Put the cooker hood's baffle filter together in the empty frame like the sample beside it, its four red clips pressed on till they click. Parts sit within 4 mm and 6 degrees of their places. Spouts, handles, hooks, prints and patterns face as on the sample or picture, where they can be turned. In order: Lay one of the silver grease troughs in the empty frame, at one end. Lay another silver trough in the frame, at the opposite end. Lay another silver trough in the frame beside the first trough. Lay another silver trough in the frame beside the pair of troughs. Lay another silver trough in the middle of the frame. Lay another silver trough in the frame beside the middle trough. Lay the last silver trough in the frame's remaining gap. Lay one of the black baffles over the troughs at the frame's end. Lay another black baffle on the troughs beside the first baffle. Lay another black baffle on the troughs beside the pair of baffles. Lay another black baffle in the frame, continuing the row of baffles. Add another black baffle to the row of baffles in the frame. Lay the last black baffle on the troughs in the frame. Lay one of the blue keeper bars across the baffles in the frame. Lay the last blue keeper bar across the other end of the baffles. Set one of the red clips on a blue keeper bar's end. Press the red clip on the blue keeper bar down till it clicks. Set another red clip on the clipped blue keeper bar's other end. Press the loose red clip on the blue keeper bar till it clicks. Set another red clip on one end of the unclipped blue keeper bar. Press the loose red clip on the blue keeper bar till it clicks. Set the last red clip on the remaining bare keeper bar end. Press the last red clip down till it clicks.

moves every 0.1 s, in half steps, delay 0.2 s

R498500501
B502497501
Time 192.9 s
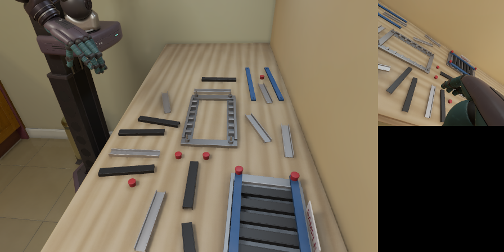C536 R420567426500600500595500467096t515488623i521606624m504606625r487607622l472604602e377462499

B506490504
B512480509
B518469513
B523460517
B528453520
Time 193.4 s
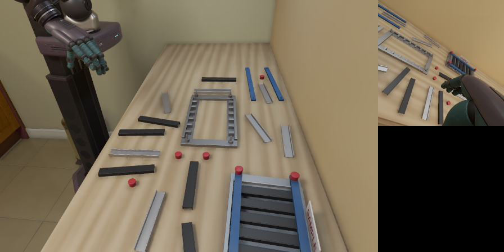C536 R423567422500600500595500469096t515488623i521606624m504606625r487607622l472604602e378462495

B531448523
B534444524
B535442525
B536442526
B535443525
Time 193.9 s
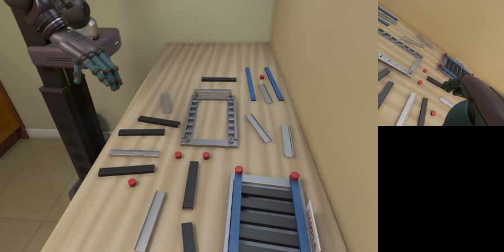C536 R438567396500600500597500477096t515488623i521606624m504606625r487607622l472604602e387462468

B533447523
R499498503 B529452521
B525459518
B519467515
B514476511
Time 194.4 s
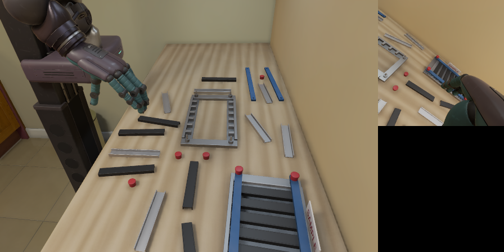C536 R458568370500600500599500485096t515488623i521606624m504606625r487607622l472604602e401462437

B508486506
hold
hold
hold
hold
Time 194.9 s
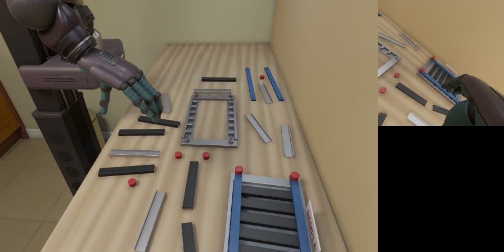C536 R464568362500600500599500488096t515488623i521606624m504606625r487607622l472604602e407461426

hold
hold
hold
hold
hold
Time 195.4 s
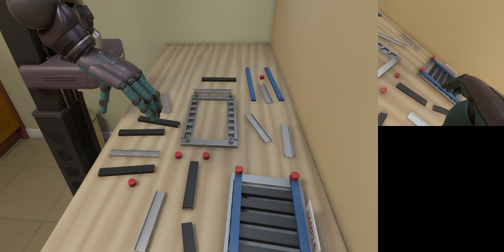C536 R464567363500600500599500488096t515488623i521606624m504606625r487607622l472604602e407462425

Ri501500500r500495501
Rm501500500r500472499l501485506
Ri502500500m502500500r501440477l505454502
Rr502441452l507437478
Rr505466447l506452454
Rr503492468l504481457
Rr500499492l500500479
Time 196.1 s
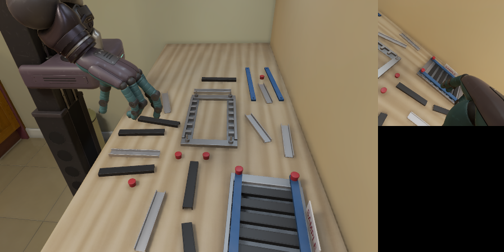C536 R464567363500600500599500488096t515488623i523605624m506606625r490542588l476546595e407462425

Rr500500498l501500496
R500500500t500509501i501488501m500491500r499500497l501500497
R499504498t500512501i501485501m500488500
R500512496t500513501i500487500m500488500
R501520493t500512500i500489500m500488500
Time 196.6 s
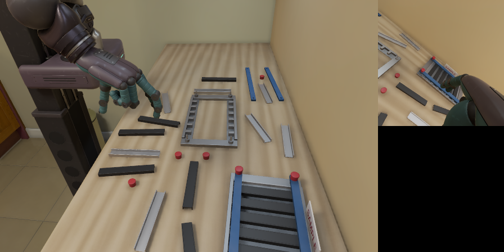C536 R464567363500600500599500488096t515490624i523603625m506604625r490540568l479538562e407462425

R502530487500502500500t500513500i500488500m500488500
R505540484t500512500i500488500m500488500
R505550479500504500500t500511500i500495500m501489500
R505556475t500504500i500496500m501495500
R506560472t500503500m500496500
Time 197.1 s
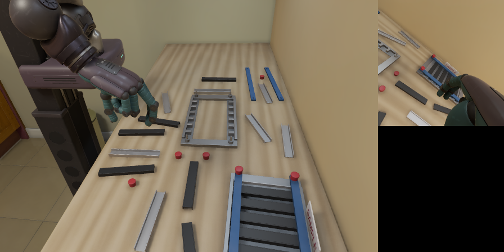C536 R465572361500600500599500487057t515510624i524580625m506584625r490540566l479539560e407464421

R506562472500502500500t500500499
R506562472500504500500t500507499i500496499m500495499r500501499l500500499
R507562474t500501500i500499500m500499500r500501500l500501500
R507562474497504499500i500501500
R507562474r500500501l500500501
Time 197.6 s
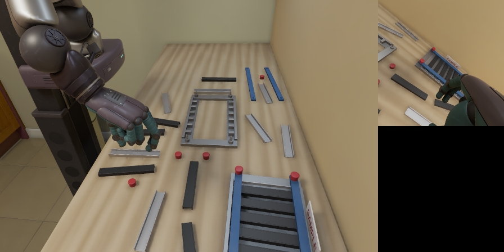C536 R466585355500600501599500485044t515517624i524576625m506576625r490540566l479539559e408470408

R506562472499504498500
R507562474
R507564474500504500500
R505564475
R505564475
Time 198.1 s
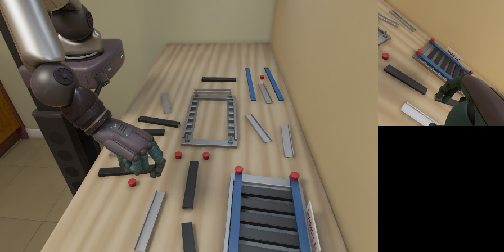C536 R468599348500600500598500482044t515517624i524577625m506576625r490540566l478539560e408480397

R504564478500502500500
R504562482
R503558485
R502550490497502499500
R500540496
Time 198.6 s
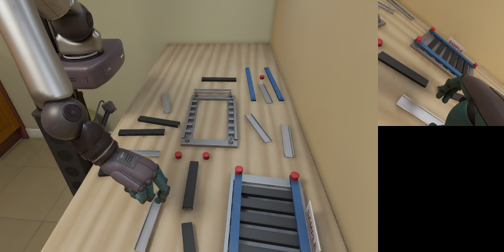C536 R469613343500600501598500481045t515517624i524577625m506576625r490540566l478539560e408491387

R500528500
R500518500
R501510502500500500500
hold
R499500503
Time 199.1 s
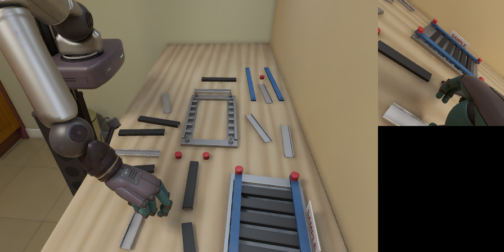C536 R469621341500600500598500480045t515517624i524577625m506576625r490540566l478539560e406498382

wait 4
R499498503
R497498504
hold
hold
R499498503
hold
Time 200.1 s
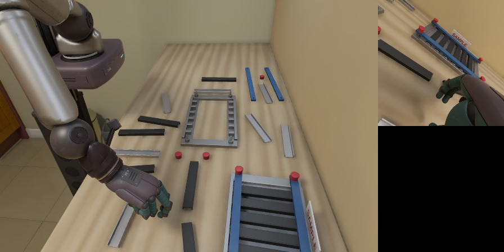C536 R469622342500600500598500480045t515517624i524577625m506576625r490540566l478539560e406499381

hold
R495494503
R488490504
R476490506
R462494509
R446498513
R438498515e457490509
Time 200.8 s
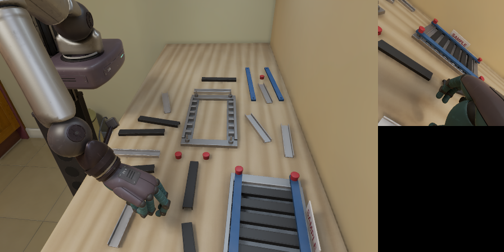C536 R468621342500600500598500480045t515517624i524577625m506576625r490540566l478539560e405498382

R442500514e462492509
R452500512e470494507
R470504507e479502502
R482506505e488504499
R493506504
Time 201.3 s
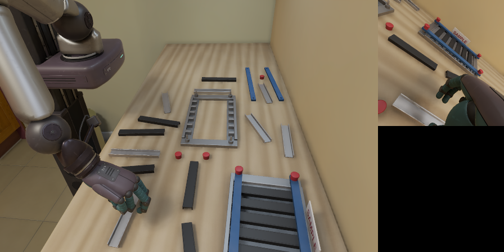C536 R455621344500600500598500480045t515517624i524577625m506576625r490540566l478539560e396496384

hold
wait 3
R501500502
R501502502
R501506502
R500510500
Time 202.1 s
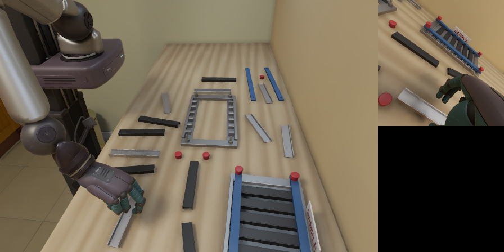C536 R454622345500600500598500480045t515517624i524577625m506576625r490540566l478539560e395497384

R500512500
R499512503
R499512503
R499512503
R499514503
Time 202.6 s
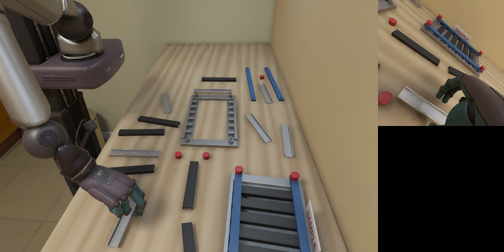C536 R454624344500600500598500480045t515517624i524577625m506576625r490540566l478539560e395499382

R499514503
R499514503
R501512502
R501512502
R501514502
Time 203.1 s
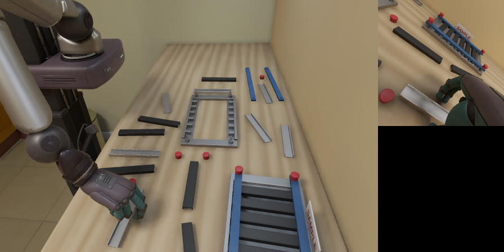C536 R454627345500600500598500480045t515517624i524577625m506576625r490540566l478539560e394501381

R498514501
R499498503
hold
Rm500501500
hold
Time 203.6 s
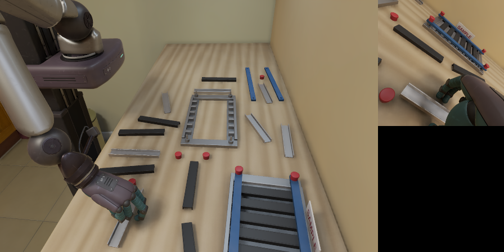C536 R454629345500600500598500480045t515517624i524577625m506576625r490540566l478539560e394503380

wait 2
Rt500505500i500495500m500495500
R498498501
Rt500505500m500495500
Rt500504500i500495500m500495500
Rt500504500m500495500
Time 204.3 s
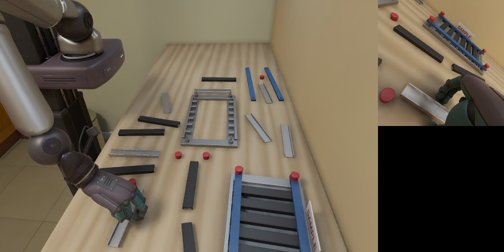C536 R454629345500600500598500480039t515520624i524573625m506573625r490540566l478539560e394503380

Rt500504500i500496500m500495500
Rt500504500i500495500m500495500
Rt500504500m500495500
Rt500504500i500495500m500495500
Rt500499500i500498500m500501500
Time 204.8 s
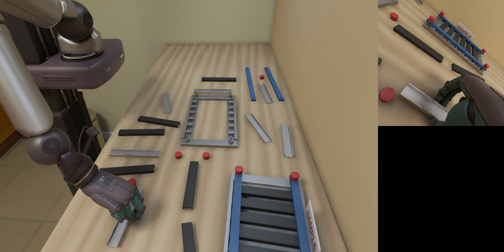C536 R454629344500600500598500480026t515525624i524567625m506566625r490540566l478539560e394502380

Rt500505499m500498499r500500499l501500499
Rt500510498i499497499m500497498r500500497l501500497
Rt501512497i499496499m500495498
Rr500500497l501500497
Rt501511497i499494498m500494498r500500497l501500497
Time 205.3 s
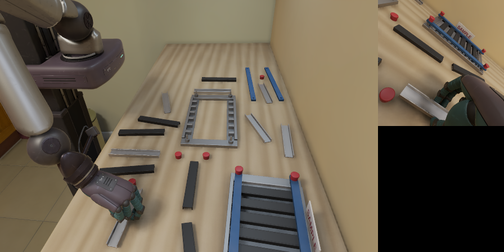C536 R454629344500600500598500480023t515527624i524565626m506565625r490540564l479539558e394502380

hold
Rr500500497l500500498
Rr500501497l500500498
hold
Rr500501497l500501498
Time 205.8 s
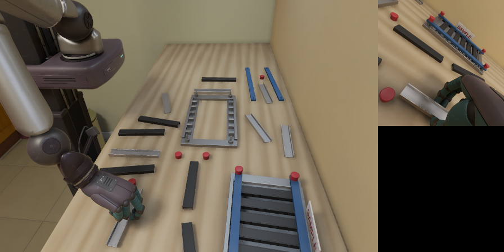C536 R454629344500600500598500480022t515527624i523564625m507564625r490540560l479539555e394503380

hold
R499494503
R499484503r500501499l500501499
R499468503
R499452503
R507438517499494498500r499501499l500501499
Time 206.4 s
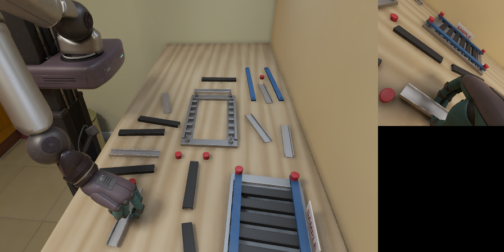C536 R454627345500600500598500480022t515527624i523564625m507564625r490541557l478541552e394502381

R519430540499486498500
R532438569500474496500
R546458596500466496500
R553478614499458494500
R557492622499456494500e509492504
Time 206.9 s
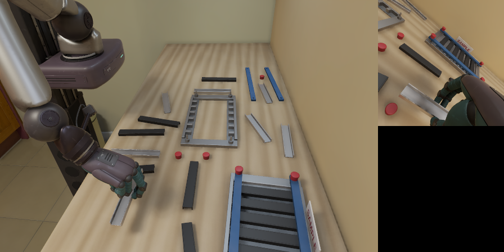C536 R458615352502600500599498489022t515527624i523564625m507564625r490542556l478542551e395492387

R558496623500454491500e512500498
R559498625501454493500
R559498625503456492500
R556498624501456493500
R558498623503456492500
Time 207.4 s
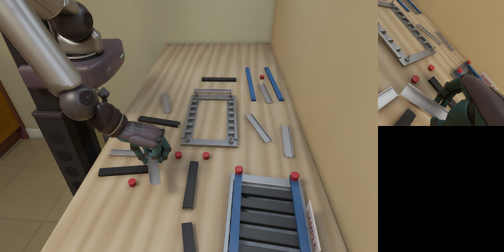C536 R470614377506600500597494521022t515527624i523564625m507564625r490542556l478542551e397490388

R558498623503454492500
R559500625503454494500
R558498623503454494500e567514490
R558498623503456494500e576514494
R558498623505456493500e582516498
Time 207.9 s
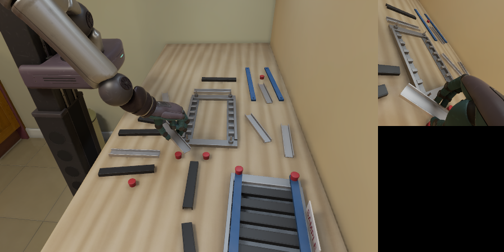C536 R483614403511599505585488552022t515527624i523564625m507564625r490542556l478542551e405492386

R558498623505456493500e589518501
R557498622506454495500e595520505
R557498622504454495500e600520511
R557500622504456495500e605522520
R558498623506456495500e608522529
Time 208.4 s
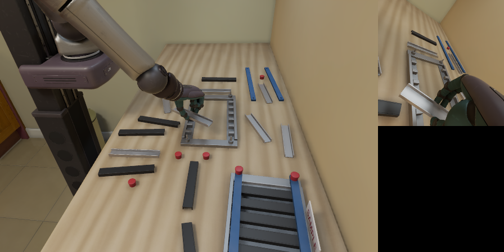C536 R497614432512598513560483578022t515527624i523564625m507564625r490542556l478542551e427496386

R557498622506456495500
R559498621507456496500
R559498621507456496500
R554502616507458496500
R548510604505462497500
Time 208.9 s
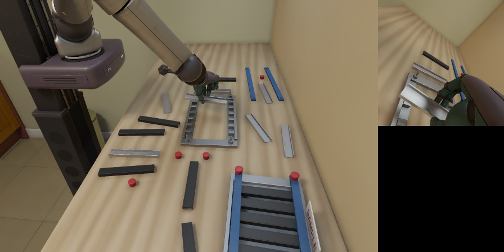C536 R508614456510598520534478592022t515527624i523564625m507564625r490542556l478542551e446500392

R536522578504472498500
R523534549504482498500
R509536522502492499500
R502530508
R499518503
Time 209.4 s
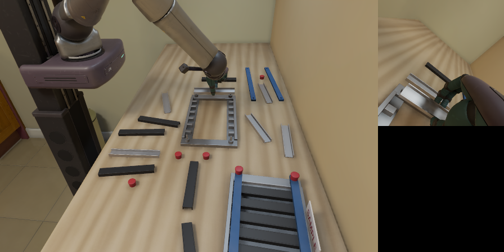C536 R517618474506597525512474596022t515527624i523564625m507564625r490542556l478542551e465508401

hold
R497502499
hold
hold
hold
hold
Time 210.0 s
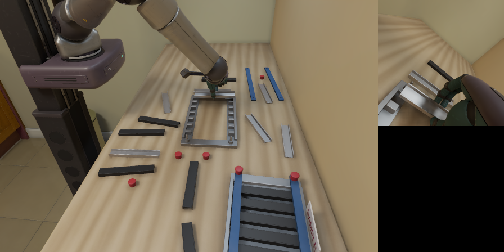C536 R517621474506597525511474596022t515527624i523564625m507564625r490542556l478542551e467512401

hold
hold
R499498498
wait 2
R495500498
R490504498501500497500
R488508499501500493500
R491510500501500493500t502511497i500495499r500501500
R493510499501500493500
R493506499
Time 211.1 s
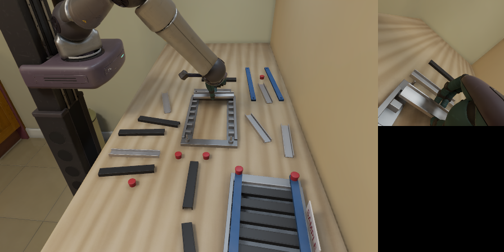C536 R516622474508596526511474596022t515527624i523564625m507564625r490542556l478542551e466513400

R493506499501500502500
R496506500500500509500
R499506498501500511500
R501504497500500509500e516496518
R502502495
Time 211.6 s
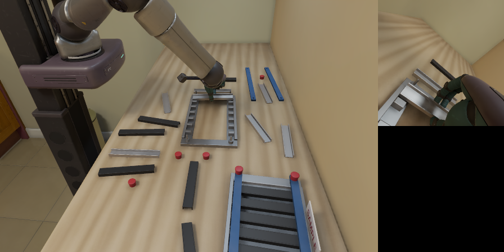C536 R515624474507596526511473596022t516527624i524564625m507564625r490543556l478542551e466515398

R499500494
R500500496494500501500
R498502501483500502500
R498504505475500504500
R499506507469500505500
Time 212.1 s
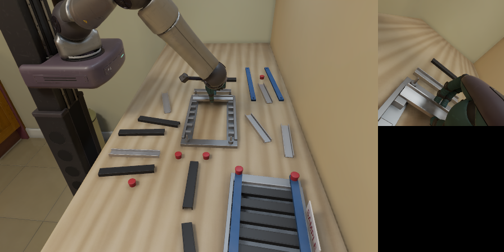C536 R516625473504597525512475596022t516527624i524564625m507564625r490543556l478542551e467514401

R499506507472500503500
hold
hold
hold
hold
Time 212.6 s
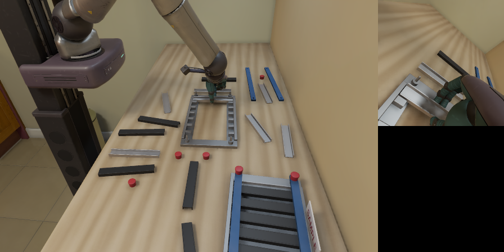C536 R516626474502600507512493599022t516527624i524564625m507564625r490543556l478542551e472506412

Rt500506499i500497499m499497499
Rt500501500i500499500m500499500
Rt500498500i500502500m500502500
Rt500498500i500503500m500503500
hold
hold
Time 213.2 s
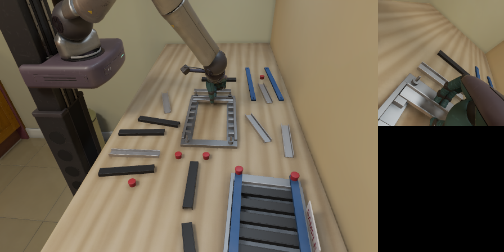C536 R516626473502600507512493599024t516526624i525565625m507565625r490543556l478542551e472506412

Rt500501500
Ri500501500
hold
Ri500501500
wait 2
R498490501
R498482501t500495500i500505500m500506500r500499501l500499501
R498466501r500499502
R498454505498500501500i499504500r500498506l501498505
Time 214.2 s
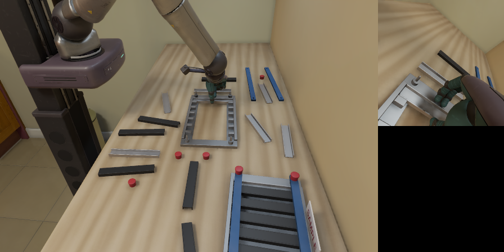C536 R516626473502600507512493599027t516526624i525568625m506567625r490543556l478542551e472505412

R500442525r500499504l501499504
R502442551494498501500r500497504l501499506
R504458581492498502500r500498504
R506482598492498502500l501499504
R504514595492500502500t499500500l500500502
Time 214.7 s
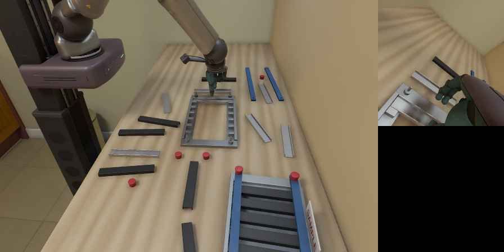C536 R516617477501600506512494599037t516521624i524573625m506573625r490541561l478540556e470497417

R502536573494500501500r500501501
R501546545r500501501
R500544522r500501501
R499534507e518526509
R498522501r500500501e512518505
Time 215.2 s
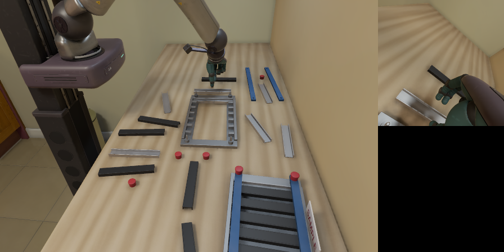C536 R517619494500600500511500599037t515521624i524573625m506573625r490540565l478539560e477498431

R497512499
hold
hold
hold
R499502498
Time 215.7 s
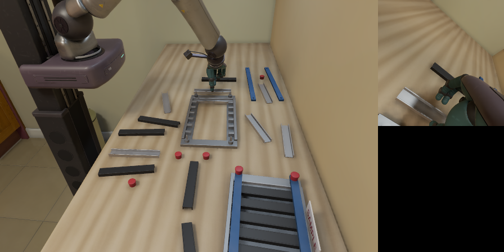C536 R517624495500600500511500599038t515521624i524573625m506573625r490540566l478539560e479502431

R499508498
R499514498
R497518499
R497516499
R497514499
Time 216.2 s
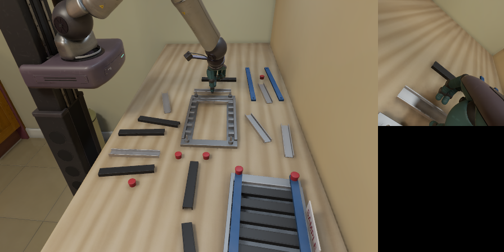C536 R517627495500600500511500599038t515521624i524573625m506573625r490540566l478539560e480504431

hold
hold
hold
Rt500505500i500495500m500495500
hold
Ri500495500m500495500
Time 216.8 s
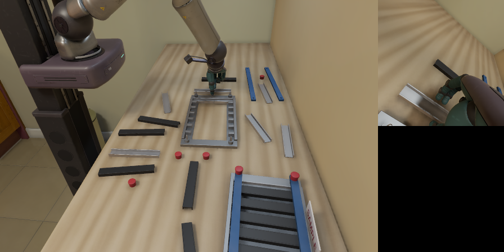C536 R517629495500600500511500599038t515521624i524573625m506573625r490540566l478539560e481505431

Rt500504500i500495500m500495500
Rt500504500i500495500m500495500
Rt500504500i500495500m500495500
Rt500501500i500499500m500499500
Rt501506498i500498499m500498499r500500499l501500499
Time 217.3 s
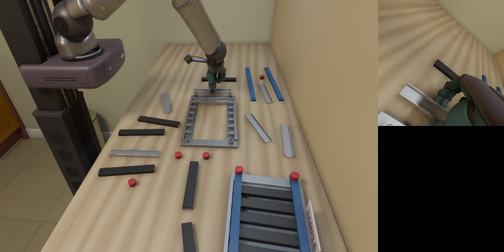C536 R517628495500600500511500599025t515526624i524566626m506566625r490540566l478539560e481505431

Rt501511497i499497499m500497498r500500497l501500497
Rt501511497i499496499m500496498
Rt501511498i499494499m500494498r500500497
Rr500500497l501500498
Rl501500498
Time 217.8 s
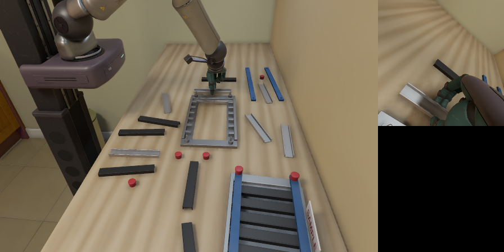C536 R517629495500600500511500599023t515528624i523565626m507565625r490540563l479539557e481505431

Rm499495498r500500497l500500498
Rr500500497l500500498
hold
Rr500501498l500501498
R499494498
R499486498
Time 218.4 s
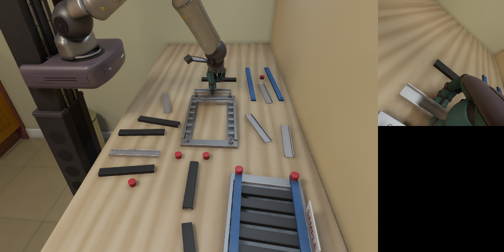C536 R517628495500600500511500599022t515527624i524564626m506564625r490540559l479540554e481505431

R497472499r500501498l500501498
R497454499
R497440486497500499500
R496430462496500500500r499502499
R493438431494500501500
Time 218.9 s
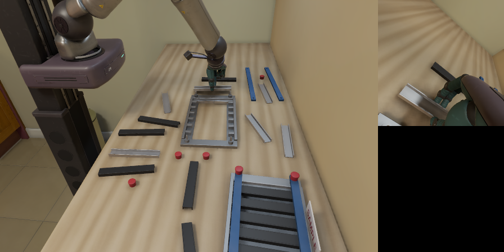C536 R517624495500600500511500599022t515527624i524565626m506564625r490541556l478541551e480502431

R489456402491500500500
R486476383489500501500
R486490374488500499500
R488496373489500501500e467480472
R488498373487500500500e471484475
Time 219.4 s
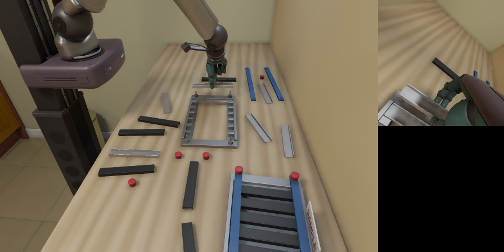C536 R516614478500600494511506599022t515527624i524565626m506564625r490543556l478541551e470491428

R488498373487500500500e474486475
R488498373487502500500e474490471
R487500371487502500500e476494472
R487500371488502502500e477496474
R486498374488500502500e479498473
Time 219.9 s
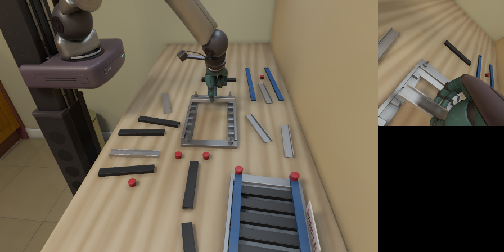C536 R514613450500599485512514598022t515527624i524565626m506564625r490543556l478541551e464487421

R488498373488500499500e482502473
R487504380488500499500
R489512393489500501500
R490524420491500500500
R495532451t500511497m500496499
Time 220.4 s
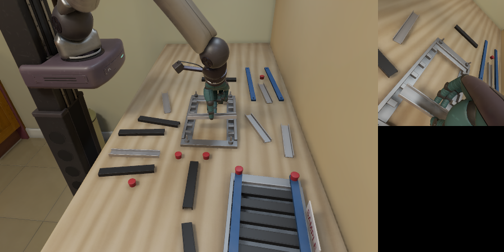C536 R511614423500597477512523597022t515527624i524565626m506564625r490543556l478541551e459487415

R497536477
R498528492
R497518499
R498508501
hold
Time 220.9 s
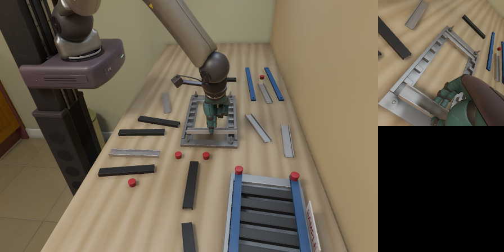C536 R511620414499597474512526596022t514528624i524565626m506565626r490543556l478541551e460492410

hold
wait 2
R494500501502502499500
R489502501
R487504500504504498500
R488508502503502496500
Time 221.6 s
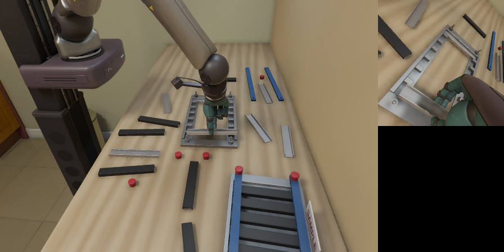C536 R510621414500597474513525596022t514528624i524565626m506565626r490543556l478541551e460493410

R491510500
R492508502
R494506501500500500500
R496504502501500506500
R499506503501500511500
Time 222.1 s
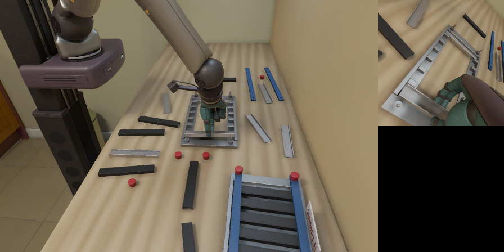C536 R508623414501597476514524596022t514528624i524565626m506565626r490543556l478541551e459493407

R502504504
R503504505
R501500506
R501500506503500501500
R498500501513500500500t502510498i499494498m500494498
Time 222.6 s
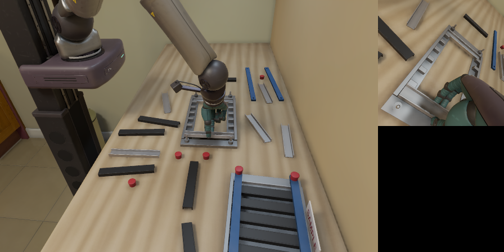C536 R509625415496597476513524596022t514528624i524565626m506565626r490543556l478541551e461495408

R498502496523500497500
R496504493529500496500
R498506492529500496500
R499504494521500498500
hold
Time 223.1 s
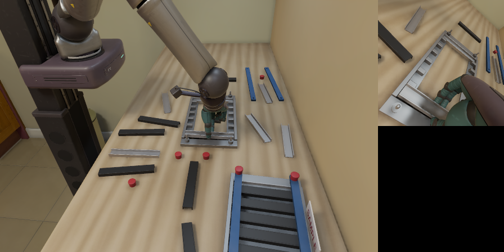C536 R509625415497599489513512598022t515527625i523564625m507564626r490543556l478541551e459499403

R497498499504500498500
hold
hold
Rm500496498
R498500501t500505499i500498499m500498499
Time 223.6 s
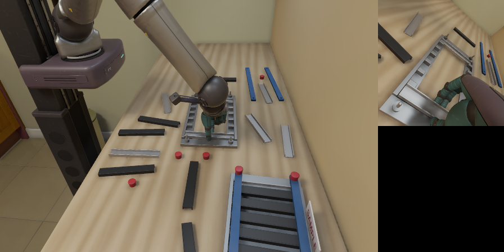C536 R509626415498600496513504599022t515527625i523564625m507564626r490543556l478541551e457503398

Rt500499500i500501500m500501500
Rt500497500i500502500m500502500
Rt500496500i500503500m500503500
hold
Rt500499500i500502500m500503500r500499502l500499501
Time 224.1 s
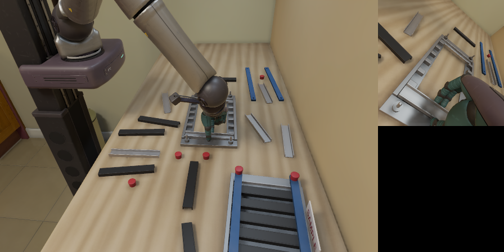C536 R509626415498600496513504599026t515525625i523566625m507566626r490543556l478541551e457503398

Rt500501500r500499504l500499503
Ri500501500m500501500l501498504
Rr500499506l501499505
Rl501499503
Rr500499505
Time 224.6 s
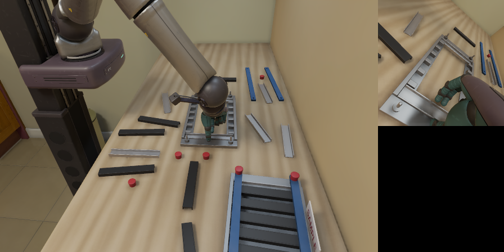C536 R509626415498600496513504599030t515524625i523569625m507569626r490541560l478539555e457503398

Rr500500502l500500502
Rr500500502
hold
R498496501
R498488501l501500501
R500478500t500498500i500502500m500502500
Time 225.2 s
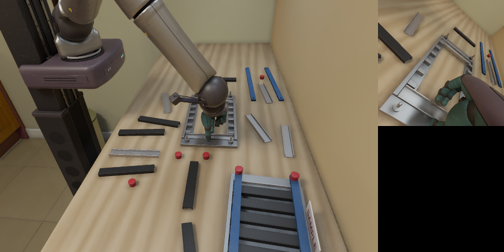C536 R509626415498600496513504599030t515524625i524569625m507569626r490541565l478539558e457503398

R503460501500504500500
R509448500500508500500i500502500
R524446499500520500500l500500501
R538454498500530500500
R550468496502540499500
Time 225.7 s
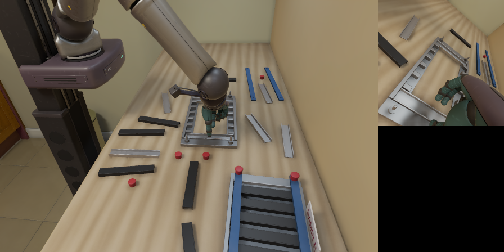C536 R510619415498600496516504599034t515522625i524571625m507571626r490541566l479539559e456499399

R556478495502544499500
R558488494502546499500
R560492494500546500500
R558496494500546500500e516502514
R558498494501546497500e517502516
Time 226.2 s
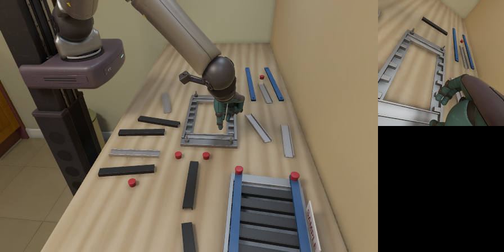C536 R521614414497600498544503590034t515522625i524571625m507571626r490541566l479539560e455496401

R558498494501548497500e517502516
R558498494501548497500
R558498494499546498500
R559498496499546498500
R559498496499546498500
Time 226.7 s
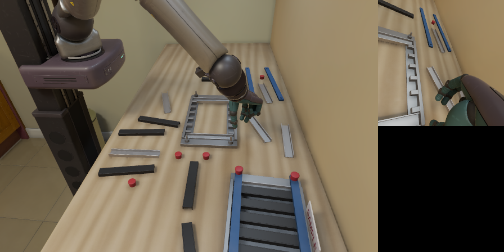C536 R534613412497600499572502569034t515522625i524571625m507571626r490541566l479539560e459496404

R559498496499546498500
R558500494499546498500
R556498495499546498500
R558498494501546497500
R558498494499548498500
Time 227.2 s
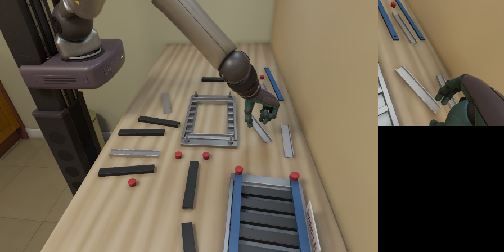C536 R547614411498600500591502541034t515522625i524571625m507571626r490541566l479539560e464497409

R558502494499548498500
R559502496499546498500
R556506495499546498500
R556510495499546498500
R552520495499542498500
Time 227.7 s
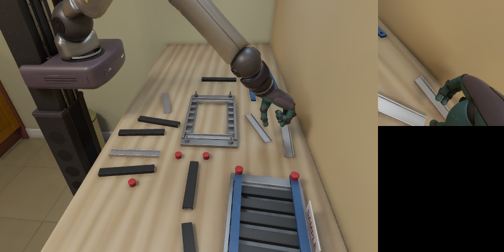C536 R560614410499600501600501507034t515522625i524571625m507571626r490541566l479539560e472499420

R546530496497536499500
R532540497497526499500
R518542500497516499500
R506536499
R502524499
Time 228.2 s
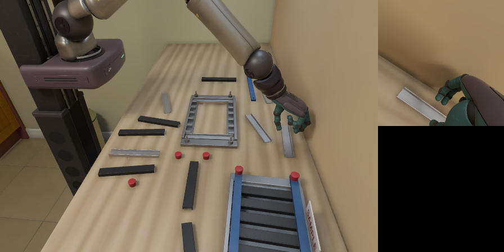C536 R570620409499600500598501481034t515522625i524571625m507571626r490541566l479539560e483506436

hold
hold
hold
R496500502
R497504499
R497510499
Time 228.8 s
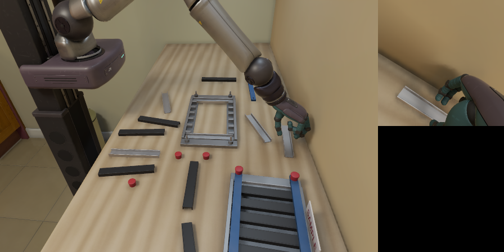C536 R570624409500600500598500479034t515522625i524571625m507571626r490541566l479539560e485510436

R497516499
R497518499501498497500
R497516499
R499514498
R498508501500500500500
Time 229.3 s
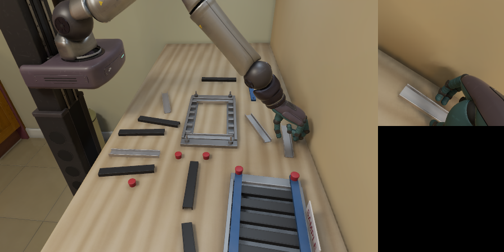C536 R570627409500600500598500479034t515522625i524571625m507571626r490541566l479539560e485512435

R498504501
hold
Rt500506500i500495500m500494500
hold
Ri500495500m500494500
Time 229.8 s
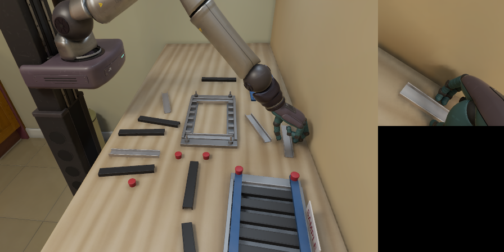C536 R570628409500600500598500479034t515522625i524571625m507571626r490541566l479539560e485513433

Rt500506500i500495500m500494500
Rt500501500i500495500m500499500
Rt501503499i500499500m499498499
Rt501507498i500498499m499497498l500500499
Rt501512497i499497499m499495498r500500497l501500497
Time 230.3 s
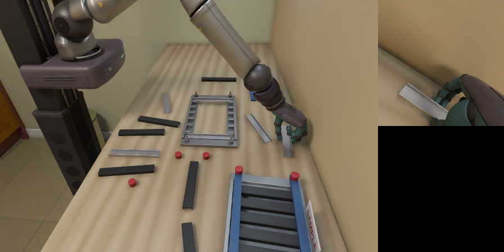C536 R570628409500600500598500479024t515526625i524564626m507565626r490541566l479539560e485513433

Rt501513497i499495499m500494498
Rt501513497r500500497
Ri499495498r500500497l501500497
hold
Rr500500497
Ri500495499r500501497l500500498
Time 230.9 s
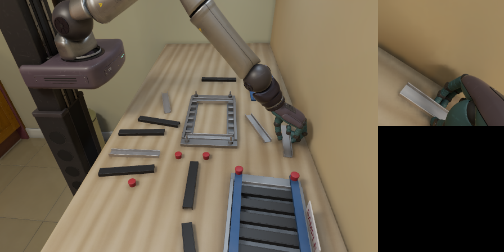C536 R570628409500600500598500479022t515527625i523564626m506564625r490540562l479539556e485513433

hold
R497494499
R497486499r500501498l500501498
R498470501
R498450501
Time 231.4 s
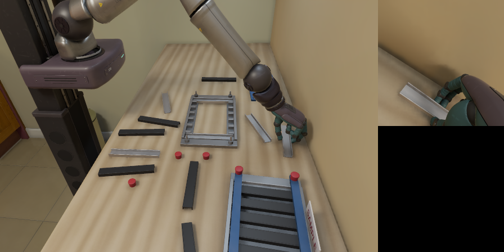C536 R570628409500600500598500479022t515527624i524565625m506564626r490541558l479539553e485512433

R490436507499492498500r499501499l500501499
R475430522498480496500
R459442535500468496500
R450458547499460494500
R445476551501454493500
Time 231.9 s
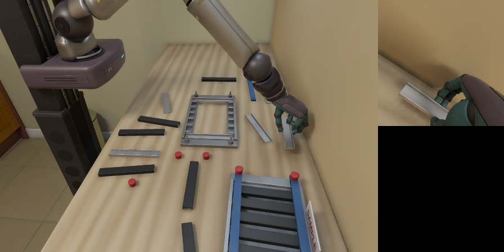C536 R568618411501600499599499486022t515527624i524565625m506564626r490542556l478541551e479502430

R446486556501452493500
R445492554501452493500
R445494554503452492500
R443496555503452492500e451516424
R445498554503452492500e457518435
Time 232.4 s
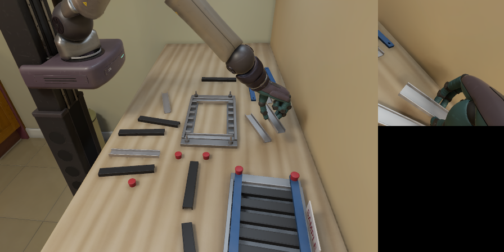C536 R558614421506600500599495515022t515528624i524565625m506564626r490542556l478541551e468499414

R444498556503452492500e463520447
R445500554503452494500e467520454
R443498555505452493500e471518461
R444498552506452495500e476518467
R445498554506452495500e482518473
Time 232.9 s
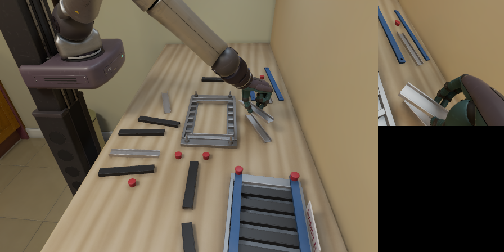C536 R547614433511599504587489548022t515527624i524565625m506564626r490542556l478541551e459502400

R445498554506452495500e486516478
R445500554506452495500e492514484
R445498554506452495500
R444500552506452495500
R445498554506452495500
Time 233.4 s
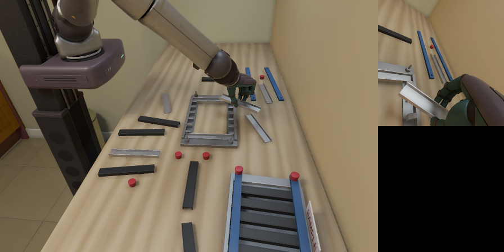C536 R536613444512599512564483575022t515527624i524565625m506564626r490542556l478541551e455506394

R445498554507454496500
R445500554507454496500
R447504550506456499500
R453510545506458499500
R463520537504466500500
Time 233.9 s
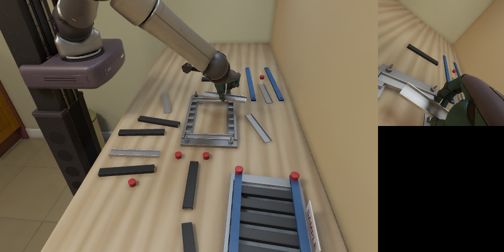C536 R524614456510597520534478591022t515527624i524565625m506564626r490542556l478541551e455508393

R475532525504476500500
R485534515
R492530506
R496520502
hold
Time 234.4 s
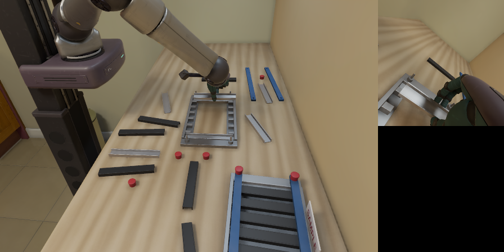C536 R517618463505597525512474596022t515527624i524565625m506564626r490542556l478541551e459514393

hold
R498498501
hold
Rt500511497i499494498r500501499l500501500
R496498502499498498500
R494500501500498496500
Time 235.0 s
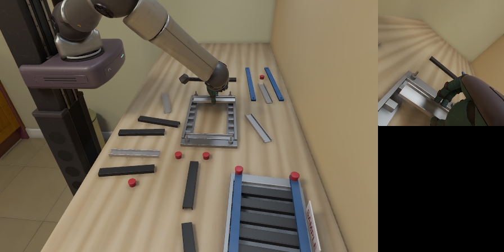C536 R517621464505597526512474596022t515527624i524565625m506564626r490543556l478541551e460516393

R489504501502496495500
R488506499501498493500
R491510500501498493500
R491510500
R491508500
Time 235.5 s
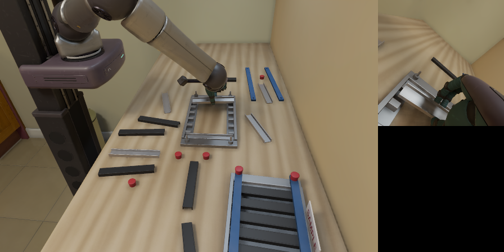C536 R515622464508596526509473596022t514527624i524564625m506564626r490543556l478542551e459517392

R494506501501500502500
R497506499502500508500
R500506500501500511500
R501504497
R500502496500500504500
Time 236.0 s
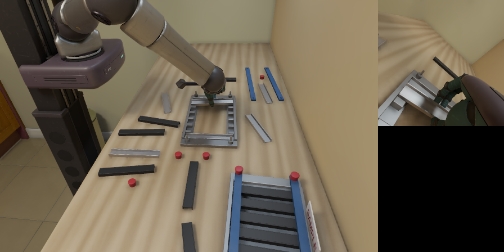C536 R514624464506596527509473596022t514527624i524564625m506564626r490543556l478542551e459519391

R499500494
R500500496496500502500
R500504500489500501500
R500506504483500502500
R498508505479500502500
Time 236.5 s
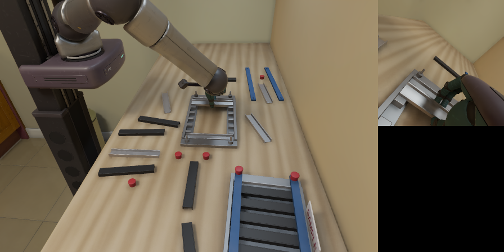C536 R515625463504596526510474596022t514528624i524565625m506564626r490543556l478542551e460519392

R498508505480500501500
R497506504487500500500
R498506501
R498502501
hold
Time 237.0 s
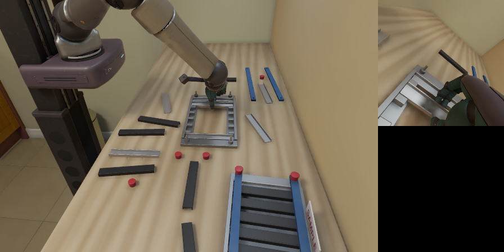C536 R515627464502599514511486598022t514528624i524565625m506564626r490543556l478542551e464514398

hold
Rt501509498i499495499m500495498
Rt500503499i500498499m500498499
Rt500499500i500501500m500501500
Rt500497500i500503500m500503500
Ri500503500m500503500
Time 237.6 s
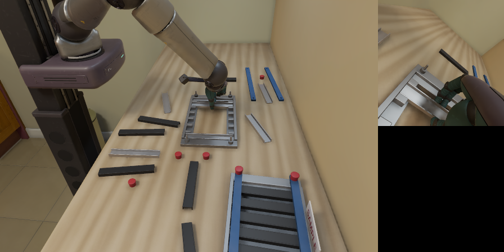C536 R515627464503599514511486598023t514527624i524565625m507565626r490543556l478542551e465514398

hold
Rm500502500
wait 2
R498490501m500502501
R498480501t500496500i500504500m500508501r500499501l500499501
R501460502498502501500m500509500r500499502l500500503
R504448503498504501500i500504500m500504499r500498506l500499504
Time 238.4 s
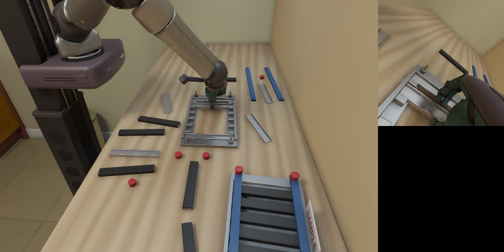C536 R515627464503599514511486598029t514524624i524568625m507567625r490543556l478542551e464513398

R518442509498516501500t501499500r500499504l501498506e489448522
R533446516498526501500m500498500r500499506
R548458522498538501500r500499505l501499502
R556472525496542502500l501500502
R559486526496546502500
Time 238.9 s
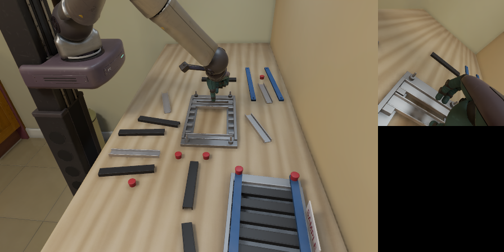C536 R518617465503599512518487598038t515521624i524573625m507574625r490541562l478540557e462505401

R560494528496546500500r500500501
R559498526496546500500l500500501
R559498526496546502500
R560498525496546502500
R561498527496546502500
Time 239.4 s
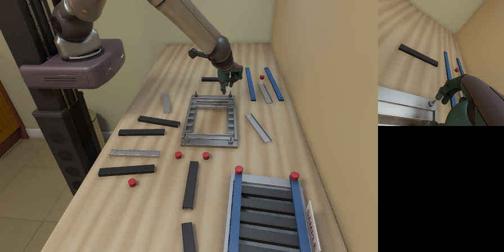C536 R532614471505600508551491585037t515521624i524573625m507573625r490540566l479540559e467500410

R561498527496546502500
R560498528496546502500
R560498528496546502500
R560498525496546502500
R560500525497546504500
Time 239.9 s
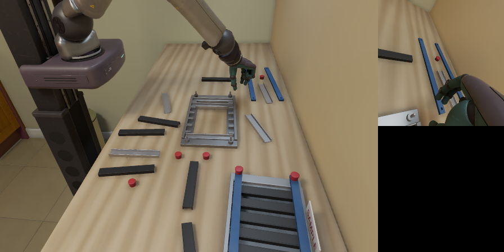C536 R544614476505600504575494566037t515521624i524573625m507573625r490540566l478540559e473498421

R560500525497546504500
R560500525497546504500
R560500525497546504500
R560504525497548504500
R560508525499546503500
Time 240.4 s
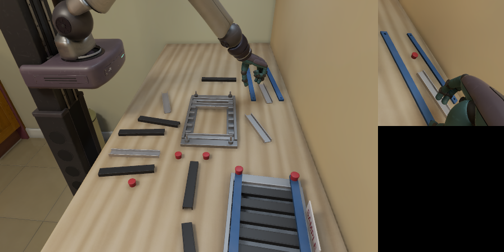C536 R558614481502600501594498534037t515521624i524573625m507573625r490540566l478540559e479495454

R556516525498542501500e492568701
R549526520498536501500e491586667
R532536515498526501500e494582618
R520540508e504568563
R507536501499508498500
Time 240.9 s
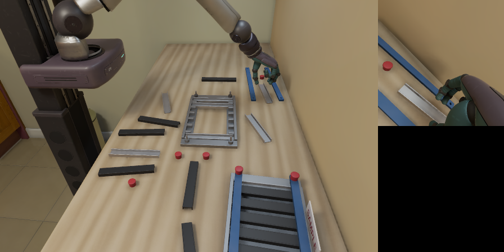C536 R570618487500600500600500503037t515521624i524573625m507573625r490540566l478540559e479507491

R501526497
R498514496
R497506499500500500500
hold
hold
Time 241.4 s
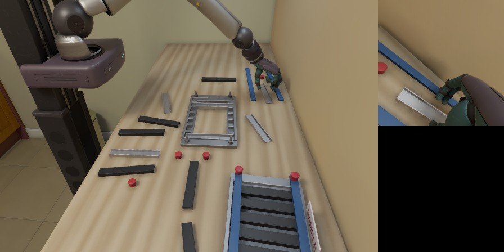C536 R572624488500600500600500498037t515521624i524573625m507573625r490540566l478540559e480513494

hold
hold
hold
R498498496
R497498495
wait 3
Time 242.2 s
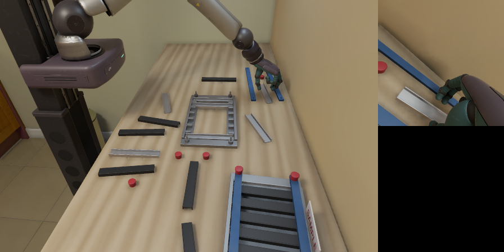C536 R572624487500600500600500498037t515521624i524573625m507573625r490540566l478540559e480513494

R497502499
R497508499
R496514497
R498516496
R499514498
R497512499
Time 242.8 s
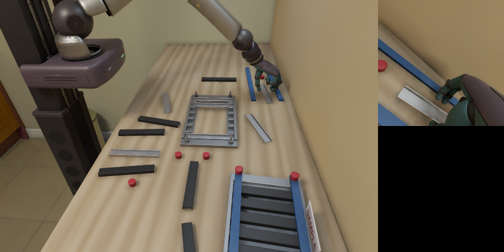C536 R572626487500600500600500498037t515521624i524573625m507573625r490540566l478540559e480514494

R497508499
R496504497
hold
Rt500505500i500496500m500495500
hold
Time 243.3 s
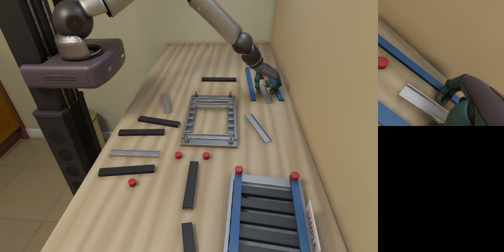C536 R572628487500600500600500498037t515521624i524573625m507573625r490540566l478540559e481515493

Ri500496500m500495500
Rt500504500i500496500m500495500
Rt500504500i500496500m500495500
Rt500504500i500496500m500495500
Rt500499500i500496500m499500500
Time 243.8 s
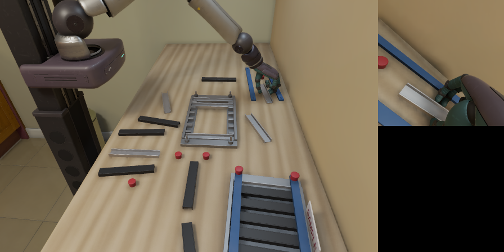C536 R572628487500600500600500498027t515526624i524568625m507567625r490540566l478540559e481515493

Rt500502499i499500500m500498499
Rt500507498i500499499m500497498r500500499l501500499
Rt501512497i499498499m500495498r500500497l501500497
Rt501512497i500496499m500494498
Rr500500497
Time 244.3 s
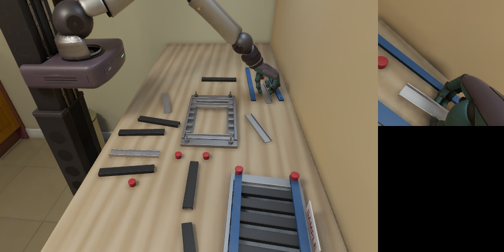C536 R572628487500600500600500498024t515526624i523565625m506565625r490540566l478540559e481515493

Rt500510498r500500497l500500498
Rm499494498l500500498
Rr500500497l500501498
hold
Rr500501497l501501498
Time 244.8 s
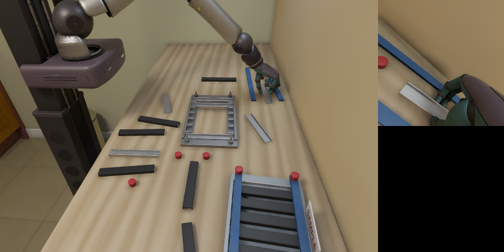C536 R572628487500600500600500498022t515528624i524565625m507565625r490540561l479540555e481515493

R497494499
R497484499r500501498l500501498
R496468497500498500500
R496450497
R488440490500492500500r500501499l500500499
R473434483501482497500
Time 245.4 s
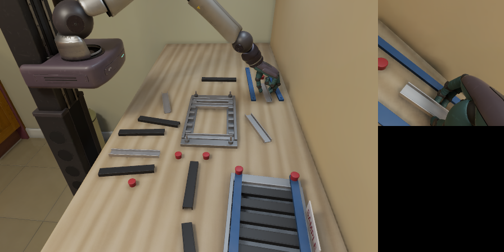C536 R572627487500600500600500498022t515528624i524565625m506565625r490541558l478542552e481514493

R457446473502472495500
R449460468501466493500r499501499
R446476470501462493500
R442484472501458493500
R440488471503456492500
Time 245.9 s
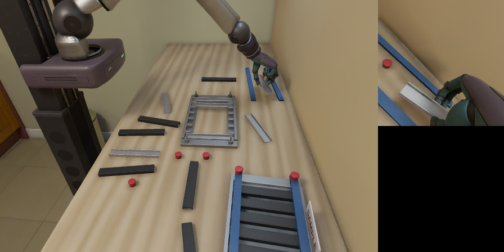C536 R566616483502600500599498512022t515528624i524565625m506565625r490542556l478542551e480498474

R438490467504454491500
R439492464504452491500
R438494463505452493500
R436496464505452493500
R435498462505454493500
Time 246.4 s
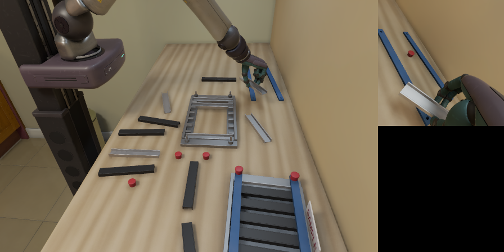C536 R554614477508600502590492542022t515528624i524565625m506565625r489542556l478542551e477497431

R435500462507454492500
R435498462508454494500e451532411
R435500462508454494500e453526428
R435498462506454495500e456520442
R435500462506454495500e459520447
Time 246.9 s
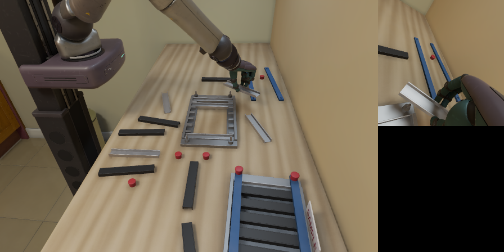C536 R540613468511599510567485572022t515528624i524565625m506565625r489542556l478542551e464505403

R435498462507454496500
R437500461507454496500
R438500463508454498500
R439502462508454498500
R444508466508458498500
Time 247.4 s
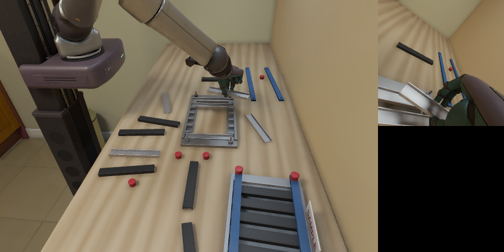C536 R526613460511598518539479590022t515528624i524565625m506565625r489542556l478542551e456509393

R450516470506464499500
R465526480504474500500
R477534487502484499500
R488534495
R495526498500496500500
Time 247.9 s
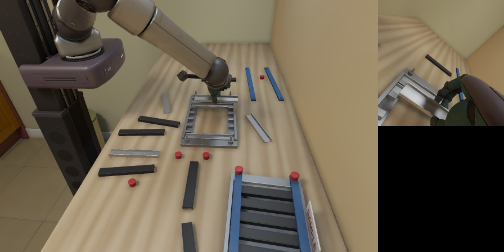C536 R517616454506597525515475596022t515528624i524565625m506565625r489542556l478542551e453513389

hold
hold
R498500501
hold
hold
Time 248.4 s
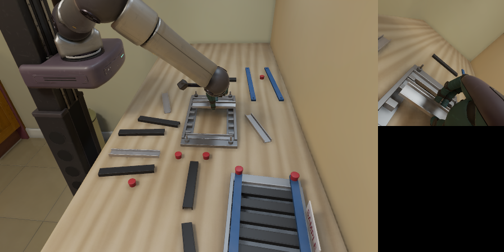C536 R515621453505597525511474596022t515528624i524565625m506565625r489542556l478542551e455517388

hold
hold
R499500503
hold
hold
R498498501
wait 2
R496500502
R492502502501498497500
R488504502502498495500
R487506500501498493500
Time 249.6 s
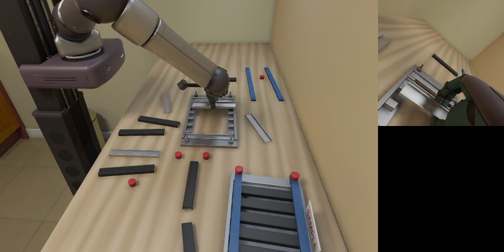C536 R515621454505597525511474596022t515528624i524565625m506565625r489542556l478542551e455518388

R489510501498498492500
R492510502i499495499
R492508502499500498500
R494506501500500504500
R497506499503500510500
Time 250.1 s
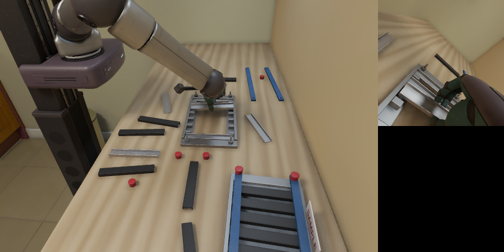C536 R514623454509596525508474596022t515528624i524565625m506565625r489542556l478542551e453519386

R501506497501500511500
R503504496502500508500
R500502496
R499500494
R498502496494500501500
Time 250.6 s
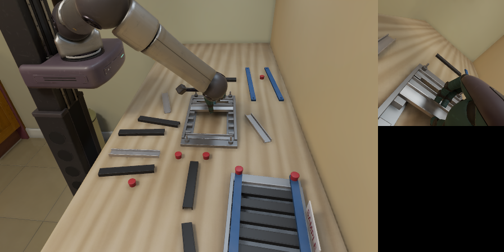C536 R513625454504596526510473596022t515528624i523565625m506565625r489542556l478542551e455520387

R498504501487500500500
R498506505480500501500
R499508507479500502500
R499506507483500502500
R498506505489500501500
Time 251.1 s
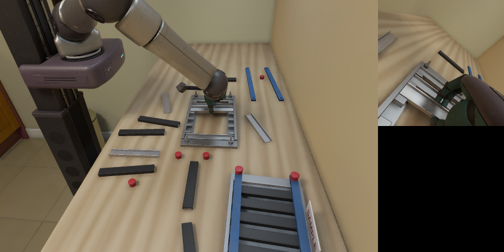C536 R513626453503598519510481598022t515528624i523565625m506565625r489542556l478542551e457518389

R499504503
hold
hold
hold
Rt500507499i500497499m500497499
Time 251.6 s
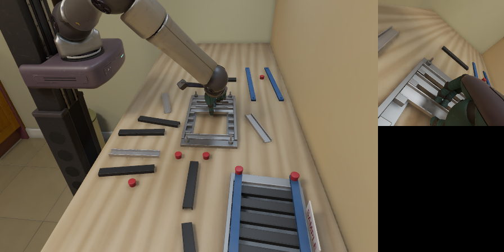C536 R513627454502599513510487599022t515528624i523565625m506565625r489542556l478542551e459515393

Rt500502500i500499500m500499500
Rt500499500i500502500m500502500
Rt500497500i500503500m500503500
Ri500503500
hold
Rt500500499i500501500m500502500
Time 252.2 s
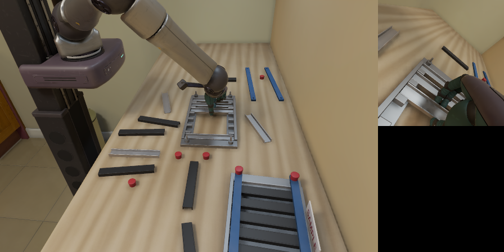C536 R513627454502599513510487599026t515525625i524567625m506566625r489542556l478542551e459515393

hold
Rm500502500
hold
Rm500502501
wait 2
R498492501m500503501
R498484501t500497500i500503500m500507501r500500501
R500466500498502501500t500496501i500505501m500509501r500498503l500500503
R502450499498504501500i500504500m500504500r500498506l500499503
R511442492498514501500m500500499r500499504l501498506
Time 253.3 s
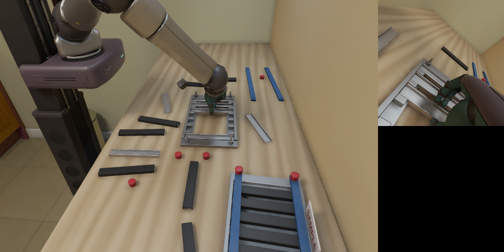C536 R513626454502599513510487599030t515524624i524569625m506570626r490542556l478542551e459514393

R525444483498524501500
R538458473496536500500r500500502l500500503
R544470468496542500500l500500502
R546484467496546502500r500500502
R546490467496548502500r500500502
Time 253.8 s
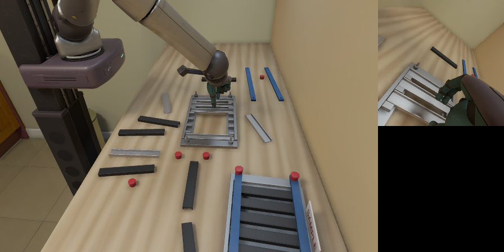C536 R517616451503599511522488597038t515520625i524572625m506573625r490541562l478540557e455505395

R548496466495548503500r500500502l501500501
R549496468495548503500r500500502
R549498468496548502500
R548498466496548502500l500499501
R548498466496548502500
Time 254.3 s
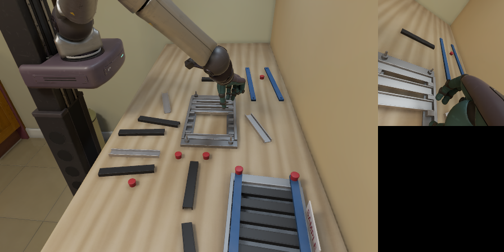C536 R528614444504600507554492584038t515520625i524572625m506573625r490540565l479540559e455502396

R548498466495548503500
R548500466496548505500
R549500468497546504500
R549504468497546504500
R548508466497546504500
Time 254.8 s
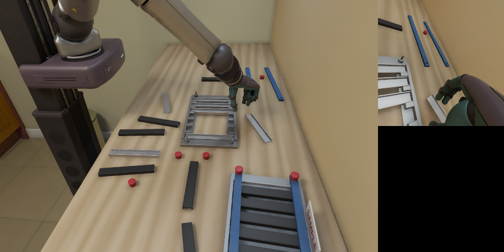C536 R538614436503600503580496560038t515520625i524572625m506573625r490540566l478539560e458499401

R544518468497544504500
R542526472497540504500
R530536480498532501500
R519542485498520501500
R509540491498510501500
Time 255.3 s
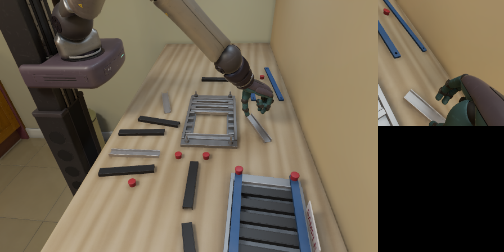C536 R548617429500600501595499531038t515520625i524572625m506573625r490540566l478539560e465498410

R503530496
R500518500
hold
hold
hold
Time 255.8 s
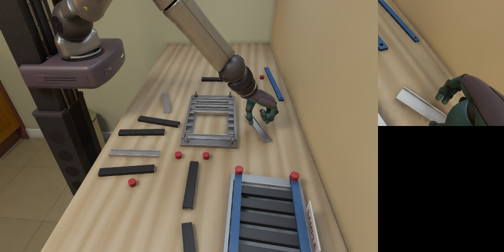C536 R551624427499600500598501522038t515520625i524572625m506573625r490540566l478539560e470503411

R496502502
R496508502501502497500
R496514502
R497518499
R498516501500500500500
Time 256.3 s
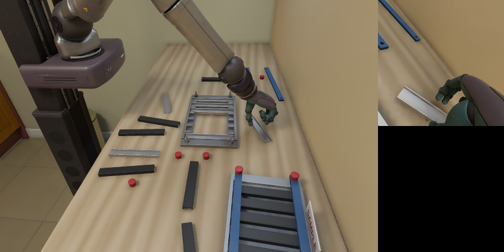C536 R551625427500600500598500521038t515520625i524573625m506573625r490540566l478539560e470504411

R499514498
R498508501
hold
hold
Rt500506499i500496500m500495500
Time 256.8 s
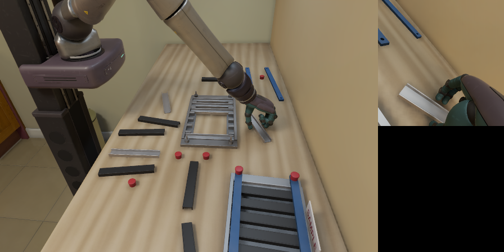C536 R551628427500600500598500521038t515520625i524572625m506573625r490540566l478539560e471507409

hold
Rt500506500i500496500
Ri500496500m500495500
Rt500503500i500496500
Rt500504500i500496500m500495500
Rt500500499i500495500m500501500
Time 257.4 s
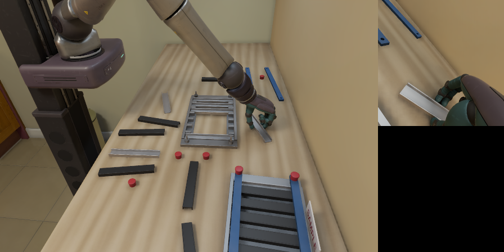C536 R551628427500600500598500521026t515527624i524568625m506568625r490540566l478539560e471508409

Rt500504499i500499500m500499499l501500499
Rt501509498i499498499m500497499r500500498l501501498
Rt501513497i499497498m500495498r500500497l501500497
Rt501511498l501500497
Ri500495499r500500497l501500497
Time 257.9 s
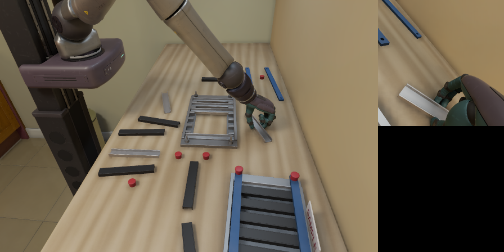C536 R551628427500600500598500521024t515527624i524565626m506566625r490540565l479539559e471507409

Rm500495499r500500497
Rl500500498
Rr500501497l500500498
hold
Rr500501497l500501498
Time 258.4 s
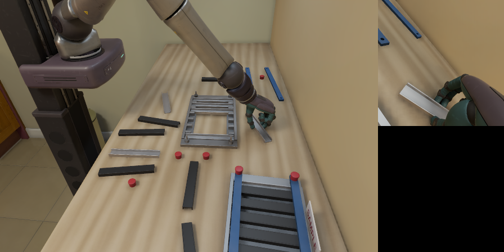C536 R551628427500600500598500521022t515528624i524566625m506566625r490540561l479539555e471507409

R497494499
R497486499
R497470499r500501498l500501499
R496450502500498500500
R489438506499492498500
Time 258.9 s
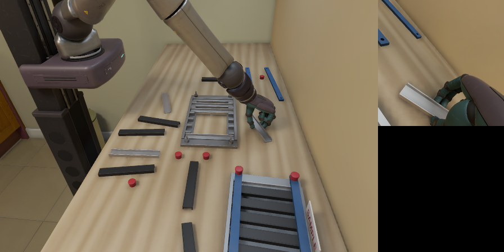C536 R551628427500600500598500521022t515528624i524566625m506566625r490541557l479540553e470507409

R476434510500478496500m500494498r500501499l500501499
R463446515501466493500
R455460517503458492500e444494444
R449476520504456491500e448510439
R449486522504454491500e451518440
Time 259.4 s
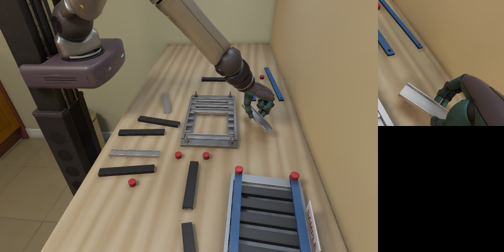C536 R548617429502600500595498531022t515528624i524565625m507566625r490543556l478542551e464499408

R448492521506452490500e454524443
R448496521506452490500e459528447
R448496521507452492500e464530453
R448498521507452492500e471528461
R448500521508452494500e476528467
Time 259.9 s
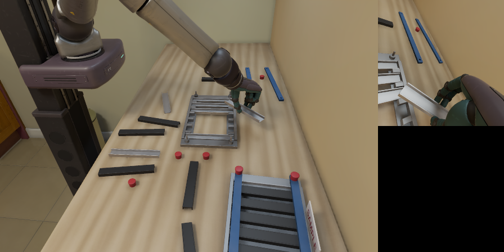C536 R538614433508600505579491560022t515528624i524565625m507565625r490543556l478542551e454502396

R449500520508454494500
R450498521508454494500
R450498521508452494500
R449500520509452495500
R449500520509452495500
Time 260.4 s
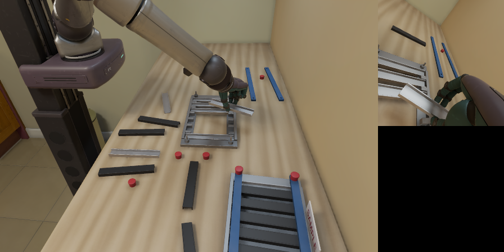C536 R527614438511599513553483583022t515528624i524565625m507565625r490543556l478542551e448507388

R451504519510456497500
R457510518508460498500
R464520514506468499500
R476530510504476500500
R485534506
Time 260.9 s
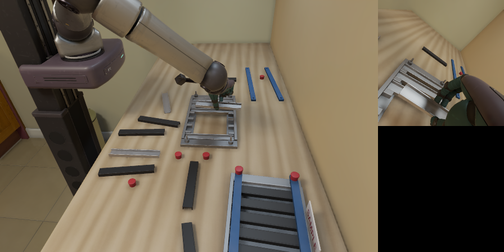C536 R517614442508597523522476595022t515528624i524565625m507565625r490543556l478542551e447513385

R493530504502494499500
R495518503
R497508504
Rt502510498
hold
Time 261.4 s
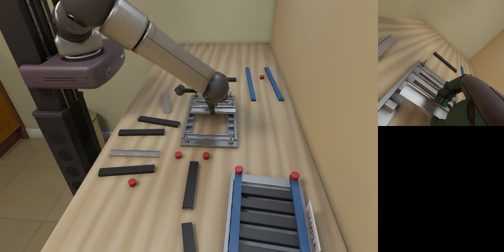C536 R514621444506596526511474596022t515528624i524565625m507565625r490543556l478542551e449519384

hold
hold
R495500498499500498500
R490504498500500496500
R488506499501500493500
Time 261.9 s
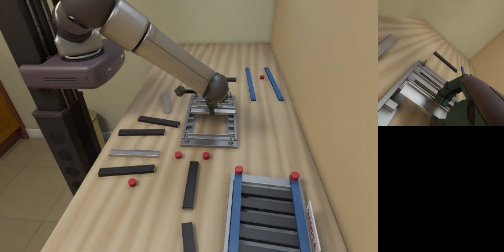C536 R514621444506596526511474596022t516528625i524565625m507565625r490543556l478542551e449519384

R489510501500500491500
R491510500
R492508502
R494506501499500503500
R498506501500500509500t500510497
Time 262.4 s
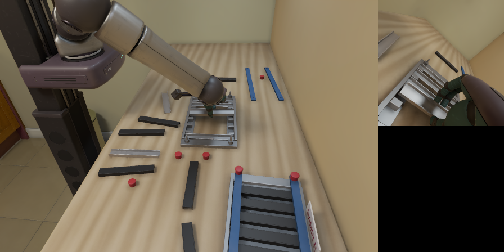C536 R512623444510596526510474596022t516528625i524565625m507565625r490543556l478542551e447520382

R500506500501500511500
R501504497
R500502496
R499500494
R498500496496500502500
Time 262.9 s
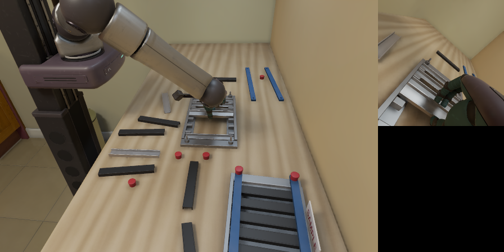C536 R512624444505596526511474596022t516528624i524565625m507565625r490543556l478542551e449521383

R498504501490500503500
R500506504481500503500
R499508507479500502500
R498506505480500501500
R498506505
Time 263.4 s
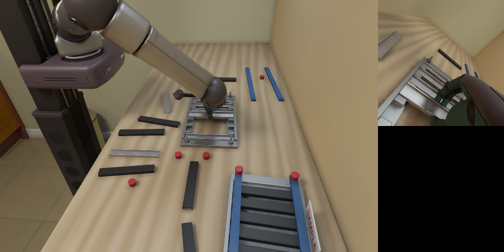C536 R512625443504598522512478597022t516528624i524566625m507565625r490543556l478542551e451519385

R499506503494500501500
hold
hold
R498498501
hold
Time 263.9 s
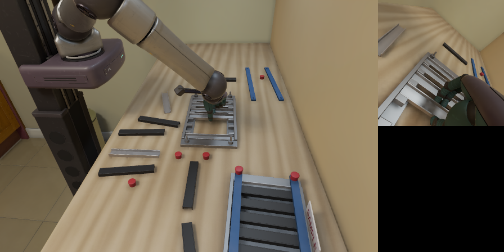C536 R512627443503599513512487598022t516528624i524566625m507565625r490543556l478542551e454516388

hold
Rt500505499i499497500m500497499
Rt500501500i500499500m500499500
Rt500498500i500502500m500502500
Rt500497500i500503500m500503500
hold
Rt500499500
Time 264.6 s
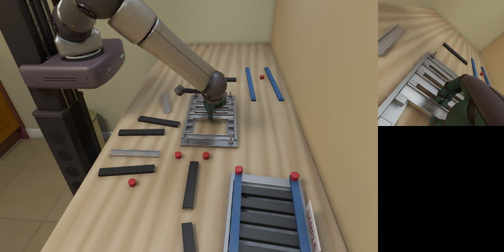C536 R512627443503599513512487598025t515527625i524566626m507566626r490543556l478542551e454516388

hold
Rm500501500
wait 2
R498490501m500501500
R498480501497500499500t500496500i500505500m500507500r500499502l500499501
R498462501494500501500m500506500
R497448504488500502500m500504500r500499505l501498505
R498442505484500504500m499500500r500499504l501499503
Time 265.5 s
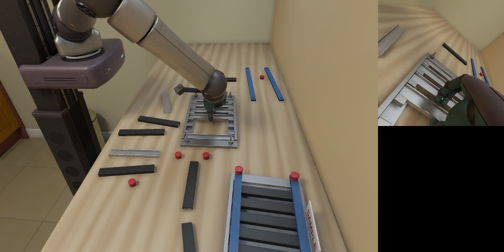C536 R512626443503599512512487598031t515524624i524569626m507570625r490543556l478542551e454515389

R498446505482500505500m500499500r500499507l501499506
R499460503486500503500m500499500
R499472503490500503500r500499504l500499504
R498486501l500500502
R498492501
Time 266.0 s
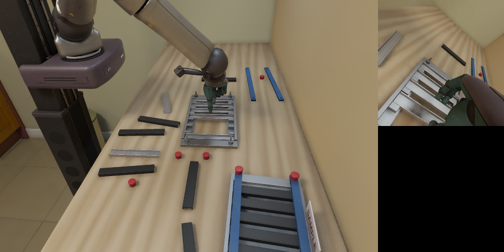C536 R512615444501600502512498599037t515521624i524573626m506573625r490541564l479539558e453501396

hold
hold
B496498500
B486492500
B472484500
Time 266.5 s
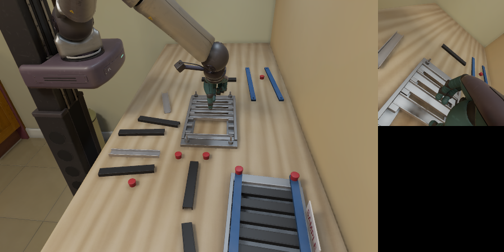C536 R512614444500600500512500599037t515521624i524573626m506573625r490540566l479539560e453499397

B460477501
B453474501
B453474501
B459477500
B470483500
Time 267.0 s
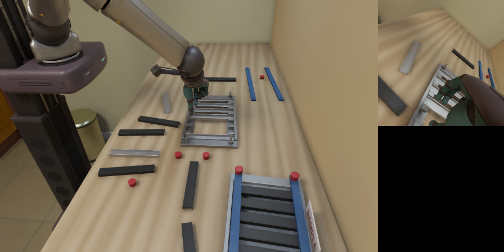C536 R493613436500600500512500599037t515521624i524573626m506573625r490540566l479539560e437499391

B485491500
hold
hold
hold
hold
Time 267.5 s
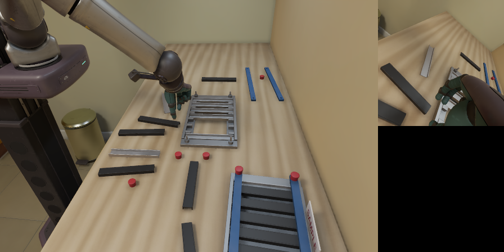C536 R482613431500600500512500599037t515521624i524573626m506573625r490540566l479539560e423499385

hold
hold
hold
R493500495
R485498488
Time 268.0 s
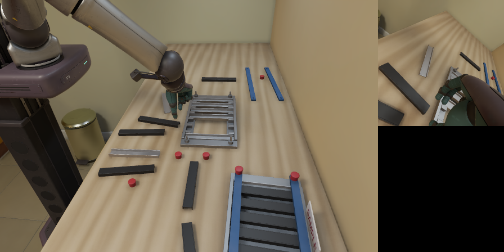C536 R482614432500600500512500599037t515521624i524573626m506573625r490540566l479539560e424499385

R471498475
R458498463
R444500448
R428500436500498500500
R417500423
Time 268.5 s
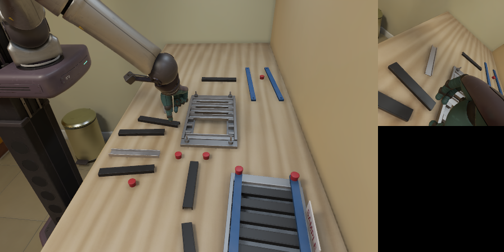C536 R478614427500600500512500599037t515521624i524573626m506573625r490540566l479539560e420498383

R409500416
R407502413
R407506413500498500500
R418520425
R433536440
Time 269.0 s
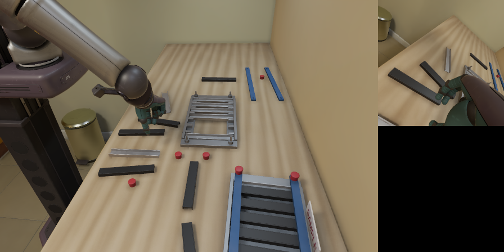C536 R460614410500600500511500599037t515521624i524573626m506573625r490540566l479539560e405496377

R456546464
R476546479
R491536491
R496526497
R498514501
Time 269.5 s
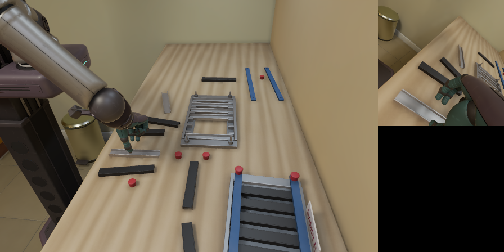C536 R449622400500600500510499599037t515521624i524573626m506573625r490540566l479539560e396500371

hold
hold
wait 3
R497504504
R498508505
R498514505
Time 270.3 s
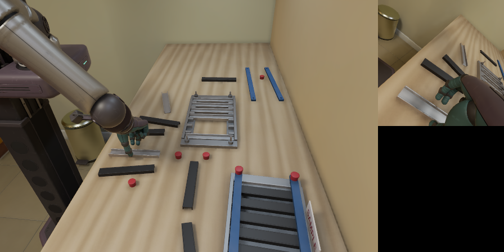C536 R449624399500600500510500599037t515521624i524573626m506573625r490540566l479539560e397502370

R500518504
R499518503
R498514501
R498508501
hold
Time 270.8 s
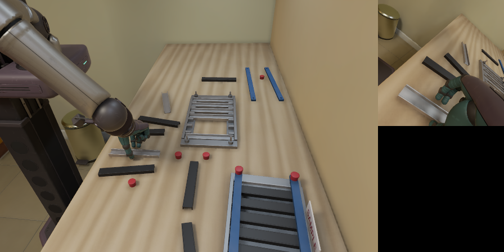C536 R449628400500600500510500599037t515521624i524573626m506573625r490540566l479539560e399505369

hold
Rt500505500i500494500m500495500
hold
Rt500505500i500493500m500495500
Rt500504500i500493500m500495500
Rt500504500i500493500m500495500
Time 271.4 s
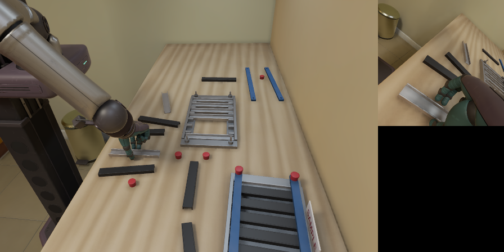C536 R449629400500600500510500599030t515524624i524569626m506569625r490540566l479539560e399505369

Rt499500500i500498500m500495500
Rt500501500i500497499m500499500
Rt500507499i499495499m500498499l500500499
Rt501512497i499494498m500497498r500501498l500500497
Rt501514497i499493498m500496498r500500497l501500497
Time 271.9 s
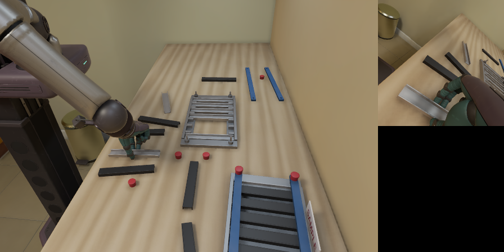C536 R449628400500600500510500599024t515525625i524564626m507564626r490540566l479539560e399505369

Ri499492498m499495498
Rm499494498r500500497l501501498
Rr500500497l501501498
Rt502513497l500500498
Rr500500497l500500498
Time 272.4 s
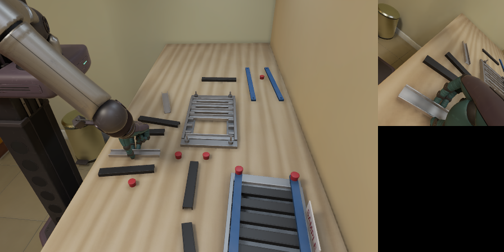C536 R449629400500600500510500599022t515527625i524563626m506564625r491540562l479540556e399505369

hold
Rr499501497l500501498
R498494501
R498486501
R498470501r500501499l500501499
R499454503
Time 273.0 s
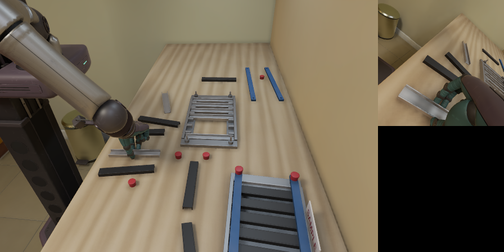C536 R449628400500600500510500599022t515527625i524563626m506564625r490541558l479541552e399505369

R512440510
R533430521504500500500r500501499l500500499
R560438534506500499500
R588456547511500499500
R604478556512500498500
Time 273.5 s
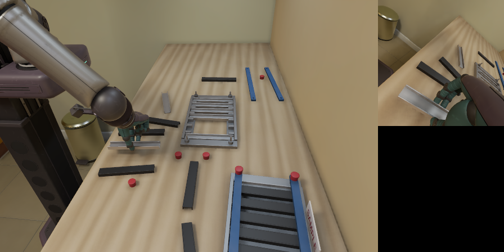C536 R451619401500600501510499599022t515527625i524563626m506564625r490542557l478542551e397499372

R614490563514500497500
R615496562513502495500
R614498563513502495500
R614500563513502495500
R614500563514500497500
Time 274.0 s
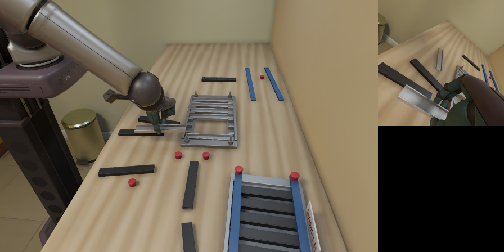C536 R473614413501600509510490599022t515527625i524563626m506564625r490542556l478542551e410504374

R615498562514500497500
R614498563513502495500
R607502559513502495500
R595510552512502496500
R572522539
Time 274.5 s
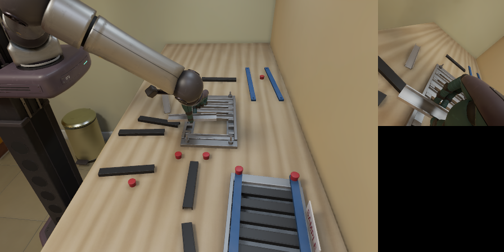C536 R498614426503598520511480597022t515527625i524563626m506564625r490542556l478542551e427516378

R544532524505500497500
R520534512
R506528503
R501518502
hold
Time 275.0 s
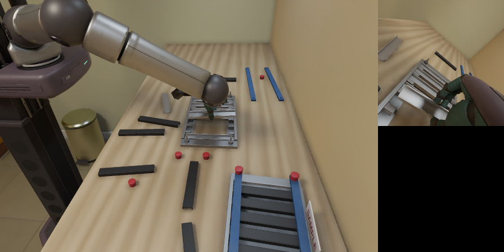C536 R512619434505597525511474596022t515527625i524563626m506564625r490542556l478542551e437527383

Rt503513497m500496499r500501500
hold
hold
R496498500500502500500
R491500500501504502500
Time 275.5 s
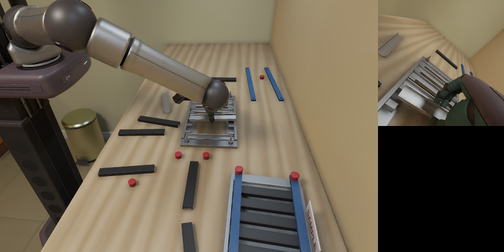C536 R513621434505597526511474596022t516526625i524563626m506564626r490543556l478542551e438530383

R488504499503506501500
R489508501502504499500
R491510500501502497500
R492506502
R494504501500500500500
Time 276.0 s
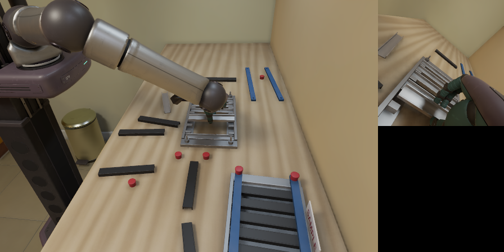C536 R511622434506596526513473595022t516526625i524563626m506564626r490543556l478542551e437530382

R496504500501500506500
R497506499501500511500
R501506497
R500504496501500506500
R500500496
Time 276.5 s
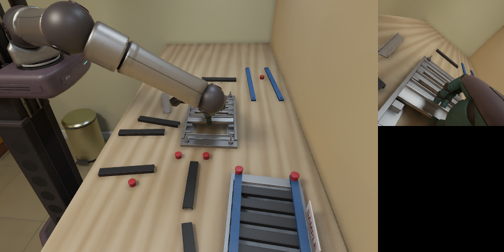C536 R511624434504596527514473595022t515527625i524563626m506564626r490543556l478542551e437531382

R498500496498500501500
R498502501491500500500
R499504503485500501500
R498506505480500501500t501513497i498491497m500495498
R498508505480500501500
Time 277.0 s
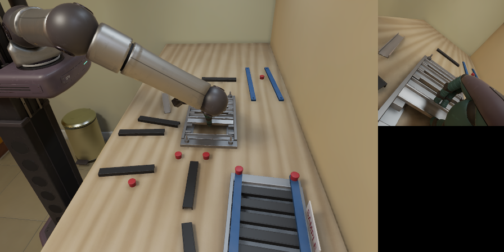C536 R511625433501597526515474596022t516527625i524563626m506564626r490543556l478542551e438531383

R498508505485500501500
R499506503
hold
hold
hold
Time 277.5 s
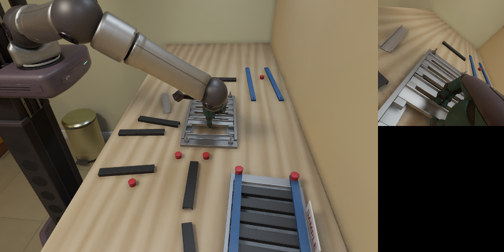C536 R511627434500599514515486598022t515527625i524563626m507564626r490543556l478542551e441527387

R498498501t501509498i499494499m500497499
Rt500503500i500498500m500499500
Rt500499500i500501500m500501500
Rt500497500i500503500m500503500
Rt500496499i500505499m500505499
Rm500504500
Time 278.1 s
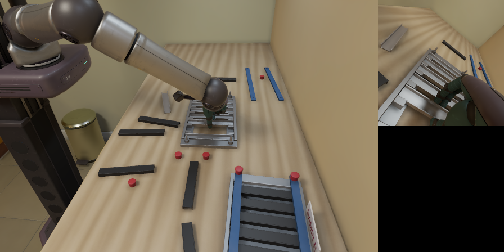C536 R511627434500599514515486598024t515526625i524564627m507565626r490543556l478542551e441527387

Rt500499500
Rm500503500
Rm500503501
hold
Ri499501501m500503501
Rm500504501
hold
Ri500502500
Rm500504501
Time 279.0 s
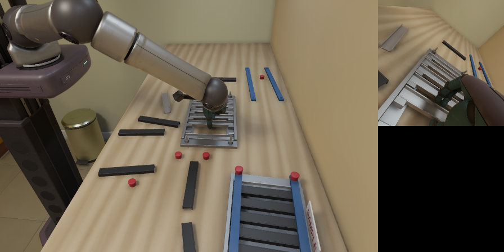C536 R511627434500599514515486598031t515523625i523568626m506568625r490543556l478542551e441527387

R499494503m500505501
R497484504t500499500i501504500
R496468505498502501500t500497500i501508500m500509501r500498504l500499501
R494450505498504501500i501506500r500499504l501498505e489454506
R484442513498512501500t500498500i500502500m500501500r500498507l501499504e479436502
R470442529497524499500i500498499m500497499l500499503
R455454544496536500500r500499505l501498503
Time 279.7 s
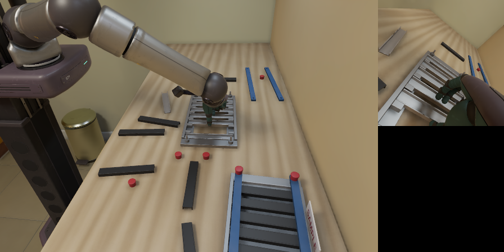C536 R511623434500599513516487598040t515521625i524575626m506576626r490541559l478540552e440523387

R444468554496544500500r500500502l501498503
R442484557496548500500t500501500r500500502
R440492558496548502500
R440498558495548503500l500501501
R440498558495548503500
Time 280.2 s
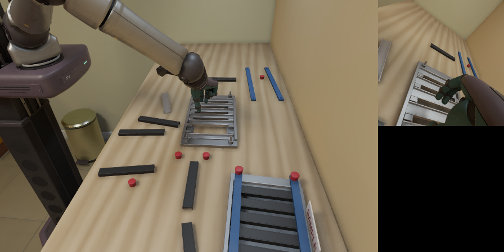C536 R502614443503599510540489591038t515520625i524573625m506574625r490540565l479538558e432507387

R440498558495548503500
R442498557496548502500l500500501
R442500557496548502500l500500501
R442500557495548503500
R442500557495548503500
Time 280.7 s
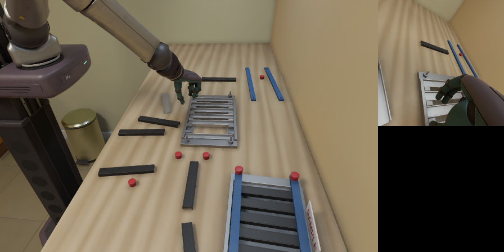C536 R490614455503600506569493572038t515521625i524573625m506574625r490540566l479539559e429498390

R442498557496548505500e531498538
R442500557497548504500
R442506557496550505500
R444516554496546505500
R451528548497542504500
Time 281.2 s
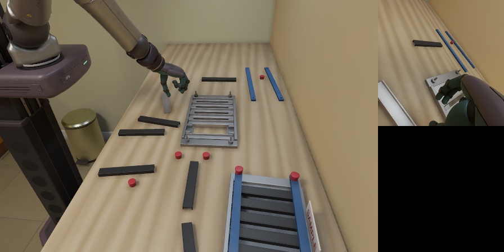C536 R477614469502600502592497540038t515521625i524573625m506574625r490540566l479539559e436497399

R462538535497532504500
R475544522498520501500
R485542510498510501500e538556516
R493532504
R496520500
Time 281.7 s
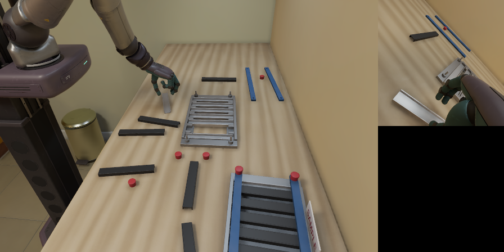C536 R469620477500600500599500516038t515521625i524573625m506573625r490540566l479539559e446506407

hold
hold
hold
R500504500
R502508499
R502514499
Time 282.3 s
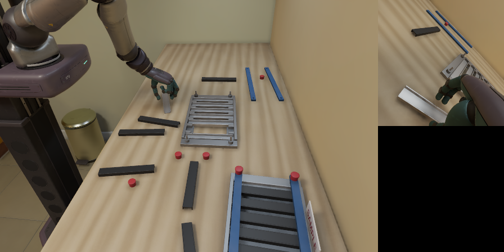C536 R468624477500600500599500515038t515521625i524573625m506573625r490540566l479539559e450511407

R502518499
R500518500
R499514498
R497508499
hold
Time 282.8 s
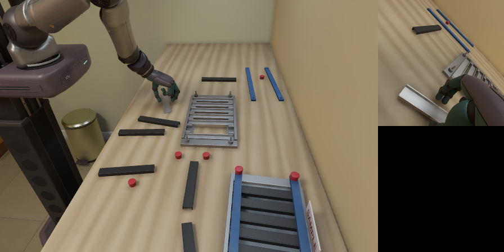C536 R469627477500600500599500515038t515521625i524573625m506573625r490540566l479539559e451514408

hold
Rt500506499i500496500m500495500
hold
Rm500495500
Rt500504500i500496500m500495500
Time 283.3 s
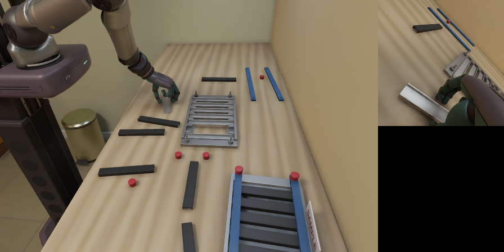C536 R469629477500600500599500515036t515522625i524572625m506573625r490540566l479539559e451515408

Rm500495500
Rt500503500i500496500m500495500
Rt500498500i500496500m500501500
Ri500496500
Rt501504499i499500500m500497499
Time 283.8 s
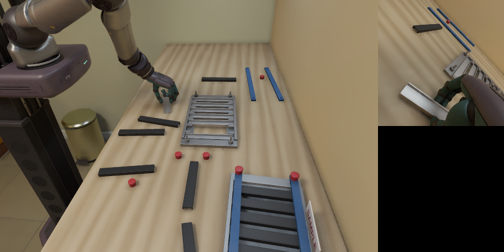C536 R469629477500600500599500515024t515527624i524566625m506566626r490540566l479539559e451515408

Rt501511498i499500499m500494498r500500498l500501498
Rt501514497i499498499m500493498r500500497l501500497
Rt501511497i500496499l501500497
Rr500500497l501501497
Rt500509498r500500497l500500498
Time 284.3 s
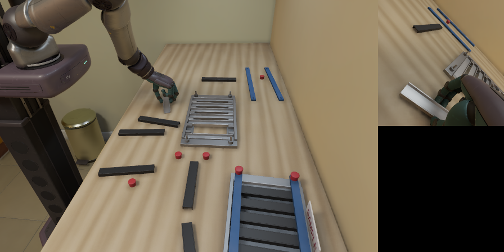C536 R469629477500600500599500515023t515528624i523566625m507565625r490540564l479539557e451515408

Rl500500498
Rr500500497l500500498
hold
R499494498t500510498r500501497l500501498
R499486498
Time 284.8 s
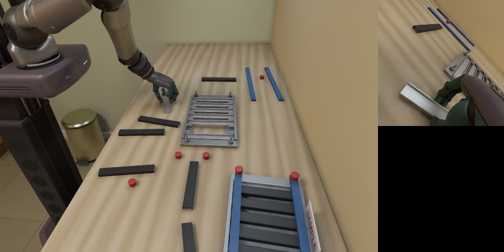C536 R469629477500600500599500515023t515528624i524565625m507565625r491540560l479539554e451515408

R499470498
R497452499r499501499l500501499e478456493
R506438490501494497500e461440482
R518434475502482495500
R532442457501470493500r500501499l500501499
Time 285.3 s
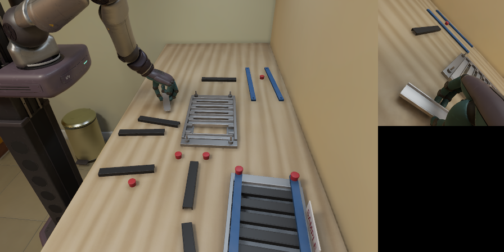C536 R469625477500600500599500515022t515528624i524565625m507565625r490541557l479541552e450511408

R541458445503462492500
R545476436503458492500
R547488435503456492500
R548494432503454492500
R548498432504454491500
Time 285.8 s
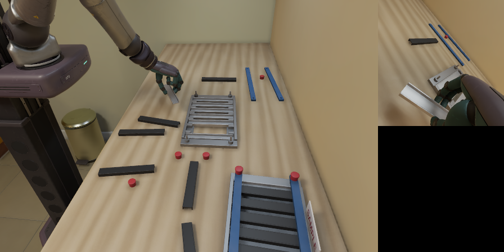C536 R476614469504600501594496534022t515528624i524565625m507565625r490542556l478542551e436498398

R548498432504454491500
R546500433507454492500
R549498434505454493500
R549498434507454492500
R549498434507456492500
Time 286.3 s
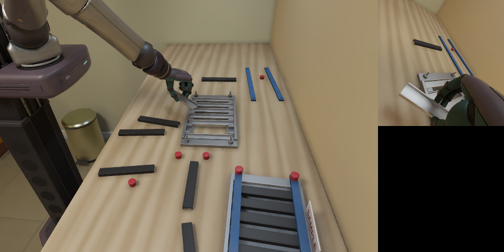C536 R487614455509599506577489563022t515528624i524565625m507565625r490542556l478542551e425501385

R549498434508456494500e490554464
R549500434506456495500e503554476
R550498436506454495500e515556485
R549498434509454495500e525560492
R549498434509454495500e534562500
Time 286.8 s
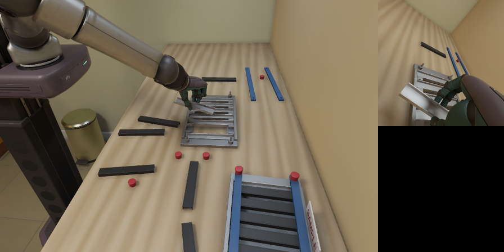C536 R499614440511598515548482586022t515528624i524565625m507565625r490542556l478542551e422514375

R546502438510456497500e542568507
R543510444507460496500
R533522456506470499500
R521532471504480498500
R509536486502488499500
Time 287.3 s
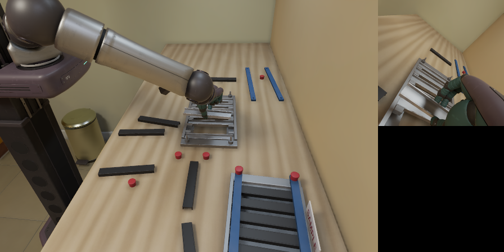C536 R509615427507597524518475595022t515528624i524565625m507565625r490542556l478542551e430528377

R502530495
R500518500
R500508500498500501500
R498502501
hold
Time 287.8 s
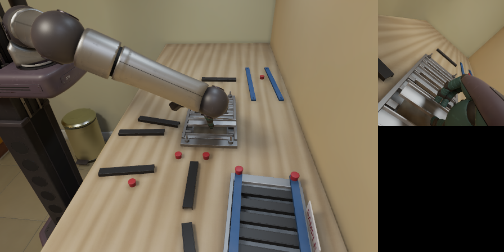C536 R511621424506596526511474596022t515528624i524565625m507565625r490542556l478542551e433534378

hold
hold
R494500501501500497500
R490502503500500496500
R487506505499500494500
R488508504499498494500
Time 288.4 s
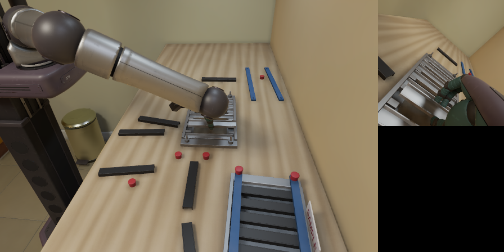C536 R511621424506597525511474596022t515528624i524565625m507565625r490542556l478542551e433534378

R492510502499500494500
R492508502
R494506501500500500500
R496504500501500506500
R500506500501500511500
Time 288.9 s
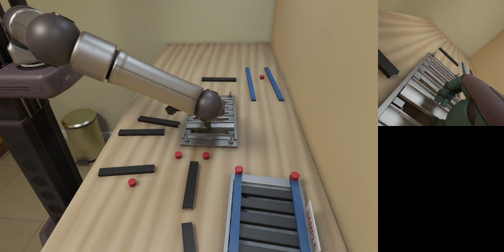C536 R509623425510596525510474596022t515528624i524565625m507565625r490542556l478542551e431534376

R501504497498500510500
R501502497497500506500
R501498497490500503500
R499498498485500501500
R500500504477500503500
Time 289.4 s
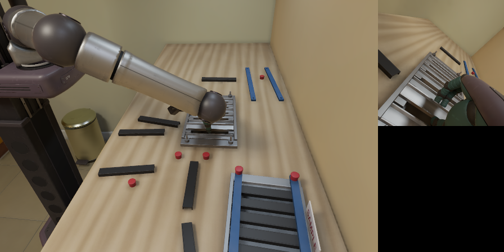C536 R509625424504597524511475596022t515528624i524565625m507565625r490542556l478542551e433535378

R499502507471500504500
R498504510469500505500
R498504510472500503500
hold
R499500503
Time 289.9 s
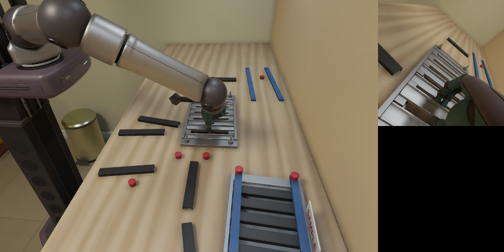C536 R510625424501600506511494599022t515528624i524566625m507565625r490542556l478542551e436527382

hold
hold
hold
Rt501509498i500497499m499494498
Rt500504499i500499500m500497499
Rt500499500i500501500m500501500
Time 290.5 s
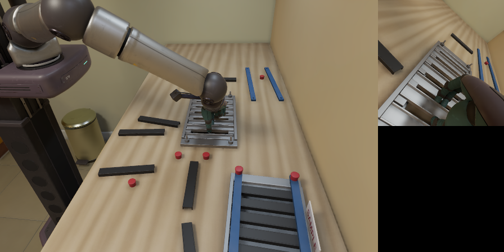C536 R510626424501600501511499599022t515528624i524566625m507565625r490542556l478542551e438524385

Rt500497500i500503500m500503500
Rm500503500
hold
Ri499500500
Rt500499500i500499500
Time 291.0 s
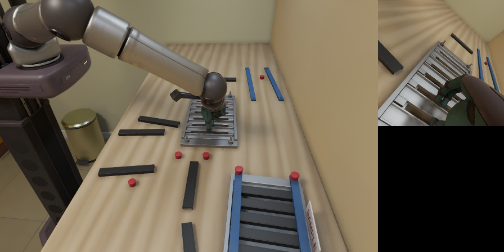C536 R510626425501600501511499599028t515526624i524569625m507568626r490542556l478542551e438524385

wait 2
R498490501
R498480501t500494500i500504500m500505500r500499501l500499501
R498460501t500495500i500505500r500497503
R496444497m500503500r500498506l501498505
R495426482500506500500l500499503
R491418462500514500500l501499506
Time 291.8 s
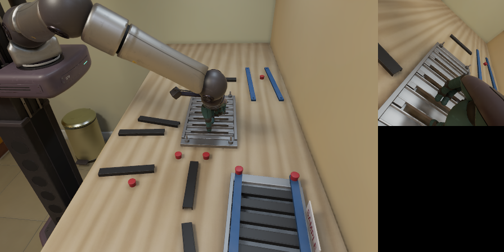C536 R510623425501600501511499599035t515522624i524571625m507572626r490541557l478541551e437522385

R487430428500526500500r500500502
R482454397500536500500r500500502l501499504
R479478378500544500500r500500502
R477492370500548500500r500500502
R479498369498548501500r500500502
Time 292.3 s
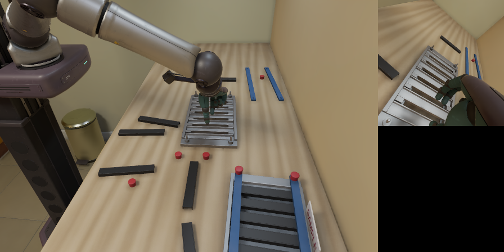C536 R508608412501600501527499596037t515521624i524573625m507573626r490540564l479539559e426511380

R479500369498548501500
R479500369498548501500
R477498370500548500500
R476498368500546500500
R477498370500546500500
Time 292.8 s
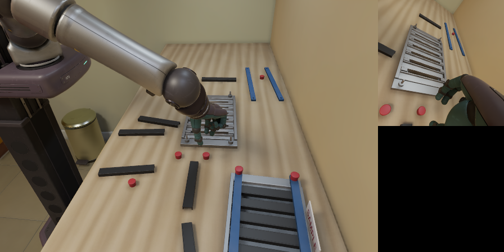C536 R504608386501600500556499583037t515521624i524573625m507573626r490540566l479539559e417510374

R479498369500546500500
R479498369500548500500
R477500370498548501500
R477500370498548501500
R477498370498548501500
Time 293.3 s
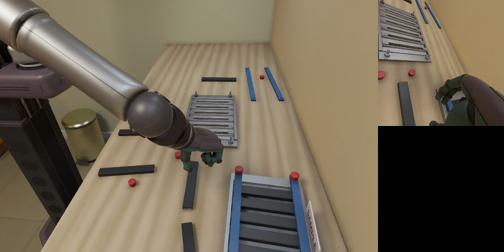C536 R500608358501600500581499559037t515521624i524573625m507573626r490540566l479539559e409512369

R479498369500548500500
R478508372500546500500
R480522380500544500500
R483546407498534501500
R488564438498522501500
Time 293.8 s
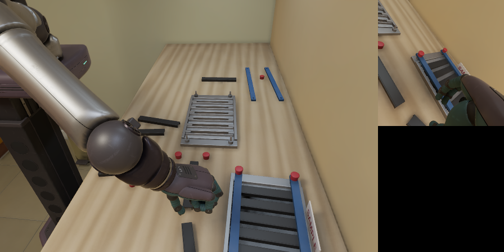C536 R495609329500600501596500527037t515521624i524573625m507573626r490540566l479539559e407517366

R494568471
R497560490
R497542499497502499500
R497528504
R497514504
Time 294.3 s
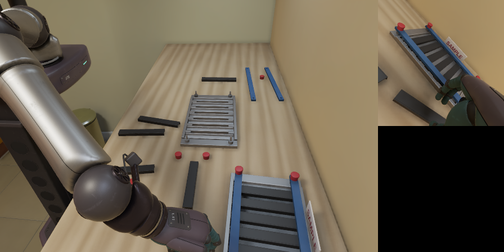C536 R493620316500600501599500511037t515521624i524573625m507573626r490540566l479539559e409530364

R499506503500500500500
hold
hold
hold
hold
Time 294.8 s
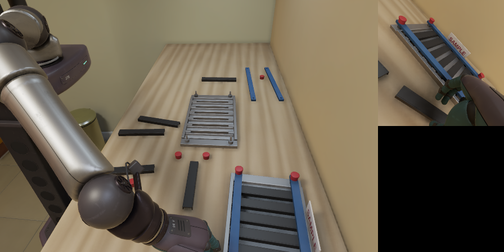C536 R493625316500600500599500510037t515521624i524573625m507573626r490540566l479539559e410532364

hold
R497496504
hold
hold
R499496503
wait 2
R499502503
R498508505
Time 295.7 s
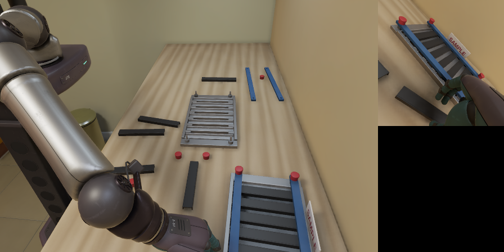C536 R493624316500600500599500510037t515521624i524573625m507573626r490540566l479539559e409532364

R498514505
R498518505
R499516503
R499514503
hold
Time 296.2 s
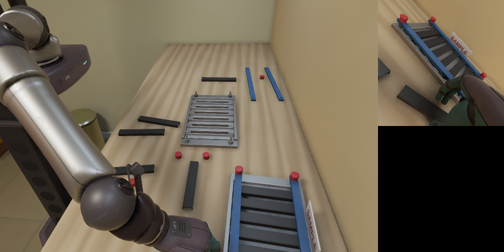C536 R493627316500600500599500511037t515521624i524573625m507573626r490540566l479539559e410533364

R498502501
hold
Rt500505500i500496500m500494500
hold
Ri500496500m500494499
Rt500504500i500496500m500494499
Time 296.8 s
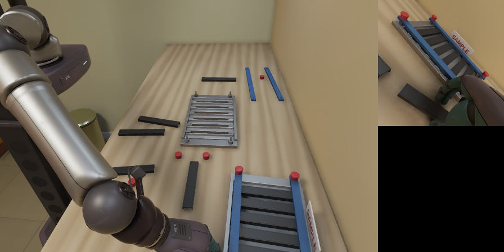C536 R493628316500600500599500511036t515521624i524572625m507572626r490540566l479539559e410535364

Rt500504500i500496500m500495500
Rt500504500i500496500m500496500
Rt500499500i500496500m500501500
Ri500496500
Rt500501500i499500500m500499500
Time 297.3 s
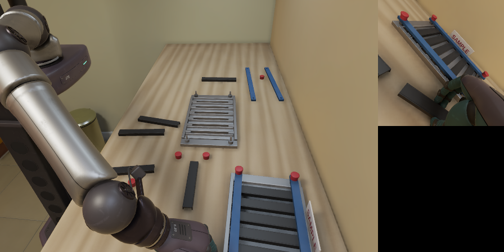C536 R493628316500600500599500511023t515527625i524565625m507564626r490540566l479539559e410535364

Rt501507498i499499499m499496499
Rt501512497i499498499m499494498r500500497l500500498
Rt501513497i500496499
Rt501511498m500494498r500500497l501500497
Ri499495499r500500497l501501497
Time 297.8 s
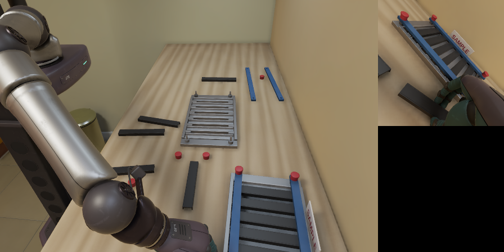C536 R493628316500600500599500511021t515528624i523564625m506563625r490540564l479539558e410535364

Rt500510498r500500497
Rr500500497l500500498
Rr500500497l500500498
hold
Rr500501498l500501498
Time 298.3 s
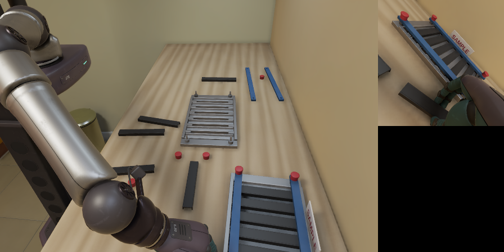C536 R493628316500600500599500511021t515528624i523564625m506563625r490540560l479540555e410535364

R499488503
R499478503
R498458501r499501499l500501499
R497440504
R498416514499498498500
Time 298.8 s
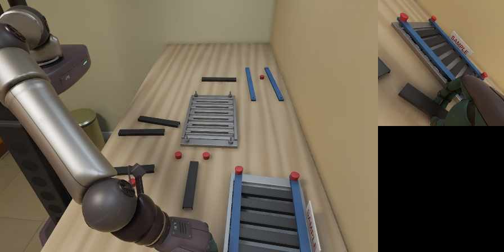C536 R493626316500600500599500511021t515528624i523564625m506563625r490541557l479541552e410533364

R502404530501492497500r500501499l500501499
R507416566501484497500
R514442601501474497500
R517468629500468496500
R518484639502464495500
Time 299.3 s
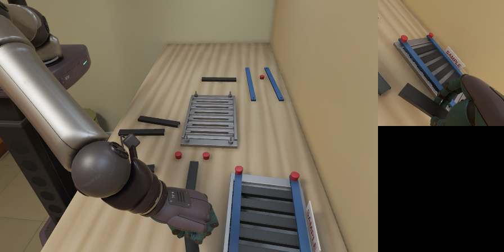C536 R494610323501600500599499516021t515528624i523564625m506563625r490542556l478542551e407521365

R519494641502464495500
R519498641502464495500
R519498641502464495500
R519496641502464495500
R519496641503464496500
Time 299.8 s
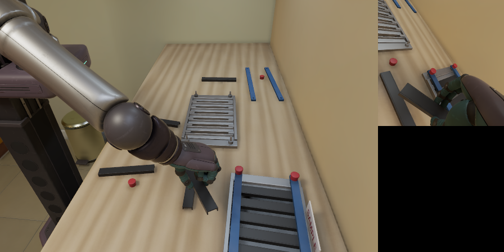C536 R499608355505600501590495543021t515528624i523564625m506563625r490542556l478542551e405510368

R519498641503464496500
R519498641504464495500t499510498i500496499r500501499
R519498641504464495500
R519498641504464495500
R519498641503464496500
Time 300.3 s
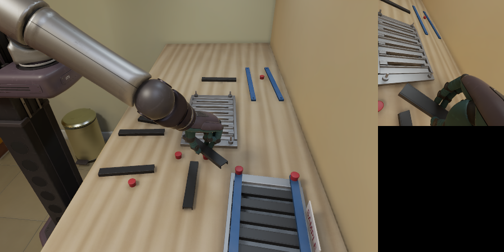C536 R503608381507600504577492563021t514528624i523564625m506563625r490542556l478542551e408508371

R521498640504464495500
R520498638504464495500
R518498639504464495500
R518498639504464495500
R519498641504466495500
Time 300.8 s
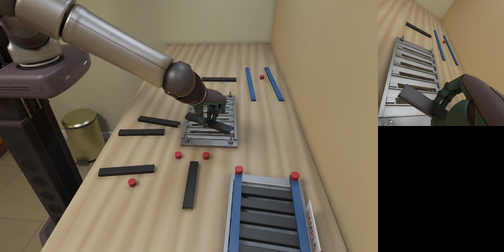C536 R508608411508599509558488581021t514528625i524563625m506563625r490543555l478542551e417510374

R521496640505466497500
R520496638505464497500
R520498638505464497500
R520502638505464497500
R520510634505466497500
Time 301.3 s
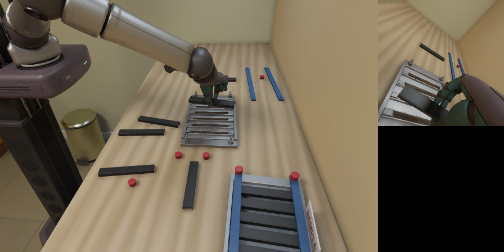C536 R513608441507599514534484593021t514528625i524563625m506563625r490543555l478542551e431513382

R516528613504472498500
R511546587504478498500t501511497
R506556551
R501554524502494499500
R499542507
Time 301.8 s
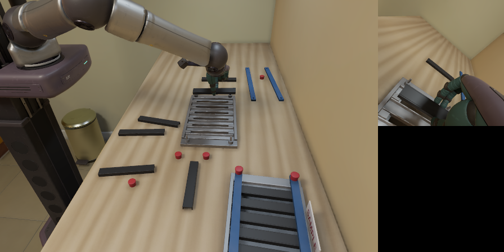C536 R517613466505598519513481597021t514528624i524563625m506563625r490543555l478542551e445522394

R498528501
hold
hold
hold
hold
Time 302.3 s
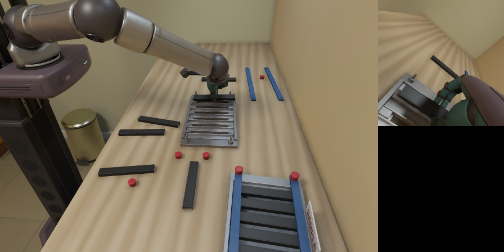C536 R517621468505598519512480597021t514528624i524563625m506563625r490543555l478542551e448529396

hold
R497498499
R498500496
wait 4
R496498500
R491500500499500498500
R487502500501500497500
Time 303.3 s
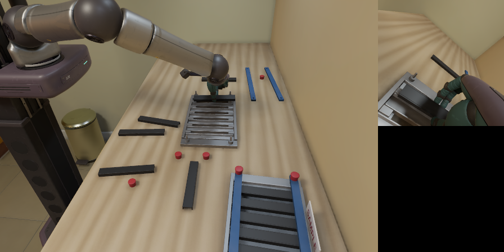C536 R517621467505598519512480597021t514528624i524563625m506563625r490543555l478542551e448529396

R487506500500500496500
R489510501502500495500
R494510501
R494508501t502510498
R494504501501500502500
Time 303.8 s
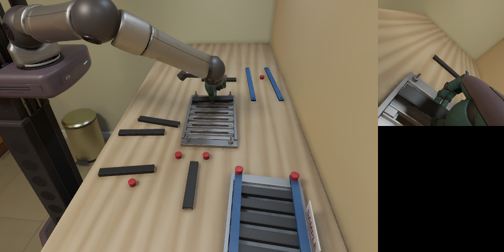C536 R515623467507598519511480597021t514528624i524563625m506563625r490543555l478542551e447529394

R496506500500500509500
R500506500501500511500
R502506504500500509500
R502502504
R501500506496500502500
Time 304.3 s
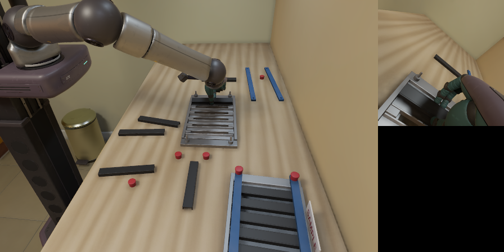C536 R515624468503598520512480597021t515528625i524564625m506563625r490543555l478542551e448531395

R501500506492500502500
R501502506483500502500
R500502504480500501500
hold
hold
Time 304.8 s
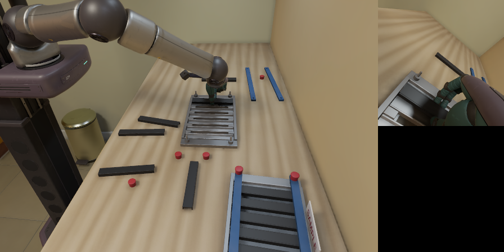C536 R515625469501599514512486598021t515528625i524564625m506563625r490543555l478542551e450530398

hold
R497498499
hold
Rt500510497
hold
hold
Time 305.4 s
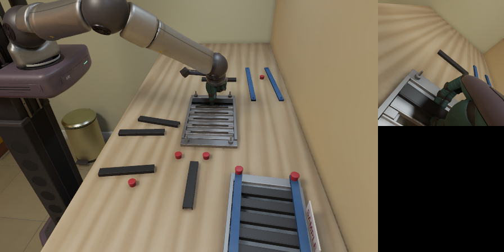C536 R515626469501600510512490599021t515528625i524564625m506563625r490543555l478542551e451527401

R498500501
hold
hold
R497498499
hold
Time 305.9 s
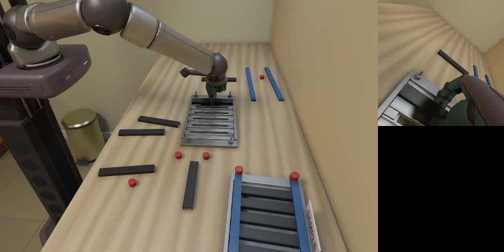C536 R515626469501600510512490599021t515528624i524564625m506563625r490543555l478542551e451527401

hold
Rt500505499i500498499m500497499
R498498496t499500500i500499500m500499500
Rt500498500i500502500m500502500
hold
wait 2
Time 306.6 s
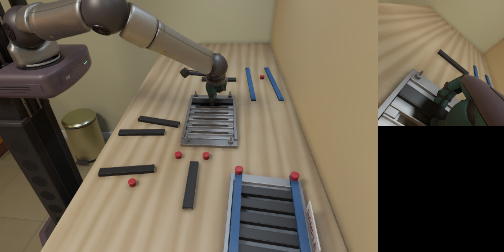C536 R515626468501600510512490599025t515525624i524565625m507565626r490543555l478542551e451527401

Rt500501500
hold
R498494501
R498484501
R497468504t500495500i500507500m500508500r500499502l500499501
R497452508r500498506l501498505
R504444529498500501500m500506500r500499505l501497505
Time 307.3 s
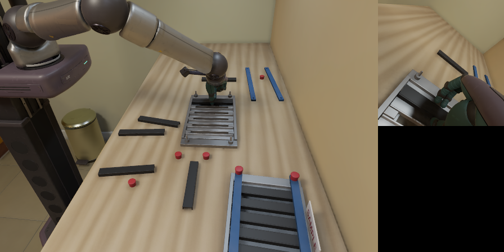C536 R515625469501600510512490599025t515526624i524566625m506565626r490543556l478542551e451526401

R511444560r500499507l500499504
R519456596496500500500l500500503
R524474620494502501500r500499504l500500503
R527488635492502502500r500500502l500500502
R527496639491502500500
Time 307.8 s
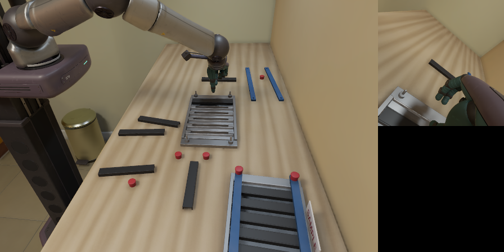C536 R518614479501600508513492599037t515521624i524572625m507573626r490540564l478540557e452519407

R526498642493500499500r500500501l501500501
R525500640493500499500
R524510629
R522524612496502500500l500499501
R516538582
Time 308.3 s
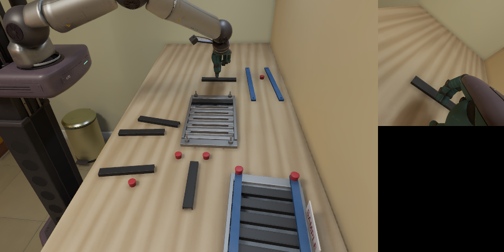C536 R524614509500600502513498599037t515521624i524572625m507573626r490540566l479540559e460520432

R508546550497500499500
R502544521
R501534506
R500520500
hold
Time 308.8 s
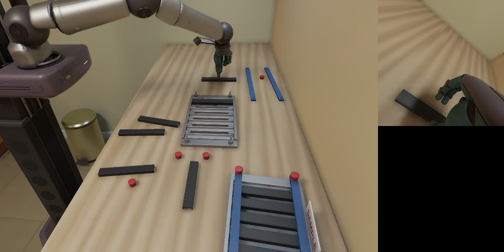C536 R527622523499600500513500599037t515521624i524572625m507573626r490540566l479539560e463530448

R496502497
hold
hold
hold
hold
hold
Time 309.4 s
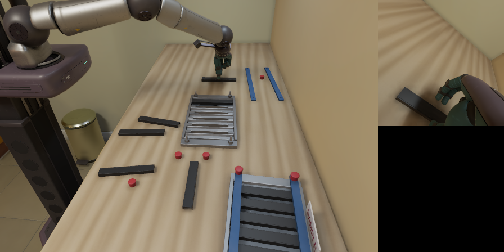C536 R527624523500600500513500599037t515521624i524572625m507573626r490540566l479539560e463532449

hold
R499496498
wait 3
R496502497
R494508497
R494514497
R494518497
R496516497
R497514499
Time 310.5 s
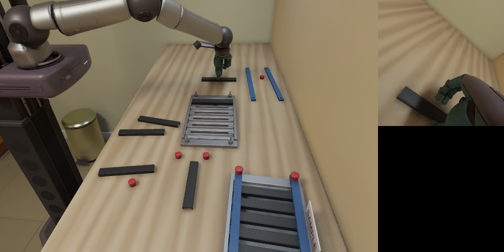C536 R527626523500600500513500599037t515521624i524572625m507573626r490540566l479539560e464532449

hold
hold
hold
Rt500505500i500495500m500494500
hold
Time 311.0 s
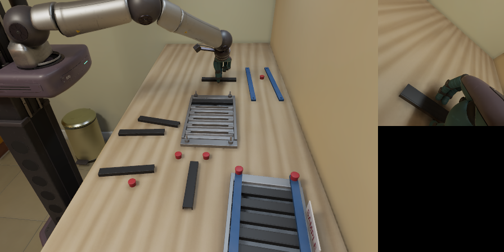C536 R526629523500600500513500599037t515521624i524572625m507573626r490540566l479539560e464534449

Rt500505500i500495500m500494500
Rt500504500i500495500m500494500
Rt500504500i500495500m500494500
Rt500504500i500495500m500494500
Rt500499500i500497500m500500499
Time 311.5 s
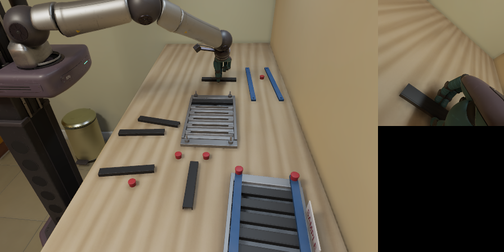C536 R526628523500600500513500599024t515527624i524566625m507565626r490540566l479539560e464534449

Rt501505498i499499499m500497498r500500499l500500499
Rt501511498i499497499m499496498r500500497l501500498
Rt501513497m499494498l501500497
Ri500496499r500500497
Ri499494498r500500497l501500497
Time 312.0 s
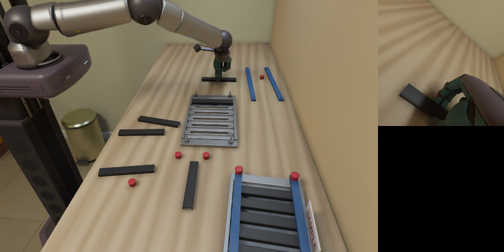C536 R526628523500600500513500599021t515528624i524564625m506563626r490540564l479539558e464534449

Rr500500497
Rr500500497l501500497
hold
Ri500495499m500494498r500500497l500500498
hold
R498492496
R498484496t500511497r499501499l500501499
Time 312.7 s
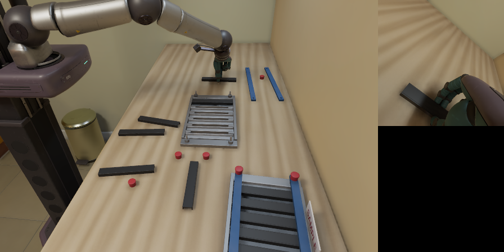C536 R526628523500600500513500599021t515528624i523564625m506563625r491540559l480539554e464534449

R498468496
R496450497
R494434480502502499500r500501499l500501499
R490428451504500498500
R483438416505500497500
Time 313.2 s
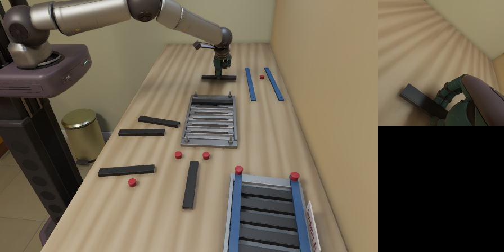C536 R526625523500600500513500599021t515528624i524564625m506563626r490540558l479540552e463531448

R479458385510498497500r500502499l500501499
R475478369512498498500
R474492358512498498500
R474496358512498498500
R474498358511498499500
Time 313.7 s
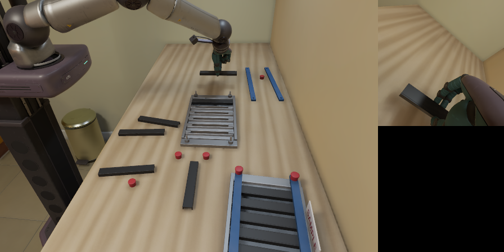C536 R523614503502600506513494599021t515528624i524564625m506563626r490543556l478541551e459520424

R473498356512498496500
R474498355512498496500
R475502364512500496500
R478510379509500500500
R482520408507500501500
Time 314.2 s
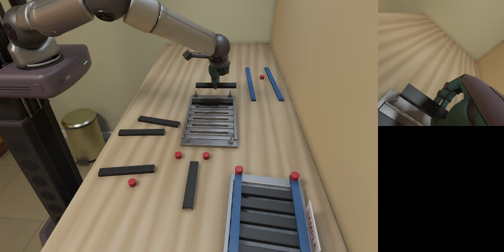C536 R518613473504599514512485598021t515528624i524564625m506563626r490543556l478542551e448522399

R487534441504498500500
R493538470
R496532488
R498520496
hold
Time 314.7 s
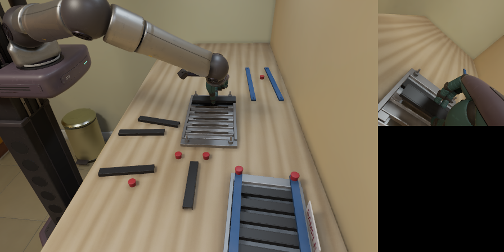C536 R515618458505598519511481597021t515528624i524564625m506563626r490543556l478542551e444527391

hold
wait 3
R498498501
R499498503
hold
hold
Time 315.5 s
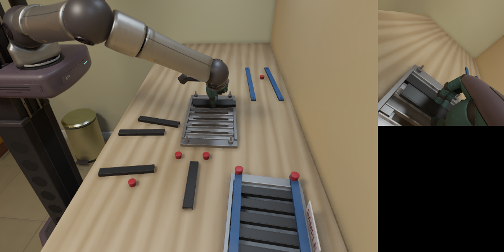C536 R515621457505598519511481598021t515528624i524564625m506563626r490543556l478542551e445529391

hold
hold
R493500499501500497500
R488502499503500496500
R485504501503500494500
R485506501503500494500
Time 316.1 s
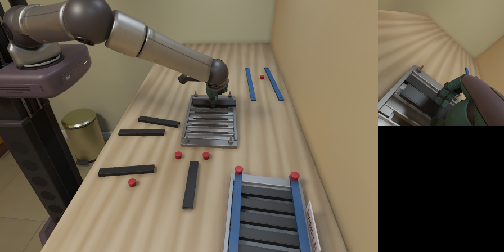C536 R515621458506598519511480597021t515528624i524564625m506563626r490543556l478542551e444529390

R489510501502500495500
R492510502500498496500
R492508502
R494506501500500500500
R497506499501500506500
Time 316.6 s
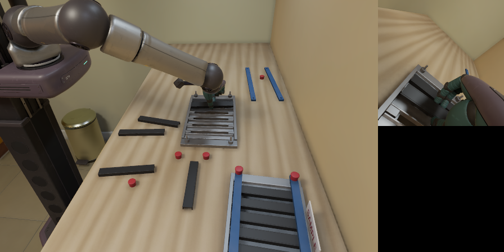C536 R513623458509598520510479597021t515528624i524564625m506563626r490543556l478542551e443530388

R500506500501500511500
R501504502501500511500
R503502505
R503500505499500503500
R501500506494500501500
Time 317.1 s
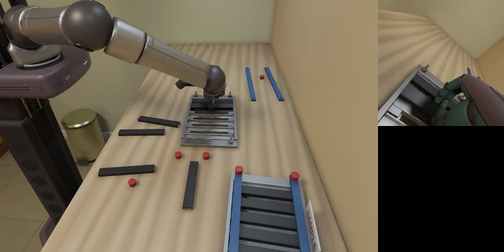C536 R513625458504598521511479597021t514528624i524564625m506563626r490543556l478542551e444532390

R500502504485500501500
R498502505480500501500
R498502505485500501500
hold
hold
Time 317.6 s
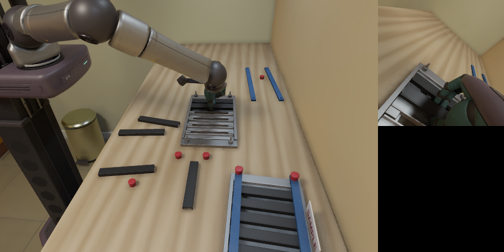C536 R514626459503599512511488599021t514528624i524564625m506563626r490543556l478542551e447528394

hold
R497498499
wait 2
Rt501506499i499497499m500496499
R498500496t500501500i500499500m500499500
Rt500498500i500502500m500502500
Rt500498500
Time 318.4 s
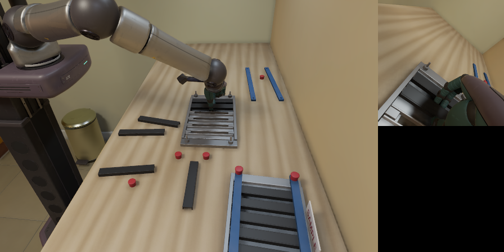C536 R514626459502599511511489599021t514528624i524564625m506563626r490543556l478542551e447527395

R497498499i500502500
Rm500501500
Rt500501500
hold
R498494501
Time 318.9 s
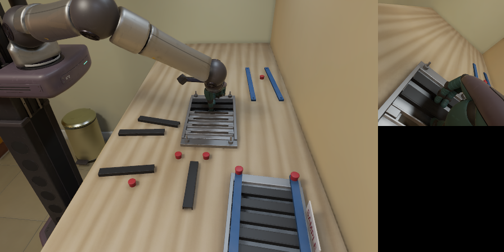C536 R513626459502599511511489599025t514526624i524566626m506566626r490543556l478542551e447527395

R498486501
R498468501t500495500i500507500m500507500r500498502l500499501
R497450499r500498506l501498505
R494432489498504501500i500505500r500500505l500499504
R491420473498512501500r500499503l500499503
R488424450498524501500t501499500r500500502l500500502
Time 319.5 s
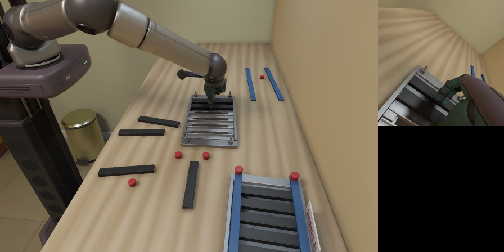C536 R513620459502599511511489599035t514522625i524572626m506572626r490541560l478540554e446524394

R483444428498536501500m500500499
R479468412498544501500r500500502l501500502
R477486404496548502500r500500502
R476494402496550502500r500500502l500500502
R476498402496550502500r500500502l500500502
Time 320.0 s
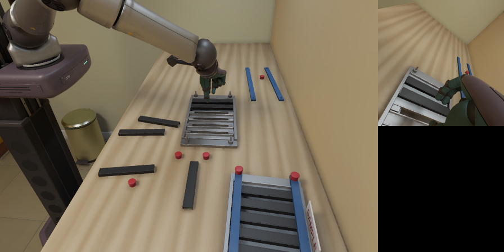C536 R511608446504600509533490594037t515521625i524572626m506573625r490541563l479540557e436511389

R476500402496548502500
R476500402496548502500r500499501
R476500402498548501500
R476498402498548501500r500500501
R476498402499548503500
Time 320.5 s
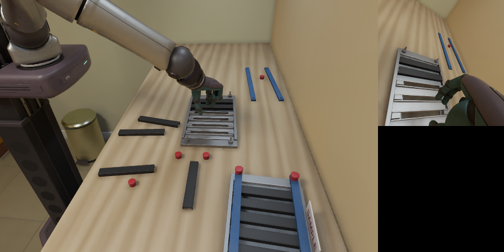C536 R506608425505600505564493577037t515521625i524572626m506573625r490540565l478539559e423503382

R479498403497550504500
R479498403497550504500
R479500403497548504500
R478498401497548504500
R478500401499548503500
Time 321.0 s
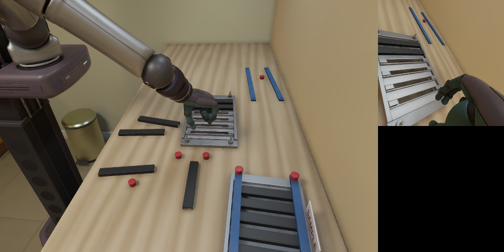C536 R502608403504600502587495549037t515521625i524572626m506573625r490540566l478540559e414498379

R476498402499550503500
R477500404499548503500
R477504404499548503500
R479512403497548504500
R480532414500544504500
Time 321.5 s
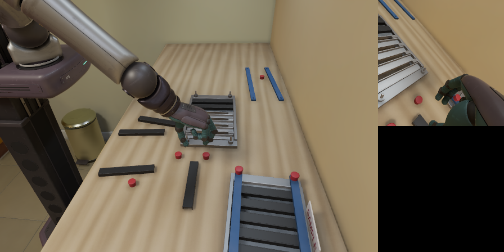C536 R497608380502600501599498511037t515521625i524572626m506573625r490540566l478540559e408493380

R484554434499534503500
R488570459499522503500
R494566480
R497554495
R499536503
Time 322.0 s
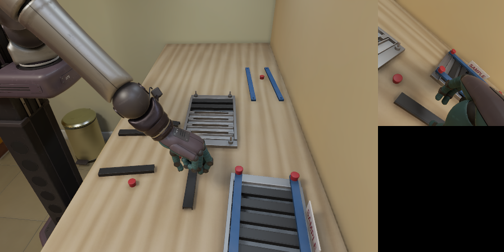C536 R494618367500600500599500489037t515521625i524572626m506573625r490540566l478540559e410497378

R499520503
hold
hold
hold
hold
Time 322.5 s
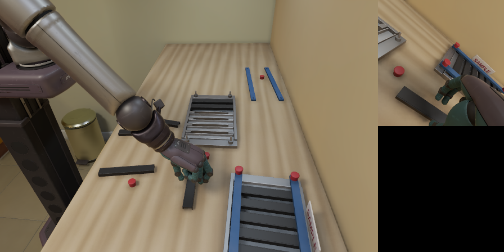C536 R494624366500600500599500488037t515521625i524572626m506573625r490540566l479540559e412503375

hold
R499500503
R497500504
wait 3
R501502502
R501508502
R501514502
R499516503501500497500
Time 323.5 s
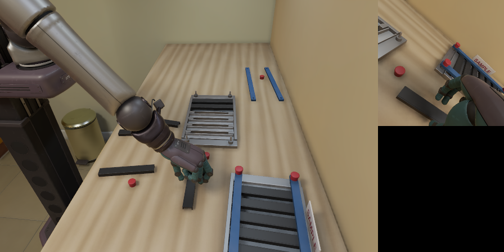C536 R494625367500600500599500488037t515521625i524572626m506573625r490540566l479540559e412503375

R499516503
R496514502
R497508499500500500500
hold
hold
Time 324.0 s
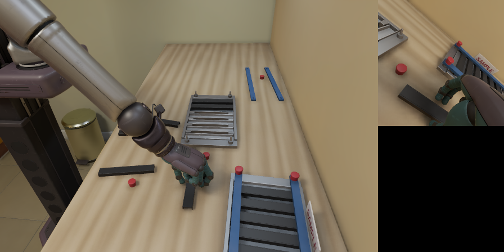C536 R494628367501600500599499488037t515521625i524572626m506573625r490540566l479540559e412507373

Rt500506500i500494500m500496500
hold
Ri500494500m500496500
Rt500505500i500494500m500496500
Rt500505500i500494500m500496500
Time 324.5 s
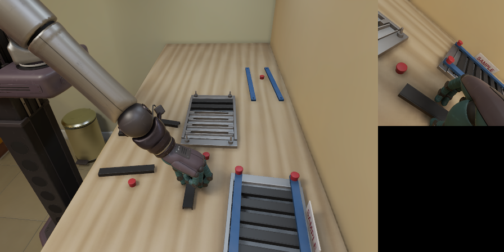C536 R494628367500600500599500488028t515526625i524567626m506569625r490540566l479540559e412507373

Rt500502500i500496500m500496501
Rt500499499i500499499m500496500
Rm500495500
Rt500506499i499496499m500499499
Rt501512498i499494499m500499499r500500498l500500499
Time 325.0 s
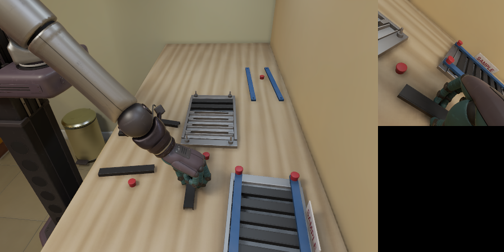C536 R494628367500600500599500488023t515525624i524564625m506563626r490540566l479540559e412507373

Rt501516497i499493499m500498499r500500497l501500497
Rt501514497i499493498m500496498
Rt501512497i499492498r500500497
Rr500500497l500500498
Rl500500498
Rr500500497l500500498
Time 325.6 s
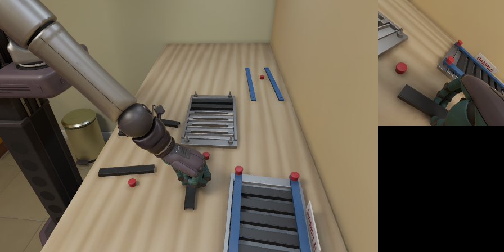C536 R494628367500600500599500488021t515528625i524563626m507564625r491540563l479540556e412507373

Rt502512497l500501498
Rr499500497l500501498
hold
R499494503r500501498l500501498
R499484503
R499468503
R498450501r500501499
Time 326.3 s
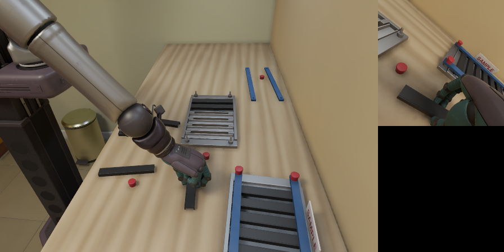C536 R494628367500600500599500488021t515528625i524563626m507564625r490540558l478541552e412507373

R499428507500498500500
R500410518500492500500
R506410537499482498500r499501499
R511430560498468496500
R516456575499458494500
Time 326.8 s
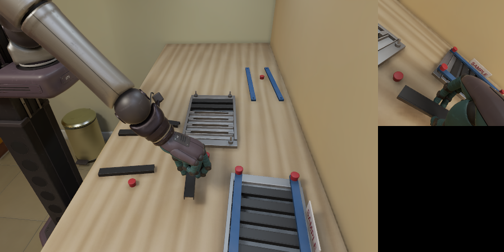C536 R494618368501600500599500489021t515528625i524563626m507564625r490542557l478541551e410498377

R518478583499452494500
R520490586501452493500e499520485
R519496589502452495500t503512497i498491497r500501500e507524487
R519498589502452495500e511528487
R520498586502452495500e515532485
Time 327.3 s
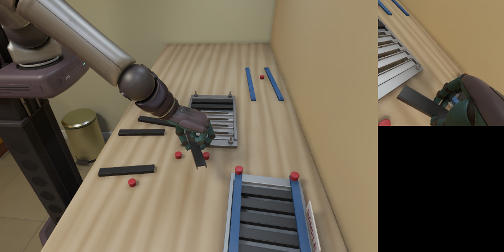C536 R498608382504600500598496518021t515528625i524563626m507564625r490542556l478541551e407495378

R519498585502452495500e519532488
R520498586503452494500e524532490
R518498587503452494500
R520498586503452494500
R520498586503452494500
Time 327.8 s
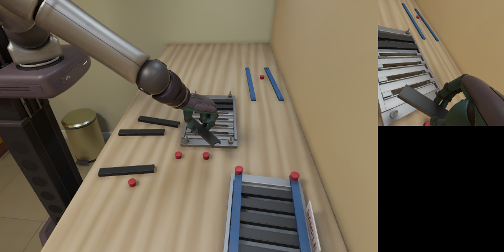C536 R502608401507600503586492551021t516528625i524563626m507564625r490543556l478541551e411501376

R519498585504452495500
R520498586504452495500
R519498585504452495500
R520498586504452495500
R519498585504452495500
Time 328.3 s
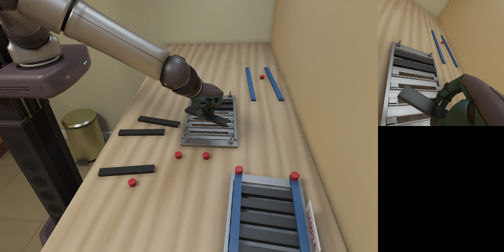C536 R507608419509599509562488577021t516528625i524563626m507564625r490543556l478541551e419508376

R520500586505452497500
R520506586505452497500t501512497m499497499
R519520580505454497500
R516538570505460497500
R511552551504472498500
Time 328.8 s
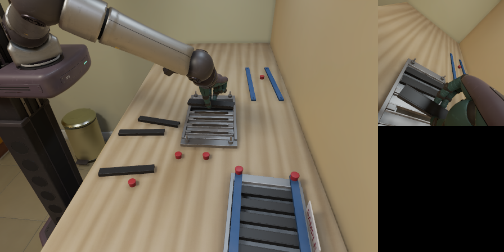C536 R512609438507599515531484594021t516528625i524563626m506564625r490543556l478541551e431516381

R506556529502484499500
R501548511
R497534504
R497520499
hold
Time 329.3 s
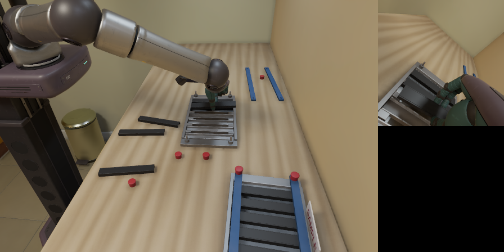C536 R514619448505598518511481598021t515528625i524563626m506564625r490543556l478541551e441528386

hold
hold
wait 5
R496498500501502502500
R491500500503504501500
R488504499504506503500
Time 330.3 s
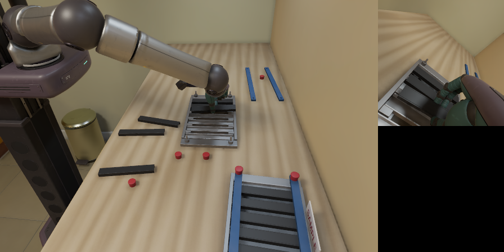C536 R514621448505598518511481598021t515528625i524563626m506564625r490543556l478541551e441530386

R488506499502504499500
R491510500501502497500
R492510502
R492508502
R494504501499500503500
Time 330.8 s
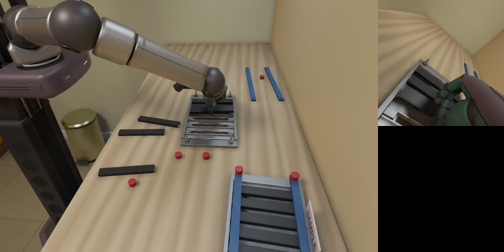C536 R513623448505598520514480597021t515528625i524563626m506564625r490543556l478541551e440531385

R497506499500500509500
R501506502501500511500
R502506504
R503502505500500504500
R502500504496500502500t503512497m500497500
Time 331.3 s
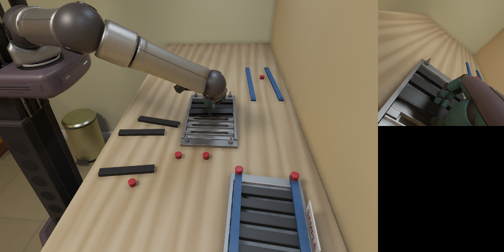C536 R512625448501598520515480597021t515528625i524563626m506564625r490543556l478541551e441532385

R501500506491500500500
R501502506483500502500
R499502507480500501500
hold
hold
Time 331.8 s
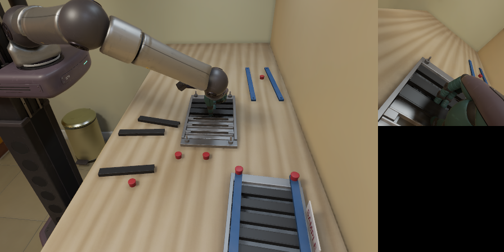C536 R513625449499599514515486598021t515528625i524563626m506564626r490543556l478541551e443531388

hold
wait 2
R497498499t501506499i499495499m500499500
R496500497t499500500i500499500m500499500
Rt500498500i500502500m500502500
Rt500497500i500503500m500503500
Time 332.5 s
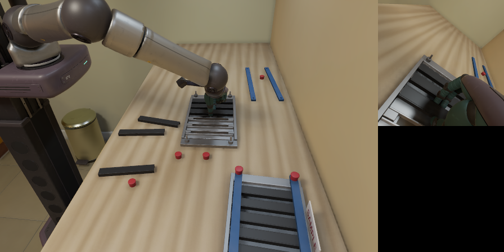C536 R513626449499600510515490598021t515527625i524563626m506564626r490543556l478541551e444528391

hold
Rm500502500
Rt501500500
Rm500502500
Rt500501500
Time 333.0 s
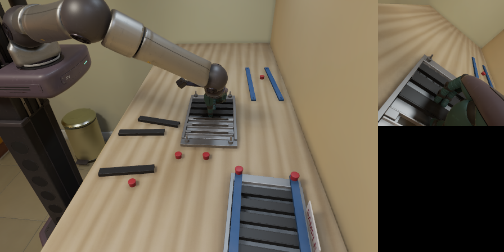C536 R513626449499600510515490598027t515525625i524566626m506567626r490543556l478541551e444528390

R498494501
R498486501
R496470500t500495500i500507500m500508500r500498503l500499501
R493454499500502500500m500505500r500497504l500498505
R476444497498504501500i500505499r500498507l500499504
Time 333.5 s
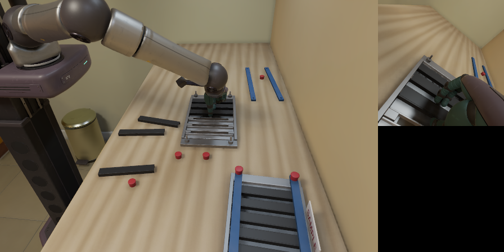C536 R513625449499600510515490598027t515525625i524567626m506568626r490543556l478541551e444527390

R447444494496506500500
R416454490496508500500r500500504l501500502
R389470486496510500500
R375486486494512501500r500500502l500500502
R370494484493512499500r500500502l500500502
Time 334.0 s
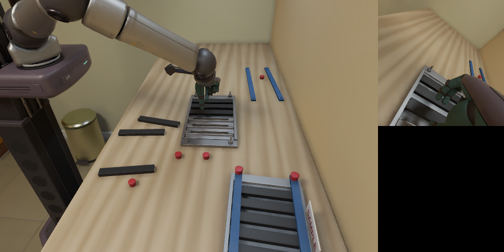C536 R503615447500600508519492598038t515520625i524573625m506573626r490540564l478540556e437516387

R370500484491512500500
R370504484493512499500
R380514486494512501500l501500501
R399528487494510501500
R426540491496508502500
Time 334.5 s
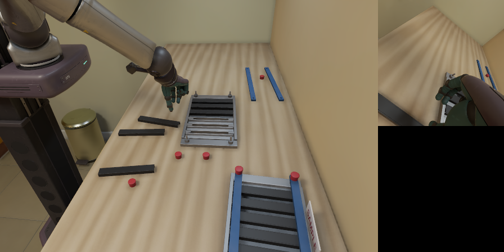C536 R476614444501600502528497596038t515520625i524573625m506573626r490540566l478540558e421502381

R456546494l500499501
R478542498
R491532500
R496520502
hold
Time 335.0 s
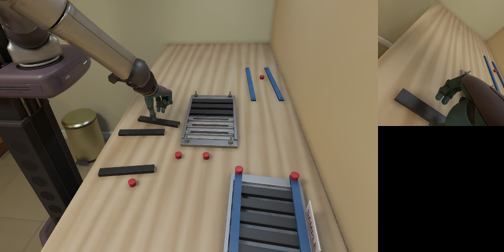C536 R464622442500600501532499595038t515520625i524573625m506573626r490540566l479539560e415503377

hold
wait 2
R500504500
R500510500497500499500
R500516500
R498518501
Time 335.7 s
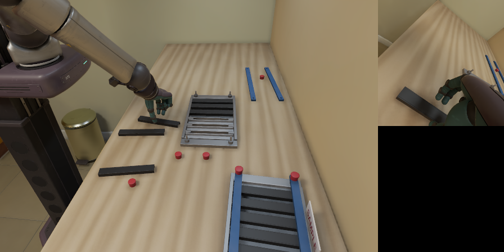C536 R464625442500600500532500595038t515520625i524573625m506573626r490540566l479539560e417505376

R498516501
R498514501
hold
hold
hold
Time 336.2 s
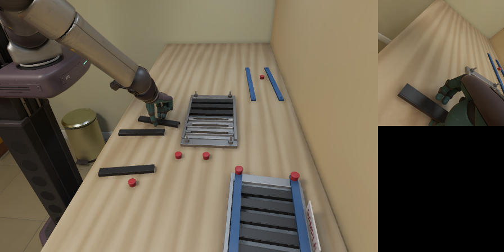C536 R464628442500600499532500595038t515520625i524573625m506573626r490540566l479539560e419508376

Rt500507499i500496500m500494499
hold
Rt500506500i500496501m500494500
Rt500503500i500496500m500495500
Rt500503500i500495500m500496500
Rt500504500i500494500m500495500
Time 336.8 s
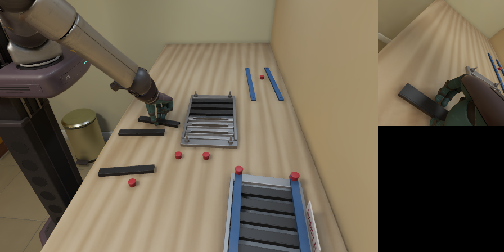C536 R464629442500600499532500595027t515526624i524569625m506568625r490540566l479539560e419508376

Rt500499500i500495500m501500500
Rt500502499i500499499m500499499
Rt500507498i499498499m500497499r500500498l500501499
Rt501513497i499497499m500495498r500500497l501500497
Ri499496499
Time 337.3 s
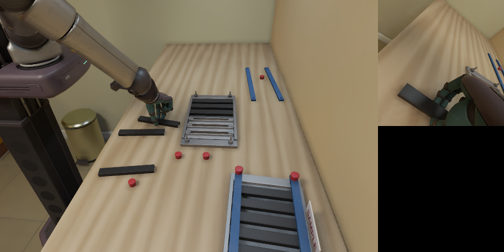C536 R464628442500600499532500595023t515526625i524564626m506565625r490540566l479539560e419508376

Ri499495499m500495498r500500497l501501497
Rr500500497l501500497
Rm499494498
Rr500500497l500500498
hold
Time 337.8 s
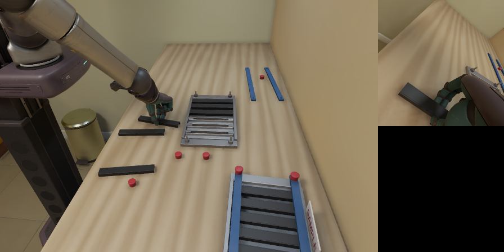C536 R464629442500600499532500595021t515528624i523564626m507564625r490540561l479539555e419508376

Rm500495498r500501497l500500498
R498494501
R498486501r500501498l500501498
R498472501
R498454501
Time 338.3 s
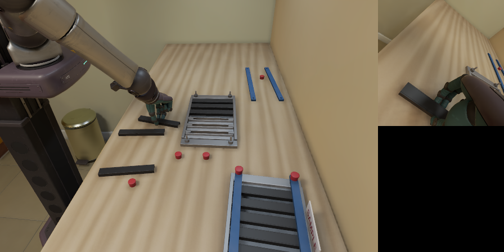C536 R464628442500600499532500595021t515528624i523564626m506564625r490541558l479539553e419508376

R513438500502498499500r500501499l500501499
R537430497504496498500
R569438494508492498500
R598458489512488496500r499501499e523522501
R618478488513486495500
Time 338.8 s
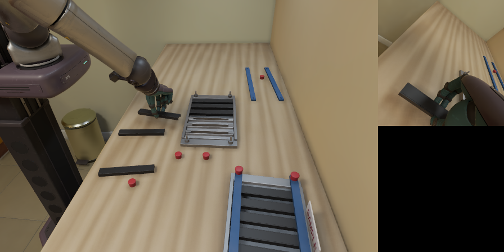C536 R466619442501600500531500595021t515528624i523564626m506564625r490542557l478541551e415501378

R627490488515484494500
R629496487515484494500
R628498485515484494500
R621504486512484494500
R607512489511486494500
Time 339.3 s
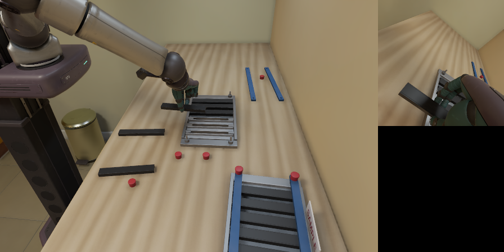C536 R491614440503599510521490597021t515528624i523564626m506564625r490542556l478541551e424511378

R581522492509490495500
R551532494
R523534497504498498500
R506530499t500510497r500501500
R500520500
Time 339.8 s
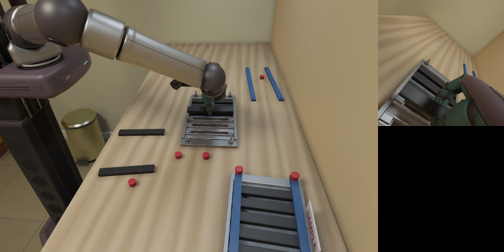C536 R512617438504598518512481598021t515528624i523564626m506564625r490542556l478541551e436527382

hold
hold
hold
hold
R496498500
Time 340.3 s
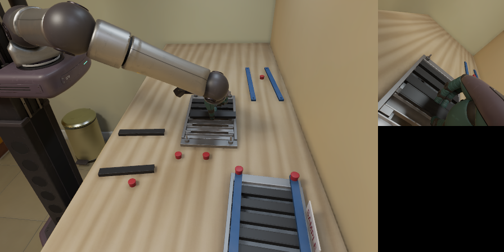C536 R513621438505598519511481597021t515528624i523564626m506564625r490543556l478541551e437531382

R492500502501498497500
R489504501503498496500
R489508501502498495500
R491510500
R492508502500500496500
R492506502
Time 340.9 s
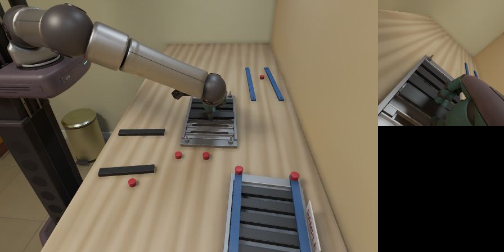C536 R512623438507598520510480597021t515528624i523564626m506564625r490543556l478541551e436532381

R494504501501500502500
R498506501500500509500
R501506502501500511500
R502506504500498509500
R502502504
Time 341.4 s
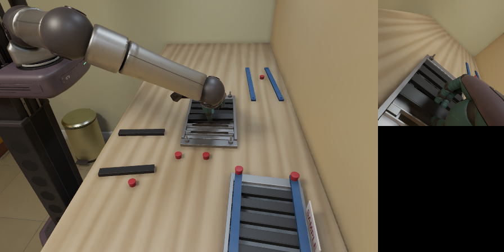C536 R511624438505598520510479597021t515528624i523564626m506564625r490543556l478541551e436533381

R501500506496500502500
R501500506490500503500
R499502507481500503500
R498502505480500501500
hold
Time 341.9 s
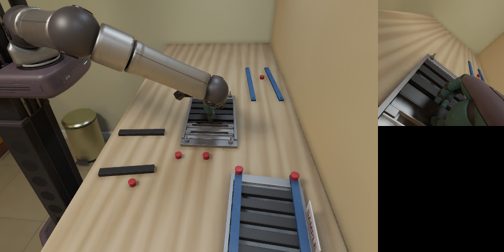C536 R512625439501598517510483598021t515528624i523564626m506564625r490543556l478541551e439533383

R496500502
hold
hold
Rt500509498i500495498
Rt500504499i500498499m500498499
R499498498t500499500i500501500m500501500
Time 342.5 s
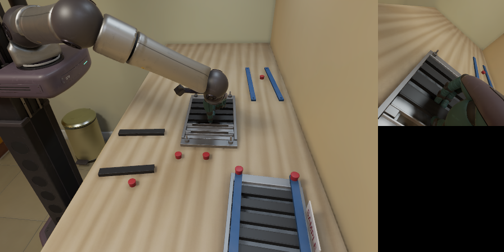C536 R512626439501599510511490599021t515528624i523564626m506564625r490543556l478541551e440529386

Rt500499500i500502500m500502500
Rt500499500
hold
hold
hold
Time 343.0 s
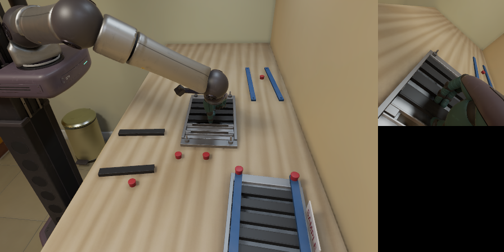C536 R512626439501599510511490599024t515526624i524566625m506566625r490543556l478541551e440529386

R498490501
R496480500t500494500i499507500m500507500r500499501l500500501
R494462497i500507500r500498503l500500503
R486448491t500496500r500497505l500499503
R468442474498498501500r500498506l501498505
R445446454498496501500r500500504l501499503
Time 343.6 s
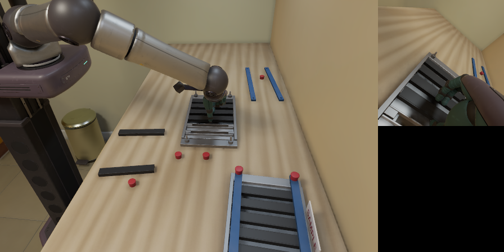C536 R511622439501599510511490599035t515522624i523572625m506572625r490542558l478541553e440527386

R421464431496494502500r500500504l500500503
R406480418496494502500r500500502l500500502
R398492413496494500500r500500502
R396498412496492500500r500500502l501500501
R396498412496492500500l501500501
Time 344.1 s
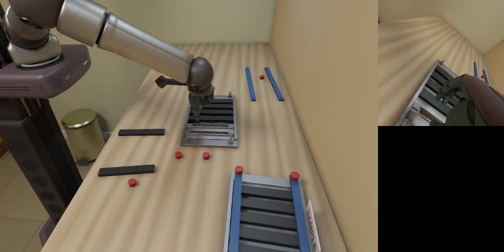C536 R498614426501600508508492599037t515521624i524573625m506573625r490540564l478540558e429517379

R398500411496492502500
R398500411496494500500l500499501
R398500411496494500500
R397498414494492501500
R398500413494492501500
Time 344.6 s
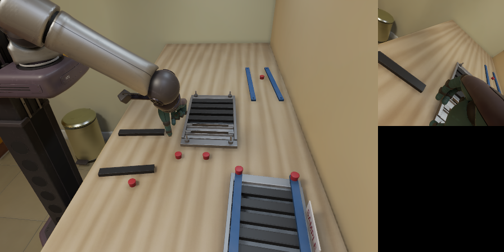C536 R476614407501600505502495600037t515521624i524573625m506573625r490540566l479539559e411511371

R398502413495492503500
R399506415496494502500
R411520424496494502500
R427534439
R452544460497496499500
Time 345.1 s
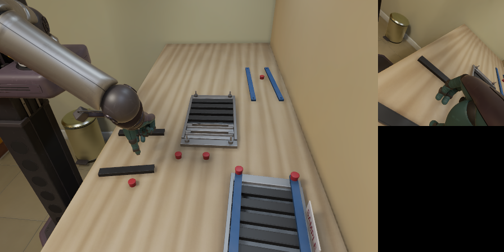C536 R455614388500600502497498600037t515521624i524573625m506573625r490540566l478539559e394506367

R474546480
R487538493
R496528500
hold
hold
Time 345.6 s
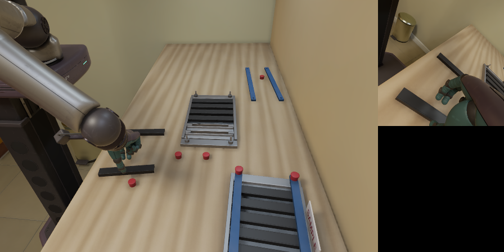C536 R447624381501600500495500600037t515521624i524573625m506573625r490540566l478539559e389511364

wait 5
R499500503
hold
hold
R499504503
R497508504498500501500
R498514505
R497516504
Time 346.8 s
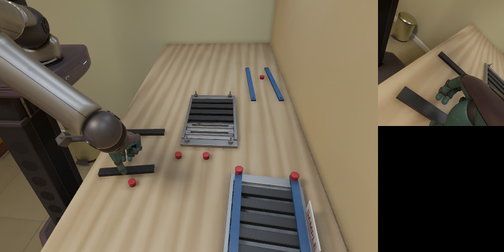C536 R447625381500600500495500600037t515521624i524573625m506573625r490540566l478539559e390512364

R499518503
R498514501
R499508503
hold
hold
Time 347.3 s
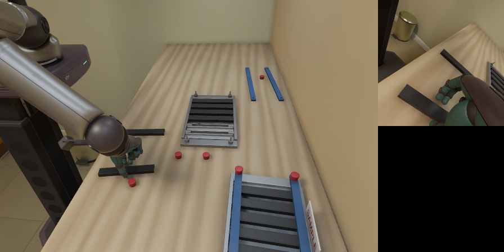C536 R447628382500600500495500600037t515521624i524573625m506573625r490540566l478539559e391514363

Rt500504500i500495500m500495500
hold
Rt500504500m500495500
Rt500504500i500495500m500495500
Rm500495500
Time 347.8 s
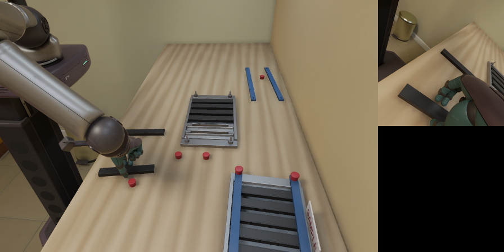C536 R447629382500600500495500600029t515524624i524569625m506569625r490540566l478539559e391514363

Rt500503500i500495500m500495500
Rt500499500i500495500m500498500
Rt501500500i500499500
Rt501505499i500499499m500498499r500500499
Rt501511498i499498499m500496498r500500497l501501498
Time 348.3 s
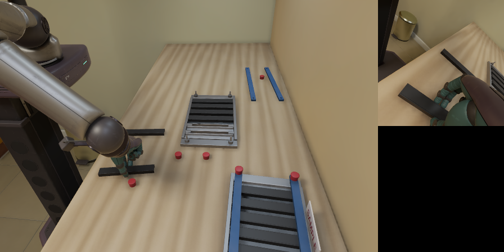C536 R447629382500600500495500600023t515525624i524563626m506564626r490540566l478539559e391514363

Rt501512497i499496499m500495498
Ri499495499r500500497l501501497
Rm500494498r500500497
Rt500510498l500500498
Rr500500497l500500498
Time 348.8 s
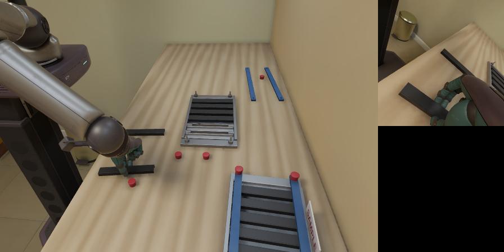C536 R447629382500600500495500600021t515528624i523564625m507563625r490540563l479540557e391514363

hold
Rr500501497l500501498
R498494501
R498486501r500501497l500501498
R498472501
R499454503
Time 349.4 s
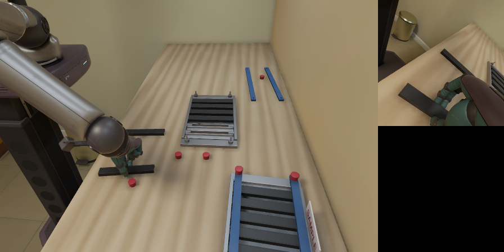C536 R447629382500600500495500600021t515528624i523563625m507563625r490541559l478541553e391514363

R510440511502500499500r500501499l500501499
R528430524503502501500
R553438540504504500500
R577456557506506499500
R594476568508506498500
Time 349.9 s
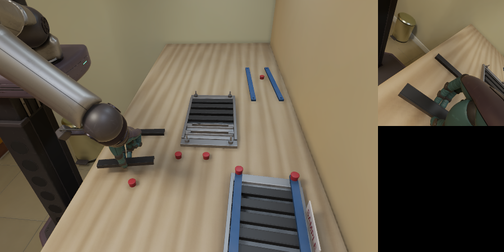C536 R449618384500600501496499600021t515528624i523563625m507563625r490542556l478542551e391507366

R601490574509508500500
R602496575509508500500
R602498575510508497500
R602498575510508497500
R602498575510508497500
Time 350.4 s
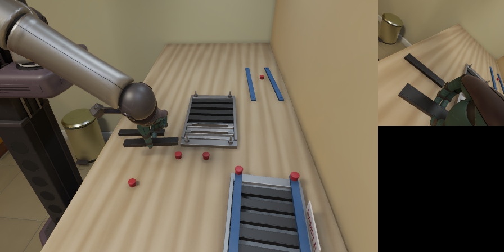C536 R467614396500600506501494600021t515528624i523563625m507563625r490542556l478542551e402509368

R602498575508508498500
R602498575507508496500
R602498575507508496500
R601498574509508495500
R595502570510508497500
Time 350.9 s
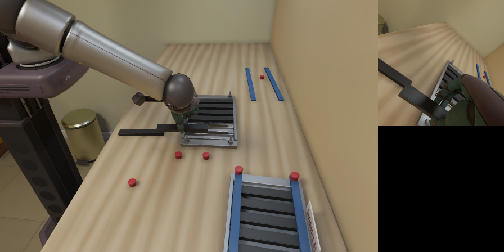C536 R490614412502599512506488599021t515528624i523563625m507563625r490542556l478542551e418517372

R584512562508506498500
R563522548505504497500
R538534530
R516536514501502497500
R505530504
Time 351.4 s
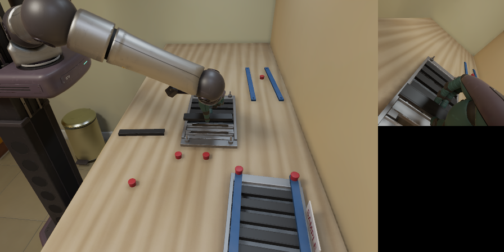C536 R509616427504598518511482598021t515528624i523563625m507563625r490542556l478542551e433526379

R499518503
hold
hold
hold
R497498499
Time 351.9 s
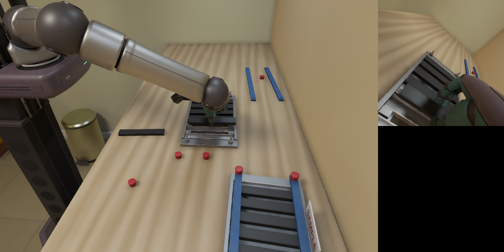C536 R512621428505598519511481598021t515528624i523563625m507563625r490542556l478542551e435531380

hold
R499498498
R498498496
hold
R497498499
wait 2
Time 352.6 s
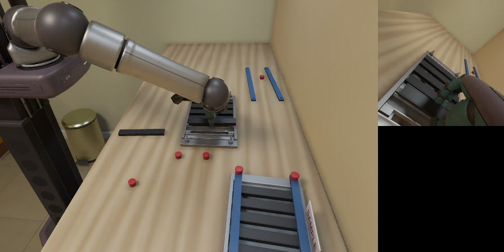C536 R512621428505598518511481598021t515528624i523563625m507563625r490542556l478542551e435531380

R496500502
R492502502499498498500
R488504504
R488506504498498496500
R490508503500498496500
R492508502500500496500
R492506502
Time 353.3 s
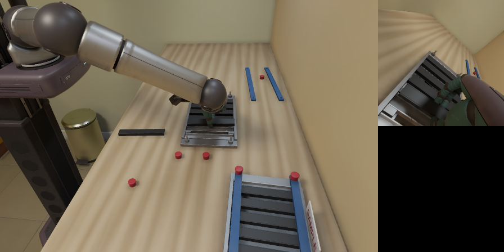C536 R511623428506598518510482598021t515528624i523563625m507563625r490542556l478542551e434531380

R495504503501500502500
R496506502500500509500
R501508502501500511500
R502506504500500509500
R503502505
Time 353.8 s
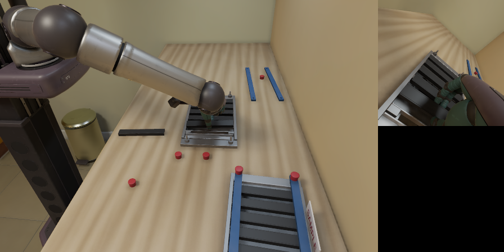C536 R510625428504598518510481598021t515528624i523563625m507563625r490542556l478542551e435532380

R501500506496500502500
R499500507492500502500
R499502507483500502500
R498502505481500503500
hold
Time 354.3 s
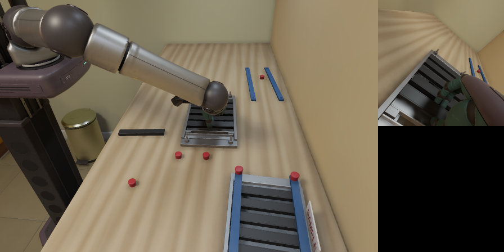C536 R510625429501599516511484598021t515528624i523563625m507563625r490542556l478542551e436532381

hold
R498500501497500499500
hold
hold
Rt500508498i500497499m499496499r500501499
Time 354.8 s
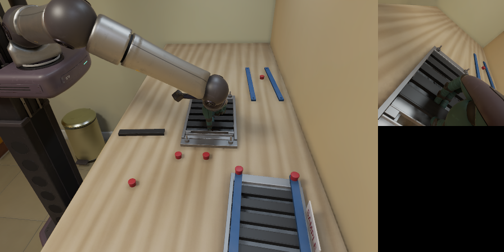C536 R510626429500600508511492599021t515528624i523563625m507563625r490542556l478542551e438528384

Rt500503500i500499500m500499500r500501500
Rt500499500i500501500m500501500r500499500
Rt500498500i500502500m500502500r500499500
R497498499
hold
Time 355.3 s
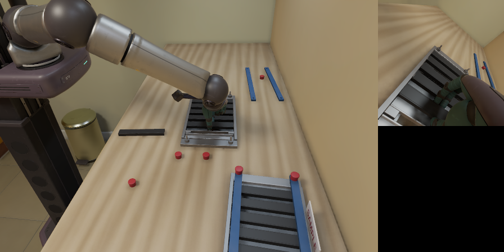C536 R510626429500600508511492599023t515526625i524564626m507564626r490542556l478542551e438528384

hold
Rt500501500
Rm501501500
R498494501
R498486501
R496472500t500494500i500507500m500508500r500500503l500499501
R493456499t500495500m499507500r500499504l501498505
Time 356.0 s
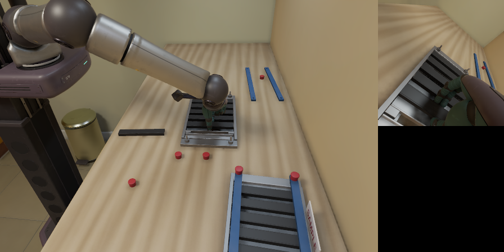C536 R510626429500600508511492599025t515526624i524566625m507566626r490542556l478542551e438528384

R475446500r500499507l500499503
R448442500498498501500l501498505
R418452498496496500500r500500504l500499504
R392470495
R377486494496496500500r500500502l500500502
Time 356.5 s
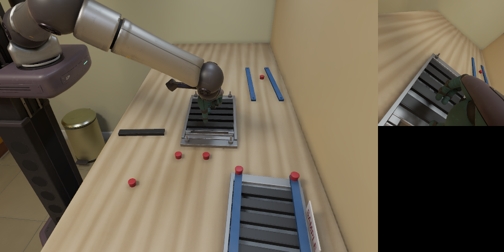C536 R505616429500600508511492599037t515521624i524573625m506573626r490540563l479540556e434520383

R371496495496496500500
R369498496496496500500e420454472
R368498497496496500500e420458476
R369500496494496501500
R369502496494496501500
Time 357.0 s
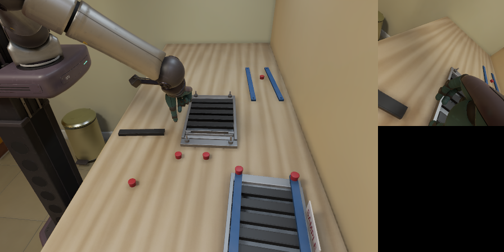C536 R479614428501600504508496600037t515521624i524573625m506573626r490541565l478539559e419507376

R381514497
R397530497496496502500
R425542499
R454548499
R478542500
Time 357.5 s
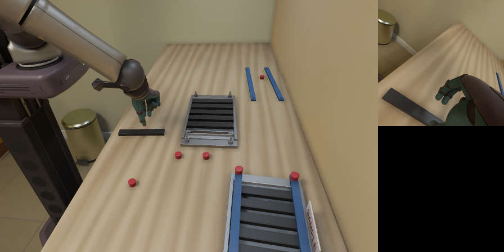C536 R454617427500600500505500600037t515521624i524573625m506573626r490541565l478539559e403500373

R492532502
R498518501
hold
R498502501
hold
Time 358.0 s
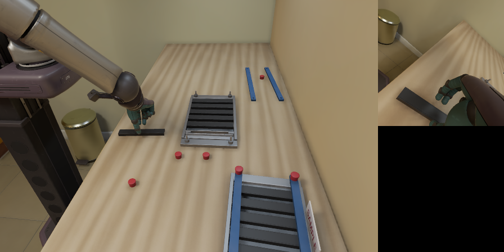C536 R450624426500600500505500600037t515521624i524573625m506573626r490541565l478539559e404505371

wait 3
R499498503
hold
hold
R499504503499500498500
R499510503
R499516503
R499518503
R498516501
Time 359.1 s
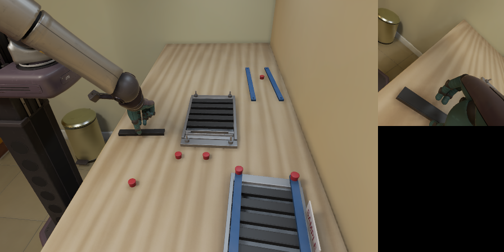C536 R451625427500600500505500600037t515521624i524573625m506573626r490541565l478539559e405506371

R498514501
hold
hold
hold
Rt500506500i500495500m500494500
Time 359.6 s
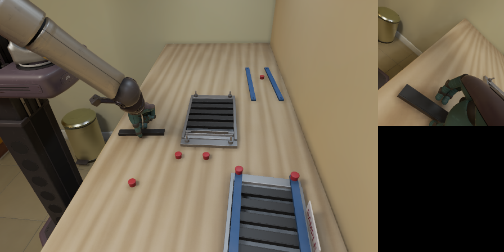C536 R451628427500600500505500600037t515521624i524573625m506573626r490541565l478539559e406508370

hold
Ri500495500m500494500
Rt500505500i500495500m500494500
Rt500505500i500495500m500494500
Rt500505500i500494500m500494500
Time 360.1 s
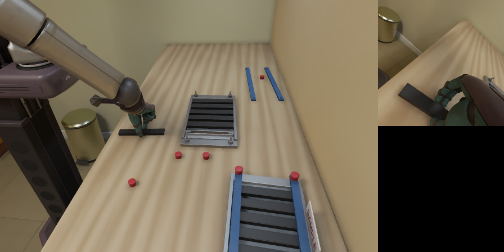C536 R451628427500600500505500600026t515527625i524567626m506567626r490541565l478539559e406508370

R498500501t500502499i500499499m500498499
Rt501507498i499498499m500497498
Rt501512497i499496499m500495498r500500497l501500497
Rt501513497i499495499m500494498
hold
Rr499500497l501500498
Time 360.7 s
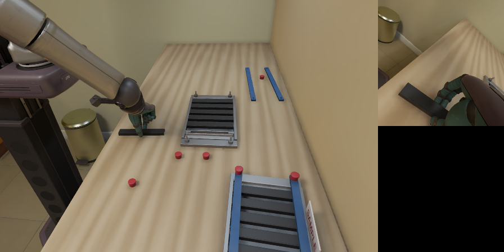C536 R451629427500600500505500600021t515528625i523564626m507564626r491541564l479539558e406508370

Rl500500498
hold
Rr500501497l500500498
hold
Rr500501497l500501498
R498494501
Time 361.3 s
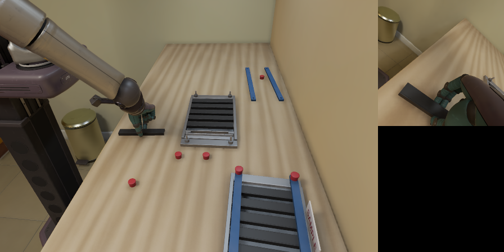C536 R451629427500600500505500600021t515528625i523564626m507564626r490541559l479539554e406508370

R498486501
R498470501r500501498l500501499
R498454501
R513440500
R537430497504500500500
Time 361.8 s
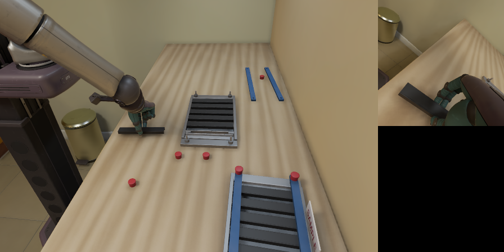C536 R451626427500600500505500600021t515528625i523564626m507564626r490542557l478541552e405507370

R570438491506502499500
R598458485511504499500
R617478482511504499500
R628492481512504498500
R629496480512504496500
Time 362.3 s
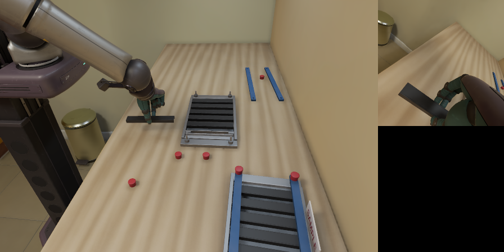C536 R466614425501600505506495600021t515528625i523564626m507564626r490542556l478541551e407504372

R629498480512506496500
R628498481512506496500
R628498481512506496500
R620504483512504496500
R606512483510504497500
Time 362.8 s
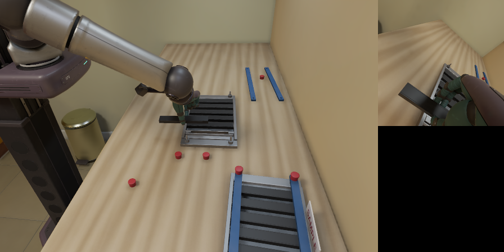C536 R491614421503599513509487599021t515528625i523564626m507564626r490542556l478541551e418515373

R581524487
R550534492504502498500
R523536497
R506530499
R500518500
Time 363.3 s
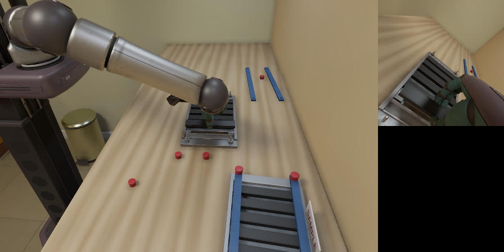C536 R510618419504598519511481598021t515528625i523564626m507564626r490542556l478541551e431529377

hold
hold
hold
hold
R494498501500500496500
R489500501503500494500
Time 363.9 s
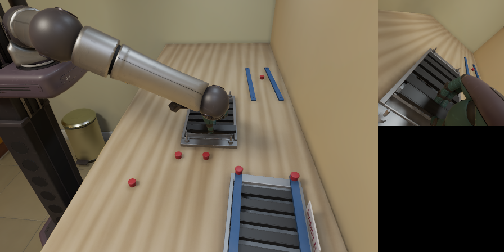C536 R511622418504598519511481598021t515528625i523564626m507564626r490542556l478541551e432532378

R487504500503498492500
R489508501503498492500
R491510500
R492508502
R492506502501500502500
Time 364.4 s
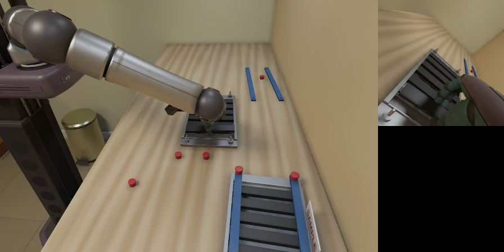C536 R509622418509598520509479597021t515528625i523564626m507564626r490542556l478541551e430533376

R496506502501500506500
R499508503501500511500
R502506504500500509500
R503504505
R503500505496500502500
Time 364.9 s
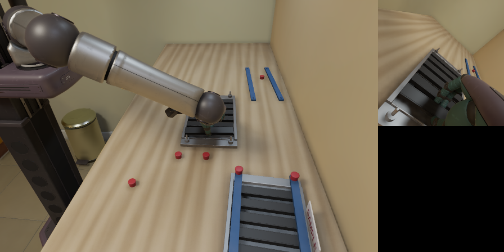C536 R509625419505598521510479597021t515528625i523564626m507564626r490542556l478541551e431535377

R501500506494500501500
R501500506486500503500
R499502507481500503500
R498502505483500502500
hold
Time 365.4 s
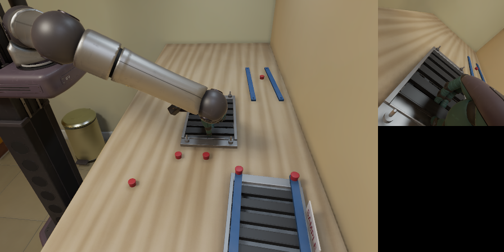C536 R509625419503599516511484598021t515528625i523564626m507564626r490542556l478541551e433534378

hold
Rt501511497i500495499m499493497r500501500l500501499
hold
Rt501510498i500496499m499494498
Rt500505499i500498499m500497499
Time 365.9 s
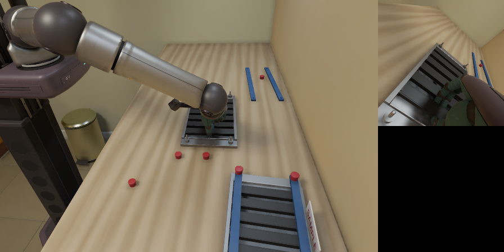C536 R509626419503599510511490599021t515528625i524564626m506564626r490543556l478542551e434530380

R497498499t500499500i499501500m501501500r500499500l500499501
Rt500498500i499503500m501503500
Rt500498500m500503500
Ri500502500
hold
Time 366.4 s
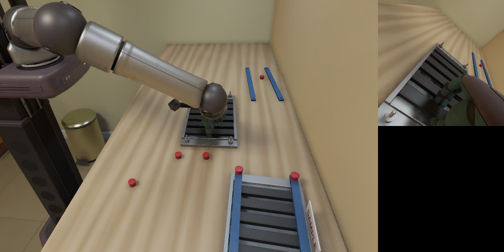C536 R509626419502599510511490599025t515526625i523566626m507566626r490542556l477541551e434530380

R498500501
hold
R498498501
R498490501
R498478501
R499462503494500501500t500501500m500501500r500499502l501499502
R499450503490500503500r500499506l501498503
R499446503486500503500i500499500m500500499r500499506l501499505
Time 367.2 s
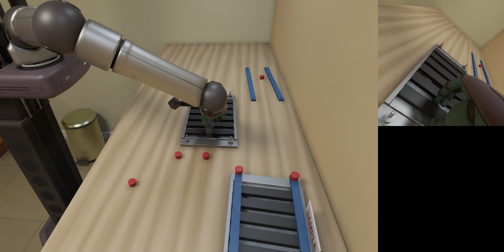C536 R509624419502599510511490599027t515526625i523567626m507567626r490542556l477541551e434530380

R497452504486500503500r500499503
R497464504488500502500m500499500r500500502l500500502
R499476503r500500502l500500502
R498486501496500502500
Rr500500502
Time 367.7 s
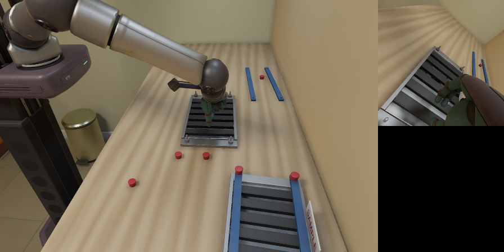C536 R509615419501600501511499599025t515526625i523566626m507567625r490540562l478540557e434519383

Rr500500502l501500501
Rl501500501
hold
Rr500500501l500500501
B506503500
R498500501 B517509500
B532517500
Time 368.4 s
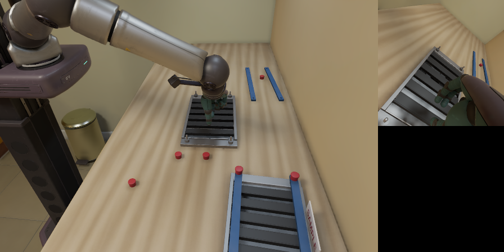C536 R509613419500600500511500599025t515526625i523566626m507567626r490541566l479540559e434517383

B543523500
B548526501
B545524501
B536519500
B522512500
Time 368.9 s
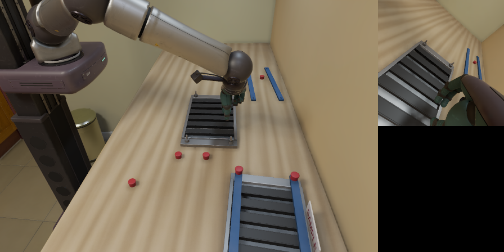C536 R527614426500600500511500599025t515526625i523566626m507567626r490541566l479539559e452518390

hold
hold
hold
hold
R504502503
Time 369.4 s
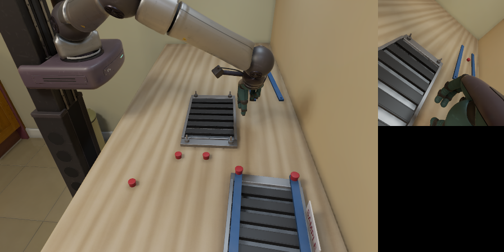C536 R537613431500600500511500599025t515526625i523566626m507567626r490541566l479539559e462517394

hold
hold
hold
R501498506500502500500
R506498512500506500500t500506500i500494500m500494500
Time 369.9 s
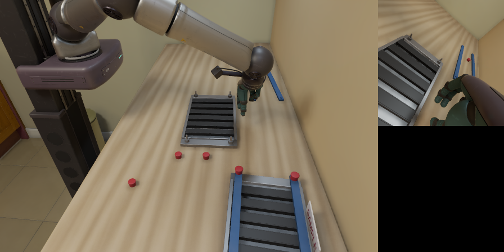C536 R538614431500600500511500599025t515526625i523566626m507567626r490541566l479539559e462518395

R513500525500512500500
R518500536500520500500t500506500i500494500m500494500
R528498549500528500500t500506500i500494500m500494500
R536498560500534500500t500506500i500494500m500494500
R542498573499538498500t500506500i500494500m500494500
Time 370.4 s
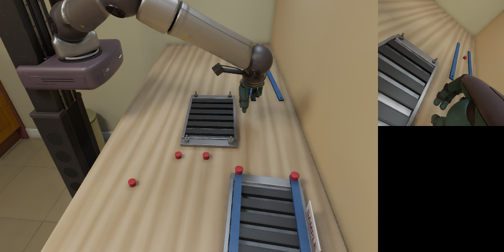C536 R540614435500600500519500598013t515533625i523560626m507560626r490541566l479539559e464517396

R545498578499542498500t500506499i500493499m500494499
R547498582499544498500t500506499m500495499
R548498583500546500500t501506498
R548498583500546500500t501512496i499495498m499495497r500500497l500500498
R548498583500546500500t501513495i498494498m499494497l501500497
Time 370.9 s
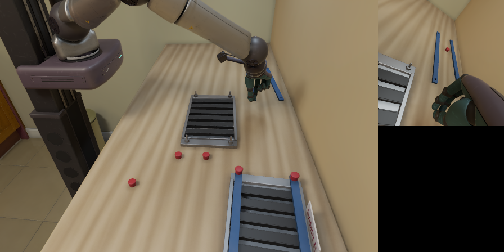C536 R551614452499600500549501587000t515541624i524551625m507552625r490541566l479539559e470512406

R549498582499546498500t500503499i499498499m500498499r500500497
R548498583499546498500m500499500r500500497l501501498
R548500583499546498500r500500497l500500498
R548498583499546498500l500500498
R549500581499546498500r499501499l500500499
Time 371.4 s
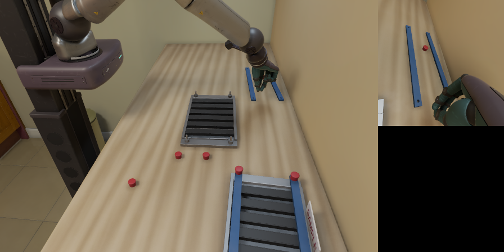C536 R561614468499600500573501568000t515542624i523551625m506551625r490541562l479540556e477507421

R549498582499544498500
R549498581500544500500
R549496582499546498500
R549496581499546498500
R549498582499546498500
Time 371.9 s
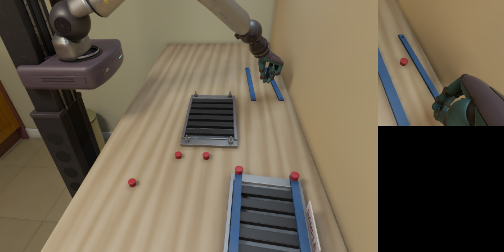C536 R571614486499600500592501540000t515542624i523551625m506551625r490541561l479540555e483504450

R549502581499546498500
R548508579499546498500
R542522573499540498500
R534538561499534498500
R520548539500522500500
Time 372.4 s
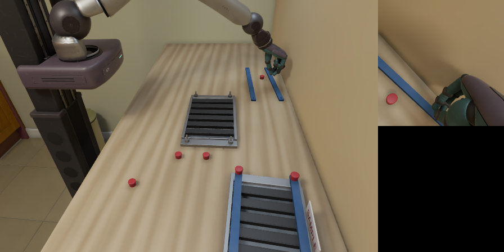C536 R582615503499600500600501508000t515542624i523551625m506551625r490541561l479540555e482513485

R510550520500512500500
R503538505
R499526498
R496512497
hold
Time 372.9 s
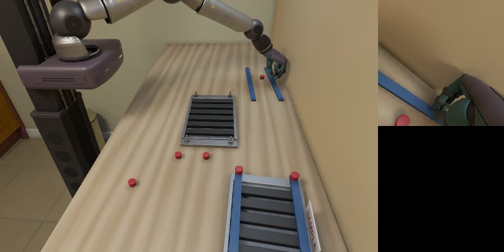C536 R586625510499600500600501495000t515542624i523551625m506551625r490541561l479540555e481531496

hold
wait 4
R497498495
hold
R495496496
R496496497
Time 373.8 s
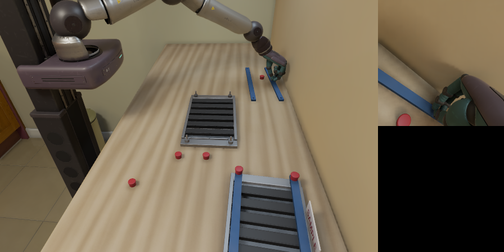C536 R586625510500600500600500495000t515542624i523551625m506551625r490541561l479540555e481531496

hold
hold
R497500499
R497504499
R497508499
R497512499
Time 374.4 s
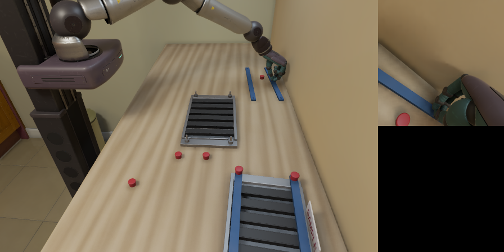C536 R586625510500600500600500495000t515542624i523551625m506551625r490541561l479540555e481530496

R496512497
R496498497t501505499m500498499
Rt501506498i500497499
Rr500500501l500500501
hold
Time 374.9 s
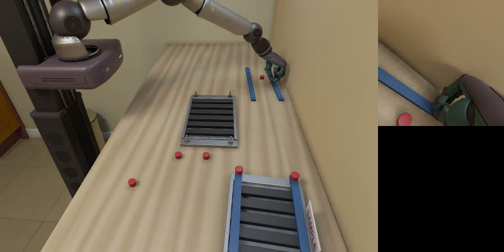C536 R586626510500600500600500495000t515542624i523551625m506551625r490541561l479540555e482532496

Ri499497499m500497499
Rt501507498
Rt501508497i498496499m499496498r500500499l501500499
Rt500502499i499499499m500499499r500501497l501501498
R496500497m500499499r500501498l500500498
R494500497i500498499r500500499
R490500498i500498500r500500501l500500501
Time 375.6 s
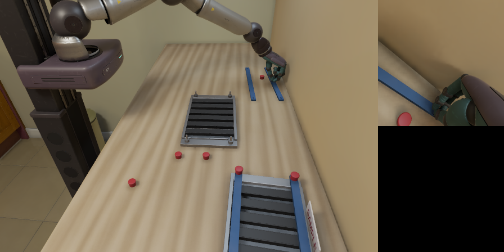C536 R586626510500600500600500495000t515542624i523551625m506551625r490542560l479541554e482531496

R482500500t501507498i499496499m499497499l501500501
R476500501t501508498r500500501
R475500499t501509497i499496498m499496498
R479500499t501510497i499495499m500496498r500500499
R486500498t501510496i499495498m500495497l500500499
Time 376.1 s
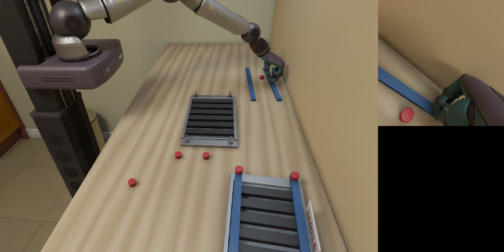C536 R583626510500600500600500495000t515543624i523551625m506551625r490542560l479540555e481529497

Rt502511496i498494498
R495496498t502513495i498493497m500494497r500500499
R497488499t502514495m500493497r500500499l500500499
R497478499t502515494i498492497m499493497r500501498l500501499
R497470499t502515493i497491496m499492496l500501499
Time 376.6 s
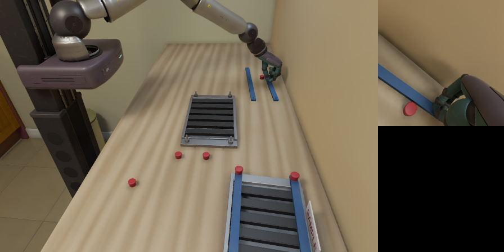C536 R581626510500600500600500495000t515544623i524550625m506550625r490542559l478540554e480527499

R497474499t502516493l500501499
Rt501511496i498493497m500494497r500501498l500501498
R499492498t500502499i500498499m499499499r500501498
Rt500501499i500499500m499500500r500500499l501500499
Rr500499502l501499502
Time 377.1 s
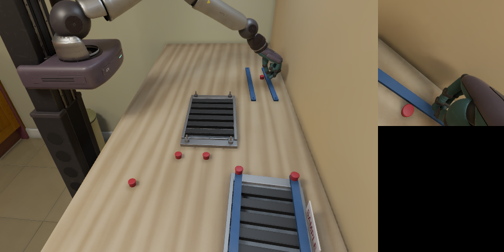C536 R581622510499600500600501495000t515544624i524550625m507550625r490543557l478542552e479524498

Rt500502499r500499503
R497496499l500499503
R497490499i500498499r500499502
R495482498
R490478498
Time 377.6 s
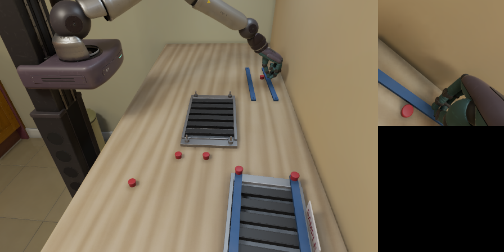C536 R581622510500600500600500495000t515543623i524551626m506551625r490542559l478541554e479524498

R484480499
R483488502
R485492501
hold
hold
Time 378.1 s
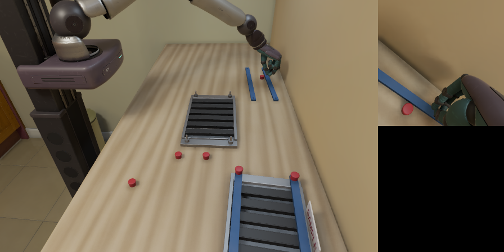C536 R579619510500600500600500495000t515543623i524551625m506551625r490541560l478541554e477520499

hold
Ri499498499
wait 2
Rt500499501i500504502m500498498
Rt499483504i501518504m499490488r500500501
Rt499471504i498535503m499487470r500500502l501500501
Rt498456500i493541499m499492458r500501503l500500502
Rt501464498i493533497m501501466r499501503l500500503
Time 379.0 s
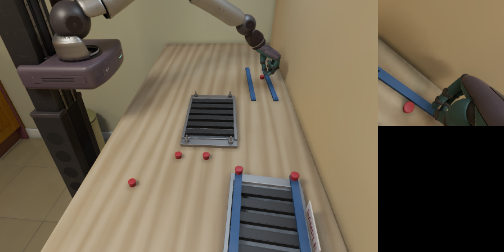C536 R579619510500600500600500495000t515539625i525557628m506548622r490541560l478541554e477519499

Rt501472495i495520496m501506480r500500502l500500502
Ri496512496m501504493r500500502l500500502
Rm501502497
Rr500499501
Rt500499500r500499501l500499501
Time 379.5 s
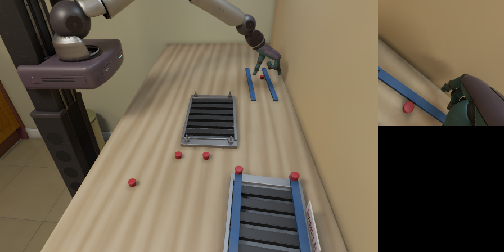C536 R579619510500600500600500495067t515490624i517601626m506543576r490542564l478540558e477519499

hold
Rr500499501
Rl501499501
Rt500503501i500497500
Rt500512501i500488500
R499498498t500511501
Rt500512500
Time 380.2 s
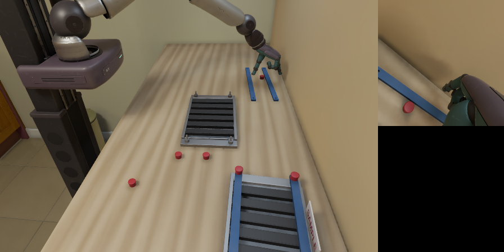C536 R579619510500600500600500495069t515488623i515601625m506544575r490540566l479539560e477519499

Rt500509496i500492488
Rt500511489i501489482
Rt501512483i501490484
Rt501510486i501491492
Rt501512492i501491499
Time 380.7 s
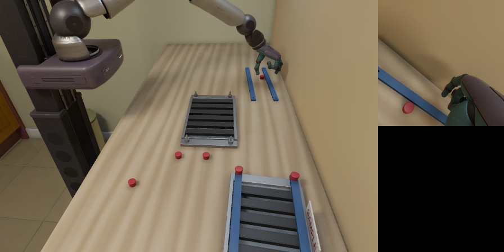C536 R579619510500600500600500495037t515509618i516579612m506544575r490540566l479539560e477519499

Rt500510497i500495500
Rt500505499i500496500
hold
Ri500499500
Rt500501500
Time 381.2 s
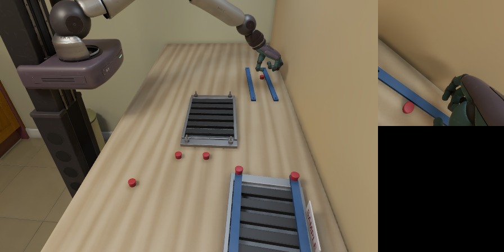C536 R579619510500600500600500495019t516523606i517571608m506544575r490540566l479539560e477519499

hold
Ri500498499m500500499r500500499l500500499
Ri500500499r500501500l500501500
Ri500501500
R496498500i500501500
hold
R497498499499500498500r500499500l500499500
R501500497
R501502497
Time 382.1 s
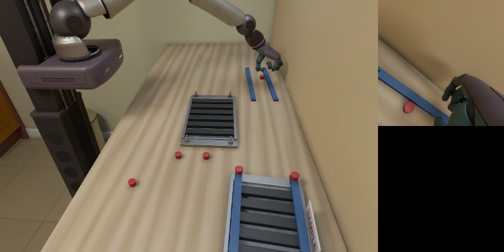C536 R579619511500600500600500495018t516524606i517570607m506544574r490541566l479540560e477519500

R502506499
R501508497
R501510497
R501508497
R502508499
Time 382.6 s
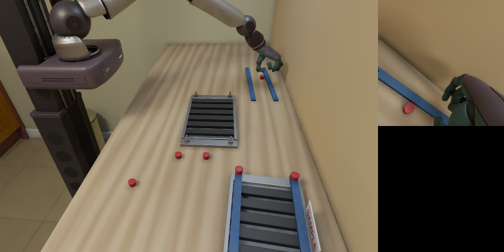C536 R579620510500600499600500495018t516524606i517570607m506544574r490540566l478539560e477521500

R502508499
R501510497
R499510498
R499510498
R499510498
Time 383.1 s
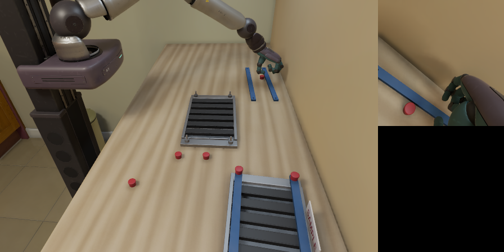C536 R580622511500600499600500495018t516524606i517570607m506544574r490540566l478539560e478523500

R501510497
R501510497
R501510497
R499510498
R499510498
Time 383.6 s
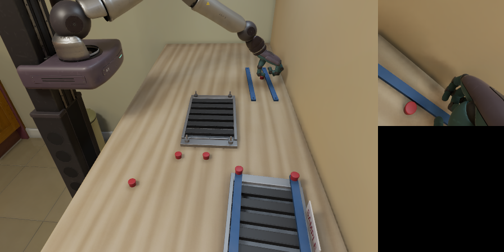C536 R581625510500600499600500495018t516524606i517570607m506544574r490540566l478539560e479525499

R500510500
R502508499
R501506497
R496506497
hold
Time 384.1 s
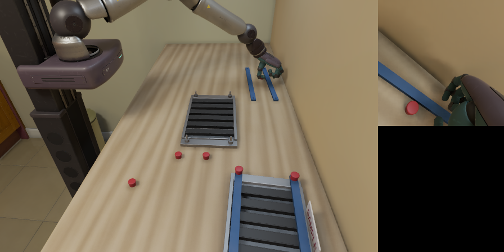C536 R581628510500600500600500495018t516524606i517570607m506544574r490540566l478539560e479528499

R497502499
R504500498
hold
hold
hold
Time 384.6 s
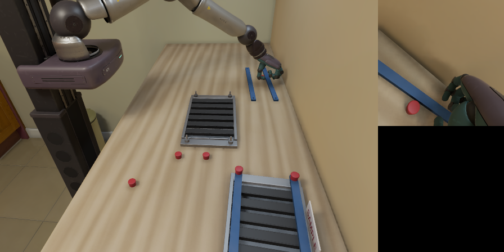C536 R581629510500600500600500495018t516524606i517570607m506544574r490540566l478539560e480529499

R499498498
hold
hold
R499498498500502500500
R499502498502504499500
R501508497
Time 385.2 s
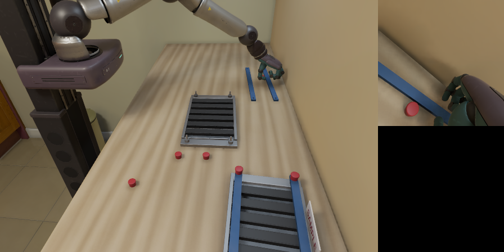C536 R582629510500600499600500495018t516524606i517570607m506544574r490540566l478539560e480529499

R501512497502504499500
R501512497
R499512498
R497512499
R497510499
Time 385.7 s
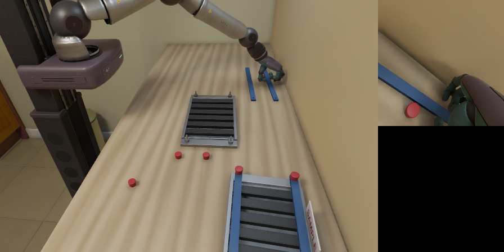C536 R583631510500600500600500492018t516524606i517570607m506544574r490540566l478539560e480532499

R499510498
R499508498
hold
R497498499i500500501
R496498497t501500500
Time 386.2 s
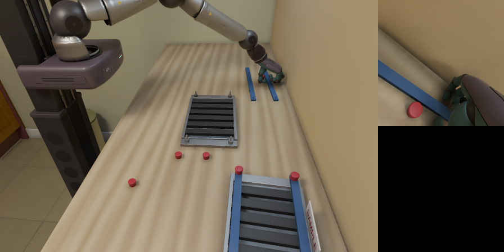C536 R583633510501600500600499492018t516524606i517569607m506544574r490540566l478539560e480534499

hold
hold
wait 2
Rt500505500i500495501
Ri500495500
Ri500495500
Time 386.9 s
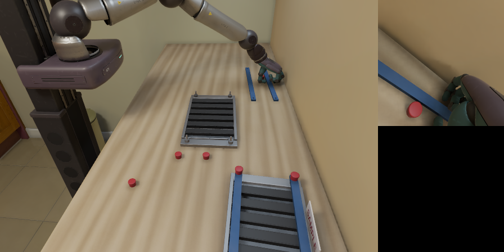C536 R583633510501600500600499492016t517525606i517568608m506544574r490540566l478539560e480534499

Rt500502500i500495500
Rt500502500i500495500
Rt500502500i500495500
Ri500498500
Rt500501499i500499499r500500499
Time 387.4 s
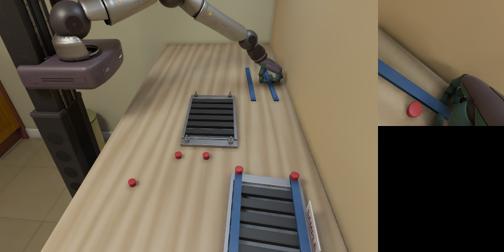C536 R583633510501600500600499492008t517530607i518561608m507544574r490540566l478539560e480534499

Rt501503498i501497498m500500497r500500497l501501498
Ri501496498
Rt500504498i501494498m500500497r500500497l501501497
Rm500500497r500500497
R497500499m500500497r500500497l500500498
Rm500500497r500500497l500500498
hold
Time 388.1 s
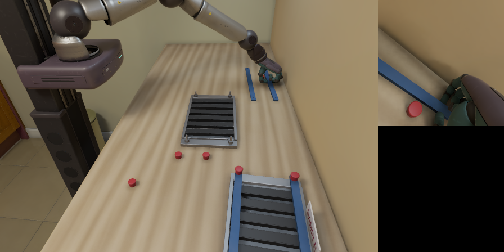C536 R583633510501600500600499492006t518531606i518561607m507544570r490540562l479540557e480534499

Rm500500497r500500497l500501498
hold
Rm500500497r500501498l500501498
hold
Rm500501498r499501499l500501498
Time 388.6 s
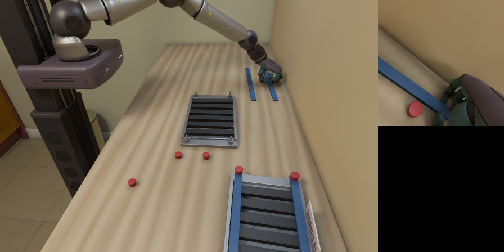C536 R583633510501600500600499492006t518531606i518561608m507544565r491540558l479541553e480534499

hold
R497494499m500501499r500501499
R499486498
R499470498
R499450498r499501499
R490430489
R478416475500500500500
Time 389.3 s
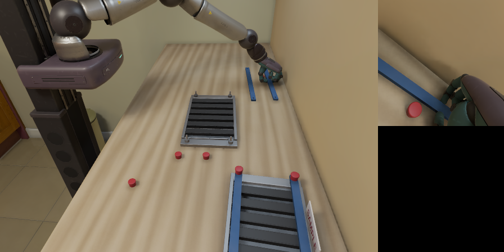C536 R583632510500600500600500492007t518532606i518561608m507545563r490542557l478542551e480533499

R461422450
R440444423501502502500
R424470404
R415488393500502500500
R413494392500502500500
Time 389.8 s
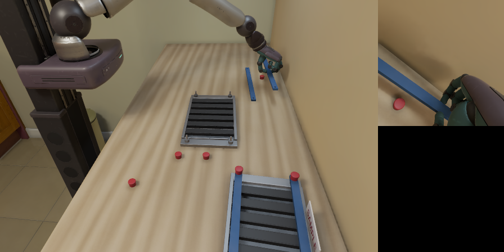C536 R577618504500600500600500492007t518532606i518561608m507545563r490542556l478542551e477515497

R412498390
R413498392
R413498392500502500500
R413498392
R413498392
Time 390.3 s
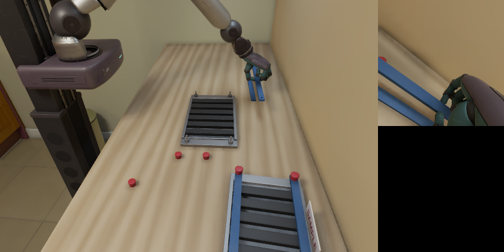C536 R560616481501600501600500491007t518532606i518561608m507545563r490542556l478542551e474497483

R412498390501502502500
R413498389
R417498396501502502500
R425498408500502500500
R440504427
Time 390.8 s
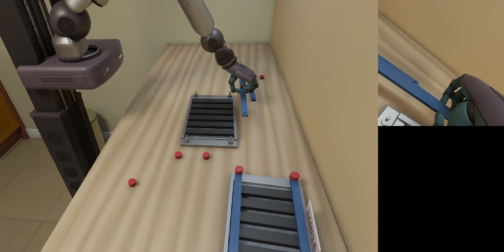C536 R541616458500600501599500489007t518532606i518561608m507545563r490542556l478542551e472487462

R457514448
R475522468
R488524486
R495518494
hold
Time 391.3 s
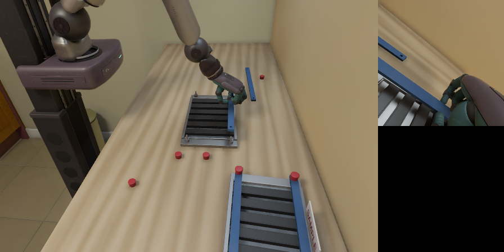C536 R530618443501600501599500488007t518532606i518561608m507545563r490542556l478542551e470485447

hold
hold
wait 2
R500498500t499502499i501493497r500501500
R501498502
hold
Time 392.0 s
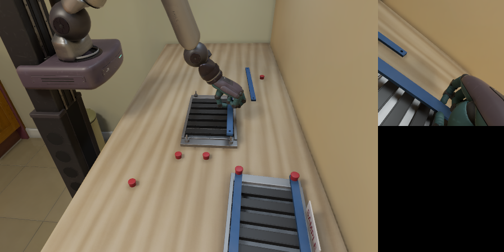C536 R529621442500600501599500488007t518532606i518561608m507545563r490542556l478542551e471487446

hold
hold
R497504499498500501500
R499508498496500500500
R497508499
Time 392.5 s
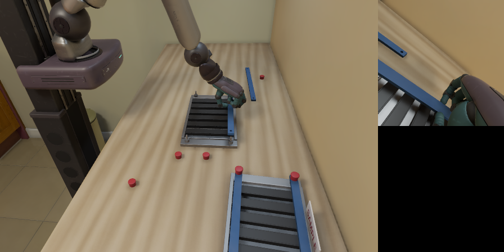C536 R530621442500600500599500488007t517531607i518561608m507545563r490543556l478542551e471487446

R498506501496500500500
R498504501
R500504500
R501502497
R498502496
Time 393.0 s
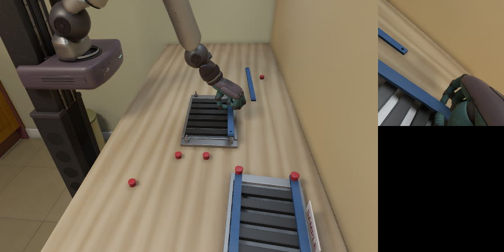C536 R530623442500600498599500488007t517531607i518561608m507545563r490543556l478542551e473488449

hold
hold
hold
R497502499503500501500
R497506499504500500500
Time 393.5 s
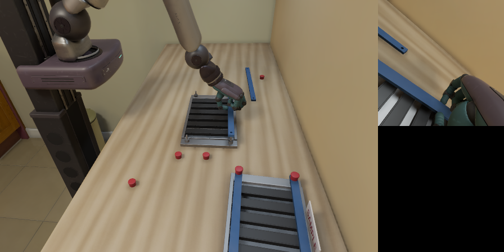C536 R530623442500600498599500488007t517531607i518561608m507545563r490543556l478542551e473489449

R497508499506500499500
R497506499
R500504500504500498500
R500502500502498499500
R499502498502500499500
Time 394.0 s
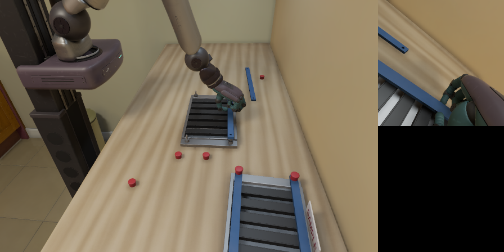C536 R530625442500600500599500488007t517531607i518561608m507545563r490543556l478542551e474490446

hold
R497500499
hold
hold
R497504499
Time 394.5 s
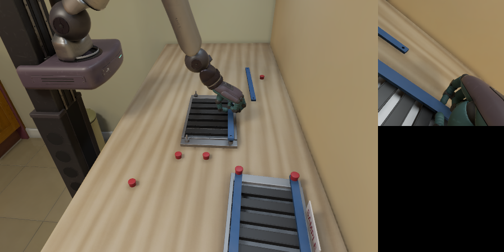C536 R530625442500600501599500488007t517531607i518561608m507545563r490543556l478542551e474490445

R497508499
R497512499502500499500
R499512498
hold
hold
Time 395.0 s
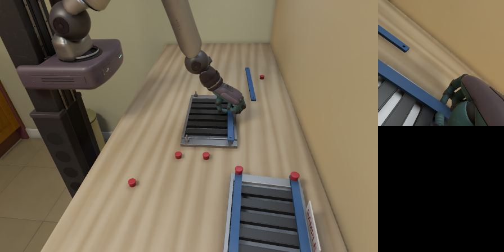C536 R530627442500600502599500488007t517531607i518561608m507545563r490543556l478542551e475491445

hold
R498500501i501495497
Rt500501500i500498499
Rt500499500i500501500
Rt500496500i500503500
Rt499494500i499505500
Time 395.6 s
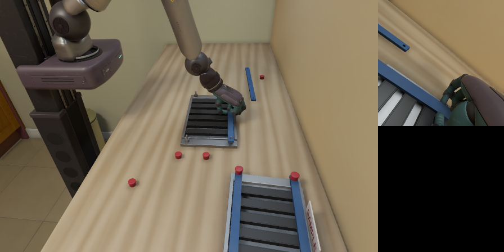C536 R530628442501600502599500488007t517531607i518561608m507545563r490543556l478542551e475492444

Rt500494500i499506500m500499505r500499502l501498502
R497498499t500498500m500499506r500498506l500499503
Rt500501500i500502500m500500506r500499504l501498506
Rm500500506r500499503
Rm500500505r500500502l500500503
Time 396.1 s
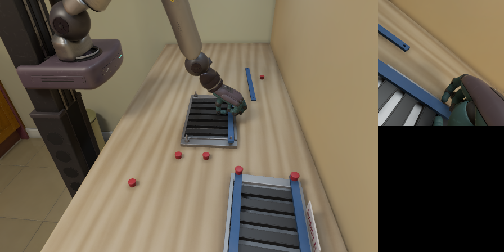C536 R530628442501600502599500488016t517525607i517568608m507544567r490542558l478540553e475493444

Rm500499504r500500502l500500502
Rr500500502l500500502
Rr500500502
Rr500500502
Rr500500502
R497494499
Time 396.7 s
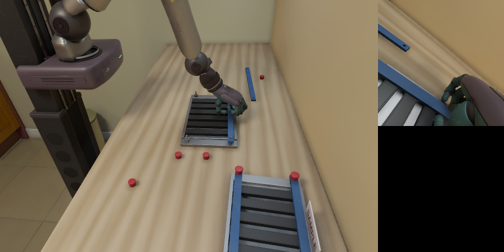C536 R530628442501600502599500488014t517527607i517568608m507543574r490541565l478539559e475492444

R497486499r500499501
R499472503t500498500i500501500
R502456508
R513450529
R526458559
R537472589
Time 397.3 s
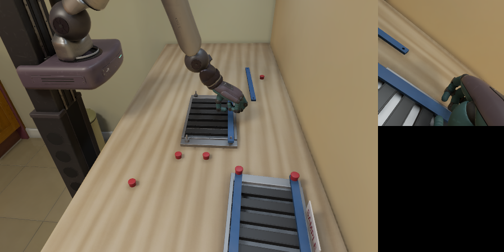C536 R530623443501600502599500488016t517525607i517569608m507543574r490540566l478539559e472488446

R547486608498498501500
R553494619
R554498623
R553498624
R552498622
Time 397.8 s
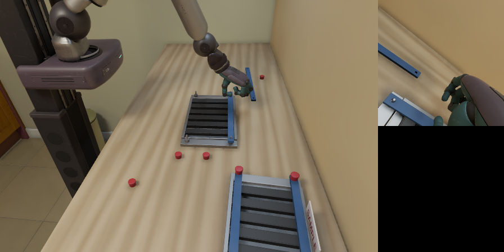C536 R539619463500600502599500489016t517525607i517569608m507543574r490540566l478539559e472489469

R552498622
R554498621
R555498623497498499500
R555500623
R548510615
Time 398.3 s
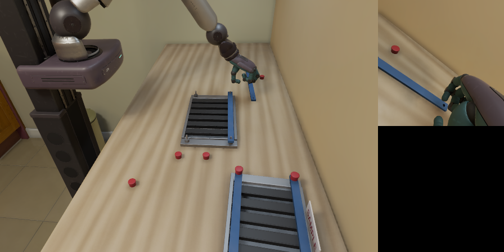C536 R550619487500600501599500489016t517525607i517569608m507543574r490540566l478539559e470496490

R542524598
R530538570
R518546540
R506542517
R500532504
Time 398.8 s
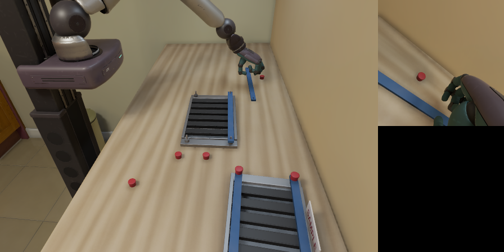C536 R560622510500600500599500490016t517525607i517569608m507543574r490540566l478539559e466511509

R498518501
hold
R499502498
hold
hold
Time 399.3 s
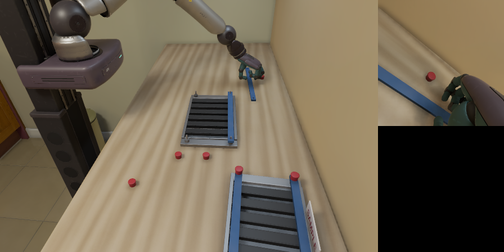C536 R561629513500600500599500490016t517525607i517569608m507543574r490540566l478539559e468518511

hold
hold
R496496497
hold
hold
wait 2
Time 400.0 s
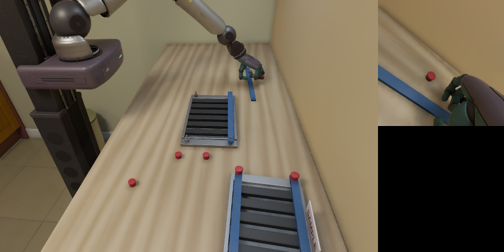C536 R561629512500600500599500490016t517525607i517569608m507543574r490540566l478539559e468518511

R499504498
R499508498
R498512496
R498512496
R498512496
R499512498
R499512498498500501500
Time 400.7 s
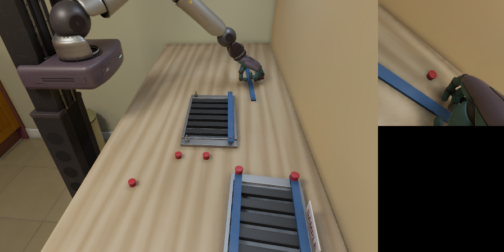C536 R561631512500600500599500490016t517525607i517569608m507543574r490540566l478539559e468519511

R497512499
R497508499
Ri500501500
R497498499
hold
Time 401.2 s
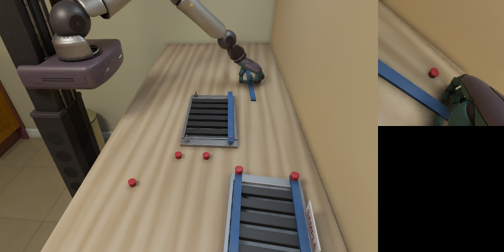C536 R562633512500600499599500490016t517525607i517569607m507543574r490540566l478539559e469522512

Ri499501501
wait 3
R497498499t501505499i501495500
hold
Rt501505500
Rt500502500i500495500
Ri500495500
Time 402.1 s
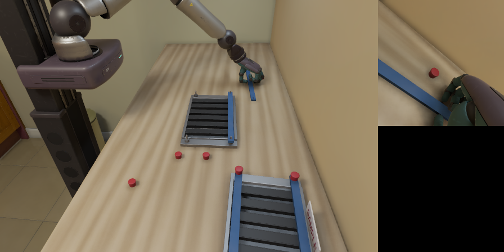C536 R561633512500600499599500490012t517528606i518566608m507543574r490540566l478539559e468521512

Rt500501500
Rt500498500i500499500
Rt500501499i500498499m500500499r500500499
R497500499t500504498i501496498m500500497r500500497l501500497
hold
R499500498t501505498i501495498m500500497r500500497
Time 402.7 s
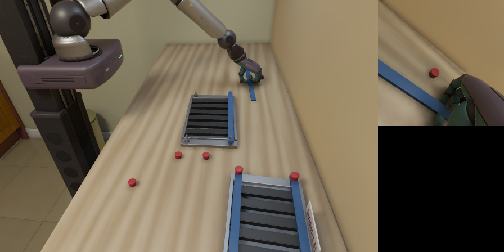C536 R561633512500600499599500490008t518529606i518561608m507543573r490540565l478539559e468521512

R499502498m500500497r500500497l501500498
Rm500500497l501501498
Rm500500497r500500497l500500498
R496500497t500504498m500500497r500501497l500500498
hold
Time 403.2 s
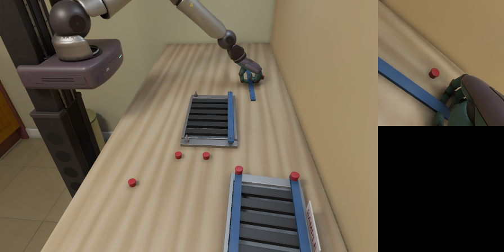C536 R562633512500600500599500490006t518531606i518561608m507543568r490540560l479540555e469522512

Rm500500497r500501498l500501498
hold
hold
R497490499m500501499r500501498l500501499
R496482497
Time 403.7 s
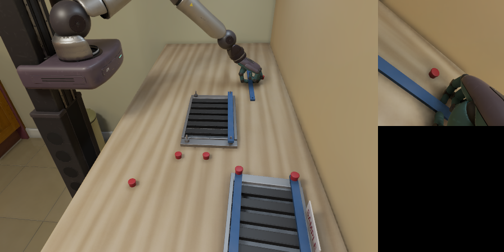C536 R562633512500600500599500490006t518531606i518561608m507543564r490541558l478541552e468522512

R499462498
R495444496i501494497m500501499r499502499
R485426485
R469418471
R446432447
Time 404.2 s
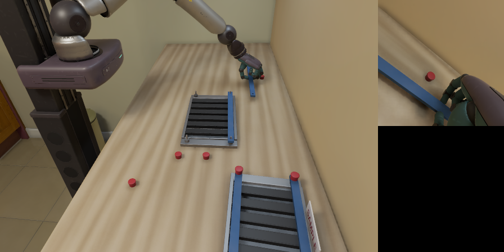C536 R561627512500600500599500490007t518532606i518561608m507545563r490543556l478542551e467518511

R426454426
R411478411
R405490407
R404496406
R404498406503500501500
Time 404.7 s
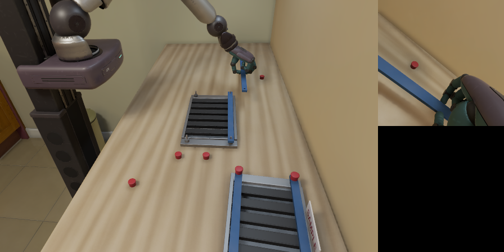C536 R548616499500600500599500490007t518532606i518561608m507545563r490543556l478542551e463499504

R404498406
R404498406
R403498408500502500500
R403498408
R405498407
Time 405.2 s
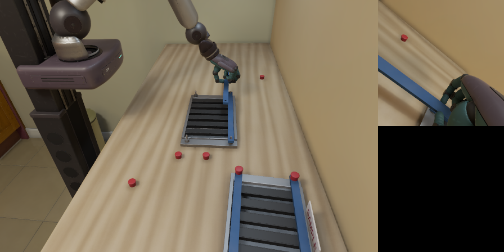C536 R528616479500600501599500489007t518532606i518561608m507545563r490543556l478542551e464486486

R404498406
R404498406
R405498407
R413498414
R424502427503502501500t499503499
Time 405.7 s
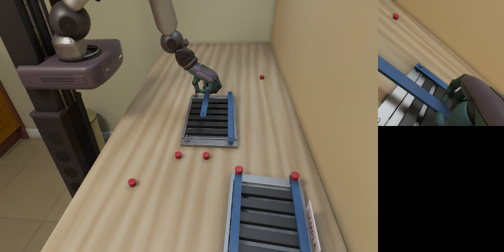C536 R508616459500600500599500489007t518532606i518561608m507545563r490543556l478542551e463479469

R445512445
R464520465
R482524482500500500500
R489520492
R495512498
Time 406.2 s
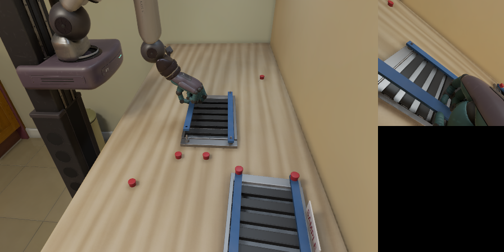C536 R495618447500600501599500488007t518531607i518561608m507545563r490543556l478542551e464479455

hold
hold
hold
hold
hold
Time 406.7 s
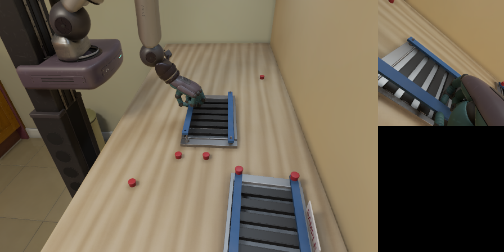C536 R495621446500600501599500488007t518531607i518561608m507545563r490543556l478542551e467482454

R499500498
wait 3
R498502501494498501500
R501506502489498501500
R500508504489498501500
R497508504
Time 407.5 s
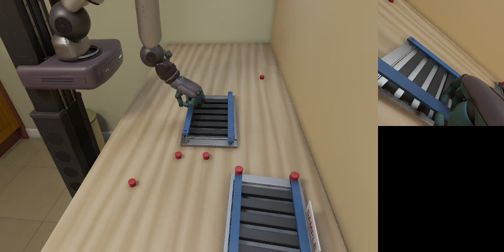C536 R495621446500600500599500488007t518531607i518561608m507545563r490543556l478542551e468482455

R498506501
R502504499498500501500
R503502496
R498502496
hold
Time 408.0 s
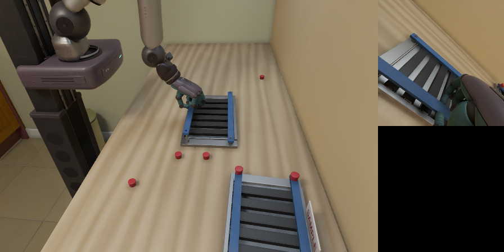C536 R495623447499600495599500489007t518531607i518561608m507545563r490543556l478542551e469484459

hold
hold
R497502499502500499500
R497506499504500498500
R497506499506500499500
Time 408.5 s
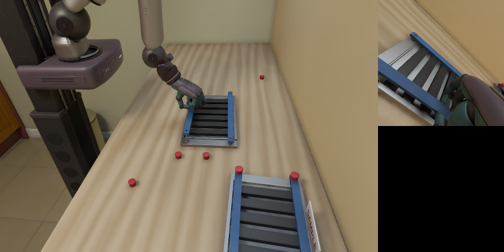C536 R495623446499600495599501489007t518531607i518561608m507545563r490543556l478542551e470485459

R497506499
R499504498
R501502497502498499500
R501502497
R497502499502500499500
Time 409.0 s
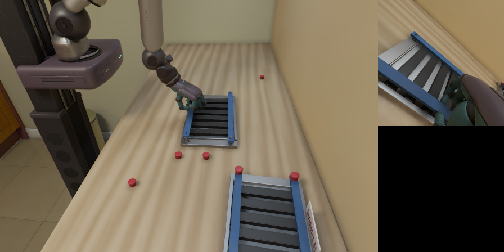C536 R495625446499600498599501489007t518531607i518561608m507545563r490543556l478542551e471486457

hold
hold
hold
R497504499
R497508499
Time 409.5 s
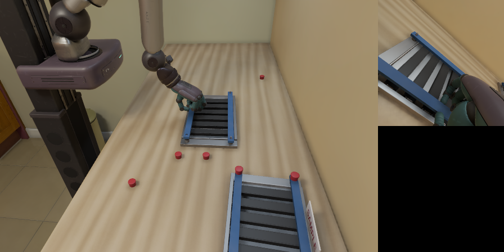C536 R495625446500600499599500489007t518531607i518561608m507545563r490543556l478542551e472487456

R499512498
R499512498
hold
hold
hold
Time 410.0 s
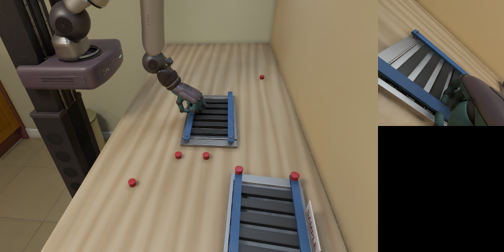C536 R495628446500600499599500489007t518531607i518561608m507545563r490543556l478542551e473489456

Rt500503499i501495498
Rt500501499i500498499
Rt500499500i500501500
Rt500496500i500503500
Rt500494500i500505500
Ri499506499m500499505r500498504l501498502
Rt499498500i499504500m500499506l500499503
Rm500500506r500498507l501498506
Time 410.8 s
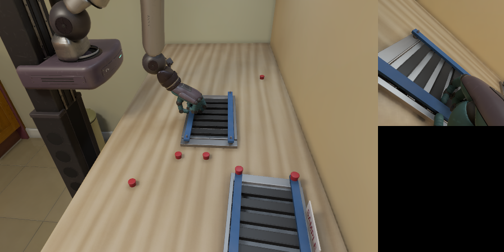C536 R495628446500600499599500489012t518528607i518564608m507545563r490543556l478542551e474489456

Rt500501500m500500506r500500504
Ri500499500m500500505r500500502l500500503
Rm500499504r500500502l500500502
Rr500500502
hold
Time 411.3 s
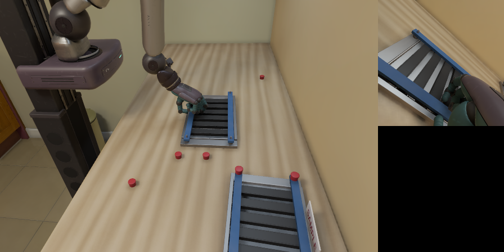C536 R495628446500600499599500489015t517526607i517568608m507544572r490541563l478539557e474489456

Rr500500502l501500501
hold
R497494499
R497486499r500499501
R497470499
R497454499
R499442498502500499500
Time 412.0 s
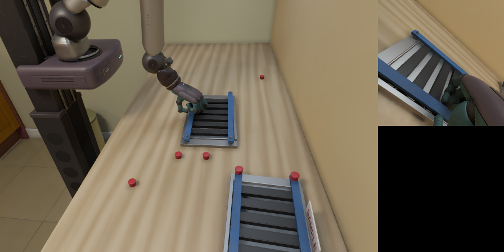C536 R495627446500600499599500489014t517527607i517567608m507543574r490540566l479539559e473488456

R498440496
R498450496
R497464499
R499478498
R499488498
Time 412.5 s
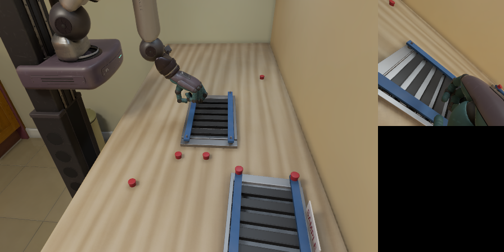C536 R495616446500600499599500489014t517527607i517567608m507543574r490540566l479539559e463478455

hold
R497498499
hold
R497500499502500499500
hold
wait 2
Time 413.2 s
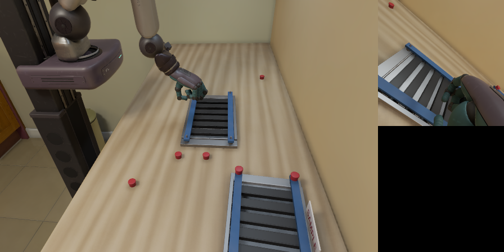C536 R495614446500600499599500489014t517527607i517567608m507543574r490540566l479539559e460475455

hold
Rt500497504i500504506m499500505
Rt500488513i500516515m499502521
Rt500474517i504529516m498523542
Rt499468512i506532509m500555544
Rt499475504i505519502m501554529
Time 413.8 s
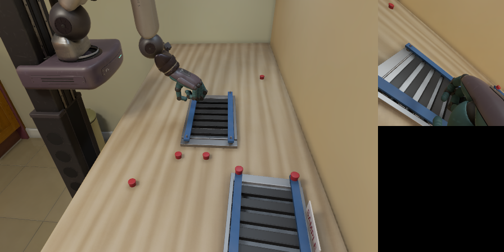C536 R495614446500600500599500489026t518519615i517578620m506543588r490540566l479539559e460475454

Rt498487499i504506499m502540509
Rt498494499i502503499m501518500
hold
hold
hold
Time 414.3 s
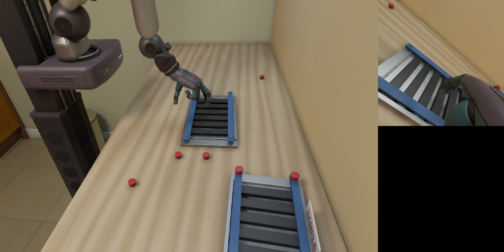C536 R495614446500600500599500489096t516490623i523603625m506603625r490540566l479539559e460475454

hold
R495498494t500505501i500492501m500493500
R490498485500498500500t500511501i500484501m500487500
R483498471500494500500t500515501i500485501m500487500
R476498458500492500500t500513500i500487500m500487500
R467498441500488500500t500512500i500487500m500488500e491500439
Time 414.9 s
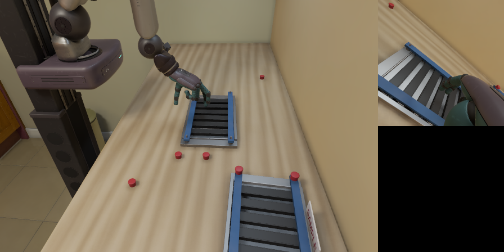C536 R495614445500600500599500490085t515496624i524594625m506597625r490540566l479539559e460475453

R458498427500484500500t500513500i500488500m500488500e486500426
R450500413500482500500t500513500i500488500m500488500
R447500406500480500500t500511500i500495500m500488500
R444500401500480500500t500508500i500495500m500495500
R444498401500478500500t500502500i500497500m500496500
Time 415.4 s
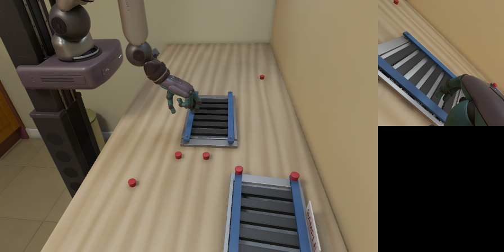C536 R487614431500600500600500500046t515516624i524576625m506578625r490540566l479539559e458475440

R444500401500478500500t500502500
R444500401500478500500t500504499i500498499m500496499r500500499
R444500401501478502500t500500499i500499500m501500500r500500499
R442498402501478502500t501507499i500496500m500497500l500500499
R442500402500478500500t500498501i500502501m500501501r500500501l500500501
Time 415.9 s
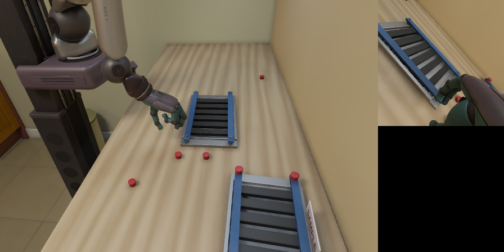C536 R476614410500600500599500516034t515522624i524571625m506571625r490540566l479539559e450476422

R443500403500478500500t500505500i500499500m500498500r500500499l500500499
R444500401500478500500t500497501i500502500m500501500r500500501l500500501
R444500401500478500500m500501500
R444502401500478500500
R444506405500480500500
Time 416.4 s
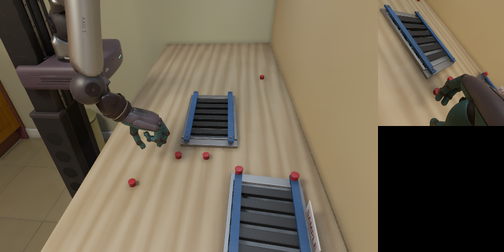C536 R464614388500600500595500532032t515524624i524571625m506571625r490540566l478539559e446480410

R453518418500482500500
R462530434500486500500
R476540458500490500500
R486540478
R495532494
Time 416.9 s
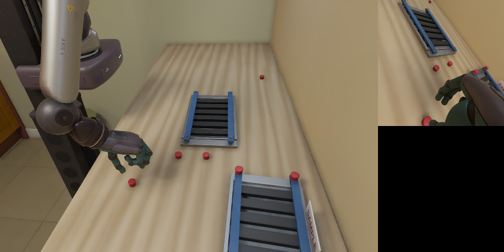C536 R454617370500600500590500544035t515522625i524572625m506572625r490540567l478539560e444489398

R497522499
hold
R499504503
R499500503
hold
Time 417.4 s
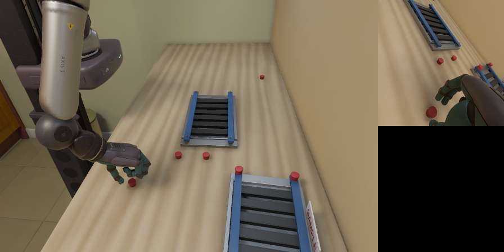C536 R453623368500600500589500545035t515522625i524572625m506572625r490540567l478539560e445496394

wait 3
R497498504
hold
hold
R499498503
hold
hold
R499504503
R499510503
R499520503
R498528501
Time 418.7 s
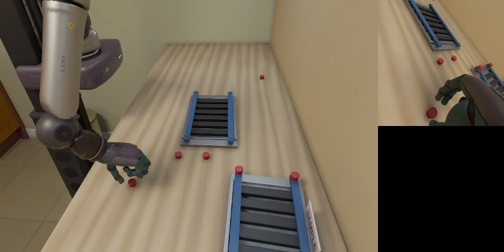C536 R453623369500600500589500545035t515522625i524572625m506572625r490540567l478539560e445495394

R498526501
R498520501
R498510501
hold
hold
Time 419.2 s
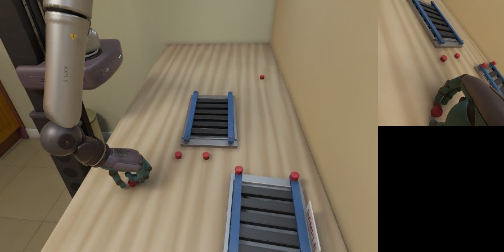C536 R453628369500600500589500545035t515522625i524572625m506572625r490540567l478539560e445500391

Rt500506500i500495500m500495500
hold
Rt500506500i500495500m500495500
Rt500506500i500495500m500495500
Rt500505500i500495500m500495500
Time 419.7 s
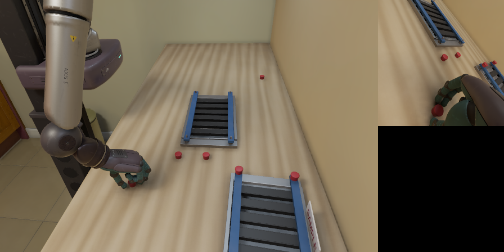C536 R453628369500600500589500545026t515526625i524567625m506567625r490540567l478539560e445500391

Rt500506500i500495500m500495500
Rt500506499i500495500m500495500
Rt500504499i500495500m500495500
Rt500504499i500499500m500499500r500500499
Rt500508498i499498499m500498498r500500498l501500499
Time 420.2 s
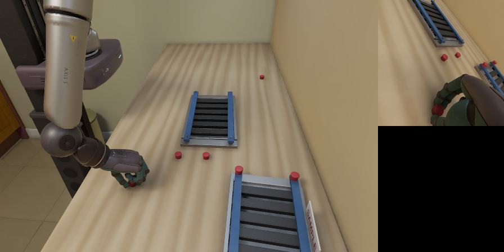C536 R453628369500600500589500545015t515531625i524561626m506561626r490540567l478539560e445500391

Rt501513496i499496498m500496497r500500497l501500497
Rt501513496i499494498r500500497
Rm499495498r500500497l501500497
Rr500500497l501500497
Rr500500497
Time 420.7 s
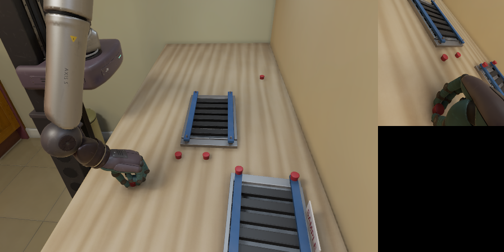C536 R453629369500600500589500545012t515534624i524561625m507561625r490540563l479539557e445500391

Rr500500497l500500498
Ri499494498r500501497l500500498
hold
Rm500495498r500501498l500501498
R499494503
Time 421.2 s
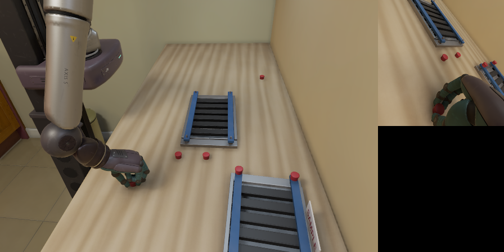C536 R453629369500600500589500545012t515534624i524561625m506560625r490540559l479539554e445500391

R499484503
R499468503r500501499l500501499
R499450503
R512436514498502501500
R530430536500506500500r499501499l500501499
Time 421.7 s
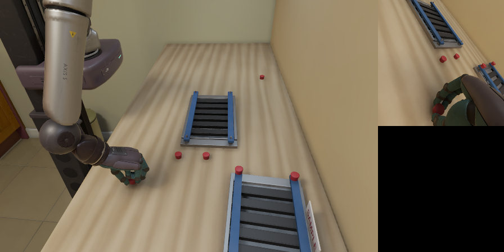C536 R453626369500600500589500545012t515534624i524561625m506560625r490541557l478541552e445498392

R555440564500510500500
R574460586500514500500
R588482601500516500500
R594494607500516500500
R594498607500518500500
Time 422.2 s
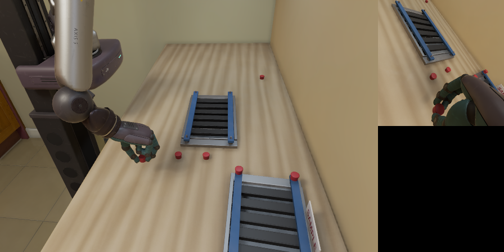C536 R465614381500600500592500539012t515534624i524561625m506560625r490542556l478542551e448484407

R594498607500518500500
R586498602500518500500
R579498592500514500500
R563506573500512500500
R545516551
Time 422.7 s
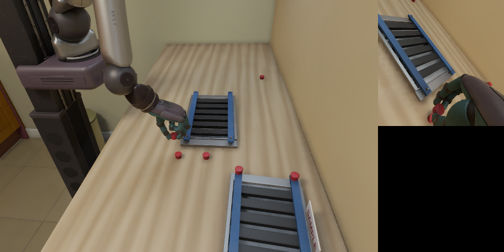C536 R483614401499600500596501528012t515534624i524561625m506560625r490542556l478542551e452480418

R525524530501506497500
R509524513t500510497i498493497r500501500
R503518505
R498510501500500500500
hold
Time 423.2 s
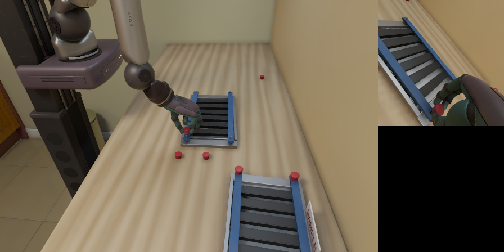C536 R491618410500600500597500522012t515534624i523560625m506560625r490543556l478542551e458482422

hold
R498498501
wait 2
R497504499
R496508500
R495510498
R497510499
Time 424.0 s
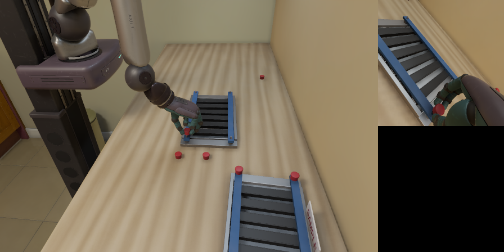C536 R491618410500600500597500523012t515534624i523560625m506560625r490543556l478542551e458482422

R497510499
R498510501
hold
hold
hold
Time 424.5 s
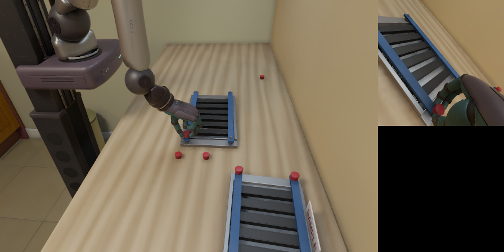C536 R490621410500600500597500523012t515533624i523560624m506560625r490543556l478542551e460484421

Rt501508498i500496499m500497499
Rt500503500i500499500m500499500
Rt500499500i500501500m500501500
Rt500497500i500503500m500503500
Ri500504500m500504500
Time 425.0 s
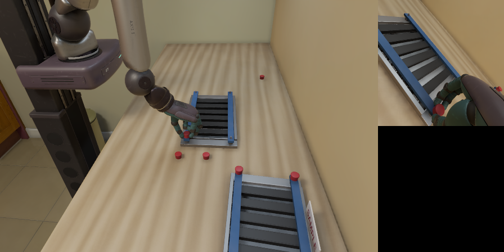C536 R490621410500600500597500523013t515533624i524560625m506560625r490543556l478542551e460484421

Rm500503500
Rt500499500i499500500
Rt500498500i500500501m500501500r500498504l500499501
R497498499i500501500m500501500r500499504l501498505
R497490499r500497504l500498504
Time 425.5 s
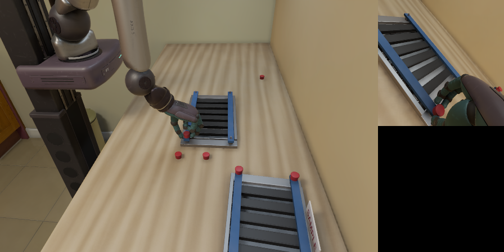C536 R490621410500600500597500523019t514530624i523564625m506564625r490543556l478542551e460484421

R498480501i500501500r500499505l501498506
R498474501t501500500r500499505
R498472501l501500504
Ri500501500m500501500r500500502
Rr500500501l500500501
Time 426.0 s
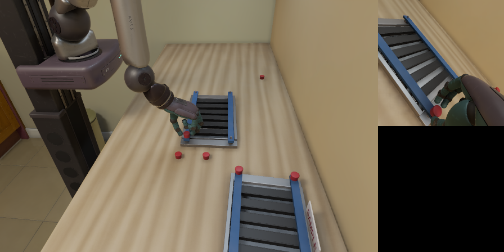C536 R490618410500600500597500523022t515528624i523565625m506565625r490540564l479539558e458482422

R498496501r500500501
Rt500505500i500496500m500496500
hold
R498500501t500505500i500496500
Rt500505500i500495500m501496500
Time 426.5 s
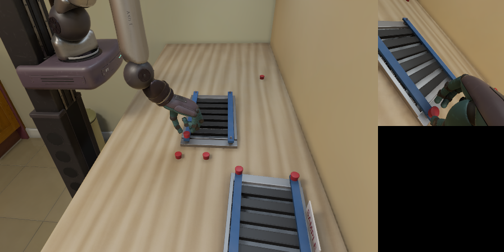C536 R490616410500600500597500523019t515530624i523564625m506564625r490540566l478539559e456480423

Rt500504500m501496500
Rt500504500i500495500m500496500
Rt500505500i500495500m500496500
Ri500495500m500496500
Rt500505500i500495500m500496500
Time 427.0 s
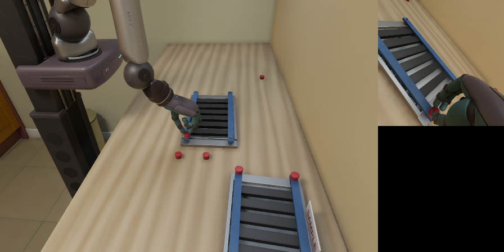C536 R490617410500600500597500523006t515537625i523557625m506558625r490540566l478539559e457480423

Rt500504500i500495500m500495500
Rt500502500i500498500m500498500
Rt500507498i499497499m500498499
Rt501515495i498493497m499495497r500500497l501501498
Rt502522491i497489496m499491496
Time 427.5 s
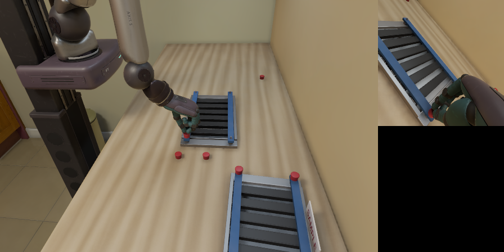C536 R490617410500600500597500523000t515541625i524552626m507553625r490540566l478539559e457480423

Rt501513495i499493497m499495498r500500497l501501497
Rt501503499i500497499m500499500r500500497l501500498
Rt500502499r500500497l500500498
Ri499498500l500500498
Ri499498499r500501498
R498504501
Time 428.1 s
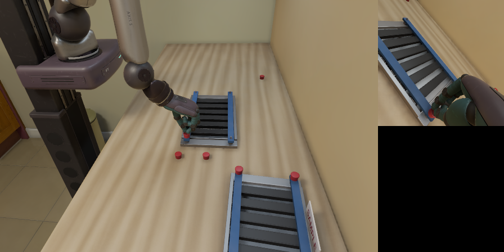C536 R490617410500600500597500523000t515544624i524551626m506552625r490540561l479540556e457480423

R498512501r500501500
R500518500m500499500r500500501l500500501
R499520498t501507497i500499499m500498499r500500502
R499526498t502514495i499496498m500496498r500500501
R499530498t503520493i498494497m499494497r500501499l500500499
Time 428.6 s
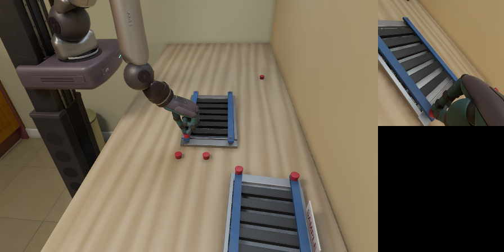C536 R490617410500600500597500523000t514542625i523549625m506551625r490541560l479540555e457481422

R499532498500500500500t503520493i498494497m499494497r500501498l500501498
Rt502517494i498494497r500501497
Rt502513495i499496498m500496498l501501498
Rt502512496
hold
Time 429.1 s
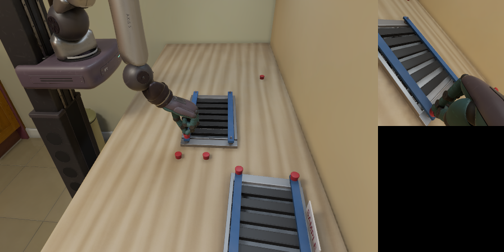C536 R490618410500600500597500522000t514544624i523548625m505550624r490542559l478541554e458482422

Rt502510496i499497498r500500501l500499501
R502530499t502509497i499498499m500497499
R502522499
R502512499t502511497i499500500
R499492494t501503498i501505501m501502500r500500502l500500502
R494472485t501489500i502513501m501513501r499500503
R482462457499504498500t500480500i500521500m501520501r499500504l501498503
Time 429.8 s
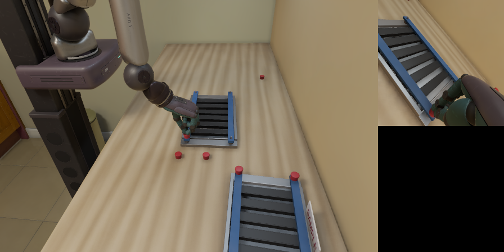C536 R490618410500600500597500523000t514543624i523549625m505551625r490542559l478540554e457482422

R470464432499508498500t500479501l501498503
R463496420500508500500i499513499m500510500r500500502l501499503
R468530429500508500500r500500502
R478550453
R487552475r500499501l500500501
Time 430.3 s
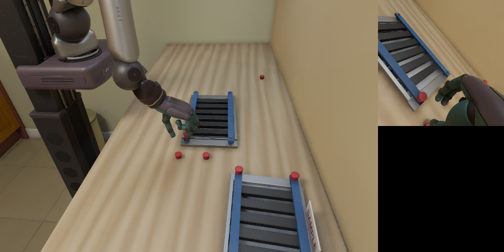C536 R486613399500600500598500519033t515523625i524571625m507571626r490542564l479538558e452479420

R494540492
R497528499500500500500r500499501
R498514501
hold
hold
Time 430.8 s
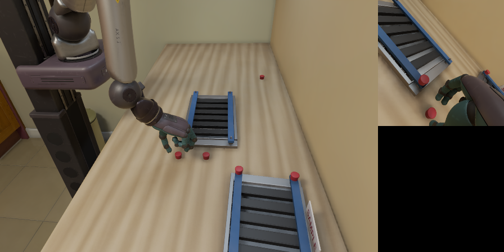C536 R484622394500600500598500517035t515521625i524572625m507572625r490541566l479539559e456487412

R498500501
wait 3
R498504501
R498510501
R498520501
R498526501
R496526502
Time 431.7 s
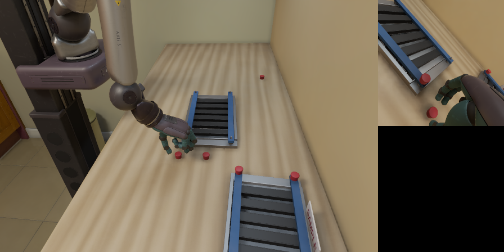C536 R484624394500600500598500517035t515521625i524572625m507572625r490540566l479539560e457488412

R498520501
hold
hold
hold
Rt500506500i500495500m500495500
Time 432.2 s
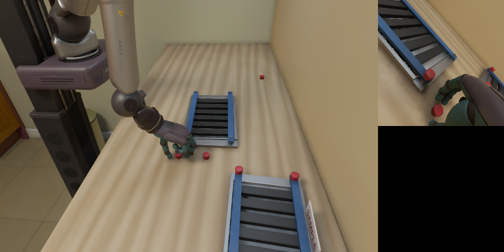C536 R484628394500600500598500517035t515521625i524572625m507572625r490540566l479539560e459492409

hold
Rt500506500i500495500m500495500
Rt500505500i500495500m500495500
Rt500505500i500495500m500495500
Rt500505500i500495500m500495500
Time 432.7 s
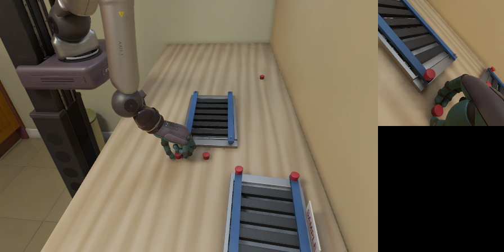C536 R484628394500600500598500517023t515528625i524566625m506566625r490540566l479539560e459492409

Rt500505500i500495500m500494500
Rt500501500i500495500m500494500
Rt500504499i500499500m500499499
Rt501509497i499498499m500498498r500500499l500501499
Rt501515495i499497498m499497497r500500497l501500497
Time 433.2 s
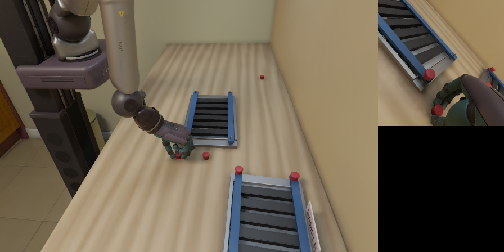C536 R484628394500600500598500517015t515530625i524561626m507560626r490540566l479539560e459492409

Rt501513496i499495498m499495498
Ri499493498m499494498r500500497l501501497
Rt501510497r500500497l501501497
hold
Ri499494498r500500497l500500498
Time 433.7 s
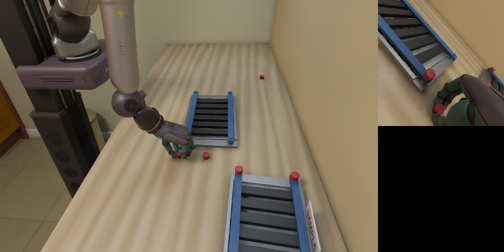C536 R484628394500600500598500517012t515534624i524561625m506561625r490540562l479539556e459492409

hold
Rr500501497l500500498
hold
R498494501
R498486501r500501498l500501499
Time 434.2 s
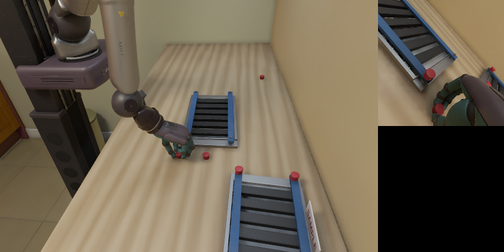C536 R484628394500600500598500517012t515534624i524561625m506560625r490541558l479540553e459492409

R498468501
R498450501
R500434513
R503422537t500510497r500501499l500501499
R509428570502498499500
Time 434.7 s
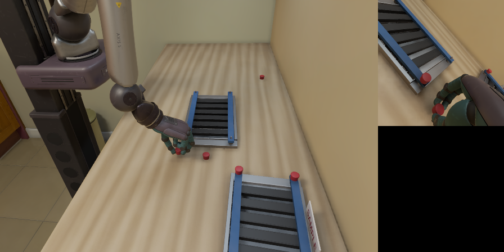C536 R484623394500600500598500517012t515534624i524561625m506560625r490542556l478541552e457488411

R516450604
R521474627500498500500
R523490639500498500500
R522496642500496500500
R522498642
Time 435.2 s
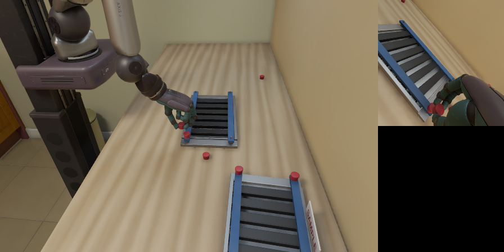C536 R487612413500600500598500518012t514534624i524560625m506560625r490543556l478542551e452476424

R522500642500496500500
R521500640
R521500640500498500500
R521500640500498500500
R522498642
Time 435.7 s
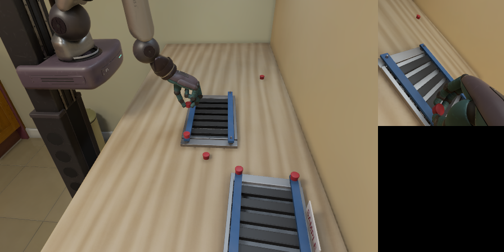C536 R493612443500600500598500520012t514534624i524560625m506560625r490543556l478542551e456473441

R521498640500496500500
R522500633
R519506619
R514516592
R509528561
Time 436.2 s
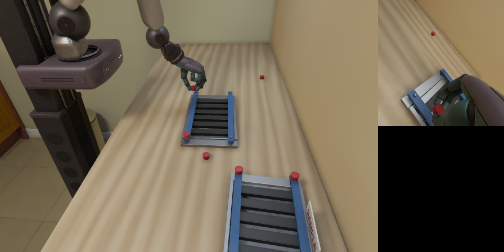C536 R498612475500600500597500523012t514534624i524560625m506560625r490543556l478542551e457474467

R504532529
R501530511
R498520501
hold
hold
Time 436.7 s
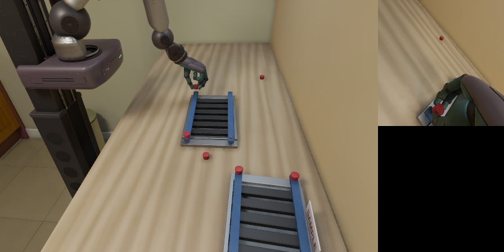C536 R499617483500600500597500522012t514534624i524560625m506560625r490543556l478542551e461478475

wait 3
R498498496
R497498495
hold
hold
R499500498
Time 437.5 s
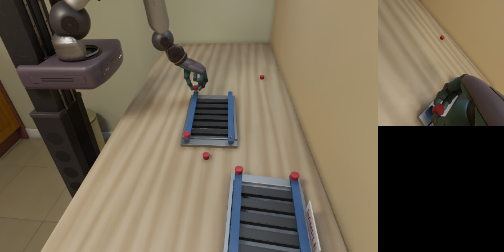C536 R499618483500600500597500523012t514534624i524560625m506560625r490543556l478542551e462479475

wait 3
R498502496
R498506496
R498510496
R497510499
R497510499t502510497i499494498
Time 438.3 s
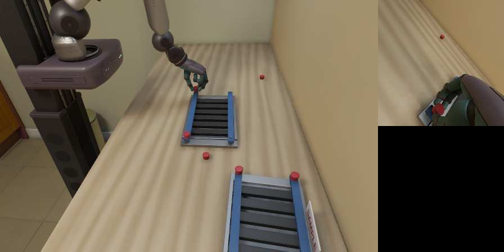C536 R499619482500600500597500523012t514534624i524560625m506560625r490543556l478542551e462480475

R497508499
hold
hold
hold
Rt501508498i499496499m500496498
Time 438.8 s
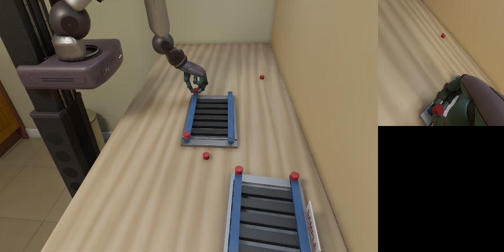C536 R499621482500600500597500523012t515533624i524560625m506560625r490543556l478542551e464482476

Rt500503500i500499500m500499500
Rt500499500i500501500m500501500
Rt500497500i500503500m500503500
Rt500497500i500504500m500504500
hold
Rt500499500i500501500m500503500r500499502l500499501
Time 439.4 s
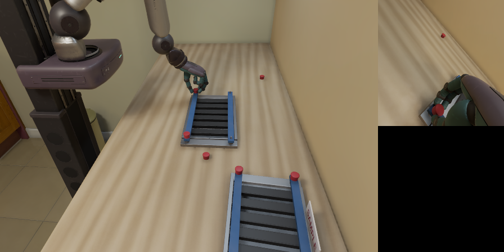C536 R499621483500600500597500523017t515530624i524562625m506562625r490543556l478542551e464482476

Rt500499500i500501500r500497503
Rr500498506l500499504
R499490498r500499504l501499503
R499482498r500500503l501499506
R499474498m501500500r500501504
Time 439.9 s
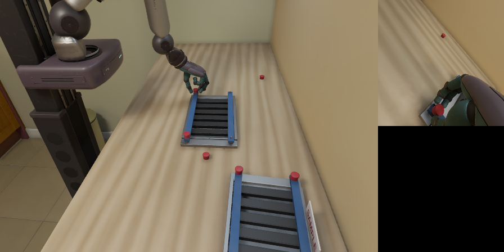C536 R499621482500600500597500523022t514529624i524565625m506565625r490540560l478540553e464482476

R496474497l500499504
R496480497l500500502
Rr500500502
R499496498
Rt501506500i500496500m500495500r500499501
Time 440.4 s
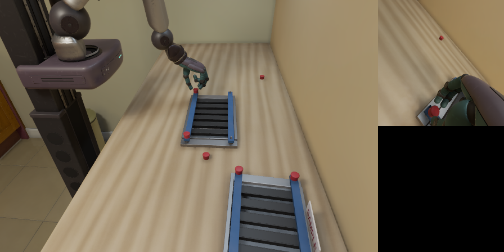C536 R499617482500600500597500523022t514529625i524565625m507565625r490541565l478539559e461478474

hold
Ri500496500m500495500
Rt500505500i500495500m500495500
Rt500505500m500495500
Ri500495500m500495500
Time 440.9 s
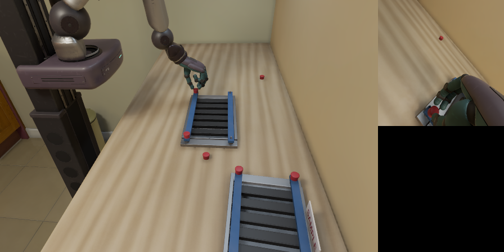C536 R499617482500600500597500523011t515534625i524561625m507560625r490540566l478539559e460478474

Rt500505500i500495500m500495500
Rt500505500i500495500m500495500
Ri500495500m500496500
R497500499t500504498i499498499m499498499
Rt501511496i499495498m499495497r500500498l501500499
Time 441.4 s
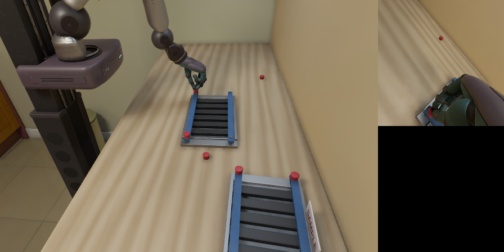C536 R499617482500600500597500523000t515541625i524554626m507552625r490540566l478539559e460478474

Rt501519492i498492496m499491495r500500497l501500497
Rt501510497i499495499m500495498
Rt500503500i499499500m500499500r500500497l501500497
Rm500499500r500500497l500500498
Rt500503499
Ri500498499m500498499r499501498l500501499
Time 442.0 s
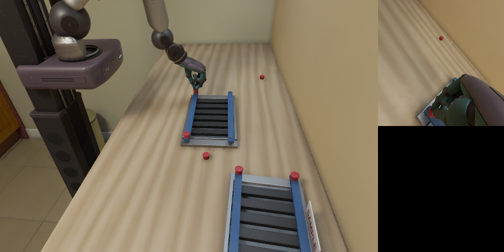C536 R499617482500600500597500523000t515543624i523552626m506551625r490540562l479539556e461478474

hold
Rt500504499r500501500
R499502498r500501500
R499510498
R499516498
R497522499t500507497i499496499m499496498r500500501l500500501
R498526496t501516494i498493498m499493497r499500500
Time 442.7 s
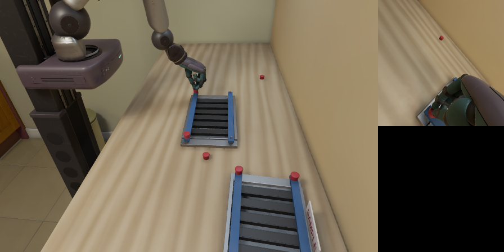C536 R499617483500600500597500523000t516543625i524552625m506551625r490541560l479540554e461479475

R498530496t502522490i497490496m499491495r500501498l500500499
R498534496l500501498
Rt502519493i498492497m500494497r500501497
Rt502520492l500501498
hold
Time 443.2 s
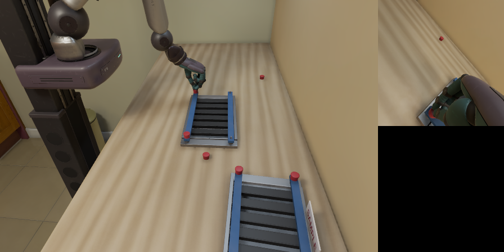C536 R499618483501600501597499523000t515543624i523551625m506548624r490542559l478541553e462479475

Rt501513495i499495498m499496498
hold
R498532496r500500501l501499501
R498524496t501515494i499494497m499495497
R499514498t501516494
R503494501t500507497i499500499m500502499r500500502l501500502
R514474506498502501500t499491500i500512501m501514501r500498503l501499504
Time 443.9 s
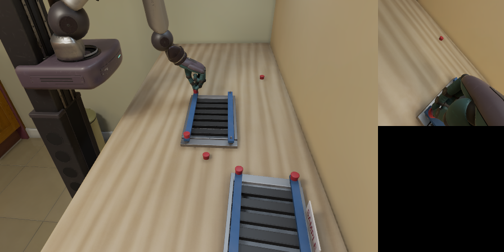C536 R499617483501600501597499523000t516543624i524550625m506548624r490542558l479541553e462479474

R541462519500510500500t499480500i501517501m501520501r500497504l500499503
R567460533500516500500t499478501i500518500m500515501r500498504
R592474547500524500500m500512501r500499503l500500502
R608488557499528498500t500494500
R617496561499530498500r500500502
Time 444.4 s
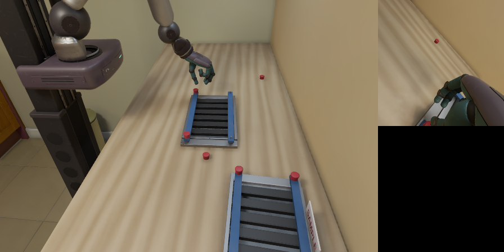C536 R509612487499600500599501515030t515524625i524570625m506568625r490539564l479540557e457476478

R618498563499530498500l500500502
R618496563500528500500r500501501
R618496563501528497500r500501501l500499501
R620498562501528497500
R620498562499530498500
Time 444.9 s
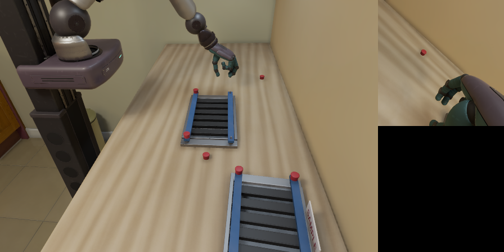C536 R532612499499600500600501495035t515522624i524572625m506572626r490540566l479540559e456485497

R620498562499530498500e504628590
R618496563499530498500e518632565
R617500561501530497500e534636539
R615506557499528498500
R599522552499524498500
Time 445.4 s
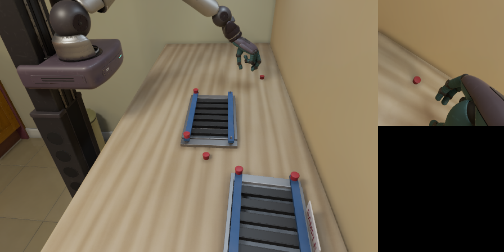C536 R558611513499600500596501473035t515522624i524572625m506572626r490540566l479539559e456509518

R578538543499518498500
R547550525502512499500
R523550513
R506538503
R501524502
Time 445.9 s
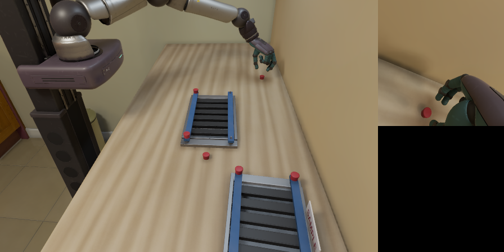C536 R576618522499600499591500459035t515522624i524572625m506572626r490540566l479539559e467536517

R499512498
hold
hold
hold
hold
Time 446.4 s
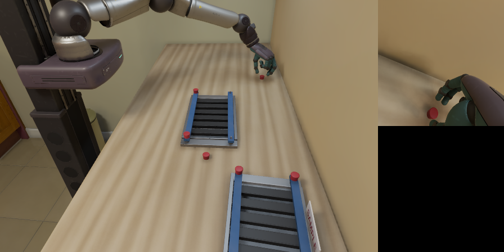C536 R577623523500600500591500459035t515522624i524572625m506572626r490540566l479539559e468541516

R497502499
R495508498499500498500
R495518498
R495524498
R496524497
R498518496
hold
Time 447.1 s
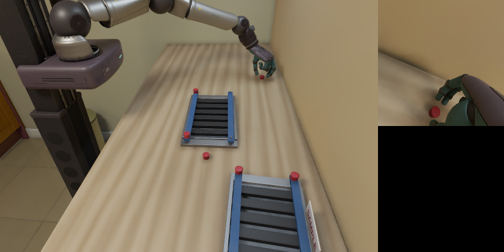C536 R577626523500600500591500459035t515522624i524572625m506572626r490540566l479539559e468542516

R497502499
hold
Rt500505500i500496500m500494500
hold
Rt500505500i500496500m500494500
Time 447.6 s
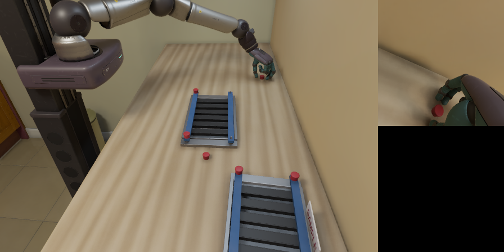C536 R577628523500600500591500459035t515522624i524572625m506572626r490540566l479539559e469544516

Rt500504500i500496500m500494500
Rt500504500i500496500m500494500
Rt500504500i500496500m500494499
Rt500504500i500496500m500494499
Rt500505500i500496500m500494500
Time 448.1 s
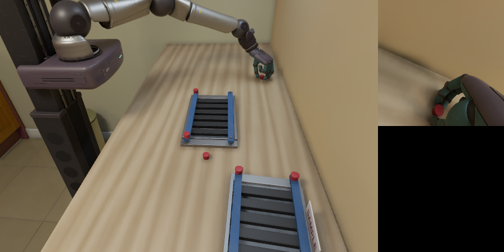C536 R577628523500600500591500459019t515529624i524565625m506561626r490540566l479539559e468544516

Rt500500499i500496500m501500500
Rt500500499i500496500m500501499
Ri500495500
Rt500505499i499500500m499496499
Rt501510498i499499499m500494499r500500498l500500499
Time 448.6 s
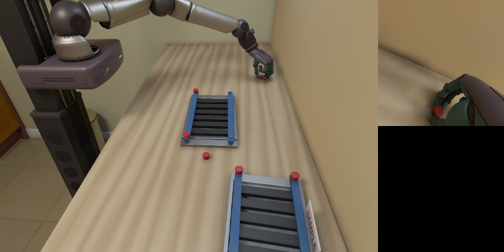C536 R577628523500600500591500459016t515529624i524560625m507560625r490540566l479539559e469544516

Rt501513497i499498498m500494498r500500497l501500497
Ri500496499
Rt501510498i500496499m500494498r500500497l501501497
Rt500509498r500500497l501501497
hold
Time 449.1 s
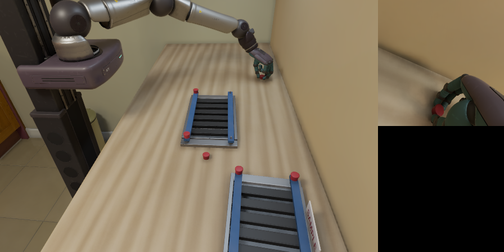C536 R577628523500600500591500459012t515532624i524560625m506559625r490540563l479539557e468544516

Rm499494497r500500497l500500498
hold
Rr500501497l500500498
R498494496
R498484496
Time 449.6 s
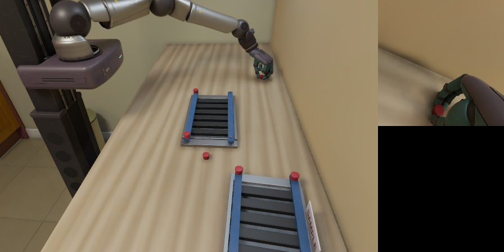C536 R577628523500600500591500459012t515532624i524559625m506558625r490540559l479540553e468544516

R498468496r499501499l500501499
R497450499
R491434491500498500500
R476422476500492500500r500501499l500501499
R456426453500482500500
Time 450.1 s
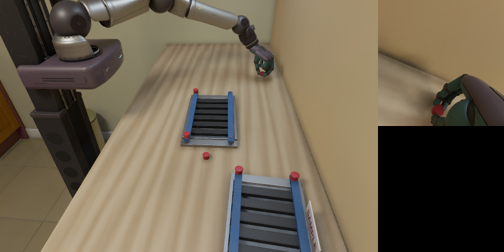C536 R577623523500600500591500459012t515532624i524559625m506558625r490541557l479541552e468541516

R432446429500470500500
R414470412500462500500
R405488403501460502500
R401498400501458502500t500511497i499496498m500493497r500501499
R398502399499458503500
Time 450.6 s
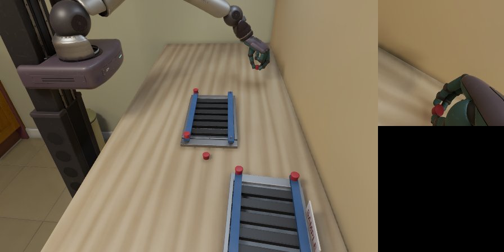C536 R566611510501600500597499476012t515532624i524559625m506558625r490542556l478542551e462517517

R399500401498456501500
R400498403500458500500
R408498410500460500500
R418502421502462499500
R437512440502470499500
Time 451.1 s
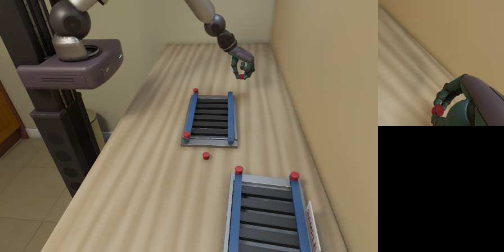C536 R545612489500600499600500506012t515532624i524559624m506558625r490543556l478542551e467489485

R457524461502480499500
R476532481
R489530492501496502500
R495520496
R498508496
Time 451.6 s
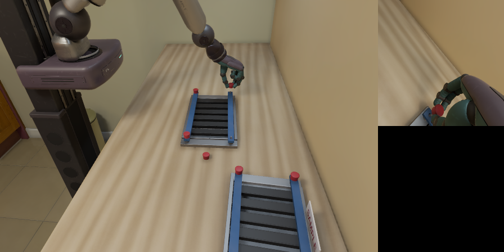C536 R534616479501600500597499523012t515532624i524559624m506558625r490543556l478542551e470485456

hold
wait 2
R499502498
R498506496
R498510496
R498510496i499497499m499492496
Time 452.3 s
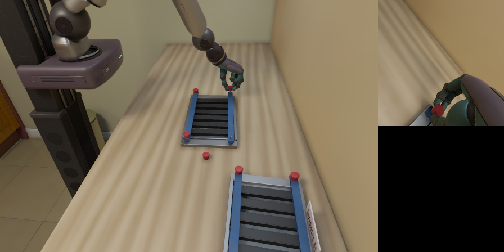C536 R534618478500600500597500523012t515532624i524559624m506558625r490543556l478542551e472487455

R499510498
R499508498
R499508498
hold
hold
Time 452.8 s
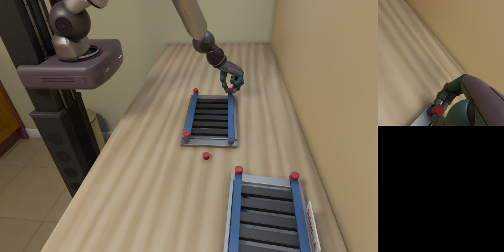C536 R534620478500600500597500523012t515532624i523559624m506557625r490543556l478542551e474489455

hold
Rt500508498i500498500m500495498
Rt500503499i500499500m500498499
Rt500499500i500501500m500501500
Rt500497500i500503500m500503500
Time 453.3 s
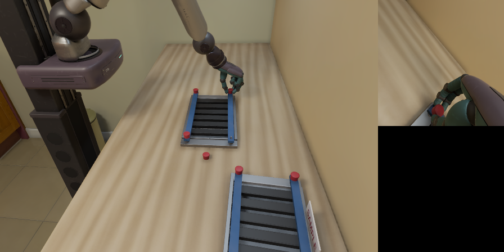C536 R534621478500600500597500523012t515532624i523559625m506557625r490543556l478542551e474489455

Rt500497500i500504500m500504500
hold
R497498499i500501500m500503500r500500501
Ri500501500m500504500r500499502l500499501
R497496499i500502500r500498506l501498505
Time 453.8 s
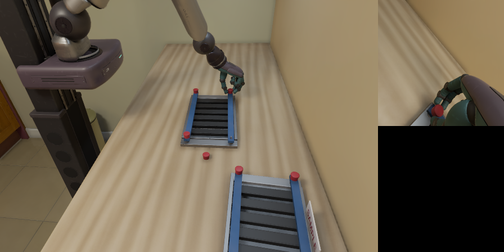C536 R535621478500600500597500523020t515528624i524563625m506561625r490543556l478542551e474489455

R497488499r500499504l500498504
R496480497i500502501r500499506l501498504
R496474497t500501500r500499505l500499505
R496474497r500499505
Rr500500502
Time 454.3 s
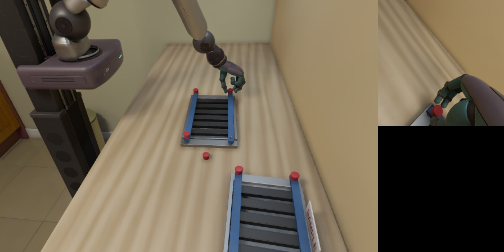C536 R535620478500600500597500523023t515527624i524565625m506565625r490541561l478539555e473488455

Rr500500501
hold
Rt500505500i500494500m500496501
hold
Rt500505500i500494500m500496500
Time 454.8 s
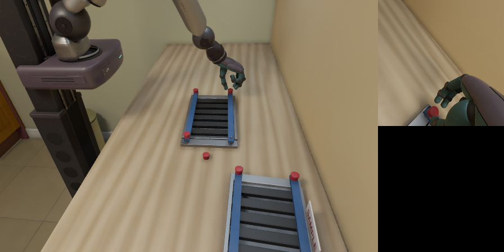C536 R534617478500600500597500523022t515528624i524566626m506565625r490540566l478539559e471486455

Rt500505500i500493500m500494500
Rt500504500i500494500m500494500
Rt500505500i500493500
Rt499505500i500494500m500494500
Rt499505500m500494500
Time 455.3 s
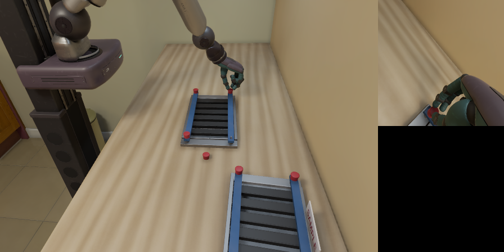C536 R534617478500600500597500523005t516536625i524555626m506557626r490540566l478539559e471486455

Rt500505500
Rt501506498i499497498m500497498
Rt501510496i499496498m500496497r500500498l501501498
Rt501504499i500499500m500499499r500500497
Rt501505499m500499500l501500497
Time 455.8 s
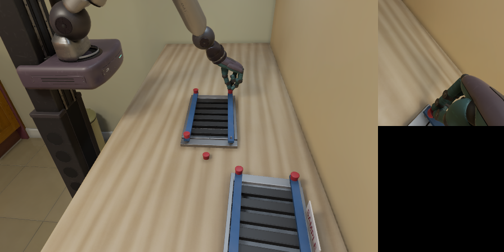C536 R534617478500600500597500523000t515541625i523549625m506551625r490540566l478539559e471486455

Rr500500497l500500498
Rt501504499r500501498
Rt501503499
Rr500500501
Rl500500501
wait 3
R499506498
R499514498
R497520499
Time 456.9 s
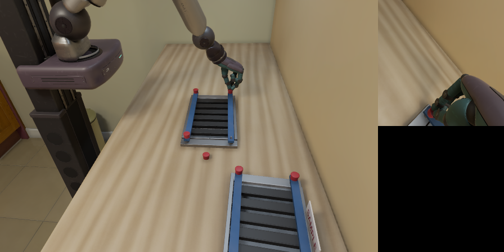C536 R534617478500600500597500523000t515541625i524550625m506551625r490540563l478539557e471486455

R497526499t501506498i499498499m500498499
R497530499t501513496i498496498m500495498r500501499l501500499
R498534496t502518493i498494497m500494497r500501498l500501498
R499534498t502517494i499495498r500500497l501501498
Rt502514495i499497499m499496498r499500497l500501498
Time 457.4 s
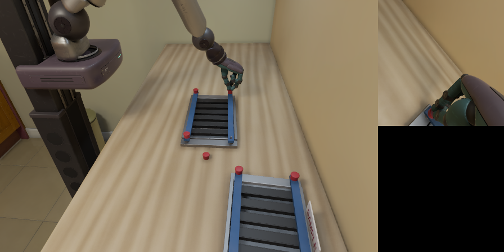C536 R534617478500600500597500523000t514540625i523548625m506550625r490541563l479539557e472487455

Rt502511496i499499499m499497498r499501498
hold
Rt502515495i499496498m500495498
Rt503523491i498492497m499492496r500500499l500500499
R498528496r500501498l500500498
R498520496t502515495i499497499m500496498
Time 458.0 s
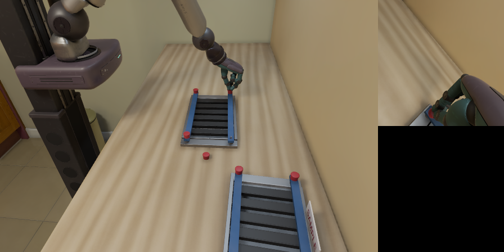C536 R534618478500600500597500523000t514541624i522547624m506548624r490542559l478541554e472487455

R499504494499502498500t502511496i500500499m501499498r500501500l501500500
R498482488t502499499i501509501m501509500r500500502l501499502
R490466467499504498500t501485501i502515501m500514501r500498506l501499506
R478458435501508497500t500479501i502523501m500517501r500499504l500499504
R464464404502512499500t500482501i500516500m500516501
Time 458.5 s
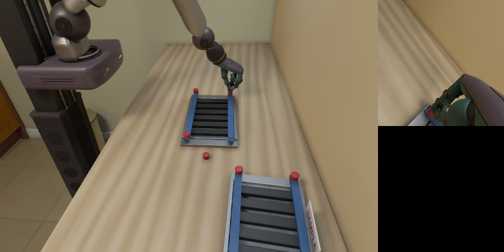C536 R534617477500600500598500522000t515542624i523552626m506553624r490542559l479540554e472486455

R457480383500514500500i499510499r500500502l500500502
R453492371500514500500i499503499
R454498368500514500500r500500502
R452500365500516500500r500500502l500500501
R452500365500516500500
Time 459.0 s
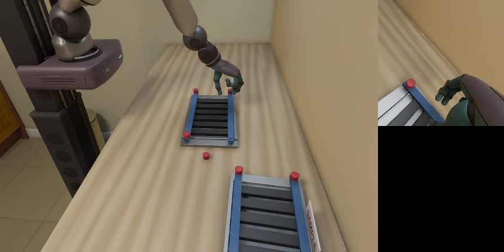C536 R527611456500600500599500514035t515522625i524571625m506571625r490541564l478540559e464480441

R452500367500516500500r500499501
R452498367500516500500
R452500367500516500500
R452500367500516500500
R453502366500516500500
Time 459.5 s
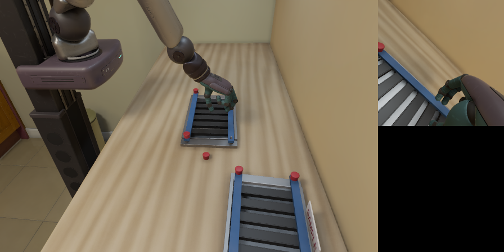C536 R517611428500600500600500502035t515522625i524571625m506572625r490540566l478539559e454480420

R453504366500516500500
R457514378500514500500
R463530398500512500500
R471544427500508500500
R484552456
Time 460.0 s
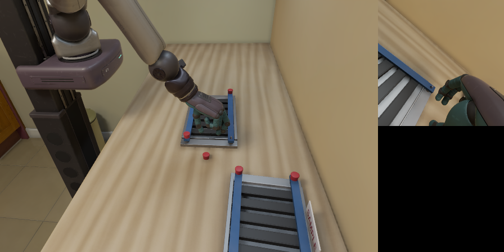C536 R508613400500600500600500491035t515522625i524572625m506572625r490540566l478539559e438483401

R493546481
R495534496
R498520501
hold
hold
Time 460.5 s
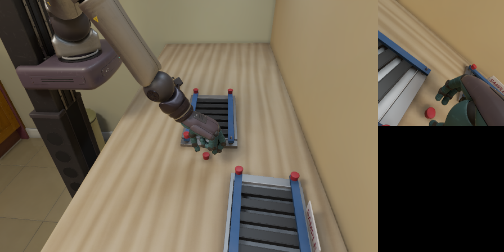C536 R505623392500600500599500488035t515522625i524572625m506572625r490540566l478539559e437492392

R498500501
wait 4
R498500505
hold
hold
R498498501
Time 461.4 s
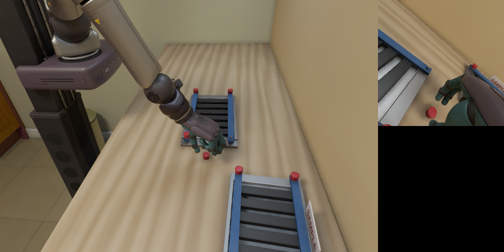C536 R505623392500600500599500488035t515522625i524572625m506572625r490540566l478539559e438493392

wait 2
R498504501
R497510504
R497520504
R497524504
R498524501
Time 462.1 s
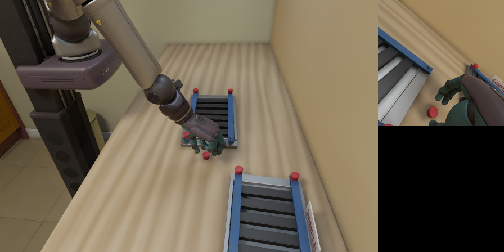C536 R505625393500600500599500488035t515522625i524572625m506572625r490540566l478539559e439494392

R498518501
hold
hold
hold
Rt500506500i500495500m500495500
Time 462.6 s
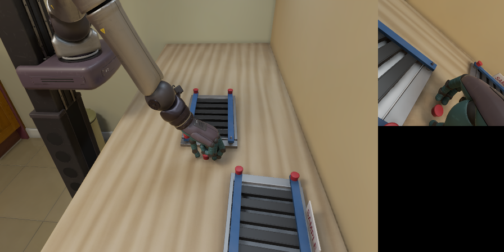C536 R505628393500600500599500488035t515522625i524572625m506572625r490540566l478539559e441496391

hold
Rt500506500i500495500m500495500
Rt500506500i500495500m500495500
Rt500505500i500495500m500495500
Rt500505500i500495500m500495500
Rt500505500i500495500m500495500
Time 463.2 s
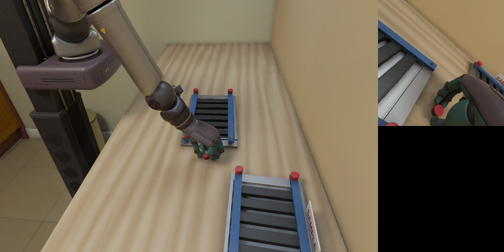C536 R505628393500600500599500488019t515530625i524564625m506564625r490540566l478539559e441496391

Rt500501500i500499500m500495500
Rt500505498i500498499m500499499
Rt501510497i499497499m500498498r500500498l501500498
Rt501514495i499495498m500496497r500500497
Rt501512496l501501497
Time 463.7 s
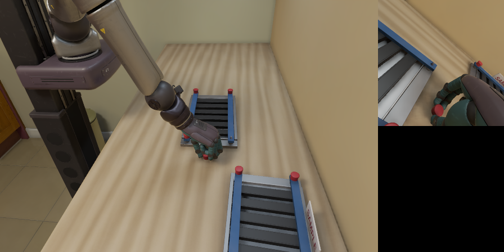C536 R505628393500600500599500488014t515532625i524562625m506561625r490540565l478539559e441496391

Ri499494498m500494498r500500497
Rt500509497r500500497l501500498
Rl500500498
Rr500500497l500500498
hold
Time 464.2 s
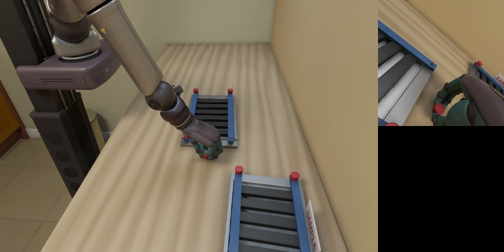C536 R505628393500600500599500488012t516534624i524561625m506561625r490540561l479540555e441496391

R498494501t500510497m500496498r500501497l500501498
R498486501
R498468501
R498450501r500501498l500501498
R508434507500496500500
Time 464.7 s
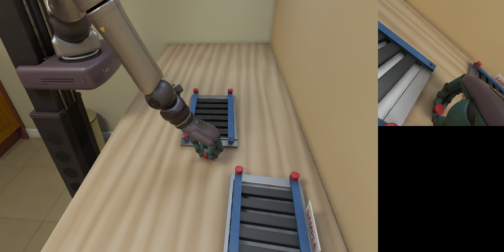C536 R505627393500600500599500488012t515534624i524561625m507561625r490541558l478541553e440496391

R524422517500488500500
R549428533500476500500m499495498r499502499
R572448548500464500500
R584476553500458500500
R581496553500458500500
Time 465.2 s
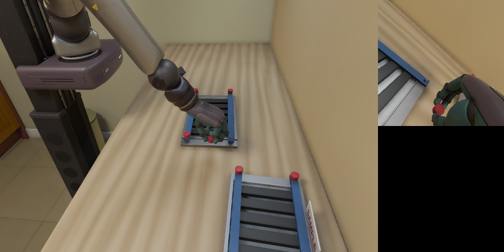C536 R510613396500600500600500496012t515534624i524561625m506561625r490543556l478542551e434488394

R565512543500466500500
R542526530502478499500
R523532518502488499500
R509530509
R502520504499498498500
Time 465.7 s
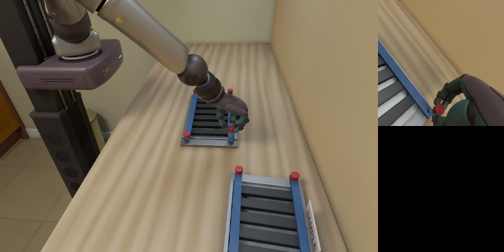C536 R525615405499600500598501521012t515534624i524561625m506561625r490543556l478542551e437499387

hold
hold
hold
hold
R498500501
R496502502
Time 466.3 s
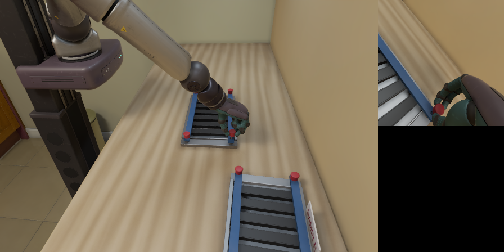C536 R526618406500600500597500523012t515534624i524561625m506561625r490543556l478542551e439503386

R494504501
R494506501
R496506500
R498508501
R500508500
R498508501
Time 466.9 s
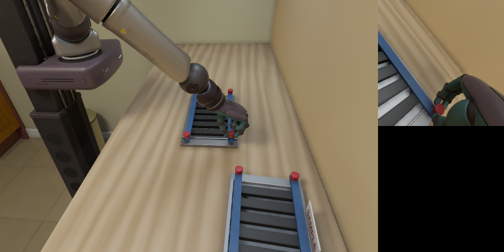C536 R525619406500600500597500523012t515534624i524561625m506561625r490543556l478542551e439503386

R498506501
R498504501
hold
hold
hold
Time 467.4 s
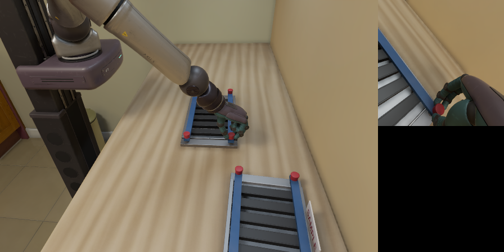C536 R525621406500600500597500523012t515534624i524561625m506560625r490543556l478542551e440504385

Rt500505499i499497499m500498499
Rt500501500i500499500m500499500
Rt500498500i500502500m500502500
Rt500497500i500504500m500503500
Ri500503500m500503500
hold
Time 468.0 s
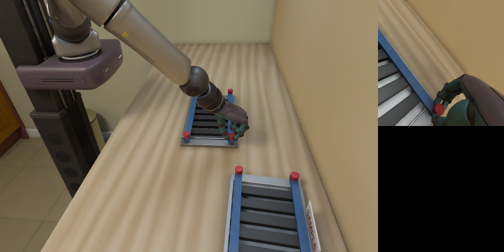C536 R525621406500600500597500523014t515532624i524562625m506561625r490543556l478542551e440504385

Rt500499500m500502500r500499502l500499501
Rt500498500i500501500r500498506l501498505
R499494503r500499504l500498503
R498484501r501497504l501498506
R498476501r501498504
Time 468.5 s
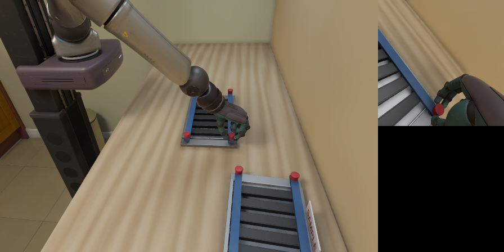C536 R525621406500600500597500523021t515529624i524565625m506565625r490542559l478540554e440504385

R498472501
R498476501r500500502l500500502
Rr499500502
hold
hold
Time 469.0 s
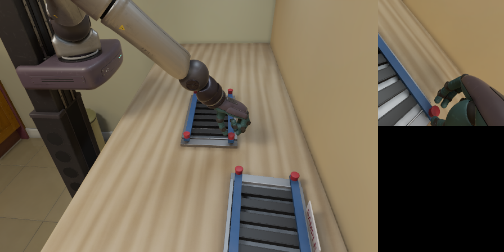C536 R525617406500600500597500523022t515528624i524565625m506565625r491540564l479539559e438502386

Rt500504500i500496500m501496500r500501501
hold
Rt500504500i500496500
R498500501t500504500i500496500m500496500
Ri500496500m500496500
Rt500503500i500496500m500496500
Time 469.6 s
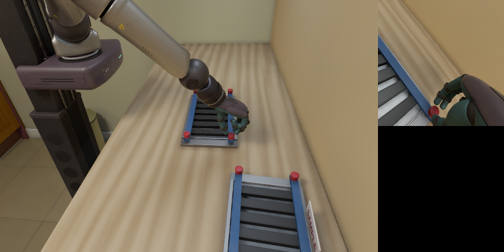C536 R525617406500600500597500523015t515532624i524562625m507561625r490540566l478539559e438501386

Rt500503500i500495500m500496500
Rt500504500i500495500m500496500
Ri500495500m500496500
Rt500504500i500495500m500495500
Rt500504500
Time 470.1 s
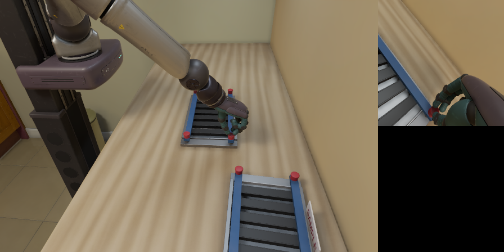C536 R525617406500600500597500523002t515537624i524554625m507555625r490540566l478539559e438502386

Rt500504500
Rt500501499i499498499
Rt501509497i499495498m499495498r500500499l501500499
Rt501510497i499495498r500500497l501501497
Rt500504499i500498499m499498499
Rr500500497
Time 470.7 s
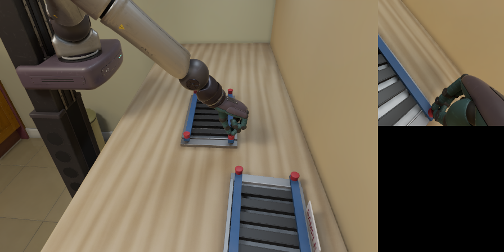C536 R525617406500600500597500523000t515541624i524550625m507551625r490540566l478539559e438502386

Rm500498499r500500497l500500498
Ri499498500r500501498
Rl500500499
R498500501r500501499
R498506501i499498499
R498514501
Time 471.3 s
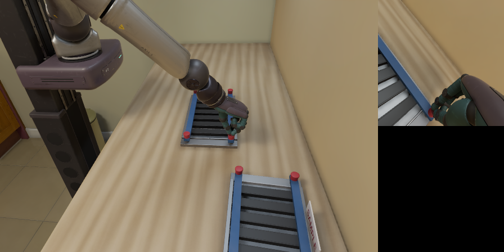C536 R525617406500600500597500523000t515541624i524550626m506550625r490541561l479540555e438502386

R499518503
R496524502i500498499
R496530500t501507498i499497499m500497499r500500501
R496534500
Rl500500501
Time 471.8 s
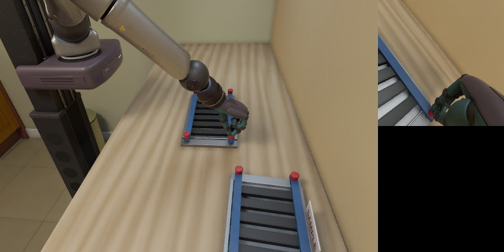C536 R525617406501600500597499523000t514540624i523548625m506549624r490541560l479540555e439502386

hold
hold
R495524498
R495512498m500499500
R495494498t501502499i501506502m500506501r500500501l501500501
R495470498t501488500i503517502m501514501r500500502l501499502
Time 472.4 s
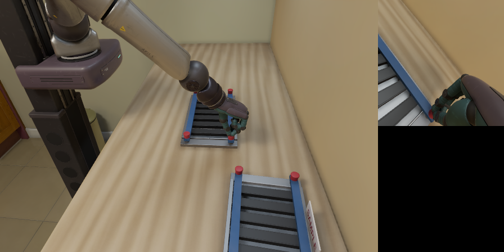C536 R525618406501600500597499523000t514539625i523547624m506548624r490541561l478540556e440503386

R496436500t501478500i502526501m501525501l501499503
R498406501t500478500i501523499m500520500r500500502
R496386502i499515499m499515500r500500502l500500502
R495378498
R490380485r500499501
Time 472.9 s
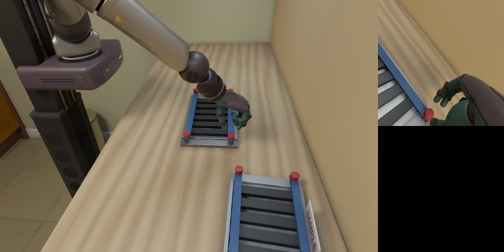C536 R525607405500600500597500523038t515520624i525573626m507572625r490541564l479539559e433495388

R483392466r500499501
R475424443
R469458431
R470484432
R475496443
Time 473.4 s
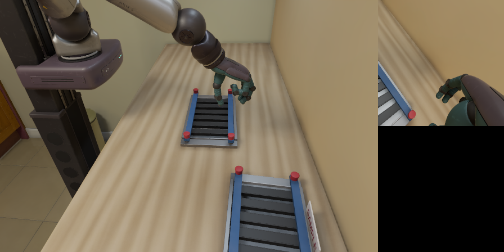C536 R523586401500600499597500523045t515516624i524576625m506576625r490540566l479539560e421488389

R482498462
R488500477
hold
R496498497
hold
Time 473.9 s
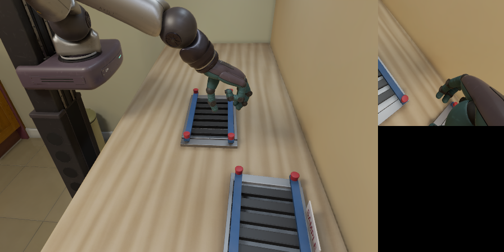C536 R518584389500600500597500523045t515516624i524576625m506576625r490540566l479539560e414492385

hold
hold
hold
hold
hold
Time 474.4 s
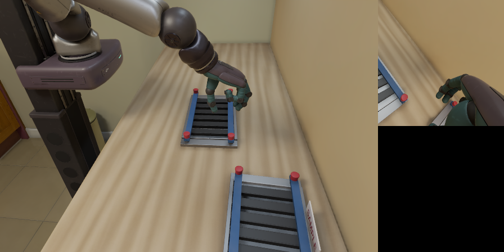C536 R518584389500600500597500523045t515516624i524576625m506576625r490540566l479539560e413492385

hold
hold
hold
hold
hold
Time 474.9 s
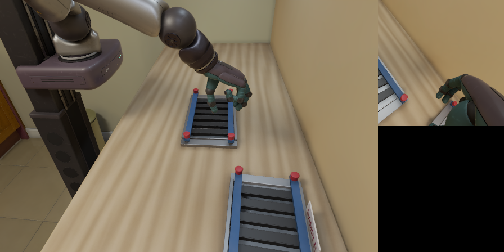C536 R518584389500600500597500523045t515516624i524576625m506576625r490540566l479539560e413492385

done
